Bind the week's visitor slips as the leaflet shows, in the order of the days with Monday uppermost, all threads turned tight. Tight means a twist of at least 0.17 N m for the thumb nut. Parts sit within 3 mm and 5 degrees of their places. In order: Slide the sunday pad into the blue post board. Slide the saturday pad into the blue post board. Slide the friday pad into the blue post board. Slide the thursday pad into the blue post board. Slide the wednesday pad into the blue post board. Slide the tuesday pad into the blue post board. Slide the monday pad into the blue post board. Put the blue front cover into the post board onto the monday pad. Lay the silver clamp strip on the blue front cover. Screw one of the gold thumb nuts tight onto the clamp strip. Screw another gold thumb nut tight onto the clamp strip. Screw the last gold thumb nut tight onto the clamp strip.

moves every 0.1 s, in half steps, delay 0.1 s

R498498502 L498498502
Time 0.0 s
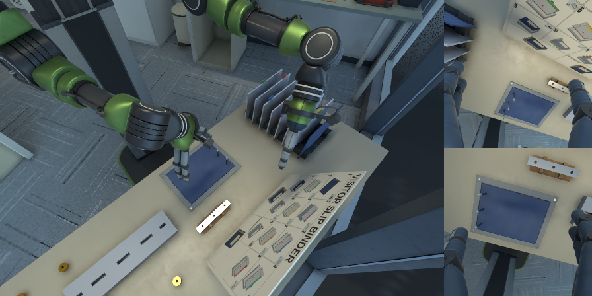C558 R480635326514599498455505411126t500425646i512574647m488574647e390576358 L545623328503600493458494410126t500575645i512426647m488426647e487561408

B500499494
B501497479
B502495463
B502494454
B501493456
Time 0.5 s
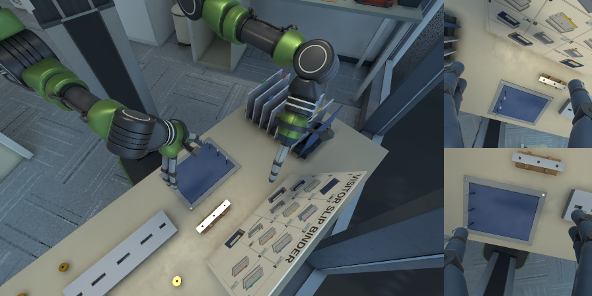C558 R473635320513599497450504414126t500425646i512574647m488574647e386576357 L538623319502600492452494412126t500575645i512426647m488426647e485561401

B501495468
B501498485
hold
hold
hold
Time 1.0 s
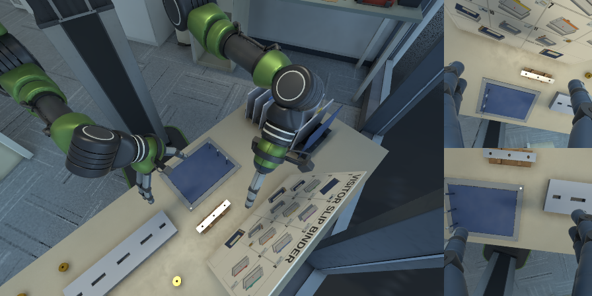C558 R460635310514599496442505419126t500425646i512574647m488574647e377576355 L524622302502600493444495417126t500575645i512426647m488426647e481561390

hold
hold
hold
hold
hold
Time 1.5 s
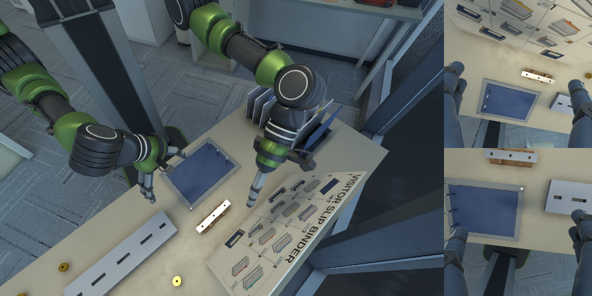C558 R460635310513599496442505419126t500425646i512574647m488574647e378576355 L525623302501600492444494417126t500575645i512426647m488426647e481561390

hold
R503502496493490495500t500505500i500495500m500495500 L518504523502490498500t500495500i500505500m500505500
R506508491484482489500t500512500i500488500m500488500 L537510545505478497500t500488500i500512500m500512500
R509512485476474484500 L556514568507466497500t500488500i500512500m500512500
R511514486475470482500t500511499i500489499m500489499 L565516584509460495500t500489500i500511500m500511500
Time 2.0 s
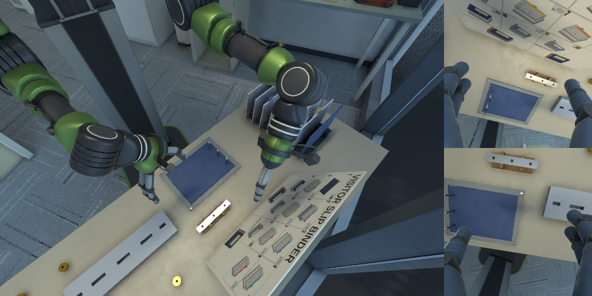C558 R462636309518598492447502415116t500433646i512566647m488566647e377576356 L530624307503600494451496413116t500568646i512434647m488434647e481562392

R511514486473466481500t500511499i500489499m500489499 L572516593509456495500t500489500i500511500m500511500
R511514486473466481500t500511500i500489500m500489500 L571518597507454495500t500489500i500511500m500511500
R512512488471466481500t500512500i500488500m500488500 L567516598507454495500t500489500i500511500m500511500
R512510488471466481500t500513500i500487500m500487500 L563514598507454493500t500489500i500511500m500511500
R510508491473466481500t500512500i500488500m500488500 L559512599507454493500t500489500i500511500m500511500
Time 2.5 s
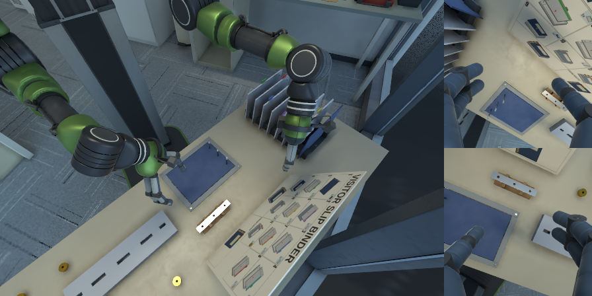C558 R465639305535591479470489405083t500449645i512549647m488549647e375577357 L545628328506600501482503402084t500551646i512450647m488450647e481568402

R509508493473464481500t500512500i500488500m500488500 L552512600505454495500t500489500i500511500m500511500
R509508497473464481500t500512500i500488500m500488500 L550508602503454494500t500489500i500512500m500512500
R508508499472464483500t500512500i500488500m500488500 L546506603503454492500t500488500i500512500m500512500
R508506501472464483500t500512500i500488500m500488500 L543504605503454492500t500488500i500512500m500512500
R508506503474464484500t500502500i500499500m500499500 L539502604501454492500t500488500i500512500m500512500
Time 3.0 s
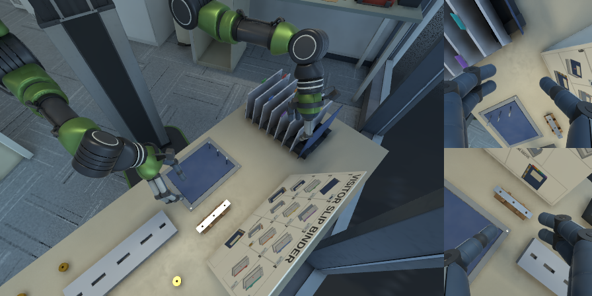C558 R468640304552581473491474404051t500465645i512534647m488534647e373578359 L556630347508599507514505401055t500537646i512465647m488465647e478573412

R507506507474464484500t500508498i500494499m500494499 L536500603501454492500t500487500i500513500m500513500
R505504509474464484500t500503500i500497500m500497500 L529500604499454492500t500487500i500513500m500513500
R504504511472464485500t500505500i500495500m500495500 L527498604499454492500t500496499i500503499m500503499
R502504512472464485500t500500501i500499500m500499500 L523500605499454492500t500489496i500509497m500509497
R502504514474462486500t500510497i500492498m500492498 L519510603497456491500t500497499i500502499m500502499
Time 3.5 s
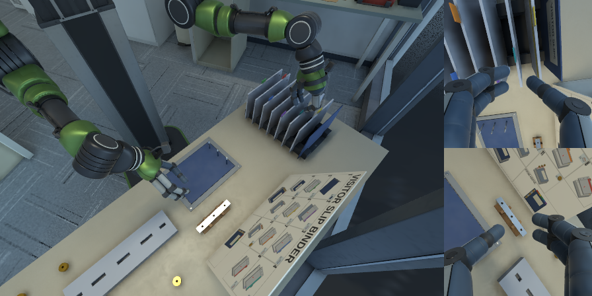C558 R471642306570567475515453413034t500475645i512525646m488525646e371579361 L565631373511599510551503414022t500520646i512481647m488481647e473577422

R499506518474462486500t500501500i500498500m500498500 L517524594497460491500t500489497i500509498m500509498
R499506520474462488500t500507498i500495499m500495499 L510540564499472494500t500484494i500513496m500513496
R498506522474462488500t500497501i500501501m500501501 L503548533t500501501i500500501m500500501
R496506524476462488500t500497501i500501501m500501501 L498536510t500500501i500500501m500500501
R494508525476462488500 Lt500510505i500494503m500494503
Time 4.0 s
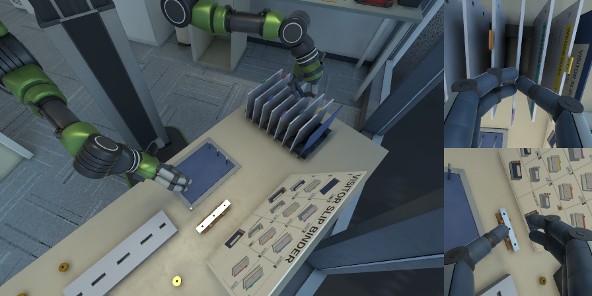C558 R471643310582555486532435431025t500479644i512521646m488521646e369580362 L568638388512599511569500427000t500508642i512490644m488490644e469580427

R491508527476462488500
R489508529476460488500
R487510530476460488500
R487510532475460490500
R484512534475460490500
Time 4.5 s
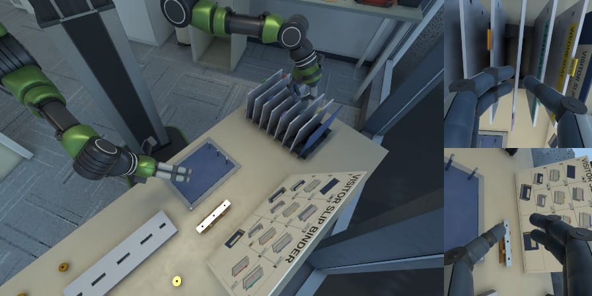C558 R470645316589546502542421456030t500476645i512523647m488523647e367580364 L568639388513598512569500427012t500515646i512486646m488486646e469580427

R482512534475460490500
R480516535475460490500
R478516535475460490500 L498498502
R474518536477460492500
R472518536477460492500
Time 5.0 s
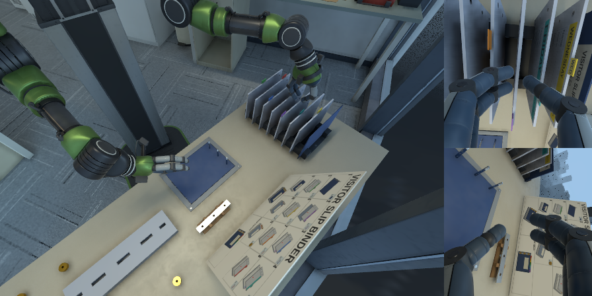C558 R466648324589541522545412485030t500476645i512523647m488523647e365581365 L568639388513598512569500427012t500515646i512486646m488486646e469580427

R472520536477460492500
R470522536477458492500
R470530536477458492500
R470538534479460492500
R478550525485472495500
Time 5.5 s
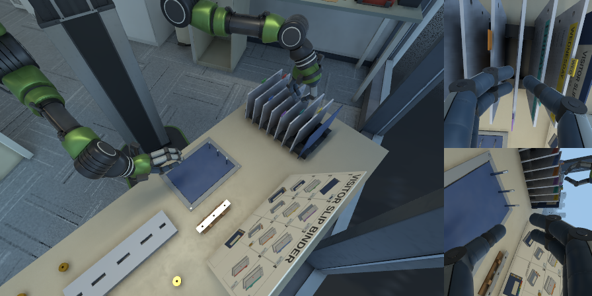C558 R461653332582541539540409512030t500476645i512523647m488523647e363582367 L568639388513599512569500427012t500515646i512486646m488486646e469580427

R486554514
R493540505496494499500
R496520501
hold
hold
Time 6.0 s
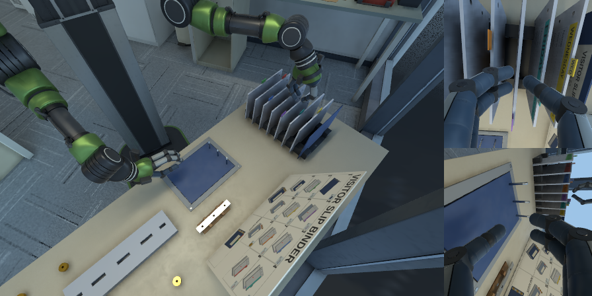C558 R458662335577542547536409523030t500476645i512523647m488523647e365581365 L568639388513598512569500427012t500515646i512486646m488486646e469580427

hold
hold
R498498502
L496498499
L496496499
hold
L496496501
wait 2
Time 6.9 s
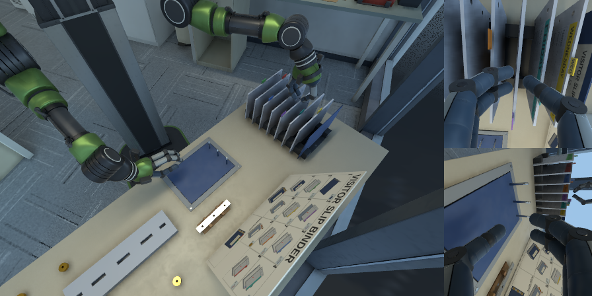C558 R458662335577543547536410523030t500476645i512523647m488523647e365581365 L568639388513598512569500427012t500515646i512486646m488486646e468580427

hold
Rt500489500i500488498m500488498
Ri500483494m500483494
Rt500490500i500483494m500483494
Ri500484493m500484493
Ri500485492m500485492
Ri500485491m500485491
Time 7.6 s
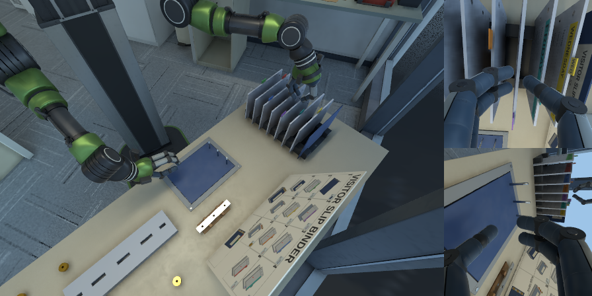C558 R458662335577543547536410523023t500465645i512505641m488505641e365581365 L567639388513598512569500427012t500515646i512486646m488486646e468580427

Ri500487491m500487491
Ri500491492m500491492
Ri500494493m500494493
Ri500496494m500496494
Ri500498496m500498496
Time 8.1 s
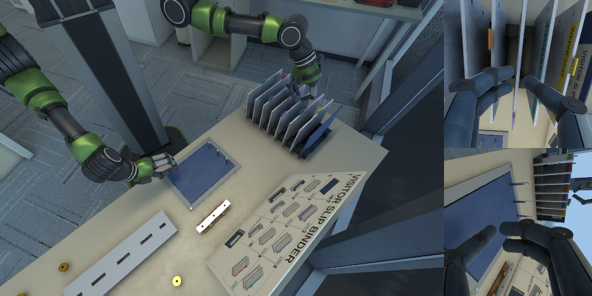C558 R458662335577543547536410523007t500465645i512489630m488489630e365581365 L567639388513598512569500427012t500515646i512486646m488486646e468580427

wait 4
R496498501
hold
hold
hold
L496512497
L496524497
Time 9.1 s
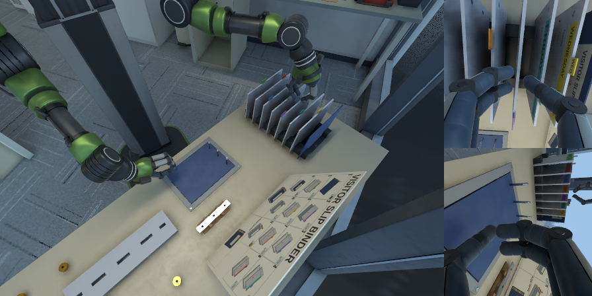C558 R457662335577543547536410523004t500465645i512486625m488486625e365581365 L567639388513598512569500427012t500515646i512486646m488486646e468580427

L496534497
L496532497
L496532499
L498528500
L498518502
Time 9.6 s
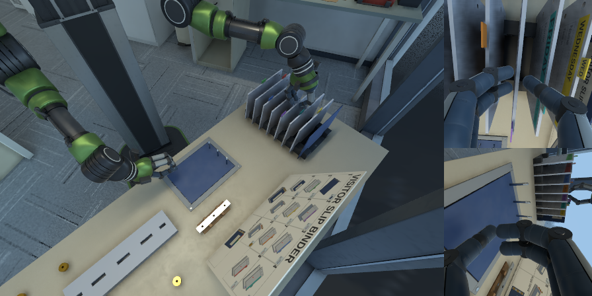C558 R457662335577543547536410523004t500465645i512486625m488486625e365581365 L567646387512599512569500427012t500515646i512486646m488486646e469580427

hold
hold
hold
hold
Lt500494500i500504500m500504500
hold
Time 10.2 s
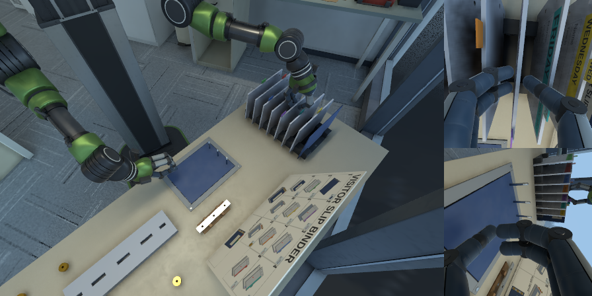C558 R457662335577543547536410523004t500465645i512486625m488486625e365581365 L567648387513598512569500427012t500515646i512486646m488486646e469580427

Li500504500m500504500
Lt500494500i500505500m500505500
Lt500499500
Lt500495498i500503499m500503499
Lt500486492i500509495m500509495
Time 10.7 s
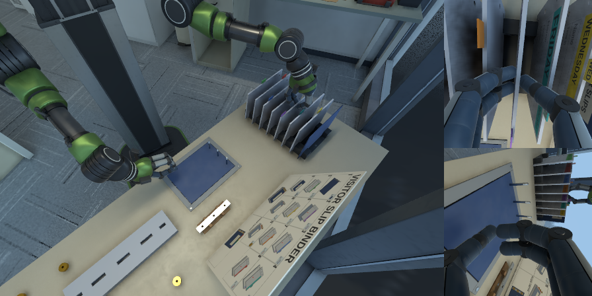C558 R457662335577543547536410523004t500465645i512486625m488486625e365581365 L567648387513598512569500427002t500509647i512490647m488490647e469580427

Lt500477487i500516492m500516492
R504484501498500498500 L498488500t500476485i500518490m500518490
R512460502495500495500 L498468500t500477486i500518491m500518491
R525432506487498492500 L498440500t500478487
R539408509480498488500 L498414502
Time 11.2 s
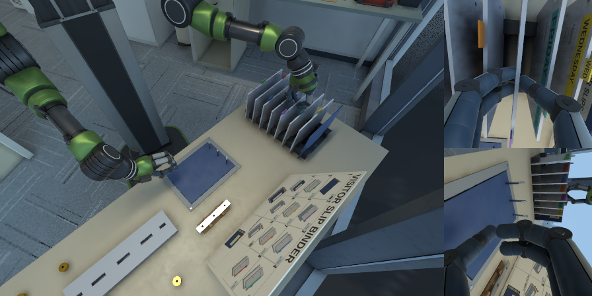C558 R459658335578542546534409525004t500465645i512486625m488486625e364581366 L567646387512599512569500427000t500507644i512491646m488491646e469580427

R553400511474498484500 L496392501
R567402513469496479500 L496380501
R577416515465496476500 L496374501
R581428513463496476500 L498372500
R583438514463496476500 L498372498
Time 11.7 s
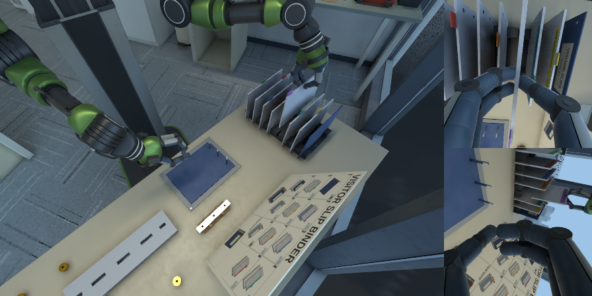C558 R471640337582542540524413543004t500465645i512486625m488486625e361583372 L567625387513598512569499427000t500507644i512491646m488491646e468580427

R581442513463496476500 L499372492501500504500
R581442513462496475500 L498380475504504513500
R581442515462498475500 L502392454506508523500
R581444515462498475500 L505410434509510534500
R583444514463498476500 L507426422510512538500
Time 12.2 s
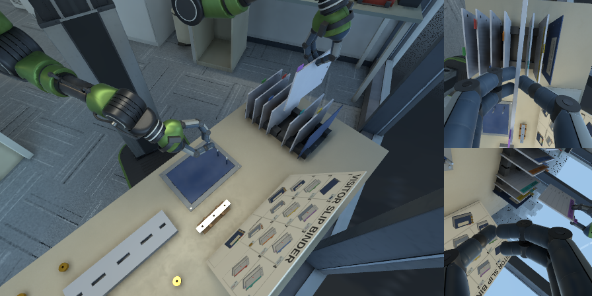C558 R490627340588537531507426567004t500465645i512486625m488486625e365582372 L567599383507599513567505426000t500507644i512491646m488491646e478576422

R583444514463496476500 L508438418512512540500
R581444513462496475500 L506444418512514540500
R579444513462496475500 L504448426510512538500
R579444515462496475500 L502454438507510532500
R579444515462496475500 L501466458505506521500
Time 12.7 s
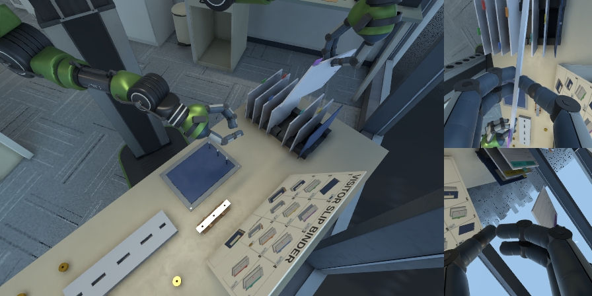C558 R509615342593528525493448585004t500465645i512486625m488486625e374580372 L569586366479595522554530421000t500507644i512491646m488491646e500558407

R581442515462496475500
R575448514465498478500 L497490493
R561456514473498481500
R541468511480498487500
hold
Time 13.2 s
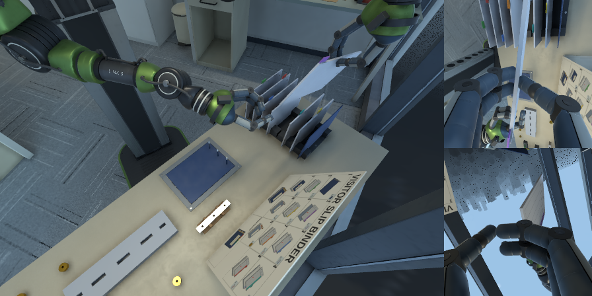C558 R527603345596517521484475596004t500465645i512486625m488486625e386575371 L570582361471593524549536421000t500507644i512491646m488491646e505551402

R504492501
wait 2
L496498501
hold
Lt500479489i500519491m500519491
R496496501
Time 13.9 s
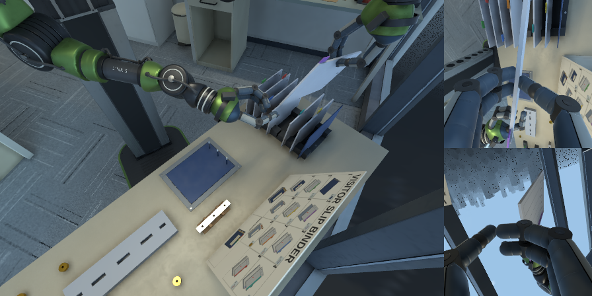C558 R529602346597516521483479596004t500465645i512486625m488486625e389574371 L569582361471593524549536421000t500507644i512491646m488491646e505551402

L494498501
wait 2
L496496501
hold
R497498504
R511498518500500502500
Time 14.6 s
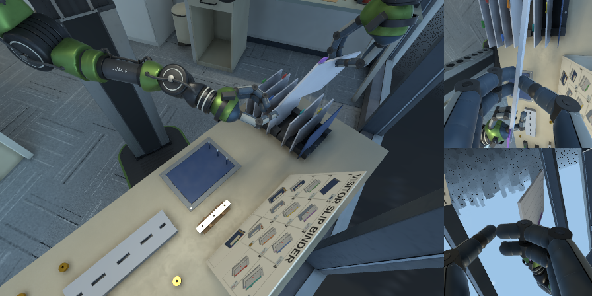C558 R529602346597516521483479596004t500465645i512486625m488486625e389574371 L569582361471593524549536421000t500507644i512491646m488491646e505551402

R525500535
R539500545499502504500
R547502546
R552502543
R550504539
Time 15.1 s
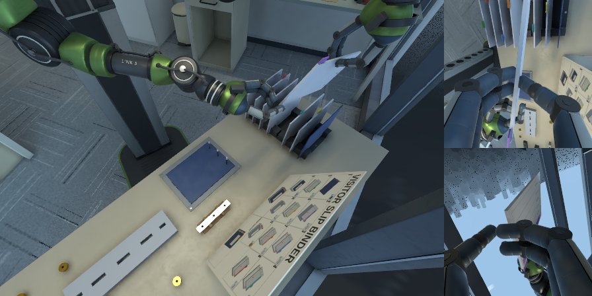C558 R535602352596518520484479596004t500465645i512486625m488486625e395571373 L569582361471593524549536421000t500507645i512491646m488491646e505551402

R543502532
R535500524 L496496501
R520500515
hold
hold
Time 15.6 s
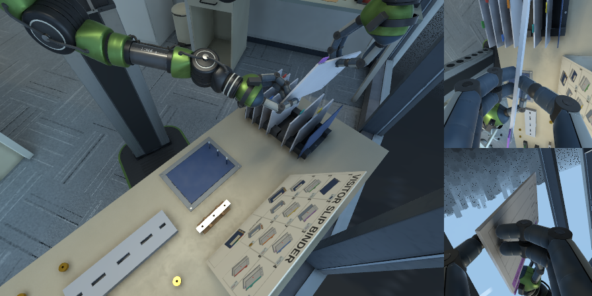C558 R545604359596518520484479596004t500465645i512486625m488486625e405564374 L569582361471593524549536421000t500507644i512491646m488491646e505551402

hold
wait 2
Rt500510500
Rt500513502
Rt500513502
R496496501t500513501
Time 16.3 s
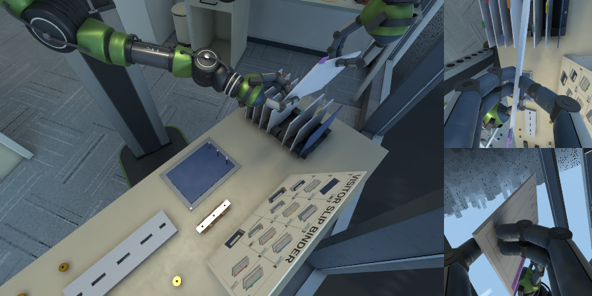C558 R545604359596518520484479596000t500471646i512486625m488486625e406564374 L569582361471593524549536421000t500507645i512491646m488491646e505551402

Rt500515499i500498498m500498498
Rt500516498i500496497m500496497
Ri500494494m500494495 Lt500480489i500519490m500520490
Ri500491492m500491493
Ri500489490m500490491
hold
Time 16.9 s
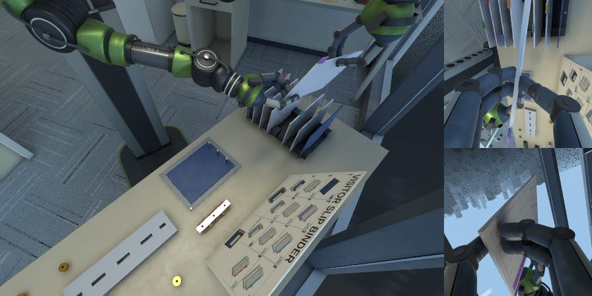C558 R545604359596518520484479596000t500476649i512489627m488489627e406564374 L569582361471593524549536421000t500507644i512491646m488491646e505551402

hold
R498494500 Lt500489495i500510495m500510495
Lt500499500i500501500m500501500
R498492500 L496496499t500502500i500499500m500499500
Ri500499500m500498499 L498492500t500503500i500497500m500497500
R500490500 L503472494t500503500i500497500m500497500
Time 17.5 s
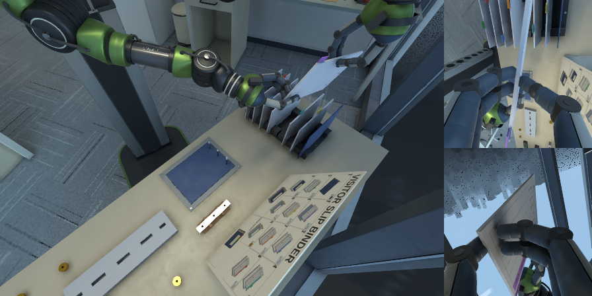C558 R545604359596518520484479596000t500474649i512486624m488487625e406564374 L569581361471593524549536421002t500509645i512490646m488490647e505551402

R496494499502500500500i500498500m500496498 L507456493i500497500
R475508494510500504500i500496500m500494497 L505468507497498493500i500499500m500499500
R450522486519500507500i500494499m500491495 L493502529496496487500t500502500m500499500
R420538479526502512500i500492497m500490493 L479546553495494481500t500503500i500499500
R403544476534502516500 L468576568495494479500
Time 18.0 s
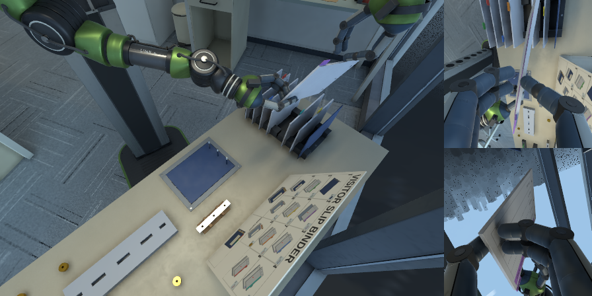C558 R543605357596519521485474595000t500475650i512487626m488488627e403566374 L571577361474594523551533421007t500512645i512487646m488487646e505551402

R391552474537502518500 L463594575495494479500
R391554474539500519500 L461600577495494479500
R391556474539500519500 L463602577495492479500t500501500
R393556474541502519500 L463602577493492479500
R393558474541502519500 L463602575493492479500
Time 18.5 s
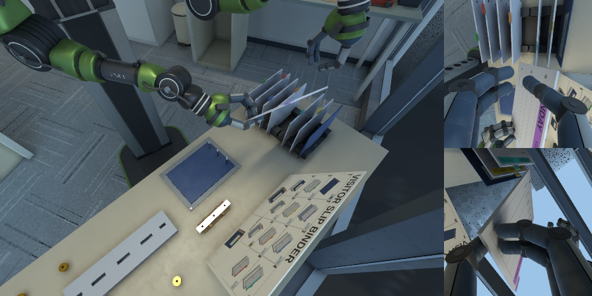C558 R520617351593527525492448585000t500473650i512486626m488486627e384576372 L564597377488598518559522423011t500515645i512487646m488487647e488570416

R391558472541502519500 L463602575494494477500
R391558472539500519500 L461602575496494477500
R391556472539502519500 L461602575496494477500
R391556472539502519500 L464604571495494479500
R393558472539502519500 L467602565495494481500
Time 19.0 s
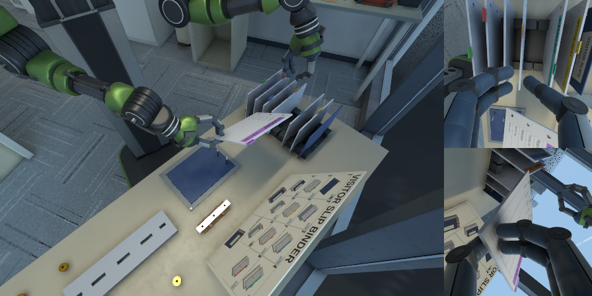C558 R499629346589532532502426567000t500473650i512486626m488486626e370581372 L558618391502599514565509425011t500515645i512487646m488487647e464581429

R393558472539502519500 L476590545
R393560472539502521500 L486570526499496492500
R393558470539502521500 L494542509
R393560470539502519500
R397566473537502518500
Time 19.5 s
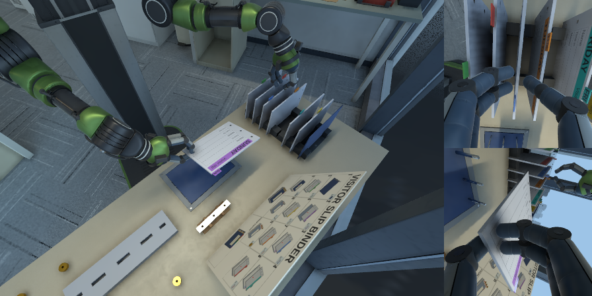C558 R476642339585535540516411542000t500473650i512486626m488486626e363582371 L553637402512599512569500427011t500515645i512487646m488486647e452584435

R407570476536500516500
R436568483524500512500
R465560492
R488538498
hold
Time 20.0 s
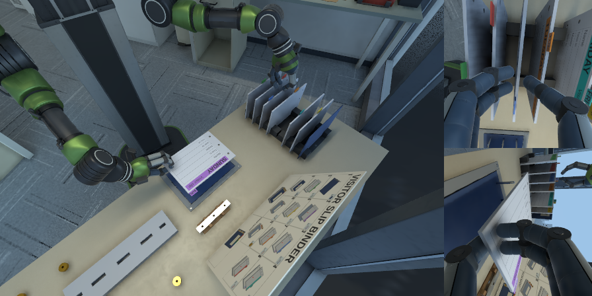C558 R457658334581534548528406518000t500473650i512486626m488486626e364581365 L553639402513598512569500428011t500515645i512487646m488486647e452584435

R498504502
hold
hold
hold
R498498500
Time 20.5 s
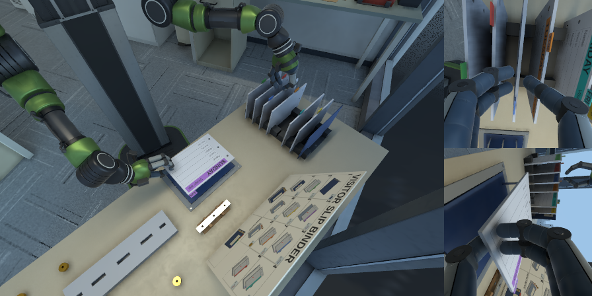C558 R457661334581534548529406519000t500473650i512486626m488486626e365581364 L553639402512598512569500427011t500515645i512487646m488486647e452584435

L498498500
R500498498 L500498500
hold
hold
hold
R495508503503500496500 L498512500
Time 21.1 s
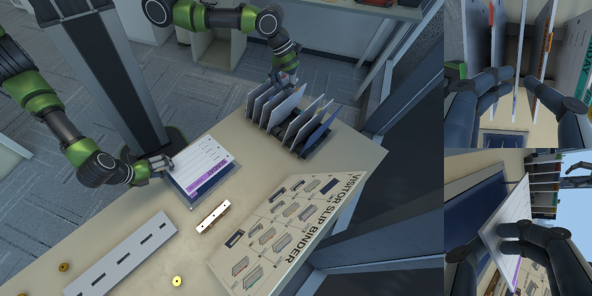C558 R457661334581534548529406519000t500473650i512486626m488486626e365581364 L553639402512598512569500427011t500515645i512487646m488486647e452584435

R491516505503498494500 L500526500
R491518505 L500536500
R495514503 L500536502
R498508502 L498532502
L498530502
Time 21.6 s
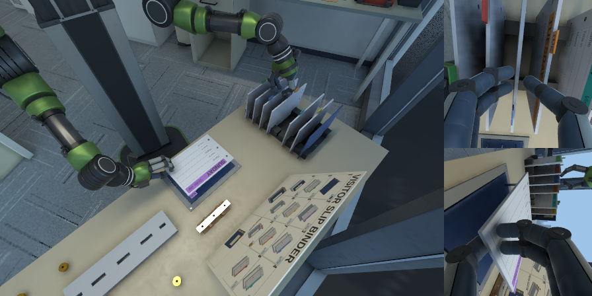C558 R456664334581532549527405517000t500473650i512486626m488486626e366580362 L554644401512599512569500427011t500515645i512487646m488486647e452583435

L496520501
hold
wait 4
R498498502
R497498504
hold
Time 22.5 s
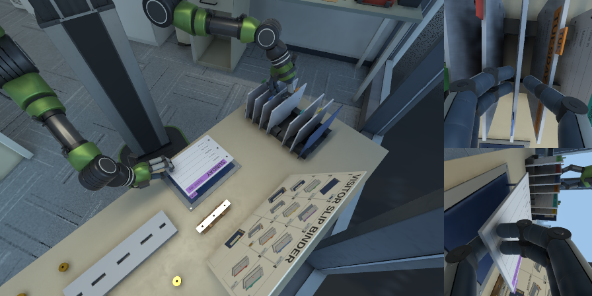C558 R456664334581532549527405518000t500473650i512486626m488486626e367580362 L553648402512598512569500427011t500515645i512487646m488486647e453583435

hold
hold
R498500500
R498506498
R498514498498500500500
R498520500498500502500
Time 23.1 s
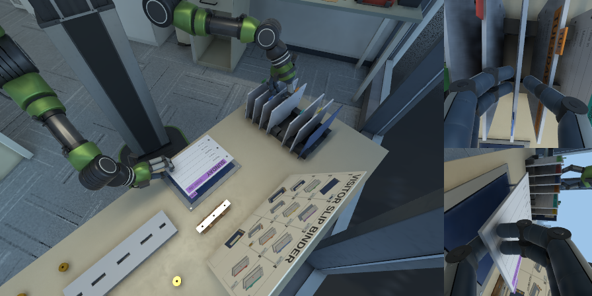C558 R456664335581532549527405518000t500473650i512486626m488486626e367580361 L553648402512598512569500428011t500515645i512487646m488486647e453583435

R500526502495500503500
R502530502495500505500
R500534502493500507500
R500532502493500507500
R500522502
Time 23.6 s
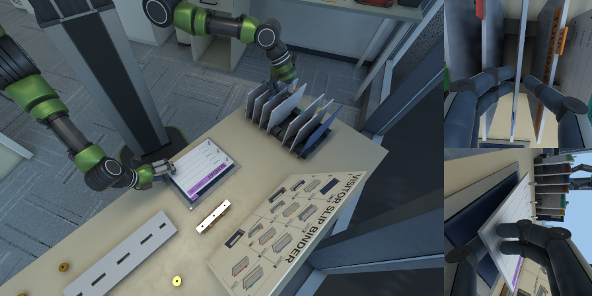C558 R456671334580536548530407520000t500473650i512486626m488486626e371578358 L553648402512598512569500427011t500515645i512487646m488486647e453583435

R498510502
hold
L498498502
hold
Rt500513497i500500498m500500498 Lt500497500i500503500m500504500
R498498502t500504499i500500499m500500499 Lt500496500i500504500m500505500
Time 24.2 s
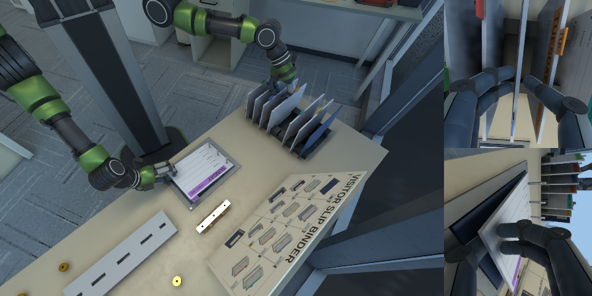C558 R456674334579539547532408523000t500473650i512486626m488486626e373578357 L553648402512598512569500428011t500515645i512487646m488487647e453583435

R498500502t500499500i500501500m500501500 Lt500496500m500505500
Rt500497500i500501501m500501501 Lt500496500i500504500m500505500
R494500499t500496499i500502501m500502501 Lt500496500i500504500m500505500
R487498494t500495499i500504502m500504502 Lt500501500i500504500m500500499
R476498488t500494497i500522513m500522513 Lt500499500i500499500m500502499
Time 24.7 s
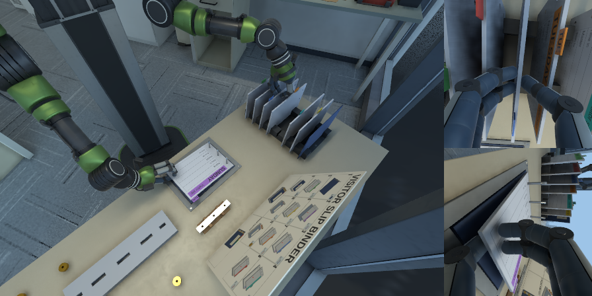C558 R456674334579539547532408522002t500469650i512488627m488488627e373577357 L553648402512598512569500427002t500511646i512491647m488492647e453583435

R468498485t500499496i500524514m500524514 Lt500490495i500506497m500508496
R463498480t500503495i500525513m500525513 Lt500480490i500512494m500515493
R461498479t500505496i500521509m500521509 Lt500475486i500518491m500520490
R461498479t500506497i500515506m500515506 Lt500477487
R460492483t500505498i500510504m500510504 Li500518491m500520490
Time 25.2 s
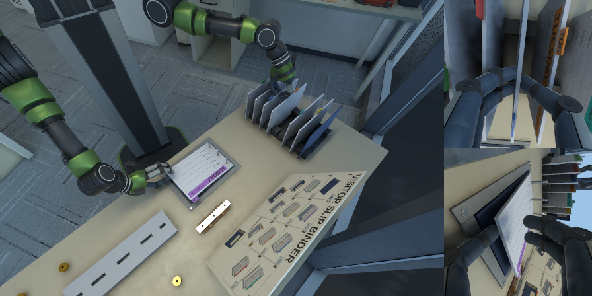C558 R450674331579539547532408522029t500469645i512515642m488515642e369578357 L553649402512598512569500427000t500509644i512492646m488492646e453583435

R460486487t500505499i500505502m500506502
R463478492t500501502i500503501
R468476497
R480482499
R490490500
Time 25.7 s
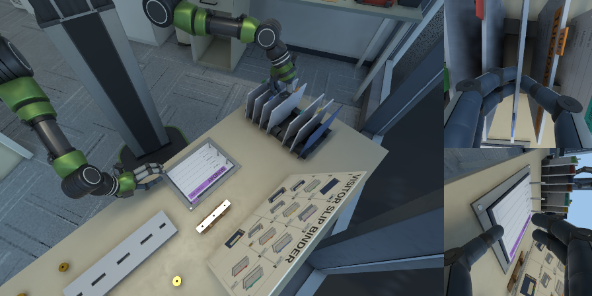C558 R442671328579539547532408523035t500473645i512525647m488525646e363581361 L553648402512598512569500427000t500509644i512492646m488493646e453583435

hold
hold
hold
Rt500492500i500491501m500491501
Ri500483495m500483495
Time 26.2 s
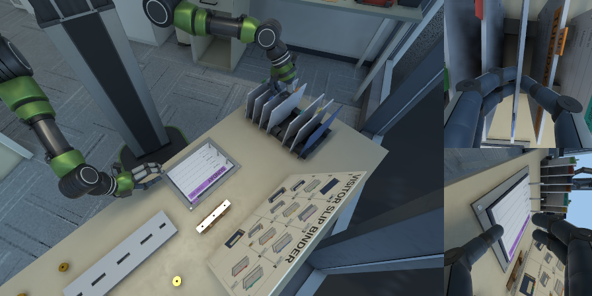C558 R441670328579539547532408522036t500473645i512525647m488525646e362581362 L553649402512598512569500427000t500509644i512492646m488493646e453583435

Ri500483494m500483494
Ri500483493m500483493
Ri500484492m500484492
Ri500485491m500485491
Ri500486491m500486491
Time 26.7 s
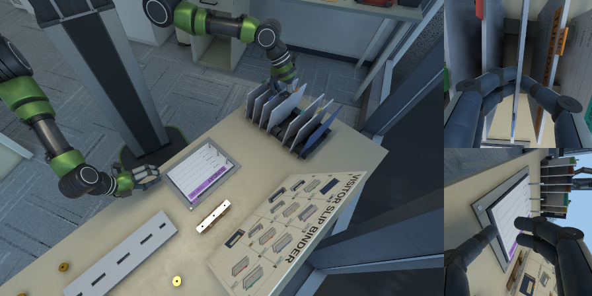C558 R441670328579539547532408522019t500465645i512501639m488502638e362581362 L553648402512598512569500427000t500509644i512492646m488493646e453583435

Ri500488491m500488491
Ri500491492m500491492
Ri500494493m500494493
hold
hold
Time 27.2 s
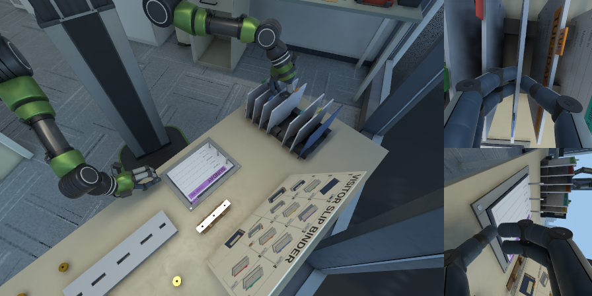C558 R441670328579539547532408522004t500465645i512487626m488487626e362581362 L553648402512598512569500427000t500509644i512492646m488493646e453583435

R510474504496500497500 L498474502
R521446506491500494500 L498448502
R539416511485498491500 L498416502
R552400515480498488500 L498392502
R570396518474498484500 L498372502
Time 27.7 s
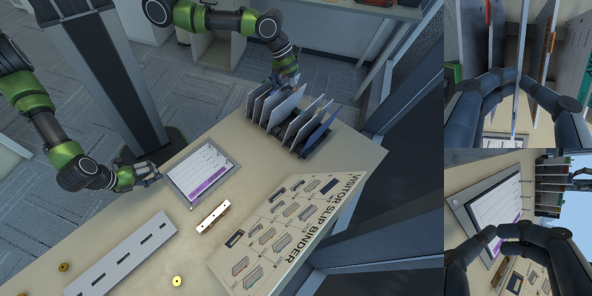C558 R445663328580539546529408527004t500465645i512486625m488486625e359582367 L553641402513598512569500427000t500508644i512492646m488492646e452584435

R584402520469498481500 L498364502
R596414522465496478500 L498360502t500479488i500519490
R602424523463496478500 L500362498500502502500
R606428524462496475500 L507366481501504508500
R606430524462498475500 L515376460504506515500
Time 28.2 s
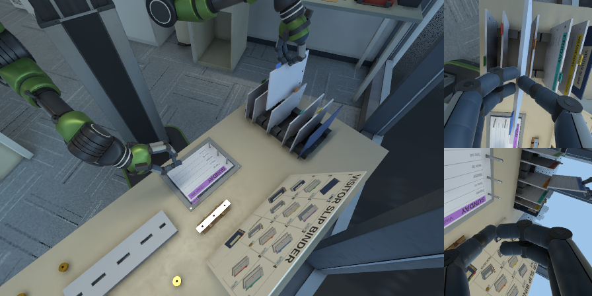C558 R464643332584538539517414548004t500465645i512486625m488486625e357583374 L553613402513598512569500427000t500508644i512492646m488492646e456583434

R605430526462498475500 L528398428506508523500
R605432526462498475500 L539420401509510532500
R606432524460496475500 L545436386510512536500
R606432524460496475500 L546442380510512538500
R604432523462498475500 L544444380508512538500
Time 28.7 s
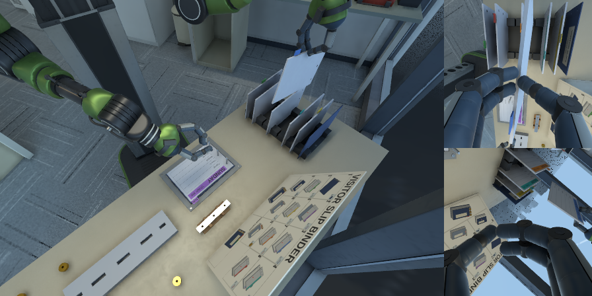C558 R490627338590532529500433574004t500465645i512486625m488486625e363583373 L561591383493598517561518423000t500508644i512492646m488492646e481574421

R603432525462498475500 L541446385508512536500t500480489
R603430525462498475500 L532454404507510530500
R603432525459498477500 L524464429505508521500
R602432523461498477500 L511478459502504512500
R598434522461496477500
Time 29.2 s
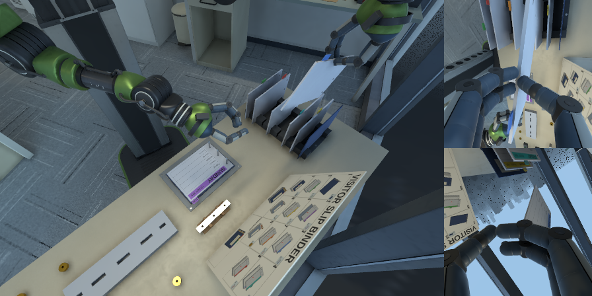C558 R514612342595523523488459590004t500465645i512486625m488486625e375580372 L569582362472593524549536420000t500508644i512492646m488492646e504553404

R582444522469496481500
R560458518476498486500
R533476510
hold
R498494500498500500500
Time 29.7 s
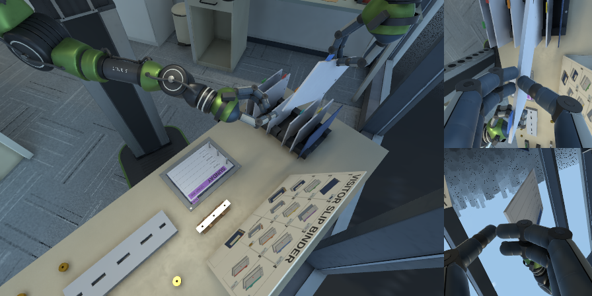C558 R529603346596517521483478596004t500465645i512486625m488486625e389574371 L570581361471592524548536420000t500508644i512492646m488492646e505550402

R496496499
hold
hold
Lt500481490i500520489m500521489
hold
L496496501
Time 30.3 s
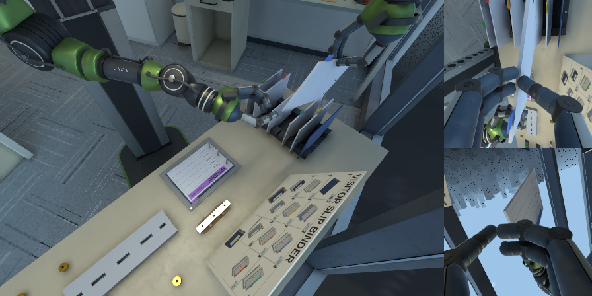C558 R529602346596517521483479596004t500465645i512486625m488486625e389574371 L569581361471593524548536420000t500508644i512493646m488492646e505551402

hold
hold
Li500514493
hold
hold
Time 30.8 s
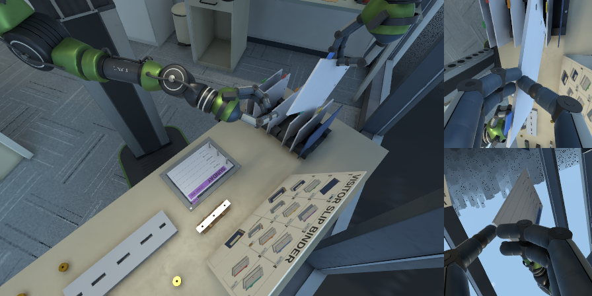C558 R529602346596517521483479596004t500465645i512486625m488486625e389574371 L569581361471593524548536420000t500508644i512496644m488493647e505551402

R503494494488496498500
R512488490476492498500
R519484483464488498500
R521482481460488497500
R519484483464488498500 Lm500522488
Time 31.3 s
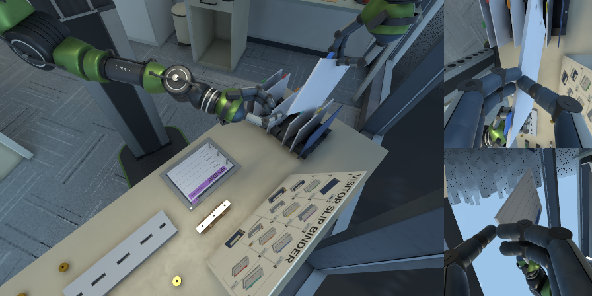C558 R531601344596518522479490597004t500465645i512486625m488486625e391573370 L569581361471593524548536420000t500508644i512496644m488492647e505551402

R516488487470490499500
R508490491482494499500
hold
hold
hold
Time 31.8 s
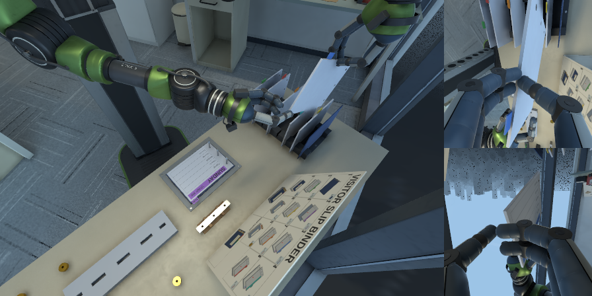C558 R535600341594522525473510596004t500465645i512486625m488486625e396570368 L569581361471592524548536420000t500508644i512496644m488493647e505551402

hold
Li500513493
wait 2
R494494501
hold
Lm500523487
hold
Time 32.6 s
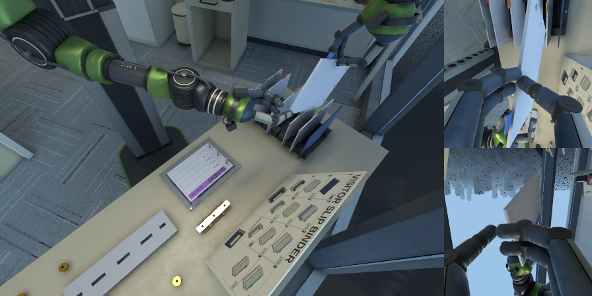C558 R535599341594522524473510596004t500465645i512486625m488486625e396570368 L569581361471592524548536420000t500508644i512496644m488493647e505551402

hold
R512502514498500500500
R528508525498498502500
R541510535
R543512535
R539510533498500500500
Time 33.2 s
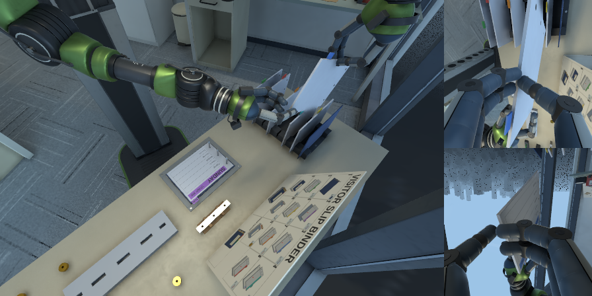C558 R539601344594523525472510595004t500465645i512486625m488486625e400567368 L569581361471593524548536420000t500508644i512496644m488493647e505551402

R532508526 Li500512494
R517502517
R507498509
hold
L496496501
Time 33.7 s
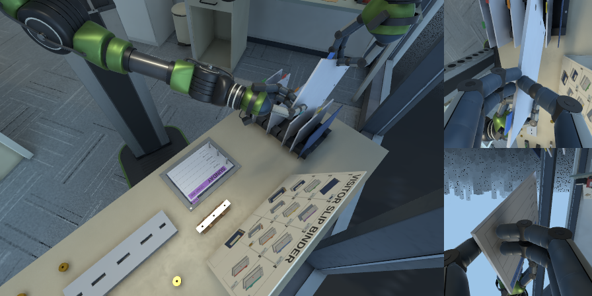C558 R546603350594523525472511595004t500465645i512486625m488486625e409561369 L569581361471592524548536420000t500508644i512496644m488493647e505551402

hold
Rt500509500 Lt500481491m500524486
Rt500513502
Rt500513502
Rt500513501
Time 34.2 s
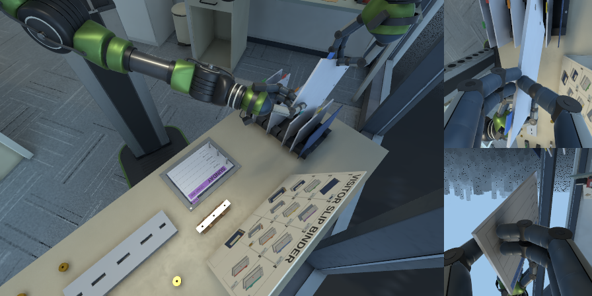C558 R546603349594523525472511595000t500472647i512487625m488486625e409560369 L569581361471592524548536420000t500508644i512496644m488492647e505551402

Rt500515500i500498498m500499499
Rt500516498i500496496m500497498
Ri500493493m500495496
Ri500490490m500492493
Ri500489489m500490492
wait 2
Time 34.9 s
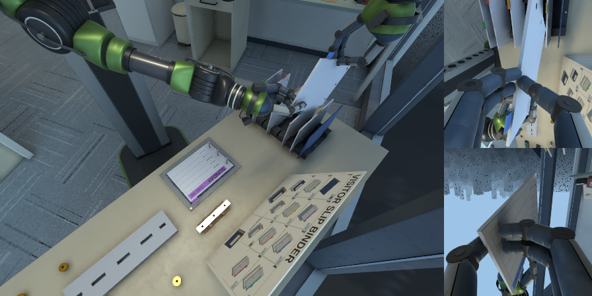C558 R546603349594523525472511595000t500476649i512489626m488489626e409561369 L570581361471593524548536420000t500508644i512496644m488492647e505551402

Lt500490496i500506498m500513494
R496492501 Lt500499500i500501500m500501500
L496494499t500502500i500498500m500499500
R498490502 L496490499t500503500i500497500m500498499
L503472494t500504500i500496500m500497499
R494494501502500500500 L510458491498500498500i500496500
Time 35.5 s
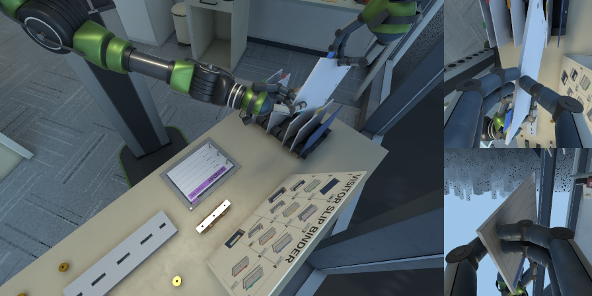C558 R546603349594523525472511595000t500475649i512487624m488488626e409561369 L570581361471593524548536420000t500510645i512495644m488490648e506550402

R476504496510502504500 L514472498497498493500m500497500
R459514493517504507500 L513502508496496487500t500502500i500496501m500497500
R444522493523504510500 L507532519497494483500i500496502m500498500
R440524494525504510500 L502554525497494483500t500502501i500496502
R438524494525504510500 L497568528497494483500
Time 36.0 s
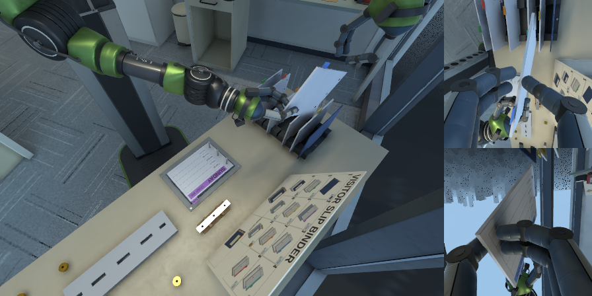C558 R540606348594525525474500597000t500474650i512486623m488487626e404565369 L573580361477595522553531421009t500514645i512489646m488486647e506550403

R436526493527504511500 L497580530495494483500i500498501
R429532490530506513500 L496594534493492479500
R423538489536506516500 L498604538494492477500
R415542490538506516500 L495614542494492475500
R413544490540506517500 L495618544494492475500
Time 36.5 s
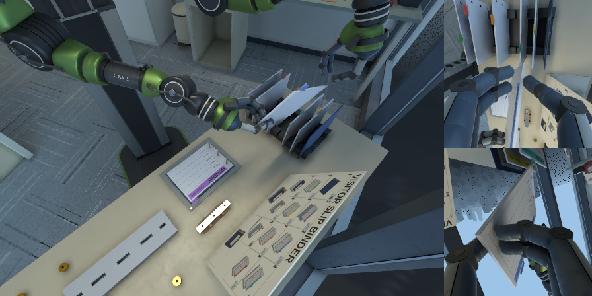C558 R526614346592529527480476595000t500474650i512486623m488487626e390573370 L574600368490598517561520423011t500515646i512487647m488486647e495563410

R411546489539506519500 L494622546494492473500
R411546487541506519500 L495620544492492472500
R411546487541506519500 L495620542492492474500
R411546487542506517500 L496614536493492479500
R411548487540506517500 L498596524496494485500
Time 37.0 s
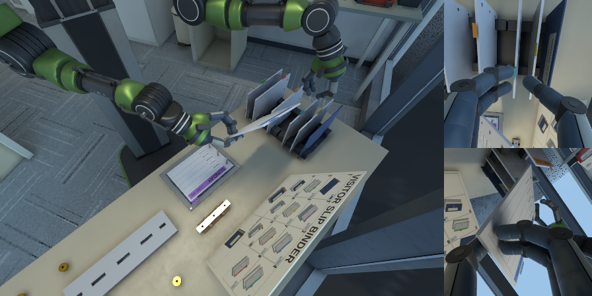C558 R507624343589534531491446584000t500474650i512486623m488487626e377579370 L574627377508599512568504426011t500515646i512487647m488486647e480574420

R411548487540506517500 L498570512
R411546487539506519500 L497538504
R411546487541508519500 L496514501
R411546487541508519500
R411546487539508519500
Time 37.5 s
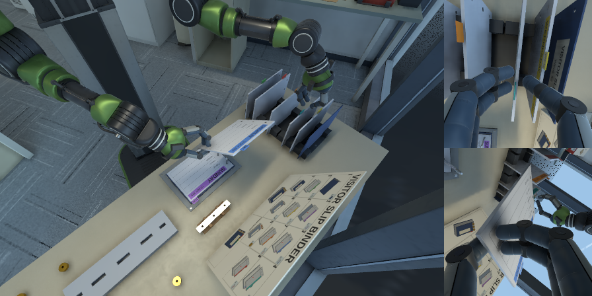C558 R489634340586536537503425566000t500474650i512486623m488487626e367582371 L574639380512599511569500428011t500515646i512487647m488486647e476577422

R409548487539506519500
R411548485540506517500
R411548485540506517500
R411550485539506519500
R413558486539506519500
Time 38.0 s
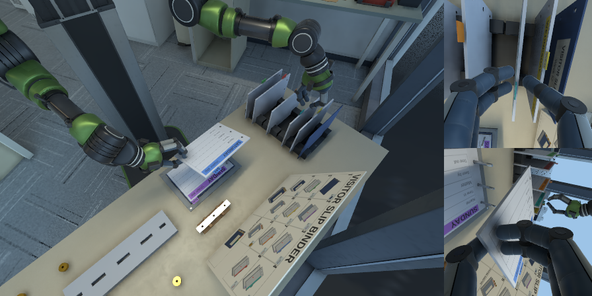C558 R468646336583535543519409538000t500474650i512486623m488487625e362582370 L573639380512599511569500428011t500515646i512487647m488486647e476577423

R423564489534506516500
R446564493523504510500
R472556497511502506500
R490534500
hold
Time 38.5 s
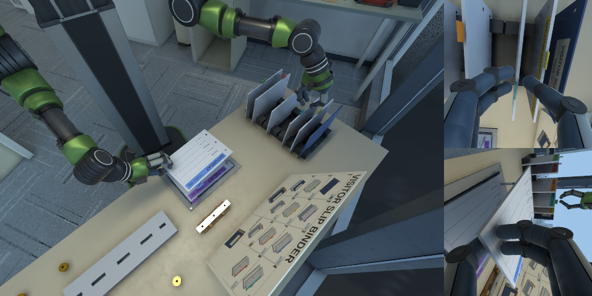C558 R456659334581534547529406519000t500474650i512486623m488487625e363582366 L573639380512599511569500428011t500515646i512487647m488486647e476577423

hold
hold
hold
hold
R498500500
R500500498
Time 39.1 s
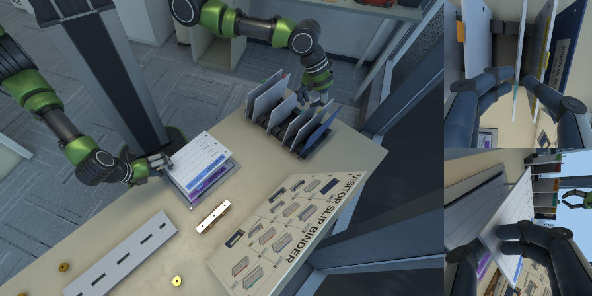C558 R456660334581535547529406519000t500474650i512486623m488487625e363581365 L573639380512599511569500428011t500515646i512487647m488486647e476577423

R500500500
hold
hold
hold
R498508500500504498500 L500512502500500498500
R498518500500508500500 L502526502
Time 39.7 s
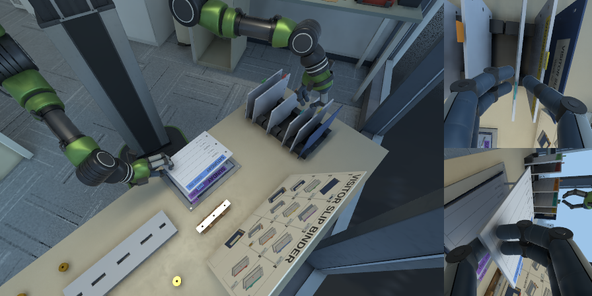C558 R456661334581535547529406519000t500474650i512486623m488487625e364581365 L574639380512599511569500428011t500515646i512487647m488486647e476577423

R498522500500508500500 L502534502
R498516500500506500500 L500534502
R498510500 L498534502
L498530502
R498500502 L498520502
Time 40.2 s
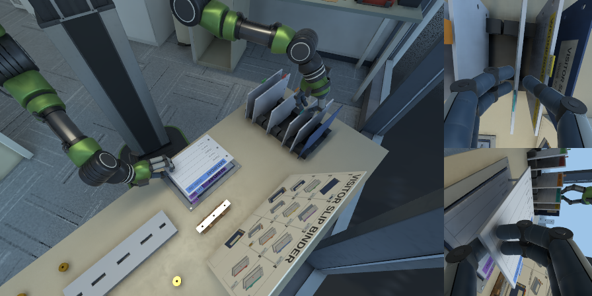C558 R457664334583535544530406518000t500474650i512486623m488487625e365581364 L574645380513599512569500428011t500515646i512487647m488486647e477576422

hold
hold
hold
R498502500
R498506500
R498512500498500500500
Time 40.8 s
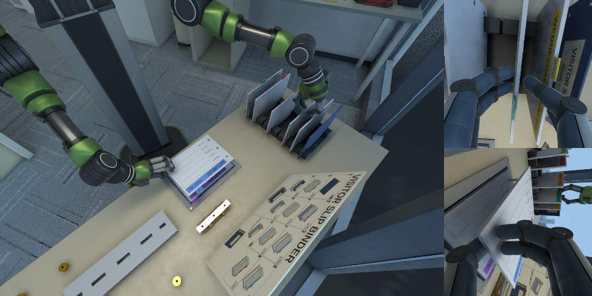C558 R457665334583535544530406517000t500474650i512486623m488487625e365581364 L574648380513599511569499428011t500515646i512487647m488486647e478576422

R498516502498500502500 L496498499
R500522502495500503500
R500526502495500505500
R500528502493500507500
R499528504493500507500
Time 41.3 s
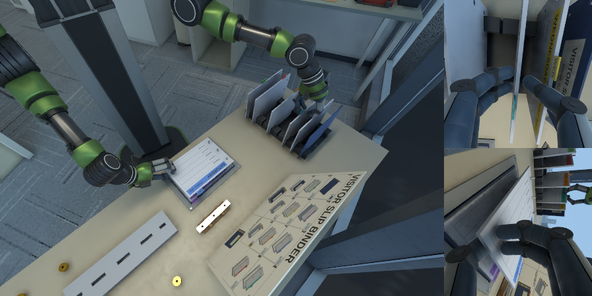C558 R457669334582538543532407519000t500474650i512486623m488487625e367580362 L574648380513598512569499428011t500515646i512487647m488486647e478576422

R497518504
hold
hold
hold
R498500500500500500500t500512497i500500501m500499499 Lt500496500i500505500m500505500
Rt500504499m500500499 Lt500495500m500506500
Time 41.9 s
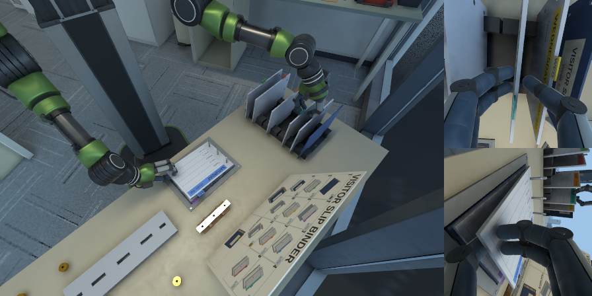C558 R457673334581542542535409522000t500474650i512486623m488487625e369580361 L574648380513599511569499428011t500515646i512487647m488486647e478576422

R498500500t500499500m500501500 Lt500495500i500506500
R494500499t500497499i500501500m500501500 Lt500495500i500506500m500506500
R487498494t500496499i500503500m500503501 Lt500499499i500502499m500502499
R476498488t500496500i500504501m500504502 Lt500490495i500508496m500508496
R468498483t500493498i500521514m500521513 Lt500481489i500514492m500515492
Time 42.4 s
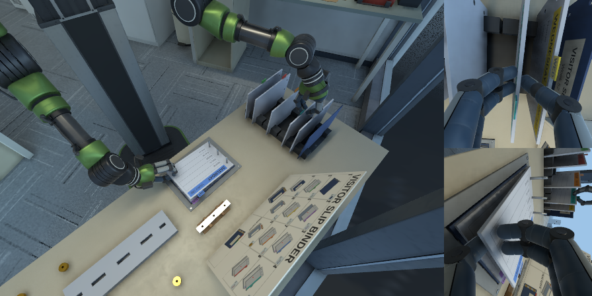C558 R457674334581542542535409522000t500471649i512487624m488488626e369579361 L574648380513599511569499428002t500510646i512491648m488491648e478576422

R463498482t500498496i500523515m500526515 Lt500475485i500519490m500519490
R461498479t500501496i500525516m500528516 Lt500477487
R459498479t500503496i500519509m500520509
R461492481500498500500t500505497i500516508m500513506
R462486488500494500500t500505498i500511505m500508503
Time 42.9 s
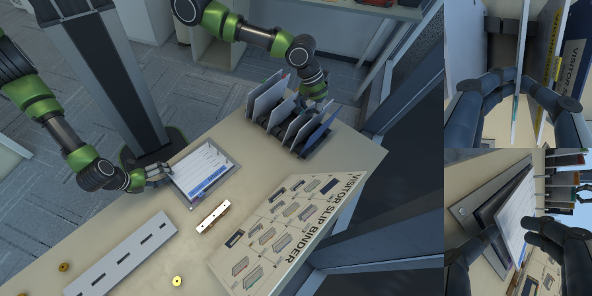C558 R449673329581542542535409522030t500469645i512514641m488517643e366580361 L574649380513599512569500428000t500509644i512493646m488492646e478576422

R465480492500492500500t500503501m500505502
R468476495500490500500t500501502 L498496502
R478482498i500502501
hold
hold
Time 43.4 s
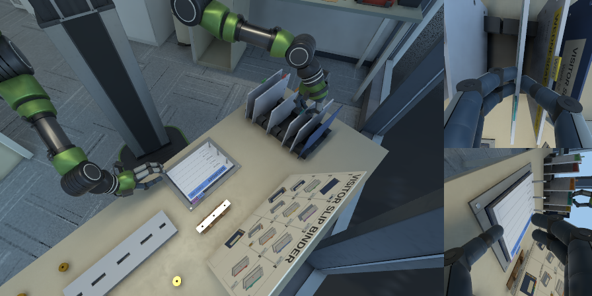C558 R442670327578542546534409524035t500473645i512525646m488525646e362581363 L574649380513599512569500428000t500509644i512493646m488492646e478576422

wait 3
L498496500
hold
hold
Rt500492500i500490501m500491501 L498496500
Ri500483495m500483495
Ri500483495m500483495
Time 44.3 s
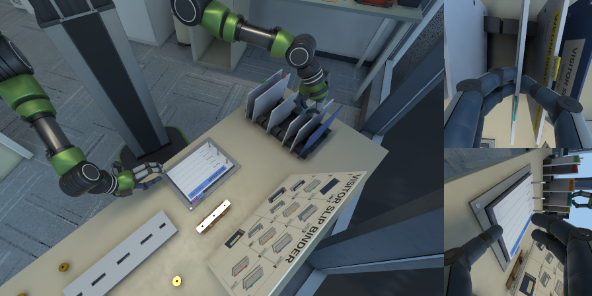C558 R442669327578542546534409524036t500470645i512523647m488522647e361581363 L574648380513599512569500428000t500509644i512493646m488492646e478576422

Ri500483494m500483494
Ri500484492m500484492
Ri500485492m500485492
Ri500485491m500485491
Ri500489491m500489491
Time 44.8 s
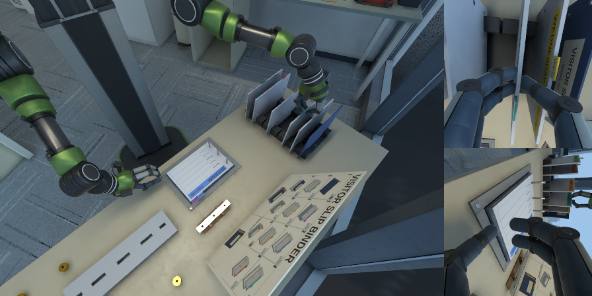C558 R442669327578542546534409524017t500465645i512499638m488499638e361581363 L574648380513599512569500428000t500509644i512493646m488492646e478576422

Ri500492492m500492492
Ri500495494m500495494
Ri500497494m500497494
Ri500498496m500498496
hold
R500494502 L498494500
R508474503496500497500 L498478500
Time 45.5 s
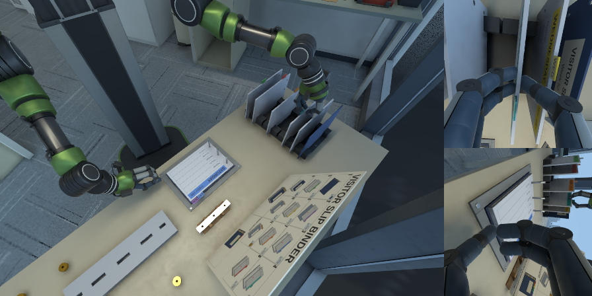C558 R442669327578542546534409524004t500465645i512486625m488486625e361581363 L574648380513599512569500428000t500509644i512493646m488492646e478576422

R521448506491500494500 L498456500
R537418510486498489500 L498426502
R552400515480498487500 L496404501
R568396517474496484500 L496386501
R582404522469496481500 L498378502
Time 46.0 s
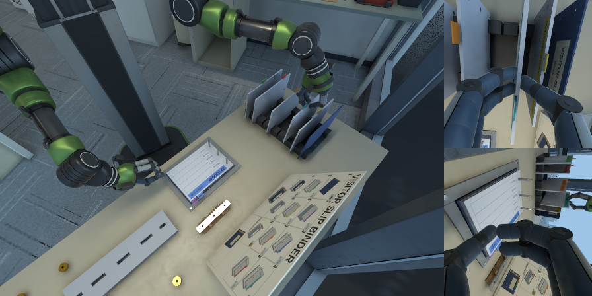C558 R448658328580542543530410531004t500465645i512486625m488486624e357583370 L574638379513599511569499428000t500508644i512493646m488492646e476576422

R594414522465496478500 L498374500502500500500
R602424523463496476500 L498372500
R606428524464496474500 L497372495501502504500
R606432524462496473500 L494376489503504509500
R603432525462496475500 L492386472505506519500
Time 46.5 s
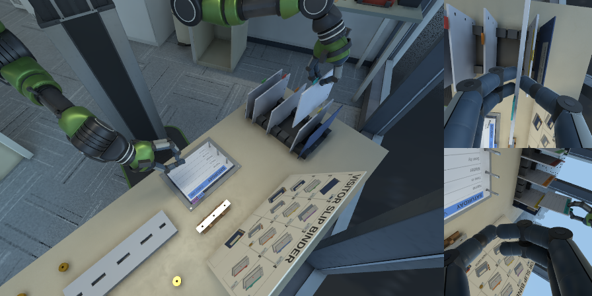C558 R469639333585539535515418555004t500465645i512486625m488486624e357583374 L574611379513598512569500427000t500508644i512492646m488492646e478576421

R601432525462496475500 L489398458508510528500
R603432525462496475500 L487416447510512536500
R604432523462498475500 L485432443512512540500
R603434525462498475500 L486442441512512540500
R603432525462496475500 L485446443510512540500
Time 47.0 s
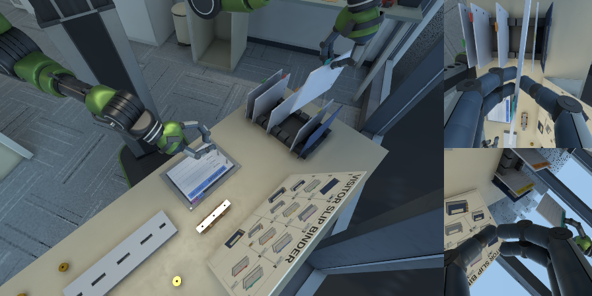C558 R493625338591532528499436577004t500465645i512486625m488486624e365582373 L572591371494598517562517423000t500508644i512492646m488492646e493565412

R603432525462496475500 L486452451509512534500t500479489i500519490
R602432523462496475500 L486460461508510528500
R602434523462496475500 L489474478
R598436522463496478500 L494486489501502508500
R580446521469498481500
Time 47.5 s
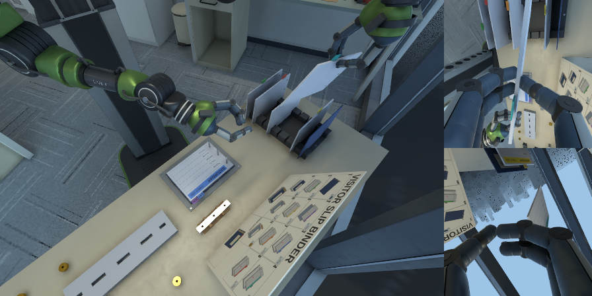C558 R516610343595522522487462592004t500465645i512486625m488486624e379578372 L570582361472593525549536421000t500508644i512493646m488492646e505551402

R558458516476498486500
R531474509485500491500
hold
L494496501
R496498499
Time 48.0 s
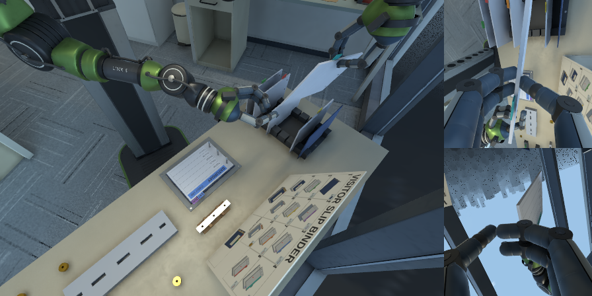C558 R529602346596517520483479596004t500465645i512486625m488486624e389574371 L570582360471592524549536420000t500508644i512493646m488492646e505550402

hold
hold
hold
hold
R511494518
R527494533500502502500
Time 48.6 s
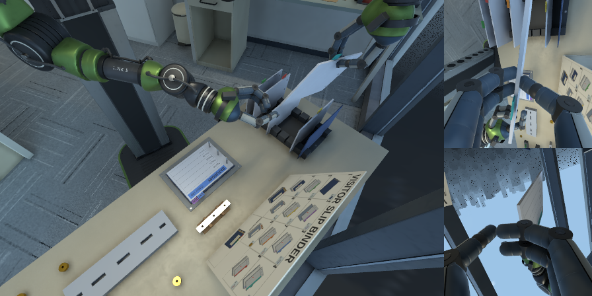C558 R529602346597516520483479596004t500465645i512486625m488486624e389574371 L569582360471592524549536420000t500508644i512493646m488492646e505551402

R541494543
R547498544
R550502541498500502500
R550502539
R543502532
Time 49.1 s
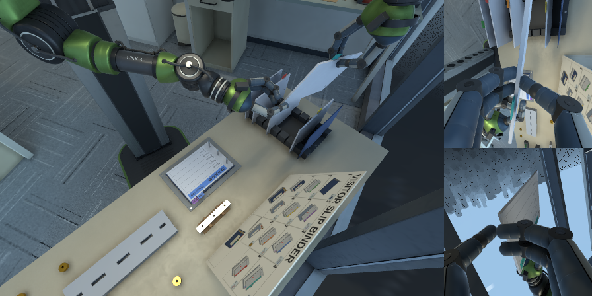C558 R538602354597517519484479597004t500465645i512486625m488486624e397570373 L569582360471593524549536420000t500508644i512493646m488492646e505551402

R535502524
R520500515
hold
hold
hold
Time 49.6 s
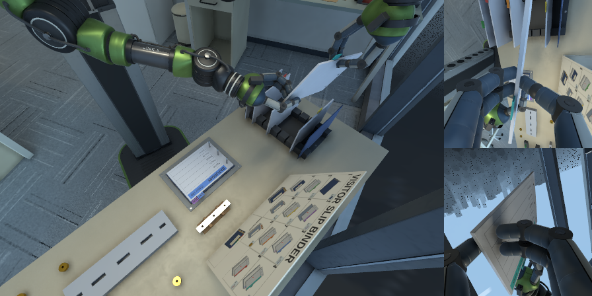C558 R546603359596518519484480597004t500465645i512486625m488486624e406564374 L569582360471593524549536420000t500508644i512493646m488492646e505551402

hold
hold
hold
R494496499
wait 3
Rt500509500
Rt500513501
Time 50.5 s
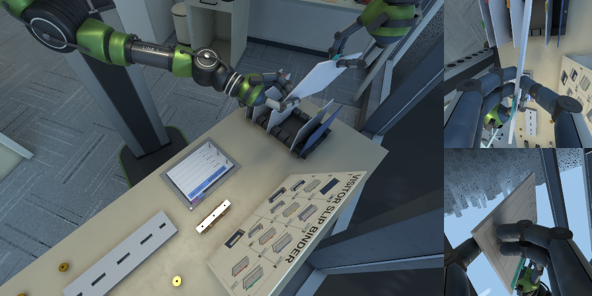C558 R545603358596518519484480597004t500465645i512486625m488486624e406564374 L569582360471593524549536420000t500508644i512493646m488492646e505551402

Rt500513501
Rt500513501
Rt500513500i500498499
Rt500515499i500496497m500497498
Rt500516498i500493495m500495497
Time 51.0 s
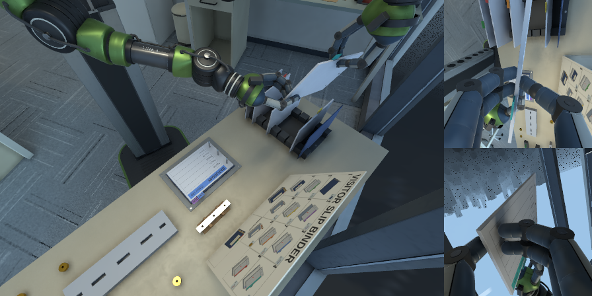C558 R545603358596518519485480597000t500475648i512488626m488488626e406564374 L569582360471593524549536420000t500508644i512493646m488492646e505550402

Ri500491493m500492495
Ri500489491m500490493
Ri500489489m500490492
hold
Lt500480490i500520489m500519490
hold
Lt500485493i500515493m500515493
R498494502 Lt500495498i500505498m500505498
L496498499t500501500i500499500m500499500
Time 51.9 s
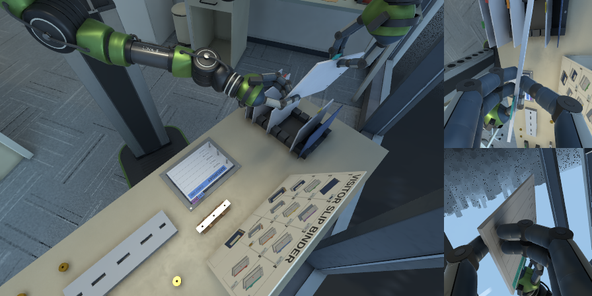C558 R545603358596518519484480597000t500474650i512487624m488487626e406564374 L570581360471593524549536420000t500509644i512493646m488492646e505550402

R500492500 L496496499t500502500i500498500m500498500
R500490500 L498492500t500503500i500497500m500497500
L503472494i500497500m500497500
R492496499502500500500 L507456493500500498500
R473506493510502504500i500500501m500498498 L500466512499498494500
R449522488519502509500i500500502m500498496 L484496538498496488500i500498500m500498500
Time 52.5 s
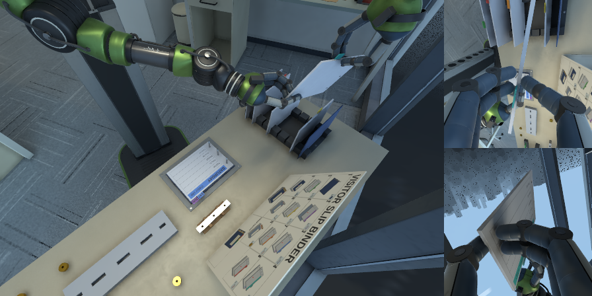C558 R546602358596518519484480597000t500474650i512486623m488487626e406564374 L571578359471593525549536420007t500512645i512489646m488488647e507548401

R420538481528502513500i500499503m500497495 L465534565497494483500t500502500i500498500
R402546478534502516500m500494492 L452562579495494483500t500502501
R391552474538502516500i500495501m500492491 L447580586495494481500
R391554476539502519500i500493499m500490491 L447586588495494481500i500499500
R391558474541500519500 L447588588495494481500t500501500
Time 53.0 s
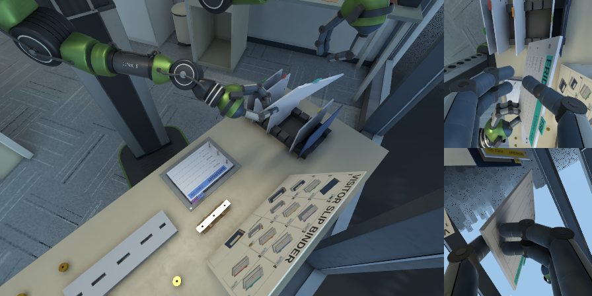C558 R530611354595524521490459591000t500476650i512489627m488488624e391573373 L565585372481596521555528421011t500514645i512487646m488486647e495563411

R393558474541500519500 L449590589495494481500
R393558474541500519500 L449590587497494481500
R393558474539502519500 L447588586497494481500
R391558474539502519500 L447588586495494481500
R391558474539502519500 L445588588495494481500
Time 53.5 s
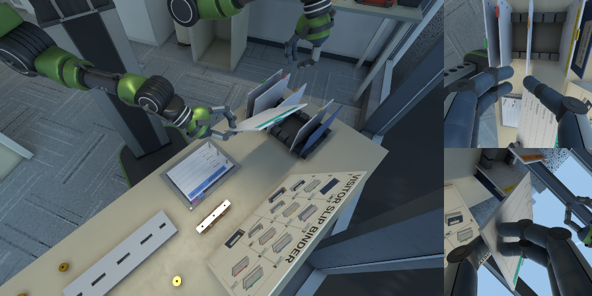C558 R509623348591531528498435576000t500474650i512487628m488486623e375580372 L555603389493598517562518423012t500515645i512486646m488486647e472579426

R391558472541502519500 L447588588495494481500
R391558472541502519500 L447588586495494481500
R393558472539502519500 L450592583495494481500
R393560472539502519500 L455592576497494483500
R393560472539502519500 L467582553498496488500
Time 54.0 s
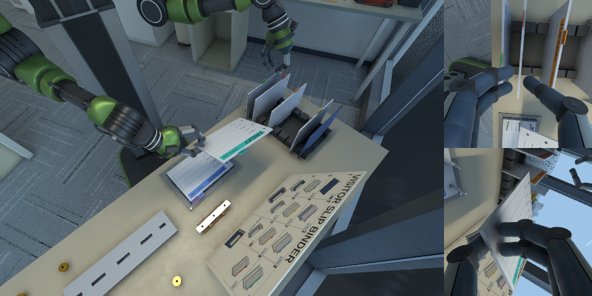C558 R485636342587534536511416553000t500474650i512487628m488486623e364582372 L544623408506599513567505426012t500515645i512486646m488486647e445584437

R393560472539502519500 L481566529
R397566473537502518500 L490542511
R409570477534502516500
R436570483524500512500
R464562494
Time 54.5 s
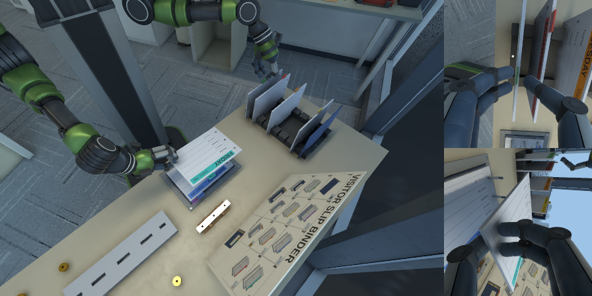C558 R460652335582534545526406524000t500474650i512487629m488486623e361582368 L539639416513598512568500427012t500515645i512486646m488486647e435584439

R486538500504500503500
R496518501
hold
hold
hold
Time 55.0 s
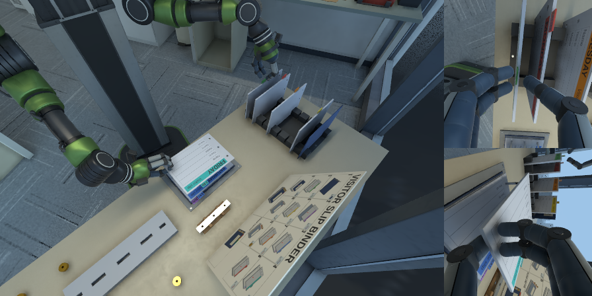C558 R456661334581534547529406518000t500473650i512487629m488486623e364581365 L539639416513598512568500427012t500515645i512486646m488486647e435584439

hold
hold
R500500500 L500500502
hold
hold
R500498502
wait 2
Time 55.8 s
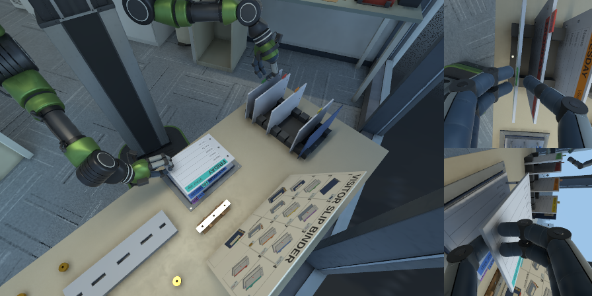C558 R457661334581535547529406519000t500473650i512487629m488486623e364581364 L540639416513598512568500427012t500515645i512486646m488486647e435584439

R496508499503496496500 L498512500498498500500
R494516497503494494500 L500526500
R494520497503494496500 L500536500
R496516499 L500536500
L498534502
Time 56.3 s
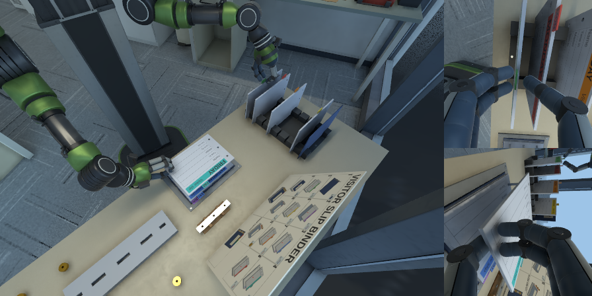C558 R456663334580532550527405518000t500473650i512487629m488486623e367580361 L540643416513599511569499428012t500515645i512486646m488486647e436584439

L498530502
L495520503
L498508502
hold
hold
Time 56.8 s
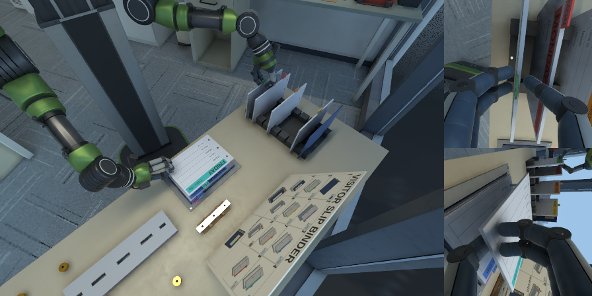C558 R456664334580533550527405518000t500473650i512487629m488486623e368580360 L540648416513599511569499428012t500515645i512486646m488486647e436584439

R498498500
R498498500500500498500
R498502500
R498506500
R498510500498500500500
R498514502498500502500
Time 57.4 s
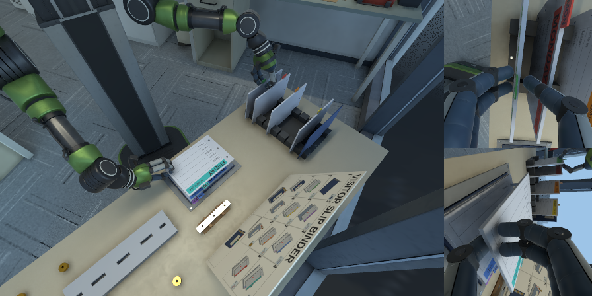C558 R456665334580532550527405518000t500473650i512487629m488486623e368579360 L540648416513599511569499428012t500515645i512486646m488486647e436584439

R497518504495500503500
R499522504493500505500
R499524504493500507500
R500524502493500507500
R500518502i500499495m500501502
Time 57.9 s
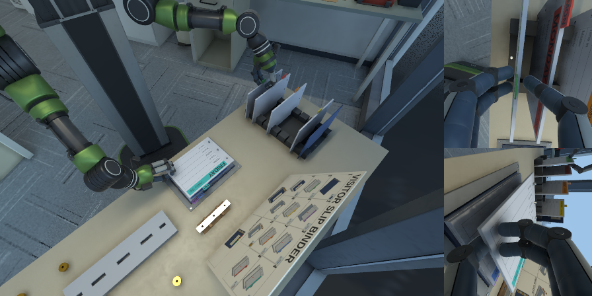C558 R456670334579537549530407522000t500474650i512487628m488485623e370579358 L540648416513599511569499428012t500515645i512486646m488486647e436584439

Rm500501504
Ri500497495m500501505
R498500502i500494492m500499504
Ri500490490m500496502
Rt500511497i500492492 Lt500496500i500504500m500505500
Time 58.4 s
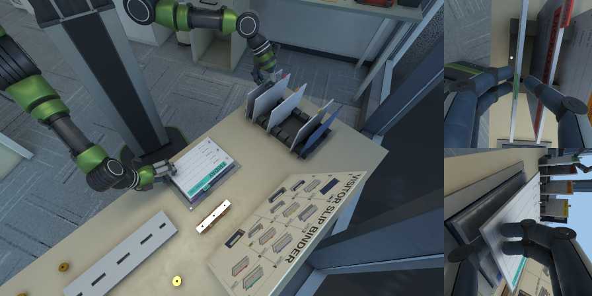C558 R456672334579538549531408523000t500476650i512490627m488488625e372578357 L540648416513599511569499428012t500515645i512486646m488486647e436584439

R498500502t500504499i500498500m500498499
R498500500t500500499i500503503m500500498 Lt500495500i500504500m500505500
Rt500499500i500505504m500502498 Lt500495500i500505500m500506500
R496500497t500498499i500506504m500503499 Lt500495500m500506500
R487498494t500497499i500505502m500504500 Lt500501500i500505500m500501499
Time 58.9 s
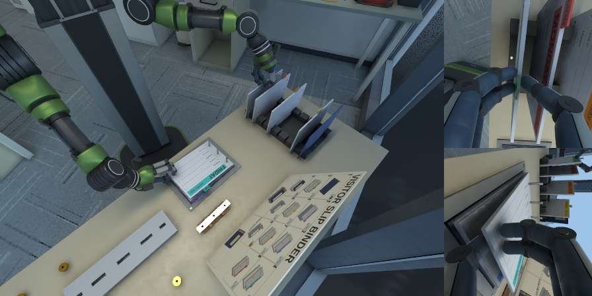C558 R456672334578539549531408523000t500473650i512490627m488489626e372578357 L540648416513599511569499428002t500511646i512491647m488491647e436584439

R478498488t500491497i500522513m500522513 Lt500495497i500503498m500505497
R468498485t500495496i500525515m500525516 Lt500485492i500510495m500512494
R464498482t500499495i500525515m500526516 Lt500476487i500515492m500518491
R461498479t500503496i500517509m500518509 Lt500476486i500517491m500519490
R461498477t500504497i500511505m500513506 Lt500477487m500520490
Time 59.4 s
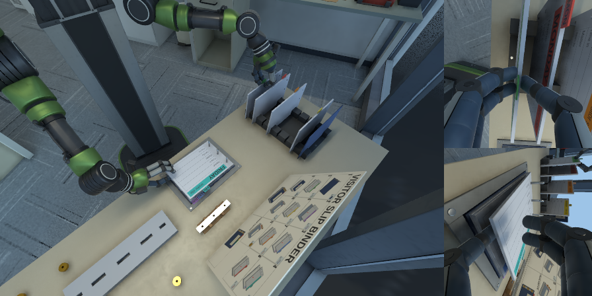C558 R451672331578539548531408523031t500468645i512517643m488515642e369579357 L540649416513599511569499428000t500509645i512492646m488492646e436584439

R461492481t500505498
R462486486t500504500i500504501m500505502 Li500517491
R463478492t500502502
R468476499
R478480500m500501500
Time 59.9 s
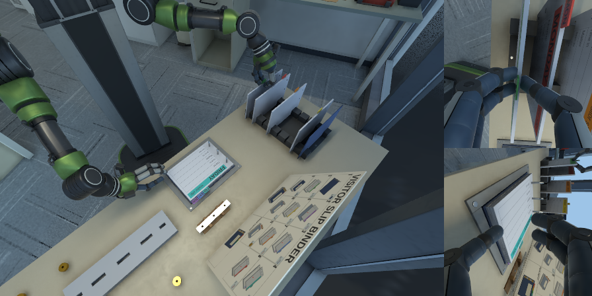C558 R443670327578539548531408523035t500473644i512525646m488525646e364580359 L540649416513599511569499428000t500508644i512493646m488492646e436584439

hold
hold
hold
Rt500492500i500491500m500491500
Ri500483495m500484495
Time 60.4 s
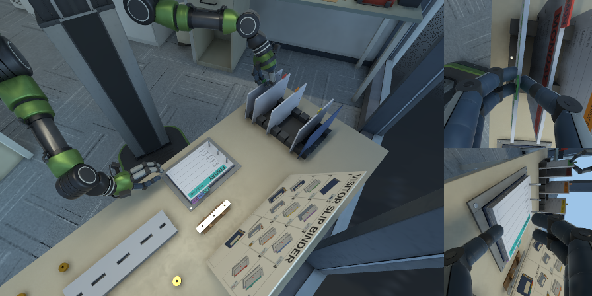C558 R441668327578539548531408523036t500473645i512525647m488526646e362581362 L540649416513599511569499428000t500508644i512493646m488492646e436584439

Ri500483494m500483494
Ri500483493m500484493
Ri500484492m500484492
Ri500485491m500485491
Ri500486491m500486491
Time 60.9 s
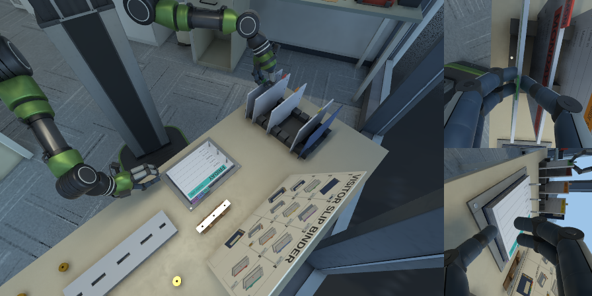C558 R441668327578539549531408523022t500465645i512504640m488505639e362581362 L540649416513599511569499428000t500508644i512493646m488492646e436584439

Ri500488491m500487490
Ri500491491m500490491
hold
hold
R510474504496500499500 L498476502
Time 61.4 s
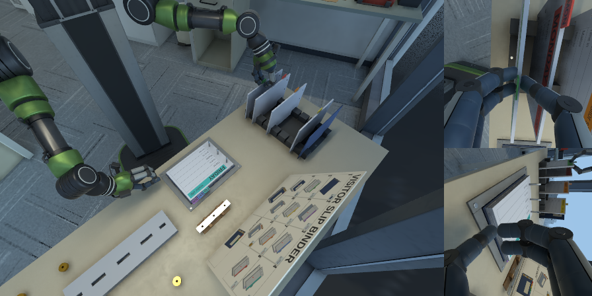C558 R441668327578539549531408523005t500465645i512487626m488487626e362581362 L540649416513599511569499428000t500508644i512493646m488492646e436584439

R523446506490498496500 L498452502
R541416511483498491500 L498422502
R554402515480498487500 L498400502
R572398520474498484500 L498382502
R585404522469498481500 L498372502
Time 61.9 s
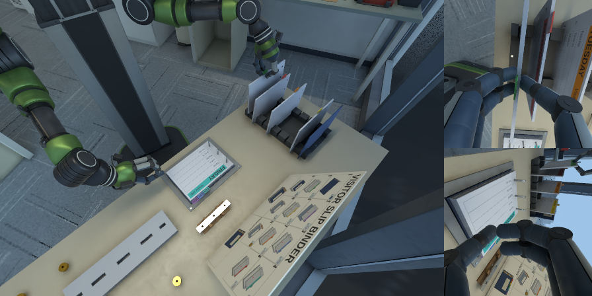C558 R449654329580540545527409533004t500465645i512486625m488486625e358583369 L540635416513599511569499428000t500508644i512492646m488493646e435584439

R595416524465498478500 L498368502
R601428525463498476500 L498368500
R606432524462496473500 L504370488502500502500t500479488i500518490
R605434526462496473500 L512378474503502507500
R605434526462498475500 L530400444504504513500
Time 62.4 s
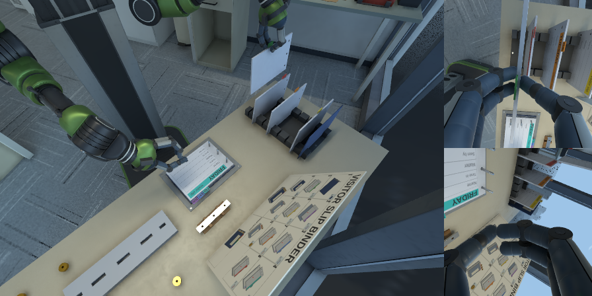C558 R471637333585537537511418557004t500465645i512486625m488486625e357583374 L540607415513599511569499428000t500508644i512492646m488493646e441584438

R605436526462498475500 L544424418505506521500
R608434524462498475500 L554446397506508525500
R606436524462498475500 L559454390506508527500
R605436526462498475500 L559460388506510527500
R603436527462498475500 L557460388506510525500
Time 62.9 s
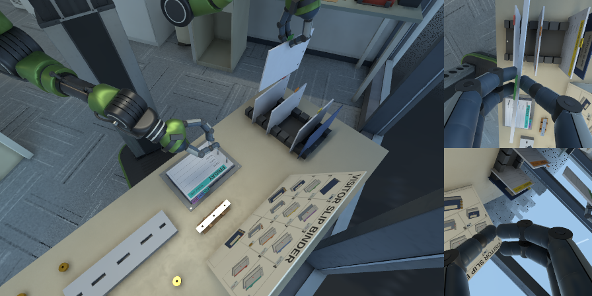C558 R495623338591531528497438578004t500465645i512486625m488486625e365582373 L551593396497599515564514425000t500508644i512492646m488492646e468580429

R603434525462498475500 L555460388506510525500
R601434525461498477500 L555460388506508525500
R601434525461498477500 L557460390506508525500
R599438525461498477500 L554464395506508523500
R582448522469496481500 L545468412505508519500
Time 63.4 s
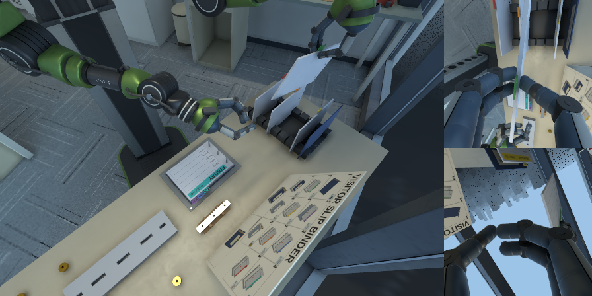C558 R519609344595522522486465593004t500465645i512486625m488486625e379578372 L564585372478595522554530422000t500508644i512492646m488492646e494564412

R560460518476498486500 L531476436502506514500
R531474511487498492500 L514484464
R511486506493500495500 L502490486
hold
hold
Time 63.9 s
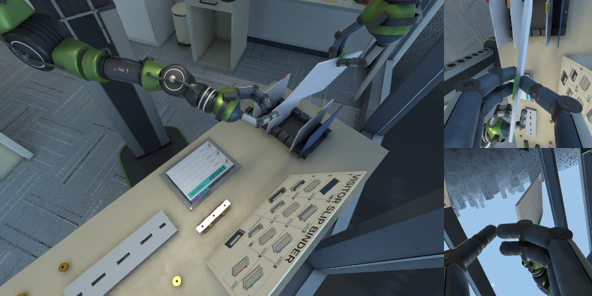C558 R529603346596517521483479596004t500465645i512486625m488486625e389574371 L569581361471593524549536421000t500508644i512492646m488492646e505551402

hold
R514496514500502498500
R530496529499504496500
R544496542
R548500542
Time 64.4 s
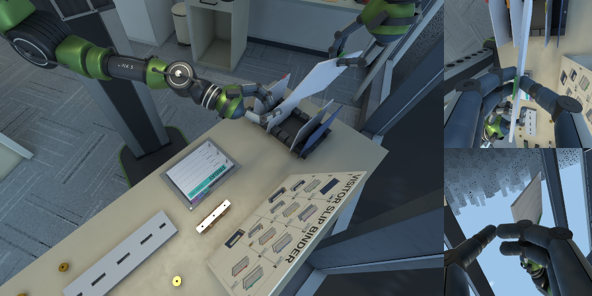C558 R533603349597515520484480597004t500465645i512486625m488486625e391573372 L569581361471593524549536420000t500508644i512492646m488492646e505551402

R550498541
R549500536
R543500532
R537500524
R522498514 Lt500480489i500519490
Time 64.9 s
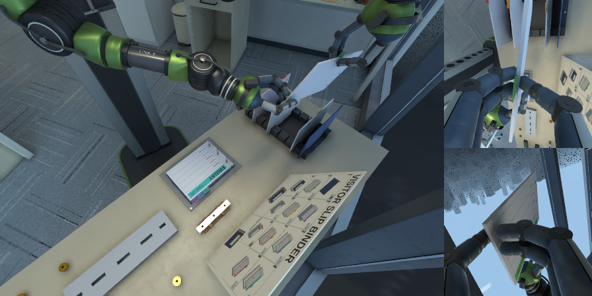C558 R544603357597515519484480597004t500465645i512486625m488486625e403566374 L570581361471593524549536420000t500508644i512492646m488492646e505551402

hold
R498498502
hold
hold
R496496501t500509501
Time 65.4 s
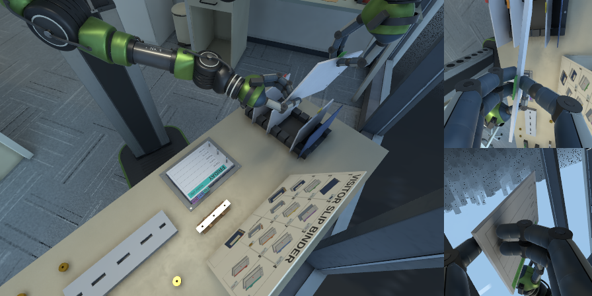C558 R546603358597515519484480597004t500465645i512486625m488486625e408563374 L569581361471593524549536420000t500508644i512492646m488492646e505551402

Rt500513502
Rt500513502
Rt500514500
Rt500516498i500498498m500498498
Rt500517497i500496497m500496497
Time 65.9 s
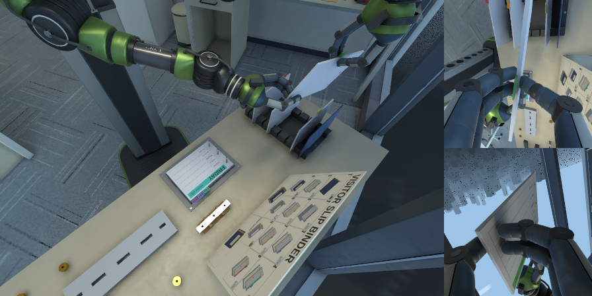C558 R546604358597515519484480597000t500475648i512488626m488488626e408562374 L570581361471593524549536420000t500508644i512492646m488492647e505551402

Ri500494495m500494495
Ri500491493m500491493
Ri500490491m500490491
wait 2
Lt500490495i500510495m500511495
R496494501 L496496499t500499500i500501500m500501500
R498492500 Lt500501500i500498500m500499500
L498492500t500502500i500497500m500497500
R498492500 L503474494t500503500i500497500m500497500
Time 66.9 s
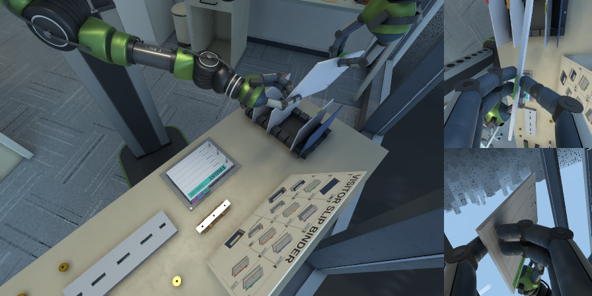C558 R546603358597515519484480597000t500475649i512487624m488487625e408563374 L570581361471593524549536420002t500510645i512491646m488490647e505551402

R494496499 L510458491500500498500
R473508493508502503500 L517472495499498492500m500498500
R447522487517502509500 L522508504496494485500i500499500m500497500
R420536481528502513500 L518554515495492479500t500501500i500498500
R404544478534502516500 L512588524494492477500t500502500
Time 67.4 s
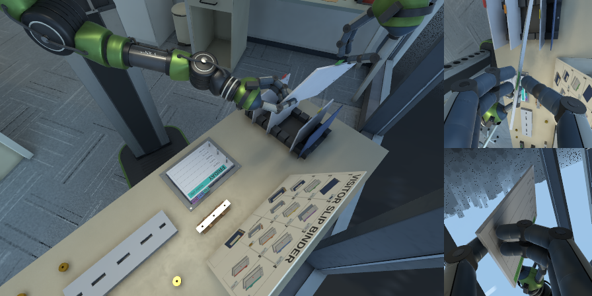C558 R542606357597517519486474596000t500474649i512486624m488486624e404565374 L574579360476594522552532421008t500513645i512488646m488487647e507548401

R393550474537502518500 L509612530494492475500t500502501
R391554476539500519500 L511618532494492473500
R391556474541500519500 L511622532492492472500
R391558474541500519500 L511624532492492472500
R391558474541500519500 L509624532492492472500
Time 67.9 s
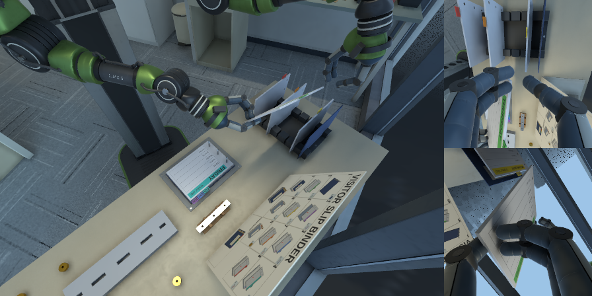C558 R521617351594525523493449586000t500474649i512486624m488486624e385576373 L577601365491598518561520423011t500515646i512487646m488486647e497562409

R391558476541500519500 L509624532494492473500
R391556476541500519500 L507622530494492475500
R391556474539502519500 L508618528494492477500
R391556474539502519500 L505602521495494483500
R391558474539502521500 L502578512
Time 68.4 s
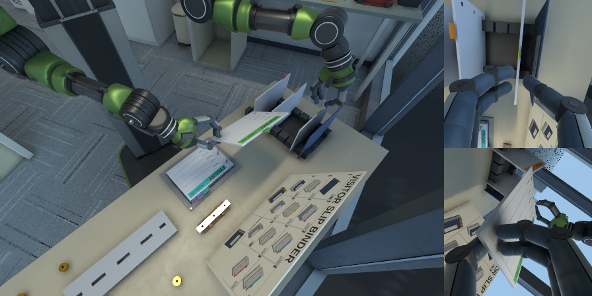C558 R495631344590531531505423564000t500474649i512486624m488486624e370581372 L580630372509599513568503427011t500515646i512487646m488486647e486571416

R391558472541500521500 L499544504499500494500
R391560472541500519500 L496520501
R389560471541500519500
R389560473539502519500
R395564474537502520500
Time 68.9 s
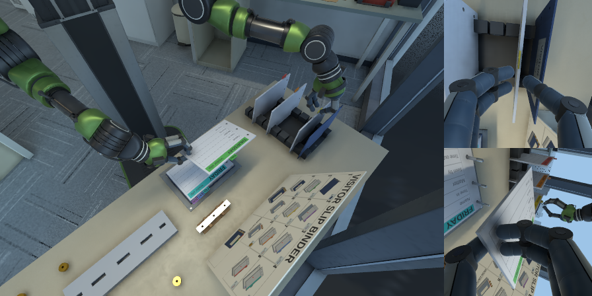C558 R474643339585534540517410540000t500474649i512486624m488486624e362583371 L581639373513598512569500427011t500515646i512487646m488486647e484572417

R403570476536502518500
R432568483526500512500
R463562490
R486542498
hold
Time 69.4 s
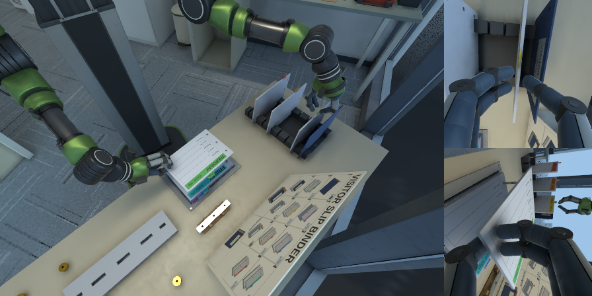C558 R456658334582534547528406519000t500474649i512486624m488486624e363582366 L580639373513598512569500427011t500515646i512487646m488486647e484572417

hold
hold
hold
hold
L498498500
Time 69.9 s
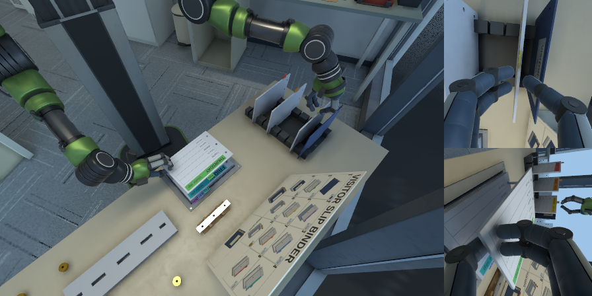C558 R456661334581534547529406519000t500474649i512486624m488486624e364581365 L580639373513598512569500427011t500515646i512487646m488486647e484572417

R498504500500502500500 L500504498
R500512500499502504500 L500518498500500502500
R502518498499504504500 L500530498
R502518498 L500534498
R500514500 L500534500
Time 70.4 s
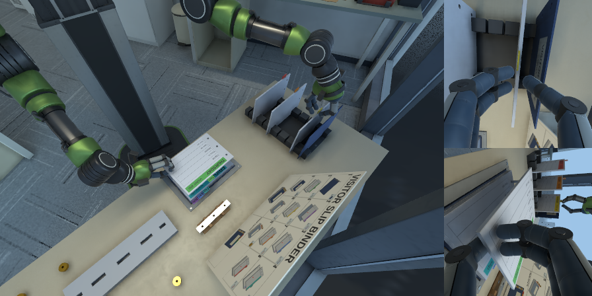C558 R457663334581536546531407519000t500474649i512486624m488486624e365581364 L581642372512599512569501427011t500515646i512487646m488486647e486571417

L498532500
L496526501
R496498501 L496514501
hold
hold
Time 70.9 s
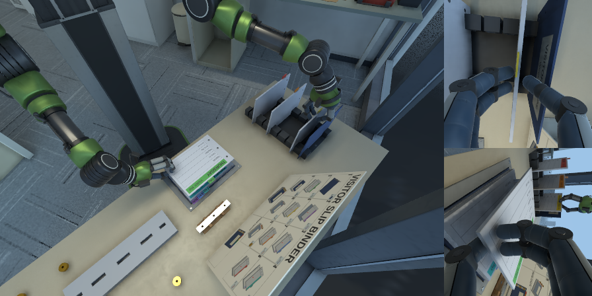C558 R457665334582536545531407519000t500474649i512486624m488486624e366581363 L581649372512599512569501427011t500515646i512487646m488486647e487570416

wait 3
R498502502498500500500
R498508502
R497516504495500503500
R499520504495502505500
R499522504493500507500
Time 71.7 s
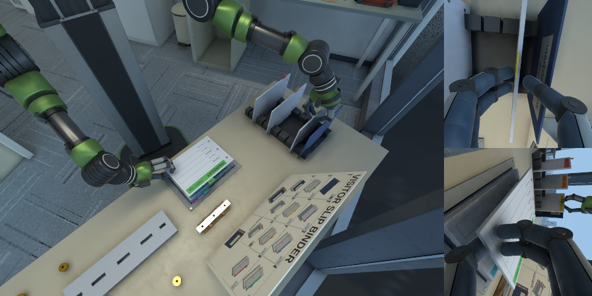C558 R457667334581538544532408520000t500474649i512486624m488486624e366581363 L581649372512599512569501427011t500515646i512487646m488486647e487570416

R500522502492500509500
R500516502493500505500
hold
hold
hold
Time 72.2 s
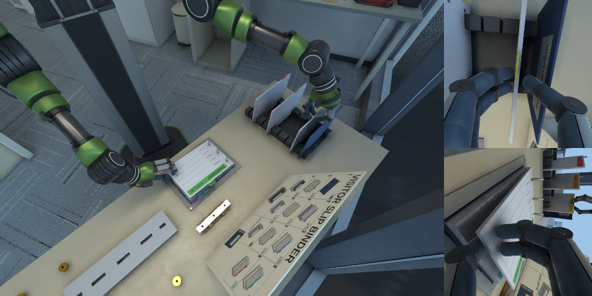C558 R457671334579543543536410524000t500474649i512486624m488486624e368580363 L581649372512599512569501427011t500515646i512487646m488486647e487570416

R496498501500500500500
hold
R498498500t500513497i500500501m500500501 Lt500496500i500503501m500505500
R498500500t500504499i500499500m500499500 Lt500495500i500504501m500506500
Rt500499500i500501500m500501500 Lt500495500i500504500m500506499
Rt500497499i500501500m500501500 Lt500495500i500506500m500507500
R494500499t500497500i500503501m500503501 Lt500497500i500506500m500502500
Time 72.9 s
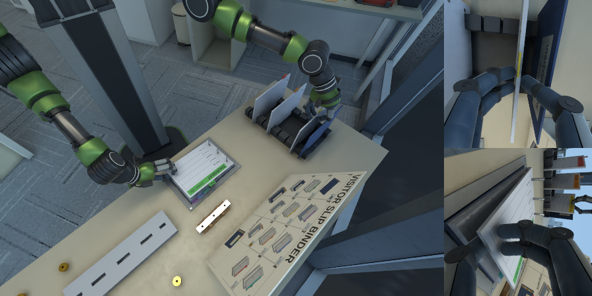C558 R457671334579544542537410524000t500473649i512487624m488487624e368580363 L581649372512599512569501427004t500511646i512489647m488490647e487570416

R485498493t500496499i500504501m500504501 Lt500499499i500501499m500502499
R476498488t500494498i500520514m500520514 Lt500490495i500507496m500508496
R468498485t500498496i500524515m500527517 Lt500481489i500513492m500515492
R464498482t500501496i500527516m500525514 Lt500475485i500519490m500520489
R461498479t500503497i500520510m500521511 Lt500476486
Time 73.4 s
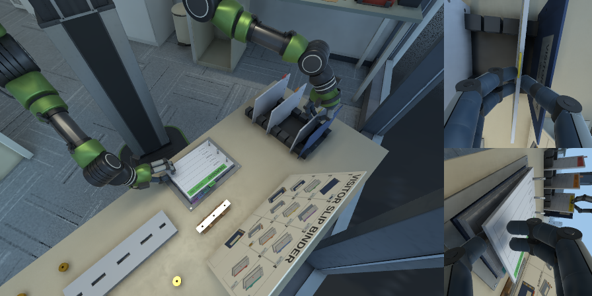C558 R454671332579543542536410524016t500468647i512501635m488501635e366580363 L581649372512599512569501427000t500509645i512492646m488492647e487570416

R461498477t500504498i500515507m500514506 Lt500477487m500519490
R461492481500498500500t500504499i500510505m500510505
R460486487t500504499i500506502
R463478492500496500500t500502501i500503501m500503501
R468476497500494500500
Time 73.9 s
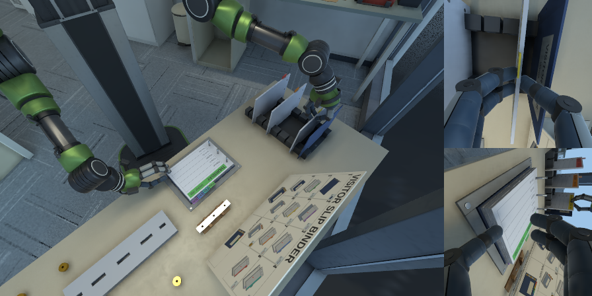C558 R447671328579543543536410524035t500472644i512524646m488524646e362581364 L581649372512599512569501427000t500508644i512492646m488492646e488570416

R478482498i500501500
Rt500499501m500501500
hold
hold
hold
hold
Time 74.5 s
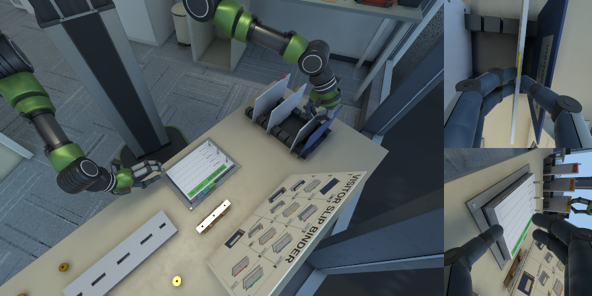C558 R442667328578544545536410525036t500472645i512526646m488526647e360582366 L581649372512599512569501427000t500508644i512492646m488492646e488570416

L496496501
L496494501
hold
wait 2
Rt500492500i500490500m500490500
Ri500484495m500483495
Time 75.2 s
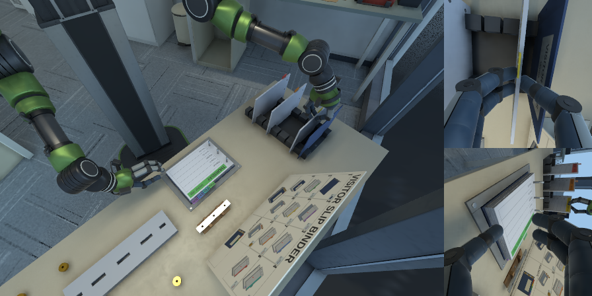C558 R442667328578544545536410525037t500472645i512526646m488526647e360582366 L581648372512599512569501427000t500508644i512492646m488492646e487570416

Ri500483495m500483495
Ri500484494m500483494
Ri500484492m500484492
Ri500485492m500485492
Ri500485491m500485491
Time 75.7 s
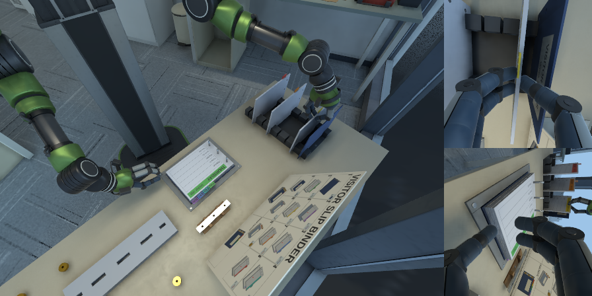C558 R442667328578544545536410525020t500465645i512502639m488501639e360582366 L581648372512599512569501427000t500508644i512492646m488492646e487570416

Ri500487491m500488491
Ri500491492m500492492
Ri500494493m500495493
Ri500497495m500497495
hold
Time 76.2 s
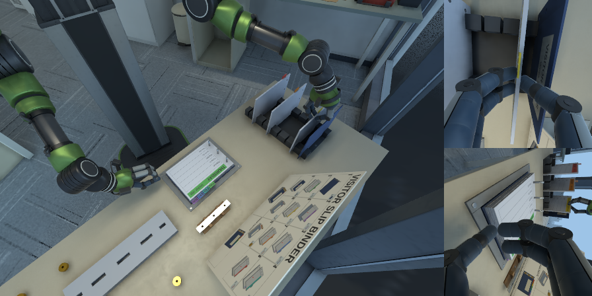C558 R442667328578544545536410525006t500465645i512487628m488488628e360582366 L581648372512599512569501427000t500508644i512492646m488492646e487570416

hold
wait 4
R508474503496498497500 L498478502
R521446508491498494500 L498456502
R539416511485498491500 L498426502
R552400517480498487500 L496406501
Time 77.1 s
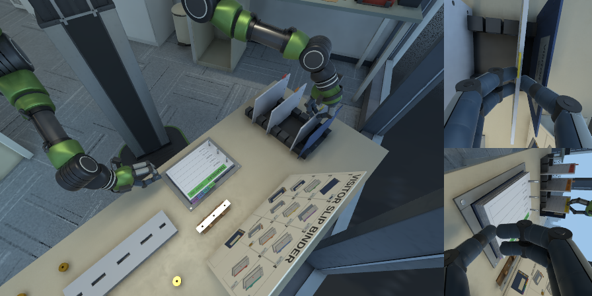C558 R444662328578544544534410528004t500465645i512486625m488486625e359582368 L581644372512599512569501427000t500508644i512492646m488492646e487570416

R570398518474496484500 L496388499
R584406520469496479500 L496378499
R596418522465496476500 L496376499t500478488m500520490
R600428523463496476500 L498374500
R603432525463496476500 L494374497501500504500
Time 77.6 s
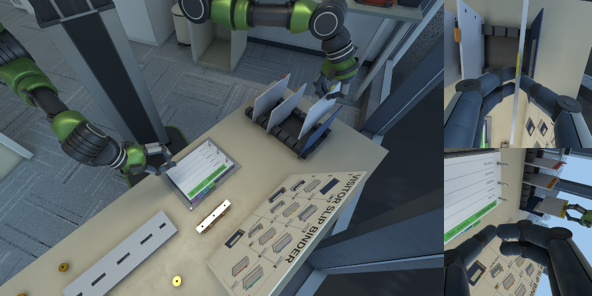C558 R462642332583542537521415548004t500465645i512486625m488486625e355584375 L581620372512599512569500427000t500508644i512492646m488492646e484572417

R603434525462496473500 L491374494503502509500
R603434525462494473500 L482384485505506519500
R604436523462494475500 L474396475508510528500
R604436523462496475500 L469414466510512536500
R603436525462496475500 L467430464512512538500
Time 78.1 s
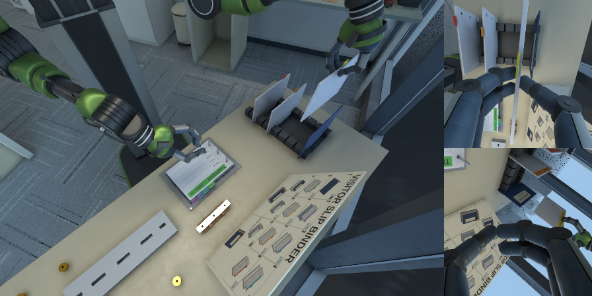C558 R485628337589536529505430571004t500465645i512486625m488486625e360583374 L578595369501599514565510425000t500508644i512492646m488492646e491567413

R603436525462496475500 L466440462512512540500
R603436525462496475500 L465444464510512540500
R603436525462496475500 L468452470509512534500
R601436525463496476500 L475462478506510527500
R601436525463496476500 L482476487503506517500
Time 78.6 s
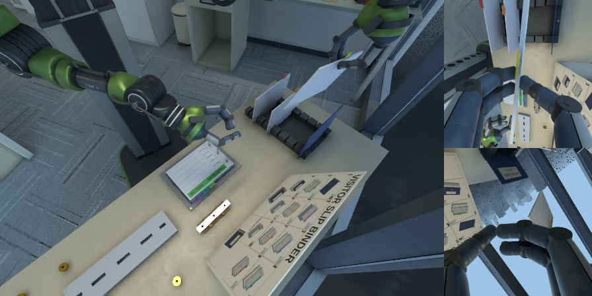C558 R509614342594527523491454588004t500465645i512486625m488486625e372580373 L571584362476594523552533421000t500508644i512492646m488492646e503554404

R598438522463496476500
R580448519469496481500 L494494499
R558460516476496486500
R531476509487498492500
hold
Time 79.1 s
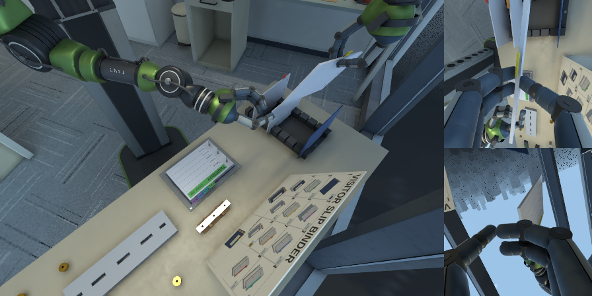C558 R528603346596518521483478596004t500465645i512486625m488486625e387575372 L570582360471593524549536420000t500508644i512492646m488492646e505551402

R500496502498500498500
hold
hold
hold
hold
hold
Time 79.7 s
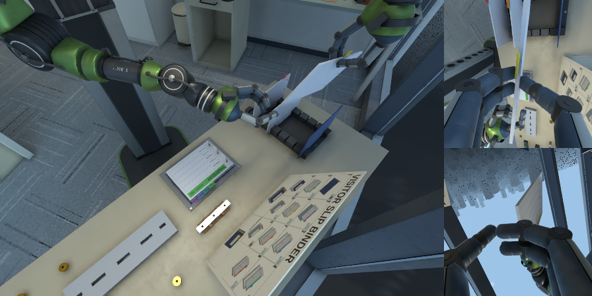C558 R529602346596516521483479596004t500465645i512486625m488486625e389574371 L569582360471593524549536420000t500508644i512492646m488492646e505551402

R512494514500502500500
R528494529502504500500
R544494540
R550498543
R552500539
R549502536
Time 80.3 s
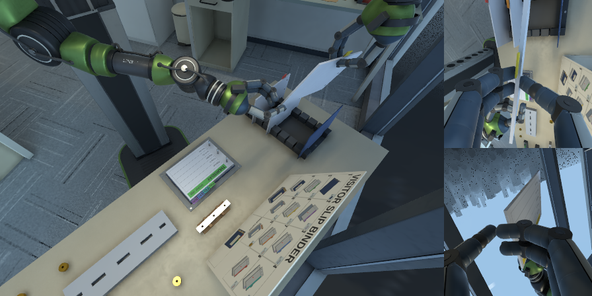C558 R535602351597516520484478596004t500465645i512486625m488486625e395571373 L569582360471593524549536420000t500508644i512492646m488492646e505551402

R543502532 Lt500479489i500519490m500521489
R535500524
R520498515
R507498507
hold
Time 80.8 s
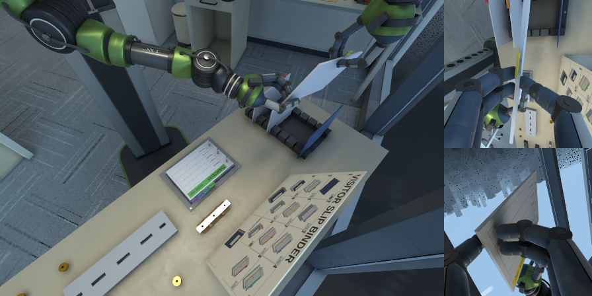C558 R546603358597516519484478596004t500465645i512486625m488486625e406564374 L570582360471593524549536420000t500508644i512492646m488492646e505551402

hold
hold
hold
R496496501
hold
R494494501
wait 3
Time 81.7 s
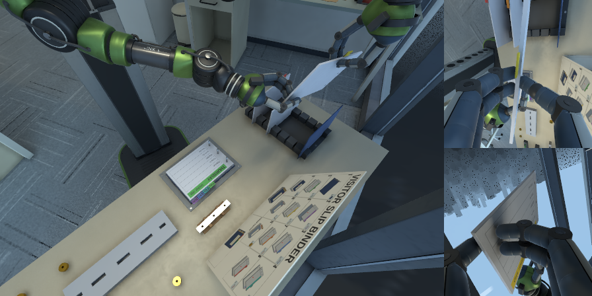C558 R546603358597517520484478596004t500465645i512486625m488486625e407563374 L570582360471593524549536420000t500508644i512492646m488492646e505551402

Rt500510500
Rt500513502
Rt500513502
Rt500513501
Rt500516499m500499499
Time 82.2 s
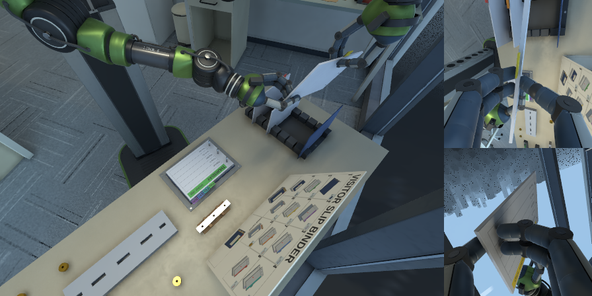C558 R546603358597517519484478596000t500473647i512487625m488487625e406564374 L570582360471593524549536420000t500508644i512492646m488492646e505551402

Rt500517497i500497497m500497497
Ri500494495m500494495
Ri500491492m500492492
Ri500490491m500490491
Rm500490490
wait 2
R498494502 Lt500489495i500510496m500511495
Lt500500501i500501500m500501500
R498492500 L496496499t500502500i500499500m500499500
Ri500499500m500499501 L498492500t500503500i500497500m500497500
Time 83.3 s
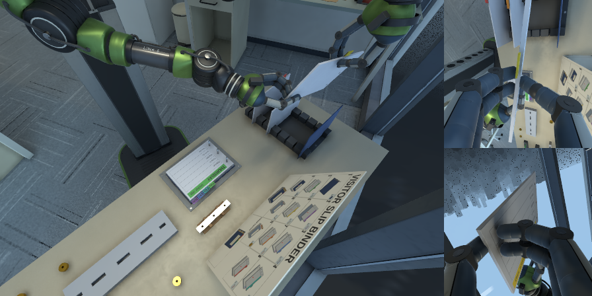C558 R546603358597517519484478596000t500475649i512487624m488487623e406564374 L570581360471593524549536420001t500509645i512491646m488491647e505550402

R498490500i500498500m500499503 L503474494t500503499i500496499m500497499
R494494499502500502500i500497501m500498503 L507458493
R475506494507500505500i500495500m500495501 L508468503499498494500i500498500m500497500
R449522488517502509500i500494500m500493499 L501498520498496488500t500502500
R420538481526502512500i500492498m500490494 L489540541497494481500t500502501i500499501
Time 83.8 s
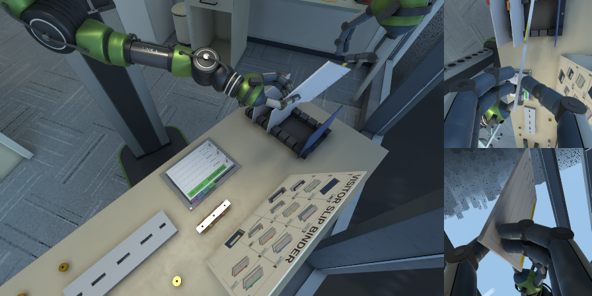C558 R544603357596518520485475596000t500475649i512488626m488489629e406564374 L571577360472593524550535421008t500513644i512488646m488488646e507548401

R400546477534502516500 L479574555495492479500
R391552474537502518500 L473594564493492479500i500499500m500499500
R389554473539502519500 L473602566494492477500i500499500
R391556474541502519500 L473604566494494477500
R391558474541500519500 L473606566496494477500
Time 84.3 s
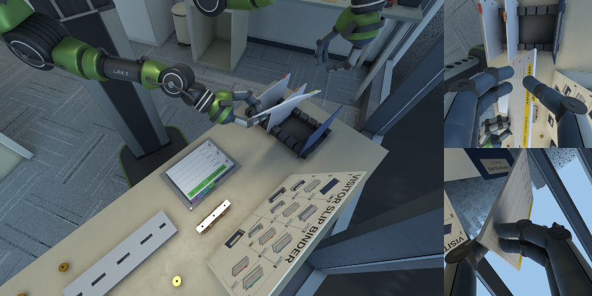C558 R525613352594525522492453588000t500473650i512486627m488487629e388575373 L568592370485597519558524422011t500515645i512487646m488486647e494564411

R391558474541500519500 L473604566496494477500
R391558474539500519500 L473604564496492477500
R391558474539502519500 L473604564494492477500
R389558473539502519500 L473604564493492479500
R389558473539502519500 L473604562493494479500
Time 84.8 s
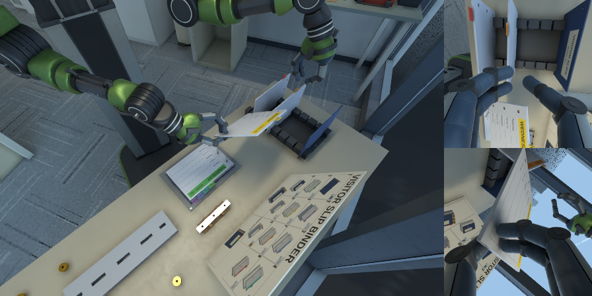C558 R499628345590532531503426567000t500473650i512486627m488486629e372580372 L563618386502599515566509425011t500515645i512486646m488486647e474577424

R391558474539502519500 L477602555495494481500
R391558472539502519500 L482588537498496486500
R391558472541502519500 L490568521499498492500
R391560472541502521500 L495538507
R393562472539500521500
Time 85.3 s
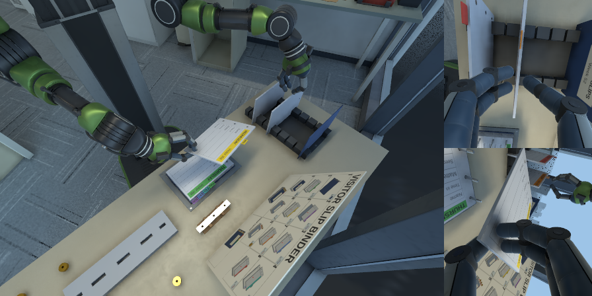C558 R475642339585535539517411542000t500473650i512486627m488486629e363582372 L560637395512598512569501427011t500515645i512486646m488486647e460582431

R397566473537500518500 L496504499
R407570476534502516500
R434568485522502512500
R465560492511500506500 L498496502
R486540498
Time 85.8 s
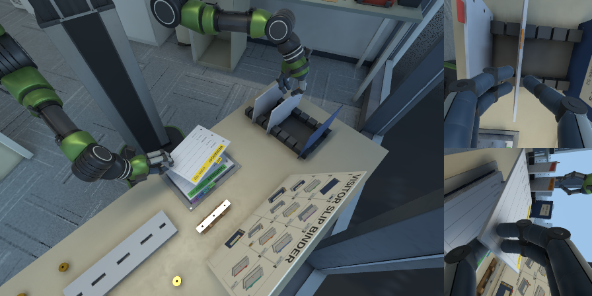C558 R456656334581535547529406520000t500472650i512486627m488486629e361582368 L560639395512598512569500427011t500515645i512486646m488486647e460582432

hold
R498504502
hold
hold
hold
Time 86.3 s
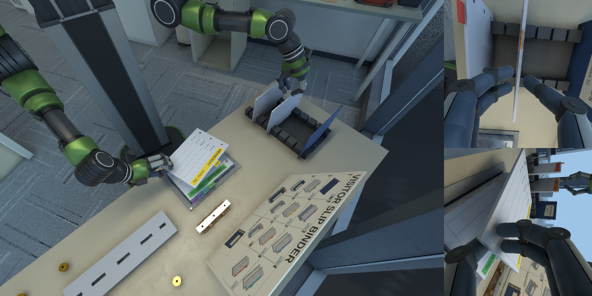C558 R456660334581535547529406519000t500472650i512486627m488486629e363581365 L560639395512598512569500427011t500515645i512486646m488486647e460582432

hold
R500500500
hold
hold
hold
R498500500502506498500 L500512500498500498500
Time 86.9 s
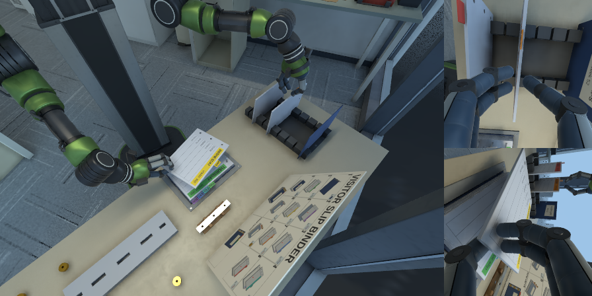C558 R456661334581535547529406519000t500472650i512486627m488486629e364581365 L560638395512598512569500427011t500515645i512486646m488486647e460582432

R496502499502514498500 L500528498496500497500
R496504499503518496500 L500538500
R496506501501520496500 L500536500
R496506501503520496500 L500534502
R496506499503520496500 L498530500
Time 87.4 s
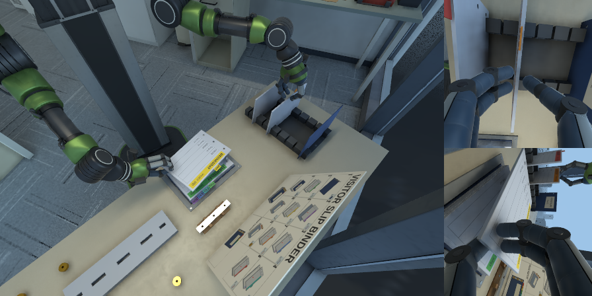C558 R456662334586533539530406515000t500472650i512486627m488486629e362582367 L560645394513599511569499427011t500515645i512486646m488486647e460582432

R496506499503518496500 L496520501
R498506500501518496500 L496510499
R498506500500514498500
R498508502
R498506502
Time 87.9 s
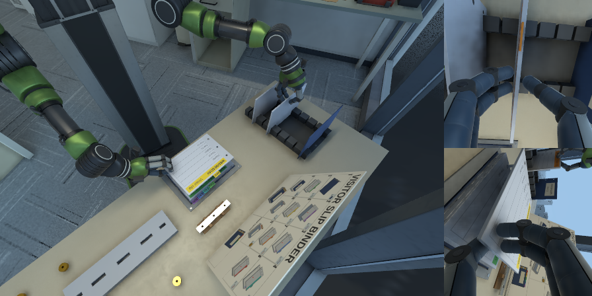C558 R456663333591532528530405510000t500472650i512486627m488486629e359583371 L560649394513598511569499427011t500515645i512486646m488486647e460582431

hold
hold
hold
R496502499500502498500 L498496502
R496504499
R496508499498500500500
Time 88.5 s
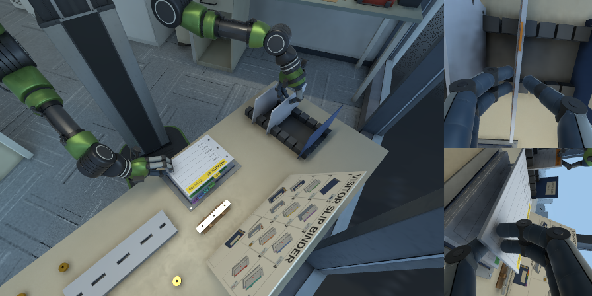C558 R456664333591532527530405510000t500473650i512486627m488486629e359583371 L560649394513598511569499427011t500515645i512486646m488486647e460582431

R498510502498500502500
R500512502495500503500
R499514504495500505500
R500514502493500507500
R500512502493500507500
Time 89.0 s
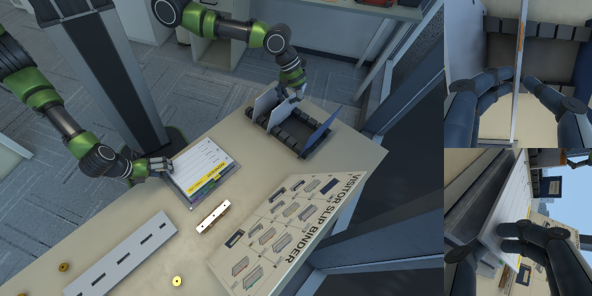C558 R456667333590534526532406512000t500472650i512486627m488486629e360583370 L560648394513598511569499427011t500515645i512486646m488486647e460582431

R500508502
hold
hold
hold
Rt500514497i500500498m500500497 Lt500496500i500504500m500504500
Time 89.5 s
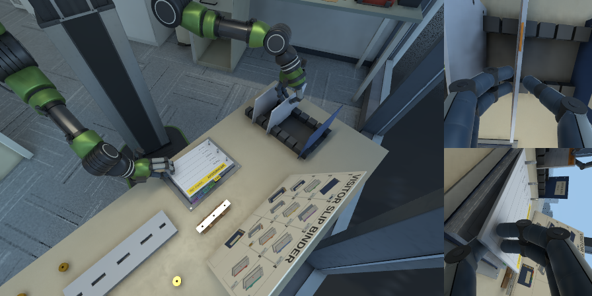C558 R456669333589538525535407515000t500472650i512486627m488486629e360583370 L560648394513598511569499427011t500515645i512486646m488486647e460582431

R498500502t500505499i500500499m500500499 Lt500495500m500505500
Rt500499500i500501500m500501500 Lt500495500i500505500
R494500499t500497500i500501501m500501501 Lt500495500i500505500m500505500
R483498491t500496499i500502501m500502501 Lt500497500i500505500m500505500
R472498485t500495499i500504501m500504501 Lt500499500i500501500m500501500
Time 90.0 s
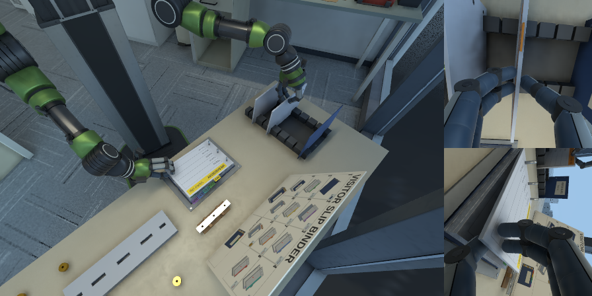C558 R456669333589537525535407515000t500471650i512487627m488488629e360583370 L560648394514598511569499427002t500510646i512490647m488490647e460582431

R461498479t500494497i500522512m500522511 Lt500490495i500507497m500507497
R455498476t500499496i500524514m500525514 Lt500481489i500513493m500514493
R453498476500498500500t500503496i500526513m500528514 Lt500475485i500518490m500519490
R455496478500492500500t500506496i500521509m500521508 Lt500477486
R460488483500480500500t500506498i500515506m500514504 Lt500477487i500519491m500519490
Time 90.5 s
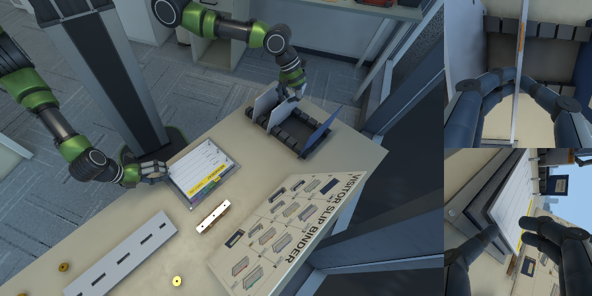C558 R448669328589537526535407515028t500468645i512512641m488514643e358583371 L560649394513599511569499427000t500508644i512492646m488492646e460582431

R468480487500468500500t500504500i500510504m500508502
R475478492500464500500
R480482497500468500500i500503501m500502501
R486488500500478500500t500500501
Ri500501500m500501500
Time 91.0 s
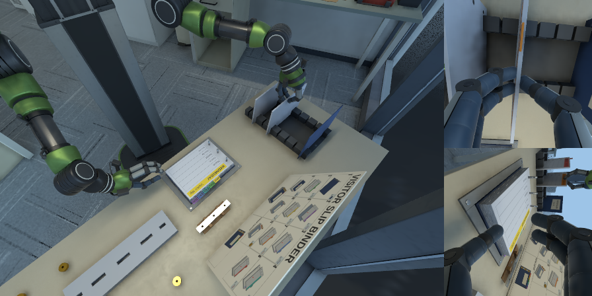C558 R442666326582537544531407522035t500473645i512525647m488525646e359582366 L560649394513598511569499427000t500508644i512492646m488492646e460582431

Rm500501500
hold
hold
Rt500492500i500491501m500491501
Ri500483495m500483495
Ri500483495m500483495
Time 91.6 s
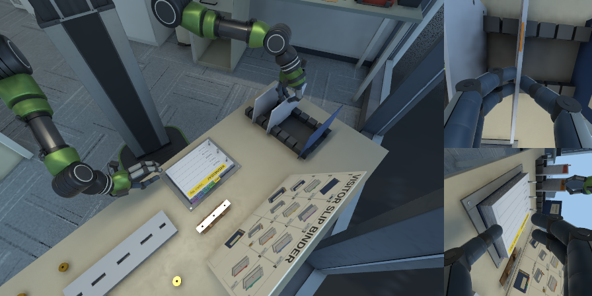C558 R441665326580537547530407523036t500469646i512523647m488523647e360582364 L560649394513598511569499427000t500508644i512492646m488492646e460582431

Ri500483494m500483494
Ri500484492m500484492
Ri500485492m500485492
Ri500485491m500485491
Ri500488491m500488491
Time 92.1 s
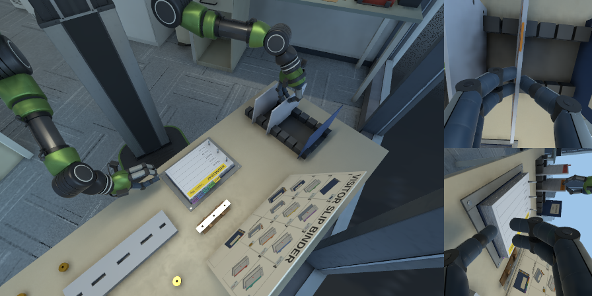C558 R441665326580537547530407523016t500465646i512497636m488497636e360582364 L560649394513599511569499427000t500508644i512492646m488492646e460582431

Ri500492492m500491492
Ri500495493m500495493
Ri500497495m500497495
hold
Ri500499498m500499498
R500494500498500500500 L498494502
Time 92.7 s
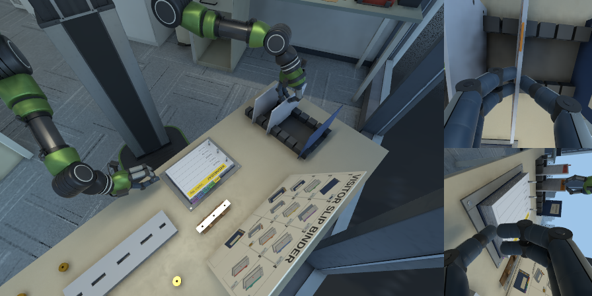C558 R441665326580537547530407523005t500465646i512486625m488486625e360582364 L560649394513599511569499427000t500508644i512492646m488492646e460582431

R510474504494500497500 L498478502
R523448508491500494500 L498454502
R539420511485498491500 L498424502
R554402515480498488500 L498400502t500478488i500519490m500520490
R572400518474498486500 L498382502
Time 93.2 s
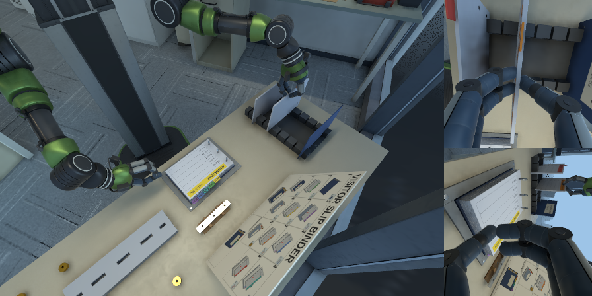C558 R445658327581538545528408527004t500465646i512486625m488486625e357583369 L560642394513599511569499427000t500508644i512492646m488492646e460582432

R585408522469498481500 L498372502
R595420524465498478500 L498368502
R601430525463498478500 L498368500
R605434526461496477500 L499370492501500504500
R605436526461496477500 L504374476502502511500
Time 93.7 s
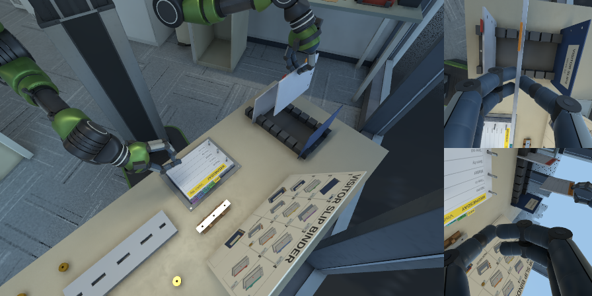C558 R466638332585537536514416552004t500465646i512486625m488486625e356583375 L560613394514598511569498427000t500508644i512492646m488492646e462582431

R605438526462496475500 L512388449505506521500
R605438526462498475500 L521406424509510530500
R605440526461498477500 L526424407510512536500
R606438524461498477500 L527436397512514540500
R603438525461498477500 L528442395512514540500
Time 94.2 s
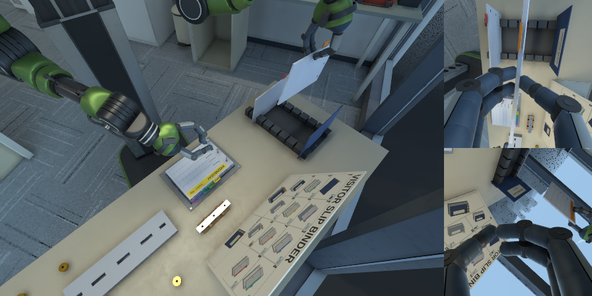C558 R490624337590532529499433575004t500465646i512486625m488486625e362583373 L564592381496599515563514424000t500508644i512492646m488492646e482574420

R603436525461498477500 L527444399510512540500
R603438525461498477500 L520452416509510534500
R603438525461496477500 L514462439506508525500
R603438525461496477500 L506476464
R597440524461496477500
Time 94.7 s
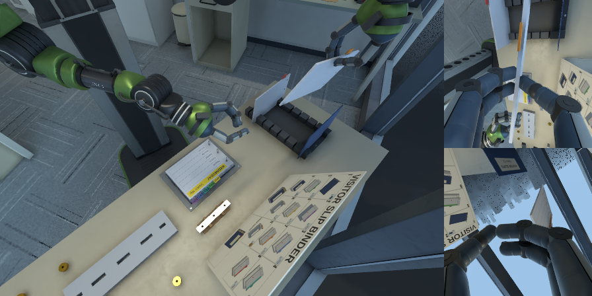C558 R512613342594524523489456589004t500465646i512486625m488486625e376579372 L569583363473593523551534421000t500508644i512492646m488492646e503553404

R582450522469498481500
R560462518476498486500
R533476511 L496496501500500500500
hold
hold
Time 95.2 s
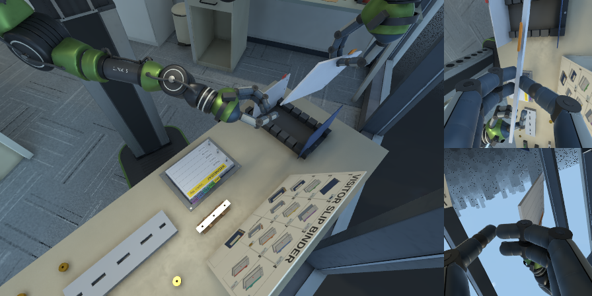C558 R529603346596517521483478596004t500465646i512486625m488486625e389574371 L570581361471593524549535421000t500508644i512492646m488492646e505551402

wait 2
Lt500479489i500520490m500520489
hold
L496498501
L495498503
R494496499
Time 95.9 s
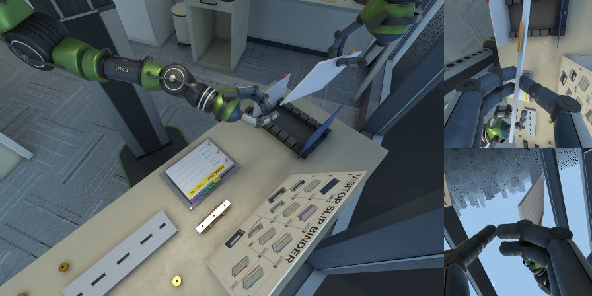C558 R530603346596517521483479596004t500465646i512486625m488486625e389574371 L570581361471593524549536421000t500508644i512492646m488492646e505551402

hold
hold
hold
R511498518498500500500
R526496537498500502500
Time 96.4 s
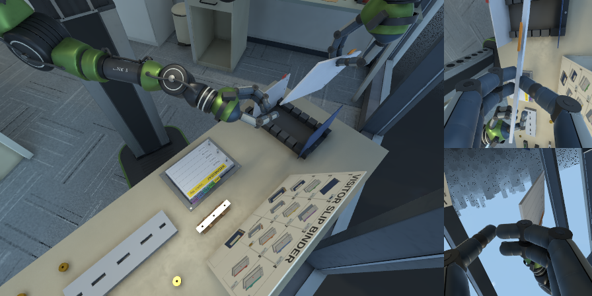C558 R529602346596517520483479596004t500465646i512486625m488486625e389574371 L569582361471593524549536421000t500508644i512492646m488492646e505551403

R541496547
R547498548
R552500543
R550502541
R545502534
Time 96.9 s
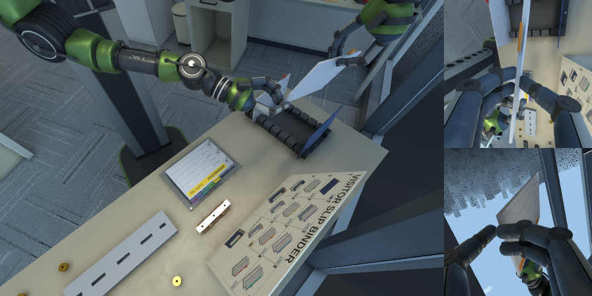C558 R539603355596518520483480596004t500465646i512486625m488486625e397570373 L569582361471593524549536421000t500508644i512492646m488492646e505551403

R536502526
R522500516
hold
hold
hold
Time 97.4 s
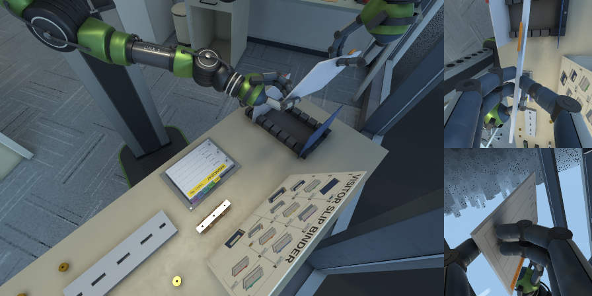C558 R546603359596518520483480596004t500465646i512486625m488486625e407563374 L569582361471593524549536421000t500508644i512492646m488492646e505551403

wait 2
Rt500510500
Rt500513501
Rt500513501
Rt500513501
Rt500514500i500498499
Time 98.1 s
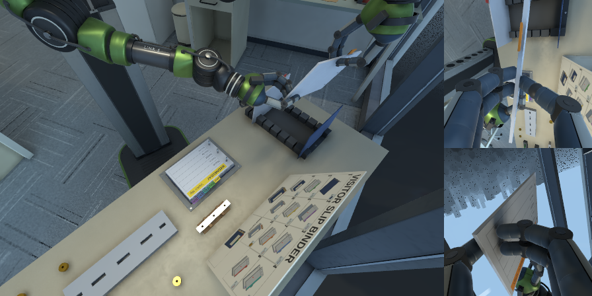C558 R546604359596518520483479596000t500473647i512487625m488487625e407563374 L569582361471593524549536421000t500508644i512492646m488492646e505551403

Rt500515499i500496498m500497498
Rt500516498i500494495m500495496
Ri500491492m500492493
Ri500489490m500490491
Ri500489488m500489490
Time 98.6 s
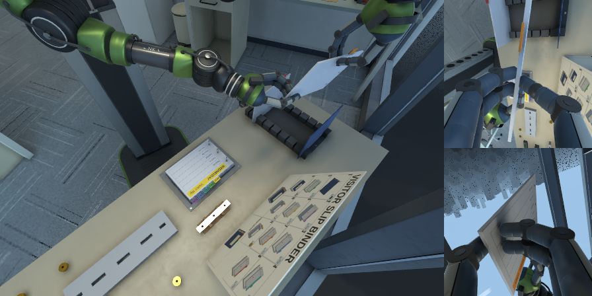C558 R546604359596518520484479596000t500476650i512489627m488489627e407563374 L570581361471593524549536421000t500508644i512492646m488492646e505551403

Lt500480490m500521489
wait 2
Lt500489495i500510495m500511495
R498494500 Lt500499500i500500501m500500501
R498492500i500499502m500498499 L496496499t500501500i500498500m500499500
Ri500499504m500497499 L496492497t500503500i500497500m500497500
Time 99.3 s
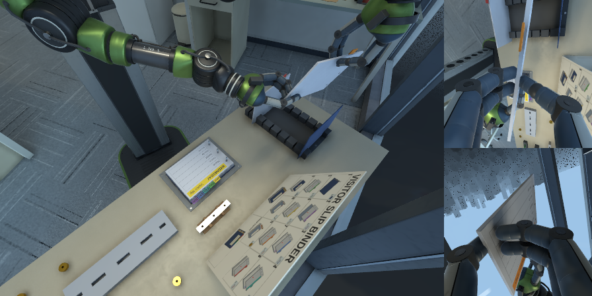C558 R546604359596518520483479596000t500475650i512486622m488487625e407564374 L570581361471593524549536421001t500509645i512491647m488491647e505551403

R500490500m500496498 L503472494t500504499i500497499m500497499
R494494499502500500500i500497502m500494496 L507454493m500497499
R475506494509500506500i500496502m500492494 L500470512497498493500i500498500
R449522488517502509500i500495500m500491492 L483506540496496487500t500501500i500498500
R420538481526502512500 L466550567495494481500t500501501m500499500
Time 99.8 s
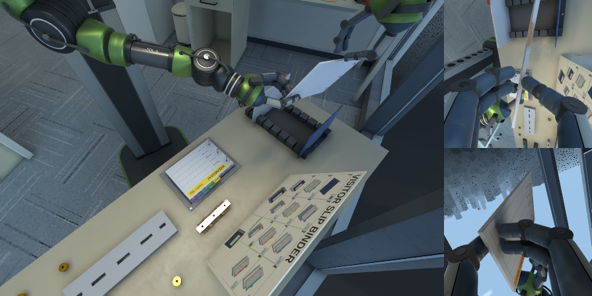C558 R544604358596519521484476596000t500475650i512487627m488488626e406564374 L571577361473593523550534421008t500513644i512488646m488487646e507549402

R400546477534502516500 L456576580495492479500t500501501
R391552474537502518500 L451592585495492479500t500501501
R389554473539502519500 L451598585495494479500
R391556472541502519500 L451600585495494479500t500501500
R391556472541502519500 L453602586495494479500
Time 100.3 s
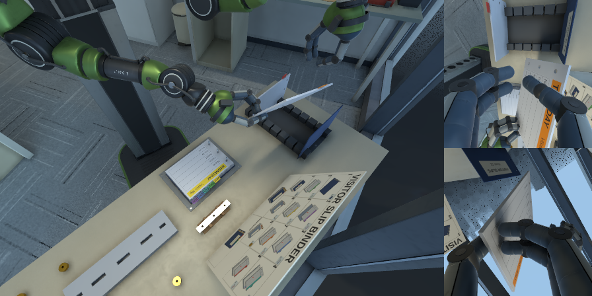C558 R523615353593526524491451587000t500474650i512488628m488487626e388575373 L562594378487597518559522422011t500514645i512487646m488487646e490568415

R391556472541502519500 L451602585495492479500
R391558474539502519500 L451602585495492479500
R391558474539502519500 L451600585496492477500
R391558474539502519500 L451600585496494477500
R391558472541502519500 L452602581495494479500
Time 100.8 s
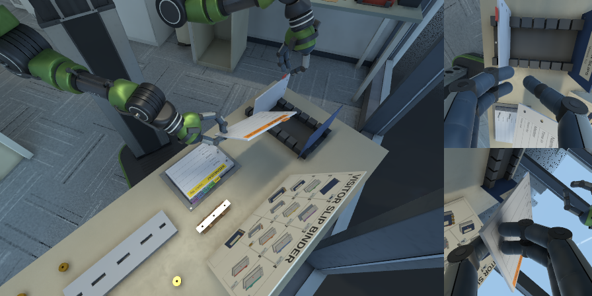C558 R499629346589532531503427568000t500474650i512488629m488487626e372580372 L553617397502599514566509425011t500515645i512487646m488486646e464581430

R391558470541502519500 L455602576495494481500
R391558470541502519500 L467590553
R391558472539502521500 L481574531499498492500
R391558470539502521500 L492544511
R393560472539502519500
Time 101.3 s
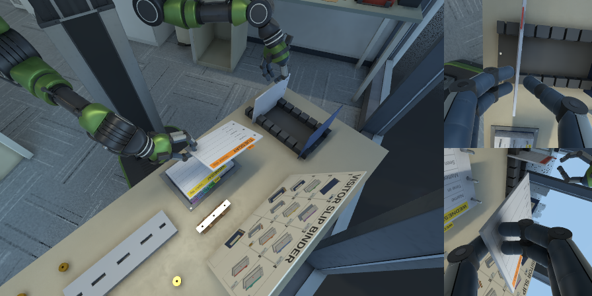C558 R476642340585535540517411542000t500474650i512488629m488487626e363582371 L546637409512599512569500427011t500515645i512487646m488486646e444584438

R397566473537502518500 L498504502
R407570476534502516500
R436568483522500512500
R465560492511500506500
R488540498504500503500
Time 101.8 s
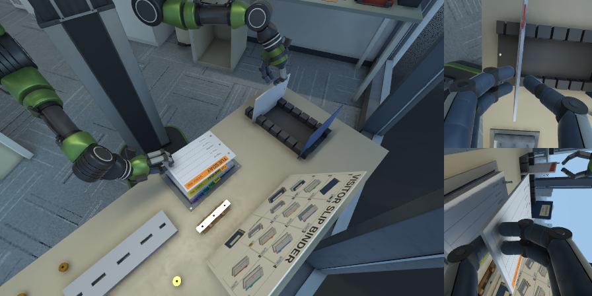C558 R458655334582534547528406520000t500474650i512488629m488487626e362582367 L546639409512599512569500427011t500515645i512487646m488486646e443584438

hold
R498504502
hold
hold
R498510500501496496500 L500512500500498500500
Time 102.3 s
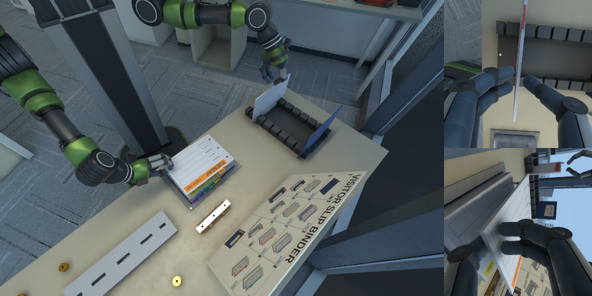C558 R456661334581535547529406519000t500474650i512488629m488487626e364581365 L546639409512599512569500427011t500515645i512487646m488486646e443584438

R498520500503492494500 L504528499
R498522500503492494500 L504536499
R498518502 L502536498
R498510502 L500534500
L498530502
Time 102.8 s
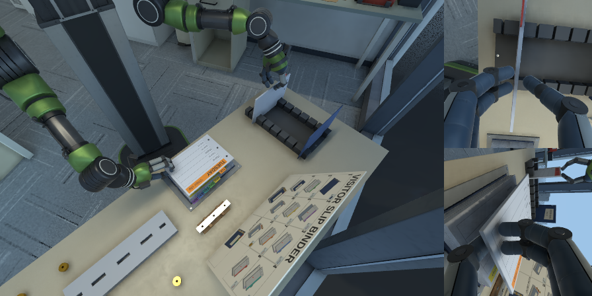C558 R456664334580532551526405518000t500474650i512488629m488487626e368580360 L547645409512599512569501428011t500515645i512487646m488486646e444584437

L497520504
hold
hold
hold
hold
hold
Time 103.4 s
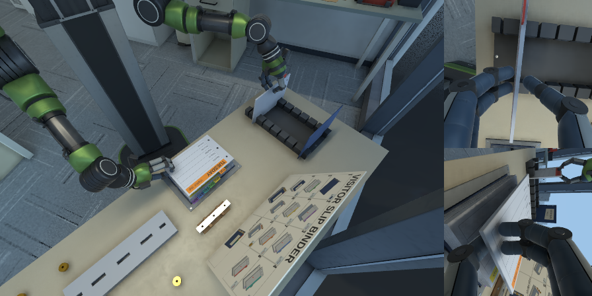C558 R456665334580532551526405519000t500474650i512488629m488487626e368579360 L547649409512599512569500428011t500515645i512487646m488486646e445584437

hold
R500498502500500498500
hold
hold
R498500502
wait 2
R496502501
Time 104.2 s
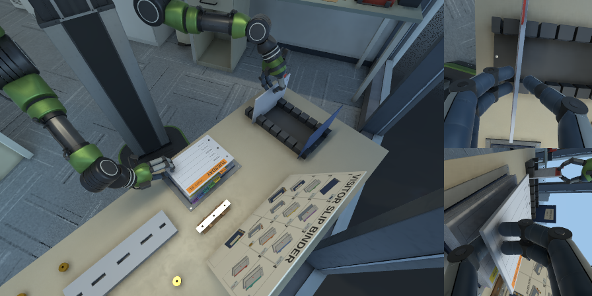C558 R456665334580532551526405518000t500474650i512488629m488487626e368579360 L547649409512599512569500428011t500515645i512487646m488486646e445584437

R495506503498500500500
R497510504495500503500
R499510504493500505500
R500510502493502507500
R500510502493502507500
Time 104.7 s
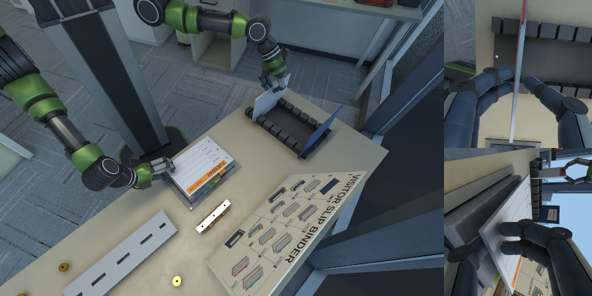C558 R456667335579534550527406520000t500474650i512488629m488487626e368579360 L547648409512599512569500428011t500515645i512487646m488486646e445584437

R500506502495500505500
hold
R500498502498500500500
R498498502
hold
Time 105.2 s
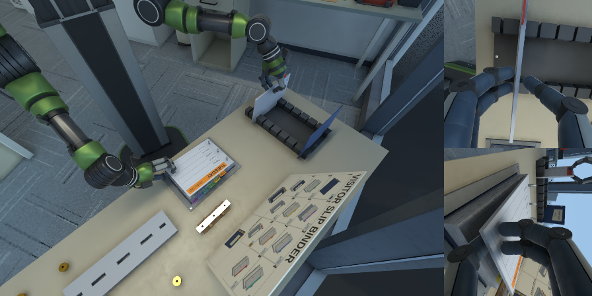C558 R456668335578539549531408524000t500474650i512488629m488487626e369580361 L547649409512599512569500428011t500515645i512487646m488486646e445584437

R498498500500500500500t500513497i500498496m500499499 Lt500497500i500503500m500504500
R498500500t500504499i500499499 Lt500496500i500504500
Rt500499500i500501500m500501500 Lt500496500m500504500
Rt500497500i500501501m500501501 Lt500496500i500504500m500505500
R494500499t500496499i500503501m500503501 Lt500496500i500504500
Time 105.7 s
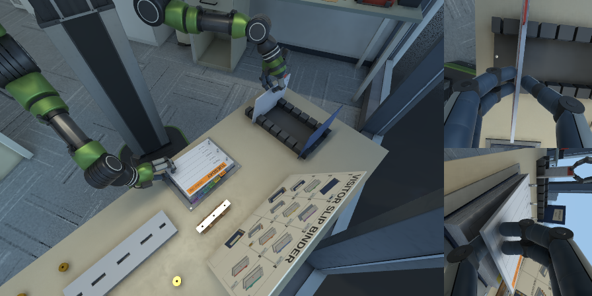C558 R456669335578539549531408524000t500473651i512488629m488488626e369580361 L547649409512599512569500428004t500512645i512490646m488490646e445584437

R487500496t500496499i500504501m500504501 Lt500500501i500504500m500505500
R477498490t500493496i500522511m500522513 Lt500496498i500502499m500503498
R468498485t500496495i500525513m500524513 Lt500487493i500509496m500510495
R463498480t500499495i500528514m500527515 Lt500477487i500515492m500516491
R461500479t500502496i500520508m500519509 Lt500476486i500517491m500518491
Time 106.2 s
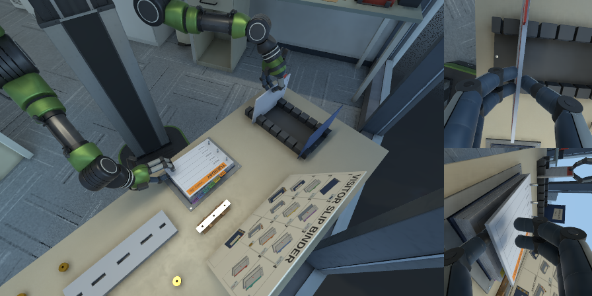C558 R453668333578539549531408524023t500468646i512508640m488507637e367580361 L547649409512599512569500428000t500510645i512492646m488492646e445584437

R459498479t500504497i500513505m500514507 Lt500478487i500517491m500518491
R460494483t500505498m500509504
R460486487t500504499i500504501
R465478492t500502502
R468476497
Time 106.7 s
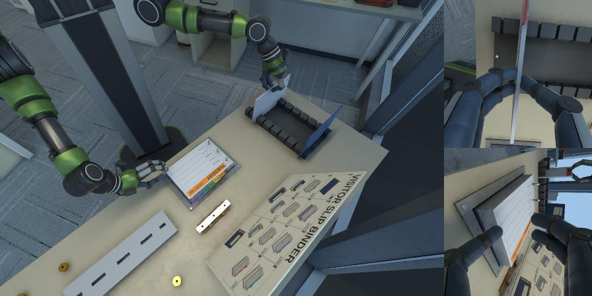C558 R444667328578539549531408524035t500472643i512525646m488525646e363581362 L547649409512599512569500428000t500509644i512493646m488492646e445584437

R480482499
Rt500500501m500501500
R496496501
L498498500
hold
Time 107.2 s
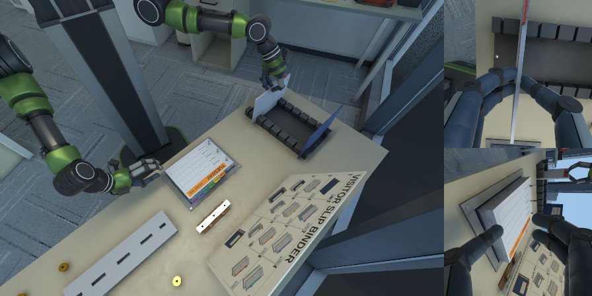C558 R441665328578539549531408524036t500473645i512526646m488526646e360582365 L547649409512599512569500428000t500509644i512493646m488492646e445584437

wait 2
Rt500492500i500491501m500491501
Ri500483495m500483495
Ri500483494m500483494
Ri500483494m500483494
Ri500484492m500484492
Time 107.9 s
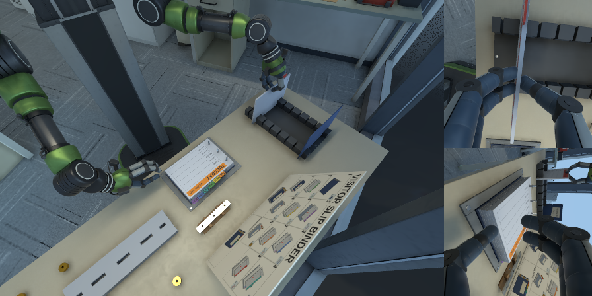C558 R441665328578539549531408524030t500466645i512513643m488513643e360582365 L547649409512599512569500428000t500509644i512493646m488492646e445584437

Ri500485492m500485492
Ri500485491m500485491
Ri500488491m500488491
Ri500491492m500491492
Ri500495493m500494493
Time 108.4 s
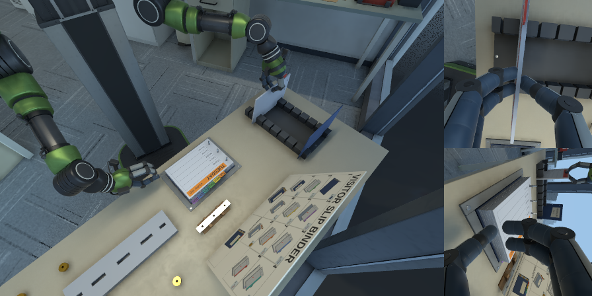C558 R441665328578539549531408524008t500465645i512490631m488490631e360582365 L547649409512599512569500428000t500509644i512493646m488492646e445584437

Ri500497495m500497495
hold
Lt500479489i500518491m500519491
R500494500 L498494502
R510474504496500497500 L498476502
R523448506491500494500 L498452502
R539420511483498491500 L498420500
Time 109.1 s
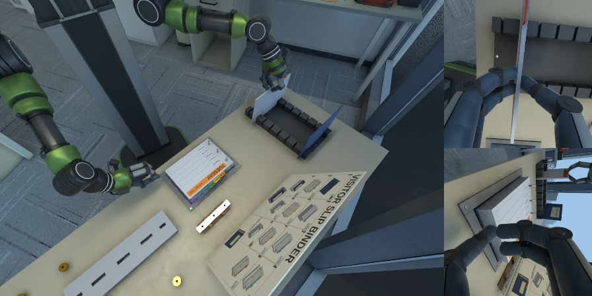C558 R442663328578539549531408524004t500465645i512486625m488486625e359582366 L547648409512599512569500428000t500509644i512493646m488493646e445584437

R554404515480498488500 L498396502
R572400518474498484500 L498378502
R586408520469498479500 L498370502
R596420522465498476500 L498366500
R602430521463498476500 L500364498502500502500
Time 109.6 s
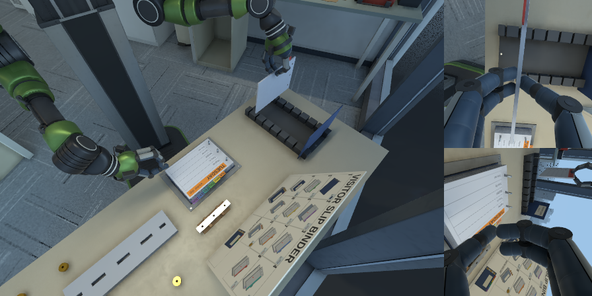C558 R455645331581539543522411540004t500465645i512486625m488486625e355583373 L547626409513598512569500428000t500509644i512493646m488493646e445584437

R604436521462498475500 L507368485503502505500
R606438524462498475500 L513376468502504511500
R606438524462498475500 L529398438505506517500
R606438524462498475500 L541422412506508525500
R604440523462498475500 L550442393507510530500
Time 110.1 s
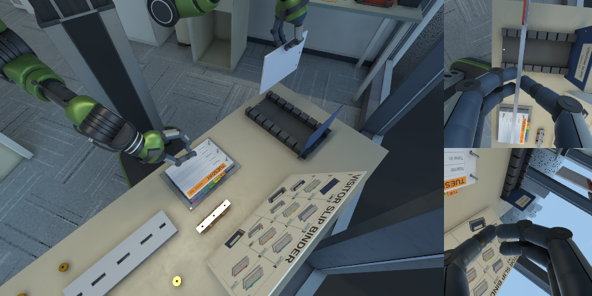C558 R478630335587535534506424564004t500465645i512486625m488486625e359583374 L549599404508599513568504426000t500509644i512493646m488493646e459582433

R604440523462498475500 L554452383507510532500
R604440523461498477500 L554454383507510532500
R604438523461498477500 L552454383507510530500
R604438523462498475500 L549454387507510530500
R602438523462498475500 L547456390506510527500
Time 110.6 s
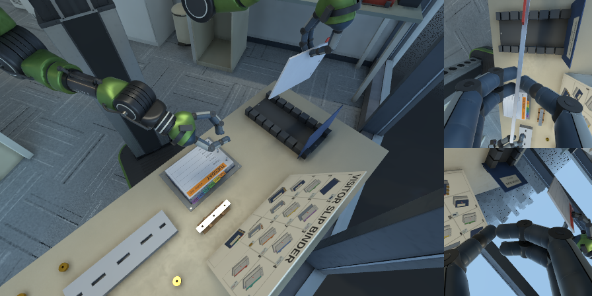C558 R502618340592529526493446584004t500465645i512486625m488486625e370581372 L561589379486597519559524423000t500509644i512493646m488493646e489569416

R602440523462498475500 L539462409504508523500
R598440522463498478500 L528472432503506517500
R582450522469498481500 L514482462
R558462518476498486500 L503490484499502504500
R531476511
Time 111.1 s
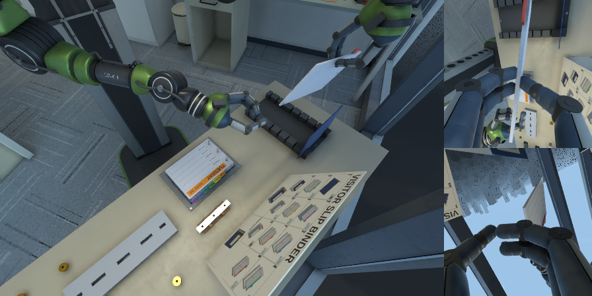C558 R525605345596519521484473595004t500465645i512486625m488486625e385576371 L569582361471592525549537421000t500509644i512493646m488493646e505551402

hold
hold
hold
hold
hold
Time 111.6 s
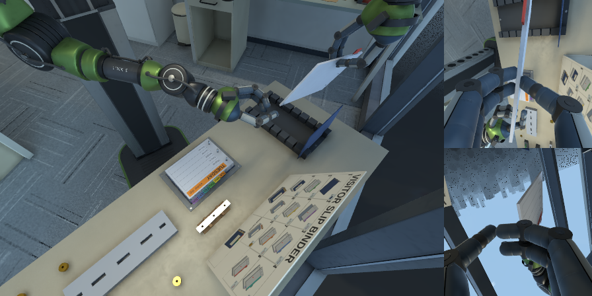C558 R529602346596517521483479596004t500465645i512486625m488486625e389574371 L569582360471592524549536420000t500509644i512493646m488493646e505550402

L498496502
hold
hold
hold
hold
R512498516498502498500 Lt500480489m500519489
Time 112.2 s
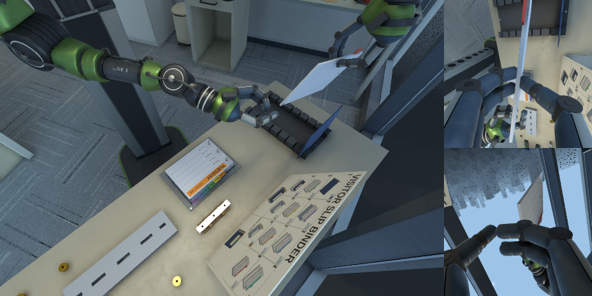C558 R529602346596517521483479596004t500465645i512486625m488486625e389574371 L569581360471592524549536420000t500509644i512493646m488493646e505550402

R527498533498504498500
R541498545
R547500546500504500500
R552500543
R551502537
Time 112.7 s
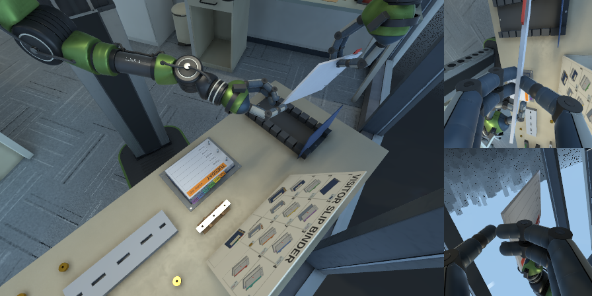C558 R537603353597516518485479597004t500465645i512486625m488486625e395571373 L569582360471592524549536420000t500509644i512493646m488493646e505550402

R545502532
R535500522
R520498515
R507498507
hold
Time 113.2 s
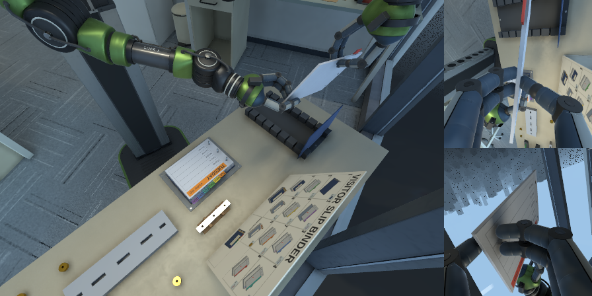C558 R546603358597516518486479597004t500465645i512486625m488486625e406564375 L569582360471592524549536420000t500509644i512493646m488493646e505550402

hold
R496496501
Rt500509500
Rt500513502
Rt500513502
Rt500513501
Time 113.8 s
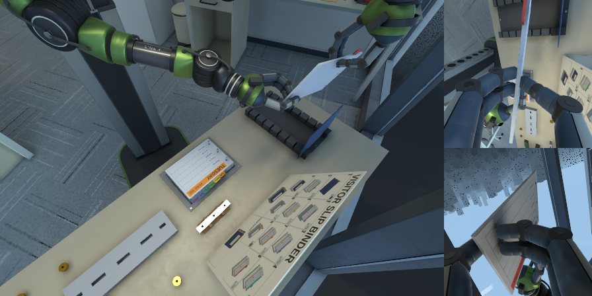C558 R546604359597516518486479597000t500471646i512486625m488486625e407563375 L569582360471592524549536420000t500509644i512493646m488493646e505550402

Rt500515499
Rt500517498i500496497m500497498
Ri500494495m500495496
Ri500491493m500492495
Ri500490491m500490493
Ri500489490m500490492
hold
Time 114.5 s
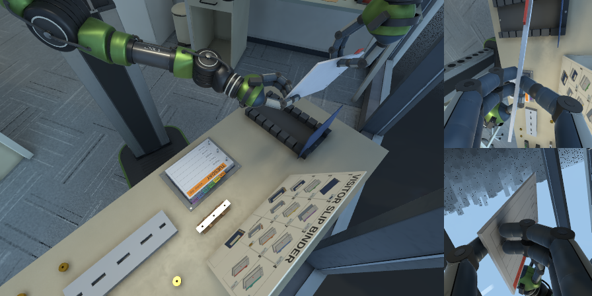C558 R546604358597516518486479597000t500476649i512489627m488489627e407563375 L570581360471592524548536420000t500508644i512493646m488492646e505550402

hold
R498494502 Lt500490496i500510496m500510496
R498492500 L496498501t500501500i500501500m500501500
L496496499t500502500i500499500m500499500
L498492500t500502500i500497500m500497500
R500492500 L503474494t500502500i500497500
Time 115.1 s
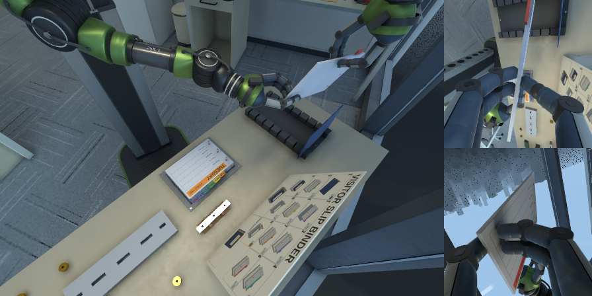C558 R546604358597516518486479597000t500475650i512487625m488488626e407563375 L570581360471592524548536420002t500511645i512492646m488491647e506550402

R494494499502500500500 L512460490500500498500
R475506494510500504500 L522474489497498491500
R447522487517500509500 L529510495496496485500i500498500m500498500
R420538479526500512500 L530558505495492479500t500501500i500498500m500498500
R403546476534502516500 L526592512494492475500i500497500m500498500
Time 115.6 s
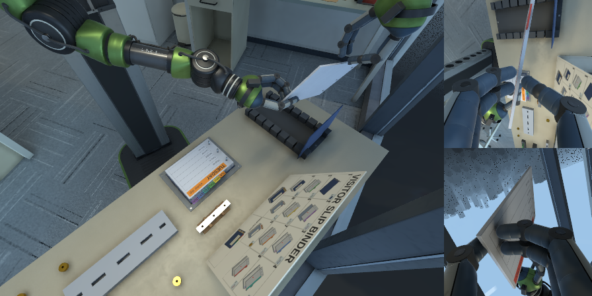C558 R543605357597518519486474596000t500474650i512486624m488487625e404566374 L574578359474594523551534421007t500513645i512489646m488489647e508547401

R393552474539502519500 L523612518492492472500t500502500m500498500
R389554475539500519500 L523620518492492472500t500502501
R391556474539500519500 L523622518492492472500
R391558474541500519500 L523624518492492472500
R393558474541500519500 L523624518492492472500
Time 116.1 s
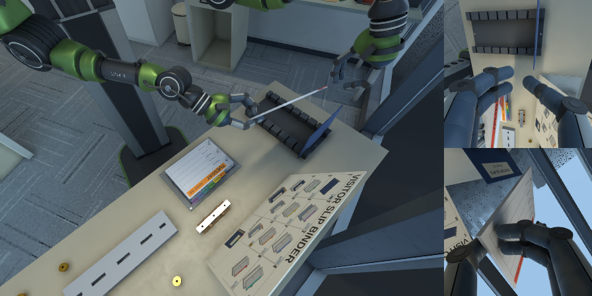C558 R521617351594526523493448585000t500474650i512486624m488487625e384576373 L580601361490598518561520423011t500515645i512486646m488486647e500558406

R391558474541500519500 L523624520492490472500
R391556474539500519500 L521622518492492472500
R391556474539500519500 L517618517494492475500
R391558474539500519500 L510600512495496481500
R391558474541502519500 L505574507
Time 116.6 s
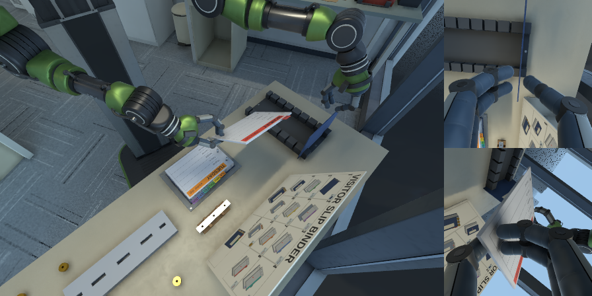C558 R497630345589532531504425566000t500474650i512486624m488487625e370581372 L586629365508599513568504426012t500515646i512486646m488486647e493565411

R393558472541502519500 L502542502
R393558472541502521500 L498518502
R391558472539500521500
R391560472539500519500
R395566472537500518500
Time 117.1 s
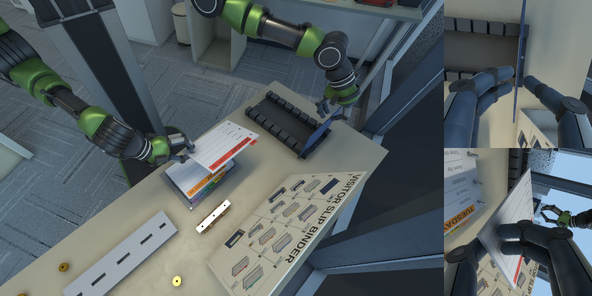C558 R474643339585535540518410539000t500474650i512486624m488487625e362582371 L587639365513598512568500427012t500515646i512486646m488486647e493565411

R407570476534500516500
R436568483522500512500
R465562492
R488540498504500503500
hold
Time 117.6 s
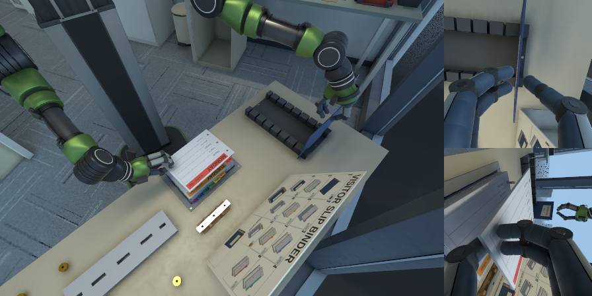C558 R457658334581534548528406519000t500474650i512486624m488486625e363582366 L587639365513598512568500427012t500515646i512486646m488486647e493565411

hold
hold
hold
hold
hold
L498496498
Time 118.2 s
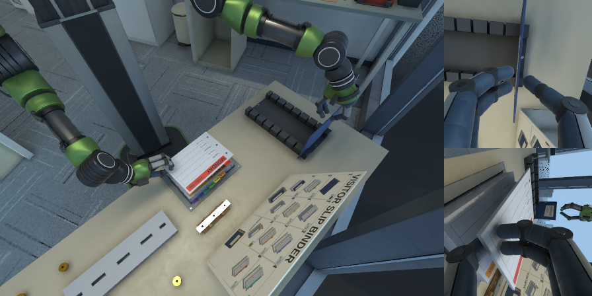C558 R457661334581535548529406519000t500474650i512486624m488486625e364581364 L587639366513598512568500427012t500515646i512486646m488486647e493565411

hold
hold
hold
R495508503500504498500 L498512502
R495518505500508498500 L498526502500498500500
R495520505 L498536502
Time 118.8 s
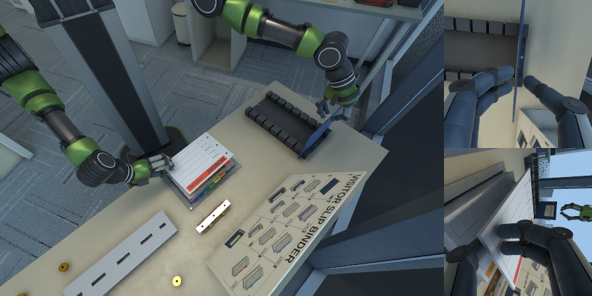C558 R457661334581534547529406519000t500474650i512486624m488486625e364581364 L588639365513598512568500427012t500515646i512486646m488486647e494565411

R495516503500504500500 L498534502
R498508502500502500500 L498534502
L498528502
L498518502
L496508501
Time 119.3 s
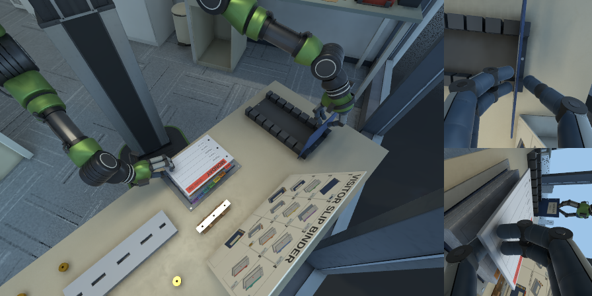C558 R456665335583534545530406518000t500474650i512486624m488486625e365581364 L588647365512598512569500428012t500515646i512486646m488486647e497562409

hold
hold
hold
R498502500
R498504500
R498506500500500500500
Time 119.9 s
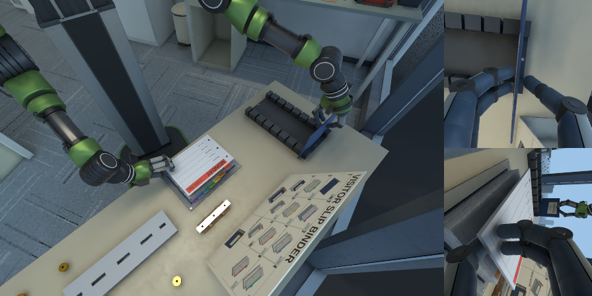C558 R456665335583535544530406518000t500474650i512486624m488486625e365581364 L588649365512598512569500428012t500515646i512486646m488486647e497561409

R498508500498500502500
R498506502495500503500
R500504502495500505500
R499502504493500507500
R499502504493500507500
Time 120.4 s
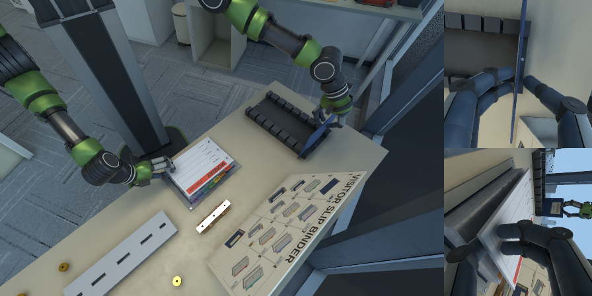C558 R457667334582537544532407520000t500474650i512486624m488486625e365581364 L588649365512598512569500428012t500515646i512486646m488486647e497561409

hold
hold
Ri500499500m500499499
R498498500
Ri500498500m500498498
Rt500512497i500498500 Lt500495500i500503500m500504500
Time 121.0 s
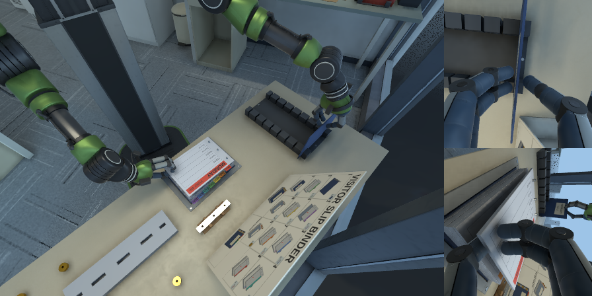C558 R457667335581541543535409522000t500474650i512487625m488487625e365581365 L588649365512598512569500428012t500515646i512486646m488486647e497561409

R498500502t500503499i500499500m500498499 Li500504500m500505500
Rt500498500i500500501m500500501 Lt500495500
Rt500497500i500501501m500501501 Lt500494500i500504500m500505500
R494500499t500497499i500503501m500503501 Lt500495500i500504500m500505500
R487500494t500496499i500504501m500504501 Lt500495500i500504500m500505500
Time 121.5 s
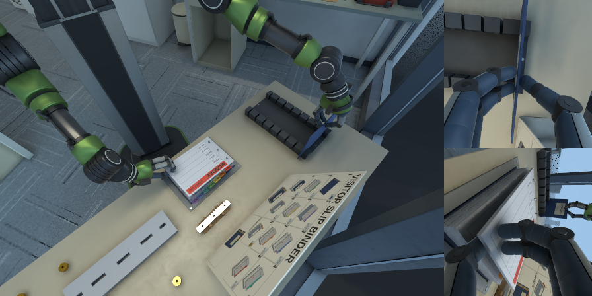C558 R457667335581541543535409522000t500473650i512488625m488487626e365581365 L588649365512598512569500428003t500510646i512490646m488490647e497561409

R476498488t500492497i500522513m500522513 Lt500498499i500501500m500502499
R468498483t500496496i500525516m500523514 Lt500489494i500506497m500508496
R463498482t500500496i500527517m500525514 Lt500480488i500513493m500515492
R461500479t500502496i500518509m500519509 Lt500475484i500519490m500520489
R461498479t500504498i500513506m500515507 Lt500477486i500518491
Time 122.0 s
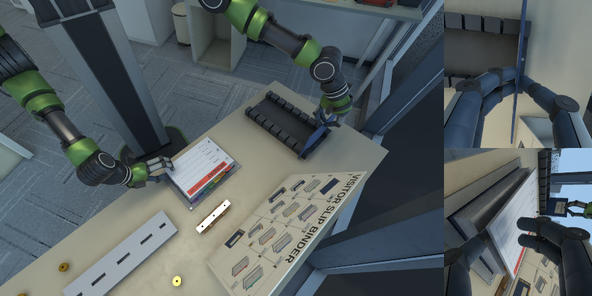C558 R453667333581541543534409522022t500468646i512507638m488506638e363581365 L588649365512598512569500428000t500507645i512492646m488492647e497561409

R461492481500498500500t500504498i500508503 Lm500520490
R460486485500496502500t500504499i500506502m500506502
R463478492500494500500t500502501m500503501
R468476495500492500500t500501502
R480482499
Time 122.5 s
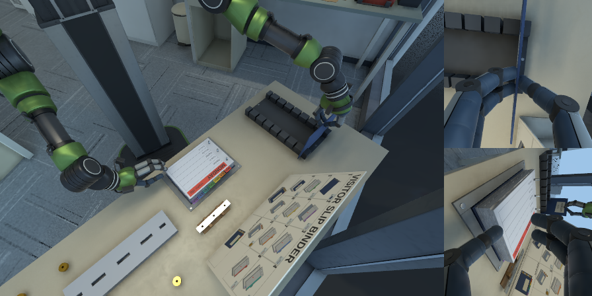C558 R444666328580541544535409523035t500473643i512525646m488525646e360582366 L588649365512598512569500428000t500506645i512492646m488492646e498561409

R488490500
hold
hold
hold
Rt500492500i500491500m500491500
Ri500484495m500483495
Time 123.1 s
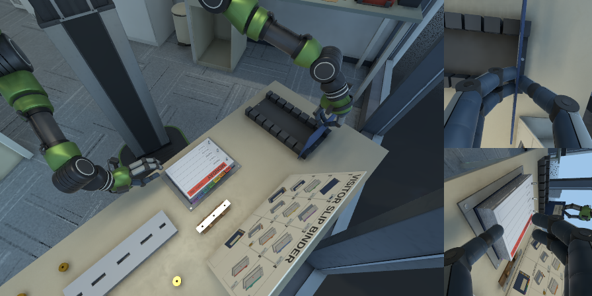C558 R442663328578541546534409524036t500473645i512525646m488525647e358582367 L588649365512598512569500428000t500506645i512492646m488492646e498561409

Ri500483494m500483494
Ri500484493m500483493
Ri500484492m500484492
Ri500485491m500485491
Ri500486491m500486491
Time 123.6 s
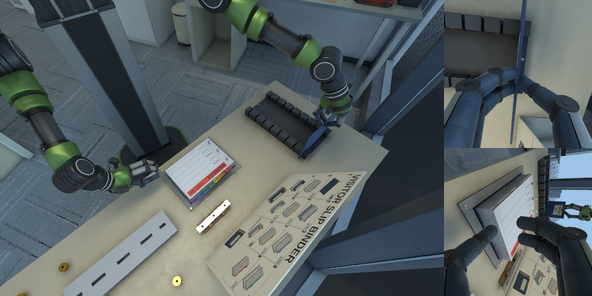C558 R442663328578541546534409524022t500465645i512505639m488504640e358582367 L588649365512598512569500428000t500506645i512492646m488492646e498561409

Ri500487490m500488491
Ri500490491m500491491
Rm500494493
hold
hold
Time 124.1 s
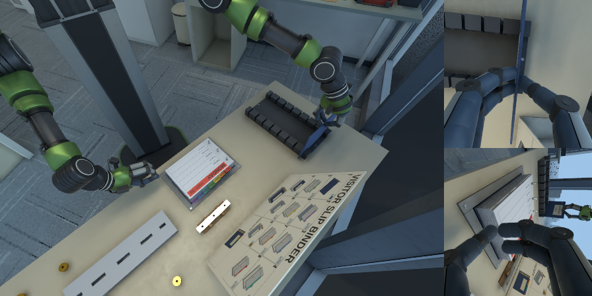C558 R442663328578541546534409524005t500465645i512487627m488488627e358582367 L588649365512598512569500428000t500506645i512492646m488492646e498561409

R510474504496500497500 L496476501
R523446506491500494500 L496454501t500479488i500518491
R541418511483498491500 L496426501
R554402515480498487500 L495406503
R572400518474496484500 L498388502
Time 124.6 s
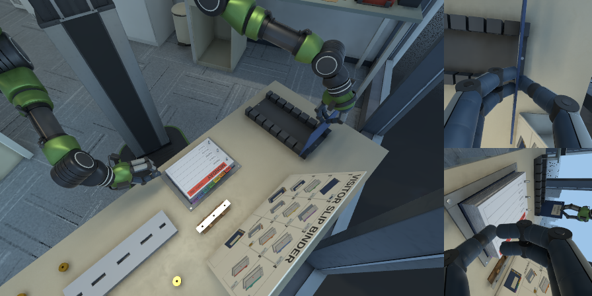C558 R445656329579542544532410528004t500465645i512486625m488486625e356583371 L588643365512598512569500427000t500506645i512492646m488492646e495564411

R584408520469496479500 L498378502
R596422520465496476500 L498374502500500500500
R600432523463496476500 L496374501
R604438523462496475500 L492374501499500504500
R604440523462496475500 L486374500503502509500
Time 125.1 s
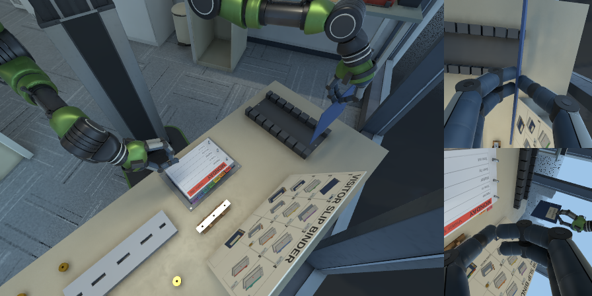C558 R462639332583540538519414547004t500465645i512486625m488486625e355584375 L588620365513598512569499427000t500506645i512492646m488492646e492566412

R604440523462498475500 L472384495505506519500
R604440523462498475500 L459396491508510528500
R604440523462498475500 L449416488510512536500
R604440523462496475500 L446430485510514540500
R602442523462496475500 L444442485511514542500
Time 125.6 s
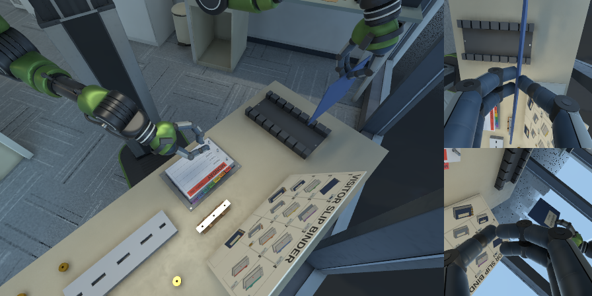C558 R488624337590534529502432573004t500465645i512486625m488486625e362583374 L582594364500599515565511424000t500506645i512492646m488492646e497561409

R602440523462496475500 L446446485510514540500
R602442523462496475500 L451454488510512536500
R602440523461496477500 L461462491508508528500
R602442523461498477500 L474474496505506519500i500519490m500521489
R598442522463498478500
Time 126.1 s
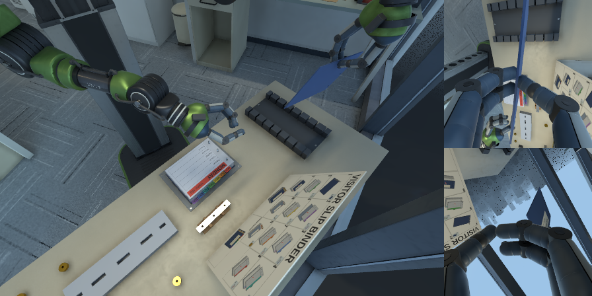C558 R512612342594525523489457589004t500465645i512486625m488486625e375580372 L571583361475594523551533421000t500506645i512492646m488492646e504552403

R582452520469498481500
R560462516476498486500
R533478510487498492500
hold
hold
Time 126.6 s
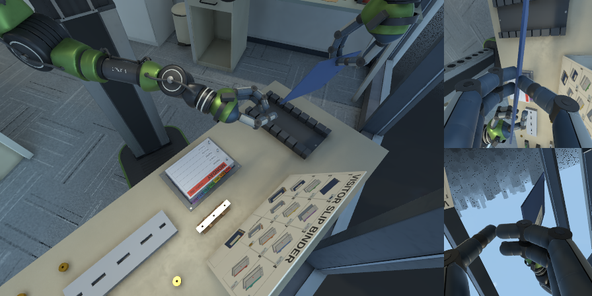C558 R529603346596517520483478596004t500465645i512486625m488486625e389574371 L569582361471593524548536420000t500506645i512492646m488492646e505551403

hold
hold
R509494520 L496498501
R524492538500502502500
R536492551
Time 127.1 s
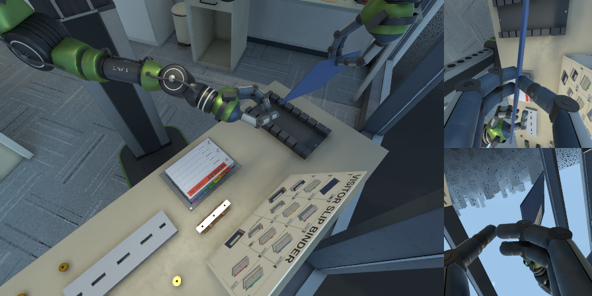C558 R529602346596516521483479596004t500465645i512486625m488486625e389574371 L569581361471593524548536420000t500506645i512492646m488492646e505551403

R544496550
R548500542500500502500
R550502539
R545502532
R537502524
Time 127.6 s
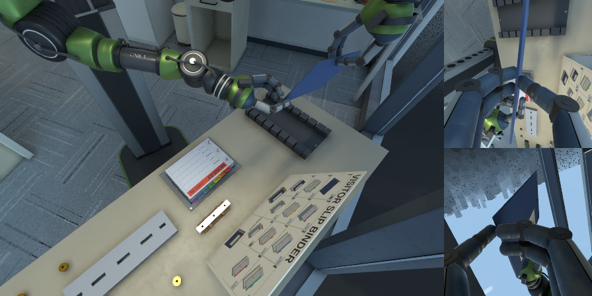C558 R540602356596518520484479596004t500465645i512486625m488486625e399569374 L569581361471593524548536420000t500506645i512492646m488492646e505551403

R522500516
hold
hold
Lt500480489
hold
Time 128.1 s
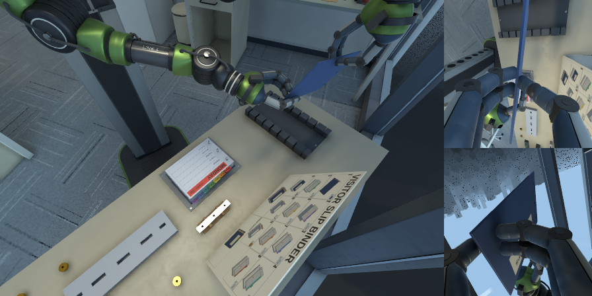C558 R545603360596518520484479596004t500465645i512486625m488486625e406564375 L569582361471593524548536420000t500506645i512492646m488492646e505551403

Rt500509500
Rt500513502
Rt500513502
Rt500514501
Rt500516499
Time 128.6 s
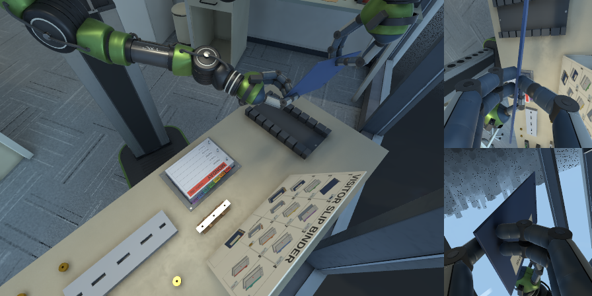C558 R545603359596518520484479596000t500474647i512486625m488486625e406564375 L569582361471593524548536420000t500506645i512492646m488492646e505551403

Rt500517497i500498498
Ri500496496m500497498
Rt500515496i500493493m500494496
Ri500490491m500492494
Rm500490493
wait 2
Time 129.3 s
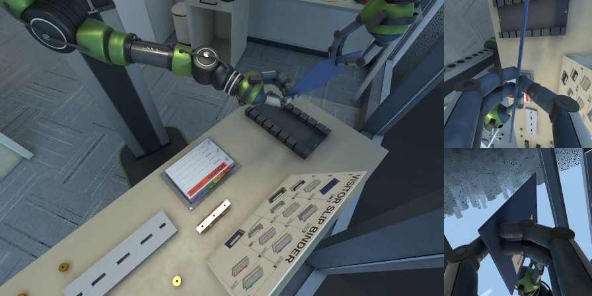C558 R545603359596518520484478596000t500477649i512488626m488487626e406564375 L569581361471593524548536420000t500506645i512492646m488492646e505551403

R496494501 Lt500490495i500510495m500511495
R498494500 L496496499t500499500i500501500m500501500
R498492500 Lt500501500i500498500m500499500
L498492498t500502500i500497500m500497500
R498492500 L503472494t500503499i500496499m500496499
R494496499502500500500 L510452489500502498500t500509500i500492500m500492500
R475508494508502503500 L515452494503512494500t500517500i500485500m500485499
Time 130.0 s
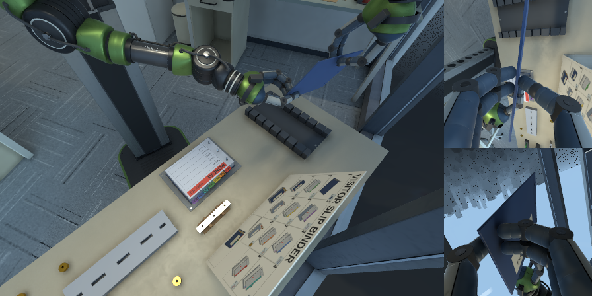C558 R546602359596518520484478596000t500477649i512487625m488487626e406564375 L570580361471593524548536420003t500509645i512489646m488489647e506550402

R450524486517502509500 L513472504505526493500t500515501i500488501m500487500
R422538479526502514500 L508502515508536489500
R403548474534502518500 L500526522508542487500
R393556472537504518500 L497542528508544487500m500499500
R389558473537504518500 L495546530508544487500i500499500
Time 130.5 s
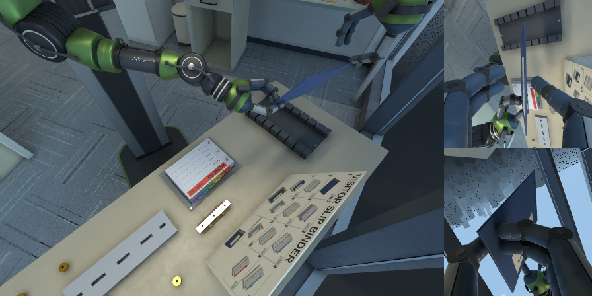C558 R535608356595523521488464593000t500477649i512487625m488487626e395571374 L573577362482593532535537414032t500525646i512476646m488475646e507548400

R391560474539502521500 L495546528510544488500
R393560474539502521500 L496546526510546488500
R393560472539502521500 L496544524510546489500
R391560472539504521500 L496542522508546489500
R391558472539504521500 L495540519508544489500
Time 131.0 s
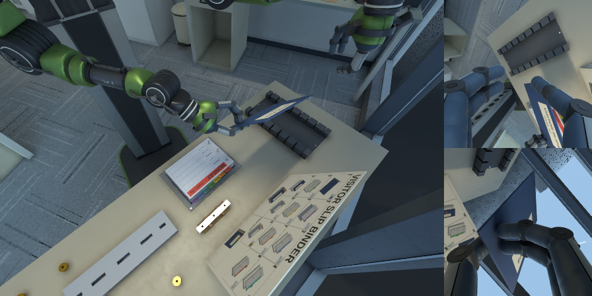C558 R514621350592530525498441580000t500477649i512487625m488487626e378579373 L573586367501591541510541409033t500526646i512475646m488475646e500556403

R391560472539504521500 L493538517508544489500
R391560472539502521500 L491538517510546489500
R391560470539502521500 L489538514510546491500
R391560470539502521500 L490536512508546491500
R391560470539504521500 L488534510508546491500
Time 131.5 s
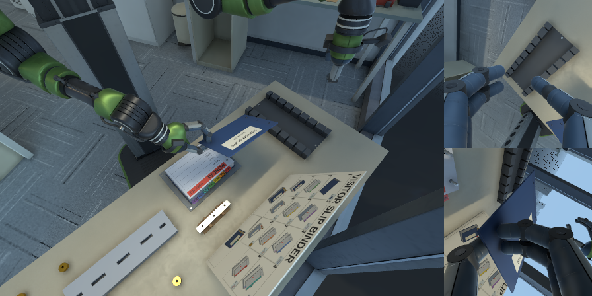C558 R488636343587537534513419557000t500477649i512487625m488487626e366582372 L573596371525587542480547414033t500526646i512475646m488475646e492564407

R391562472539504521500 L488532510508546491500
R393562472537504520500 L484532510507546493500
R399566471535502520500 L482532509507544493500
R409572475532502517500 L481530507507544493500
R438570482522502512500 L481530505509546493500
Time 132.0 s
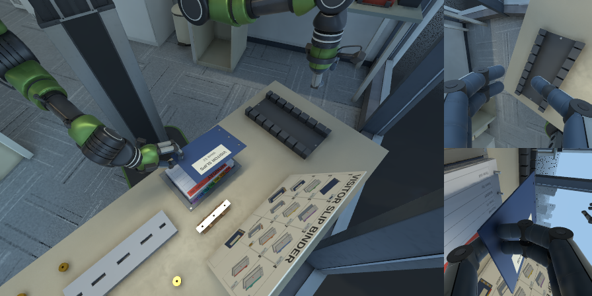C558 R464650336582539542528409531000t500477649i512487625m488487626e361583370 L571604373543583535455554429033t500526646i512475646m488475646e484570411

R465562492 L479526503507544493500
R486540498 L484518501505530495500
R496518501500500502500
hold
L498500502500502500500
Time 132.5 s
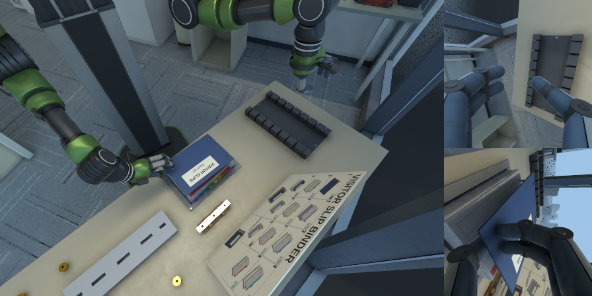C558 R456662334580539546533408522000t500477649i512487625m488487626e364581366 L568609373555579526440559446033t500526646i512475646m488475646e478574415

hold
hold
hold
hold
R498508502500498498500 L488506502502514498500
R499516504502496498500 L480516501505530497500
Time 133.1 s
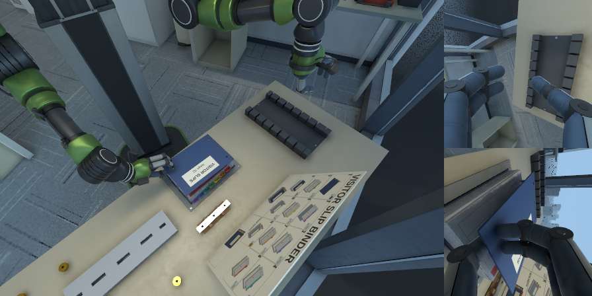C558 R457662334580540545534408522000t500477649i512487625m488487626e364581366 L568609373555579525440559446033t500526646i512475646m488475646e478574415

R499518504 L471524501507542495500
R499514504 L472524499507544495500
R497508504500498500500 L478518500505532497500
hold
hold
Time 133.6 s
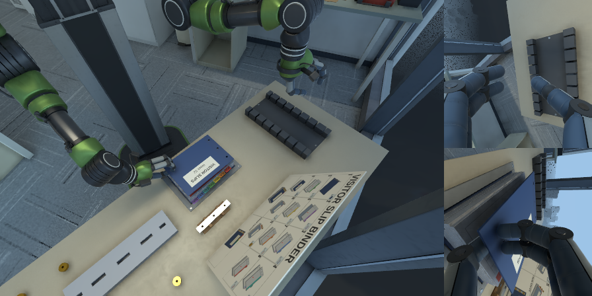C558 R457665334579539547533408521000t500477649i512487625m488487626e366581363 L564613373562577514431562464033t500526646i512475646m488475646e471578419

hold
hold
hold
R498502500 L484506501502516498500
R498506500 L472514499505532497500
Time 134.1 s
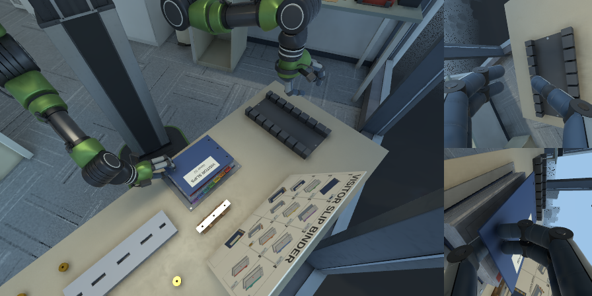C558 R457665334579539548533408522000t500477649i512487625m488487626e367580363 L564614373563577512429563467033t500526646i512475646m488475646e471578419

R498508500498500500500 L462522500507542497500
R498508502498500502500 L460522499507546497500
R497504504495500503500 L456524499507546497500
R500500502493500505500 L454524498507546497500
R500498502493500507500 L451522500507546497500
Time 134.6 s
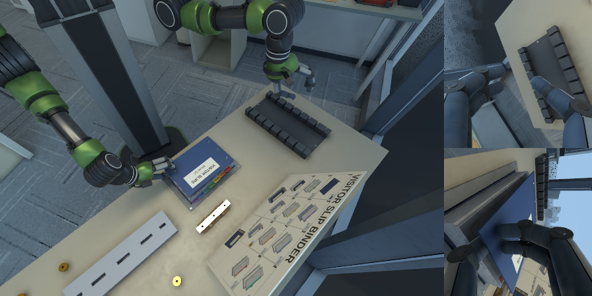C558 R457667334578541547533409523000t500477649i512487625m488487626e367580362 L557618372565575496425565491033t500526646i512475646m488475646e463581424

R500496502493500507500 L453520502506544499500
R500496502495500505500 L465512502504532499500
L482506501
hold
hold
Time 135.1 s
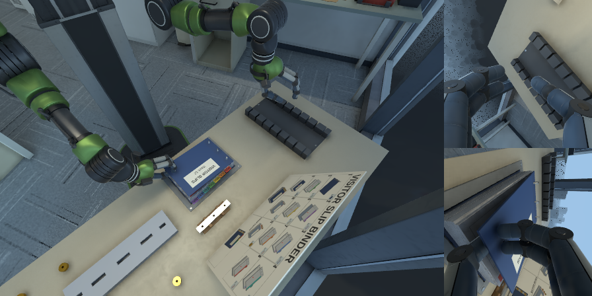C558 R457667335576546545537411527000t500477649i512487625m488487626e367581364 L549622372563575482426566514033t500526646i512475646m488475646e456583428

hold
hold
R498498502
R497500504
hold
L498498502
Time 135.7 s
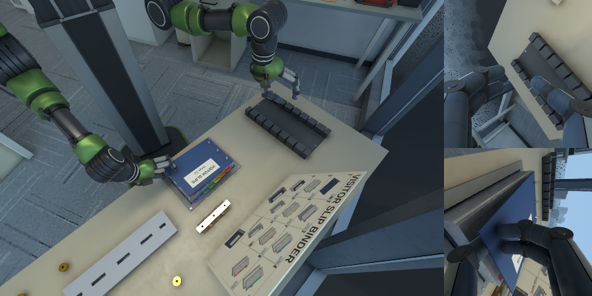C558 R457667335576546545537411527000t500477649i512487625m488487626e367581364 L549622371563575481426566515033t500526646i512475646m488475646e456583428

hold
hold
R498500502t500508498i500499500m500499499 L479506503502516500500
Rt500499500i500499500m500499500 L461512504504532499500
R498500502t500498500i500501501m500501501 L445518503506544499500
R494500499500500500500t500497500i500502501m500503501 L443518503506546499500
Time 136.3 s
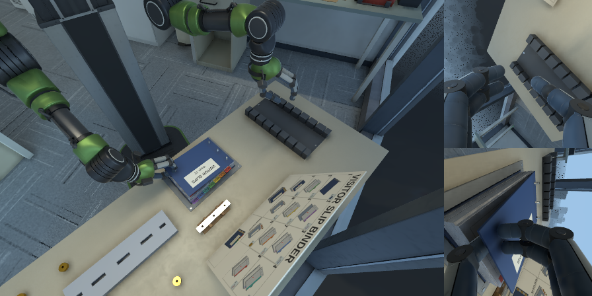C558 R457667335576546545537411527000t500476649i512487625m488487626e367581364 L546623372562575477428566522033t500526646i512475646m488475646e454583430

R487498494t500497499i500504501m500504501 L449516504506540501500
R478498488t500494498i500514509m500514508 L459514503504532501500
R470498485t500493497i500525515m500523514 L473508502502520500500
R464500482t500496496i500524514m500527515
R461500479t500498497i500524512m500524512
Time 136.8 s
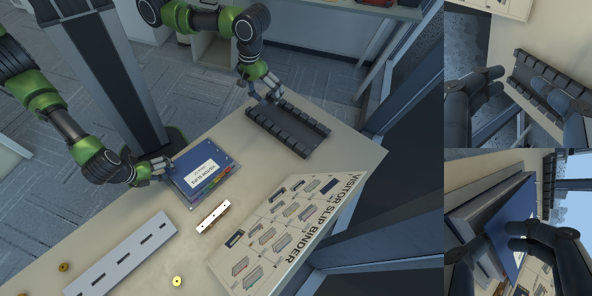C558 R454667333576546546537411527010t500471647i512498633m488498634e365581364 L536627372553576463437565543033t500526646i512475646m488475646e448584434

R461500479t500499498i500516508m500517507
R461494481t500500499i500512505m500510504
R462486486t500502500m500506502
R465478492t500503501
R468476497
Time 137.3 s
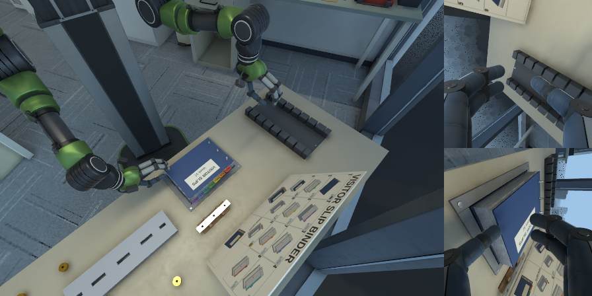C558 R446666328576546546537411527037t500470644i512524646m488524646e362582365 L536627371553576463437565544033t500526646i512475646m488475646e448584435

R480480501
hold
R496496501i500501500
hold
hold
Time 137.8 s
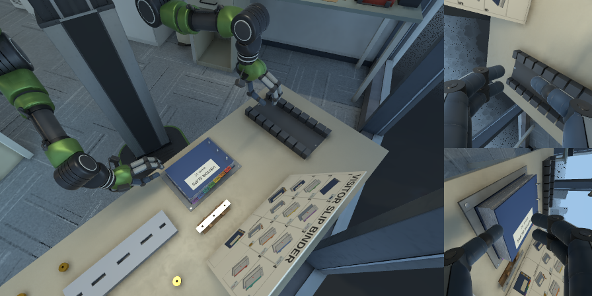C558 R442663328576546545538411527035t500473645i512525646m488525647e358583368 L536627372553576463437565544033t500526646i512475646m488475646e448584435

hold
R500474502498498500500t500502500i500498500m500499500
R500452502494498501500t500504499m500497499
R500458502483492503500t500502500m500499500
R499480504473488506500t500504499i500497499m500496499
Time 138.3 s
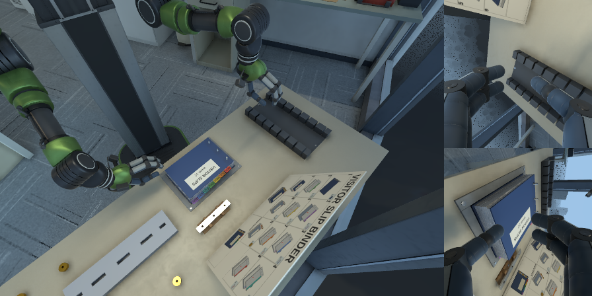C558 R442659328576547545538412529033t500474645i512525646m488525647e357583370 L536627371553576463437565544033t500526646i512475646m488475646e448584435

R500500502471486505500t500499500i500501500m500501500
R500506502475488506500t500499501i500500501m500500501
R500506500483492503500i500501501m500501501
hold
hold
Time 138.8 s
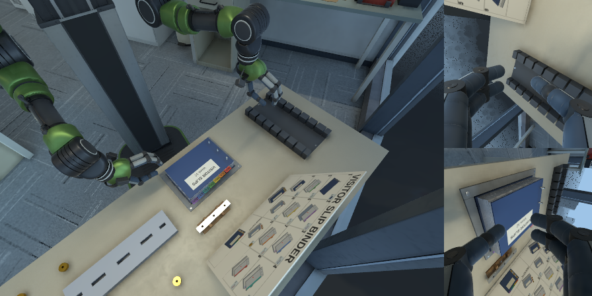C558 R442658328570558542538420547032t500475645i512524647m488524647e355583373 L536627372553576463437565544033t500526646i512475646m488475646e448584435

hold
B501500501
B508504510
B520512526
B532520543
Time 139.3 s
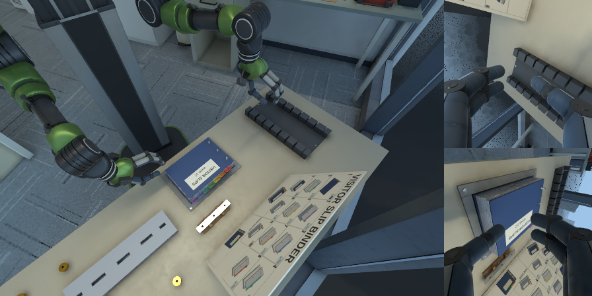C558 R446658328569558543536421549032t500475646i512524647m488524647e357583372 L538626374554576464437565542033t500526646i512475646m488475646e449584434

B540524553
B541525554
B537522548
B527516536
R485492508 B513508518
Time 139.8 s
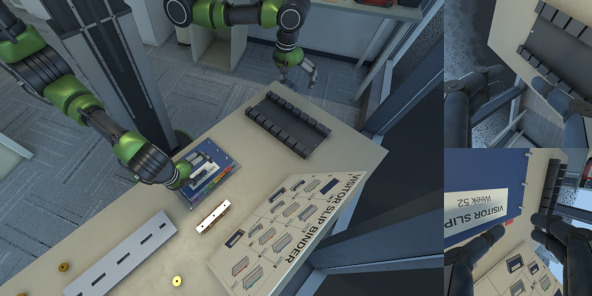C558 R484659330560559554528421554032t500475646i512524647m488524647e388583358 L567628390558577474430564531033t500526646i512475646m488475646e467584436

hold
hold
hold
hold
hold
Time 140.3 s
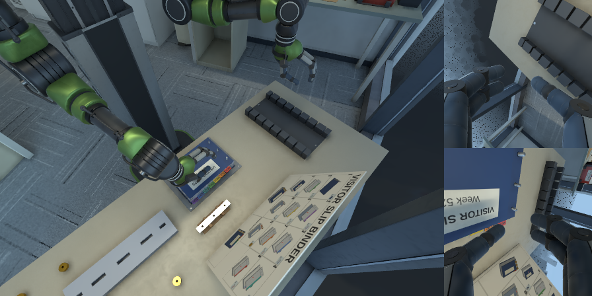C558 R486658332559558556526421555032t500475646i512524647m488524647e392584357 L568626395560576475430565529033t500526646i512475646m488475646e469584437

hold
hold
hold
hold
hold
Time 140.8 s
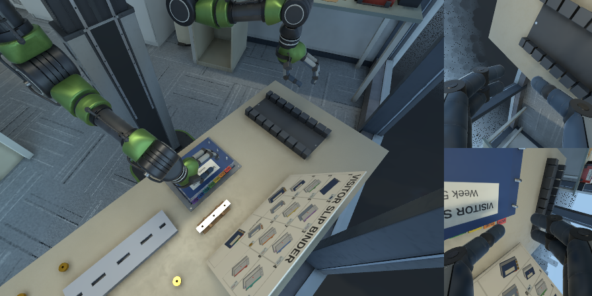C558 R489658332559558556526421555032t500475646i512524647m488524647e393583357 L570627395560576476429564529033t500526646i512475646m488475646e470584437

hold
L502500498
R501500496496498501500 L500500500
R500498490487490504500
R499496482477482504500 L495498503
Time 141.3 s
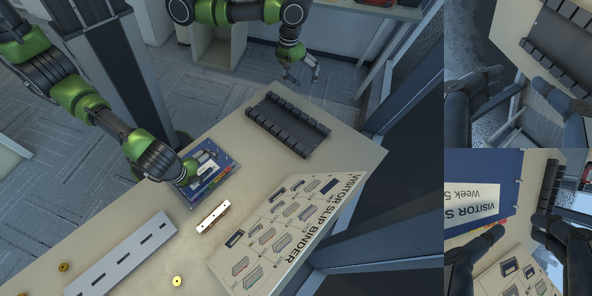C558 R488659331558559556526422556032t500475646i512524647m488524647e393583357 L570627395560576476429564529033t500526646i512475646m488475646e470584437

R502496476470476507500
R503496472466474509500
R505496470464474508500
R503496468464472508500
R503496468464472508500
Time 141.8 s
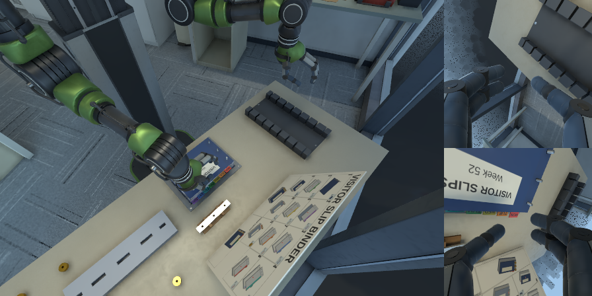C558 R489658325545574550518438577032t500475646i512524647m488524647e396583356 L570627395560576476429565529033t500526646i512475646m488475646e470584437

R503496470462472510500
R503498470462472510500
R503498470464472508500
R501498470464472508500
R501498470466470509500
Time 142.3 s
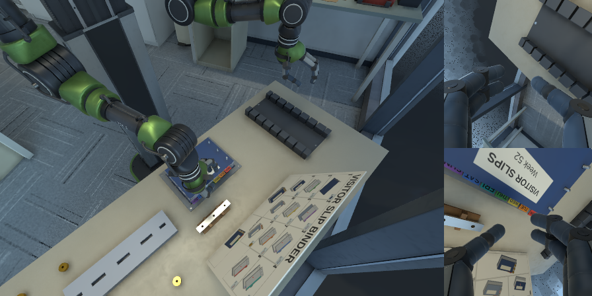C558 R489658318530589535502463593032t500475646i512524647m488524647e399583355 L570627395560576476429565529033t500526646i512475646m488475646e470584437

R503496468468468509500
R504498464470464507500
R502498464474462508500
R500500464476460508500
R502498462478460509500
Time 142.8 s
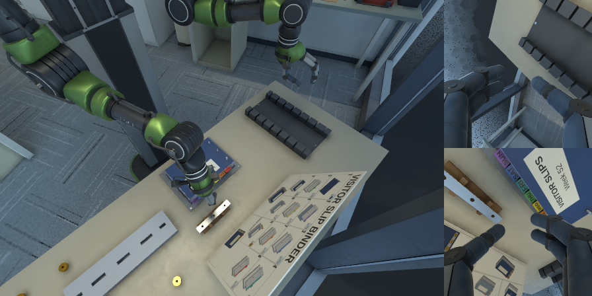C558 R490658310517597520478484596032t500475646i512524647m488524647e401582354 L570627395560576476429565529033t500526646i512475646m488475646e470584437

R503498460481460507500
R503498460483458507500
R500498462482458509500
R500500462482458509500
R502510464483460507500
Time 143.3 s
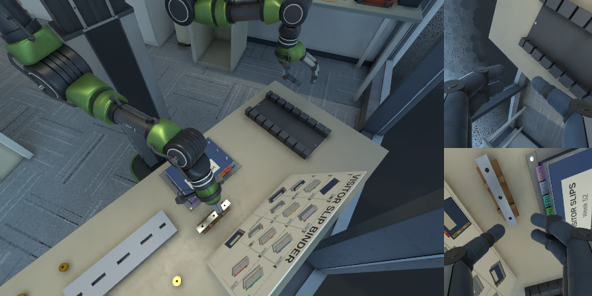C558 R491658301505599510450494586032t500475646i512524647m488524647e405581352 L570627395560576476429565529033t500526646i512475646m488475646e470584437

R502530466483462507500
R499550471487470506500
R499558482491482503500
R497552493
R498532500
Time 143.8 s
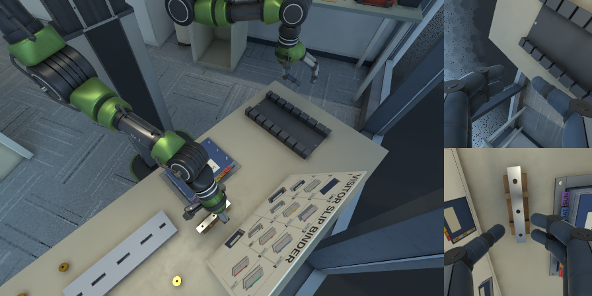C558 R491666295500600501432499573032t500475646i512524647m488524647e409580348 L570627395560576476429565529033t500526646i512475646m488475646e470584437

hold
hold
hold
R497514504
R495530505
R495540505
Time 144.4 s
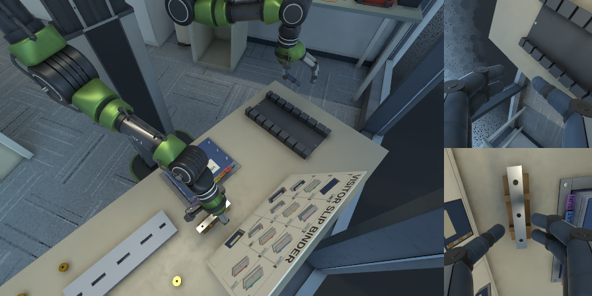C558 R491671295500600500431500573032t500475646i512524647m488524647e411579347 L570627395560576476429565529033t500526646i512475646m488475646e470584437

R495538503
R498534502
R498530502
R498520500
hold
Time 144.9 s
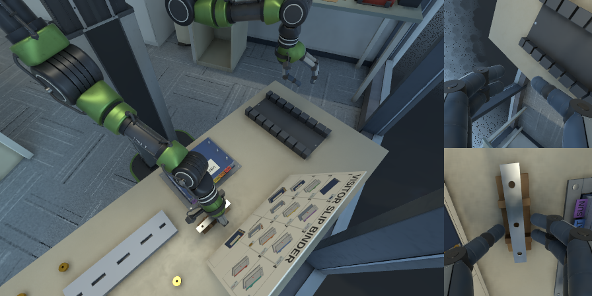C558 R491679295500600500431500573032t500475646i512524647m488524647e415577345 L570627395560576476429565529033t500526646i512475646m488475646e470584437

hold
hold
Rt500505500i500496500m500495500
Rt500513500i500488500m500487500
Ri500488500
Rt500503499i500497499m500497499
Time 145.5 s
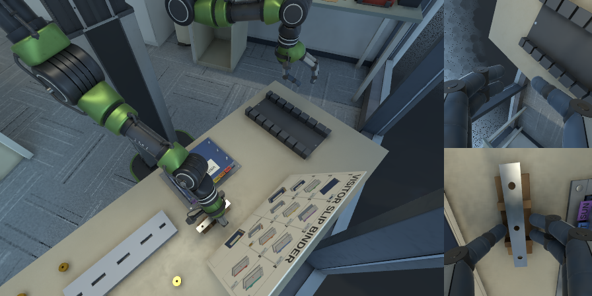C558 R491680295500600500432500573029t500477646i512523647m488522647e416577344 L570627395560576476429565529033t500526646i512475646m488475646e470584437

Rt500503497i500499498m500497497
Rt500506496i500497497m500495496
Rm500496498
Rt500506498i500495499m500495499
hold
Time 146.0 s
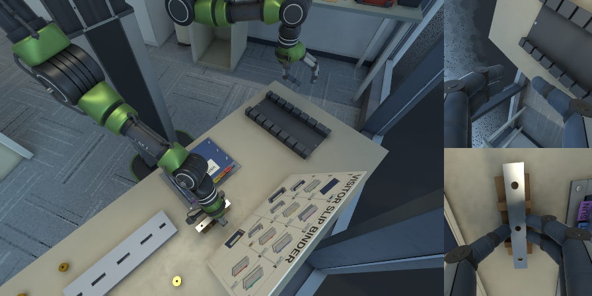C558 R490680295500600500432500573016t500483644i512517646m488516646e416577344 L570627395560576476429565529033t500526646i512475646m488475646e470584437

hold
R499470504
R500446510500506500500
R501432533500522500500
R503434557500540500500
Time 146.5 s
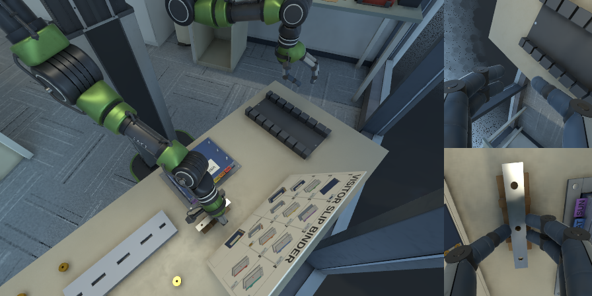C558 R491677296500600500432500573016t500483644i512517646m488516646e413578346 L570627395560576476429564529033t500526646i512475646m488475646e470584437

R506440586500562500500
R511446607500578500500
R514462622500590500500
R515476630500596500500
R514490634500598502500
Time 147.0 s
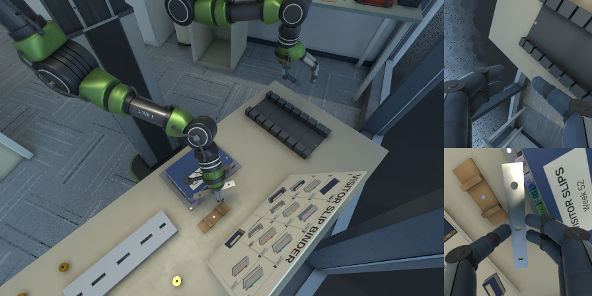C558 R492664314501600500472500596016t500483644i512517646m488516646e409581355 L570627395560576476429565529033t500526646i512475646m488475646e470584437

R514496636500598502500
R515498632500596502500
R512498626500590502500
R508498609502578502500
R505500590502564502500
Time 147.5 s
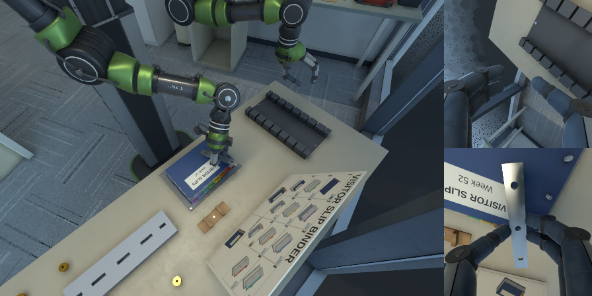C558 R495663340501600499536500593016t500483644i512517646m488516646e422576362 L570627395560576476429565529033t500526646i512475646m488475646e470584437

R505506570504548503500
R504512551502536500500
R501510531502522500500
hold
hold
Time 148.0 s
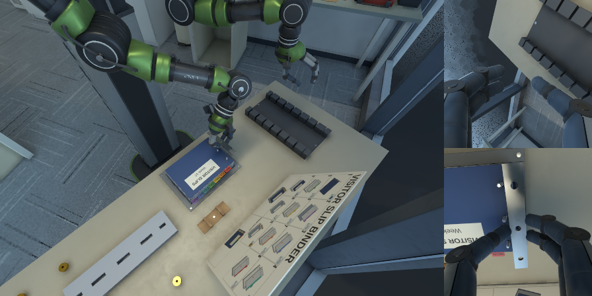C558 R497665358500600499572501570016t500483644i512517646m488516646e432571366 L570627395560576476429565529033t500526646i512475646m488475646e470584437

hold
hold
R488502490504498499500
R481508479509498497500t500505499i500495498m500494498
R476512472509498495500
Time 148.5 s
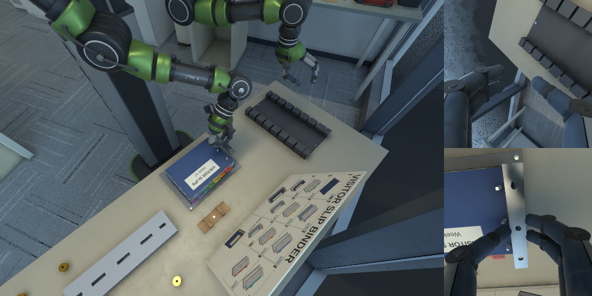C558 R497665358500600500573500569016t500483644i512517646m488516646e432571366 L570627395560576475429565529033t500526646i512475646m488475646e470584437

R478514474509498495500
R485514483
R491514492
R498512500
R498512502
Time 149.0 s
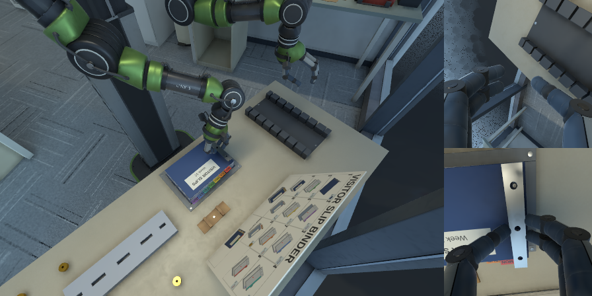C558 R493669353502600505572495570016t500483645i512516646m488516646e427574363 L570627395560576476429565529033t500526646i512475646m488475646e470584437

R498512502
R496514499
R496510499
hold
hold
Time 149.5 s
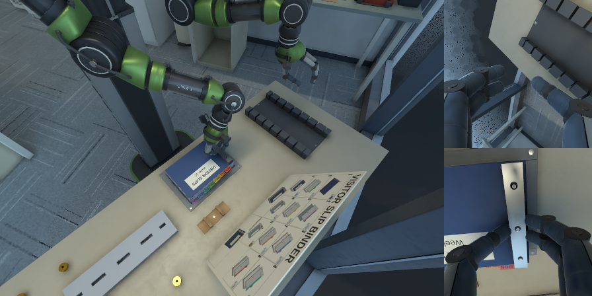C558 R493671353502600505572495570016t500483645i512516646m488516646e429573363 L570627395560576475429565529033t500526646i512475646m488475646e470584437

hold
hold
R498488500
R498476500
R498464500
R498462502
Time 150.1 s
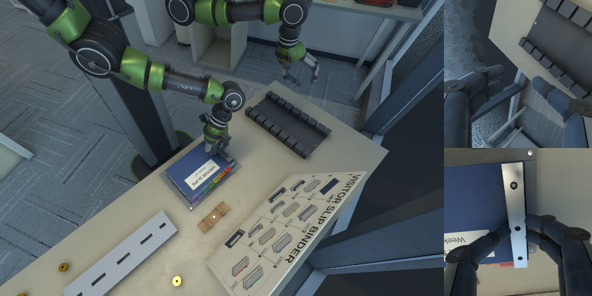C558 R494669353502600505572495570016t500483645i512516646m488516646e428574363 L570627395560576475429564529033t500526646i512475646m488475646e470584437

R503464507
R508470512
R517480519
R521488522
R515494517
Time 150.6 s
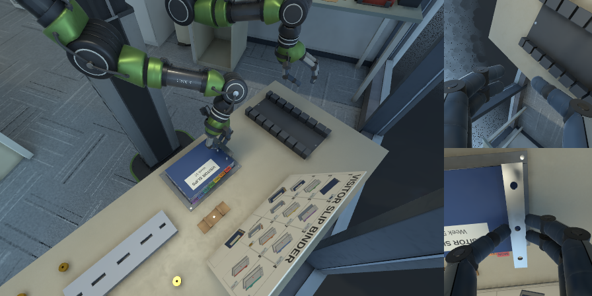C558 R495663355502600505572495570016t500483645i512516646m488516646e426574363 L570627395560576475429565529033t500526646i512475646m488475646e470584437

hold
hold
R498498502
hold
R496500499
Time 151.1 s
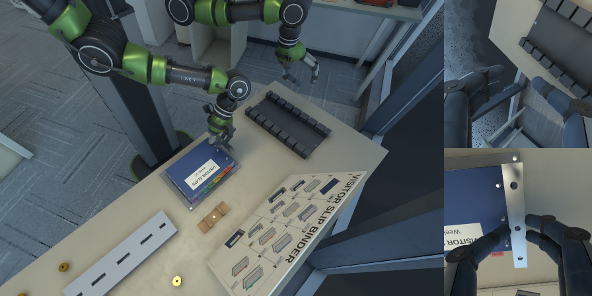C558 R497663357502600505572495570016t500483645i512516646m488516646e429573364 L570627395560576476429565529033t500526646i512475646m488475646e470584437

R489508492498500502500
R481518483495500503500
R477524480493500503500
R479524482493500503500
R486520488
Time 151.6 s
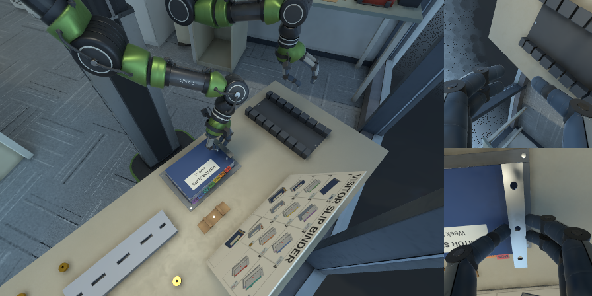C558 R495666355501600503572498570016t500483645i512516646m488516646e429573364 L570627395560576475429564529033t500526646i512475646m488475646e470584437

R491516494
R496514497
R498512500
R498514500
R496514501
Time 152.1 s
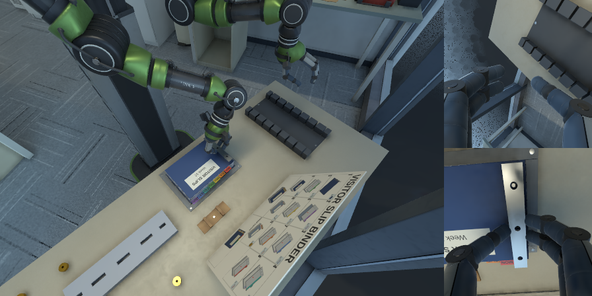C558 R494670353500600501572499570016t500483645i512516646m488516646e430572364 L570627395560576475429565529033t500526646i512475646m488475646e470584437

R496510501
R498504502
hold
hold
hold
R498502500t500503499i500498499m500497499
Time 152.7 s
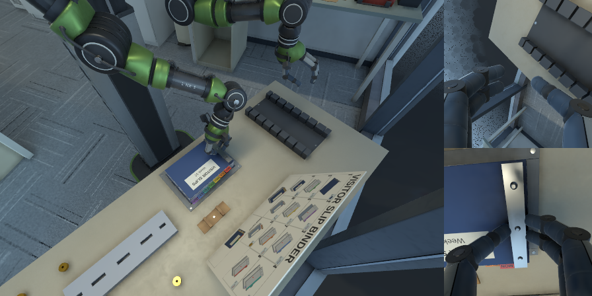C558 R494671354500600501572499570016t500483645i512516646m488516646e432571364 L570627395560576475429565529033t500526646i512475646m488475646e470584437

Rt500499500i500499500m500499500
Rt500498500i500502500m500502500
Rt500497500i500503500m500503500
Rt500496500i500504500m500504500
R496500499t500493501i500505500m500506500
Rt500492501
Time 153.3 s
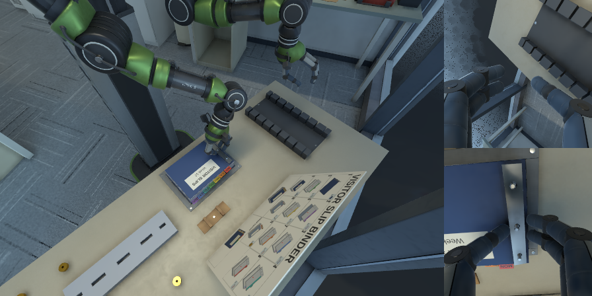C558 R494672354500600501572499570022t500481644i512520646m488519647e432571364 L570627395560576475429565529033t500526646i512475646m488475646e470584437

Rt500492501i500503500m500504500
Rt500493501
Rt500494501
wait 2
R498480500t500496501i500502500m500501500
R500456500
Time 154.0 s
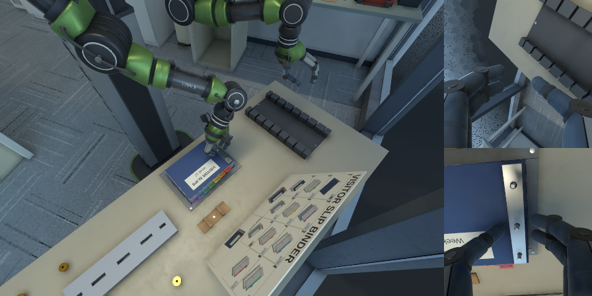C558 R494671354500600501572499570033t500474645i512523646m488524647e432571364 L570627395560576475429565529033t500526646i512475646m488475646e470584437

R511426498500494500500t500500501
R521410497500490500500t500503500
R535398498500484500500
R545396497500482500500
R560408494500476500500
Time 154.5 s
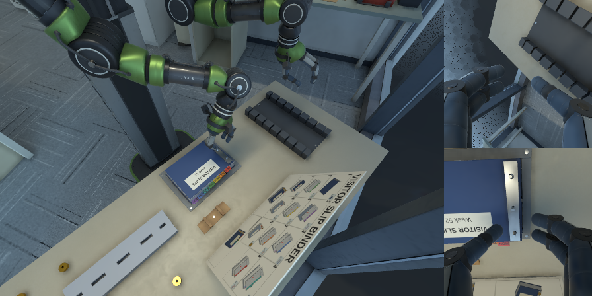C558 R497657353500600501568499573035t500473646i512525646m488525647e427574364 L570627395560576475429565529033t500526646i512475646m488475646e470584437

R572426494500472500500
R568454493500472500500
R556478495498476500500
R533492497
R514496498500492498500
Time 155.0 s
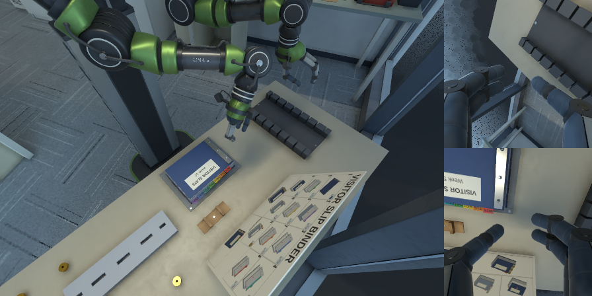C558 R511643352499600501553499585035t500473646i512525646m488525647e436569364 L570627395560576476429564529033t500526646i512475646m488475646e470584437

R502498500
hold
hold
hold
hold
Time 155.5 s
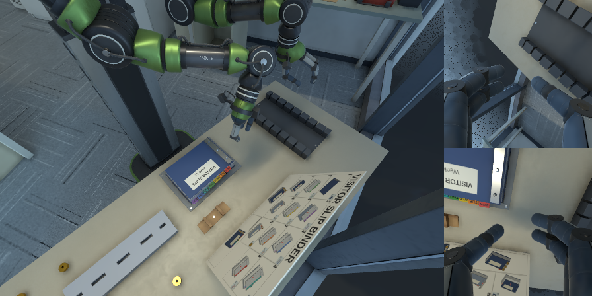C558 R514643352500600502550499587035t500473646i512525646m488525647e438568364 L570627395560576475429565529033t500526646i512475646m488475646e470584437

R498502500 L498502500
R496516499e504516501 L498516500e502518498
R496534499e504534501 L496534499e502536498
R496552499e504548501 L496550499e502550500
R498560500e506548501 L498558500e500552500
R498556500e506548501 L498556500e500552500
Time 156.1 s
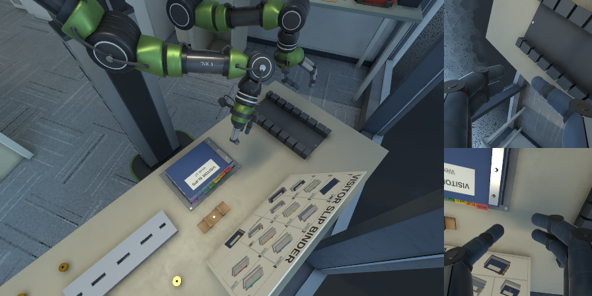C558 R513648352500600501550499587035t500473646i512525646m488525647e438572364 L570633395560576476429564529033t500526646i512475646m488475646e470589437

R498550502e504548501 L498552502e502550500
R496538501e500550500 L496538501e502550498
R496522501e500536500 Le502536498
L496506499
hold
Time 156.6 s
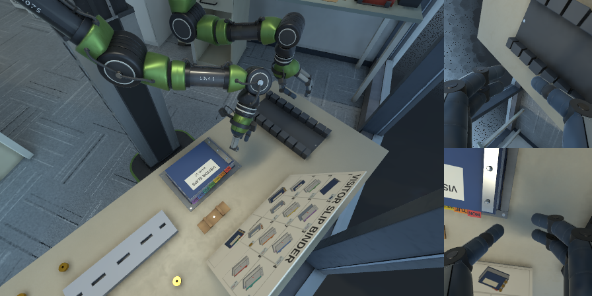C558 R514658352500600501550499587035t500473646i512525646m488525647e438583364 L570643395560576475429564529033t500526646i512475646m488475646e469599437

L498500500
hold
hold
R486498475498496500500
R472498447498492500500
R457498416500486500500
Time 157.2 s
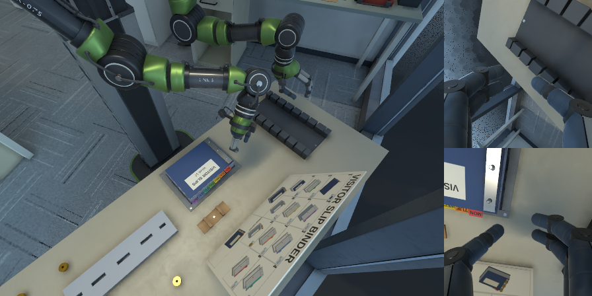C558 R513658351500600501549499587035t500473646i512525646m488525647e437584364 L570643395560576475429565529033t500526646i512475646m488475646e470600437

R446498398500482500500
R440498385498478500500
R438498382498478500500
R440498383498478500500
R440498383498480500500
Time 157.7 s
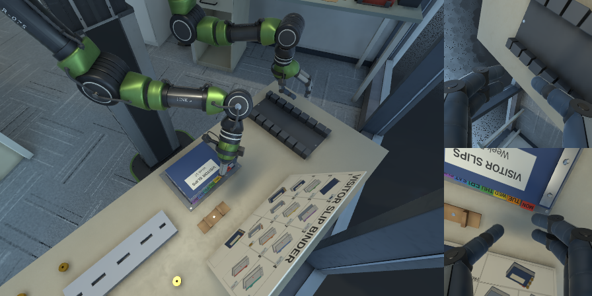C558 R502658327500600501536499593035t500473646i512525646m488525647e425591357 L570643395560576475429565529033t500526646i512475646m488475646e470600437

R440498383498480500500
R438498382498478500500
R438498382498478500500
R441498381498478500500
R441498381498476500500
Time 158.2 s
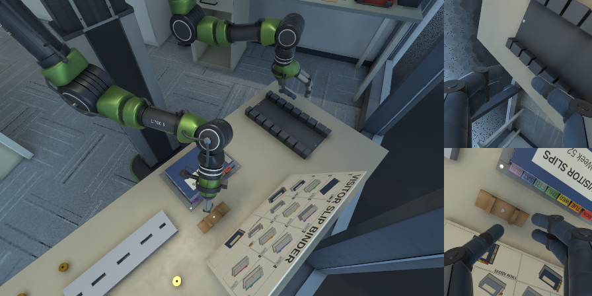C558 R490658303500600501522499598035t500473646i512525646m488525647e414594351 L570643395560576475429565529033t500526646i512475646m488475646e470600437

R443498381498476500500
R442498383498476500500
R443498381496476499500
R443498381498476498500
R441498381498476498500
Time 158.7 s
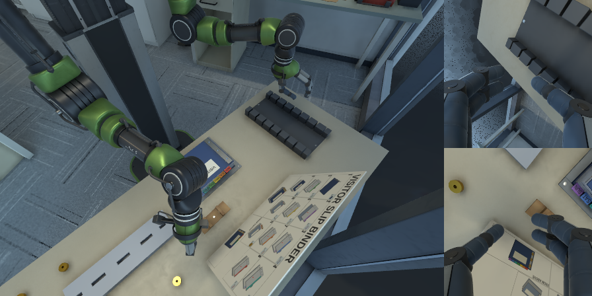C558 R477658274499600500502500600035t500473646i512525646m488525647e409595345 L570643395560576475429565529033t500526646i512475646m488475646e470600437

R442500383498476500500
R446510388498478500500
R456536410498482500500
R468560436498486500500
R481570466
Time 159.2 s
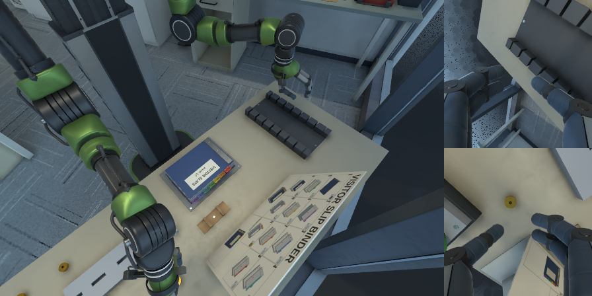C558 R466662250500600501485499599035t500473646i512525646m488525647e409592334 L570643395560576476429565529033t500526646i512475646m488475646e470600437

R490562486
R496538499
hold
hold
R500500502
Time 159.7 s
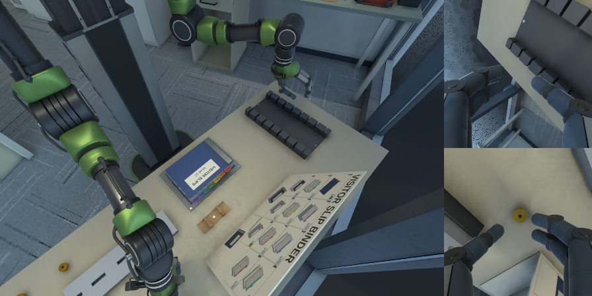C558 R465672247500600500483500599035t500473646i512525646m488525647e411590330 L570643395560576476429565529033t500526646i512475646m488475646e470600437

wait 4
R500498502
hold
hold
R498516502
R495532503
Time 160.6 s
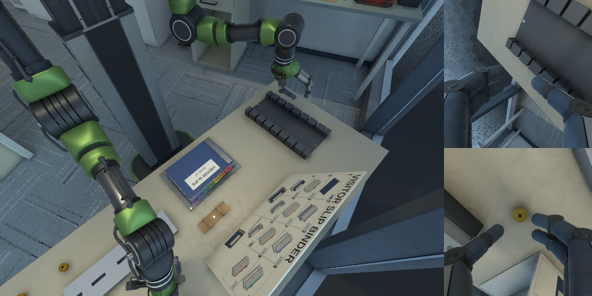C558 R465672247500600500483500599035t500473646i512525646m488525647e411590330 L570643395560576476429565529033t500526646i512475646m488475646e470600437

R495542503
R495540503
R496536501
R498530502
R498520502
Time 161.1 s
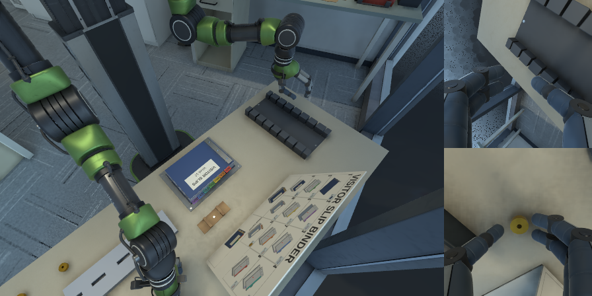C558 R464681248500600500483500599035t500473646i512525646m488525647e413588327 L570643395560576476429565529033t500526646i512475646m488475646e470600437

hold
hold
hold
Rt500505500i500497501m500496500
Rt500513500i500489501m500488500
hold
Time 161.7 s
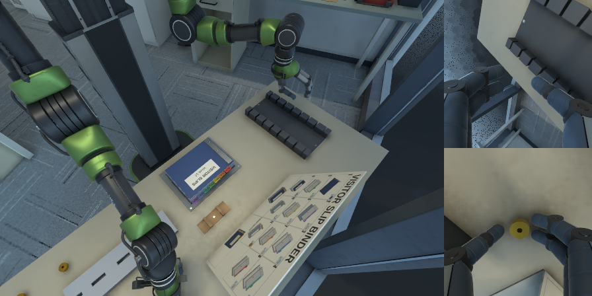C558 R464682248500600500483500599034t500474646i512525646m488524647e414587326 L570643395560576476429565529033t500526646i512475646m488475646e470600437

Rt500502499i500498499m500499499
Rt500505498i500496499m500496499
Rt500507497i500495498m500495498
hold
hold
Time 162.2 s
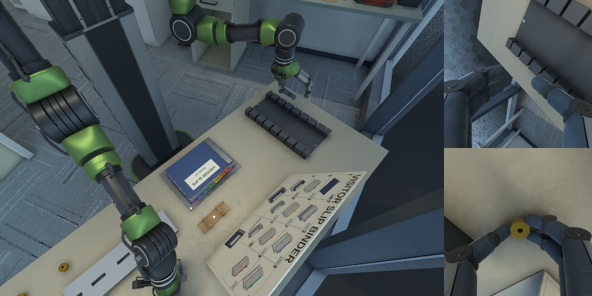C558 R464682248500600500483500599017t500484645i512518647m488517646e414587326 L570643395560576476429565529033t500526646i512475646m488475646e470600437

Rt500505498
hold
Rm500494498
hold
R500496500
R501472504
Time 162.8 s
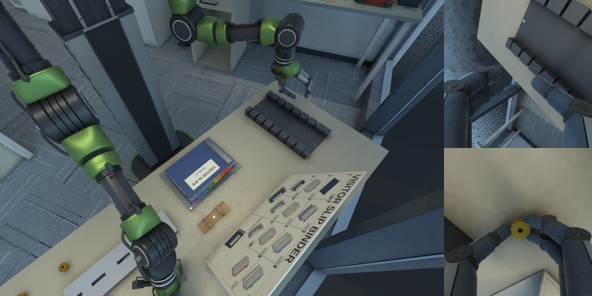C558 R464682248500600500483500599017t500484645i512518647m488517646e414587326 L570643395560576476429565529033t500526646i512475646m488475646e470600437

R506448513500496498500
R521436546500488498500
R538438579500480500500
R549446606500474500500
R556450615500470500500
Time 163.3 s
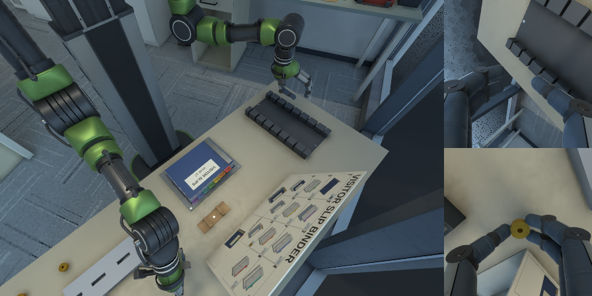C558 R469672256500600500476500597017t500483645i512517647m488517646e409592334 L570643395560576476429565529033t500526646i512475646m488475646e470600437

R557454619500468500500
R559456619500468500500
R559456619502468500500
R559458619502468498500
R559466619502468498500
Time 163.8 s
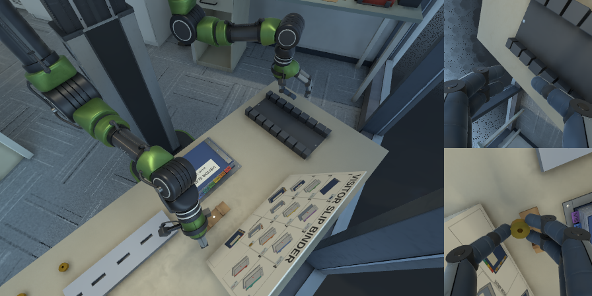C558 R482662282500600499453501588017t500483645i512517647m488517646e404597348 L570643395560576476429565529033t500526646i512475646m488475646e470600437

R559476621502468500500
R561486624502466500500
R560492626502466500500
R563496624500464498500
R563498624500464498500
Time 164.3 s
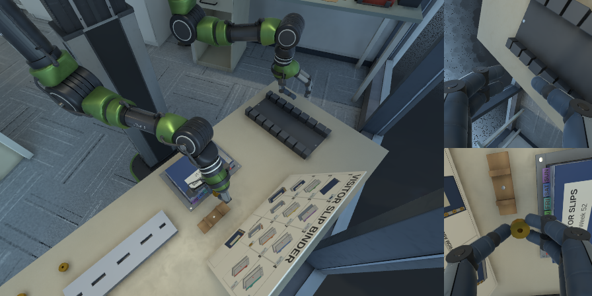C558 R494658306500600500435500576017t500483645i512517647m488517646e403598355 L570643395560576476429565529033t500526646i512475646m488475646e470600437

R561498624502464498500
R557498619502466500500
R548498599502472500500
R536500575500480500500
R519498542500488498500
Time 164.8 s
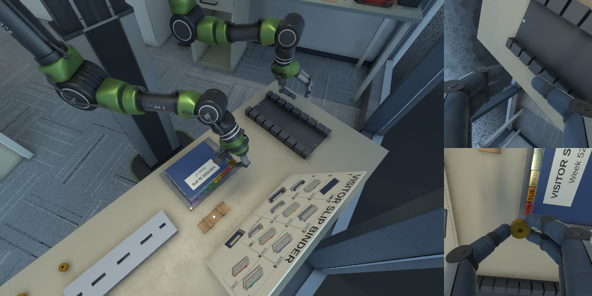C558 R508658334500600499416500555017t500483645i512517647m488517646e407597358 L570643395560576476429565529033t500526646i512475646m488475646e470600437

hold
R499498504502498498500
hold
hold
B499499501
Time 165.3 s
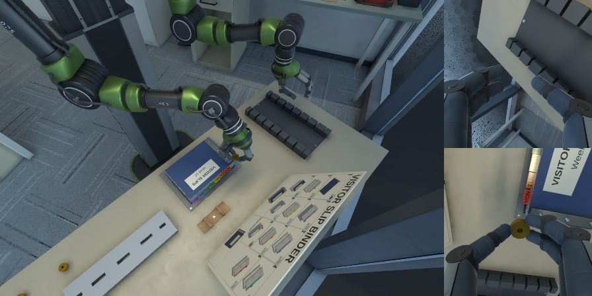C558 R510658338500600500414500552017t500483645i512517647m488517646e409597359 L570643395560576476429565529033t500526646i512475646m488475646e470600437

Rt500504499m500494498 B494495508
B484486521
B473475535
B464467545
B459462551
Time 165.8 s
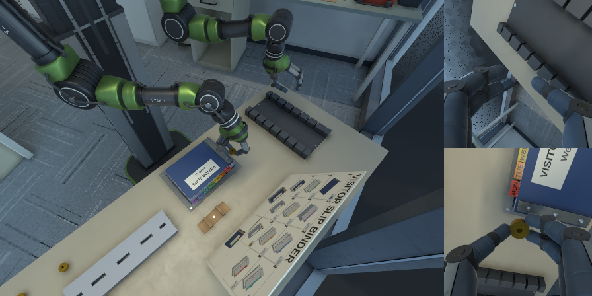C558 R505658346500600500411500545017t500483645i512517647m488516646e403597360 L561644408561577480427564523033t500526646i512475646m488475646e459600441

R492496501 B458461553
B462464549
B469471541
B478480529
B489490515
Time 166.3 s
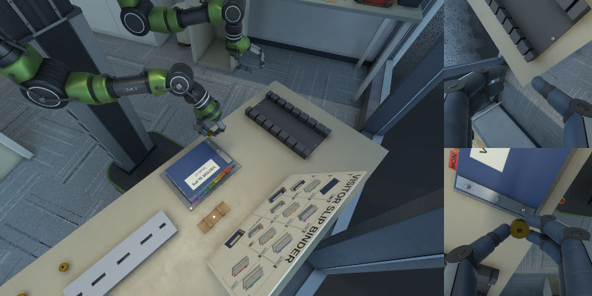C558 R486657364501600500404501529017t500483645i512517647m488516646e386597360 L530642434564576491425565510033t500526646i512475646m488475646e426600450

hold
hold
hold
hold
hold
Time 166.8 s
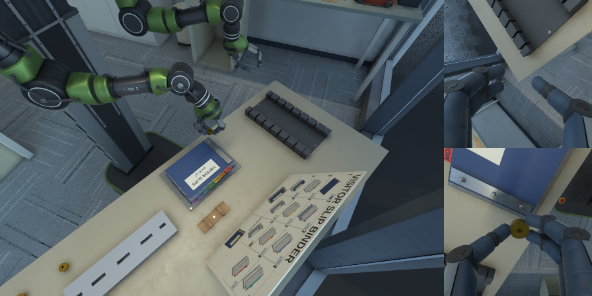C558 R487658365500600500404500527017t500483645i512517647m488516646e383597359 L530644436564577492424564509033t500526646i512475646m488475646e422600450

hold
hold
hold
hold
hold
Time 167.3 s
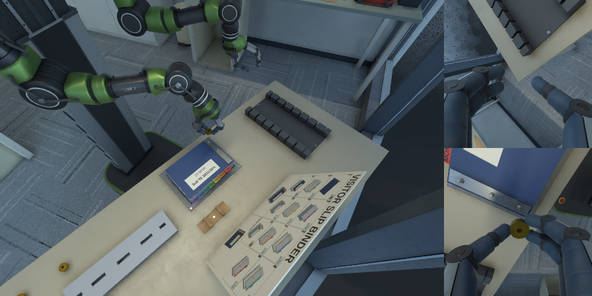C558 R486658365500600500404500527017t500483645i512517647m488516646e383597359 L529643436564576492424565509033t500526646i512475646m488475646e421600450

hold
hold
R492510497
R491520494
R493520495
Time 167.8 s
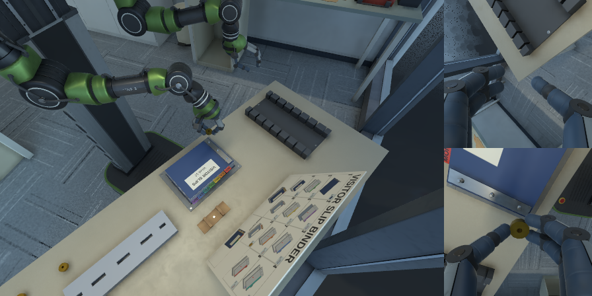C558 R486659365500600500404500527017t500483645i512517647m488516646e383597359 L529643436564576492424565509033t500526646i512475646m488475646e421600450

hold
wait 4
R496498499
hold
hold
hold
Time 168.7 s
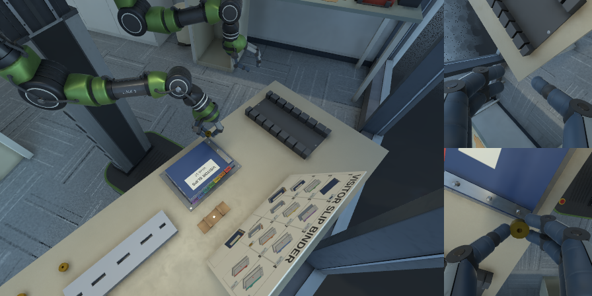C558 R485661365500600500404500527017t500483645i512517647m488516646e382597359 L529643436564576492424565509033t500526646i512475646m488475646e421600450

R497512493
R496526489500500502500
R496532489
R497526493
R496518497
R496514497
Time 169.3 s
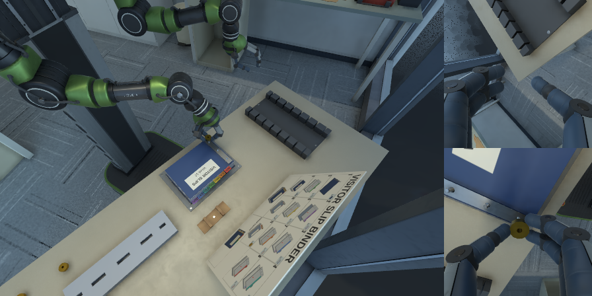C558 R485666363499600500404499527017t500483645i512517647m488516646e383597359 L529643436564576492424565509033t500526646i512475646m488475646e421600450

R498510500
R498510500
R498510500
R498510500
R498506500
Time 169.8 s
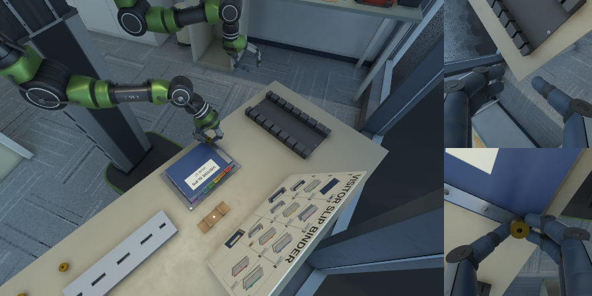C558 R485669363499600500404499527017t500483645i512517647m488516646e384597359 L529643436564576492424565509033t500526646i512475646m488475646e421600450

hold
hold
R496498499500524500500t500507498m500494498
R496498499500550500500t500509497i500494498m500492497
R496500499498586500500t500510497m500491497
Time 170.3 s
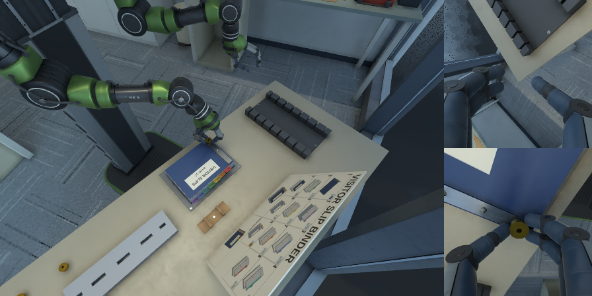C558 R485670363499600500405499530017t500482645i512516646m488516646e384596359 L529643436564576492424565509033t500526646i512475646m488475646e421600450

R496500499498612500500i500494498 L498498500
R496498497498628500500
R496498497498634500500
R494498499498636500500t500511496
R494498499498636500500
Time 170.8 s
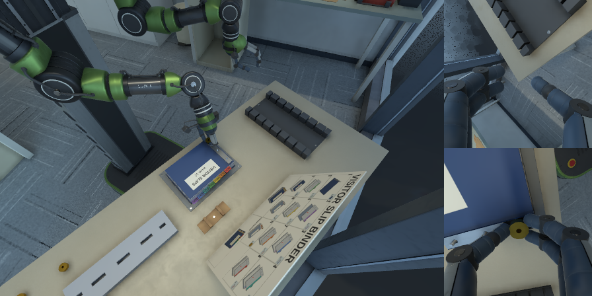C558 R485670363500600501456499590016t500483645i512516646m488515646e394593363 L529643436564576492424565509033t500526646i512475646m488475646e421600450

R494498499498636500500
R494498499500636502500
R494498501500634502500
R494498501500634502500
R496498501500634502500
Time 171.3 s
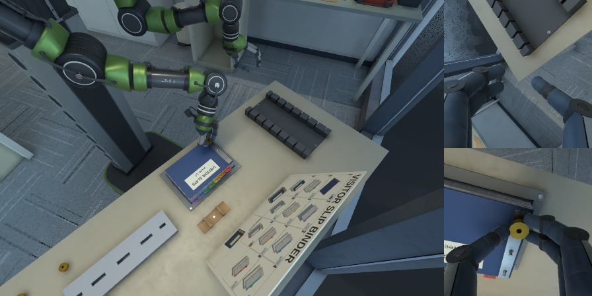C558 R484670363501600500554500584016t500483645i512516646m488515646e414582365 L529643436564576492424565509033t500526646i512475646m488475646e421600450

R496498501502636502500
R496496501502636500500
R496498501502636500500
R496498501500634500500
R496498501502634500500
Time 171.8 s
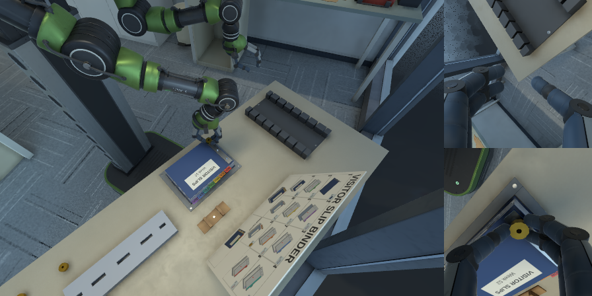C558 R484670363500600499600500498016t500483645i512516646m488515646e425572359 L529643436564576492424565509033t500526646i512475646m488475646e421600450

R496498501502636500500
R498498502502636498500
R498498502502636498500
R498498502500634498500
R498498500500634498500
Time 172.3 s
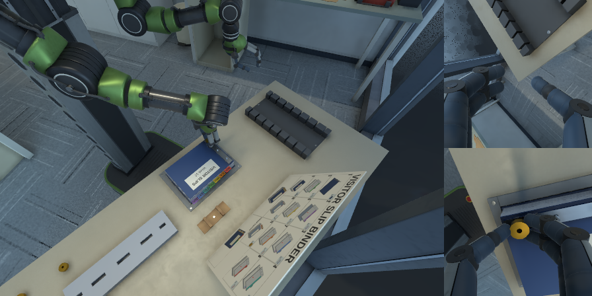C558 R484670363500600499550499414016t500483645i512516646m488516646e412583353 L529643436564576492424565509033t500526646i512475646m488475646e421600450

R498498500500636498500
R498500500502636498500
R498500500500636498500t500509497m500490496
R498500498500632498500
R498500498498628498500
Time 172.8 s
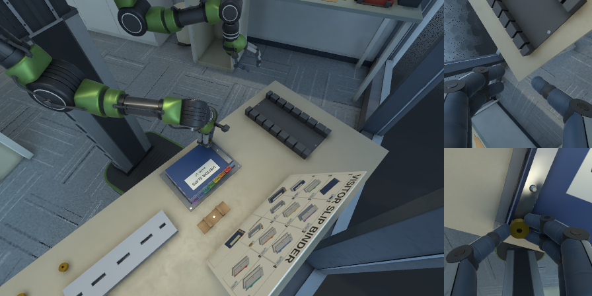C558 R485670363498600499452499412016t500483645i512516646m488515646e393594354 L529643436564576492424565509033t500526646i512475646m488475646e421600450

R498500498499614496500
R498500500499596496500
R498500500499562496500
hold
hold
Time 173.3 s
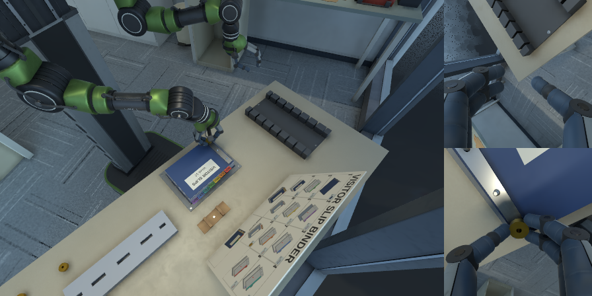C558 R485670363499600501404500473016t500483645i512516646m488515646e383597357 L529643436564576492424565509033t500526646i512475646m488475646e421600450

R498500500498502500500
hold
hold
R498498500500496500500t500508497i500496499m500493497
R498498500500492500500t500503499i500498500m500497499
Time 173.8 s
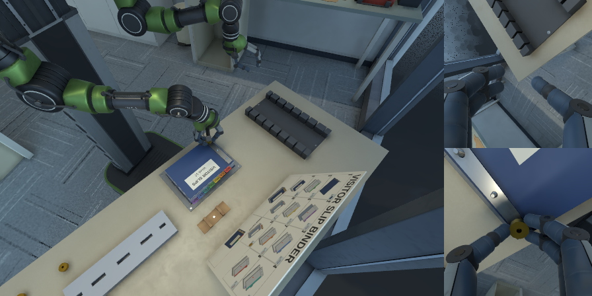C558 R485670363500600500403500478016t500483645i512516646m488515646e383597357 L529643436564576492424565509033t500526646i512475646m488475646e421600450

R498494500500484500500t500499500i500501500m500501500
R496492499500472500500t500498500i500502500m500502500
R496490499500450500500t500497500i500503500m500503500
R498492500500426500500t500497500i500503500m500504500
R498494500500398500500m500503500
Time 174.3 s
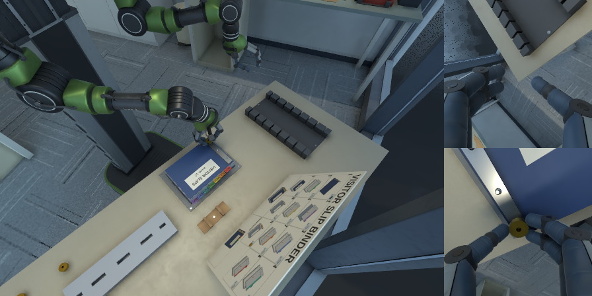C558 R485669363500600500408500462021t500480646i512518647m488517646e384597356 L529643436564576492424565509033t500526646i512475646m488475646e421600450

R498496502500378500500t500498500
R498498502500366500500i500501500m500501500
R498498502502362500500i500501500m500501501
R498496500502360500500m500502501
R496496499502360502500
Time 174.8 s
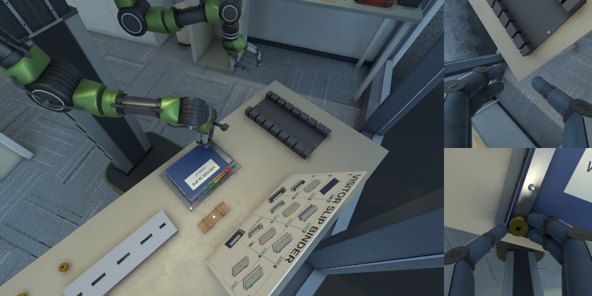C558 R484669363500600498461498408026t500477646i512521647m488520646e395593354 L529643436564576492424565509033t500526646i512475646m488475646e421600450

R496496499502360502500m500501500
R496496499501360504500
R494496499499360504500
R494496497500360502500
R494498497500360502500
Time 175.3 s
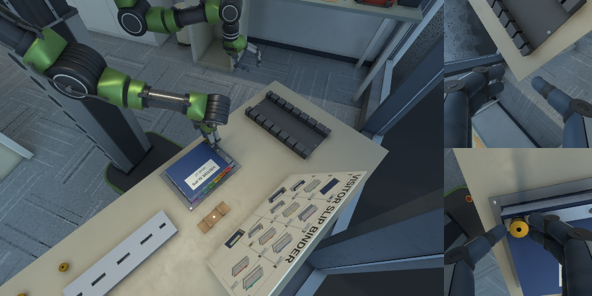C558 R484669363501600500569499428027t500477646i512521647m488522647e415581354 L529643436564576492424565509033t500526646i512475646m488475646e421600450

R494496497498360502500
R494496497498360502500
R494496497496360501500
R497498495496360501500
R496498497496358501500
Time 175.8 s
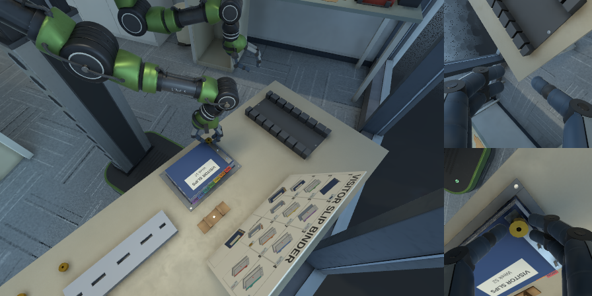C558 R484669363501600501597499524027t500477646i512521647m488522647e423575361 L529643436564576492424564509033t500526646i512475646m488475646e421600450

R498498498496358499500
R498498498496360499500
R499498496496360497500
R501498496498360498500
R500498498498358498500
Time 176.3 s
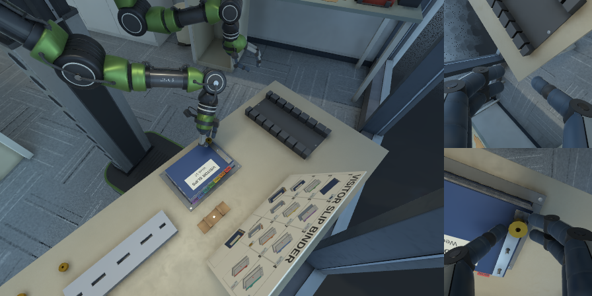C558 R484669363499600501527499596027t500477646i512521647m488522647e409585365 L529643436564576492424565509033t500526646i512475646m488475646e421600450

R500498498498358498500
R498498500499360496500
R500498500499362496500
R500498500499376494500
R502500498499394494500
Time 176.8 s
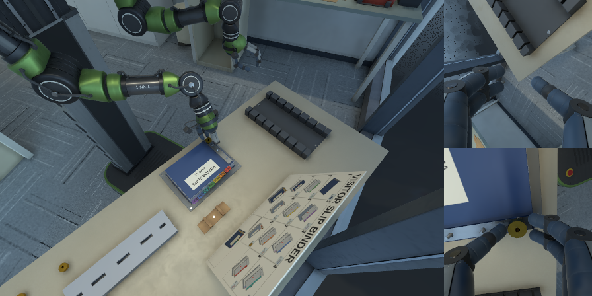C558 R484669363497600500429498570027t500477646i512521647m488522647e390595361 L529643436564576492424565509033t500526646i512475646m488475646e421600450

R500504498501424496500
R500506498501450496500
R500504500500474498500
hold
R498500500
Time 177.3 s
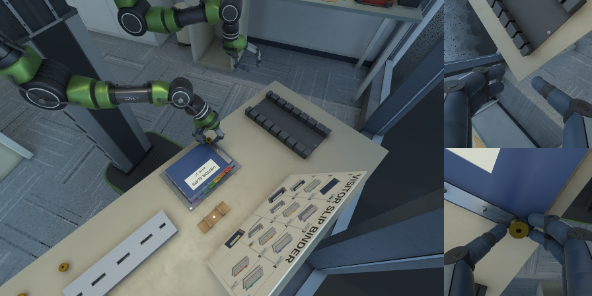C558 R485670363499600499403499523027t500477646i512521647m488522647e384597359 L529643436564576492424565509033t500526646i512475646m488475646e421600450

hold
hold
R498498498500504498500t500505500i500494500m500495500
R498498498500510500500
R498498500500520500500t500505500m500495500
R496498499500532500500t500505500i500494500m500495500
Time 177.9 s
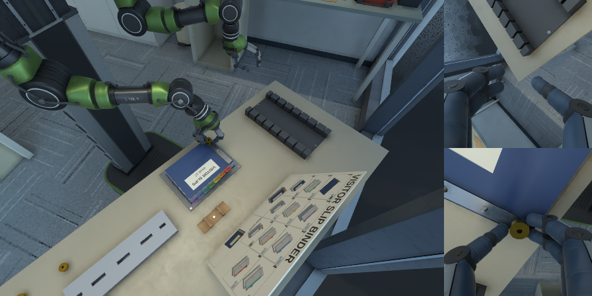C558 R485670363500600500403500523021t500480646i512518647m488519647e384597359 L529643436564576492424565509033t500526646i512475646m488475646e421600450

R496498499500552500500t500501500i500499500m500494500
R496498499500572500500t500504499i500497499m500498499
R498498500500596500500t500508497i500495498m500495498
R498498498500614500500t500513495i500492497m500493497
R498498500498626500500t500509496i500495498m500495498
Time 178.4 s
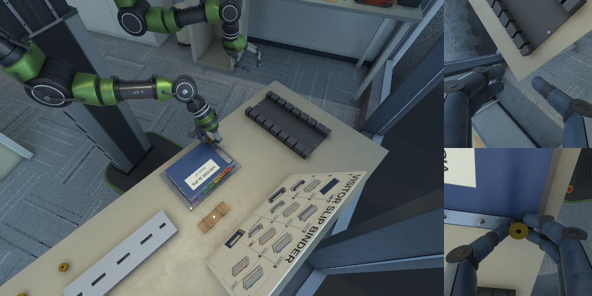C558 R485670363499600500421499561017t500481646i512515647m488516647e388595361 L529643436564576492424565509033t500526646i512475646m488475646e421600450

R496498499498632500500t500509497i500494498m500494498
R496498499498632500500t500510496i500493497m500493497
R496498499498632500500t500511496i500492497
R496498499498632500500
R496496499500632502500
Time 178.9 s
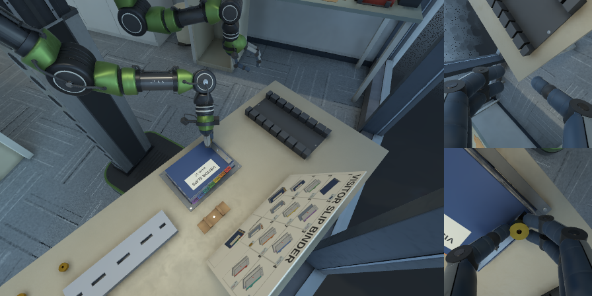C558 R484670363500600501496499600016t500483645i512515647m488516647e404588365 L529643436564576492424565509033t500526646i512475646m488475646e421600450

R496496499500632502500
R496496499502632502500
R496496499502632500500
R496496499502632500500
R496498501502632500500
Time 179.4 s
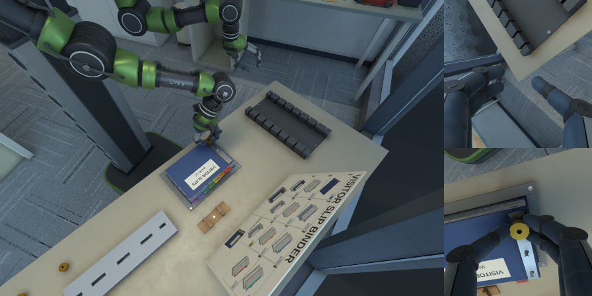C558 R484670363501600499587500549016t500483645i512515647m488516646e422575363 L529643436564576492424565509033t500526646i512475646m488475646e421600450

R496498501502634500500
R496498499502634500500
R498498500502634500500
R498498500502632498500
R498498500502632498500
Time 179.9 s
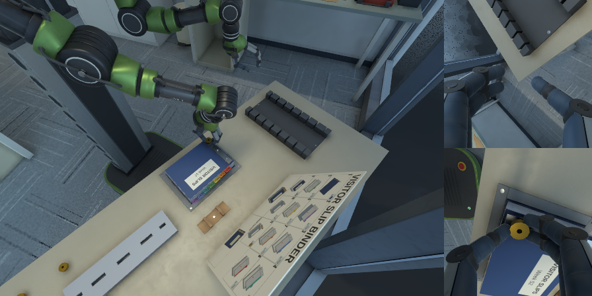C558 R484670363500600498593500463016t500483645i512515647m488516646e422576356 L529643436564576492424564509033t500526646i512475646m488475646e421600450

R498498500503634496500
R498498500503634496500
R498498500503634496500
R498498500503634496500
R498498500503634496500
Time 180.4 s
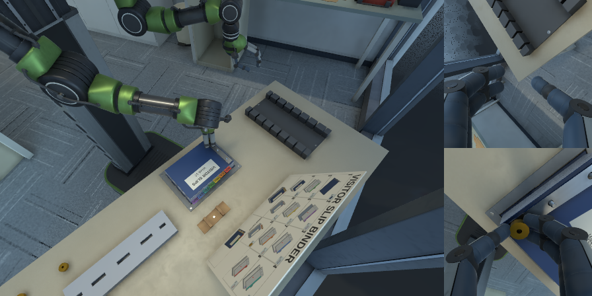C558 R484670363499600498509498400016t500483645i512515647m488516646e404588353 L529643436564576492424564509033t500526646i512475646m488475646e421600450

R498498500501634496500
R498498500501634496500
R498498500501630496500
R500498500501616494500
R500498500499594494500
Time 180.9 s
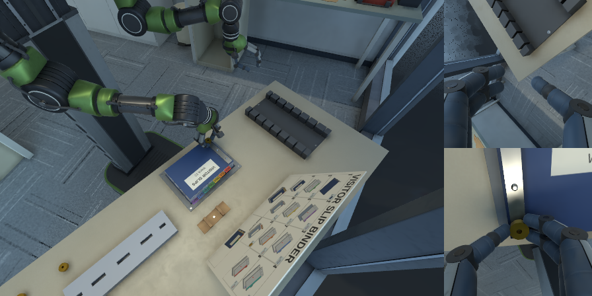C558 R484670363497600499421497438016t500483645i512515647m488516646e387596355 L529643436564576492424565509033t500526646i512475646m488475646e421600450

R500498500499560494500
hold
hold
hold
hold
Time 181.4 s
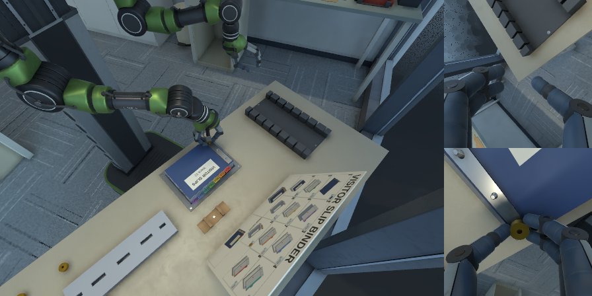C558 R485670363499600500403499478016t500483645i512515647m488516646e383597357 L529643436564576492424565509033t500526646i512475646m488475646e421600450

R498498500500498500500t500507497i500494498m500494498
R498496500500492500500t500502499i500498499m500498499
R496494499500484500500t500499500i500501500m500501500
R496492501500472500500t500498500i500502500m500502500
R496490501500450500500t500497500i500503500m500503500
R498490502500426500500t500497500i500503500m500504500
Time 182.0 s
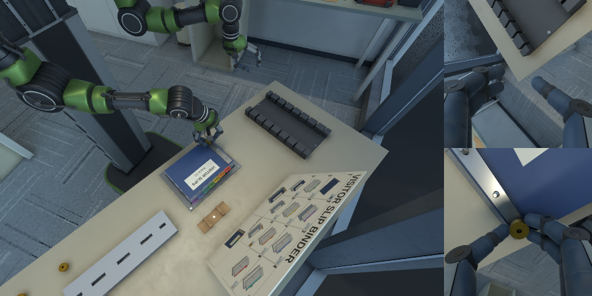C558 R484670363499600499405499469019t500481645i512517647m488517646e383597357 L529643436564576492424565509033t500526646i512475646m488475646e421600450

R498494500502398500500t500497500i500503500m500503500
R498496500502378500500i500502500
R498498500502366500500t500499500i500502500
R498498500502362500500
R498498500502360500500
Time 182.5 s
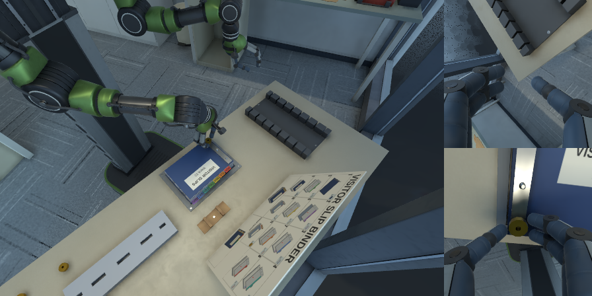C558 R484669363499600498452498412026t500478645i512521647m488521646e392594354 L529643436564576492424565509033t500526646i512475646m488475646e421600450

R496496499502360500500
R496496499502360502500m500501500
R494496499501360504500
R494498499499360504500
R494498499499360504500
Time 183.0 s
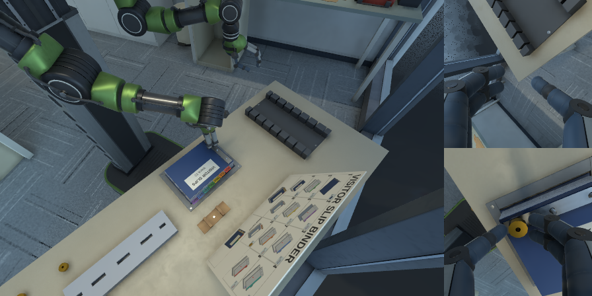C558 R484669363501600499552499415027t500478645i512522647m488522646e411584353 L529643436564576492424565509033t500526646i512475646m488475646e421600450

R494496499500360502500
R494496497498360502500
R494496497498360502500
R496496497498360502500
R496496497496360501500
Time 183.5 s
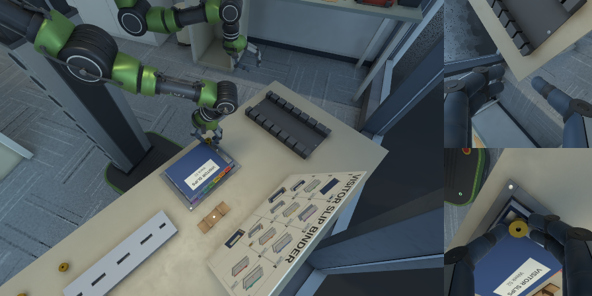C558 R484669363501600501600499493027t500478645i512522647m488522646e423575359 L529643436564576492424564509033t500526646i512475646m488475646e421600450

R496498497496360501500
R499498496496358499500
R499498496496358499500
R499498496498360498500
R498498498498360498500
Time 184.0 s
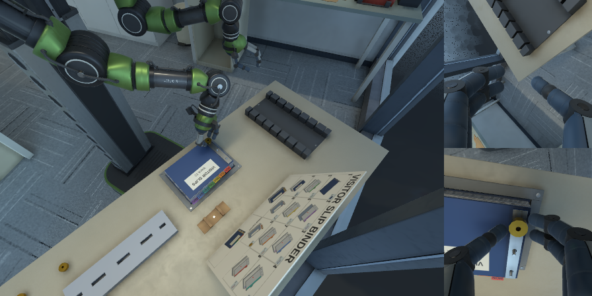C558 R484669363499600501555499583027t500478645i512522647m488522646e412583365 L529643436564576492424565509033t500526646i512475646m488475646e421600450

R500498498498360498500
R500498498497358495500
R500498500499358496500
R500498500499362496500
R500498498499376496500
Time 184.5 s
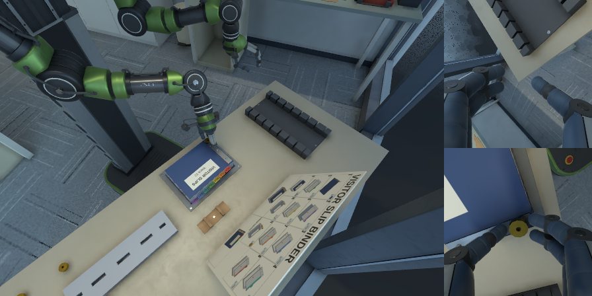C558 R484669363498600501445498584027t500478645i512522647m488522646e393594362 L529643436564576492424565509033t500526646i512475646m488475646e421600450

R500502498499394494500
R502504498501424494500
R500506498501450496500
R500504500500474498500
hold
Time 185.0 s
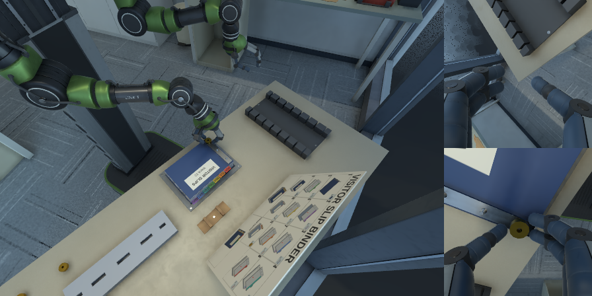C558 R485670363499600499403499526027t500478645i512522647m488522646e384597359 L529643436564576492424565509033t500526646i512475646m488475646e421600450

hold
hold
hold
R498498500500504500500t500505500i500494499m500492500
R498498500500510500500m500490500
R498498500500520500500i500494500m500495500
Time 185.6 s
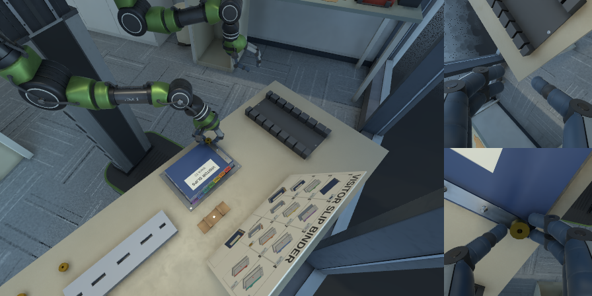C558 R485670363500600499402500521026t500478645i512521647m488521646e383597359 L529643436564576492424565509033t500526646i512475646m488475646e421600450

R498498500500532498500t500505500i500495500m500501500
R498498500500552498500t500502499i500499500m500497499
R498498500500572500500t500506498i500497499m500493498
R496498499500596500500i500497498
R496498497500616500500t500507497i500496498
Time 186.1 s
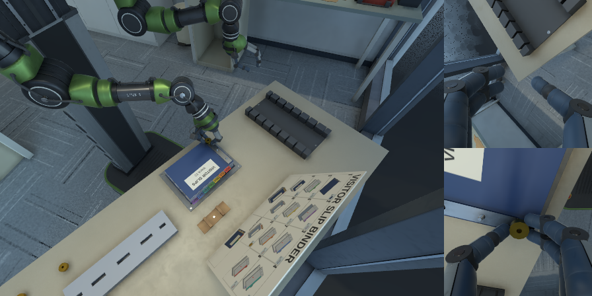C558 R484670363500600500413500549018t500482645i512516647m488517647e385596360 L529643436564576492424565509033t500526646i512475646m488475646e421600450

R496498497498626500500m500494498
R496498497498630500500t500508497m500493498
R496498499498632500500t500509497i500495498m500492497
R496496499498632500500
R496496499500632500500t500510497i500494498
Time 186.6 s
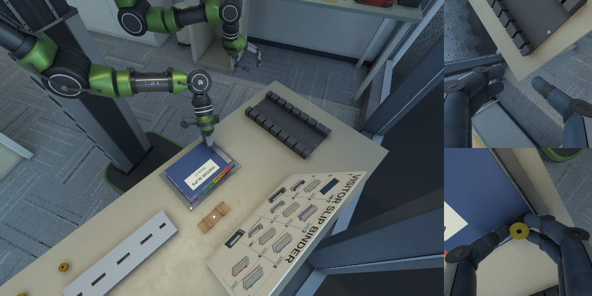C558 R484670363500600500486500599016t500483645i512516646m488516647e400590364 L529643436564576492424565509033t500526646i512475646m488475646e421600450

R496496499500632502500
R496498499500632502500m500492497
R496496499500632502500
R496496501500632502500
R496496501500632500500
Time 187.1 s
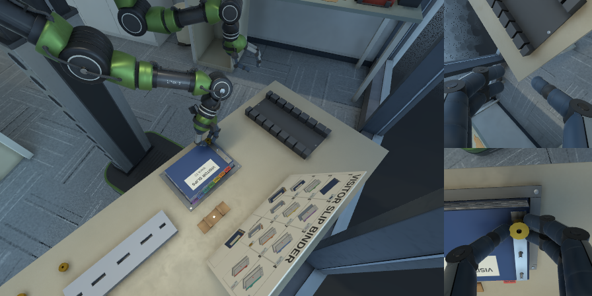C558 R484670363500600500569500572016t500483645i512515646m488515646e419578364 L529643436564576492424565509033t500526646i512475646m488475646e421600450

R496496501500632500500
R496498501502630500500
R498498500502630500500
R498498502502632500500
R498498502500632498500
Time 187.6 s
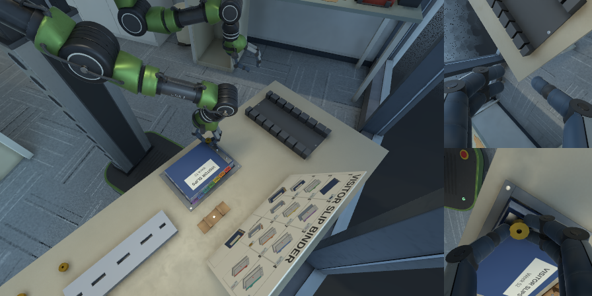C558 R484670363500600499596500472016t500483645i512515646m488516646e424574357 L529643436564576492424565509033t500526646i512475646m488475646e421600450

R498498500500632498500
R498498500502632498500
R498498500502632498500
R498498500500632498500
R498498500500632498500
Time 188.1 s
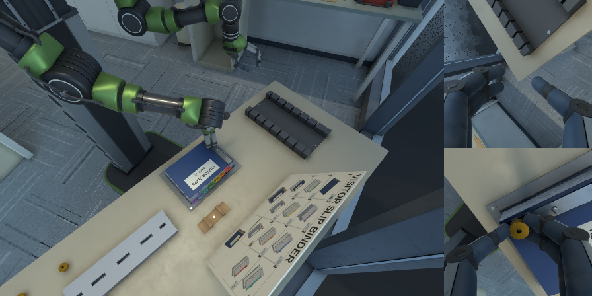C558 R484670363499600499528499404016t500483645i512516646m488516646e407586353 L529643436564576492424565509033t500526646i512475646m488475646e421600450

R498498500500632498500
R498498500500630498500
R498500500500630498500
R498500500498628498500
R498500500499614496500
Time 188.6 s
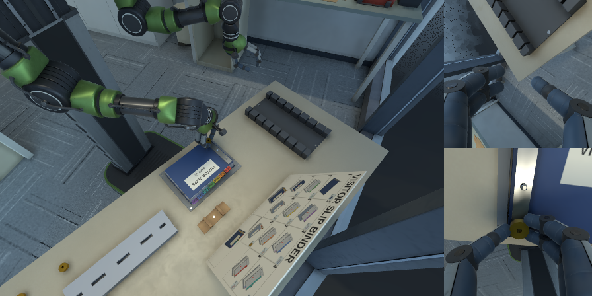C558 R484670363498600500442499418016t500483645i512516646m488516646e390595355 L529643436564576492424564509033t500526646i512475646m488475646e421600450

R498498500499594496500
R498498500499558496500
R498500500498528498500
hold
Rt500508497i500495498m500493498
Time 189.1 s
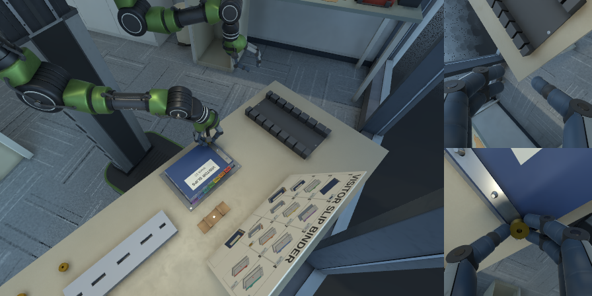C558 R485670363500600501403500477016t500483645i512516646m488516646e383597357 L529643436564576492424565509033t500526646i512475646m488475646e421600450

Rt500506498i500496499m500495499
hold
hold
R496498499500498500500t500503499i500498499m500497499
R496498499500494500500t500500499i500499500m500499500
R498496500500484500500t500499500i500501500m500501500
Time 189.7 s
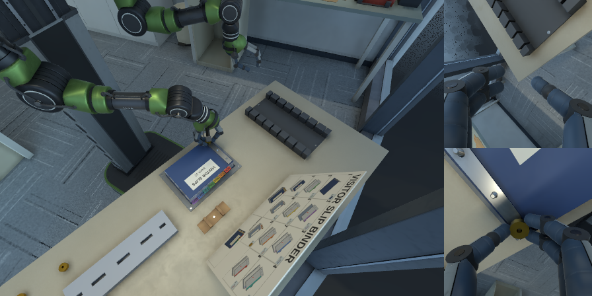C558 R485670363500600500403500477017t500482645i512516646m488516647e383597357 L529643436564576492424565509033t500526646i512475646m488475646e421600450

R498492500500470500500t500498500i500503500m500503500
R498490500500448500500t500497500i500504500m500504500
R496490501500426500500t500497500
R496494501500400500500
R498496502500378500500m500502500
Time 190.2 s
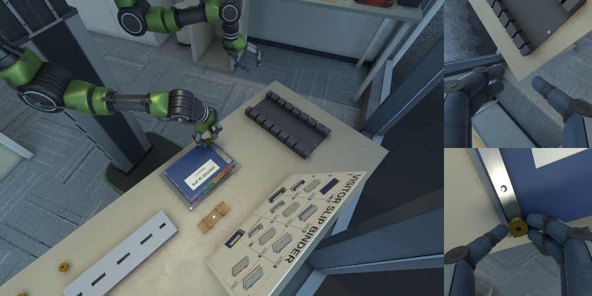C558 R484669363499600499413499451024t500479645i512520646m488519647e384596356 L529643436564576492424565509033t500526646i512475646m488475646e421600450

R500498500502366500500i500501500
R500498500502360500500t500499500
R498498500502360500500i500501500m500501500
R496496499502360502500
R494496499502360502500
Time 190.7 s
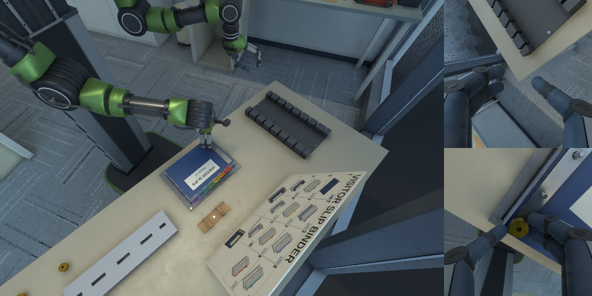C558 R484669363501600499503499400027t500477645i512521647m488521647e399591353 L529643436564576492424565509033t500526646i512475646m488475646e421600450

R494496499502360502500
R494498499500360502500
R496496499499360504500
R496496497497360504500
R494496497497360504500
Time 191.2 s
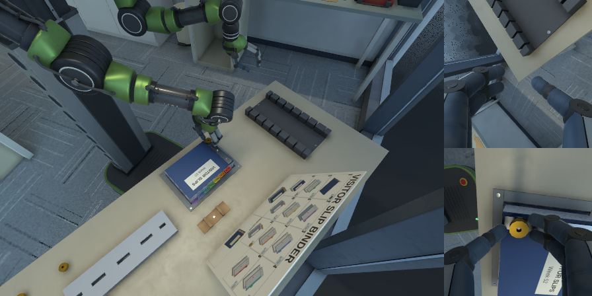C558 R484669363501600500588499453027t500477645i512521647m488522647e418579355 L529643436564576492424565509033t500526646i512475646m488475646e421600450

R494496497498360502500
R496496497498360502500
R496496497498360500500
R497498495496360499500
R497498495496360499500
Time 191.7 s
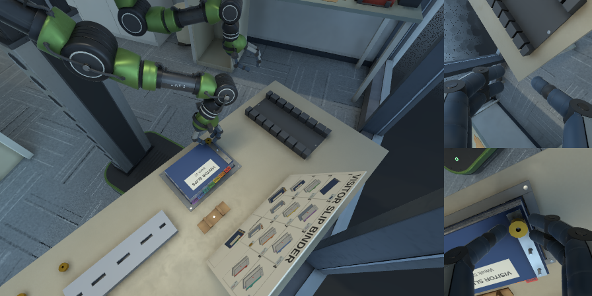C558 R484669363500600502585499553027t500477645i512521647m488522647e422575362 L529643436564576492424565509033t500526646i512475646m488475646e421600450

R499498496496360499500
R498498498496358497500
R498498498498358498500
R498498498498360498500
R500498498498360498500
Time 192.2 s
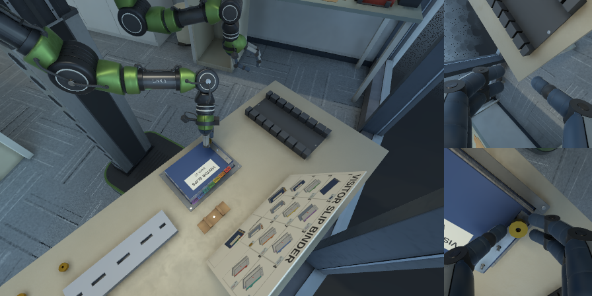C558 R484669363499600501495499600027t500477645i512521647m488522647e404588365 L529643436564576492424565509033t500526646i512475646m488475646e421600450

R500498500499360496500
R500498500499362496500
R502498500499376494500
R502500498501394494500
R502504498501424496500
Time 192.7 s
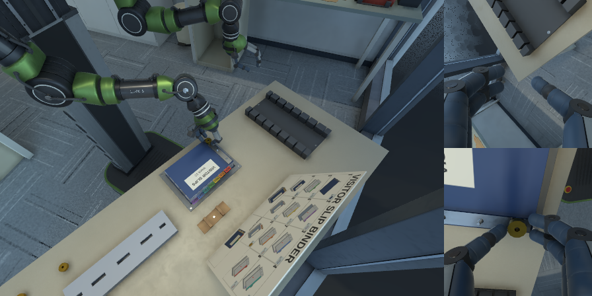C558 R484669363498600500413498549027t500477645i512521647m488522647e387596360 L529643436564576492424565509033t500526646i512475646m488475646e421600450

R500506498501450496500
R500506500500474498500
R498502500500488498500
hold
hold
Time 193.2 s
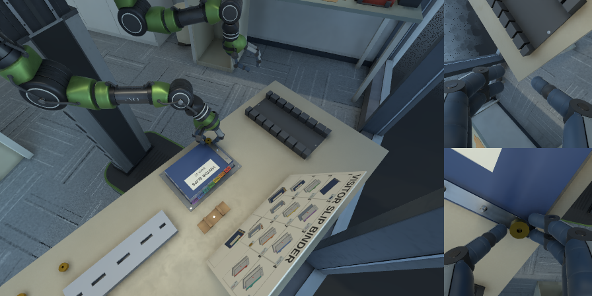C558 R485670363499600500402499521027t500477645i512521647m488522647e384597359 L529643436564576492424565509033t500526646i512475646m488475646e421600450

hold
R498500498500504500500t500504500i500496500m500496500
R496498497500510500500t500510500i500495500m500495500
R496498499500520500500t500505500
R496498499500532500500t500505500i500495500m500495500
R496500499500552500500t500499500i500495500m500499500
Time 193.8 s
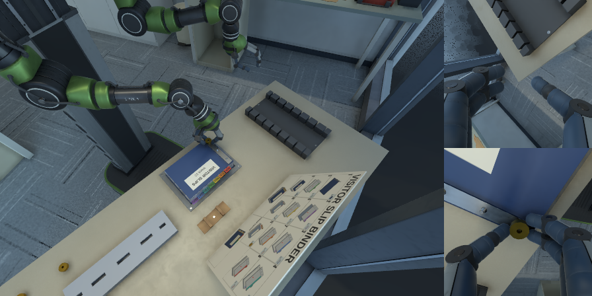C558 R485670363500600500403500526019t500482646i512518647m488518647e384597359 L529643436564576492424565509033t500526646i512475646m488475646e421600450

R496500499500572500500t500502500i500499500
R496500499500596500500t500506498i500498499m500496499
R496500497500616500500t500511496i500495498m500493498
R496500497498628500500t500513495i500493497m500492497
R496500499498632500500
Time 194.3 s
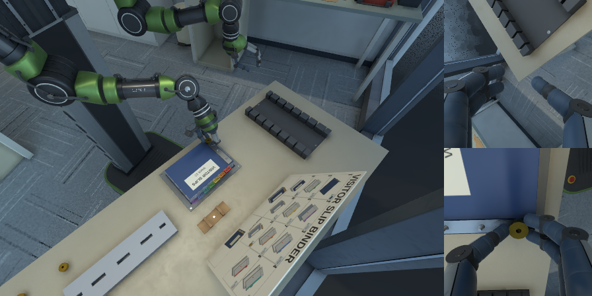C558 R484670363500600501433499574017t500482646i512516647m488516647e390595361 L529643436564576492424565509033t500526646i512475646m488475646e421600450

R496500499498632502500
R494498499498632502500t500511496
R494498499500632502500
R496498499500632502500
R496498501500630502500
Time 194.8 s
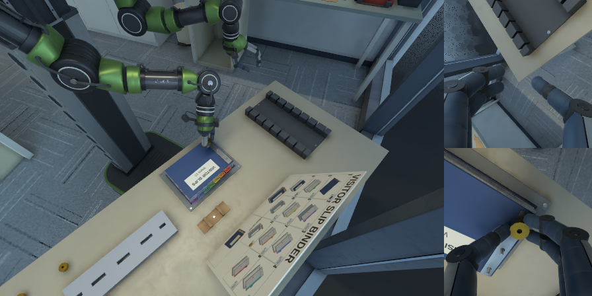C558 R484671362500600500527500596016t500483645i512515646m488516646e408586365 L529643436564576492424565509033t500526646i512475646m488475646e421600450

R496498501500630500500
R496498501500632500500
R496498501500632500500
R496498501500632502500
R496498497500632500500i500495498m500487495
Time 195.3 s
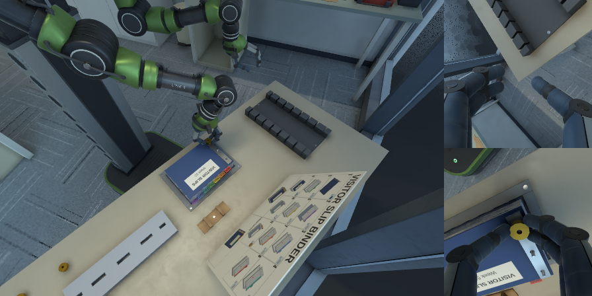C558 R484671363501600500595500531017t500483645i512515646m488519647e424573362 L529643436564576492424565509033t500526646i512475646m488475646e421600450

R497498495500634500500i500496498m500485495
R494500489500634500500i500498499
R491500482500636502500i500499500m500483495
R484502477499638504500i500499500
R473508477499638506500
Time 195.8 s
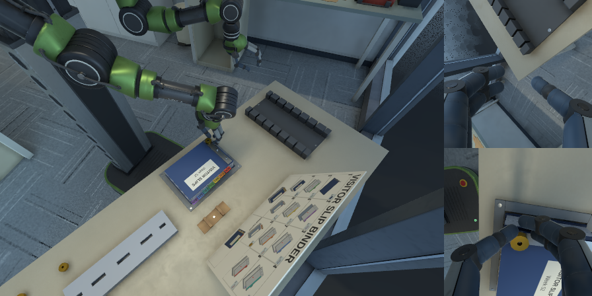C558 R487670367503600501579498439006t500493642i512509644m488523648e420578356 L530644438564577492424564509033t500526646i512475646m488475646e421600451

R463512478499640508500t500501500i500499500m500486496
R452518482500640510500i500499500
R471508493501638504500i500499500
R474512498500636502500
R482516499500634502500t500506498m500488496
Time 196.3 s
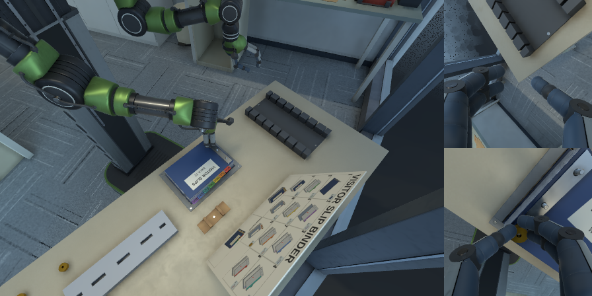C558 R487669363501600500500500400007t500490643i512508644m488518647e400590353 L529643436564576492424565509033t500526646i512475646m488475646e421600450

R488518498498634502500
R488518498500630500500
R490518500500614498500
R491516503498592498500t500505499
R491516505498558500500
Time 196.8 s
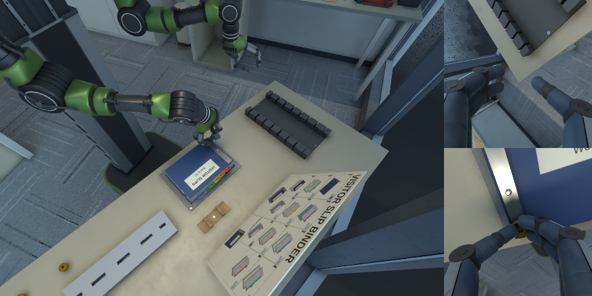C558 R485669362499600500412500453006t500490642i512509644m488518647e385596356 L529643436564576492424565509033t500526646i512475646m488475646e421600450

R493516505498530500500
hold
hold
hold
R493516507500496500500t500503499m500491497
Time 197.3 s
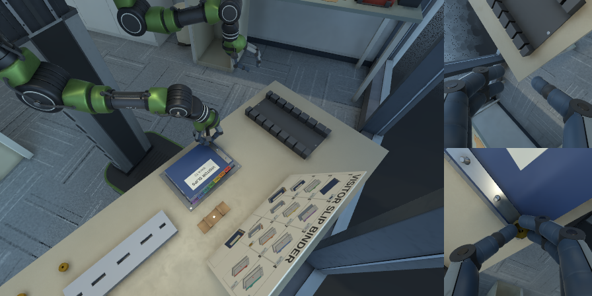C558 R485669362500600500402500478006t500491642i512509644m488519647e383597357 L529643436564576492424565509033t500526646i512475646m488475646e422600450

R493516507500492500500t500501500i500499500m500497499
R493512507500482502500t500499500i500501500m500501500
R493506507500470502500t500498500i500502500m500502500
R493504507500448502500t500496500i500504500m500503500
R493502507500424500500t500494501i500505501m500504500
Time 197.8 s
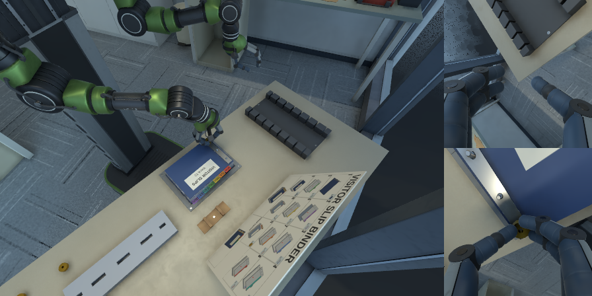C558 R485669362500600500406500467008t500490641i512510643m488521647e384597356 L529643436564576492424565509033t500526646i512475646m488475646e422600450

R491502507500398500500i500506501
R493502505500376500500t500494502m500501500
R493504503500364500500t500494503i500504501
R496504499500358498500i500502500
R498502498502358498500t500496502i500501500
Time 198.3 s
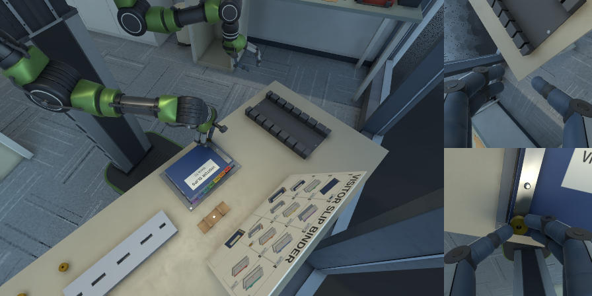C558 R484669364499600499451499413018t500485642i512516644m488524647e392594354 L529643437564576492424565509033t500526646i512475646m488475646e421600450

R498500498502358500500
R498498500502360500500t500501500i500499500
R498496500502360500500t500502499i500498500
R496496499500360502500t500503499
R496496497500360502500t500504499
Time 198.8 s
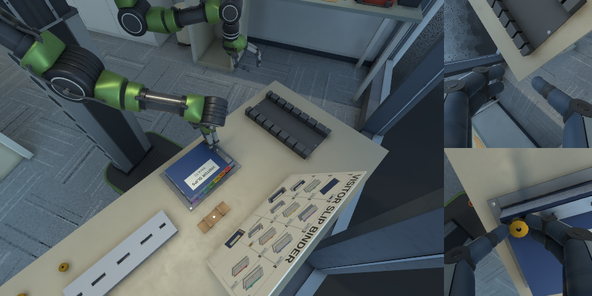C558 R484669363501600500561499421022t500481644i512517645m488524647e411584353 L529643436564576492424564509033t500526646i512475646m488475646e421600450

R496496497500360502500t500504499
R496496497500360502500t500504498i500498499
R496496497500360502500t500505498i500497499
R498496498498360500500t500505498
R499496496498360500500t500506498
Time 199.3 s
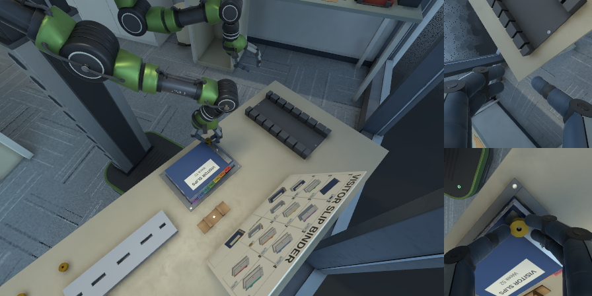C558 R484669363500600501600500504021t500482643i512517645m488524647e424574359 L529643436564576492424565509033t500526646i512475646m488475646e421600450

R498498498498360500500i500496499
R500498498498360500500t500506498
R500498498498360500500
R500498498498362500500t500506498i500495498
R500498500498362500500
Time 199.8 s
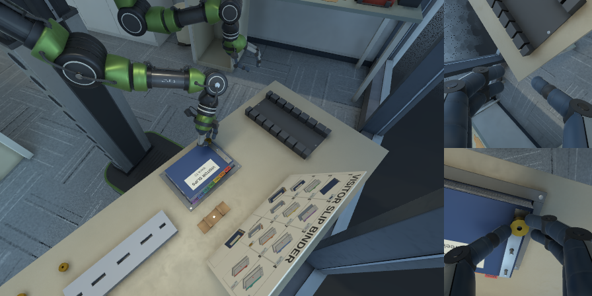C558 R484669362500600501536499593020t500483643i512517645m488524647e412583365 L529643436564576492424565509033t500526646i512475646m488475646e421600450

R498498500498360500500t500506498
R498500502500360498500i500494498
R496502501500360498500
R496502501500364498500
R496504499500376498500t500502499
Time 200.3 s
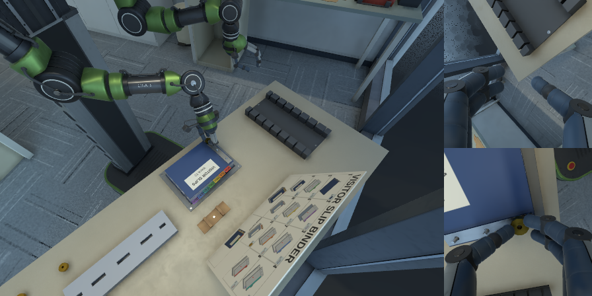C558 R485669363499600500445499583015t500487642i512515644m488523647e393593362 L529643436564576492424565509033t500526646i512475646m488475646e421600450

R498506500500396498500
R498510500503424496500t500501500
R498514502502450498500t500500501i500497499
Rt500499501
R496512501502490500500t500497501
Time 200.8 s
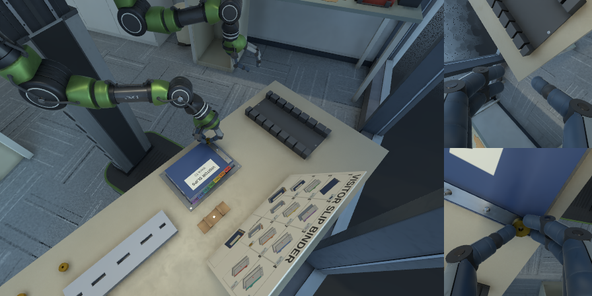C558 R485669362500600498403501523013t500489641i512515644m488523647e384597359 L529643436564576492424565509033t500526646i512475646m488475646e422600450

Rt500496502
Rt500495502
Rt500495503
Rt500490504i500500501m500501500
R495506503506502503500t500487505i500504502
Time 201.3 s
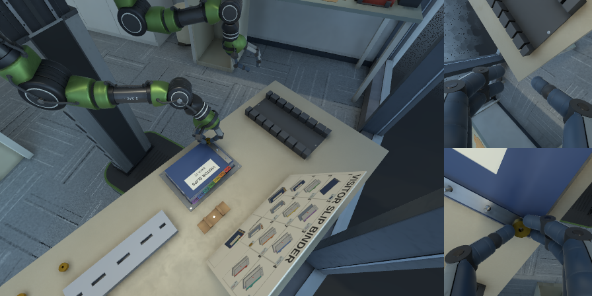C558 R485669362500600498402501520016t500486642i512515643m488524647e383597359 L529643436564576492424565509033t500526646i512475646m488475646e422600450

R493500505t500487504i500507503
R495494505506502501500t500494502i500507503m500500499
Rt500499500i500507502
Rt500502499i500504501
R496500501i500502500
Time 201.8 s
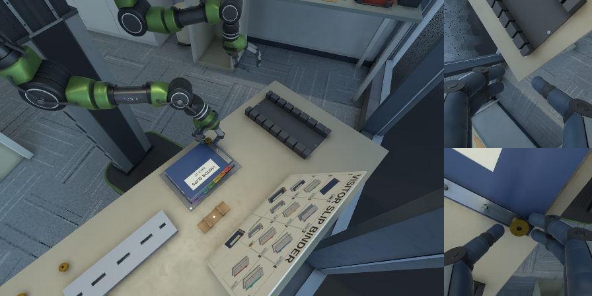C558 R485669363499600501402499521032t500474646i512522647m488524647e383597358 L529643436564576492424564509033t500526646i512475646m488475646e421600450

hold
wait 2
R498502498t500502500i500498499m500499500
R499502496498498500500t500505499i500495499m500497500
R499502496t500501500i500498500m500499500
Rt500505498i500495499m500496499
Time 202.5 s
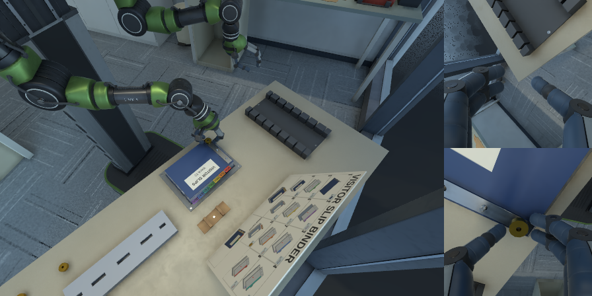C558 R484670363499600501402499521029t500477645i512522646m488523646e383597358 L529643436564576492424565509033t500526646i512475646m488475646e421600450

Rt500499500i500501500m500499500
hold
Rm500501501
Rt500502501i500497501m500497501
R498498500500504498500t500509500i500492500m500491500
R498498500500510498500t500502500i500498500m500498500
R498498500500520500500t500511496i500491497m500491497
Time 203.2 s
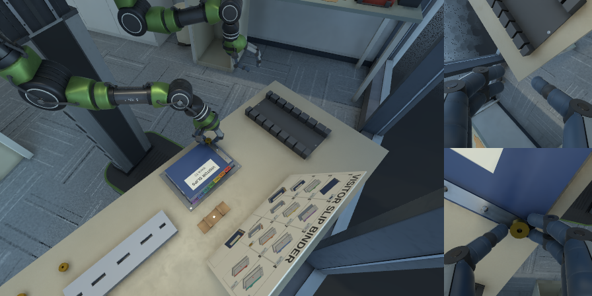C558 R485670363499600501402499521022t500480645i512519647m488519647e383597358 L529643436564576492424565509033t500526646i512475646m488475646e421600450

R496498499500532500500t500517492i500487495m500486494
R496498497498552500500t500521490i500484494m500483493
R496498497498572500500m500483493
R496496499500588500500t500516493i500490496m500487495
R496496499500600500500t500517493i500489496m500486495
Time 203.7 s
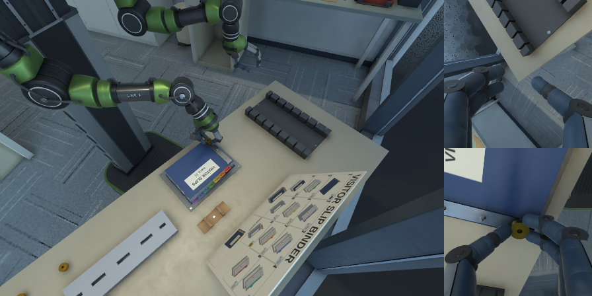C558 R484670362500600500413499549014t500484644i512514646m488516646e385596360 L529643436564576492424564509033t500526646i512475646m488475646e421600450

R498496500500604500500
R498498498498608500500t500518492i500488495m500485494
R498496500498608500500t500520491i500486494m500483493
R498496500498608502500t500520490i500485493m500482492
R498496500500608502500
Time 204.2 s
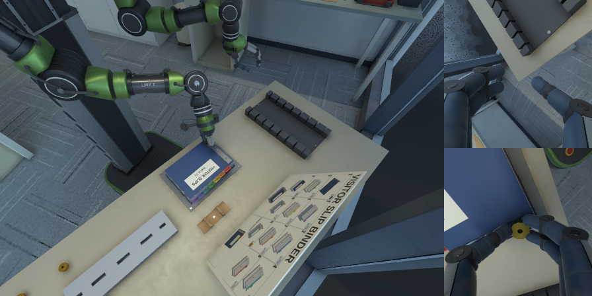C558 R484670362500600501464499593014t500484644i512515646m488516646e397592363 L529643436564576492424565509033t500526646i512475646m488475646e421600450

R498496498500608502500
R498496498500608500500
R498496500500608500500
R496496499500608500500
R496496499502608502500
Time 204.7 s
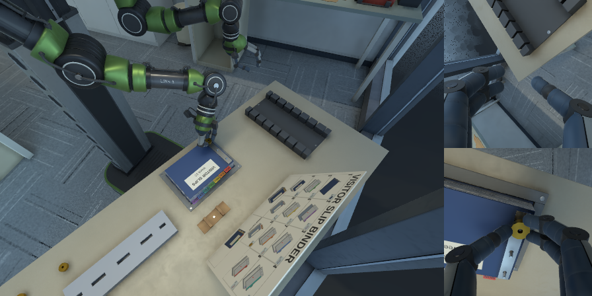C558 R484670362501600500551500586014t500485644i512515645m488516646e413583365 L529643436564576492424565509033t500526646i512475646m488475646e421600450

R496496499502608502500
R496496499502608502500
R496496499502608500500
R496496497502608500500
R496496499502610500500
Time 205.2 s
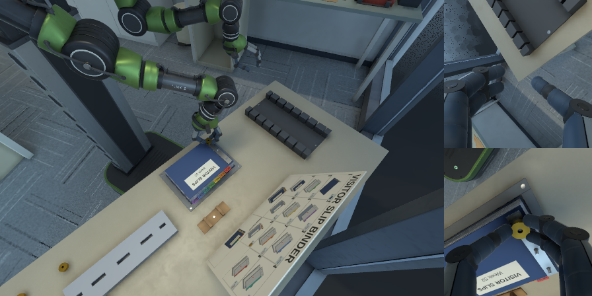C558 R484670363500600500597500523014t500485643i512515645m488516646e424574361 L529643436564576492424564509033t500526646i512475646m488475646e421600450

R496496499502610500500
R496498499502610500500
R496498499502608500500
R496498499502600500500
R496496499502590498500
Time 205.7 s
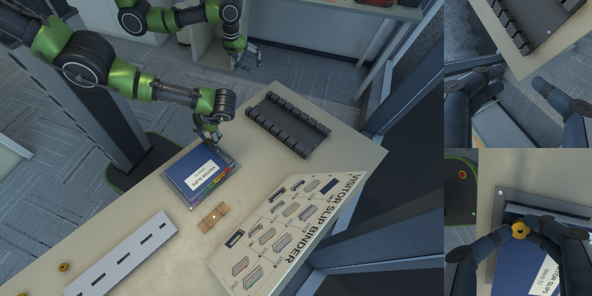C558 R484670363500600499583500445014t500485643i512515645m488516646e420578355 L529643436564576492424564509033t500526646i512475646m488475646e421600450

R496498499502584498500
R494498499502582498500
R494498499502578498500
R494498499502574498500
R494498499502566498500
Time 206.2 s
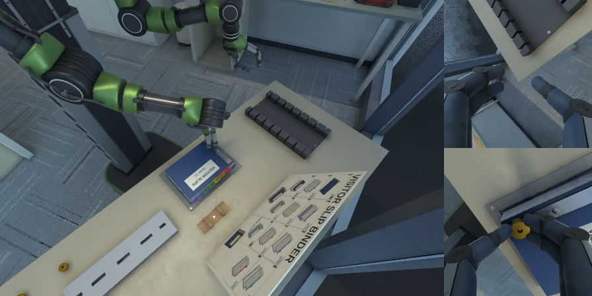C558 R484670363499600499534499406014t500485643i512515645m488516646e409586353 L529643436564576492424564509033t500526646i512475646m488475646e421600450

R494498499502558498500
R494498499502538498500
hold
hold
hold
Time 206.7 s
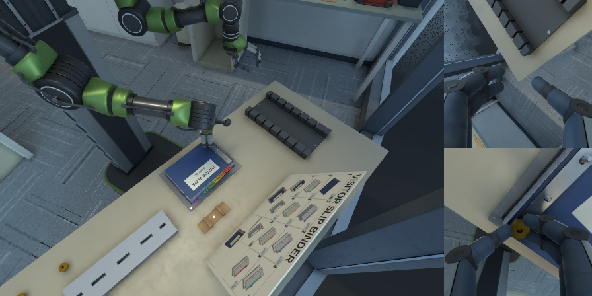C558 R484670363499600500498500400014t500484644i512515645m488516646e401590353 L529643436564576492424564509033t500526646i512475646m488475646e421600450

R494498497500518500500
R494498497500534500500
R494498497500546498500
R494498497500548498500
R494498497500550498500
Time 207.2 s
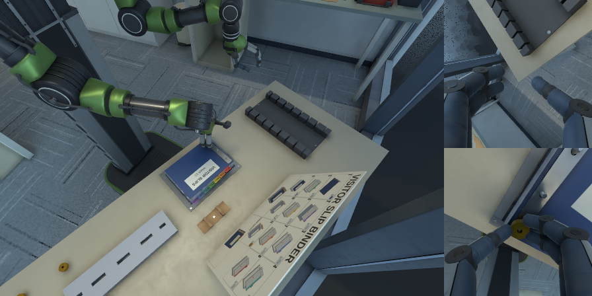C558 R484670363499600500486499401014t500484644i512514645m488516645e398591353 L529643436564576492424564509033t500526646i512475646m488475646e421600450

R494498499500548498500
R494498499502534498500
hold
hold
hold
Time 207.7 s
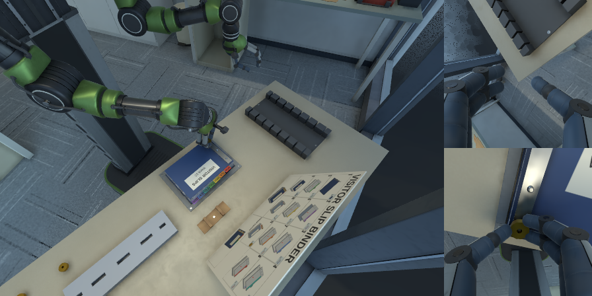C558 R484670363499600500455500411014t500484644i512514645m488515645e393594354 L529643436564576492424564509033t500526646i512475646m488475646e421600450

R494498499500518498500
R494498499500534500500
R494498499500546500500
R496498499500548498500
R496498497500548498500
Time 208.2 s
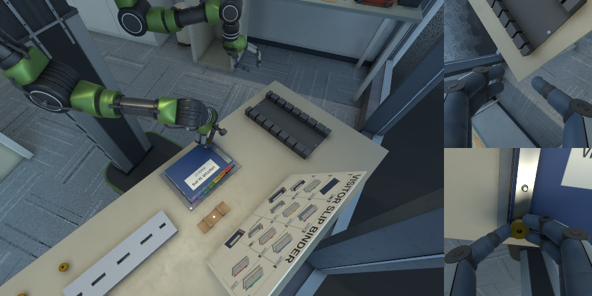C558 R485670363499600500441500419014t500484644i512514645m488515645e390595354 L529643436564576492424564509033t500526646i512475646m488475646e421600450

R496498499500546498500
R496498499500534498500
hold
hold
hold
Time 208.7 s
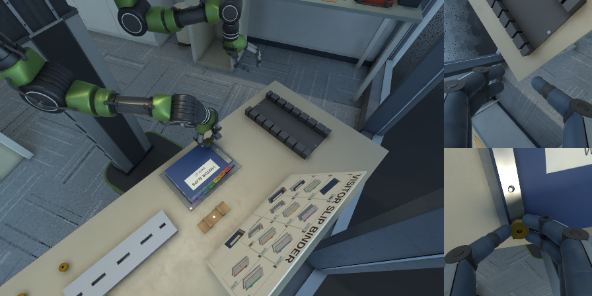C558 R485670363499600500421500439014t500484644i512514645m488516645e386596355 L529643436564576492424564509033t500526646i512475646m488475646e421600450

hold
R496498499500516500500
R496498499500532500500
R496498499500542500500
R496498499500546498500
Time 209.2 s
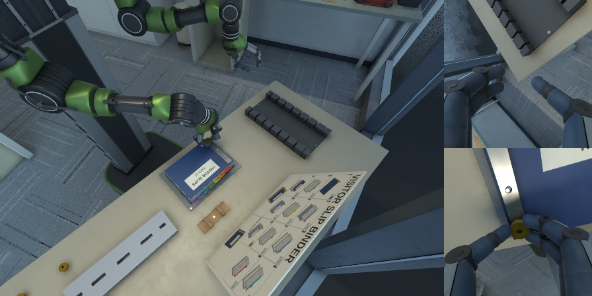C558 R485670363499600500416499446014t500484644i512514645m488516645e386596356 L529643436564576492424564509033t500526646i512475646m488475646e421600450

R496496499500546498500
R496496499498544498500
R496498499498532498500
hold
hold
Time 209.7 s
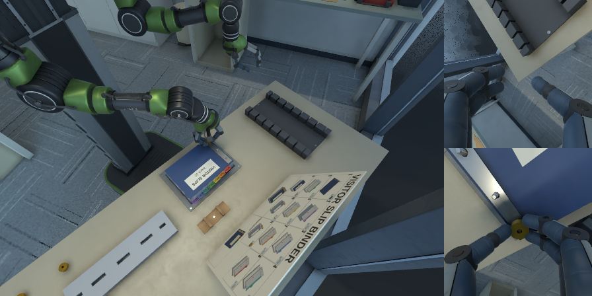C558 R485670363499600500404499473014t500484644i512514645m488516645e383597357 L529643436564576492424564509033t500526646i512475646m488475646e421600450

hold
hold
R496496499500496500500t500511496i500493498m500491497
R496496499500492500500t500499500i500499500m500499500
R496492499500484498500t500499500i500501500m500501500
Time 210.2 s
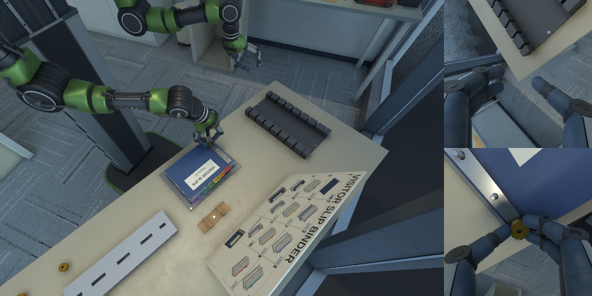C558 R485670363499600500403499477014t500484644i512514645m488516645e383597357 L529643436564576492424564509033t500526646i512475646m488475646e421600450

R496490499500472498500t500498500i500502500m500503500
R498490502500450498500
R498490502500426500500
R498494500502404500500t500501499
R498496500502388500500
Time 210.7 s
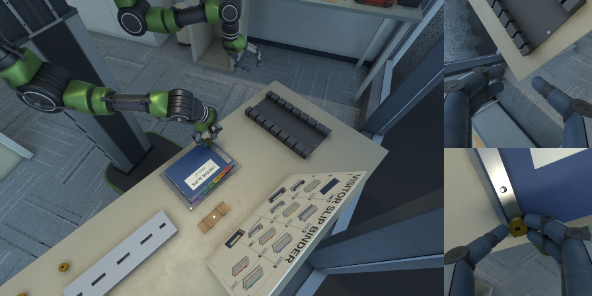C558 R484669363499600499417499445020t500480644i512516645m488519646e384597356 L529643436564576492424565509033t500526646i512475646m488475646e421600450

R498498500502380498500
R498498502502378498500
R498498500502378500500t500501500
R498496500502376500500
R498496500500376500500
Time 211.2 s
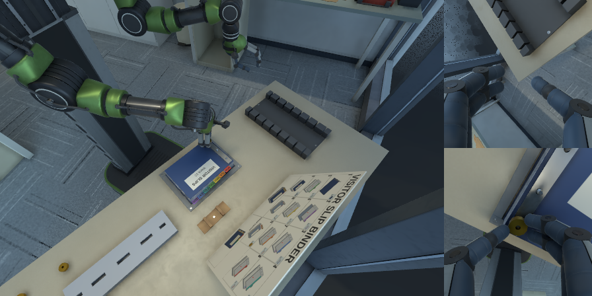C558 R484669363500600500491500400020t500481644i512517645m488519646e397592353 L529643436564576492424565509033t500526646i512475646m488475646e421600450

R496498499500378500500
R496500499500388502500
R496502499502402502500
R496504499502426502500
R496506499500450502500
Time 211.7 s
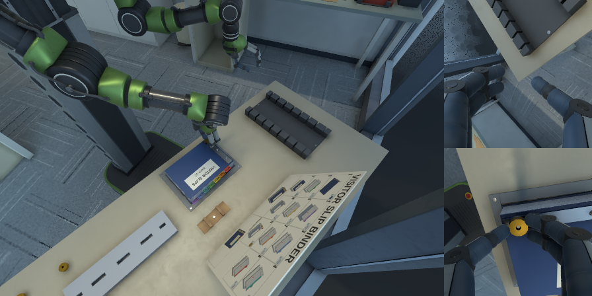C558 R484669363500600500569500428020t500481644i512517645m488519646e414582353 L529643436564576492424565509033t500526646i512475646m488475646e421600450

R496504499500474500500i500500499
Ri500499499
hold
hold
R496498499498504500500t500497502i500503502m500498501
R496498499498508500500t500496502m500497501
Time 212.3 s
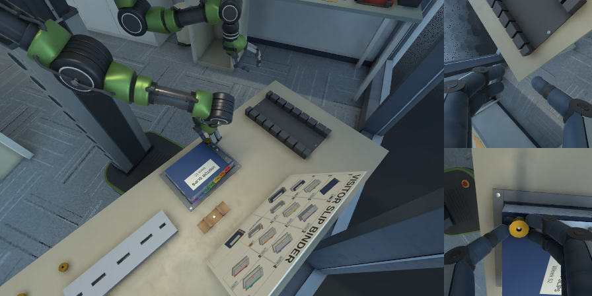C558 R484670363500600501580501440021t500481644i512518645m488519646e419578354 L529643436564576492424565509033t500526646i512475646m488475646e421600450

R496498501500514500500
R498498500500520500500m500495500
R498498500500528500500t500504499i500496499m500497499
R498498500500536500500t500514495i500489496m500490496
R496498501500546500500t500523490i500482493m500484493
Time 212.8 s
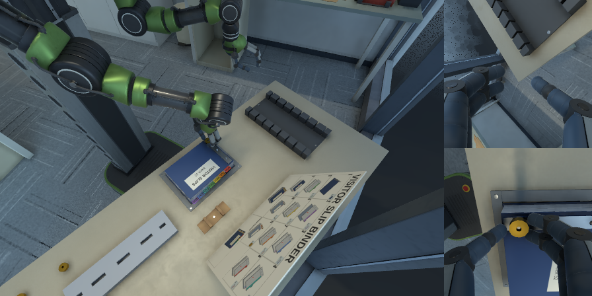C558 R484670363500600500574500433024t500477646i512521647m488516647e417580354 L529643436564576492424565509033t500526646i512475646m488475646e421600450

R498498502500554498500t500520491i500484494m500484493
R498498500500558498500t500514495i500488496m500487495
R500496500502560498500
R500496500502562500500t500515494i500486495m500487495
R500498500500558500500t500519492i500485495m500485494
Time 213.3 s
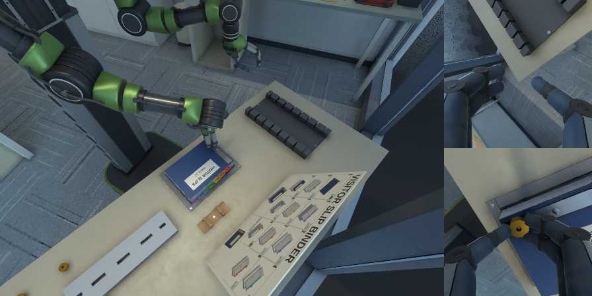C558 R483670363500600500545500410014t500483644i512516645m488513645e409585353 L529643436564576492424565509033t500526646i512475646m488475646e421600450

R500498500500540500500t500521490i500483493m500484493
hold
R498496500500508498500
hold
hold
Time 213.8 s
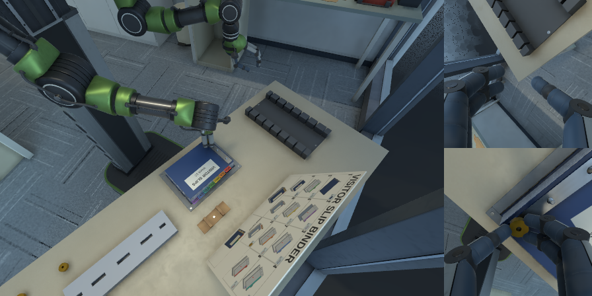C558 R484670363499600500514500401013t500483644i512516646m488512645e404588352 L529643436564576492424565509033t500526646i512475646m488475646e421600450

hold
hold
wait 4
R500496498500524500500
R500496498500548500500
R498496500500568500500
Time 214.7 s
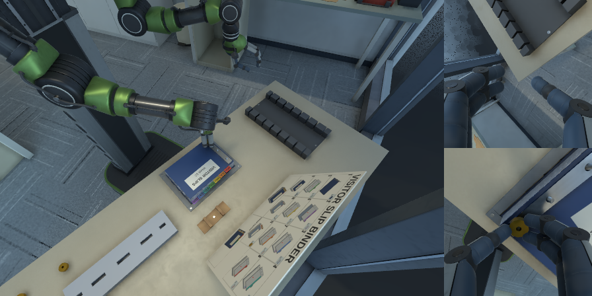C558 R484670363500600500511500401013t500483644i512516646m488512645e403589353 L529643436564576492424564509033t500526646i512475646m488475646e421600450

R498496500500572500500
R496496499500574498500
R496496499500570498500
R496496499502550498500
hold
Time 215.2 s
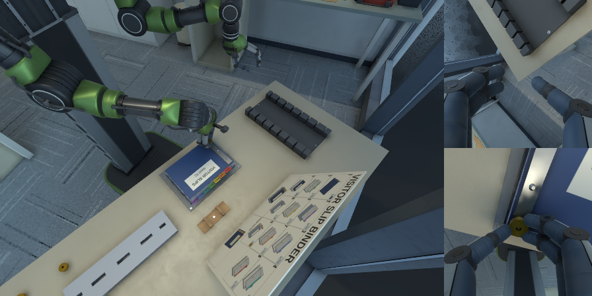C558 R484670363500600500456500410013t500483644i512516646m488512645e393593354 L529643436564576492424564509033t500526646i512475646m488475646e421600450

hold
hold
hold
R498496498498526500500
R498496498500550500500
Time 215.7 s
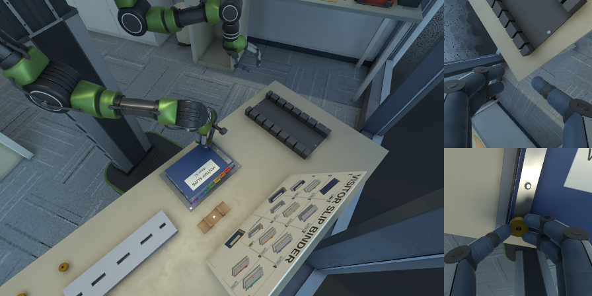C558 R484670363500600501450500413013t500483644i512516646m488512645e391594354 L529643436564576492424564509033t500526646i512475646m488475646e421600450

R498496498500568500500
R498496498500572500500
R496496497500574500500
R498494498500570498500
R498496498500550498500
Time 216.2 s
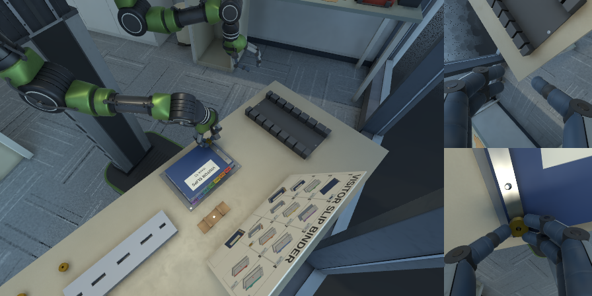C558 R484670363499600500418499443013t500483644i512515646m488512645e386596355 L529643436564576492424565509033t500526646i512475646m488475646e421600450

hold
hold
hold
hold
R498494498498498500500t500515494i500487495m500489495
R499494496498494500500t500505498i500495498m500496498
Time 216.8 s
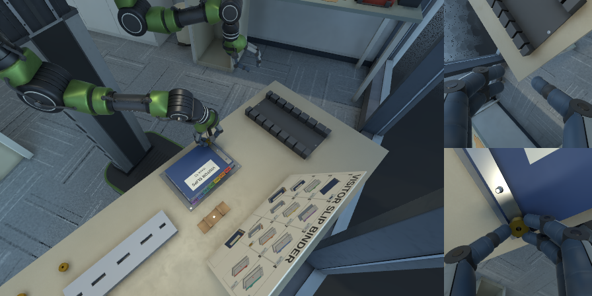C558 R485670363500600501407500462013t500483644i512515646m488512645e384597356 L529643436564576492424564509033t500526646i512475646m488475646e421600450

R499490496500484500500t500499500i500501500m500501500
R499488496500472498500t500498500i500502500m500502500
R499486496500448498500t500498500i500503500m500503500
R498490498500424500500
R498494498500396500500
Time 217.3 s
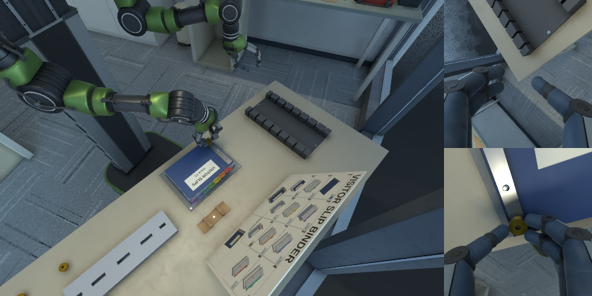C558 R484669363500600500415500448019t500480644i512517646m488515646e385596356 L529643436564576492424565509033t500526646i512475646m488475646e421600450

R498498502500374500500i500502500m500505500
R498498502502360500500t500499501
R496498501502354500500t500498501i500502501m500505501
R496496501502352502500
R494496499502356502500m500502501
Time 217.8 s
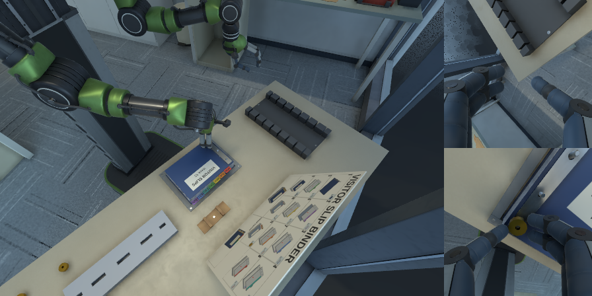C558 R484669362501600499501499400025t500479645i512520646m488520646e399591353 L529643436564576492424565509033t500526646i512475646m488475646e421600450

R494498501502370502500i500501500
R494500501502392502500
R494504501499422504500
R496506499500450502500t500499500
R496504499500474502500
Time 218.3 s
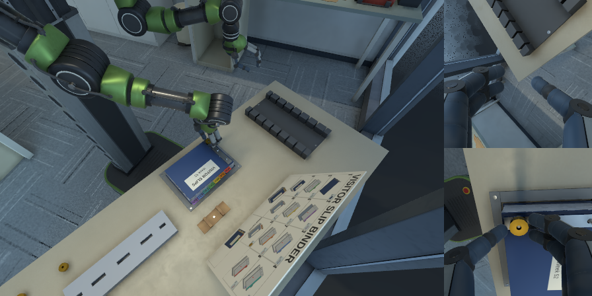C558 R484669362500600500575500434026t500478645i512522647m488521647e416580354 L529643436564576492424564509033t500526646i512475646m488475646e421600450

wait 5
R496500499
hold
hold
hold
R496500499500504500500t500507500i500495500m500495500
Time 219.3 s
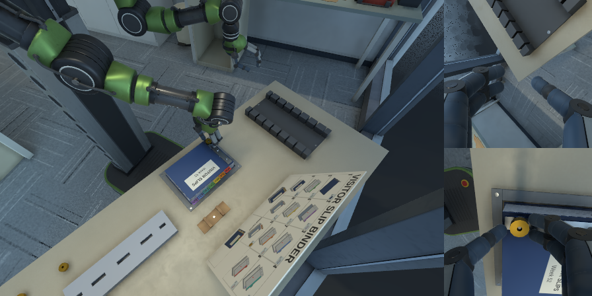C558 R484670362500600500580501440027t500477645i512522647m488521647e420578354 L529643436564576492424565509033t500526646i512475646m488475646e421600450

R496500499500508500500t500510500
R496498499500514500500t500506500i500495500m500495500
R498498500500520500500t500501500i500499500m500495500
R498498500500528498500t500501500i500498500m500499500
R498498500500536498500t500511496i500492497m500493497
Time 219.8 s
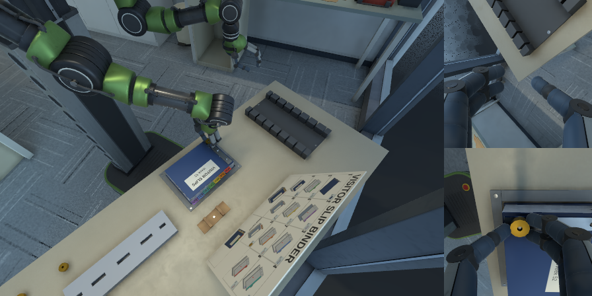C558 R484670362499600500574501433018t500482646i512519647m488516647e418579354 L529643436564576492424565509033t500526646i512475646m488475646e421600450

R498498500500546500500t500520491i500485494m500487494
R498498500500554500500
R498498500500558500500t500519491i500485494
R498498498500560498500t500521490i500484494m500486494
R498498498500562498500t500523489i500482493m500483493
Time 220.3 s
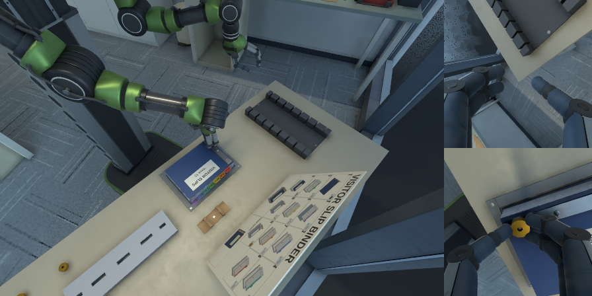C558 R484670363499600500545500411014t500485645i512517646m488515646e412584353 L529643436564576492424564509033t500526646i512475646m488475646e421600450

R500496498500560498500t500523488i500481492
R500496498500542500500
Rm500485494
hold
hold
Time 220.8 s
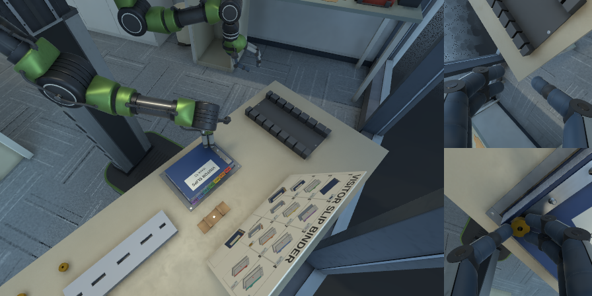C558 R484670363499600500515500401013t500485644i512517646m488513645e405588352 L529643436564576492424565509033t500526646i512475646m488475646e421600450

hold
R499496496500526498500
R499496496500550498500
R501496496500568498500
R501496496500572500500
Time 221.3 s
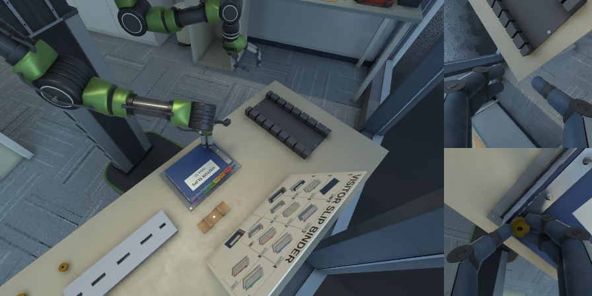C558 R484670363500600500497500400013t500485644i512517646m488513645e402590352 L529643436564576492424564509033t500526646i512475646m488475646e421600450

R501496496500574500500
R499496496500570500500
R499496496500550498500
hold
hold
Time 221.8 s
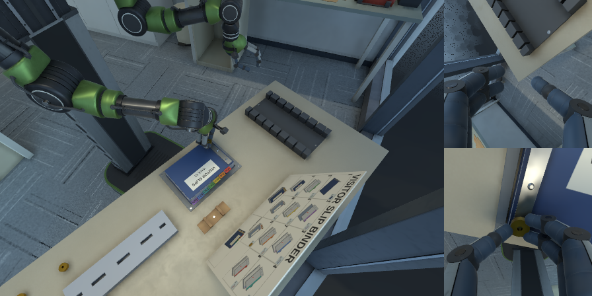C558 R484670363499600501452500412013t500485644i512517646m488513645e393594354 L529643437564576492424564509033t500526646i512475646m488475646e421600450

hold
hold
R499496496498526500500
R499496494498550500500
R499496494498568500500
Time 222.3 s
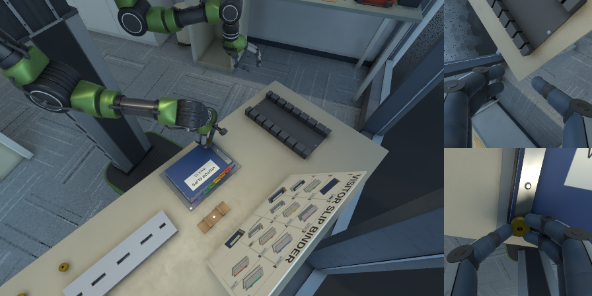C558 R484670363499600501444500417013t500485644i512517646m488513645e391594354 L529643436564576492424564509033t500526646i512475646m488475646e421600450

R499496494498572500500
R497496493498574498500
R497496493498570498500
R497496495500550498500
R497496495
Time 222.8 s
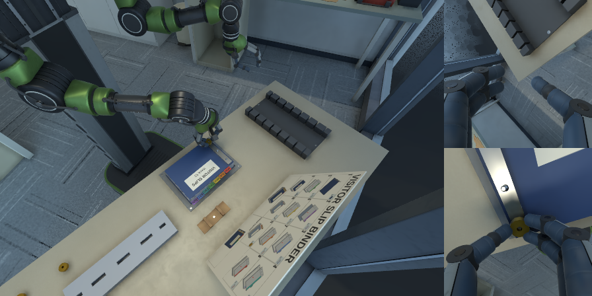C558 R485670363499600500412500452013t500484644i512516646m488513645e385596356 L529643437564576492424564509033t500526646i512475646m488475646e421600450

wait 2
R497498495498502500500
hold
Rt500518492i500487495m500489496
R495496495498498500500t500506498i500495499m500496499
R495496495498494500500t500499500i500501500m500501500
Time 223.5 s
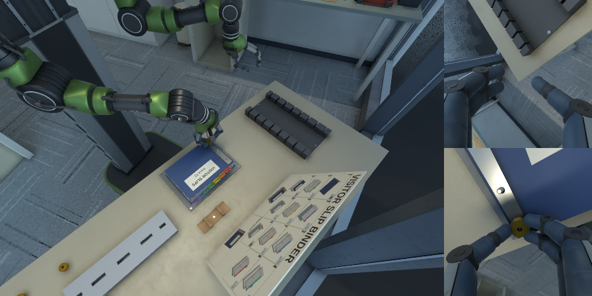C558 R485670363500600501408500462014t500484644i512516646m488514646e384597356 L529643436564576492424565509033t500526646i512475646m488475646e421600450

R495494495500484500500t500498500i500502500m500502500
R496490497500472500500t500498500i500504500m500503500
R496490497500450500500t500498500i500504500m500503500
R498492500498426500500t500499499i500502500m500503500
R496494499500396500500
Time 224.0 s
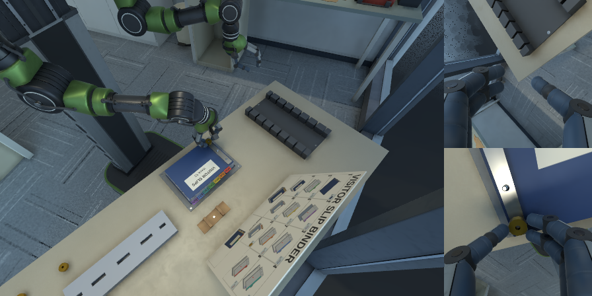C558 R484669363500600500415500448021t500480645i512519646m488517646e385596356 L529643436564576492424565509033t500526646i512475646m488475646e421600450

R498496500500374500500
R498496500502360500500
R498498502502354500500
R496498501502352500500m500501500
R496496499502356502500t500499501m500502500
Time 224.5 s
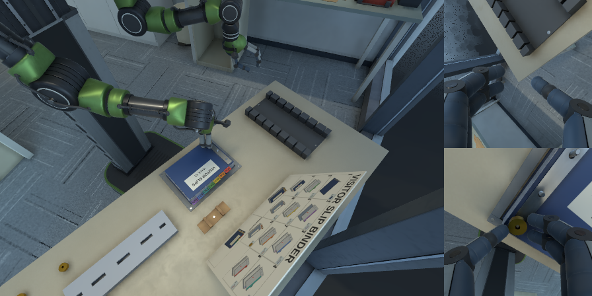C558 R484669362500600499501499400023t500479644i512520646m488519646e399591353 L529643436564576492424565509033t500526646i512475646m488475646e421600450

R496498499502370502500i500501500
R494500501502392502500t500498501m500502500
R494504501500422502500
R494504499500450502500
R496504499500474502500
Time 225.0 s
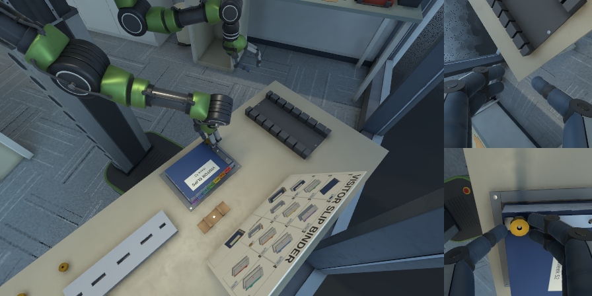C558 R484670363500600501575500434027t500478645i512521646m488521646e416580354 L529643436564576492424564509033t500526646i512475646m488475646e421600450

hold
hold
hold
hold
R496498499498504500500t500505500i500496500m500495500
R498498500498508500500
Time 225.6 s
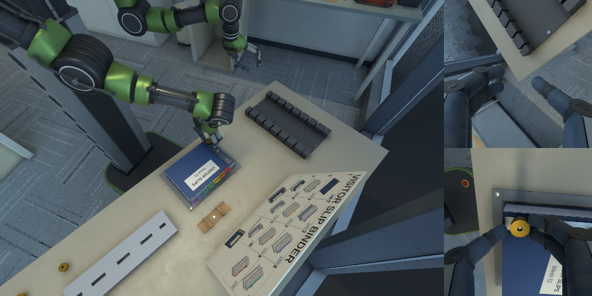C558 R484670363499600501580501440027t500477645i512521646m488521646e420578354 L529643436564576492424565509033t500526646i512475646m488475646e421600450

R498498500500514500500t500505500i500496500
R498498500500520500500t500505500i500501500m500495500
R496498499500528498500t500501500m500495500
R496498499500536498500
R498498500500546498500t500509496i500492498m500494497
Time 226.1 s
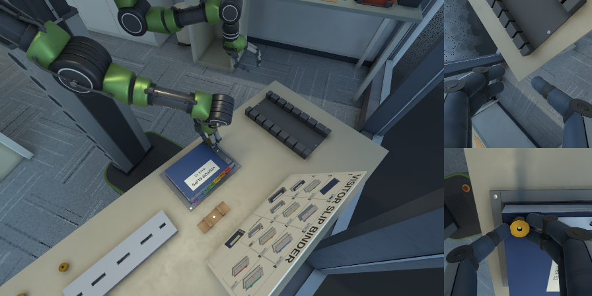C558 R484670363499600500572500431019t500482646i512520647m488516647e418579354 L529643436564576492424565509033t500526646i512475646m488475646e421600450

R498498500500554500500t500517493i500486496m500489495
R498498500500558500500t500513495i500490497m500492496
R500496500500560500500t500514495i500490497m500492497
R500498500500562498500t500516493i500489496m500491496
R500498500502558498500t500518492i500487495m500488495
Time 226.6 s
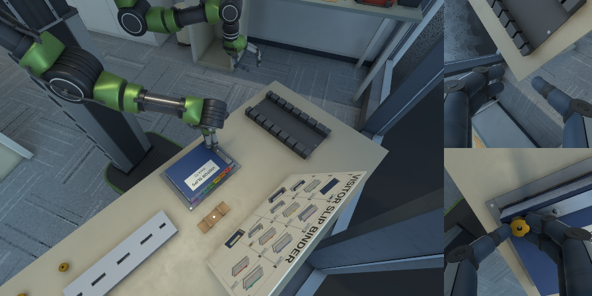C558 R484670363499600500540500409015t500484645i512517646m488514646e410585353 L529643436564576492424565509033t500526646i512475646m488475646e421600450

R498498498502542498500t500521490i500485494m500485494
Rt500522489i500484494m500482493
Rt500523489m500480492
hold
hold
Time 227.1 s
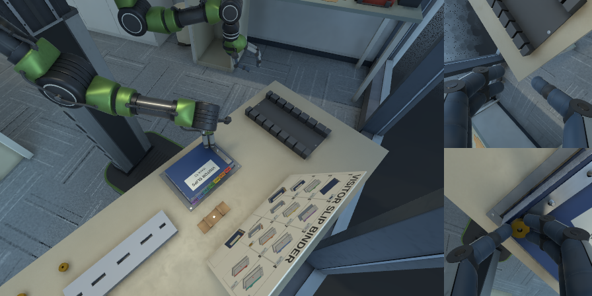C558 R485670363500600501514501401014t500484644i512515646m488516646e405588352 L529643436564576492424564509033t500526646i512475646m488475646e421600450

R494498497498524500500
R496498497500550500500
R496498497500568500500
R496498497500572500500
R499498496500574500500i500484493m500483492
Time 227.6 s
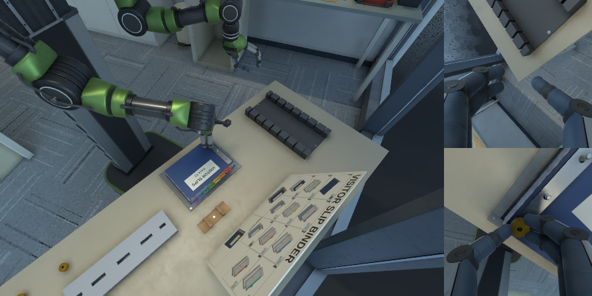C558 R484670363500600500491500400013t500484645i512516646m488514646e400591353 L529643436564576492424565509033t500526646i512475646m488475646e421600450

R499498496500570500500
R503498494498550498500i500480492m500491496
R505498495498526498500i500479491m500495498
R505498493m500498500
hold
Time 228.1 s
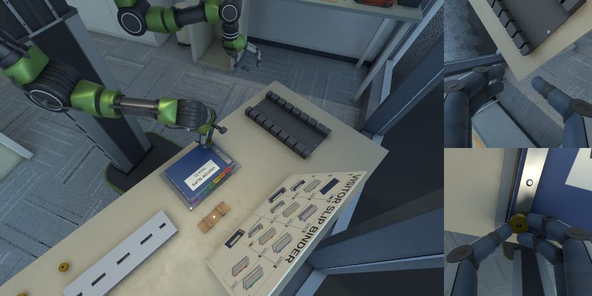C558 R483670364499600501451500413010t500485644i512519647m488505642e392594354 L529643437564576492424565509033t500526646i512475646m488475646e421600450

hold
Rt500512495i500488496m500499500
Rt500501500i500499500m500499500
Rt500498500i500501500m500501500
Rt500498500i500503500m500503500
Rt500497499i500504499m500505500
Ri500504500
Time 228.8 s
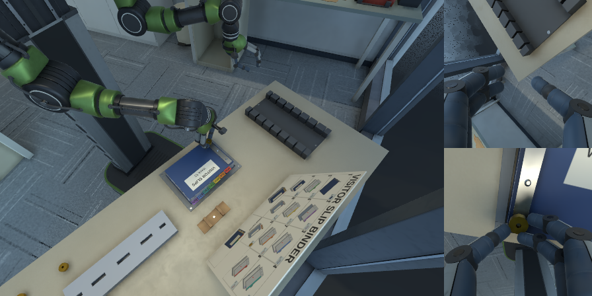C558 R484670363499600501450500413014t500482645i512520647m488505642e392594354 L529643436564576492424565509033t500526646i512475646m488475646e422600450

Rt500498500i500501500m500506502
R505498495498500498500t500499500m500507502
Rm500508503
Rm500508503
Rm500508503
Rm500509503
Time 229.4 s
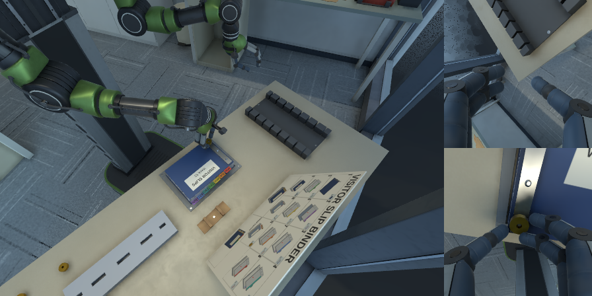C558 R484670364499600501449500414019t500479644i512522647m488508641e392594354 L529643437564576492424565509033t500526646i512475646m488475646e422600450

Rm500509504
Rm500509504
R500486490t500496500i500503500m500520505
R496462487t500495501m500525506
R476452472
R444462448500502500500i500501500m500504501
R415478423m500496500
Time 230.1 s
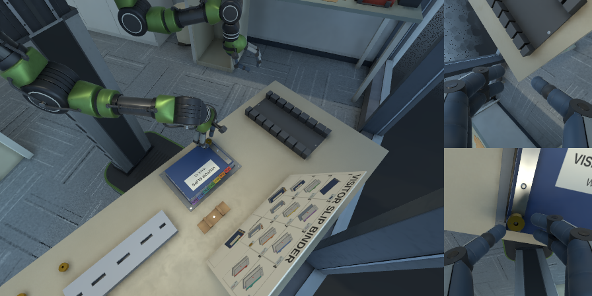C558 R483665361500600500450500414035t500475645i512525647m488530647e389595354 L529643436564576492424564509033t500526646i512475646m488475646e422600450

R401490411500504500500t500499500m500494499
R398496406
R398500404498504502500
R398502404498506502500m500499500
R400500404498508502500
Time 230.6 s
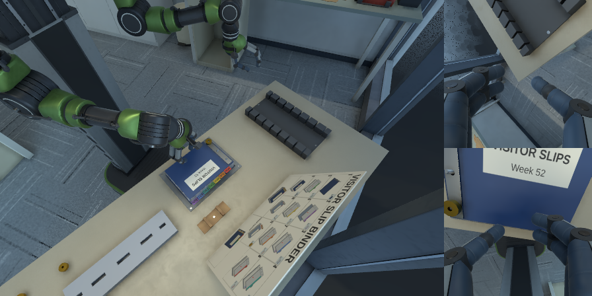C558 R464662343501600501447501415034t500474645i512525647m488526646e372599352 L529643436564576492424565509033t500526646i512475646m488475646e421600450

R400500404500510500500
R398500404500514500500
R398500404498518502500
R398500404498520502500
R399500402498520502500
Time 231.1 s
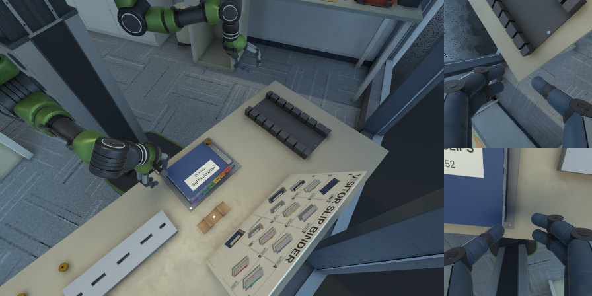C558 R442662321501600501440501420034t500474645i512525647m488525646e360600356 L529643436564576492424565509033t500526646i512475646m488475646e421600450

R399500402498520502500
R399500402498520502500
R398500404498520502500
R398502404498520502500
R398500404500520502500
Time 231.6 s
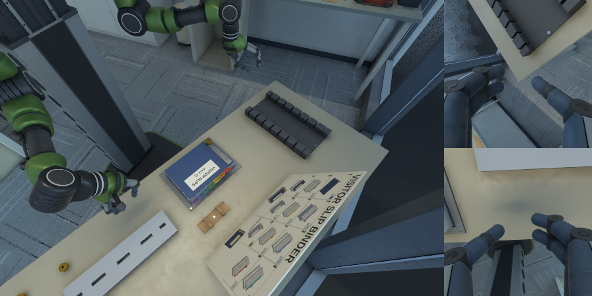C558 R421662300501600500428501430034t500474645i512525647m488525646e358600358 L529643436564576492424565509033t500526646i512475646m488475646e422600450

R399500402500522502500
R399500402500522502500
R399500402498522502500
R399500402498520502500
R399500402498518502500
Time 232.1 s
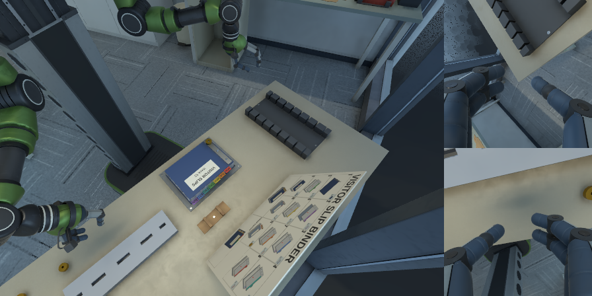C558 R399662279501600500418501443034t500474645i512525647m488525646e360600352 L529643436564576492424565509033t500526646i512475646m488475646e422600450

R399500402500516502500
R399498402500512502500
R398498404500510502500
R398498404500508502500
R398498404500508502500
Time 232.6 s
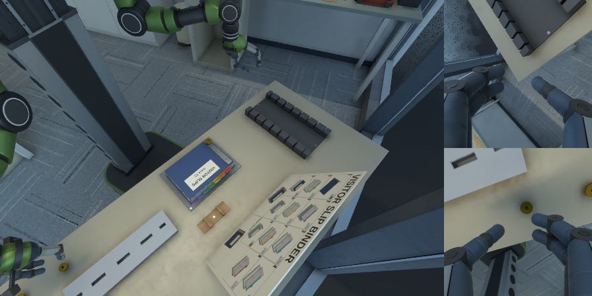C558 R377662257501600500412501452034t500474645i512525647m488525646e359597335 L529643436564576492424565509033t500526646i512475646m488475646e422600450

R402504409498506502500
R409516414498506502500
R430532434
R458546463
R482544487
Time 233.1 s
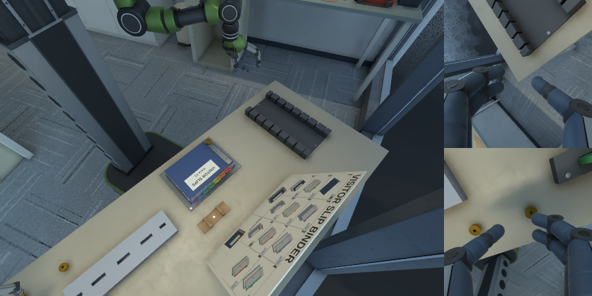C558 R357665238501600500410501457034t500474645i512525647m488525646e353589313 L529643436564576492424565509033t500526646i512475646m488475646e421600450

hold
R500508502
hold
hold
hold
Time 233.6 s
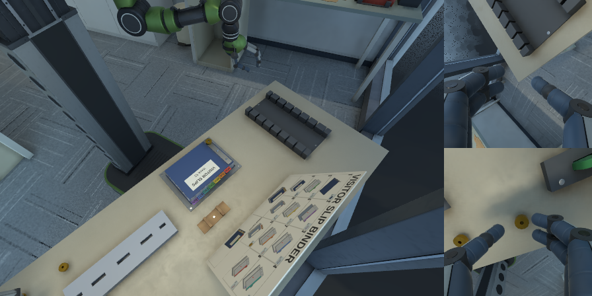C558 R355671236500600499410500457034t500474645i512525647m488525646e352587309 L529643436564576492424565509033t500526646i512475646m488475646e422600450

hold
hold
R501498504
hold
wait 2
R493514507500502500500
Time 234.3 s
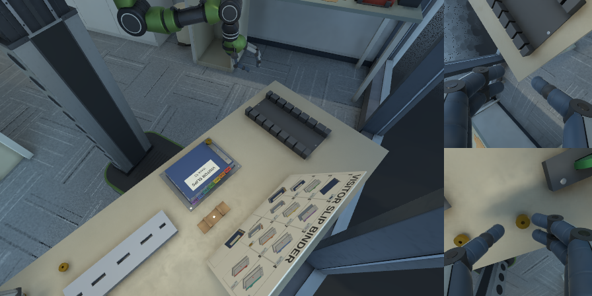C558 R356671236500600499410500457034t500474645i512525647m488525646e352587309 L529643436564576492424565509033t500526646i512475646m488475646e421600450

R488530512
R486540514502504500500
R490542511
R495538505
R497534504
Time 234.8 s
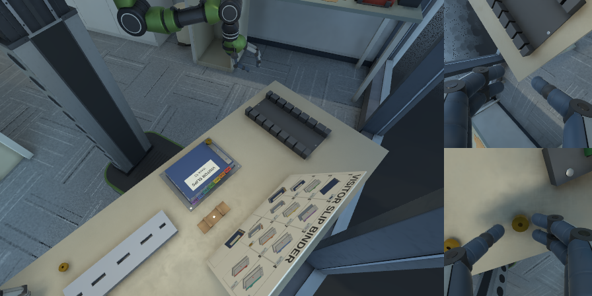C558 R354679238500600501409500459034t500474645i512525647m488525646e351586307 L529643436564576492424565509033t500526646i512475646m488475646e421600450

hold
hold
R500500502
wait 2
Rt500504500i500496500m500496500
Rt500512500i500488500m500488500
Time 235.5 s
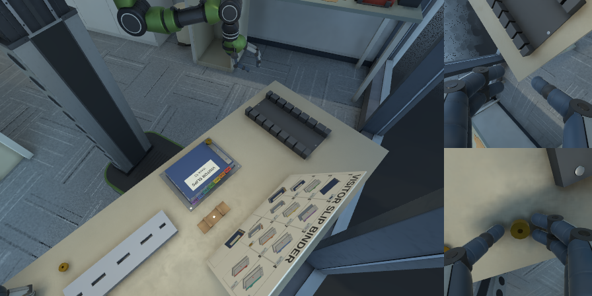C558 R353682238500600500409500459034t500474645i512525647m488525646e350584304 L529643436564576492424565509033t500526646i512475646m488475646e422600450

Ri500488500
Rt500501500i500499500m500499500
Rt500503499i500498499m500497499
Rt500506497i500497498m500495498
Ri500495498m500495498
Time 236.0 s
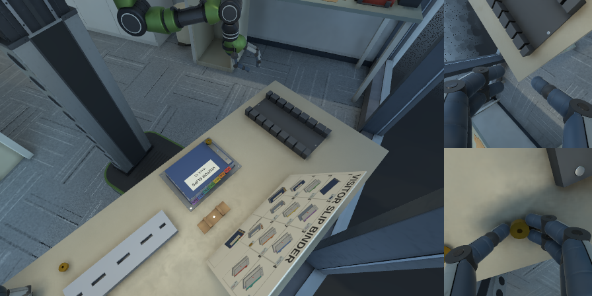C558 R353682238500600500409500459020t500481646i512518647m488519647e350584304 L529643436564576492424565509033t500526646i512475646m488475646e422600450

Ri500495498m500495498
Ri500495499
hold
hold
R504472503498498500500m500495499
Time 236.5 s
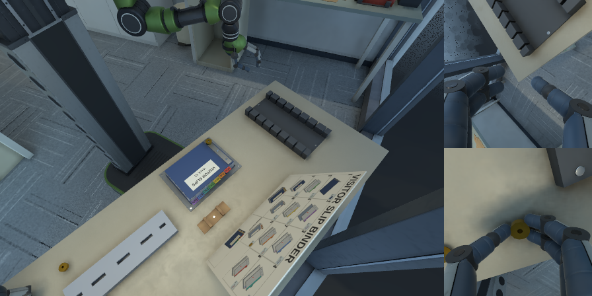C558 R353682238500600500409500459017t500483645i512516646m488517646e350584304 L529643436564576492424565509033t500526646i512475646m488475646e422600450

R512448504496492499500
R537446508488478498500
R567458513480460497500
R599474516472442495500
R619480518466430494500
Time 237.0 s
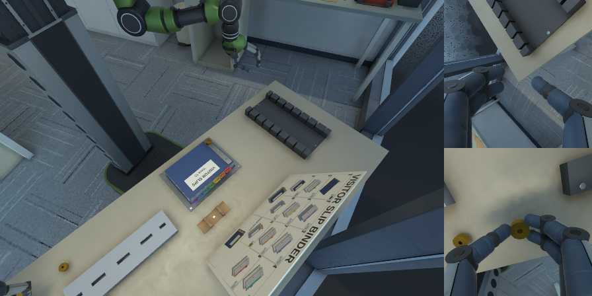C558 R361674238502600492417497445017t500483645i512516646m488517647e353589313 L529643436564576492424565509033t500526646i512475646m488475646e421600450

R629482519463422494500
R633482520461420493500
R633482520461420493500
R633482518461420493500
R633482518461420491500
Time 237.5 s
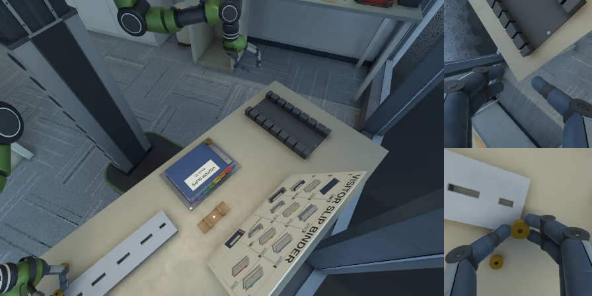C558 R387671241515595472455481413017t500483645i512516646m488517647e362595326 L529643436564576492424565509033t500526646i512475646m488475646e422600450

R633484516461420491500
R633484516461420493500
R631484516461420493500
R631482516461420493500
R632482514461420491500
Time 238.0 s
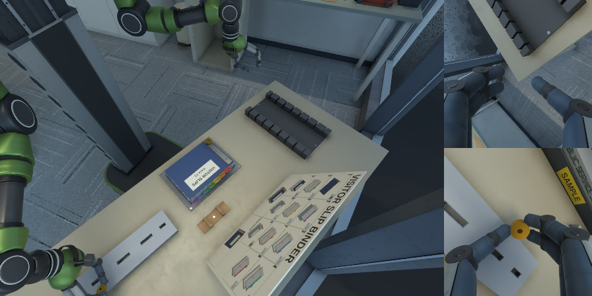C558 R420667245544582462514452413017t500483645i512516646m488517646e368596330 L529643436564576492424565509033t500526646i512475646m488475646e421600450

R633482514461420493500
R631484516461418493500
R625484531458412495500
R613484551458406495500
R592486582460402499500
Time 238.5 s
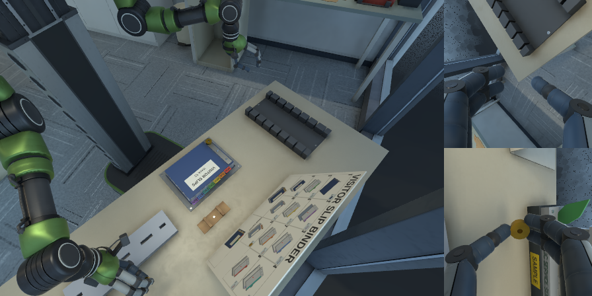C558 R449664249568569476555430455017t500483645i512516646m488517646e376594327 L529643436564576492424565509033t500526646i512475646m488475646e421600450

R570486605459402501500
R553488622461402504500
R548490628461402504500
R548490628461400506500
R548492626463400506500
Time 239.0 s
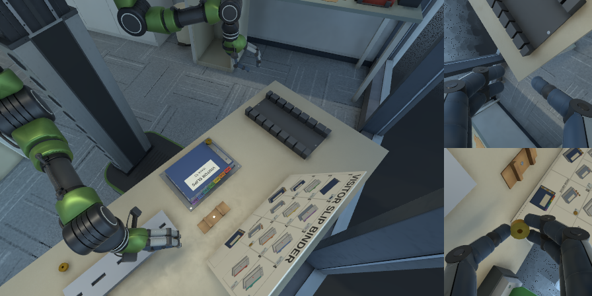C558 R463661271574567506566427518017t500483645i512516646m488517646e378596335 L529643436564576492424565509033t500526646i512475646m488475646e421600450

R548490626463400506500
R548490626463402504500
R550490628461402504500
R549490630461402504500
R549490630463402506500
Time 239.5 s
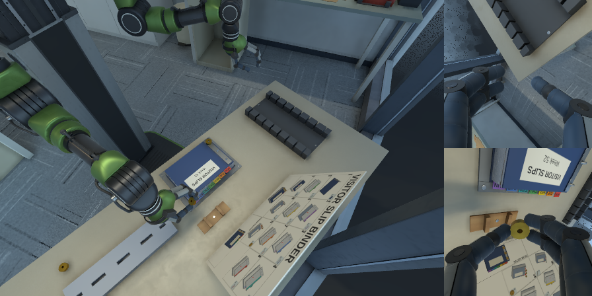C558 R475660302551578537525446581017t500483645i512516646m488517646e379597343 L529643436564576492424565509033t500526646i512475646m488475646e421600450

R550490628463402506500
R545490617467410505500
R539492604471422503500
R528492578479442503500
R517494554486460500500
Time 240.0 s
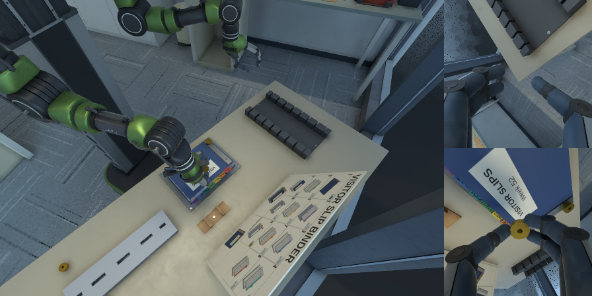C558 R484658328520590539466469589017t500483645i512516646m488517646e384596348 L529643436564576492424564509033t500526646i512475646m488475646e421600450

R508496528
R502498511496492499500
R500498502500498500500t500504499i500495498m500495498
hold
hold
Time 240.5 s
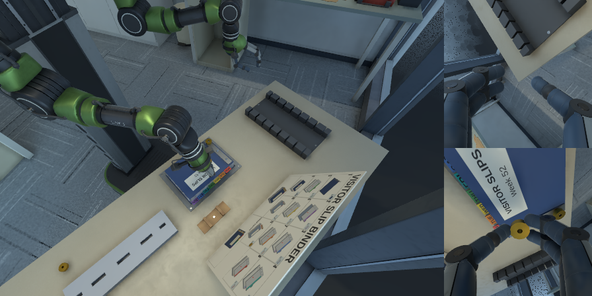C558 R486658333515592537455473585017t500483645i512516646m488517646e386596349 L529643436564576492424565509033t500526646i512475646m488475646e421600450

B500501499
B502507493
B507519483
B512533471
B517544461
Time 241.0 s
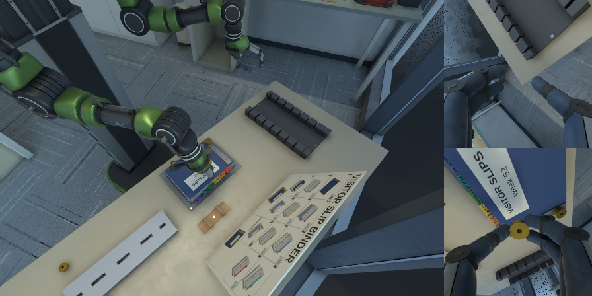C558 R486658332517592537458473587017t500482645i512516646m488517646e387596351 L533642433564576490425565512033t500526646i512475646m488475646e425600452

B520551454
B521554451
B520553452
B518548456
B515539464
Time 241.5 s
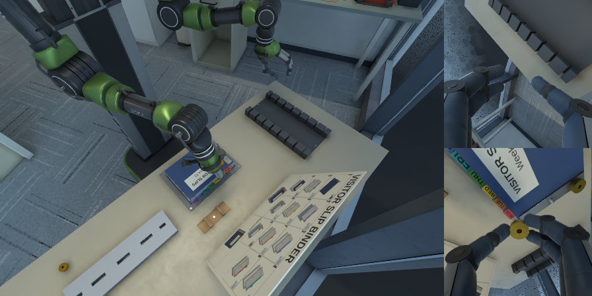C558 R496658331522592533474473593017t500482645i512516646m488517646e400596366 L560644423561577479427564524033t500526646i512475646m488475646e454600458

B510528474
B505514486
hold
hold
hold
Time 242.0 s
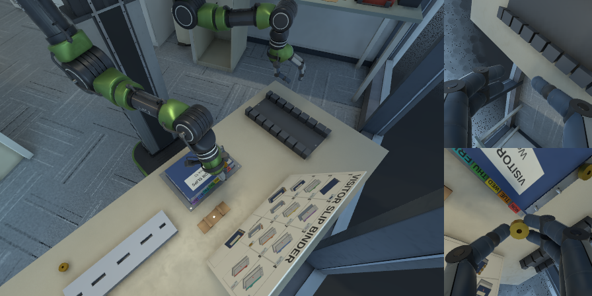C558 R498658330524592531480473594017t500482645i512516646m488517646e406596372 L568643417559576475429564529033t500526646i512475646m488475646e468600460

hold
hold
hold
hold
hold
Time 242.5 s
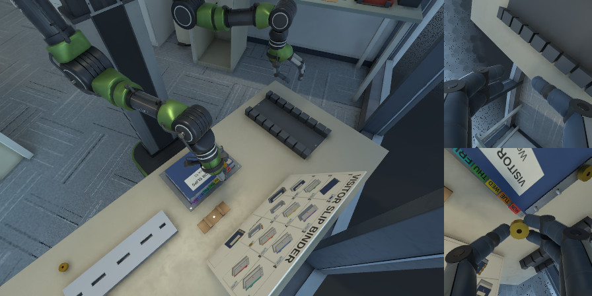C558 R499658330524592531480473594017t500482645i512516646m488517646e406596372 L568643417559576475429564529033t500526646i512475646m488475646e468600460

hold
R498496510494488501500
R505496521485474504500
R510496540474452508500
R512494553466436511500
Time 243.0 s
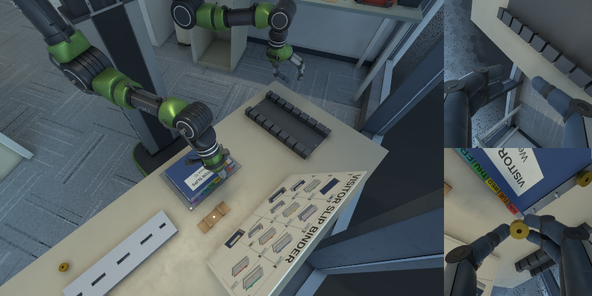C558 R499658332520594529471478593017t500482645i512516646m488517646e406596373 L568643417560576475429565529033t500526646i512475646m488475646e468600460

R513496557464430512500
R513496555464432510500
R513498547468442509500
R512502538473452506500
R508514526479466505500
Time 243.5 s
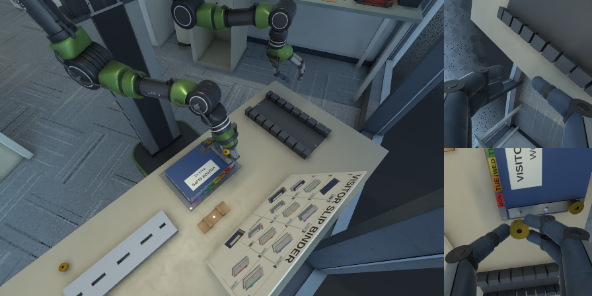C558 R501657342503600508431496572017t500482645i512516646m488517646e406597378 L568643417560576475429565529033t500526646i512475646m488475646e468600460

R505524519488476502500
R500522510494488501500
hold
hold
R498498502500500500500
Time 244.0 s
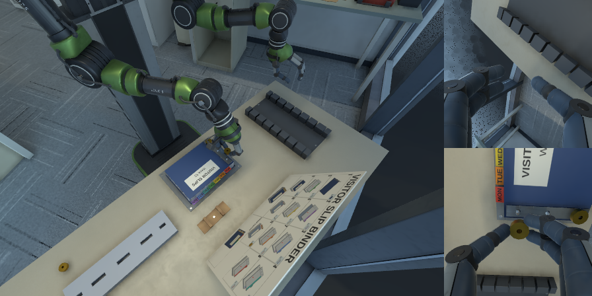C558 R503661345500600500422500562017t500482645i512516646m488517646e406597380 L568643417560576475429565529033t500526646i512475646m488475646e468600460

hold
R498500500
R495514495
R493526491498500502500
R493530491
R497526495
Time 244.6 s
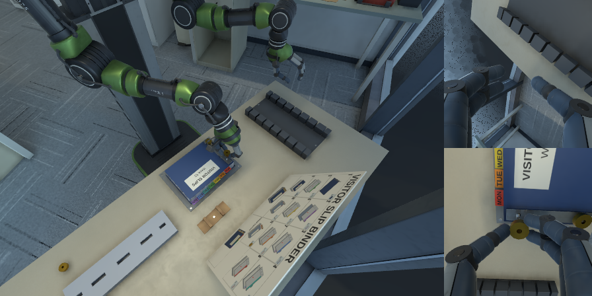C558 R502663345500600500422500562017t500482645i512516646m488517646e406597380 L568643417560576475429565529033t500526646i512475646m488475646e468600460

R498518498
R498514500
R498510500
R498510502
R498510502
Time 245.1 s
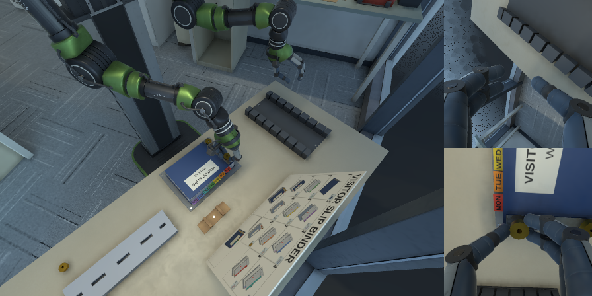C558 R502668344499600499422500562017t500482645i512516646m488517646e407596379 L568643417560576475429565529033t500526646i512475646m488475646e468600460

R498510500
R498506500
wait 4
R496500499
hold
hold
R496500499500522500500t500508497i500494498m500494498
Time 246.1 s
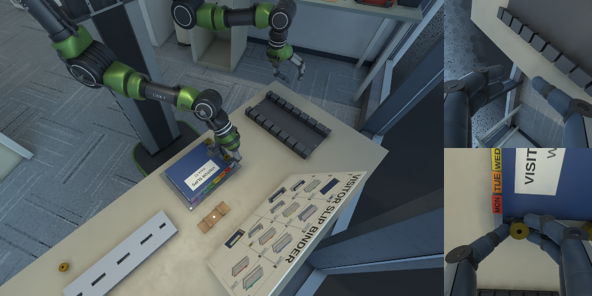C558 R502670344500600499422500562017t500482645i512516646m488517646e407596379 L568643417560576475429565529033t500526646i512475646m488475646e468600460

R496500499500550500500t500510497i500493498m500493498
R496500499500586500500
R494500499500612500500
R494500499498628500500
R494498499498634500500
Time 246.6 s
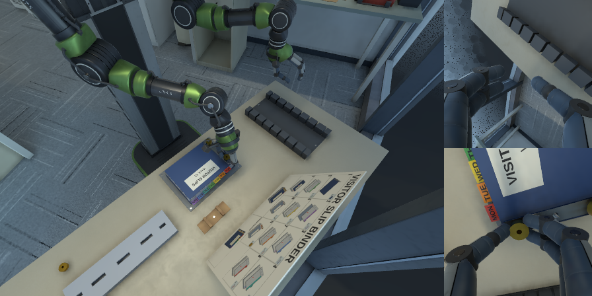C558 R502670344499600501455499589016t500483645i512515646m488516646e412595379 L568643417560576475429565529033t500526646i512475646m488475646e468600460

R496498499498634500500
R496498499498634500500
R496498499498636500500
R494498499500636502500
R496498499500636502500 L498498500
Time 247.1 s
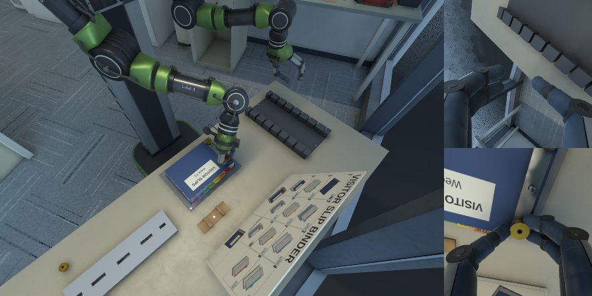C558 R501670344501600500543500590016t500483645i512515646m488517646e430587376 L568643417560576475429565529033t500526646i512475646m488475646e468600460

R496498501502634500500
R496498501500634500500
R496498501502636500500
R496498499502636500500
R496498499502636498500
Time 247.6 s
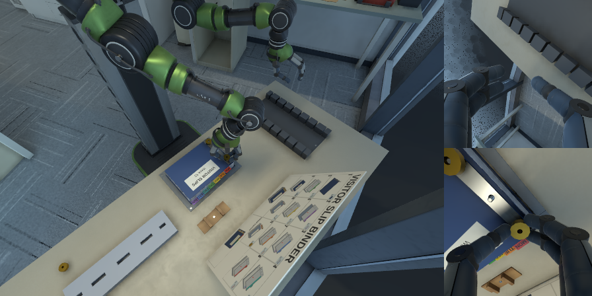C558 R501670344500600499600500501016t500484645i512516646m488517646e446573367 L568643417560576475429565529033t500526646i512475646m488475646e468600460

R496500499500636498500
R496500499500636498500
R498500500500636498500
R498500500503636496500
R498500500501638496500
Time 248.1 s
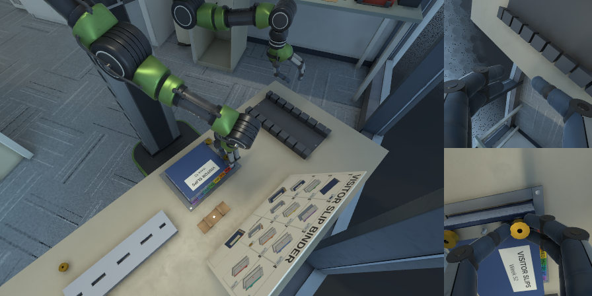C558 R501670345499600498553499415016t500484645i512516646m488516646e439577362 L568643417559576475429565529033t500526646i512475646m488475646e468600460

R496500497501638496500
R496500497501638496500
R496500497501636496500
R496500497501636496500
R496500497499636496500
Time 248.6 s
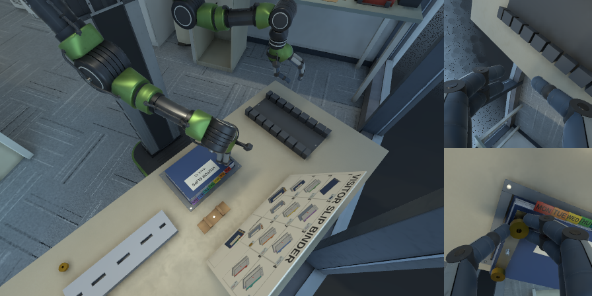C558 R502670345498600499464499407016t500483645i512515646m488516646e420590367 L568643417559576475429564529033t500526646i512475646m488475646e468600460

R496500497499636496500
R496500497497632495500
R496500497497616495500
R498500500497596495500
R498500500499562496500
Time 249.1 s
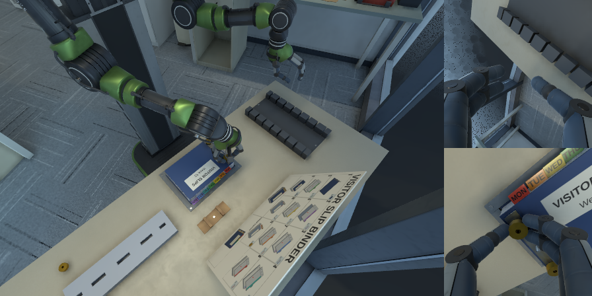C558 R502670344498600500402498480016t500482646i512514646m488515646e407596375 L568643417559576475429565529033t500526646i512475646m488475646e468600460

hold
R498500498498510498500
hold
hold
R496500499498498500500t500509497i500496499m500496499
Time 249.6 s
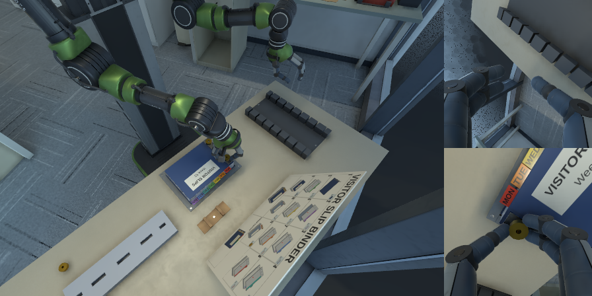C558 R502670344499600501401499516016t500482645i512514646m488515646e406597377 L568643417560576475429565529033t500526646i512475646m488475646e468600460

R496498499498492500500t500503499i500498500m500498500
R496492499498482500500t500499500i500501500m500501500
R496486499498470498500t500498500i500502500m500502500
R498486500500448498500t500497500i500503500m500504500
R498486502500426498500t500497500i500504500m500504500
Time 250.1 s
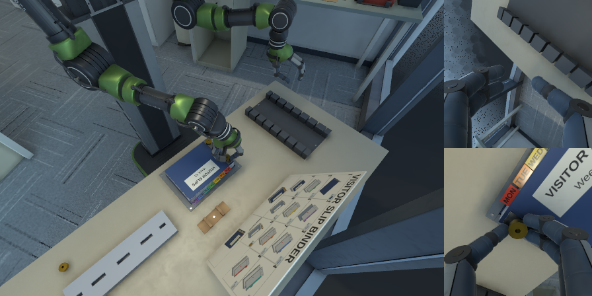C558 R502669344499600500400499507019t500480646i512515646m488516646e406597377 L568643417560576475429564529033t500526646i512475646m488475646e468600460

R500490500500400500500
R500494500500378500500
R500498500502366500500i500502500
R500498500502362498500i500502500m500501500
R498496500502360498500i500502500
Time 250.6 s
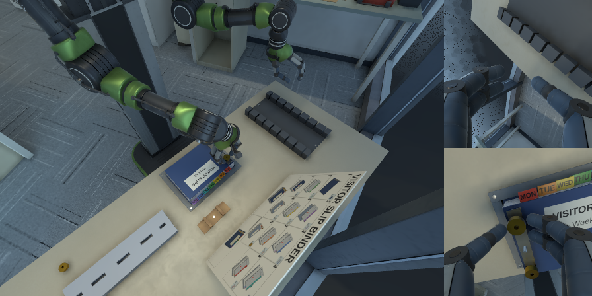C558 R501668344499600499423498437026t500477646i512519646m488520646e413594371 L568643417560576475429565529033t500526646i512475646m488475646e468600460

R498496502502360500500m500501500
R498496502502360502500m500501500
R496496501502360502500
R496496501502360502500
R496496499502360502500
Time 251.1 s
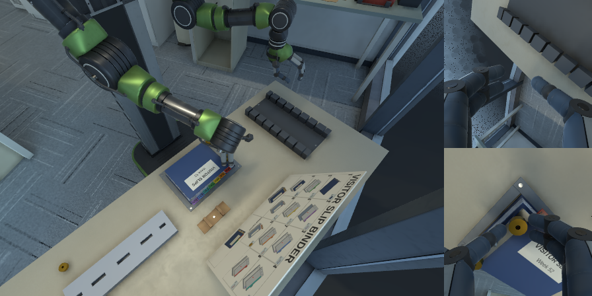C558 R501668344501600499517499401027t500477646i512521646m488521646e430583363 L568643417560576475429565529033t500526646i512475646m488475646e468600460

R496496499499360504500
R494496499497360504500
R494496499498360502500
R494498499498360502500
R496498497498360502500
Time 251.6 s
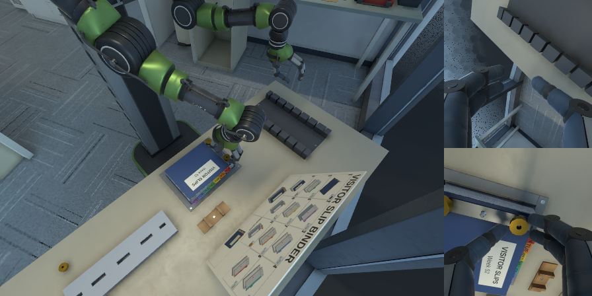C558 R501668344501600500594499466028t500477646i512521646m488521646e444574364 L568643417560576475429564529033t500526646i512475646m488475646e468600460

R496498497498360502500
R498498498496360501500
R498498498496360499500
R498498498496358499500
R498498498496358499500
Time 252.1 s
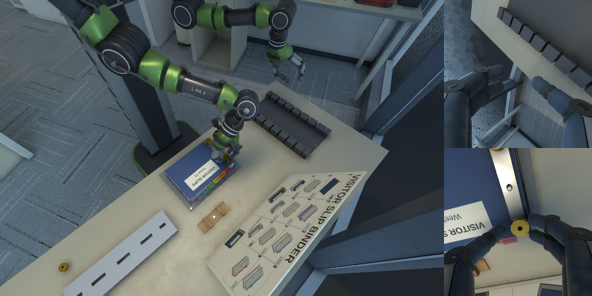C558 R501668344500600501576499565028t500477646i512521646m488521646e435583374 L568643417560576475429565529033t500526646i512475646m488475646e468600460

R500498498496358499500
R500498498498360498500
R500498498498360498500
R500498498499362496500
R502498498499376496500
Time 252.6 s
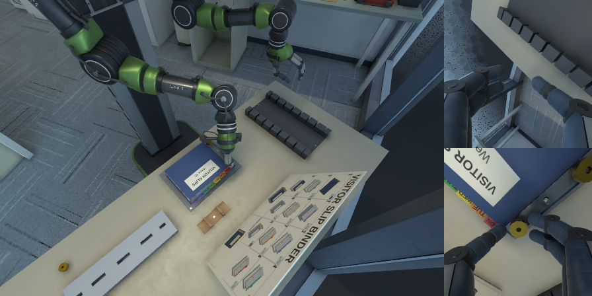C558 R501668344498600501481498598028t500477646i512521646m488521646e416593379 L568643417560576475429565529033t500526646i512475646m488475646e468600460

R502500498499394494500
R502502498499424496500
R500506498499450496500
R498504500498474498500
R498502500
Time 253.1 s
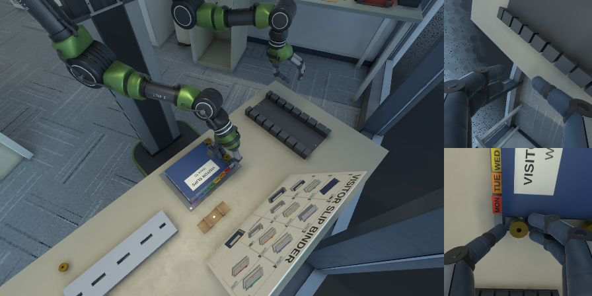C558 R502669344498600500422499562028t500477646i512521646m488521646e407596379 L568643417560576475429565529033t500526646i512475646m488475646e468600460

hold
hold
hold
R498498502500504498500t500506499i500496500m500496500
R498498502500508498500
R498496502500520500500i500496500m500496500
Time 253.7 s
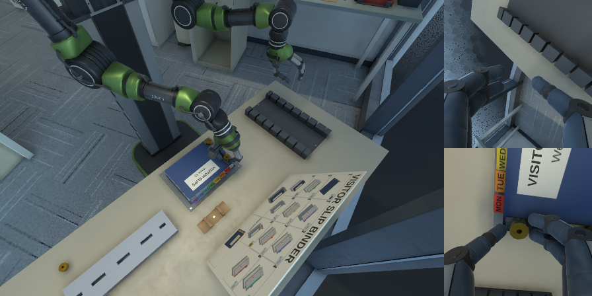C558 R502669344500600500418500557026t500477646i512521646m488521646e406597379 L568643417560576475429565529033t500526646i512475646m488475646e468600460

R498498502500532500500t500505500i500496500m500496500
R498498500500552500500t500499500i500496500m500496500
R498498502500572500500i500496500m500500501
R496498499500596500500t500503499i500499500m500498499
R498498500498616500500t500508497i500498499m500496498
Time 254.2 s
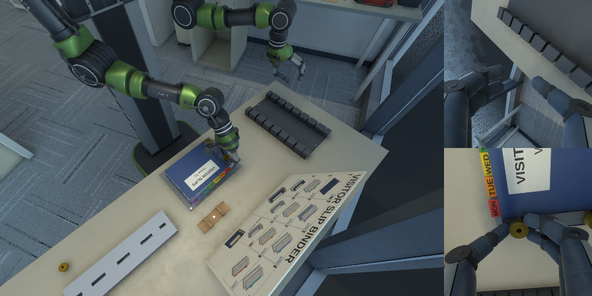C558 R502669344499600500437500578019t500480646i512515646m488517647e409596379 L568643417560576475429565529033t500526646i512475646m488475646e468600460

R498498500498626500500t500512496i500495498m500492497
R498498500498632500500t500512496i500493497m500492497
R498496500498632500500t500510497
R498496500500632502500
R498496500500632502500m500491497
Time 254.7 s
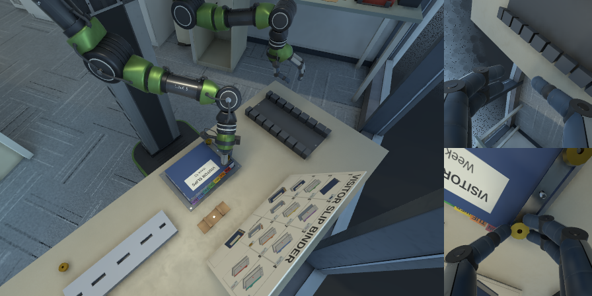C558 R501669344501600500525500597016t500483645i512515646m488517646e424590378 L568643417560576475429565529033t500526646i512475646m488475646e468600460

R498496500500632502500
R498496500500632500500
R496496499500632500500
R496496499502632500500
R496496499502632500500
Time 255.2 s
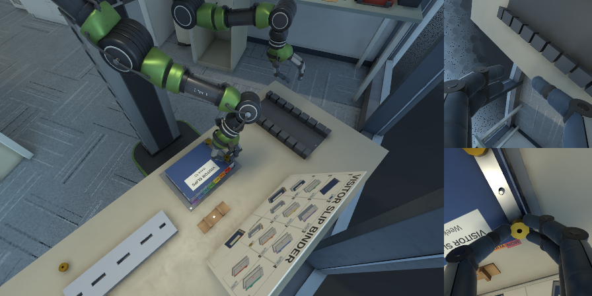C558 R501670344501600499595500532016t500483645i512515646m488517646e441578371 L568643417560576475429565529033t500526646i512475646m488475646e468600460

R496496499502634500500
R496496499502634500500
R496498499502634498500
R496498499502634498500
R496498499502634498500
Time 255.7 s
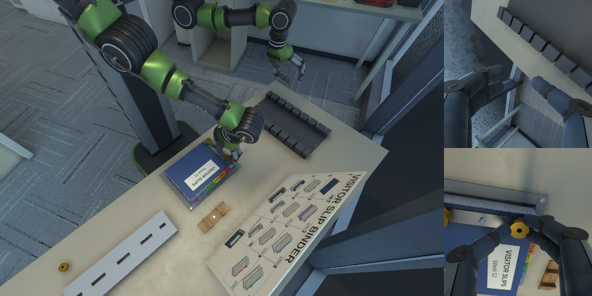C558 R502669345499600498579500438016t500483645i512515646m488516646e444573362 L568643417559576475429564529033t500526646i512475646m488475646e468600460

R496498499502632498500
R496498499501632496500i500492497m500493498
R496498499501632496500
R496498499501634496500
R496498499501634496500
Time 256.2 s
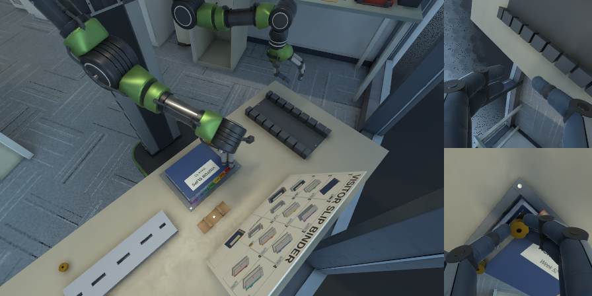C558 R502669345499600498491498400016t500483645i512515646m488516646e427586364 L568643417559576475429564529033t500526646i512475646m488475646e468600460

R496498499501634496500
R496498499501634496500
R496498499499634496500
R496500501499630496500
R496500501499614496500
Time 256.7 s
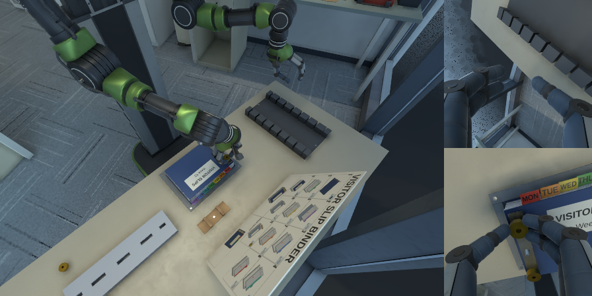C558 R502670344498600500416498446016t500482645i512514646m488516646e411594373 L568643417559576475429564529033t500526646i512475646m488475646e468600460

R498498502499594496500
R498498502499560496500
hold
hold
hold
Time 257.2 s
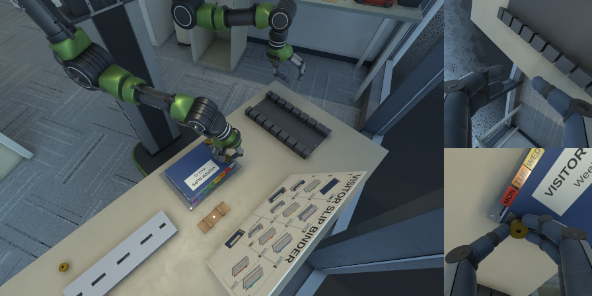C558 R502670344499600500401499515016t500482645i512514646m488516646e406597377 L568643417560576475429565529033t500526646i512475646m488475646e468600460

hold
R498498502500498500500t500509497i500496498m500496498
R498498502500492500500t500503499i500498499m500499499
R498494502500484500500t500499500i500501500m500501500
R498492502500470500500t500498500i500502500m500502500
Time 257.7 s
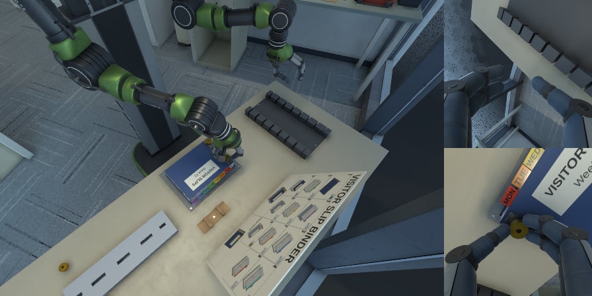C558 R502670344499600500401499513017t500482645i512515646m488516646e406597377 L568643417560576475429565529033t500526646i512475646m488475646e468600460

R498490502500448500500t500497500i500503500m500503500
R498490502500426500500t500497500i500503500m500504500
R498494502500398500500t500497500
R498496502500378498500
R500498500502366498500t500499500i500503500
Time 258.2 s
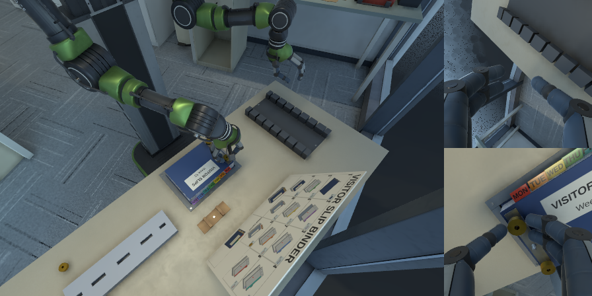C558 R501668344498600499404498472024t500478646i512518646m488520646e408596375 L568643417560576475429565529033t500526646i512475646m488475646e468600460

R500496500502362498500m500501500
R500496500502360500500t500501500
R498496502502360500500i500502501
R496496501502360502500
R496498501502360502500
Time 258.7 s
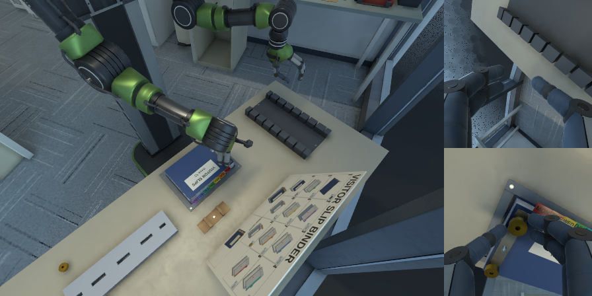C558 R502668344501600498485499401027t500477646i512521646m488521646e423588366 L568643417560576475429565529033t500526646i512475646m488475646e468600460

R496496501501360504500
R494496501501360504500
R494496501499360504500
R494496499499360504500
R494496499500360502500
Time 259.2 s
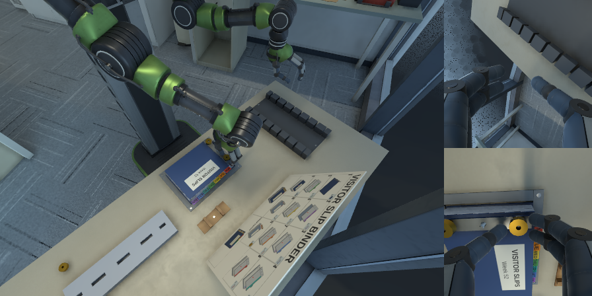C558 R501668344501600500579499439027t500477646i512522647m488521646e441576362 L568643417560576475429564529033t500526646i512475646m488475646e468600460

R496496499498360502500
R496498499498360502500
R496498497496360501500
R496498497498360502500
R496498497498360502500
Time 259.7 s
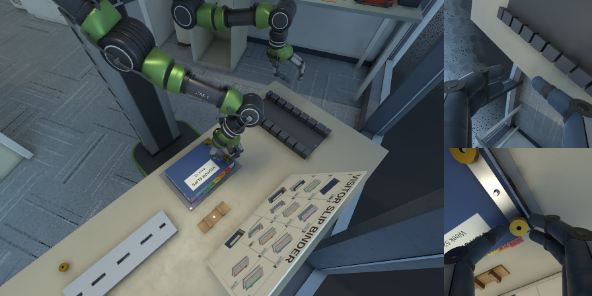C558 R501668344500600501592499538027t500477646i512522647m488521646e442577370 L568643417560576475429565529033t500526646i512475646m488475646e468600460

R498498498496360499500
R498498498496360497500
R498498498496358497500
R498498498498358498500
R500498498498358498500
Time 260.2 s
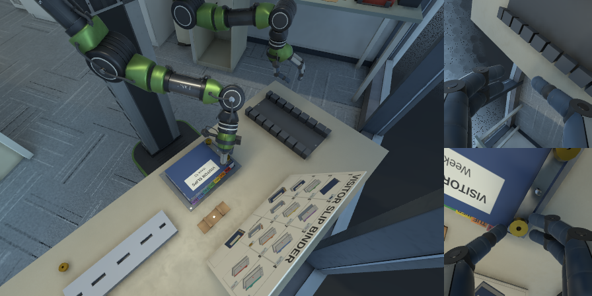C558 R501668344499600501523499597027t500477646i512522647m488521646e424590378 L568643417560576475429565529033t500526646i512475646m488475646e468600460

R500498498498362498500
R502498498497376495500
R502500498497396495500
R500504498499424496500
R500506500499450496500
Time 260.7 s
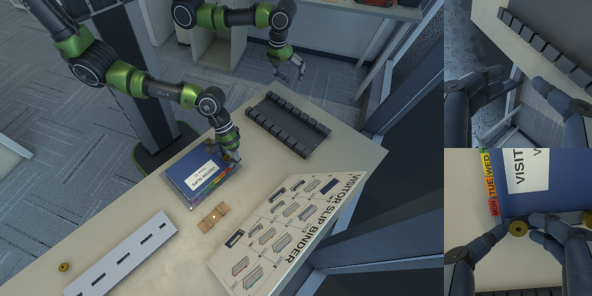C558 R502669344498600500428499569027t500477646i512522647m488521646e409596379 L568643417560576475429565529033t500526646i512475646m488475646e468600460

R498506500501474496500
hold
hold
hold
R498498500500500500500
Rt500505500i500495500m500497501
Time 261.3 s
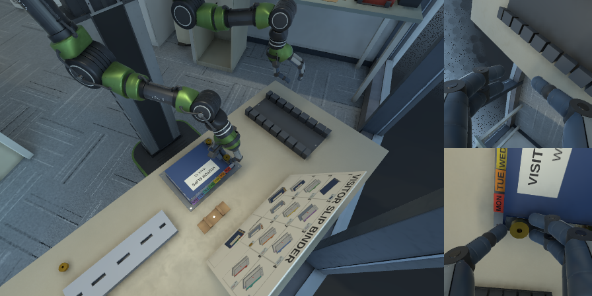C558 R502670344500600500417500556027t500477646i512522647m488521646e406597379 L568643417560576475429565529033t500526646i512475646m488475646e468600460

R498498500500504500500i500494500m500496501
R498498502500508500500t500505500m500495500
R498498502500520500500t500505500i500494500m500494500
R498498502500532500500t500501500i500497500m500496500
R496498499500552500500t500505498i500496498m500496498
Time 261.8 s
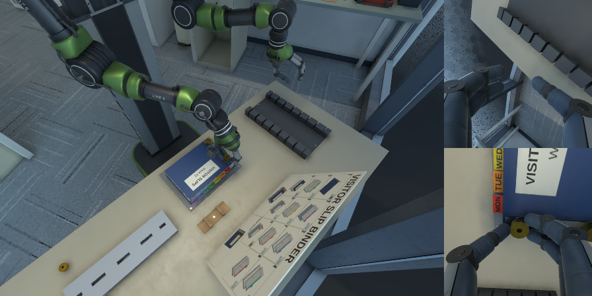C558 R502669344500600500422500562018t500482646i512516647m488518647e407596379 L568643417560576475429565529033t500526646i512475646m488475646e468600460

R498498500500572500500t500509496i500494497m500493497
R498498500500596500500t500512495i500493497m500492497
R496498499498616500500m500492497
R496496499498626500500i500493498m500491497
R496496501498632500500
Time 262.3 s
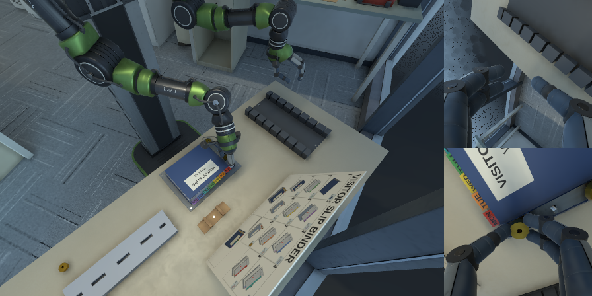C558 R501670344500600501476499597016t500483645i512515646m488517647e414594379 L568643417560576475429565529033t500526646i512475646m488475646e468600460

R498496502498632500500
R496496499498632502500
R496496499500632502500
R496496499500632502500
R498498500500632500500
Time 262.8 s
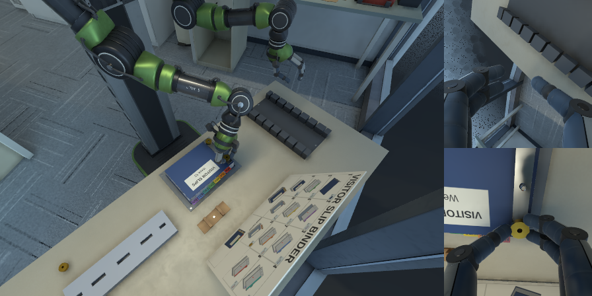C558 R501670344500600500560500580016t500483645i512515647m488517647e432585376 L568643417560576475429565529033t500526646i512475646m488475646e468600460

R498496500500632500500
R496496499502632500500
R496496499502632500500
R496496499502632500500
R496496499502634498500i500492497
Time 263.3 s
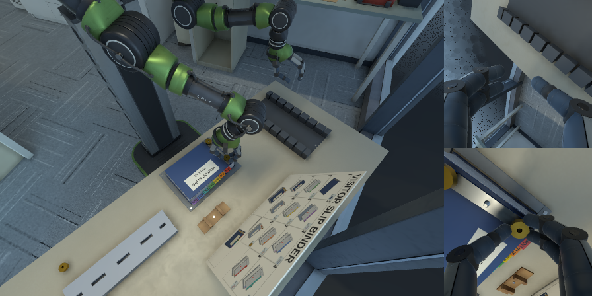C558 R501670344500600499599500483016t500483645i512515647m488517647e446572366 L568643417560576475429565529033t500526646i512475646m488475646e468600460

R498498500500634498500
R498498500500634498500
R498498500502634498500
R496498499503632496500
R498498500501632496500
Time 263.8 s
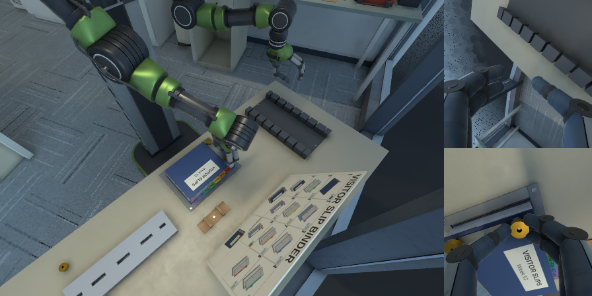C558 R502670345499600499539499408015t500483645i512515647m488516647e439577362 L568643417559576475429565529033t500526646i512475646m488475646e468600460

R496498499501634496500
R496498499501634496500
R496498499501634496500
R496498499501634496500
R496498499499634496500
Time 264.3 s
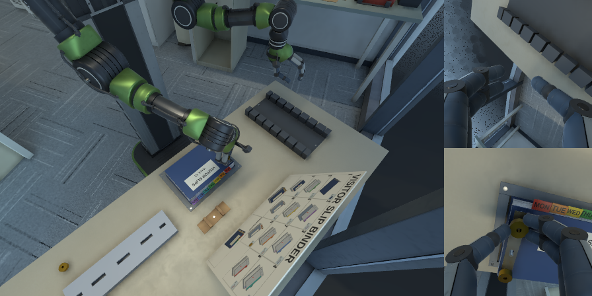C558 R502670344498600499444498417016t500483645i512515646m488516647e420590367 L568643417559576475429564529033t500526646i512475646m488475646e468600460

R496498499499634496500
R496498499499630496500
R498498500499616494500m500494498
R498498500499594494500
R498498500497560495500
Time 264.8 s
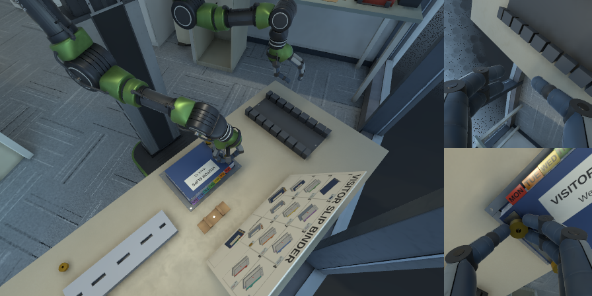C558 R502670344498600500400498497016t500482645i512514646m488515646e407596376 L568643417559576475429564529033t500526646i512475646m488475646e468600460

hold
hold
hold
hold
R498498502500498498500t500509497i500495498m500495498
R498498502500494500500t500503499i500498499m500498499
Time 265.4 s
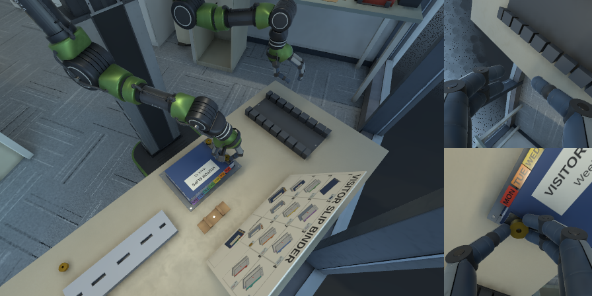C558 R502670344499600500401499516016t500482645i512514646m488516647e406597377 L568643417560576475429565529033t500526646i512475646m488475646e468600460

R498494502500484500500t500499500i500501500m500501500
R498492502500470500500t500498500i500502500m500502500
R498490502500448500500t500497500i500503500m500503500
R498490502500426500500t500497500i500504500m500504500
R498492502500400500500t500497500i500503500
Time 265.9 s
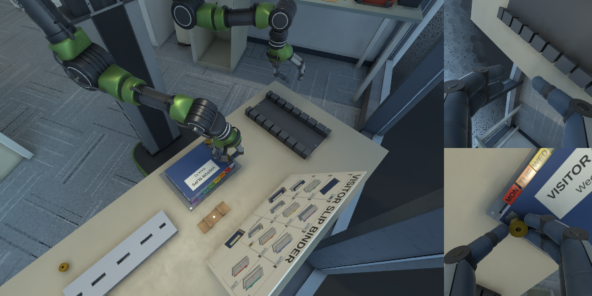C558 R502669344499600499400499499021t500480645i512517647m488518647e406596377 L568643417560576475429565529033t500526646i512475646m488475646e468600460

R498496500502378500500
R500498500502366500500t500499500i500502500m500502500
R500498500502360498500i500502500
R498498502502360500500
R496496501502360500500
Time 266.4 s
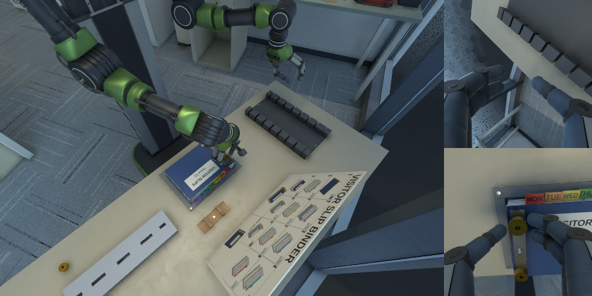C558 R502669344499600498437498422027t500477646i512520647m488521647e416592369 L568643417560576475429565529033t500526646i512475646m488475646e468600460

R496496501502360502500
R496496501502360502500
R496496501501360504500
R494496501501360504500
R494496499499360504500
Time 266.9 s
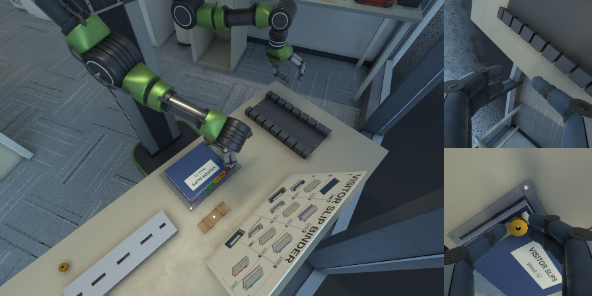C558 R502669344501600499527499404028t500477646i512521647m488522647e434581362 L568643417560576475429565529033t500526646i512475646m488475646e468600460

R494496499499360504500
R494496499499360504500
R496496499498360502500
R496498499498360502500
R494498497498360502500
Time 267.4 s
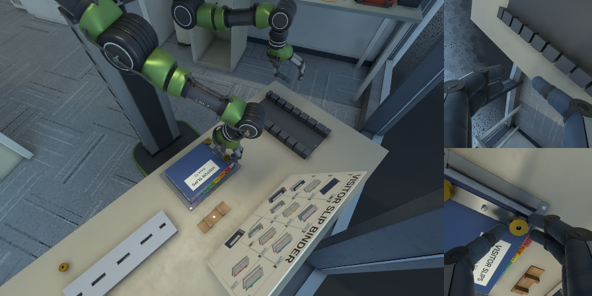C558 R502668344501600501599500486028t500477646i512521647m488522647e445573366 L568643417560576475429564529033t500526646i512475646m488475646e468600460

R496498497496360501500
R496498497496360499500
R498498498496358499500
R499498496496358499500
R500498498496358499500
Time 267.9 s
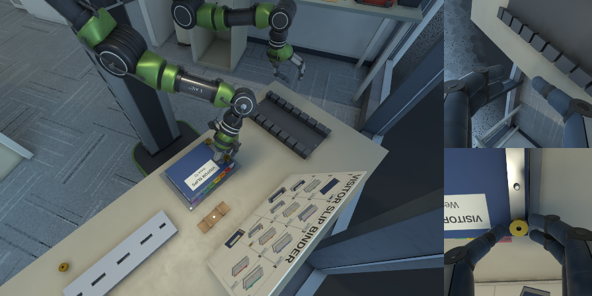C558 R501669344500600502561499579028t500477646i512521647m488522647e432585375 L568643417560576475429565529033t500526646i512475646m488475646e468600460

R498498498496360497500
R500498498498360498500
R500498498499362496500
R500498498499376496500
R500500498497394495500
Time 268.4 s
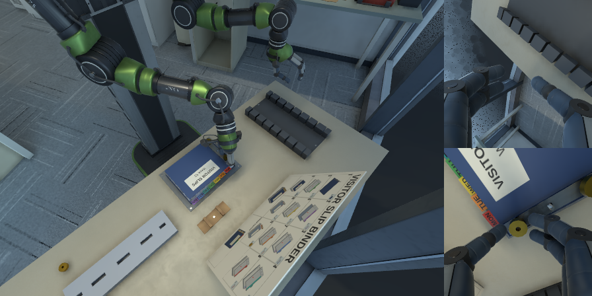C558 R502669344498600501461498592028t500477646i512521647m488522647e414594379 L568643417560576475429565529033t500526646i512475646m488475646e468600460

R500504498497424495500
R500506498499450496500
R500506500500474498500
R500502500500488498500
hold
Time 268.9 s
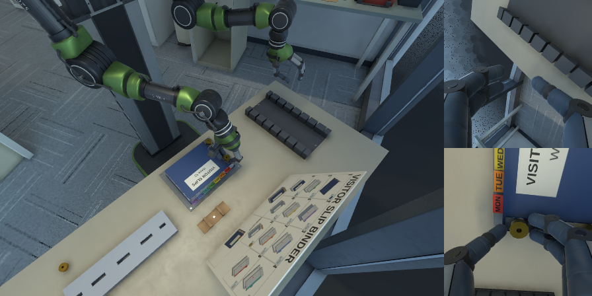C558 R502670344499600499418500557028t500477646i512521647m488522647e407596379 L568643417560576475429565529033t500526646i512475646m488475646e468600460

hold
hold
R496496499500504500500t500504500i500496500m500496500
R496496499500510500500t500505500i500495500m500495500
R498496500500520500500t500505500i500495500m500495500
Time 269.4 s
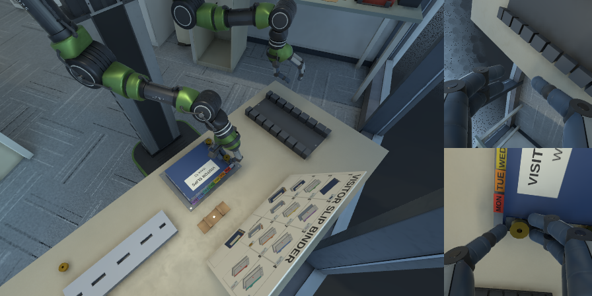C558 R502670344499600500418500557025t500478646i512520647m488520647e407596379 L568643417560576475429565529033t500526646i512475646m488475646e468600460

R498498502500532498500t500505500i500495500m500495500
R498498502500552500500t500505500i500495500m500499500
R498498502500572500500t500503499i500498499m500497499
R496498499500596500500t500507497i500497498m500494498
R496500499498616500500t500511495i500494497m500491497
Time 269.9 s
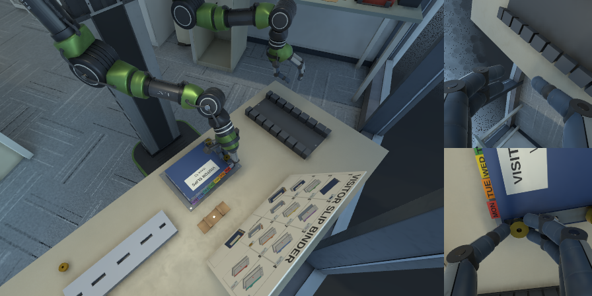C558 R502670344499600500443499582018t500482646i512515647m488518647e409596379 L568643417560576475429565529033t500526646i512475646m488475646e468600460

R496498499498628500500
R496498499498632500500t500511496i500493498m500491497
R496496499498632500500
R496496499498632502500
R498498500500630502500
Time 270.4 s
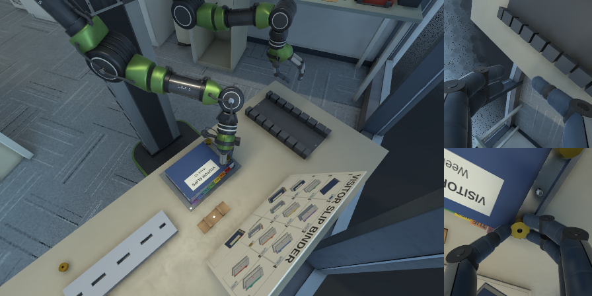C558 R501670344500600500525500597016t500483645i512515646m488517647e424590378 L568643417560576475429565529033t500526646i512475646m488475646e468600460

R498498500500630500500
R496496501500632500500
R496496501500632500500
R496496499502632500500
R498498500502632500500
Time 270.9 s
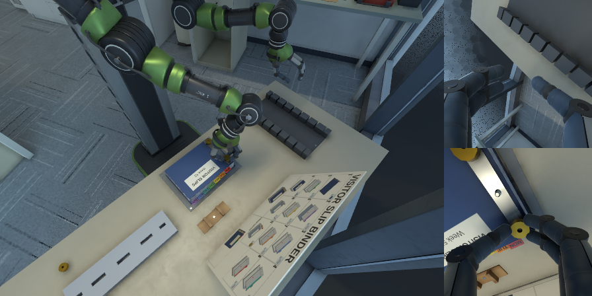C558 R501670344500600499595500532016t500483645i512515646m488517647e442577371 L568643417560576475429565529033t500526646i512475646m488475646e468600460

R498498500502634500500
R498496500502634498500
R496496499502634498500
R496498499500632498500
R496498499500632498500
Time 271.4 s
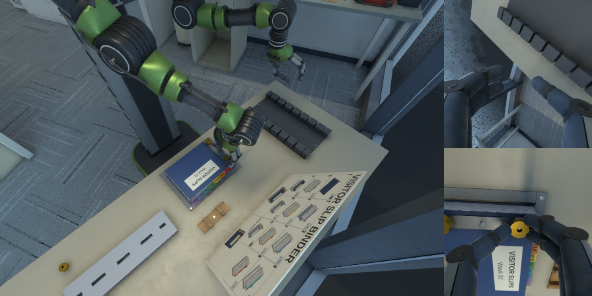C558 R501670345499600499572500430016t500483645i512515646m488517647e444572362 L568643417559576475429564529033t500526646i512475646m488475646e468600460

R498498500501632496500
R498498500501634496500
R498498500501634496500
R498498500501634496500
R496498497501634496500
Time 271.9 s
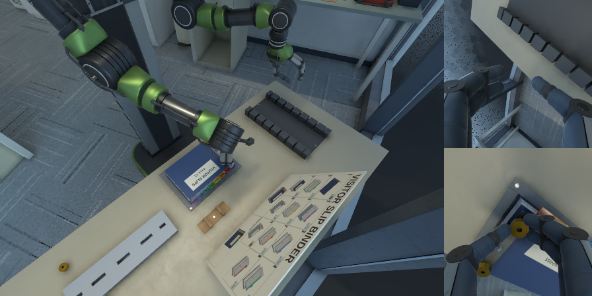C558 R502670345498600498491498400016t500483645i512515646m488516647e427585364 L568643417559576475429564529033t500526646i512475646m488475646e468600460

R496498497501634496500
R496498499499634496500
R496500499499634496500
R496500499499630494500
R496500499497616493500
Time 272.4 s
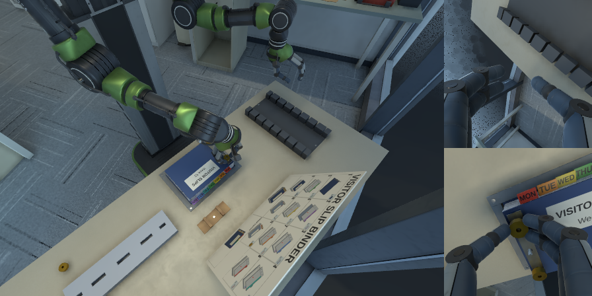C558 R502670344497600500407497463016t500482645i512514646m488515646e411594373 L568643417559576475429564529033t500526646i512475646m488475646e468600460

R498498500497594495500
R498498500497560495500
hold
hold
hold
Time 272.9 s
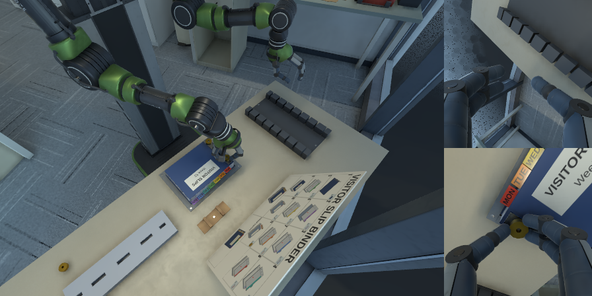C558 R502670344499600500401499515016t500482645i512514646m488515646e406597377 L568643417560576475429565529033t500526646i512475646m488475646e468600460

hold
R498498500500498500500t500508497i500496498m500495498
R498498500500494500500t500503499i500498499m500498499
R498494502500484500500t500499500i500501500m500501500
R498492502500472500500t500498500i500502500m500502500
R498490502500448500500t500497500i500503500m500503500
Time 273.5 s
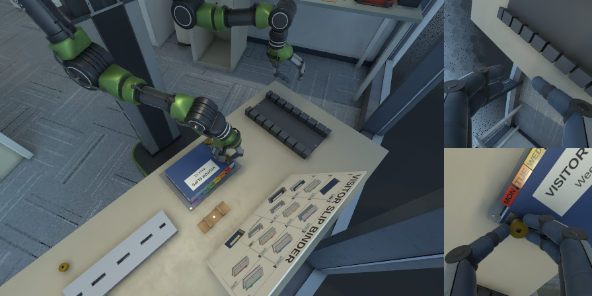C558 R502670344499600500401499512017t500481645i512515646m488516646e406597377 L568643417560576475429565529033t500526646i512475646m488475646e468600460

R498490502500426500500t500497500i500504500m500504500
R498494502500398500500t500497500i500503500
R498496500502378500500i500503500m500503500
R500498500502366500500t500499500i500502500
R500496500502362498500i500502500
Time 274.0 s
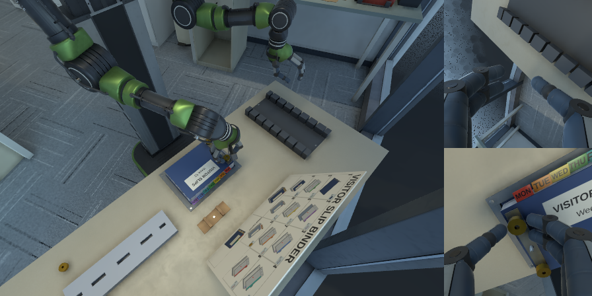C558 R501669344499600499411498454026t500477646i512519646m488520647e410595373 L568643417560576475429565529033t500526646i512475646m488475646e468600460

R498498502502360500500
R496496501502360500500
R496496501502360502500
R496496501502360502500
R496496501501360504500
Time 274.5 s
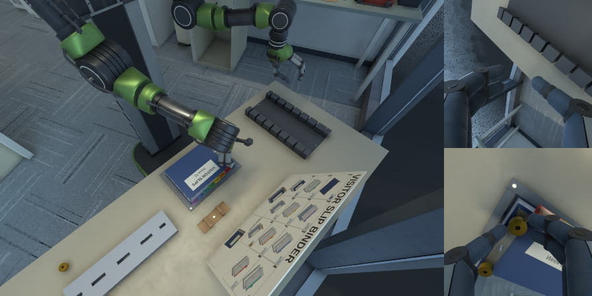C558 R502669344501600498485498401028t500477646i512521646m488522647e426586364 L568643417560576475429565529033t500526646i512475646m488475646e468600460

R496496501501360504500
R494496499499360504500
R494496499499360504500
R494496499499360504500
R494496499498360502500
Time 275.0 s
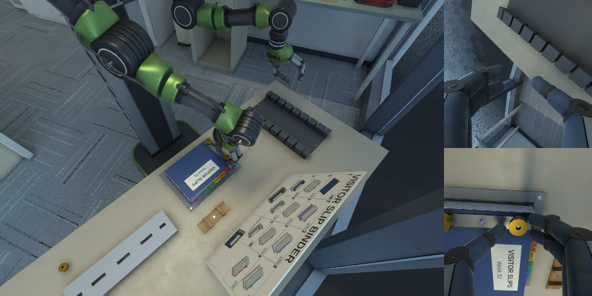C558 R501669344501600500585499447028t500477646i512521646m488522647e444573363 L568643417560576475429564529033t500526646i512475646m488475646e468600460

R496498497498360502500
R494498497498360502500
R496498497496358501500
R496498497496358499500
R498498498496360499500
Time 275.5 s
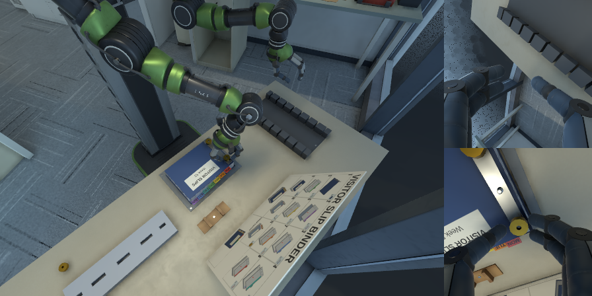C558 R501669344500600502593499538028t500477646i512521646m488522647e439579372 L568643417560576475429565529033t500526646i512475646m488475646e468600460

R498498498496360499500
R500498498496360499500
R500498498496358497500
R500498498498358498500
R498498498499362496500
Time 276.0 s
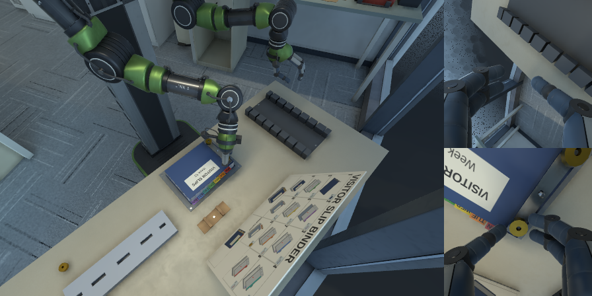C558 R501669344498600501513499599028t500477646i512521646m488522647e421591378 L568643417560576475429565529033t500526646i512475646m488475646e468600460

R500498498499376496500
R500500498497394495500
R502504498497424495500
R500506498499450496500
R500504500501474496500
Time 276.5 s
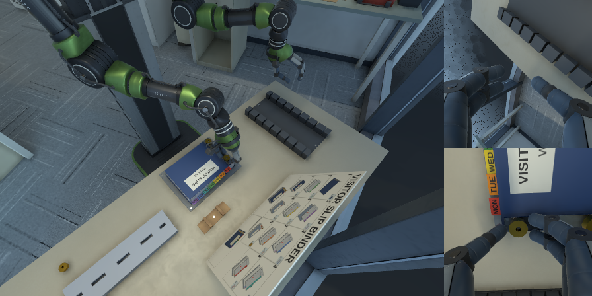C558 R502669344498600500424499565028t500477646i512521646m488522647e408596379 L568643417560576475429565529033t500526646i512475646m488475646e468600460

R498502500500488498500
hold
hold
hold
R498498500500504500500t500504500i500496500m500496500
R498496502500510500500t500505500m500495500
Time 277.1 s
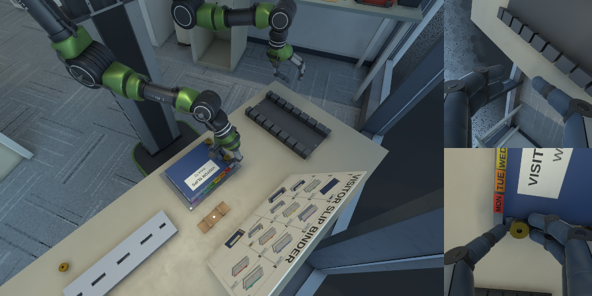C558 R502670344500600500417500556028t500477646i512521646m488522647e406596379 L568643417560576475429565529033t500526646i512475646m488475646e468600460

R498496502500520500500t500505500i500496500
R498496502500534498500t500505500i500496500m500495500
R498498500500552500500t500501500i500496500m500495500
R498498500500570500500i500496501m500499500
R498498500500586500500t500503499i500499500m500498499
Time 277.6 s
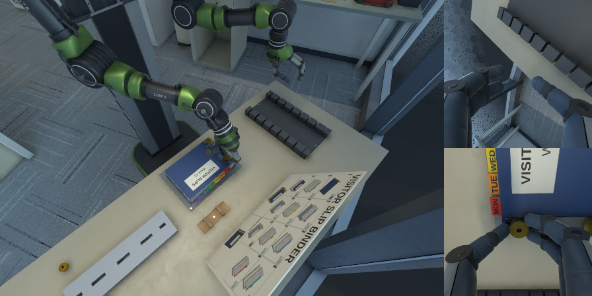C558 R502670344500600500429500571018t500481646i512516646m488517647e408596379 L568643417560576475429565529033t500526646i512475646m488475646e468600460

R496498499498596500500t500508498i500497499m500495498
R498498500498600500500t500512496i500495498m500491497
R498498500498602500500t500512495i500494497m500490496
R498498500498602500500t500510496m500491497
R498498500500600500500t500510496i500493497m500490496
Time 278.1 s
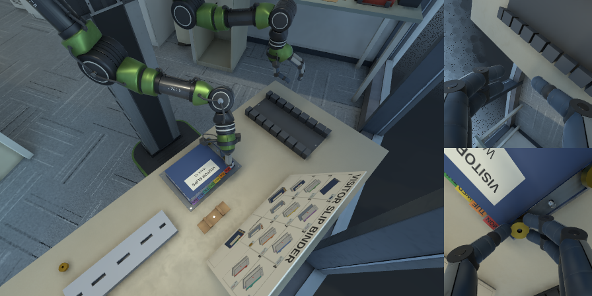C558 R501670344500600500491500600015t500484645i512515647m488517647e418593379 L568643417560576475429565529033t500526646i512475646m488475646e468600460

R498498500500594500500
R498498500500582502500
R498498500500556502500m500490497
hold
hold
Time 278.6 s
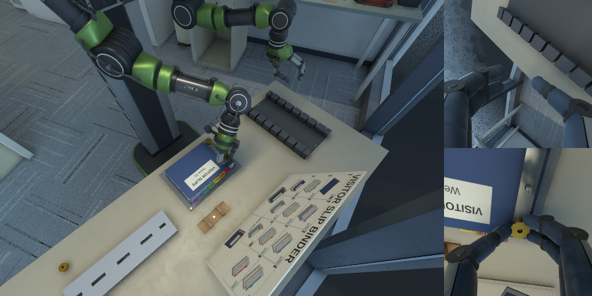C558 R501670344500600499554501584015t500484645i512515646m488517646e431586376 L568643417560576475429565529033t500526646i512475646m488475646e468600460

hold
hold
R500498500500498498500t500505499i500497499m500495499
R500496500500492498500t500499500i500499500m500499500
R500494500500482500500t500498500i500501500m500501500
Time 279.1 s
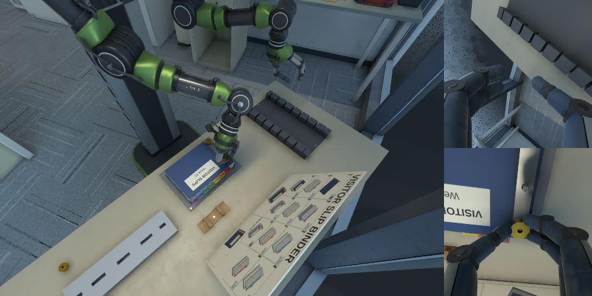C558 R501670344500600499557501582016t500483645i512515646m488517647e432585376 L568643417560576475429565529033t500526646i512475646m488475646e468600460

R500490500502470500500t500497500i500503500m500503500
R500490500502450500500t500497500i500504500m500504500
R498492500502426500500t500497500
R498496502500400500500i500503500
R498498502500382500500t500498500
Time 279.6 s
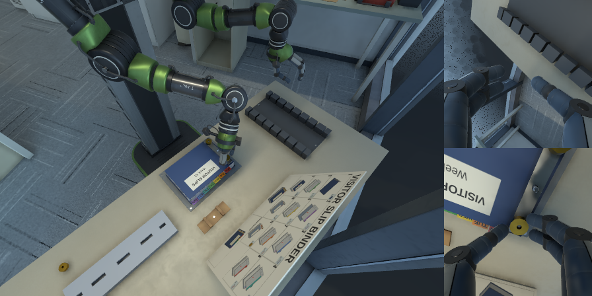C558 R502669344499600500525500597024t500479646i512519647m488521647e426589377 L568643417559576475429564529033t500526646i512475646m488475646e468600460

R498498502500372498500
R498498500500370498500i500501500
R498500498498382498500
R500502498499398496500
R500506500499426496500
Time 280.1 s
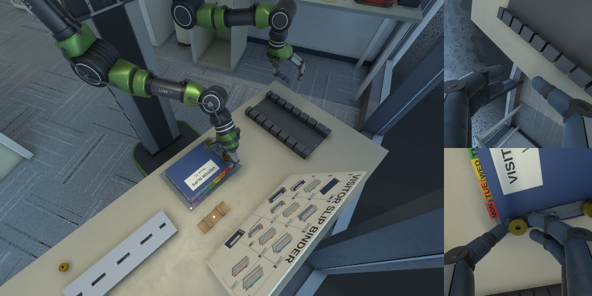C558 R502669344498600500437499578027t500478646i512521647m488522647e411595379 L568643417560576475429565529033t500526646i512475646m488475646e468600460

R500506500500450498500
R498506500500474498500
R498502500
hold
hold
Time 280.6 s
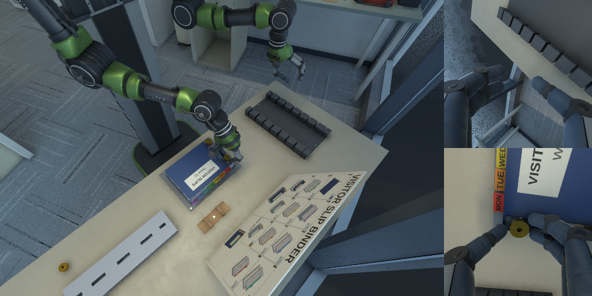C558 R502670344500600500417500556027t500478646i512521647m488522647e407596379 L568643417560576475429565529033t500526646i512475646m488475646e468600460

R498498502500500500500
Rt500504500i500496500m500494499
R498498502500504500500t500505500i500495500
R496498499500510500500t500505500i500495500m500494500
R496498499500520500500t500505500i500495500m500495500
R496498499500532500500t500500499i500495500m500495500
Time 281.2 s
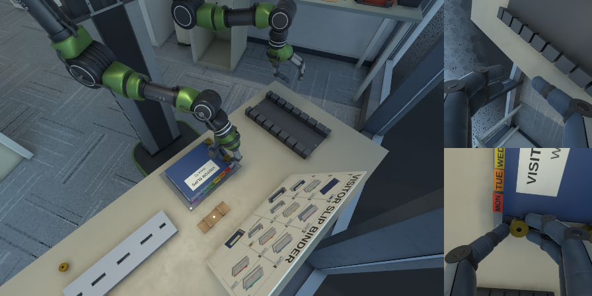C558 R502670344500600500419500558019t500481646i512518647m488517647e407596379 L568643417560576475429565529033t500526646i512475646m488475646e468600460

R498498502500552500500t500506498i500496499m500496499
R498498502500570500500t500515493i500490495m500489495
R498498500500588500500t500524489i500485493m500483492
R496498499498600500500t500526487i500483492m500481491
R496496499498606500500i500484493
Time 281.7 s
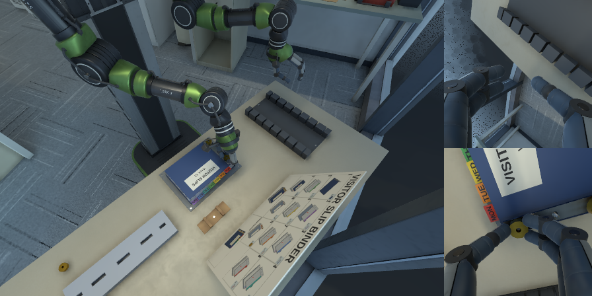C558 R502670344500600500449499586015t500483645i512514646m488515646e411595379 L568643417560576475429565529033t500526646i512475646m488475646e468600460

R496496499498608500500
R496496499498608500500t500524489
R496496499500608500500
R496496499500608500500
R496496501500608502500
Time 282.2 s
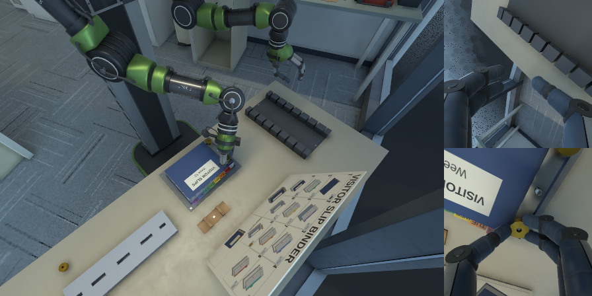C558 R501670344500600500527500596014t500483644i512514646m488515646e425590378 L568643417560576475429565529033t500526646i512475646m488475646e468600460

R496496501500606502500
R496496501500606502500
R496496501500608500500
R496496501500608500500
R496496501500608500500
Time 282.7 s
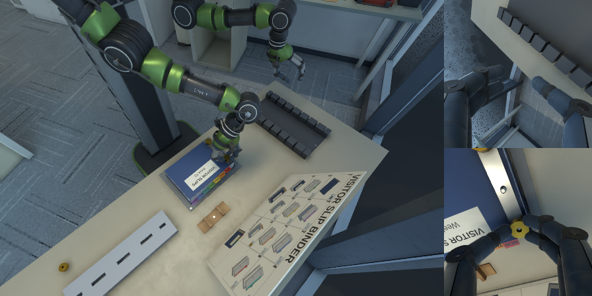C558 R501670344500600500592500539014t500484644i512514646m488515646e440579372 L568643417560576475429564529033t500526646i512475646m488475646e468600460

R496496501500608500500
R496496501500608500500
R496496501500606500500
R496496501502598500500
R496496501502590500500
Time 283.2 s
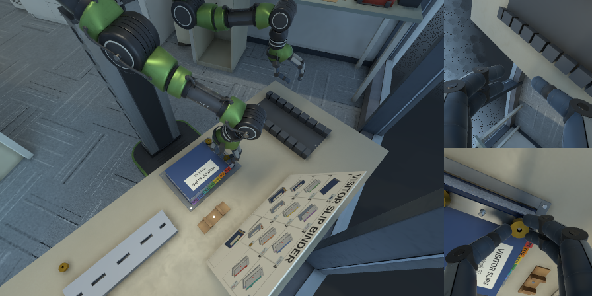C558 R501670344500600499592499461014t500484644i512514646m488515646e447571364 L568643417560576475429565529033t500526646i512475646m488475646e468600460

R496498501502584500500
R496498501500582500500
R496498501500578500500
R496498501500572500500
R498498502500564498500
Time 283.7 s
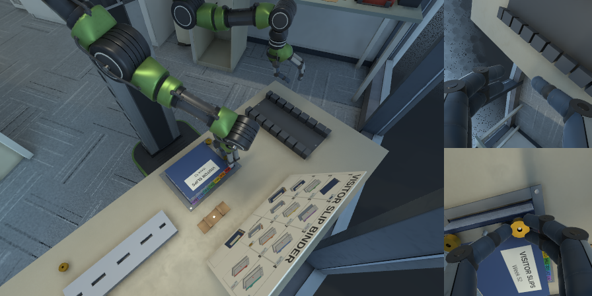C558 R501670345499600499552500414014t500484644i512515646m488515646e440576361 L568643417560576475429565529033t500526646i512475646m488475646e468600460

R498498502500556498500
R496498501500538498500
hold
hold
hold
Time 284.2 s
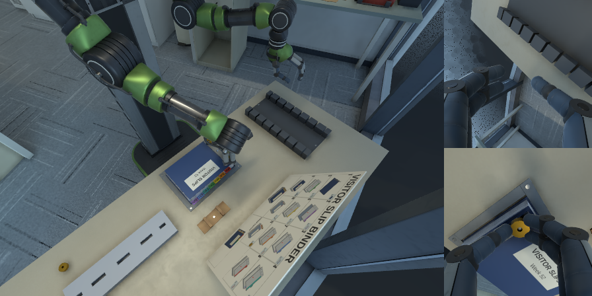C558 R501670345500600499523499403014t500484644i512515646m488515646e433582362 L568643417560576475429565529033t500526646i512475646m488475646e468600460

Rt500522490i500482492m500480491
R496498499502504500500
R496498499500516500500
R498498500500532500500
R498498502500544500500
R498498500500550500500
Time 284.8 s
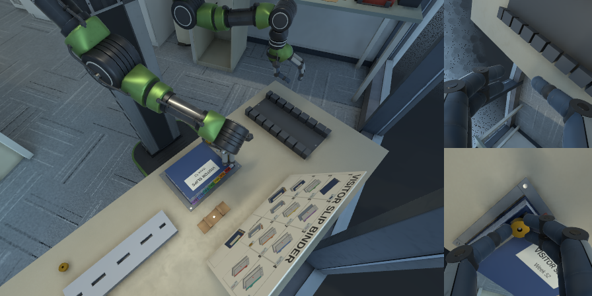C558 R501670345500600499512499401014t500484644i512515646m488515646e431583363 L568643417560576475429564529033t500526646i512475646m488475646e468600460

R496498499500550500500
R496498499500548498500
R496498501500534498500
hold
hold
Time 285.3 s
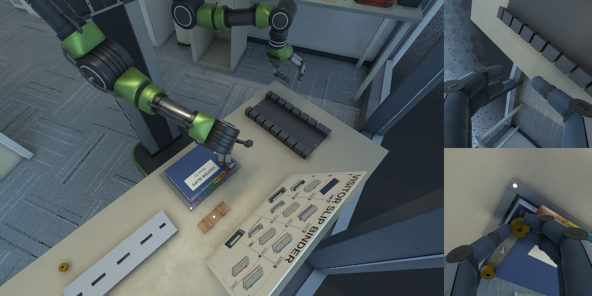C558 R502670345500600500481499402014t500484644i512515646m488514646e425587365 L568643417559576475429564529033t500526646i512475646m488475646e468600460

hold
hold
R498498500500518500500
R498498500500534500500
R498498500500546500500
R496498499500550500500
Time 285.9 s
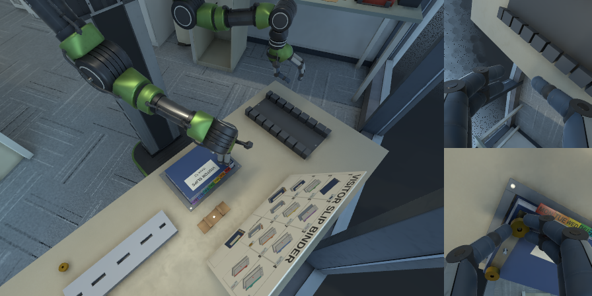C558 R502670345500600500471500404014t500484644i512515646m488514646e423588366 L568643417560576475429565529033t500526646i512475646m488475646e468600460

R498498500500550500500
R496498499500548498500
R496498499500534498500
hold
hold
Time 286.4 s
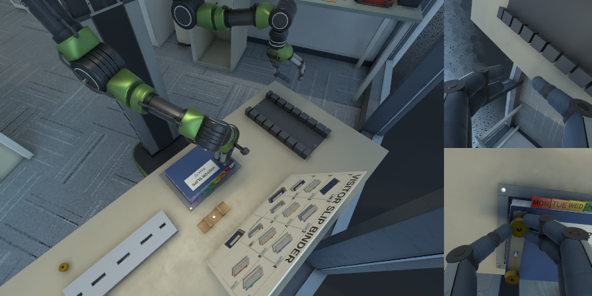C558 R502670345500600500441500419014t500484645i512515646m488514646e417592369 L568643417560576475429564529033t500526646i512475646m488475646e468600460

hold
R498498500498518500500
R498498500498534500500
R498498500500546500500
R496498499500548500500
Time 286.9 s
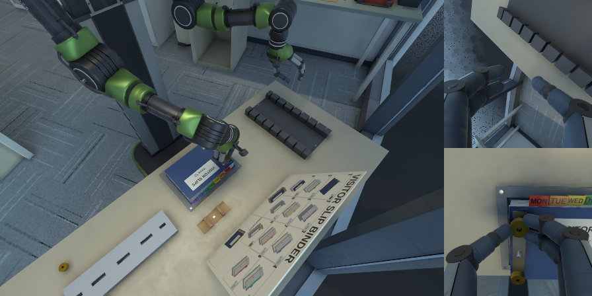C558 R502670345500600500435500424014t500484645i512515646m488514646e415592370 L568643417559576475429564529033t500526646i512475646m488475646e468600460

R496498499500550500500
R496498499498548500500
R498498500500534498500
R496498501500518498500
Ri500485494m500479490
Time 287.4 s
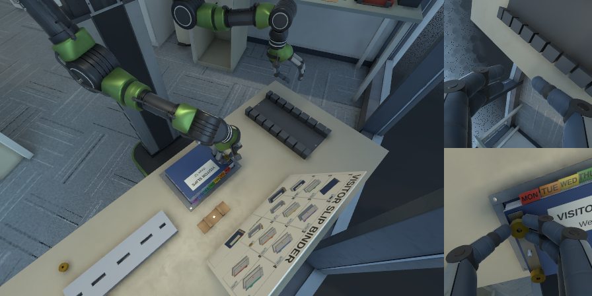C558 R502670344499600500413499451013t500484645i512513645m488515646e411595373 L568643417559576475429564529033t500526646i512475646m488475646e468600460

hold
hold
R496498501498518500500
R496498501498534500500
R496498501500546500500
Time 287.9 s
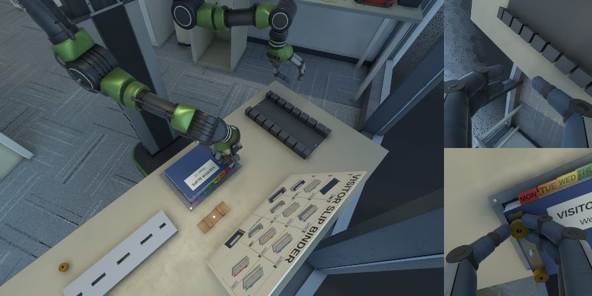C558 R502670344500600500410500457013t500484645i512513645m488515646e410595373 L568643417560576475429564529033t500526646i512475646m488475646e468600460

R496498501500548500500
R496498501500550500500i500488495
R498498502500546500500i500490496m500476489
R497498504500534500500
Ri500494497
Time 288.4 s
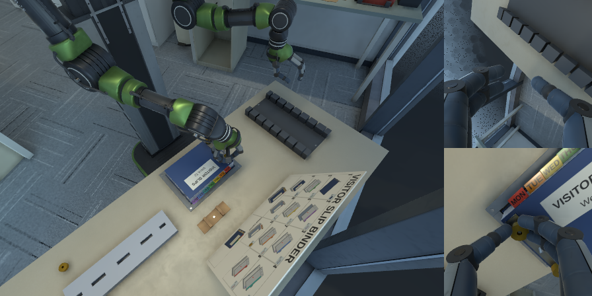C558 R502670344500600500400500490011t500484645i512508644m488517646e407596376 L568643417560576475429564529033t500526646i512475646m488475646e468600460

hold
Rm500474488
hold
Rt500517493i500496498m500480492
Rt500506498i500499499m500493498
Rt500499500i500501500m500501500
Rt500498500i500502500m500502500
Rt500497500i500503500m500503500
Rt500496500i500504500m500504500
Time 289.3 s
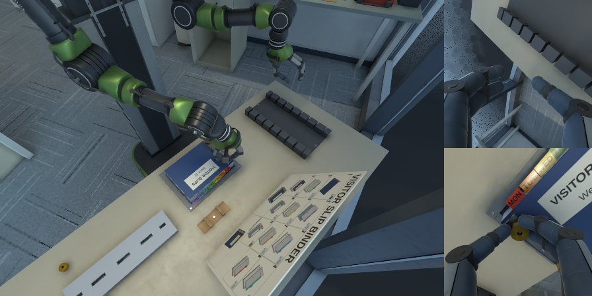C558 R502670344500600500400500498015t500482645i512509645m488520647e406596376 L568643417560576475429565529033t500526646i512475646m488475646e468600460

Rt500495500i500511501
Rt500495500i500512501m500501500
Rt500498501i500512502m500499500
Ri500506501
Ri500501501
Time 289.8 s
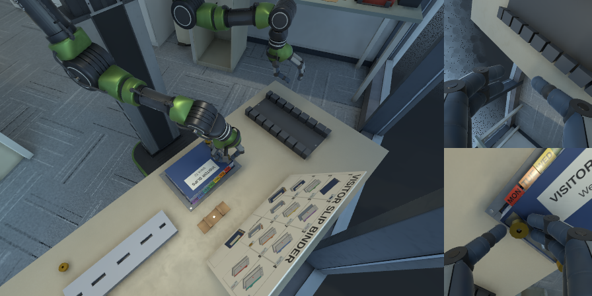C558 R502670345500600500400500498029t500477645i512522646m488523647e406596377 L568643417560576475429565529033t500526646i512475646m488475646e468600460

Ri500498500
hold
hold
R497472504498496500500t500499500i500501500m500501500
R499448508500492500500i500501500
R501444520500474500500
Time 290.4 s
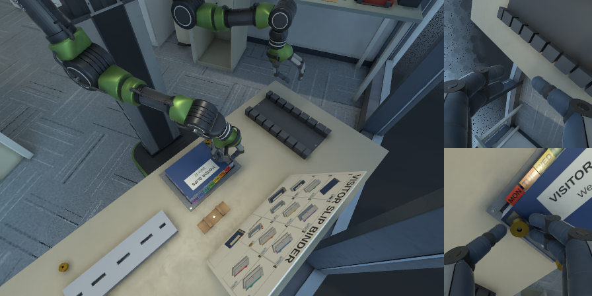C558 R502668345500600500400500497029t500477646i512523647m488522647e406596377 L568643417560576475429565529033t500526646i512475646m488475646e468600460

R504458537500456500500
R507470556500430500500
R510474573500412500500
R513476583502398500500
R514478587502390500500
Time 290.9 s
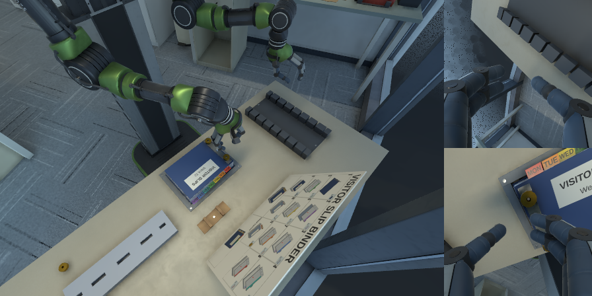C558 R503660355500600499411499454030t500476646i512523647m488523647e406596377 L568643417560576475429565529033t500526646i512475646m488475646e468600460

R514486589502386500500
R514492589502388500500
R513496583502398500500
R511496571502414500500
R506498552502436500500
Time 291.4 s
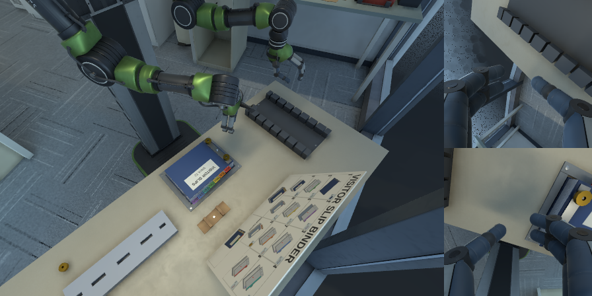C558 R506657372500600499466499406030t500476646i512523647m488523647e417593378 L568643417560576475429565529033t500526646i512475646m488475646e468600460

R502498535502456500500
R499500518502476500500
R499498508
hold
hold
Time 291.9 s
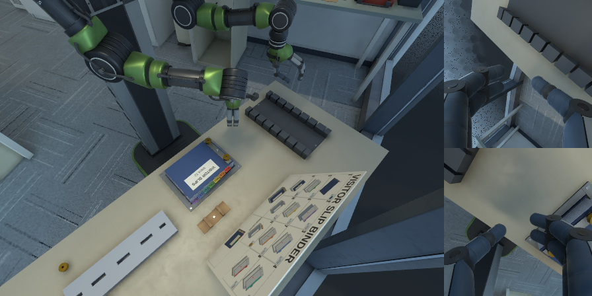C558 R508657380501600500498500400030t500476646i512523647m488523647e423591378 L568643417560576475429565529033t500526646i512475646m488475646e468600460

hold
B499500495
B496500482
B492500465
B488500450
B486500442
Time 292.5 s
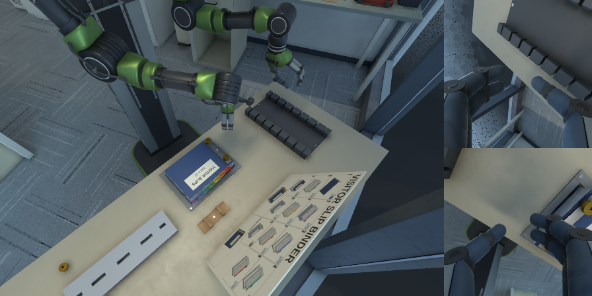C558 R504657376500600500493500400030t500476646i512523647m488523647e418591379 L566644410558577472431564533033t500526646i512475646m488475646e468600458

B486501441
B488501448
B492500462
B496500481
hold
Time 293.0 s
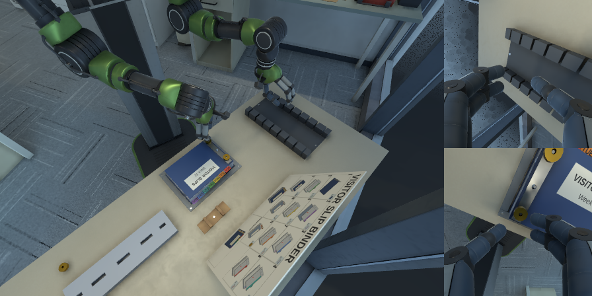C558 R484657364501600500473500404030t500476646i512523647m488523647e402591383 L552643385551576461439565546033t500526646i512475646m488475646e466600451

hold
hold
hold
hold
hold
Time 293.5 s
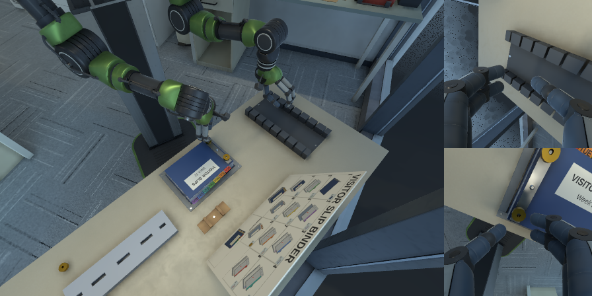C558 R484657363500600500473500404030t500476646i512523647m488523647e402591384 L552643384551576461439564546033t500526646i512475646m488475646e466600451

hold
hold
R498500498500488500500
R498502498500476500500
R498518498500474500500
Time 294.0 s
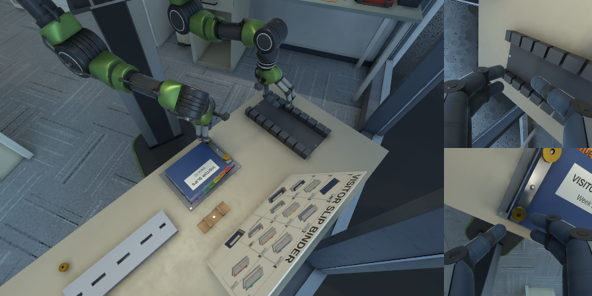C558 R484658363500600500476500403030t500476646i512523647m488523647e402590384 L552643384551576461439564546033t500526646i512475646m488475646e466600451

R498534500500482502500
R498532500
hold
hold
R496500501
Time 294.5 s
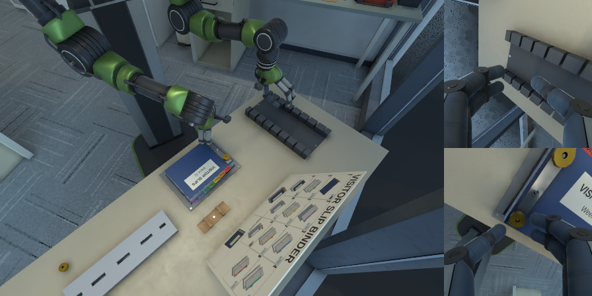C558 R485663363499600500487500401030t500476646i512523647m488523647e406588382 L552643384551576461439564546033t500526646i512475646m488475646e466600451

hold
hold
hold
R498510502500500498500
R497522504
R497528504
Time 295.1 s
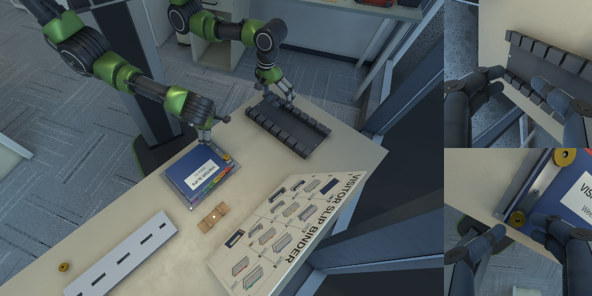C558 R484663363500600500487500401030t500476646i512523647m488523647e406588382 L552643384551576461439565546033t500526646i512475646m488475646e466600451

R499526504
R498524502
R498520502
R498514500
hold
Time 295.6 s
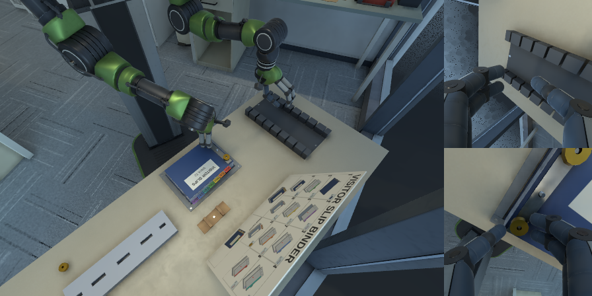C558 R484669363500600500487500401030t500476646i512523647m488523647e407587381 L552643384551576461439565546033t500526646i512475646m488475646e466600451

hold
R498498502
hold
Rt500505500i500496500m500495500
R498498500500504500500t500506500i500489500m500489500
R498498500500508500500t500506500m500494500
R498498500500514498500t500506500i500495500m500494500
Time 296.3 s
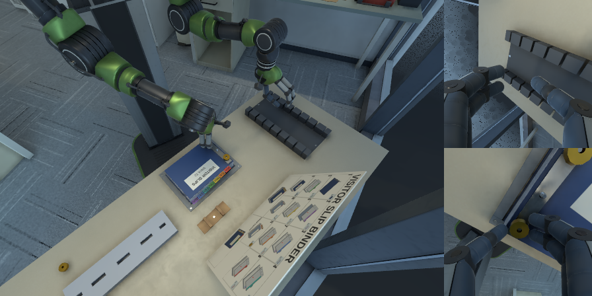C558 R484670363500600500486500401023t500479646i512520647m488519647e408587381 L552643384551576461439565546033t500526646i512475646m488475646e466600451

R498498502500520498500t500505498i500498499m500495498
R498498502500528500500t500513495i500493497m500489496
R498500500500536500500t500517492i500488495m500485494
R500498500500546500500
R498498500500554500500t500518492i500487495m500483493
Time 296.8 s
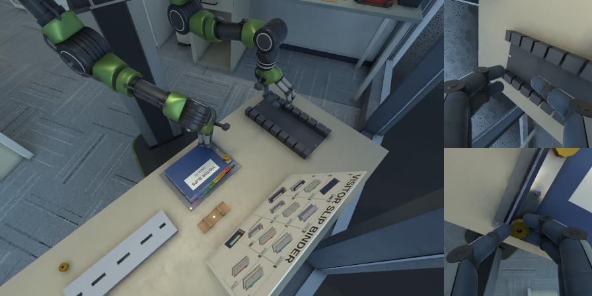C558 R485670363500600500470500405015t500483645i512514646m488516647e405589382 L552643384551576461439565546033t500526646i512475646m488475646e466600451

R498498500500558498500t500520491i500486494m500480492
R498498500500560498500t500523489i500485493m500478490
R496498501500562500500t500524488i500485493m500476489
R495498503500560500500i500488495m500475489
R495498505500542500500i500490496m500474489
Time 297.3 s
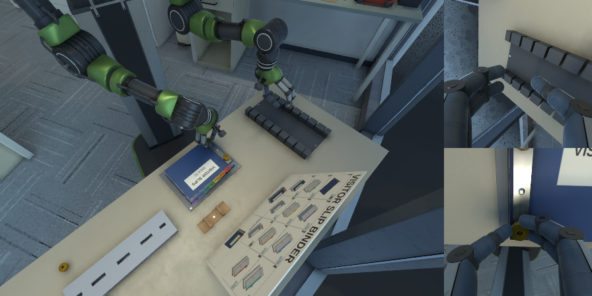C558 R485670363500600500433500426012t500485644i512509644m488518647e398593386 L552643384551576461439564546033t500526646i512475646m488475646e466600451

R495498505500522498500
hold
hold
hold
R495498505500516500500t500521490m500473488
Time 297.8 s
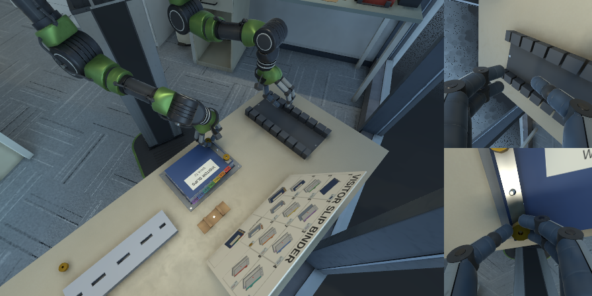C558 R485670363501600500420501439012t500485644i512509645m488519647e395594388 L552643384551576461439564546033t500526646i512475646m488475646e466600451

R495498505500534500500
R495498505500546500500
R493498505502548500500i500493496
R495498507502548500500
R495498507500546500500t500519491i500497498
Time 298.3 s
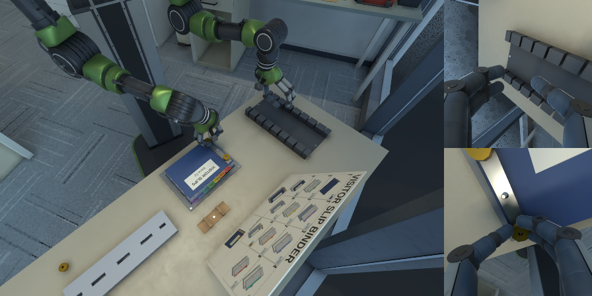C558 R485670362500600500409500459010t500486644i512506644m488519647e392595390 L552643384551576461439564546033t500526646i512475646m488475646e466600451

R495498507500532500500
R494498509500518498500i500501501m500471486
hold
Ri500503502m500470486
hold
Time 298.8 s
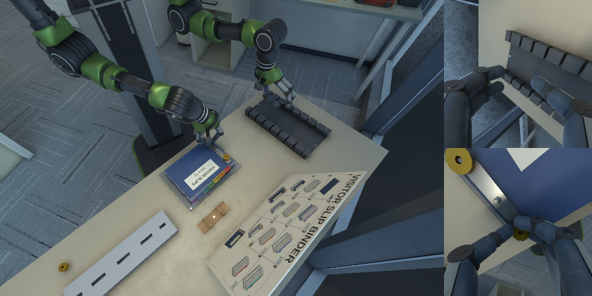C558 R485670362501600500402501479009t500486644i512504642m488520648e389596391 L552643384551576461439564546033t500526646i512475646m488475646e466600451

Rt500514494i500502501m500476490
Rt500505498i500501500m500492497
Rt500499500m500501500
Rt500498500i500502500m500502500
Rt500496500i500504500m500502500
Rt500496500i500505501m500503500
R495502507t500494501i500515503m500502499
Ri500520504m500500498
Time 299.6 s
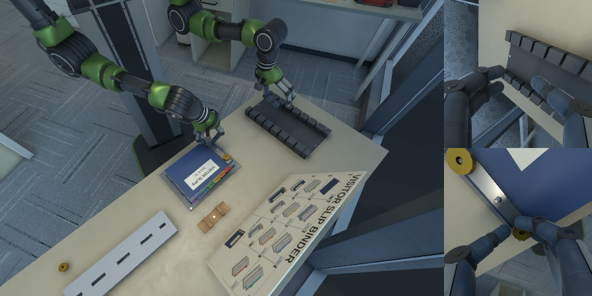C558 R486670362502600500402501480016t500482644i512505642m488524648e389596392 L552643384551576461439564546033t500526646i512475646m488475646e466600451

Rt500496501i500523505m500498499
Ri500524506m500497499
Ri500522506m500496500
Ri500504502m500498500
Ri500494500m500499500
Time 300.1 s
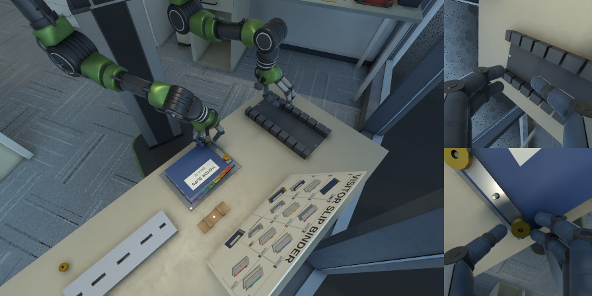C558 R485670363501600500402501480032t500478645i512531648m488522647e389596392 L552643385551576461439565546033t500526646i512475646m488475646e466600451

Ri500490499
hold
Ri500496499
hold
hold
R496498501
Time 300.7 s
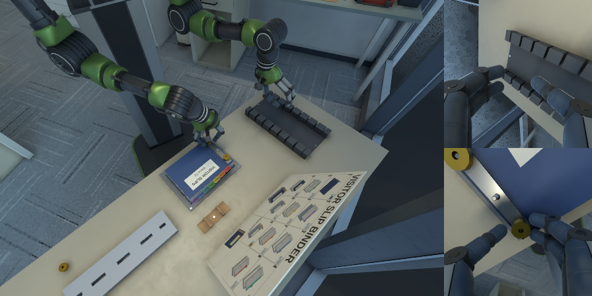C558 R485670363501600500402501480028t500478645i512522647m488522647e389596392 L552643384551576461439565546033t500526646i512475646m488475646e466600451

hold
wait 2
R496472497498498502500t500496501i500503500m500503500
R496448489495494503500
R494440464485482506500
R488452435472470510500t500499500
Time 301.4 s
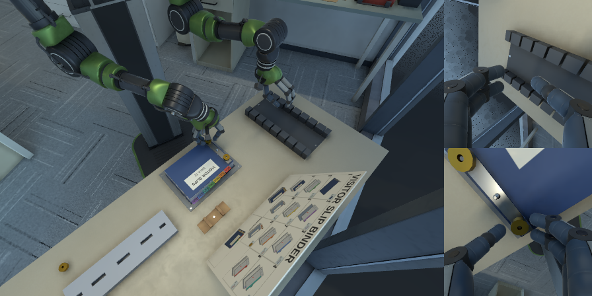C558 R485668363501600499402500479030t500476645i512523647m488523647e388596392 L552643384551576461439565546033t500526646i512475646m488475646e466600451

R485462406458456511500
R482466388449446514500
R482468377444442517500
R480468375442440519500
R478468375440440518500
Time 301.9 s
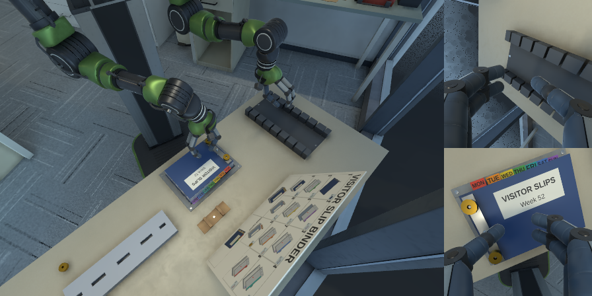C558 R482657342497595468415481451034t500474646i512525647m488525647e391595389 L552643384551576461439564546033t500526646i512475646m488475646e466600451

R476468374440438516500
R477468372440438516500
R477470372442438517500
R477470370442440517500
R477470370442440517500
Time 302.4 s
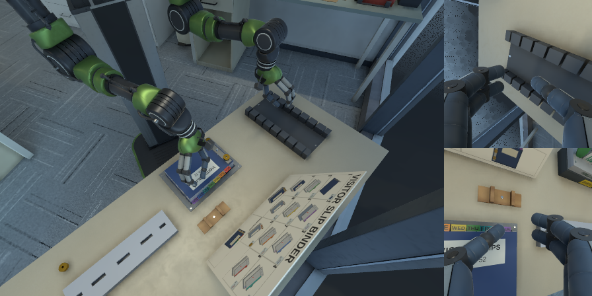C558 R479651315508575435443450435034t500474646i512525647m488525647e390595385 L552643384551576461439565546033t500526646i512475646m488475646e466600451

R477470370440438518500
R473470372440436518500
R460478378443430525500
R442486387446424534500
R419502412454418547500
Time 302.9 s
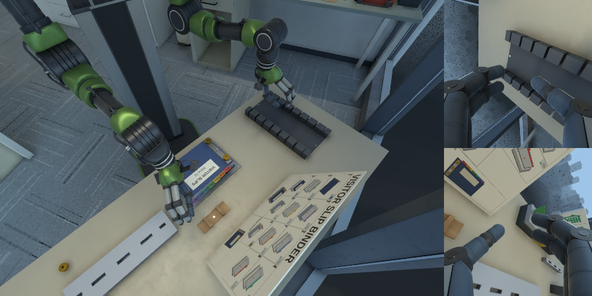C558 R474644283540542419486415449034t500474646i512525647m488525647e387595380 L552643384551576461439565546033t500526646i512475646m488475646e466600451

R401516437462416559500
R390526455468416568500
R387528463470416570500
R386530465470416572500
R388530465470416572500
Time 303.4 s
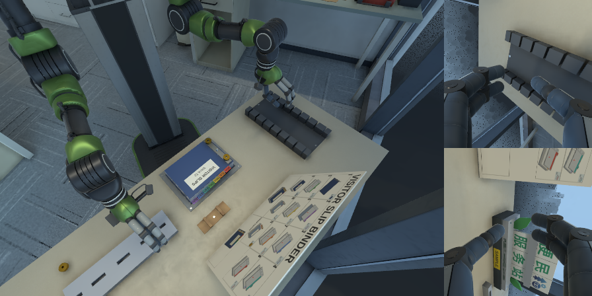C558 R457646269567543439540410482034t500474646i512525647m488525647e381594373 L552643384551576461439565546033t500526646i512475646m488475646e466600451

R389530463470416572500
R390528464470416572500
R388528465472416572500
R386528467474418573500
R379526474478424569500
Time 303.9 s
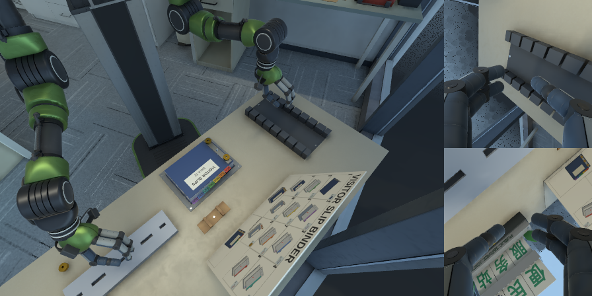C558 R430654261564572473574451545034t500474646i512525647m488525647e378591364 L552643384551576461439565546033t500526646i512475646m488475646e466600451

R373524481487434567500
R370520489494444562500
R369516494500452559500
R370512499505458554500
R376510500508462550500
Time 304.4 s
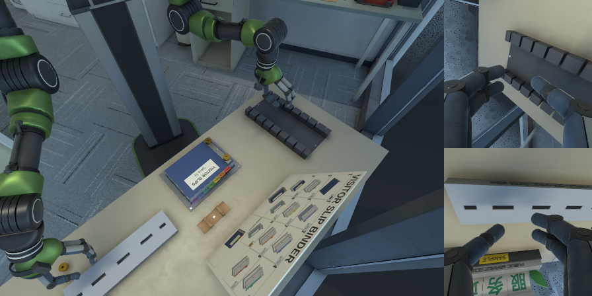C558 R402660256532594491556489582034t500474646i512525647m488525647e375589359 L552643384551576461439565546033t500526646i512475646m488475646e466600451

R387516499507466546500
R403528500506470539500
R437542502504480525500
R469550503
R491538503501498504500
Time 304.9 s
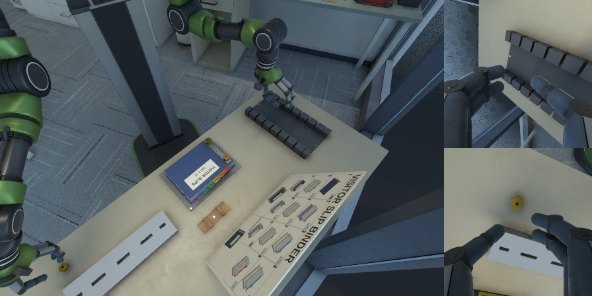C558 R379665256503600499537500593034t500474646i512525647m488525647e371588356 L552643384551576461439565546033t500526646i512475646m488475646e466600451

R498518502
hold
hold
hold
hold
hold
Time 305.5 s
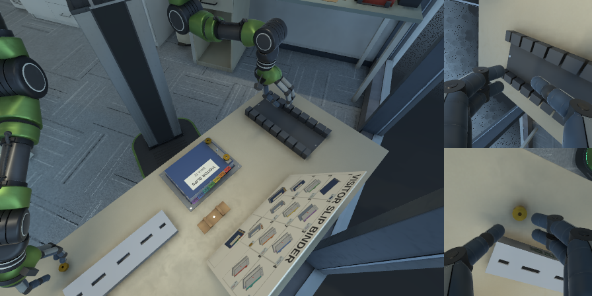C558 R377671256500600500534500594034t500474646i512525647m488525647e372587354 L552643384551576461439565546033t500526646i512475646m488475646e466600451

R502498502
hold
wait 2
R497516506
R493534507
R493546507
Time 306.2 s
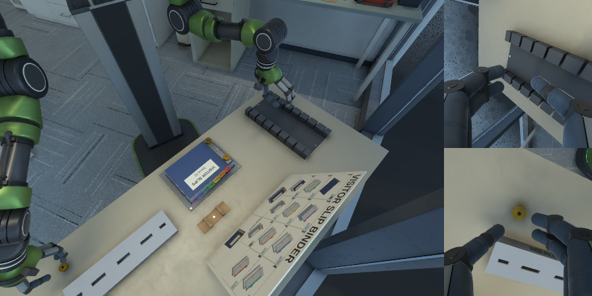C558 R377671256500600500535500594034t500474646i512525647m488525647e372586354 L552643384551576461439565546033t500526646i512475646m488475646e466600451

R495546503
R496540501
R498534502
R500520502
hold
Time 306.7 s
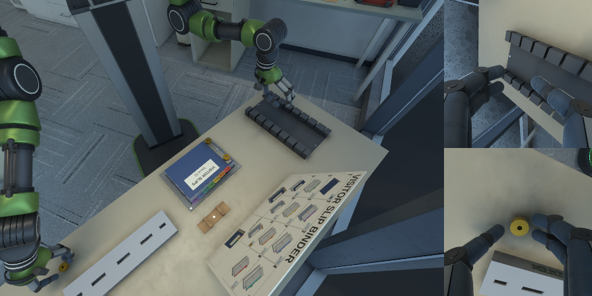C558 R376681257500600500535500594034t500474646i512525647m488525647e372583348 L552643384551576461439565546033t500526646i512475646m488475646e466600451

hold
R499500504
hold
Rt500504500i500495500m500496500
Rt500512500i500488500m500488500
Rt500512500i500488500
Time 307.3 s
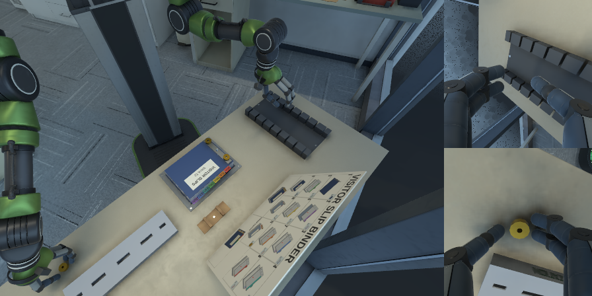C558 R376682257500600500535500594031t500475646i512523647m488524647e372582347 L552643384551576461439565546033t500526646i512475646m488475646e466600451

Rt500504499i500497499m500497499
Rt500506497i500496498m500495498
Rt500506497i500495498
hold
hold
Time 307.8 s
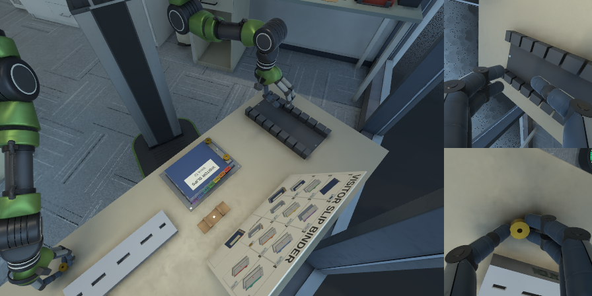C558 R376682257500600500535500594017t500483645i512517646m488517646e372582347 L552643384551576461439565546033t500526646i512475646m488475646e466600451

R501474504498498500500
R509448510498496500500
R536434530498490500500
R564438553500482500500
R587448571500476500500
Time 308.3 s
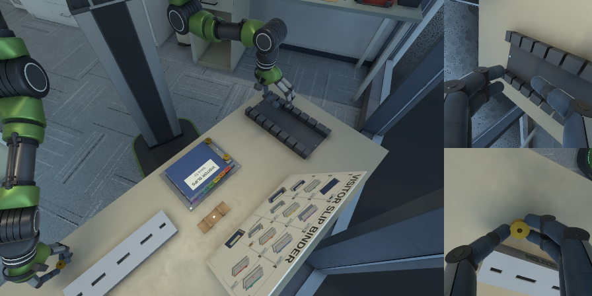C558 R379675259500600499531501595017t500483645i512517647m488517646e372587355 L552643384551576461439565546033t500526646i512475646m488475646e466600451

R599452577500472500500
R602456580500472500500
R602458580502472500500
R600458580502472500500
R600458580502470498500
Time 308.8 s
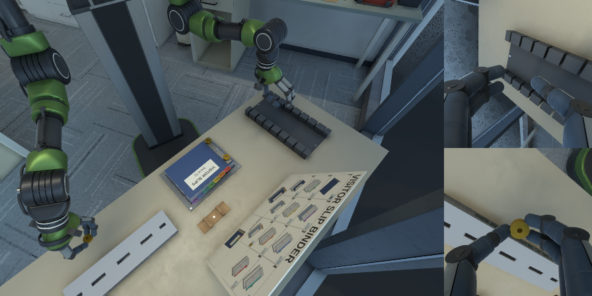C558 R401665276499600499511501599017t500483645i512517647m488517646e374595373 L552643384551576461439565546033t500526646i512475646m488475646e466600451

R600462580500470498500
R602468582500470498500
R604478582500468498500
R606486582502468500500
R606494582502466500500
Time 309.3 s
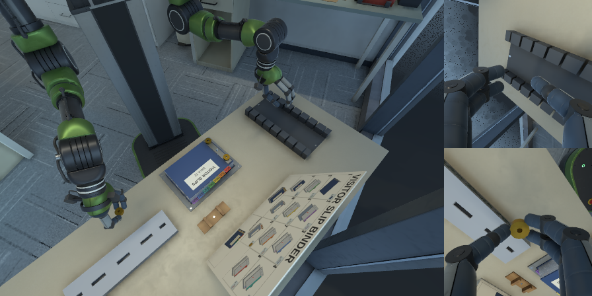C558 R423658294500600499488501599017t500483645i512517647m488517646e375598384 L552643384551576461439565546033t500526646i512475646m488475646e466600451

R606498582502466498500
R604498582500466498500
R604498584500466498500
R602500582500466498500
R598500579500468498500
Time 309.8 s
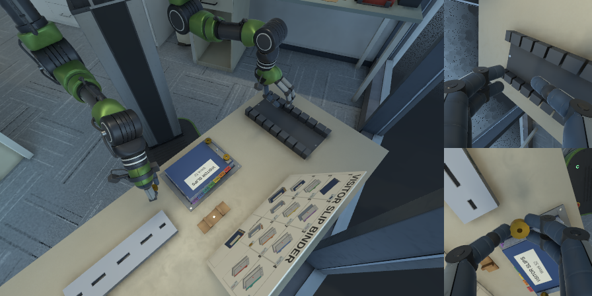C558 R447657312499600499463501593017t500483645i512517647m488517646e378598389 L552643384551576461439565546033t500526646i512475646m488475646e466600451

R582500566500472498500
R561498549502480500500
R534498528502488500500
R514498512
hold
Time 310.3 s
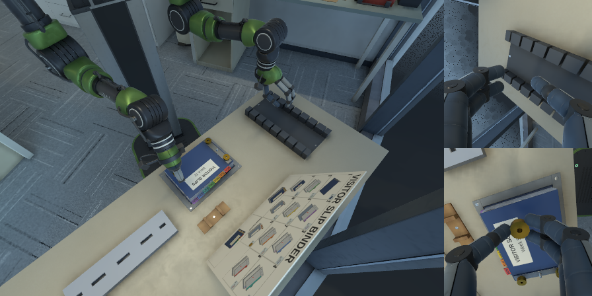C558 R461658323499600499448500586017t500483645i512517647m488517646e382597389 L552643384551576461439565546033t500526646i512475646m488475646e466600451

R498498502500500498500
hold
B500501500
B498507500
B495519500
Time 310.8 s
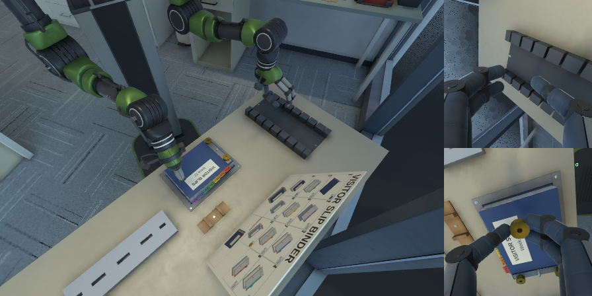C558 R462658324500600500448500585017t500483645i512517647m488517646e382597389 L552643384551576461439565546033t500526646i512475646m488475646e467600451

B491533499
B489544499
B487552500
Ri500494498 B486555500
B486553499
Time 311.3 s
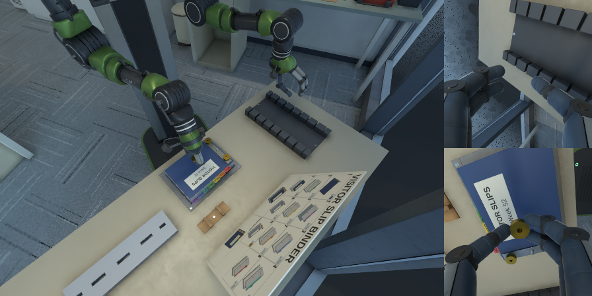C558 R478657339500600500448500585017t500483645i512517647m488517646e396597402 L569643400551576461439565546033t500526646i512475646m488475646e481600464

B487548499
B489540500
B493528500
B496514500
hold
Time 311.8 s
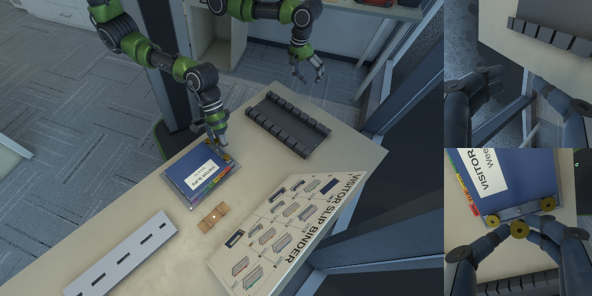C558 R494657354500600499448500586017t500483645i512516647m488517646e414598419 L585643415551576460439565546033t500526646i512475646m488475646e498600481

hold
hold
hold
hold
hold
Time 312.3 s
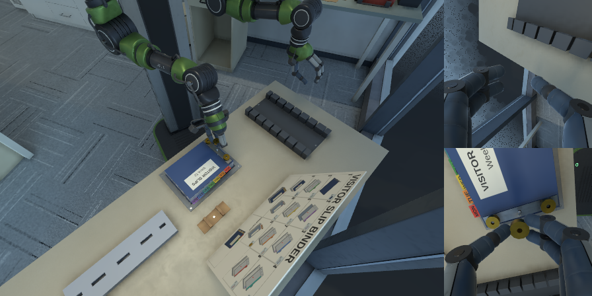C558 R493658354500600500448500586017t500483645i512516647m488517646e414597420 L584643414551576461439565546033t500526646i512475646m488475646e499600481

hold
hold
hold
R498512498
R501524496500498498500 L498498502
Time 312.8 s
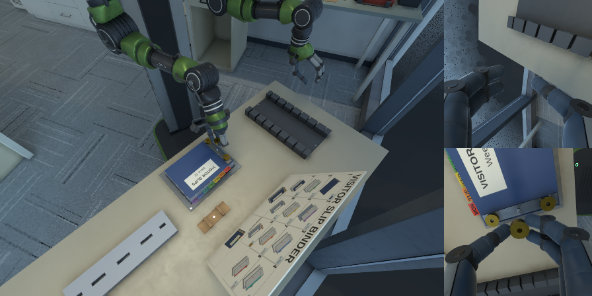C558 R494658354500600500448500586017t500483645i512516647m488517646e415597420 L585643415551576461439565546033t500526646i512475646m488475646e499600482

R501522496
R500512498
R500502500500500500500
hold
R498498502t500504499
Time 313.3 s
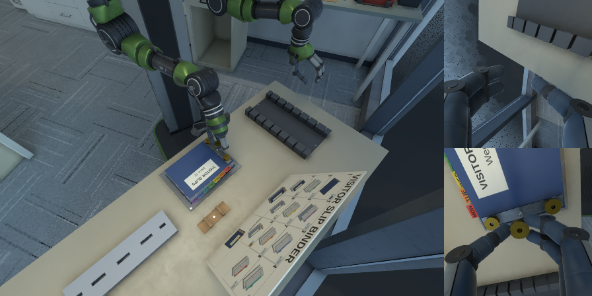C558 R494661353500600500448500585017t500483645i512516647m488517646e415597419 L585643415551576461439565546033t500526646i512475646m488475646e499600482

R498500502
R493512503
R491526503
R491530503
R493526503
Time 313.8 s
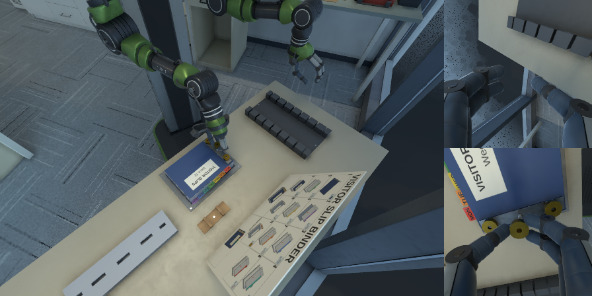C558 R493664354500600500448500585017t500482645i512516646m488516646e415597420 L585643415551576461439565546033t500526646i512475646m488475646e499600482

R497518504500500500500
R498514502
R498510502
R498510500
R498510502
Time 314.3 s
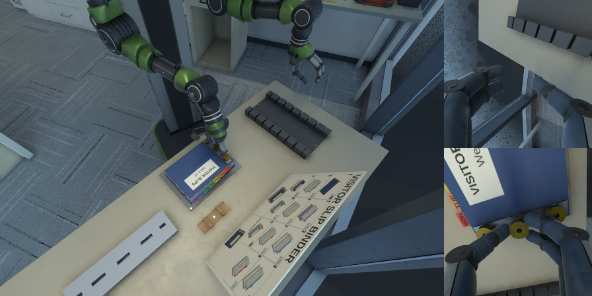C558 R493668354500600500448500585017t500482645i512516646m488516646e415597419 L585643415551576461439565546033t500526646i512475646m488475646e499600482

R498510502
R498506502
hold
hold
R498500502500522500500t500507498i500494497m500495498
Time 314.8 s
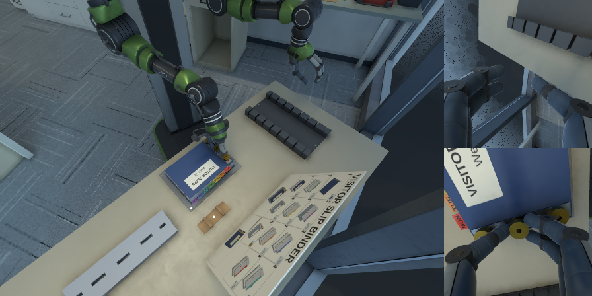C558 R493670354500600500448500585017t500482645i512516646m488516646e415597419 L585643415551576461439565546033t500526646i512475646m488475646e499600482

R498500502500550500500t500509497i500492497m500493498
R496500501500582500500t500510497
R496498501500606500500
R496498501500620502500
R496498501500624502500
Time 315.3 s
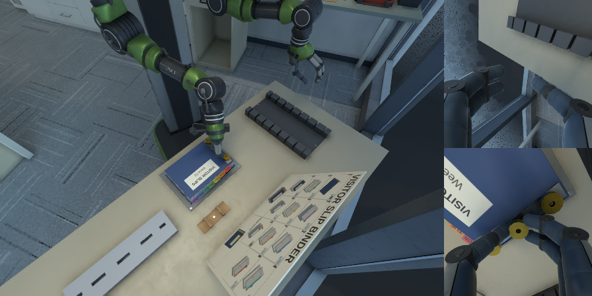C558 R493670354500600501495499600016t500482645i512515646m488515646e420596418 L585643415551576461439565546033t500526646i512475646m488475646e499600482

R496498501500626502500
R496498501500626502500
R495498503500626502500
R495498503500626502500
R495498503500626502500
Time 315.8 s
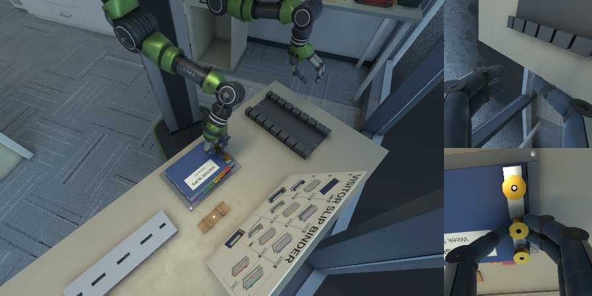C558 R493670354501600500579499562016t500482645i512515646m488515646e434589410 L585643415551576461439565546033t500526646i512475646m488475646e499600482

R495498503500626500500
R495498503502624500500
R495498503502624500500t500508497i500495498m500495498
R497498504502626500500t500506498i500496499m500496499
R497498504502626500500
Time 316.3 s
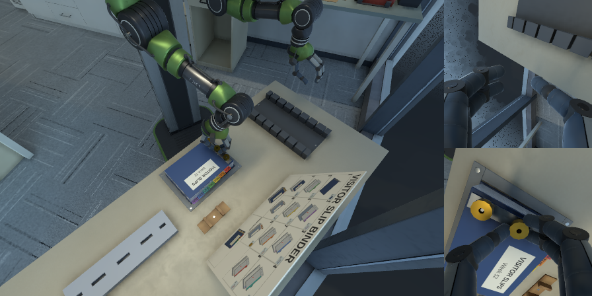C558 R492670354501600500596499472016t500483645i512515646m488516646e445579398 L585643415551576461439565546033t500526646i512475646m488475646e499600482

R497498504502626500500i500495498m500495498
R497498504502626500500t500506498i500494498
R497498504500626500500t500507498m500494498
R499498504500626500500t500508498i500493498m500493498
R499498504500624498500t500509497i500492497
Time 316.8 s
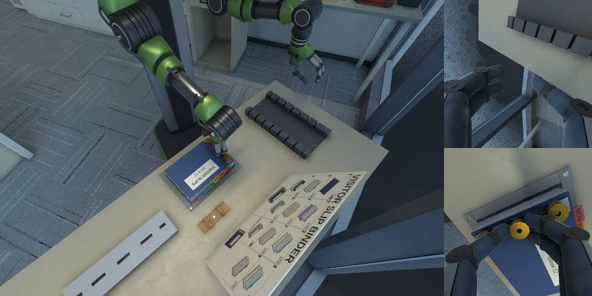C558 R493670355499600499532499405016t500483645i512516646m488516646e442579392 L585643415551576461439564546033t500526646i512475646m488475646e499600482

R500500502500626498500m500492497
R500500502500626498500
R500498502500626498500
R500498502500626498500
R498500500500626498500
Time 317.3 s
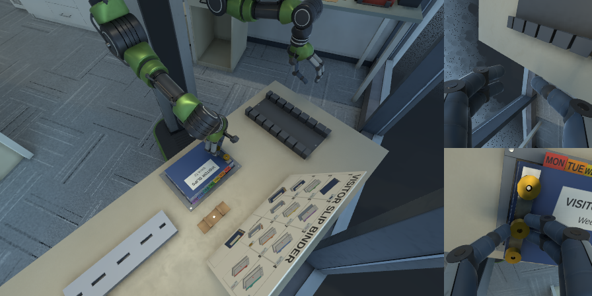C558 R493670355499600500442499419016t500483645i512516646m488516646e428589400 L585643415551576461439565546033t500526646i512475646m488475646e499600482

R498500500500626498500
R498500500498626498500
R498500500498624500500
R498500500498622500500
R498500500496610499500
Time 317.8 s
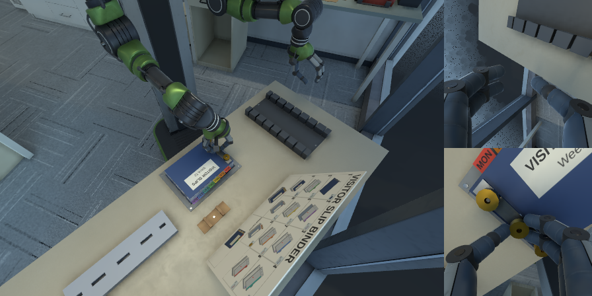C558 R493670354499600501400499500016t500483645i512516646m488515646e417596413 L585643415551576461439565546033t500526646i512475646m488475646e499600482

R498500500496592499500
R498500502496558499500
Rm500494498
hold
hold
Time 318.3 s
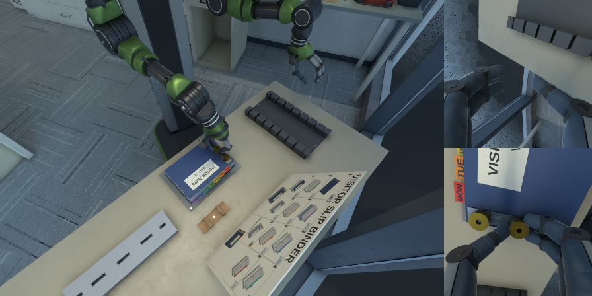C558 R493670354500600501413500549016t500483645i512516646m488515646e414597418 L585643415551576461439565546033t500526646i512475646m488475646e499600482

hold
Rt500507498i500494499m500496499
R498498502500492500500t500502499i500498499m500499499
R498492502500482500500t500499500i500501500m500501500
R498486502500470500500t500498500i500502500m500502500
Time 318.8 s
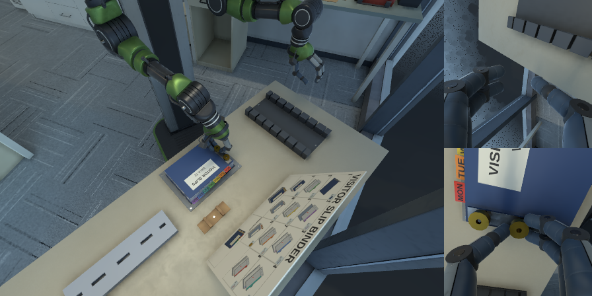C558 R493670354500600500412500548017t500482645i512516646m488516646e414597418 L585643415551576461439565546033t500526646i512475646m488475646e499600482

R498484502500450500500t500497500i500503500m500503500
R498486502500426500500i500503500m500503500
R498492502500398500500t500498500m500503500
R500496500500378500500
R500498500500366498500t500499500i500501500m500502500
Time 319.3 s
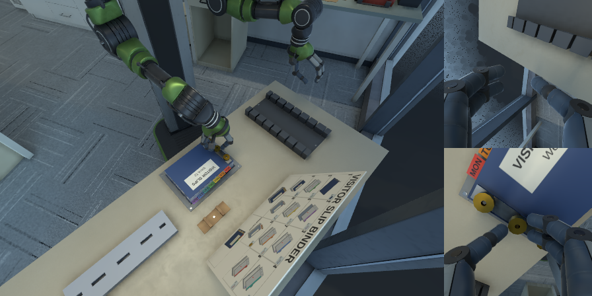C558 R493668355499600500400499508024t500479645i512519646m488519646e415597415 L585643415551576461439565546033t500526646i512475646m488475646e499600482

R500498500500362498500i500501500
R498498502502360498500t500499500i500501500m500502501
R497498504502360500500i500501500
R497496504502360500500
R495496503502360502500
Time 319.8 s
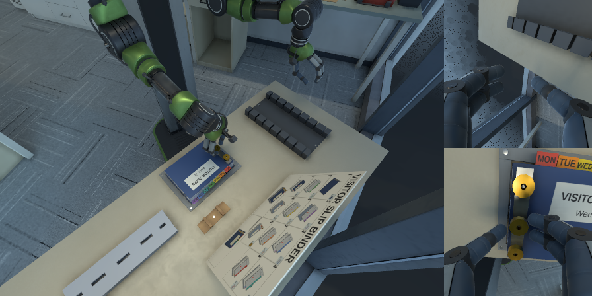C558 R493668355500600499451499413027t500477646i512521646m488522647e426590402 L585643415551576461439565546033t500526646i512475646m488475646e499600482

R496496501502360502500
R496496501502360502500
R496498501502360502500
R496498501499360504500
R494496501499360504500
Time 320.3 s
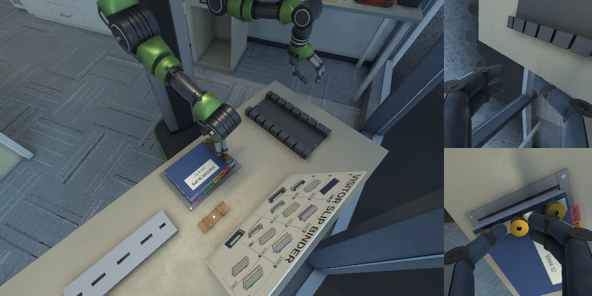C558 R493668354501600500552499414027t500477646i512521646m488522647e440580393 L585643415551576461439565546033t500526646i512475646m488475646e499600482

R496496499498360502500
R496498499498360502500
R496498499498360502500
R496498497498360502500
R496498497496360501500
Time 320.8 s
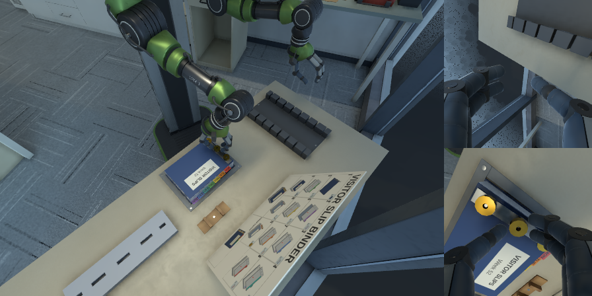C558 R493668354501600502600499503027t500477646i512521646m488522647e444581399 L585643415551576461439565546033t500526646i512475646m488475646e499600482

R496498497496358501500
R496498497496358499500
R498498500496358499500
R498498500496360499500
R500498500496360497500
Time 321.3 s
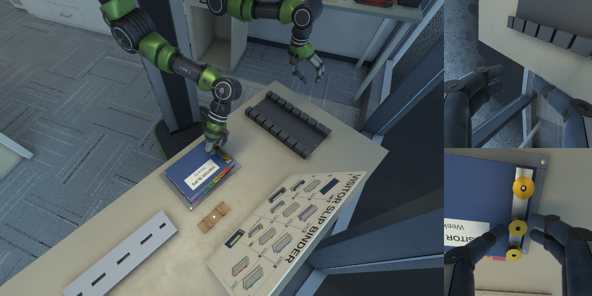C558 R493668354500600502546498589027t500477646i512521646m488522647e431591412 L585643415551576461439565546033t500526646i512475646m488475646e499600482

R500498498496362497500
R500500498496376497500
R500500498497394495500
R500504498497424495500
R500506498497450495500
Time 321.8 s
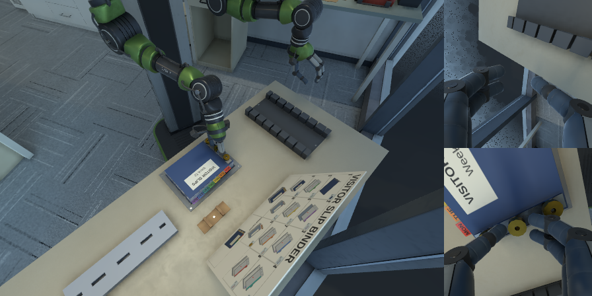C558 R493668354499600501457498590027t500477646i512521646m488522647e417597419 L585643415551576461439565546033t500526646i512475646m488475646e499600482

R500506500498474498500
R498502500
hold
hold
hold
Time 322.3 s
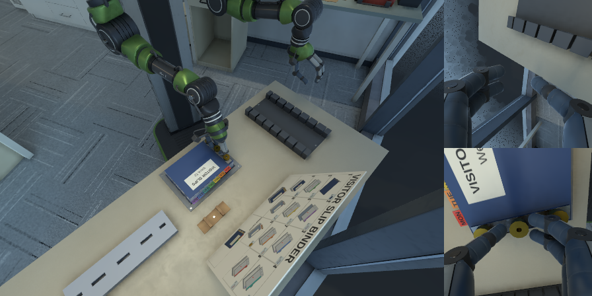C558 R493669354500600500442500582027t500477646i512521646m488522647e415597419 L585643415551576461439565546033t500526646i512475646m488475646e499600482

R498498502500504500500t500505500i500496500m500494500
R498498502500510500500
R500498502500520500500t500505500i500496500
R500498502500532500500i500496500m500494500
R498498502500552500500t500500499i500496501m500499500
R498498502500572500500i500496500
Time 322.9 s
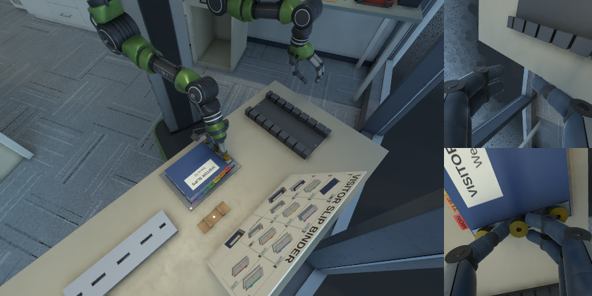C558 R493669354500600500451500587019t500481646i512517646m488517647e416597419 L585643415551576461439565546033t500526646i512475646m488475646e499600482

R496498501500596500500t500505498i500499499m500497498
R498498502500616500500t500510497i500498498m500493497
R498498500498628500500t500514496i500495498m500491497
R498498500498632502500i500495498
R496498501500632502500i500494498
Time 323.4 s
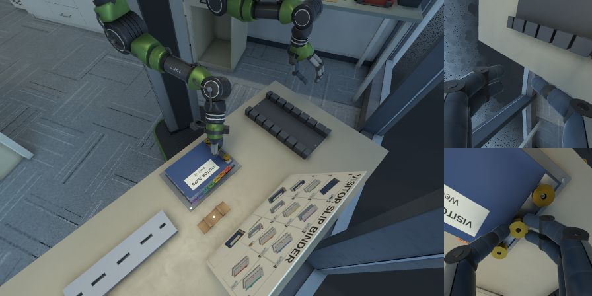C558 R493669354500600501512499599017t500481645i512515646m488515646e425594416 L585643415551576461439565546033t500526646i512475646m488475646e499600482

R495498503500632502500t500510497m500491497
R497498504500632502500
R497498504502632502500
R497498504502632500500
R497498504502630500500
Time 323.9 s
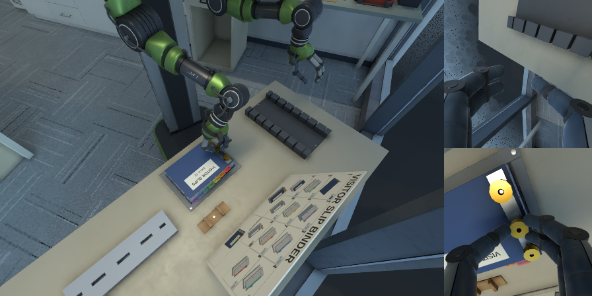C558 R493669354501600499594500535016t500483645i512515646m488515647e440585405 L585643415551576461439565546033t500526646i512475646m488475646e499600482

R497498504502630500500
R497498504502632500500t500509497i500495498m500492497
R497498504502632500500
R497498504502632500500t500510496m500491497
R497498504502632500500i500494498
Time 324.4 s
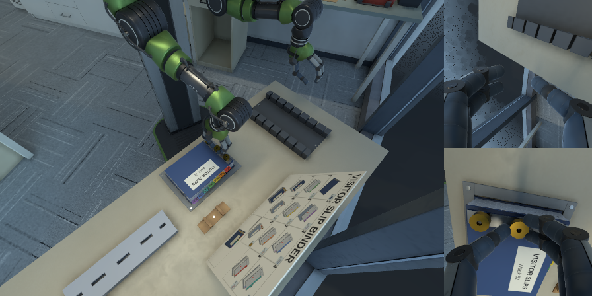C558 R493669354500600499586499449016t500483645i512515646m488515647e445577394 L585643415551576461439565546033t500526646i512475646m488475646e499600482

R497498504502632498500
R498498502500632498500
R498498502500632498500
R500498502500632498500
R500498502502632498500
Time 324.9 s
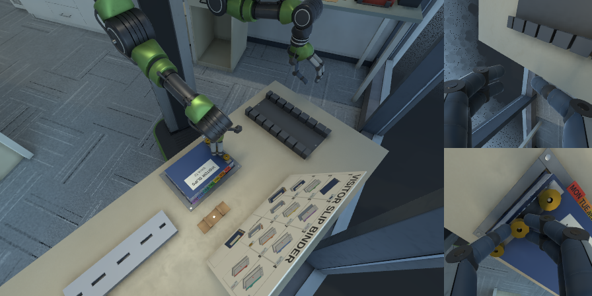C558 R493669354499600499493499400016t500483645i512516646m488516647e435584395 L585643415551576461439565546033t500526646i512475646m488475646e499600482

R500498502500632498500
R498498502500632498500
R498498502498632498500
R498498502498632498500
R498500502498630500500
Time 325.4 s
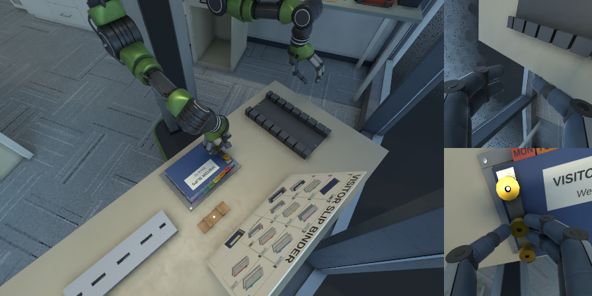C558 R493669354499600501412499452016t500483645i512516646m488516647e421593407 L585643415551576461439565546033t500526646i512475646m488475646e499600482

R498500502498628500500
R498500502496614497500
R498500502496594497500
R500498502496558497500
R500498502496528499500
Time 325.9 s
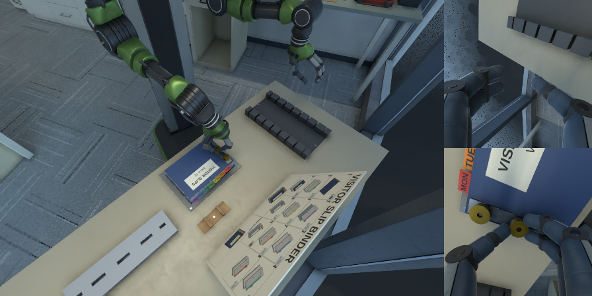C558 R493669354500600501408499539016t500483645i512515646m488515647e414597417 L585643415551576461439565546033t500526646i512475646m488475646e499600482

hold
hold
hold
R498498502500496502500t500507498i500495498m500493498
R498498502500492502500t500503499i500498499m500498499
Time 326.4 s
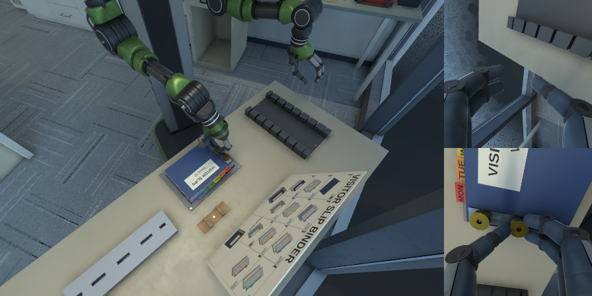C558 R493669354500600500413500550016t500483645i512515646m488515647e413597419 L584643415551576461439565546033t500526646i512475646m488475646e499600482

R498496502500482502500t500499500i500501500m500501500
R500492502498470500500t500498500i500502500m500502500
R498490502498448500500t500497500i500503500m500503500
R498490502498426500500t500497500i500503500m500504500
R498494502500398502500m500503500
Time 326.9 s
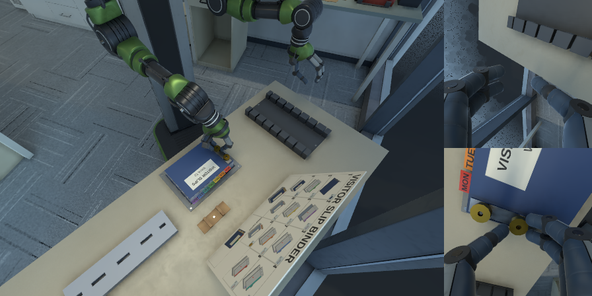C558 R493669354500600500406500535021t500480645i512518646m488517647e414597418 L585643415551576461439565546033t500526646i512475646m488475646e499600482

R498498500500378500500t500499500i500502500m500504500
R500498500500366498500
R500498500502360498500t500499500i500501500
R498496502502360498500i500501500
R498496502502360500500
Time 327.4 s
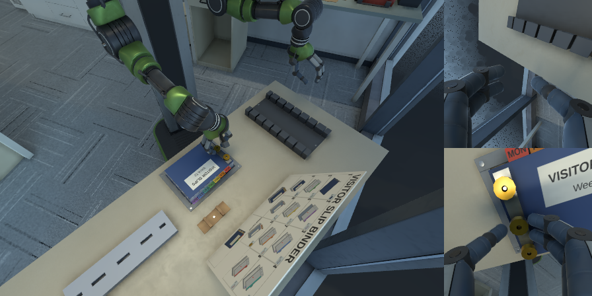C558 R493668354500600499420499441026t500478645i512521646m488522647e420594408 L585643415551576461439565546033t500526646i512475646m488475646e499600482

R495496503502360500500
R495498503502360502500
R496498501502360502500
R496498501500360502500
R496496501500360502500
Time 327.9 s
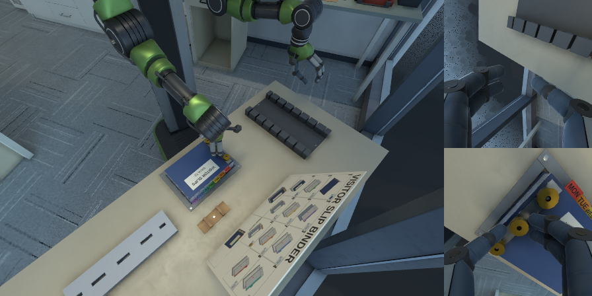C558 R493668354501600500501500400028t500477645i512521646m488522647e435584395 L585643415551576461439565546033t500526646i512475646m488475646e499600482

R494496501499360504500
R494496499499360504500
R496498499499360504500
R496498499498360502500
R496498499498358502500
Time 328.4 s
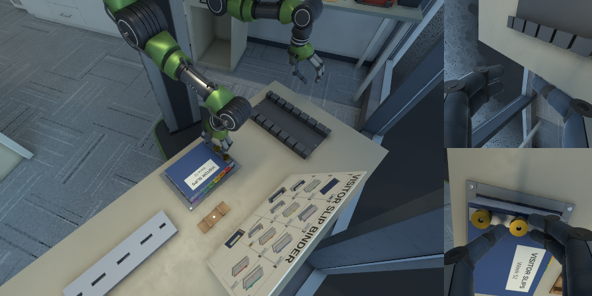C558 R493668354501600501592499461028t500477645i512521646m488522647e445578395 L585643415551576461439565546033t500526646i512475646m488475646e499600482

R494498499496358501500
R496498499496360501500
R496498499496360501500
R498498498496360501500
R498498498496358499500
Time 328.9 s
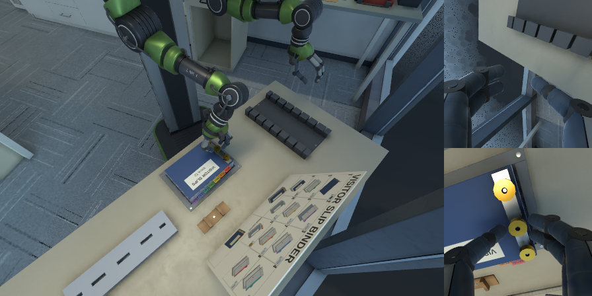C558 R493668354500600502579499561028t500477645i512521646m488522647e437587407 L585643415551576461439565546033t500526646i512475646m488475646e499600482

R498498498496358499500
R498498498496360497500
R498498498496362497500
R498498498496376497500
R500500498497394495500
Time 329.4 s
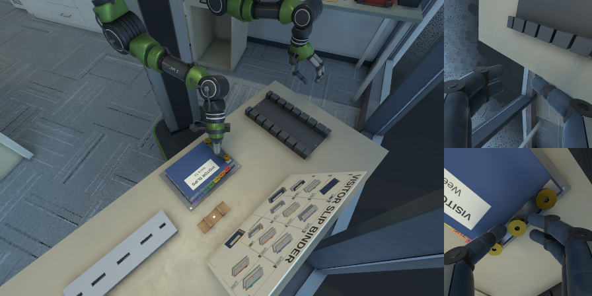C558 R493668354498600502486498599028t500477645i512521646m488522647e422595417 L585643415551576461439565546033t500526646i512475646m488475646e499600482

R500504498497424495500
R500506498497450495500
R498506500498474498500
hold
hold
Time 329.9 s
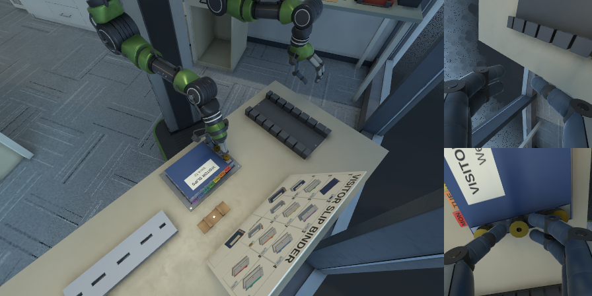C558 R493669354500600500444500583028t500477645i512521646m488522647e415597419 L585643415551576461439565546033t500526646i512475646m488475646e499600482

hold
hold
R498498502500504500500t500505500i500496500m500495500
R498496502500510500500
R500496500500520500500t500505500i500496500m500495500
R500496500500532500500t500502500i500496500m500495500
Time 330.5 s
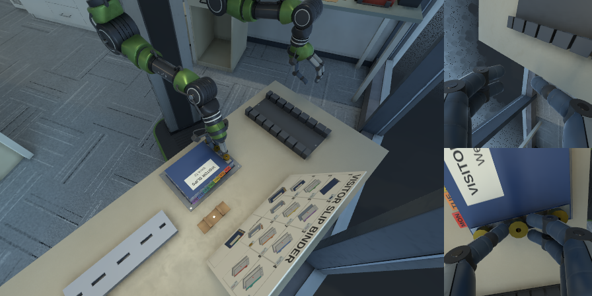C558 R493669354500600500444500583022t500480645i512519646m488519647e415597419 L585643415551576461439565546033t500526646i512475646m488475646e499600482

R498498502500552500500t500499500i500496500m500495500
R498498502500572500500t500499500i500496500m500499500
R496498501500596500500t500505499i500499500m500497499
R498498500500614500500t500510497i500498499m500495498
R498498500498626502500t500514495i500496498m500492497
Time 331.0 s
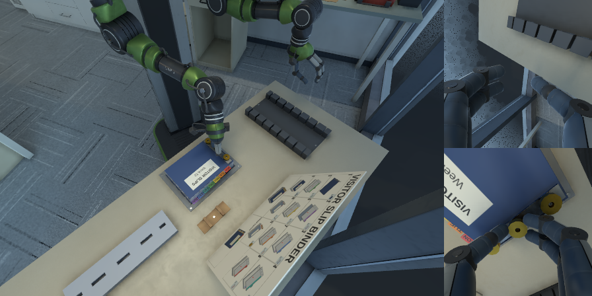C558 R493669354500600501492499600018t500480646i512515647m488516647e419596418 L585643415551576461439565546033t500526646i512475646m488475646e499600482

R498498500498632502500i500495498
R498498502500632502500i500493498m500491497
R497498504500632502500
R497498504502632502500
R497498504502632502500
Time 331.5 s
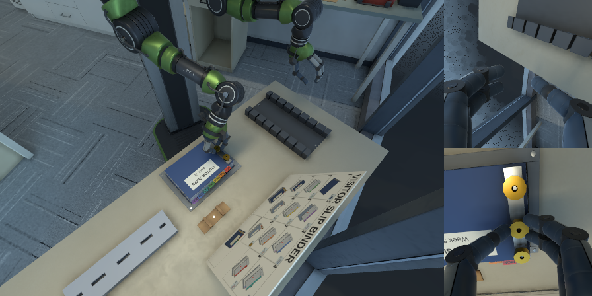C558 R493670354501600500579499561015t500483645i512515646m488515647e434589410 L585643415551576461439565546033t500526646i512475646m488475646e499600482

R497498504502632502500
R497498504502632500500
R497498504502632500500
R497498504502634500500
R497498504502634500500
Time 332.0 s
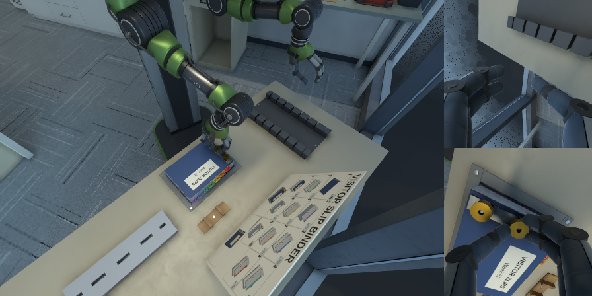C558 R493670354500600499595499467015t500483645i512515646m488515647e445579398 L585643415551576461439565546033t500526646i512475646m488475646e499600482

R497498504502632498500
R497498504502632498500
R497498504502632498500
R498498502503634496500
R500498502503634496500
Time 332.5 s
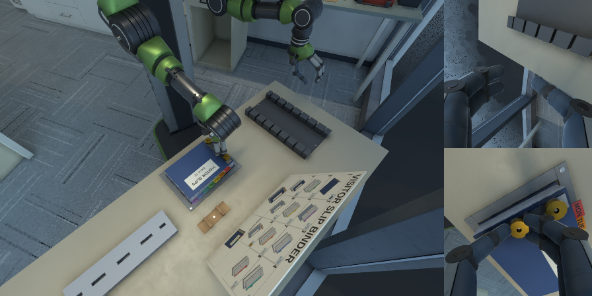C558 R493669354499600499524499403016t500483645i512515646m488515647e441579393 L585643415551576461439564546033t500526646i512475646m488475646e499600482

R500498502503634496500
R500498502501632496500
R500498502501632496500
R498498502501634496500
R498498502501634496500
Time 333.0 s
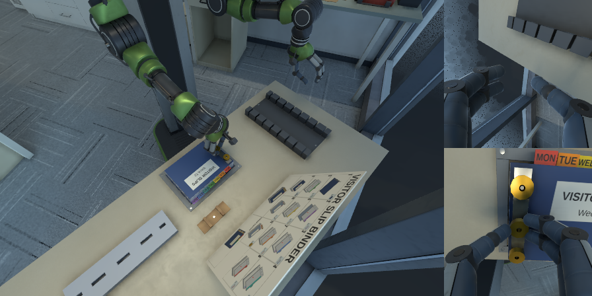C558 R493670354498600500432499427016t500483645i512515646m488515647e426590402 L585643415551576461439565546033t500526646i512475646m488475646e499600482

R498498502498634498500
R498500502498632498500
R498500502498630498500
R498500502497616495500
R500500502497594495500
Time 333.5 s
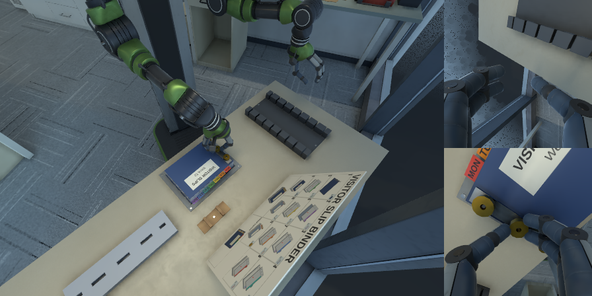C558 R493670354498600501402498518016t500482645i512515646m488515647e416596414 L585643415551576461439565546033t500526646i512475646m488475646e499600482

R500498502497560495500
hold
hold
hold
hold
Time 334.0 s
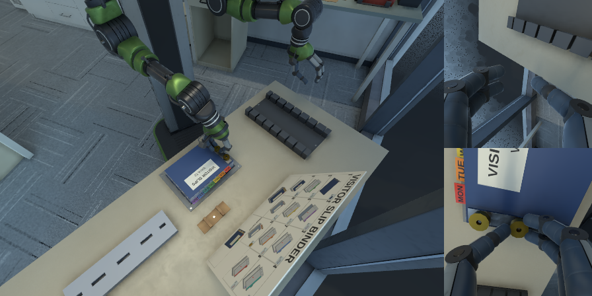C558 R493670354500600500413500550015t500483645i512515646m488515647e414597418 L584643415551576461439565546033t500526646i512475646m488475646e499600482

R500498502500496500500t500508498i500494498m500494498
R500498502500492500500t500503499i500498499m500498499
R500496502500484500500t500499500i500501500m500501500
R500492502500472500500t500498500i500502500m500502500
R500490502500450500500t500497500i500503500m500503500
R500490502500426500500t500497500i500503500m500504500
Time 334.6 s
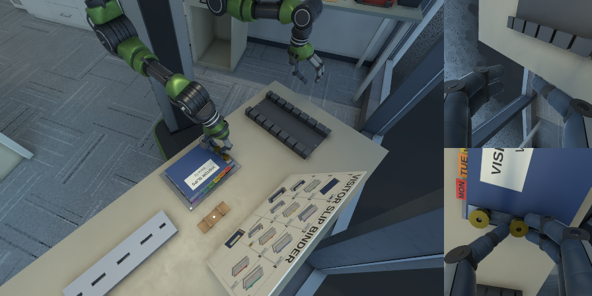C558 R493669354499600500409499542019t500481645i512517647m488516647e414597418 L585643415551576461439565546033t500526646i512475646m488475646e499600482

R498494502500398500500t500497500i500503500
R498496502500378498500t500499500i500503500m500504500
R498498502500366498500
R500498502502362498500
R500498502502360498500
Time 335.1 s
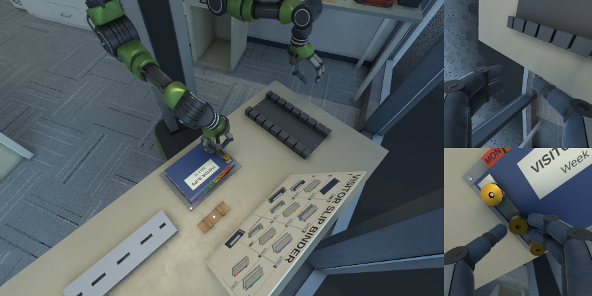C558 R493668355499600499405499469026t500478645i512521647m488521647e418595411 L585643415551576461439565546033t500526646i512475646m488475646e499600482

R498498502502360498500
R496496501502360500500t500499500
R496496501502360502500
R496496501502360502500
R496496501502360502500
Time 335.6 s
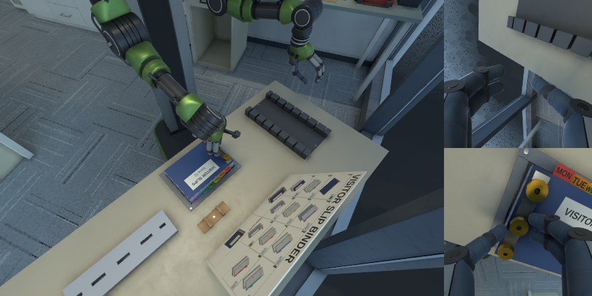C558 R493669354501600499480499402028t500477645i512522647m488522647e432586397 L585643415551576461439565546033t500526646i512475646m488475646e499600482

R495498503502360502500
R496498501499360504500
R494498501499360504500
R496496499498360502500
R496496499498360502500
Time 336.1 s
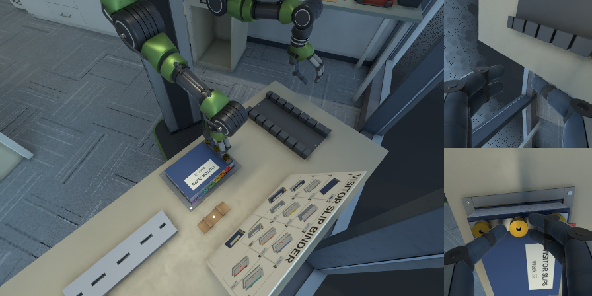C558 R493669354501600500576500435028t500477645i512522647m488522647e445577393 L585643415551576461439565546033t500526646i512475646m488475646e499600482

R496498499498360502500
R496498499498360502500
R496498499498358502500
R496498497496358501500
R496498497496360499500
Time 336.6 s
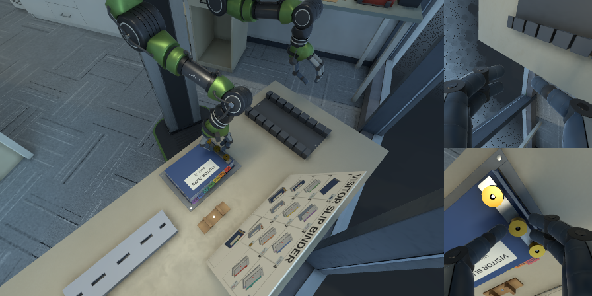C558 R493668354501600502597499523028t500477645i512522647m488522647e440585404 L585643415551576461439565546033t500526646i512475646m488475646e499600482

R498498498496360499500
R498498498496360499500
R498498500496358497500
R500498500496362497500
R500500498497376495500
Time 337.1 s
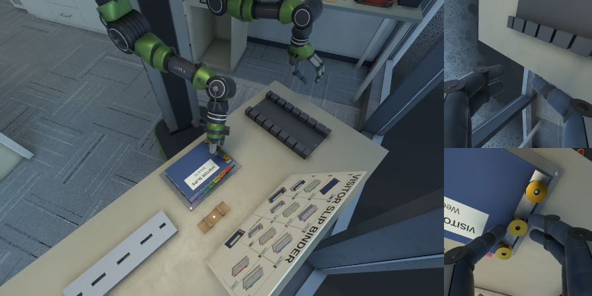C558 R493668354499600502517498599028t500477645i512522647m488522647e425594415 L585643415551576461439565546033t500526646i512475646m488475646e499600482

R500502498497394495500
R500504498497424495500
R500506498497450495500
R500504500498474498500
R498502500
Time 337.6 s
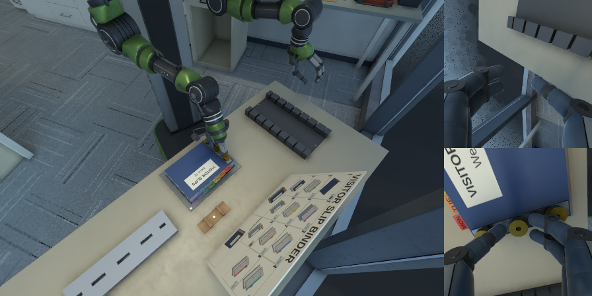C558 R493669354499600501449499586028t500477645i512522647m488522647e416597419 L585643415551576461439565546033t500526646i512475646m488475646e499600482

hold
R498500502
hold
Rt500504500i500495500m500495500
R498498502500504500500t500510500m500494500
R498496502500510500500t500505500i500495500
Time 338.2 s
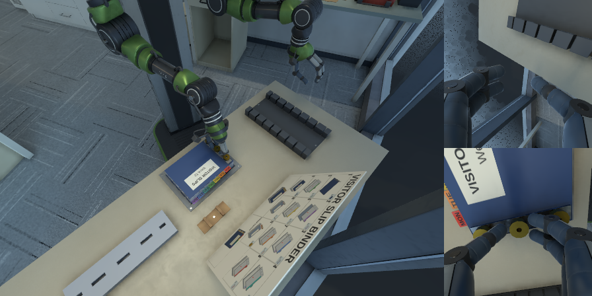C558 R493670354500600500443500582025t500478645i512520647m488520647e415597419 L585643415551576461439565546033t500526646i512475646m488475646e499600482

R498496502500520500500t500505500i500494500m500494500
R498498502500532500500t500502499i500499499m500499499
R498498502500552500500t500507498i500497499m500496499
R498498502500572500500t500511496i500494497m500494497
R496498501500596500500t500513495i500492497m500492497
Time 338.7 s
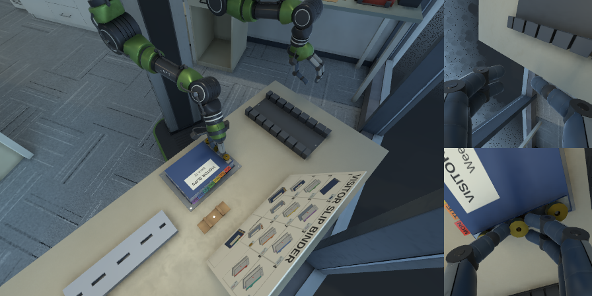C558 R493670354500600501464499593017t500482646i512517647m488516647e417597419 L585643415551576461439565546033t500526646i512475646m488475646e499600482

R496498501500614500500
R496498501500626502500t500513495
R495498503500632502500
R495496503500632502500
R495496503500632502500
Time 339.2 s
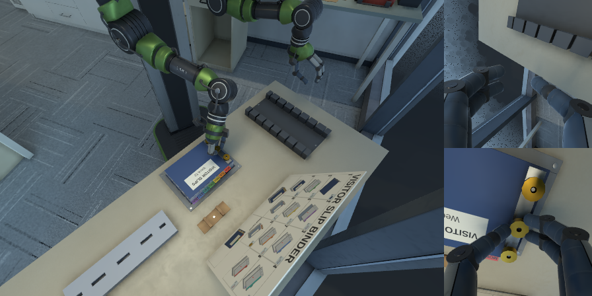C558 R493670354501600501549499587016t500483645i512516646m488515646e428593414 L585643415551576461439565546033t500526646i512475646m488475646e499600482

R495498503500632502500
R497498504502632502500
R497496504502632502500
R497496506502632502500
R497496506502632500500
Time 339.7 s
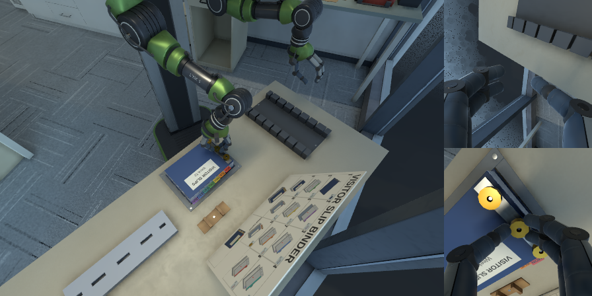C558 R492670354500600499600500506015t500483645i512516646m488515646e442583402 L585643415551576461439565546033t500526646i512475646m488475646e499600482

R497498504502632500500t500510496i500494498m500494498
R497496504502632500500t500509497i500495499
R497496504502632500500
R499498504502632500500m500494498
R499498504500632498500t500508497i500494498
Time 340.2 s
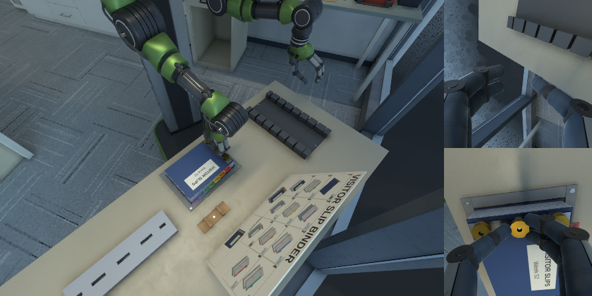C558 R493670354500600499559500419016t500483645i512516647m488516646e445577392 L585643415551576461439565546033t500526646i512475646m488475646e499600482

R500498502500632498500
R500498502500630498500t500509497
R500498502502630498500
R500498502502632498500
R500498502500632498500
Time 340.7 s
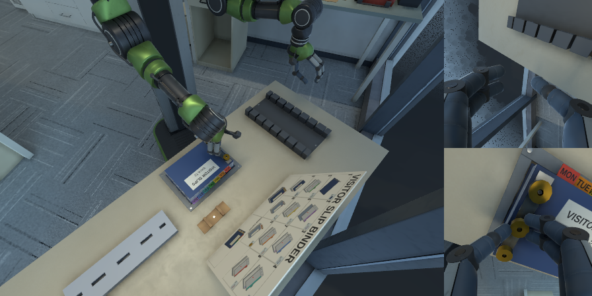C558 R493670355499600500465499406016t500483645i512516647m488516646e432586397 L585643415551576461439565546033t500526646i512475646m488475646e499600482

R500498502500632498500
R498498500500632498500
R498498500500632498500
R498500500498630500500t500510497i500493498m500493498
R498500500498628500500t500511496i500492497m500492497
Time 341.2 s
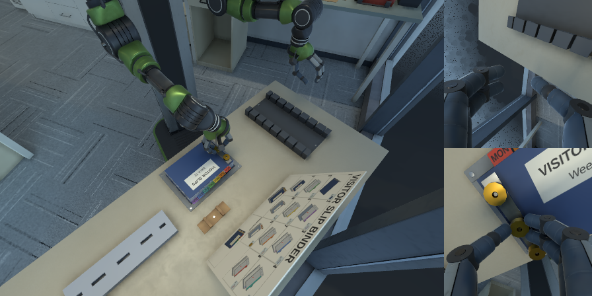C558 R493670354499600501405499470016t500483645i512516647m488516646e419595410 L585643415551576461439565546033t500526646i512475646m488475646e499600482

R498500502498614498500
R498500502498594498500t500512495
R498498502496558499500
R498498502498528500500
hold
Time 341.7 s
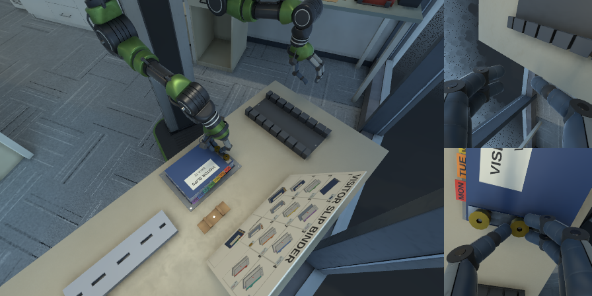C558 R493670354500600501413500549015t500484645i512516646m488516646e414597418 L585643415551576461439565546033t500526646i512475646m488475646e499600482

hold
Rt500508497i500494498m500495498
hold
Rm500495499
R498498502500498502500t500504499i500497499m500497499
R498498502500496502500t500501500i500499500m500499500
R498496502500488500500t500499500i500502500m500501500
R498494502500478500500t500498500i500503500m500503500
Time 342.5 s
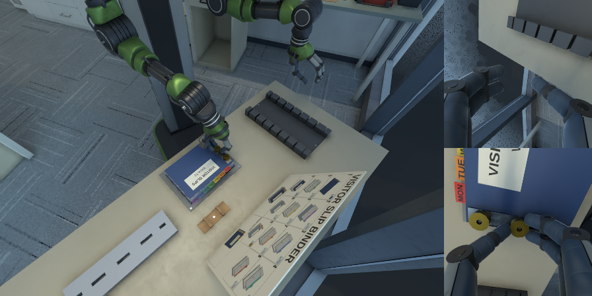C558 R493670354500600500413499549017t500482646i512517647m488516646e414597418 L585643415551576461439565546033t500526646i512475646m488475646e499600482

R498492502500460500500t500497500i500504500m500504500
R498490502500438500500t500497500i500504500m500504500
R498492502500412500500t500497499
R500496502500388498500t500499499i500501500
R500498502500372498500t500499500
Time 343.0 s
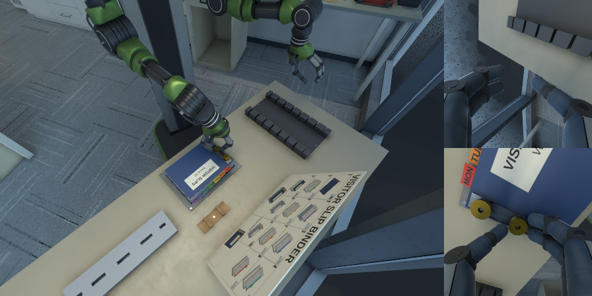C558 R493669354499600500401499516025t500478646i512521647m488520647e415597416 L585643415551576461439565546033t500526646i512475646m488475646e499600482

R500498502500364498500m500501500
R500496502502360498500
R498496502502360500500
R498496502502360500500
R496498501502360500500
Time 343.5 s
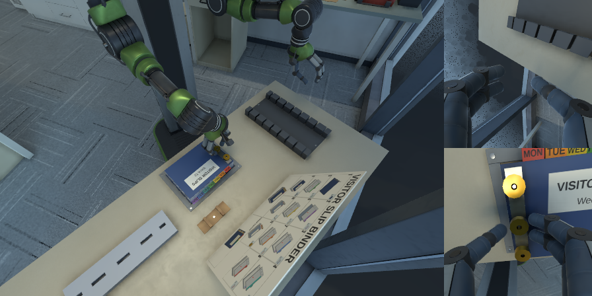C558 R493669354500600499434499425027t500477646i512521647m488521647e424591403 L585643415551576461439565546033t500526646i512475646m488475646e499600482

R496498501502360502500
R496498501502360502500
R495496503502360502500
R495496503501360504500
R496496501499360504500
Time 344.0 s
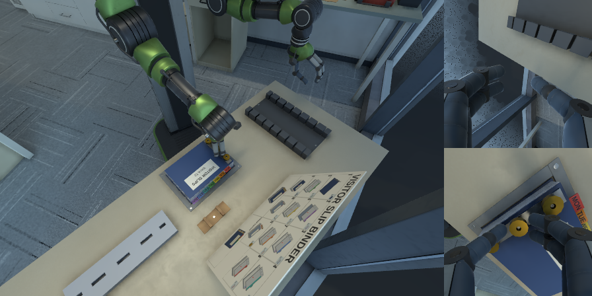C558 R493669354501600499522499403027t500477646i512521647m488522647e439580393 L585643415551576461439565546033t500526646i512475646m488475646e499600482

R494496499497360504500
R494498499498360502500
R496498499498360502500
R496498499498360502500
R496498497498358502500
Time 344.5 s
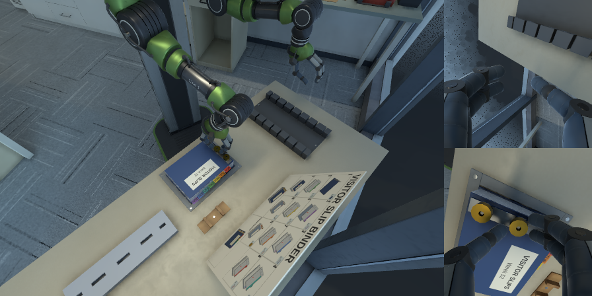C558 R493669354501600501596499471027t500477646i512521647m488522647e445580398 L585643415551576461439564546033t500526646i512475646m488475646e499600482

R496498497496358501500
R498498498496358501500
R498498500496360499500
R498498500496360499500
R498498500496360497500
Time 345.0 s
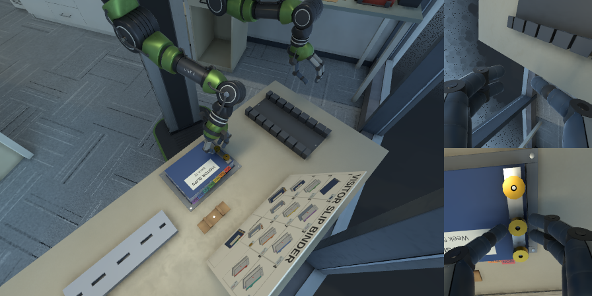C558 R493669354500600502572499569027t500477646i512521647m488522647e433590411 L585643415551576461439565546033t500526646i512475646m488475646e499600482

R500498498496360497500
R500498498496368497500
R500500498496384497500
R500502498497408495500
R500506498497436495500
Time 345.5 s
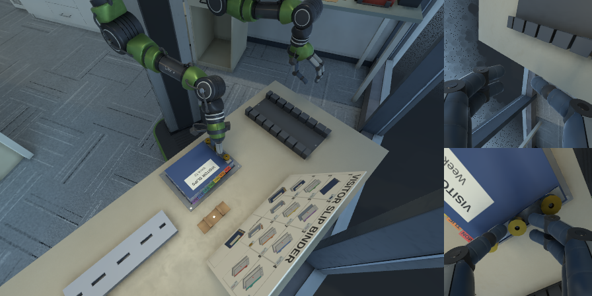C558 R493669354498600502478498597027t500477646i512521647m488522647e418596418 L585643415551576461439565546033t500526646i512475646m488475646e499600482

R498506500499462496500
R498504500
hold
hold
hold
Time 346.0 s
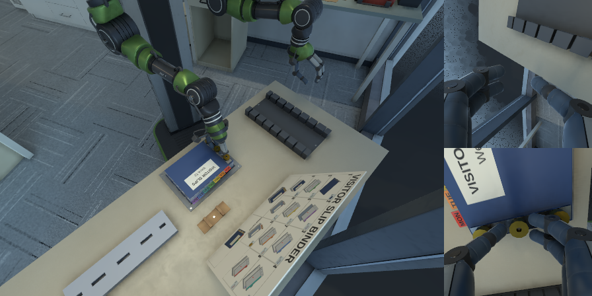C558 R493670354500600500443500582027t500477646i512521647m488522647e415597419 L585643415551576461439565546033t500526646i512475646m488475646e499600482

R498498502500504500500t500505500i500496500m500496500
R498498502500510500500t500506500i500495500m500495500
R498496500500520500500i500495500m500495500
R498498500500532500500i500495500m500495500
R498498502500552500500t500500499i500495500m500495500
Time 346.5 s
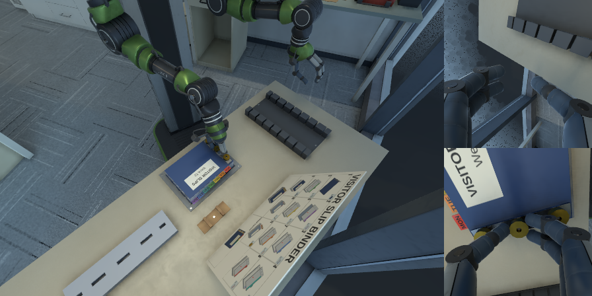C558 R493670354500600501449500586019t500481646i512517647m488517647e415597419 L585643415551576461439565546033t500526646i512475646m488475646e499600482

R498498502500572500500t500504498i500498499m500498499
R498498502500596502500t500508497i500497498m500496498
R498498500500612502500t500513496i500495497m500494497
R498498500498622502500t500514495i500494497m500493497
R496498501498626502500t500512496
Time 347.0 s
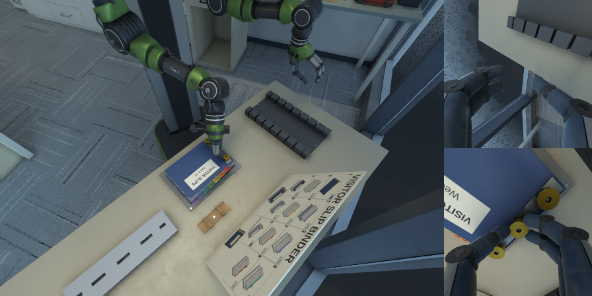C558 R493670354500600501511499599016t500483645i512515646m488516646e422595417 L585643415551576461439565546033t500526646i512475646m488475646e499600482

R495496503498628502500i500493498m500492497
R495496503500628500500
R497498504500628500500
R497498504502628500500
R497498504502628502500
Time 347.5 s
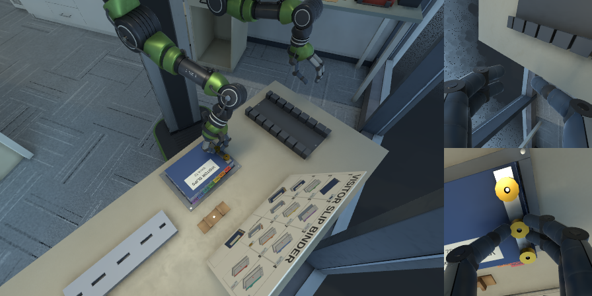C558 R492670354501600500588499548016t500483645i512515646m488516646e437588408 L585643415551576461439565546033t500526646i512475646m488475646e499600482

R497498504502626502500
R497498504502612502500
R497498504502592500500
R496498501502558500500
hold
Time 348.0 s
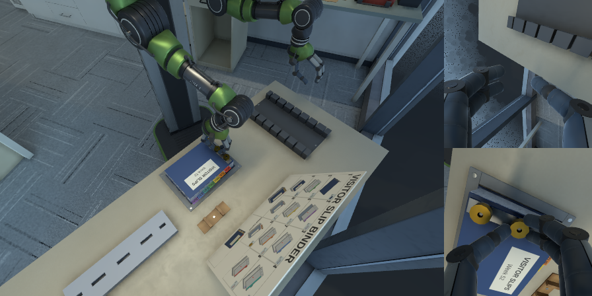C558 R492670354500600500596500471016t500483645i512515646m488516646e446578396 L585643415551576461439565546033t500526646i512475646m488475646e499600482

R498498502500510500500
hold
hold
hold
R498498502500496500500t500508497i500494498m500494498
R498496502500492500500t500503499i500498499m500498499
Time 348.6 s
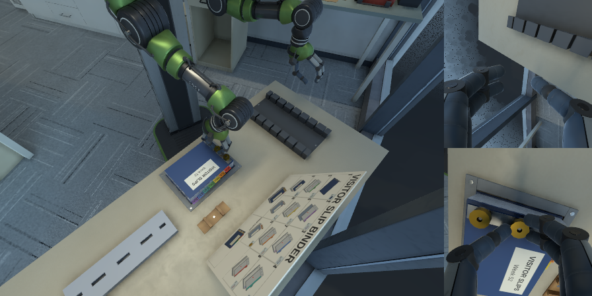C558 R492670354500600500591500459016t500483645i512516646m488516646e447576395 L585643415551576461439565546033t500526646i512475646m488475646e499600482

R498494500500482500500t500499500i500501500m500501500
R498490500500470500500t500498500i500502500m500502500
R498490500500450500500t500497500i500503500m500503500
R498490500500426498500t500497500i500503500m500504500
R498494502500402498500t500497500i500503500m500502500
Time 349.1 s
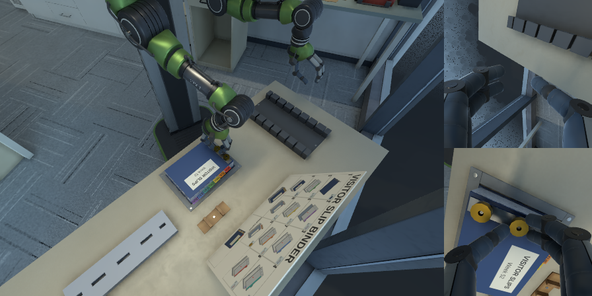C558 R493669354500600500597500476020t500481645i512518647m488518646e446578397 L585643415551576461439564546033t500526646i512475646m488475646e499600482

R498496500500382500500m500501500
R498498500498372500500m500501500
R498498500498368500500i500501500
R498498502498368500500
R498498502498366500500
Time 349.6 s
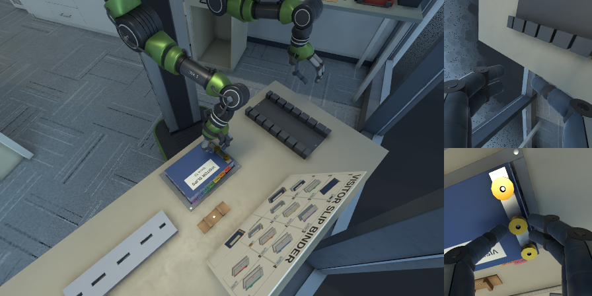C558 R493669354500600501582499557026t500478646i512521647m488521646e437588408 L585643415551576461439565546033t500526646i512475646m488475646e499600482

R498500500498366500500
R498500500498368500500
R498500500498380498500
R500502500498398498500
R500506500499426496500
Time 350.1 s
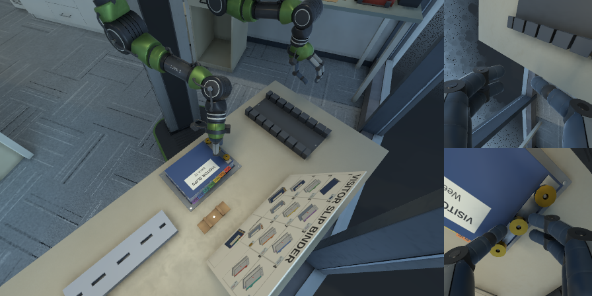C558 R493669354499600501506499600027t500478646i512521647m488521646e422595417 L585643415551576461439565546033t500526646i512475646m488475646e499600482

R500508500498452498500
R498506500498474498500
hold
R498500502
hold
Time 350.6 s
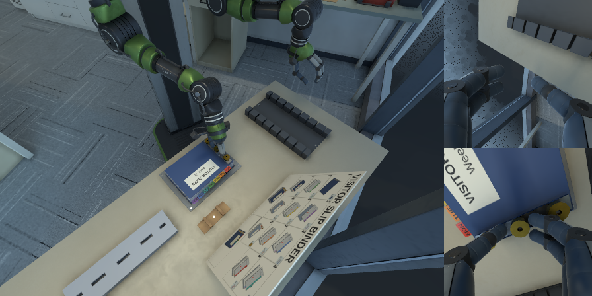C558 R493670354499600500461500592027t500478646i512521647m488521646e417597419 L585643415551576461439565546033t500526646i512475646m488475646e499600482

hold
hold
R498498502500504500500t500504500i500496500m500496500
R498498502500510500500t500505500i500495500
R498498502500520500500t500505500i500495500m500496500
R498498502500532500500t500505500i500495500m500495500
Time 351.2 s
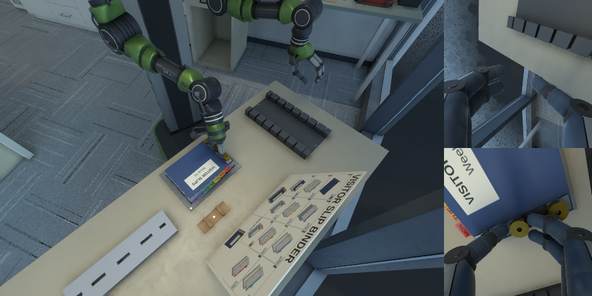C558 R493670354500600500462500592024t500479646i512520647m488520646e417597419 L585643415551576461439565546033t500526646i512475646m488475646e499600482

R498498502500552500500t500501500i500500499
R498498502500572500500m500495500
R498498500500590500500t500506498i500496499m500497499
R498498500500602500500t500516494i500488497m500491496
R496498499500608500500t500517493i500488497m500490496
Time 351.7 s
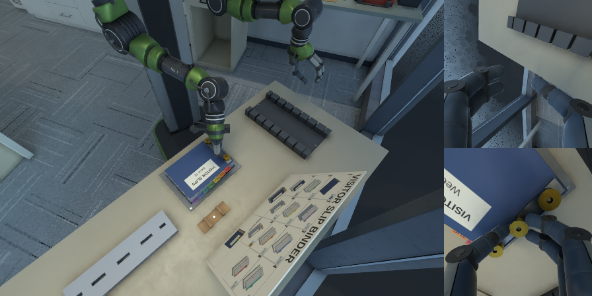C558 R493670354500600500496500600019t500481646i512517646m488516647e422595417 L585643415551576461439565546033t500526646i512475646m488475646e499600482

R496498501500610502500t500518492i500487495m500489495
R495498503500610502500t500520491i500485494m500488495
R495498503500612502500t500518492
R497498504500612500500t500519491
R497498504500612500500t500521490i500483493m500486494
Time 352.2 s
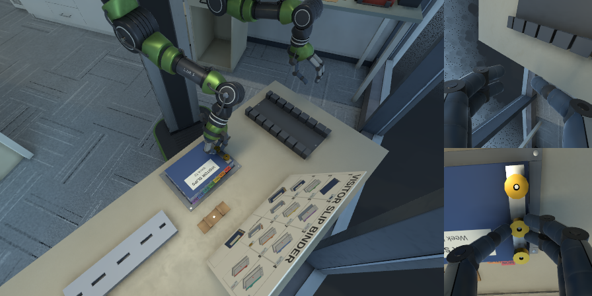C558 R493670354500600500576500565014t500484645i512516646m488514646e436589409 L585643415551576461439564546033t500526646i512475646m488475646e499600482

R497498504500610500500t500524488i500481492m500484493
R497498504502610500500t500524488i500480492
R497498504502610500500
R499496504502612500500m500484493
R499496504502612500500t500522490i500482493m500486494
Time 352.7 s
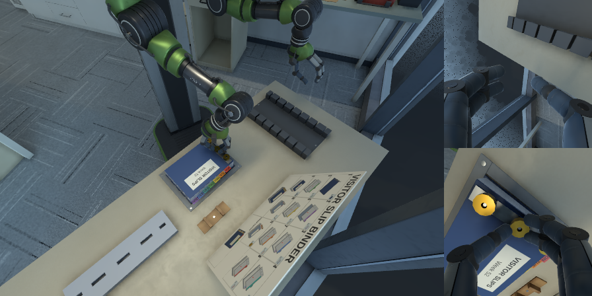C558 R492670354500600500599500486014t500484645i512516646m488514646e445579398 L585643415551576461439565546033t500526646i512475646m488475646e499600482

R499498504502610500500t500519491i500484493m500488495
R499498504500600500500t500522490i500482492m500486494
R499498504500590500500t500517493i500485494m500489496
R499498504500584500500
R500498502500580498500t500518492i500484494
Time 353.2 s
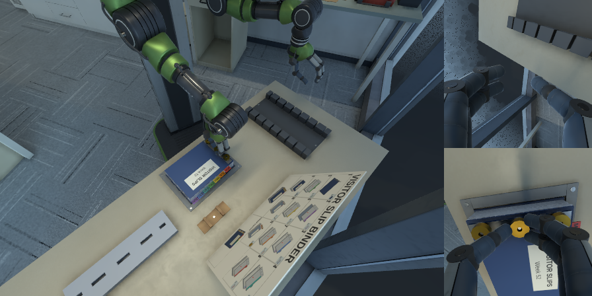C558 R492670354499600500565500424014t500484645i512516646m488514646e444577392 L585643415551576461439565546033t500526646i512475646m488475646e499600482

R500498502500576498500t500517493i500485494
R500498502500572498500
R500498502500564500500t500518492i500484494m500488495
R500498502500554500500t500517493i500485494m500489496
R500498502500536498500
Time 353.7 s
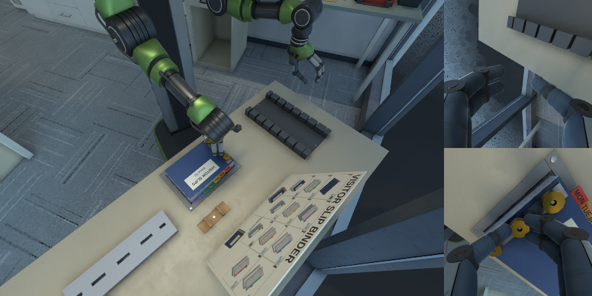C558 R493670355499600500507500400014t500484645i512516646m488515646e437582394 L584643415551576461439565546033t500526646i512475646m488475646e499600482

Rt500519492i500483493m500487495
Rt500521490i500481492m500485494
R500498502500502500500t500524489i500479491m500483493
hold
hold
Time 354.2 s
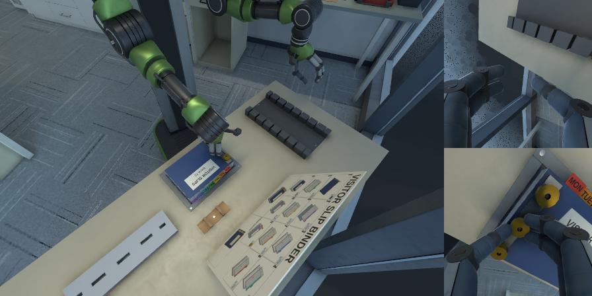C558 R493670355500600500491500400014t500484645i512516646m488515646e434584395 L585643415551576461439565546033t500526646i512475646m488475646e499600482

R500498500500516500500t500523489
R500498500500532500500
R500498500500546500500
R500498500500550500500
R498498500500550498500
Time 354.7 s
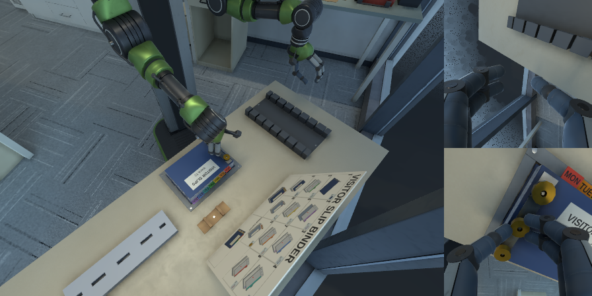C558 R493670355499600500477500403014t500484645i512516646m488515646e432585396 L585643415551576461439565546033t500526646i512475646m488475646e499600482

R498498502500546498500
R498498502500532498500
R496500501500518500500m500481492
hold
hold
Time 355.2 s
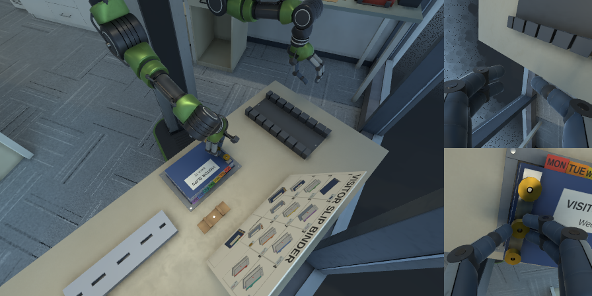C558 R494670354500600500450500413013t500484645i512514646m488516646e428589400 L585643415551576461439564546033t500526646i512475646m488475646e499600482

hold
R495500503500516500500
R495500503500532500500
R495500503500544500500
R495500503500548500500
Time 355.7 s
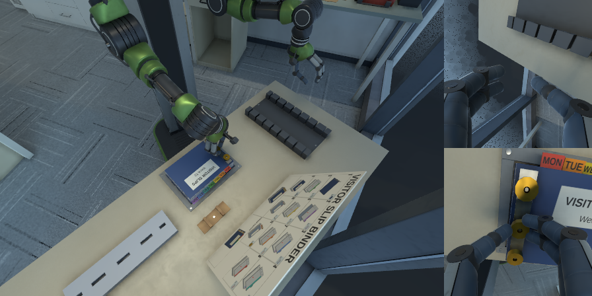C558 R494670354500600500443500418013t500484645i512513646m488516646e427589401 L585643415551576461439564546033t500526646i512475646m488475646e499600482

R495498503500550500500
R495500503500548500500
R495500503500534500500
Ri500483492m500479491
hold
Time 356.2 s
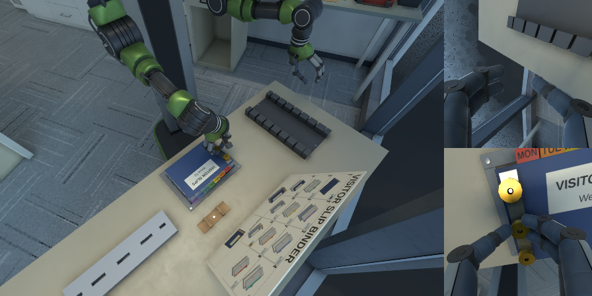C558 R494670354500600500420500440013t500484645i512513646m488517647e422592406 L585643415551576461439564546033t500526646i512475646m488475646e499600482

hold
R495500503500518500500
R495500503500534500500
R495500503500546500500
R495500505500550500500
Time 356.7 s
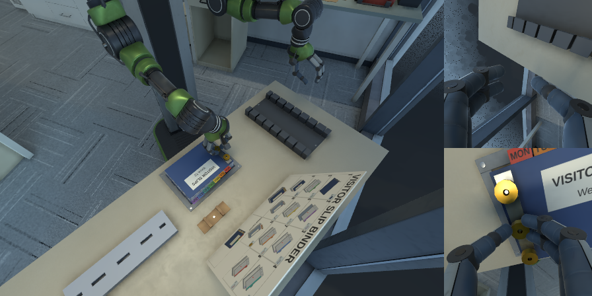C558 R494670354500600500413500450013t500484645i512512645m488517647e421593407 L585643415551576461439564546033t500526646i512475646m488475646e499600482

R495500507502550500500t500522489i500485493m500477490
R495500507500548500500i500488494
R494500509500534500500
Ri500491495m500475489
hold
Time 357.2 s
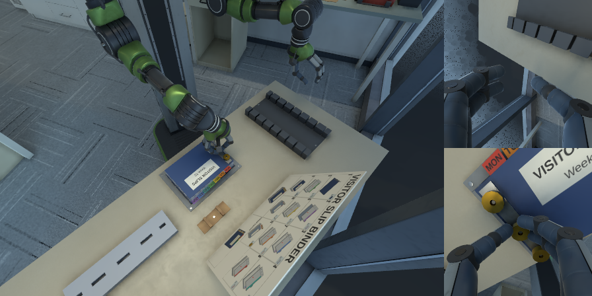C558 R494670353500600500402500483011t500485644i512507644m488519647e418595411 L585643415551576461439564546033t500526646i512475646m488475646e499600482

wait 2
Rt500511495i500496498m500486495
Rt500499500i500500501m500499500
Rt500499500i500502500m500501500
Rt500498500i500502500m500503500
R496500510t500497500i500503499m500504500
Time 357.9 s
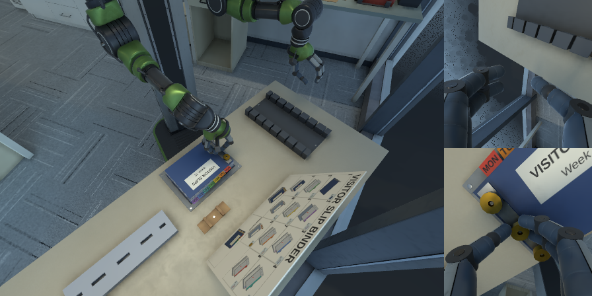C558 R494670353500600499401500485015t500483645i512509645m488520647e417595412 L585643415551576461439565546033t500526646i512475646m488475646e499600482

Rt500496500i500507500m500504500
Rt500495500i500510501m500501500
Rt500497500i500511501
Ri500509502
Ri500504501
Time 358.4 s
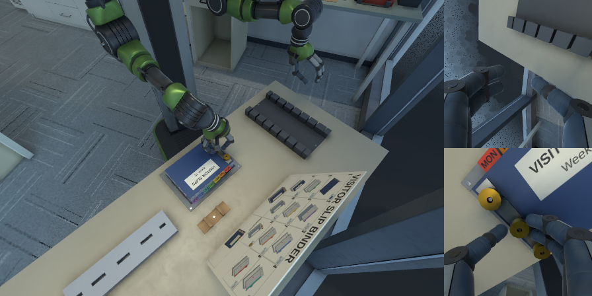C558 R493670354500600500401500485026t500478645i512518645m488524647e417596412 L585643415551576461439565546033t500526646i512475646m488475646e499600482

Ri500500501
Ri500498500
hold
hold
R494472499t500491500i500508500m500508499
R487450492496496501500
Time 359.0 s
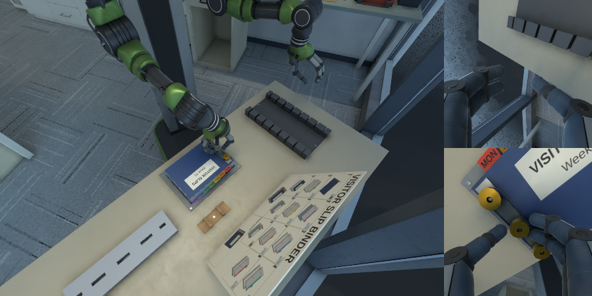C558 R493670354500600500401500485029t500477645i512523646m488523647e417596412 L585643415551576461439565546033t500526646i512475646m488475646e499600482

R468446470485488504500
R445458450474480508500m500503500
R430472436468474509500
R423476428466472511500
R420480430465470513500
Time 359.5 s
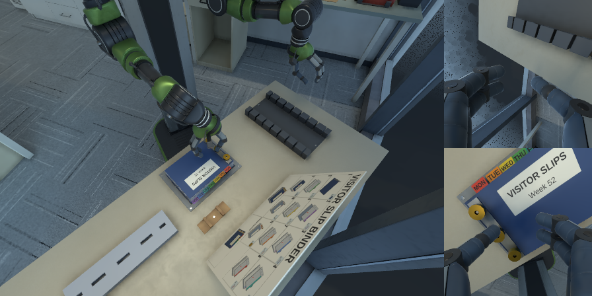C558 R484661345497599485404493474045t500468645i512530647m488530646e413597414 L585643415551576461439565546033t500526646i512475646m488475646e499600482

R420478432467470515500
R419476436467470515500
R419474440469470517500
R418472446469470517500
R419468448470468519500
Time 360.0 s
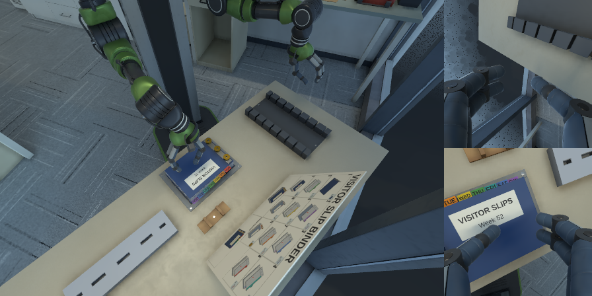C558 R467656329494591460414475456045t500468645i512531647m488530646e408598416 L585643415551576461439565546033t500526646i512475646m488475646e499600482

R416468454472468520500
R420468458472468520500
R429472464477472518500
R442476472481478515500
R462484484488486510500
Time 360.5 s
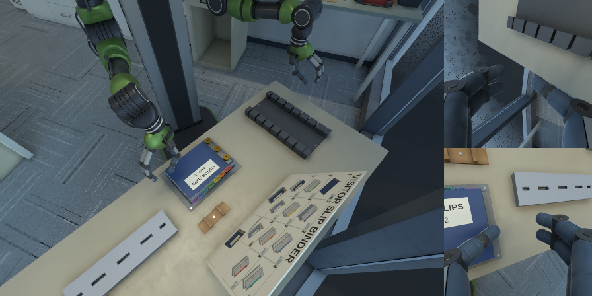C558 R451650320494581442429456446045t500468645i512531647m488530646e404599420 L584643415551576461439565546033t500526646i512475646m488475646e499600482

hold
hold
hold
hold
hold
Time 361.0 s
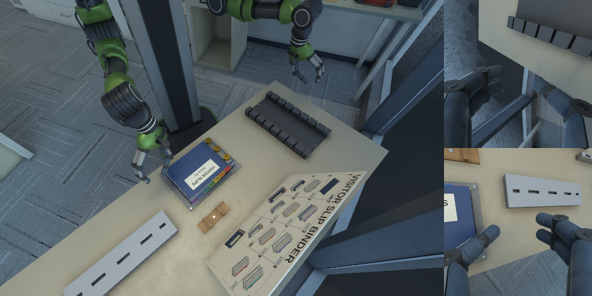C558 R447648317494578438434450444045t500468645i512531647m488530646e403599421 L585643415551576461439565546033t500526646i512475646m488475646e499600482

hold
hold
hold
hold
hold
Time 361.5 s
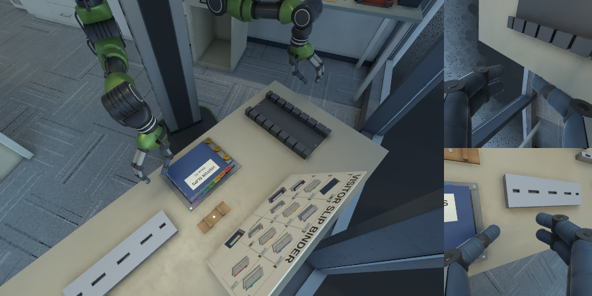C558 R447648317494578438434450444045t500468645i512531647m488530646e403599421 L584643415551576461439565546033t500526646i512475646m488475646e499600482

done
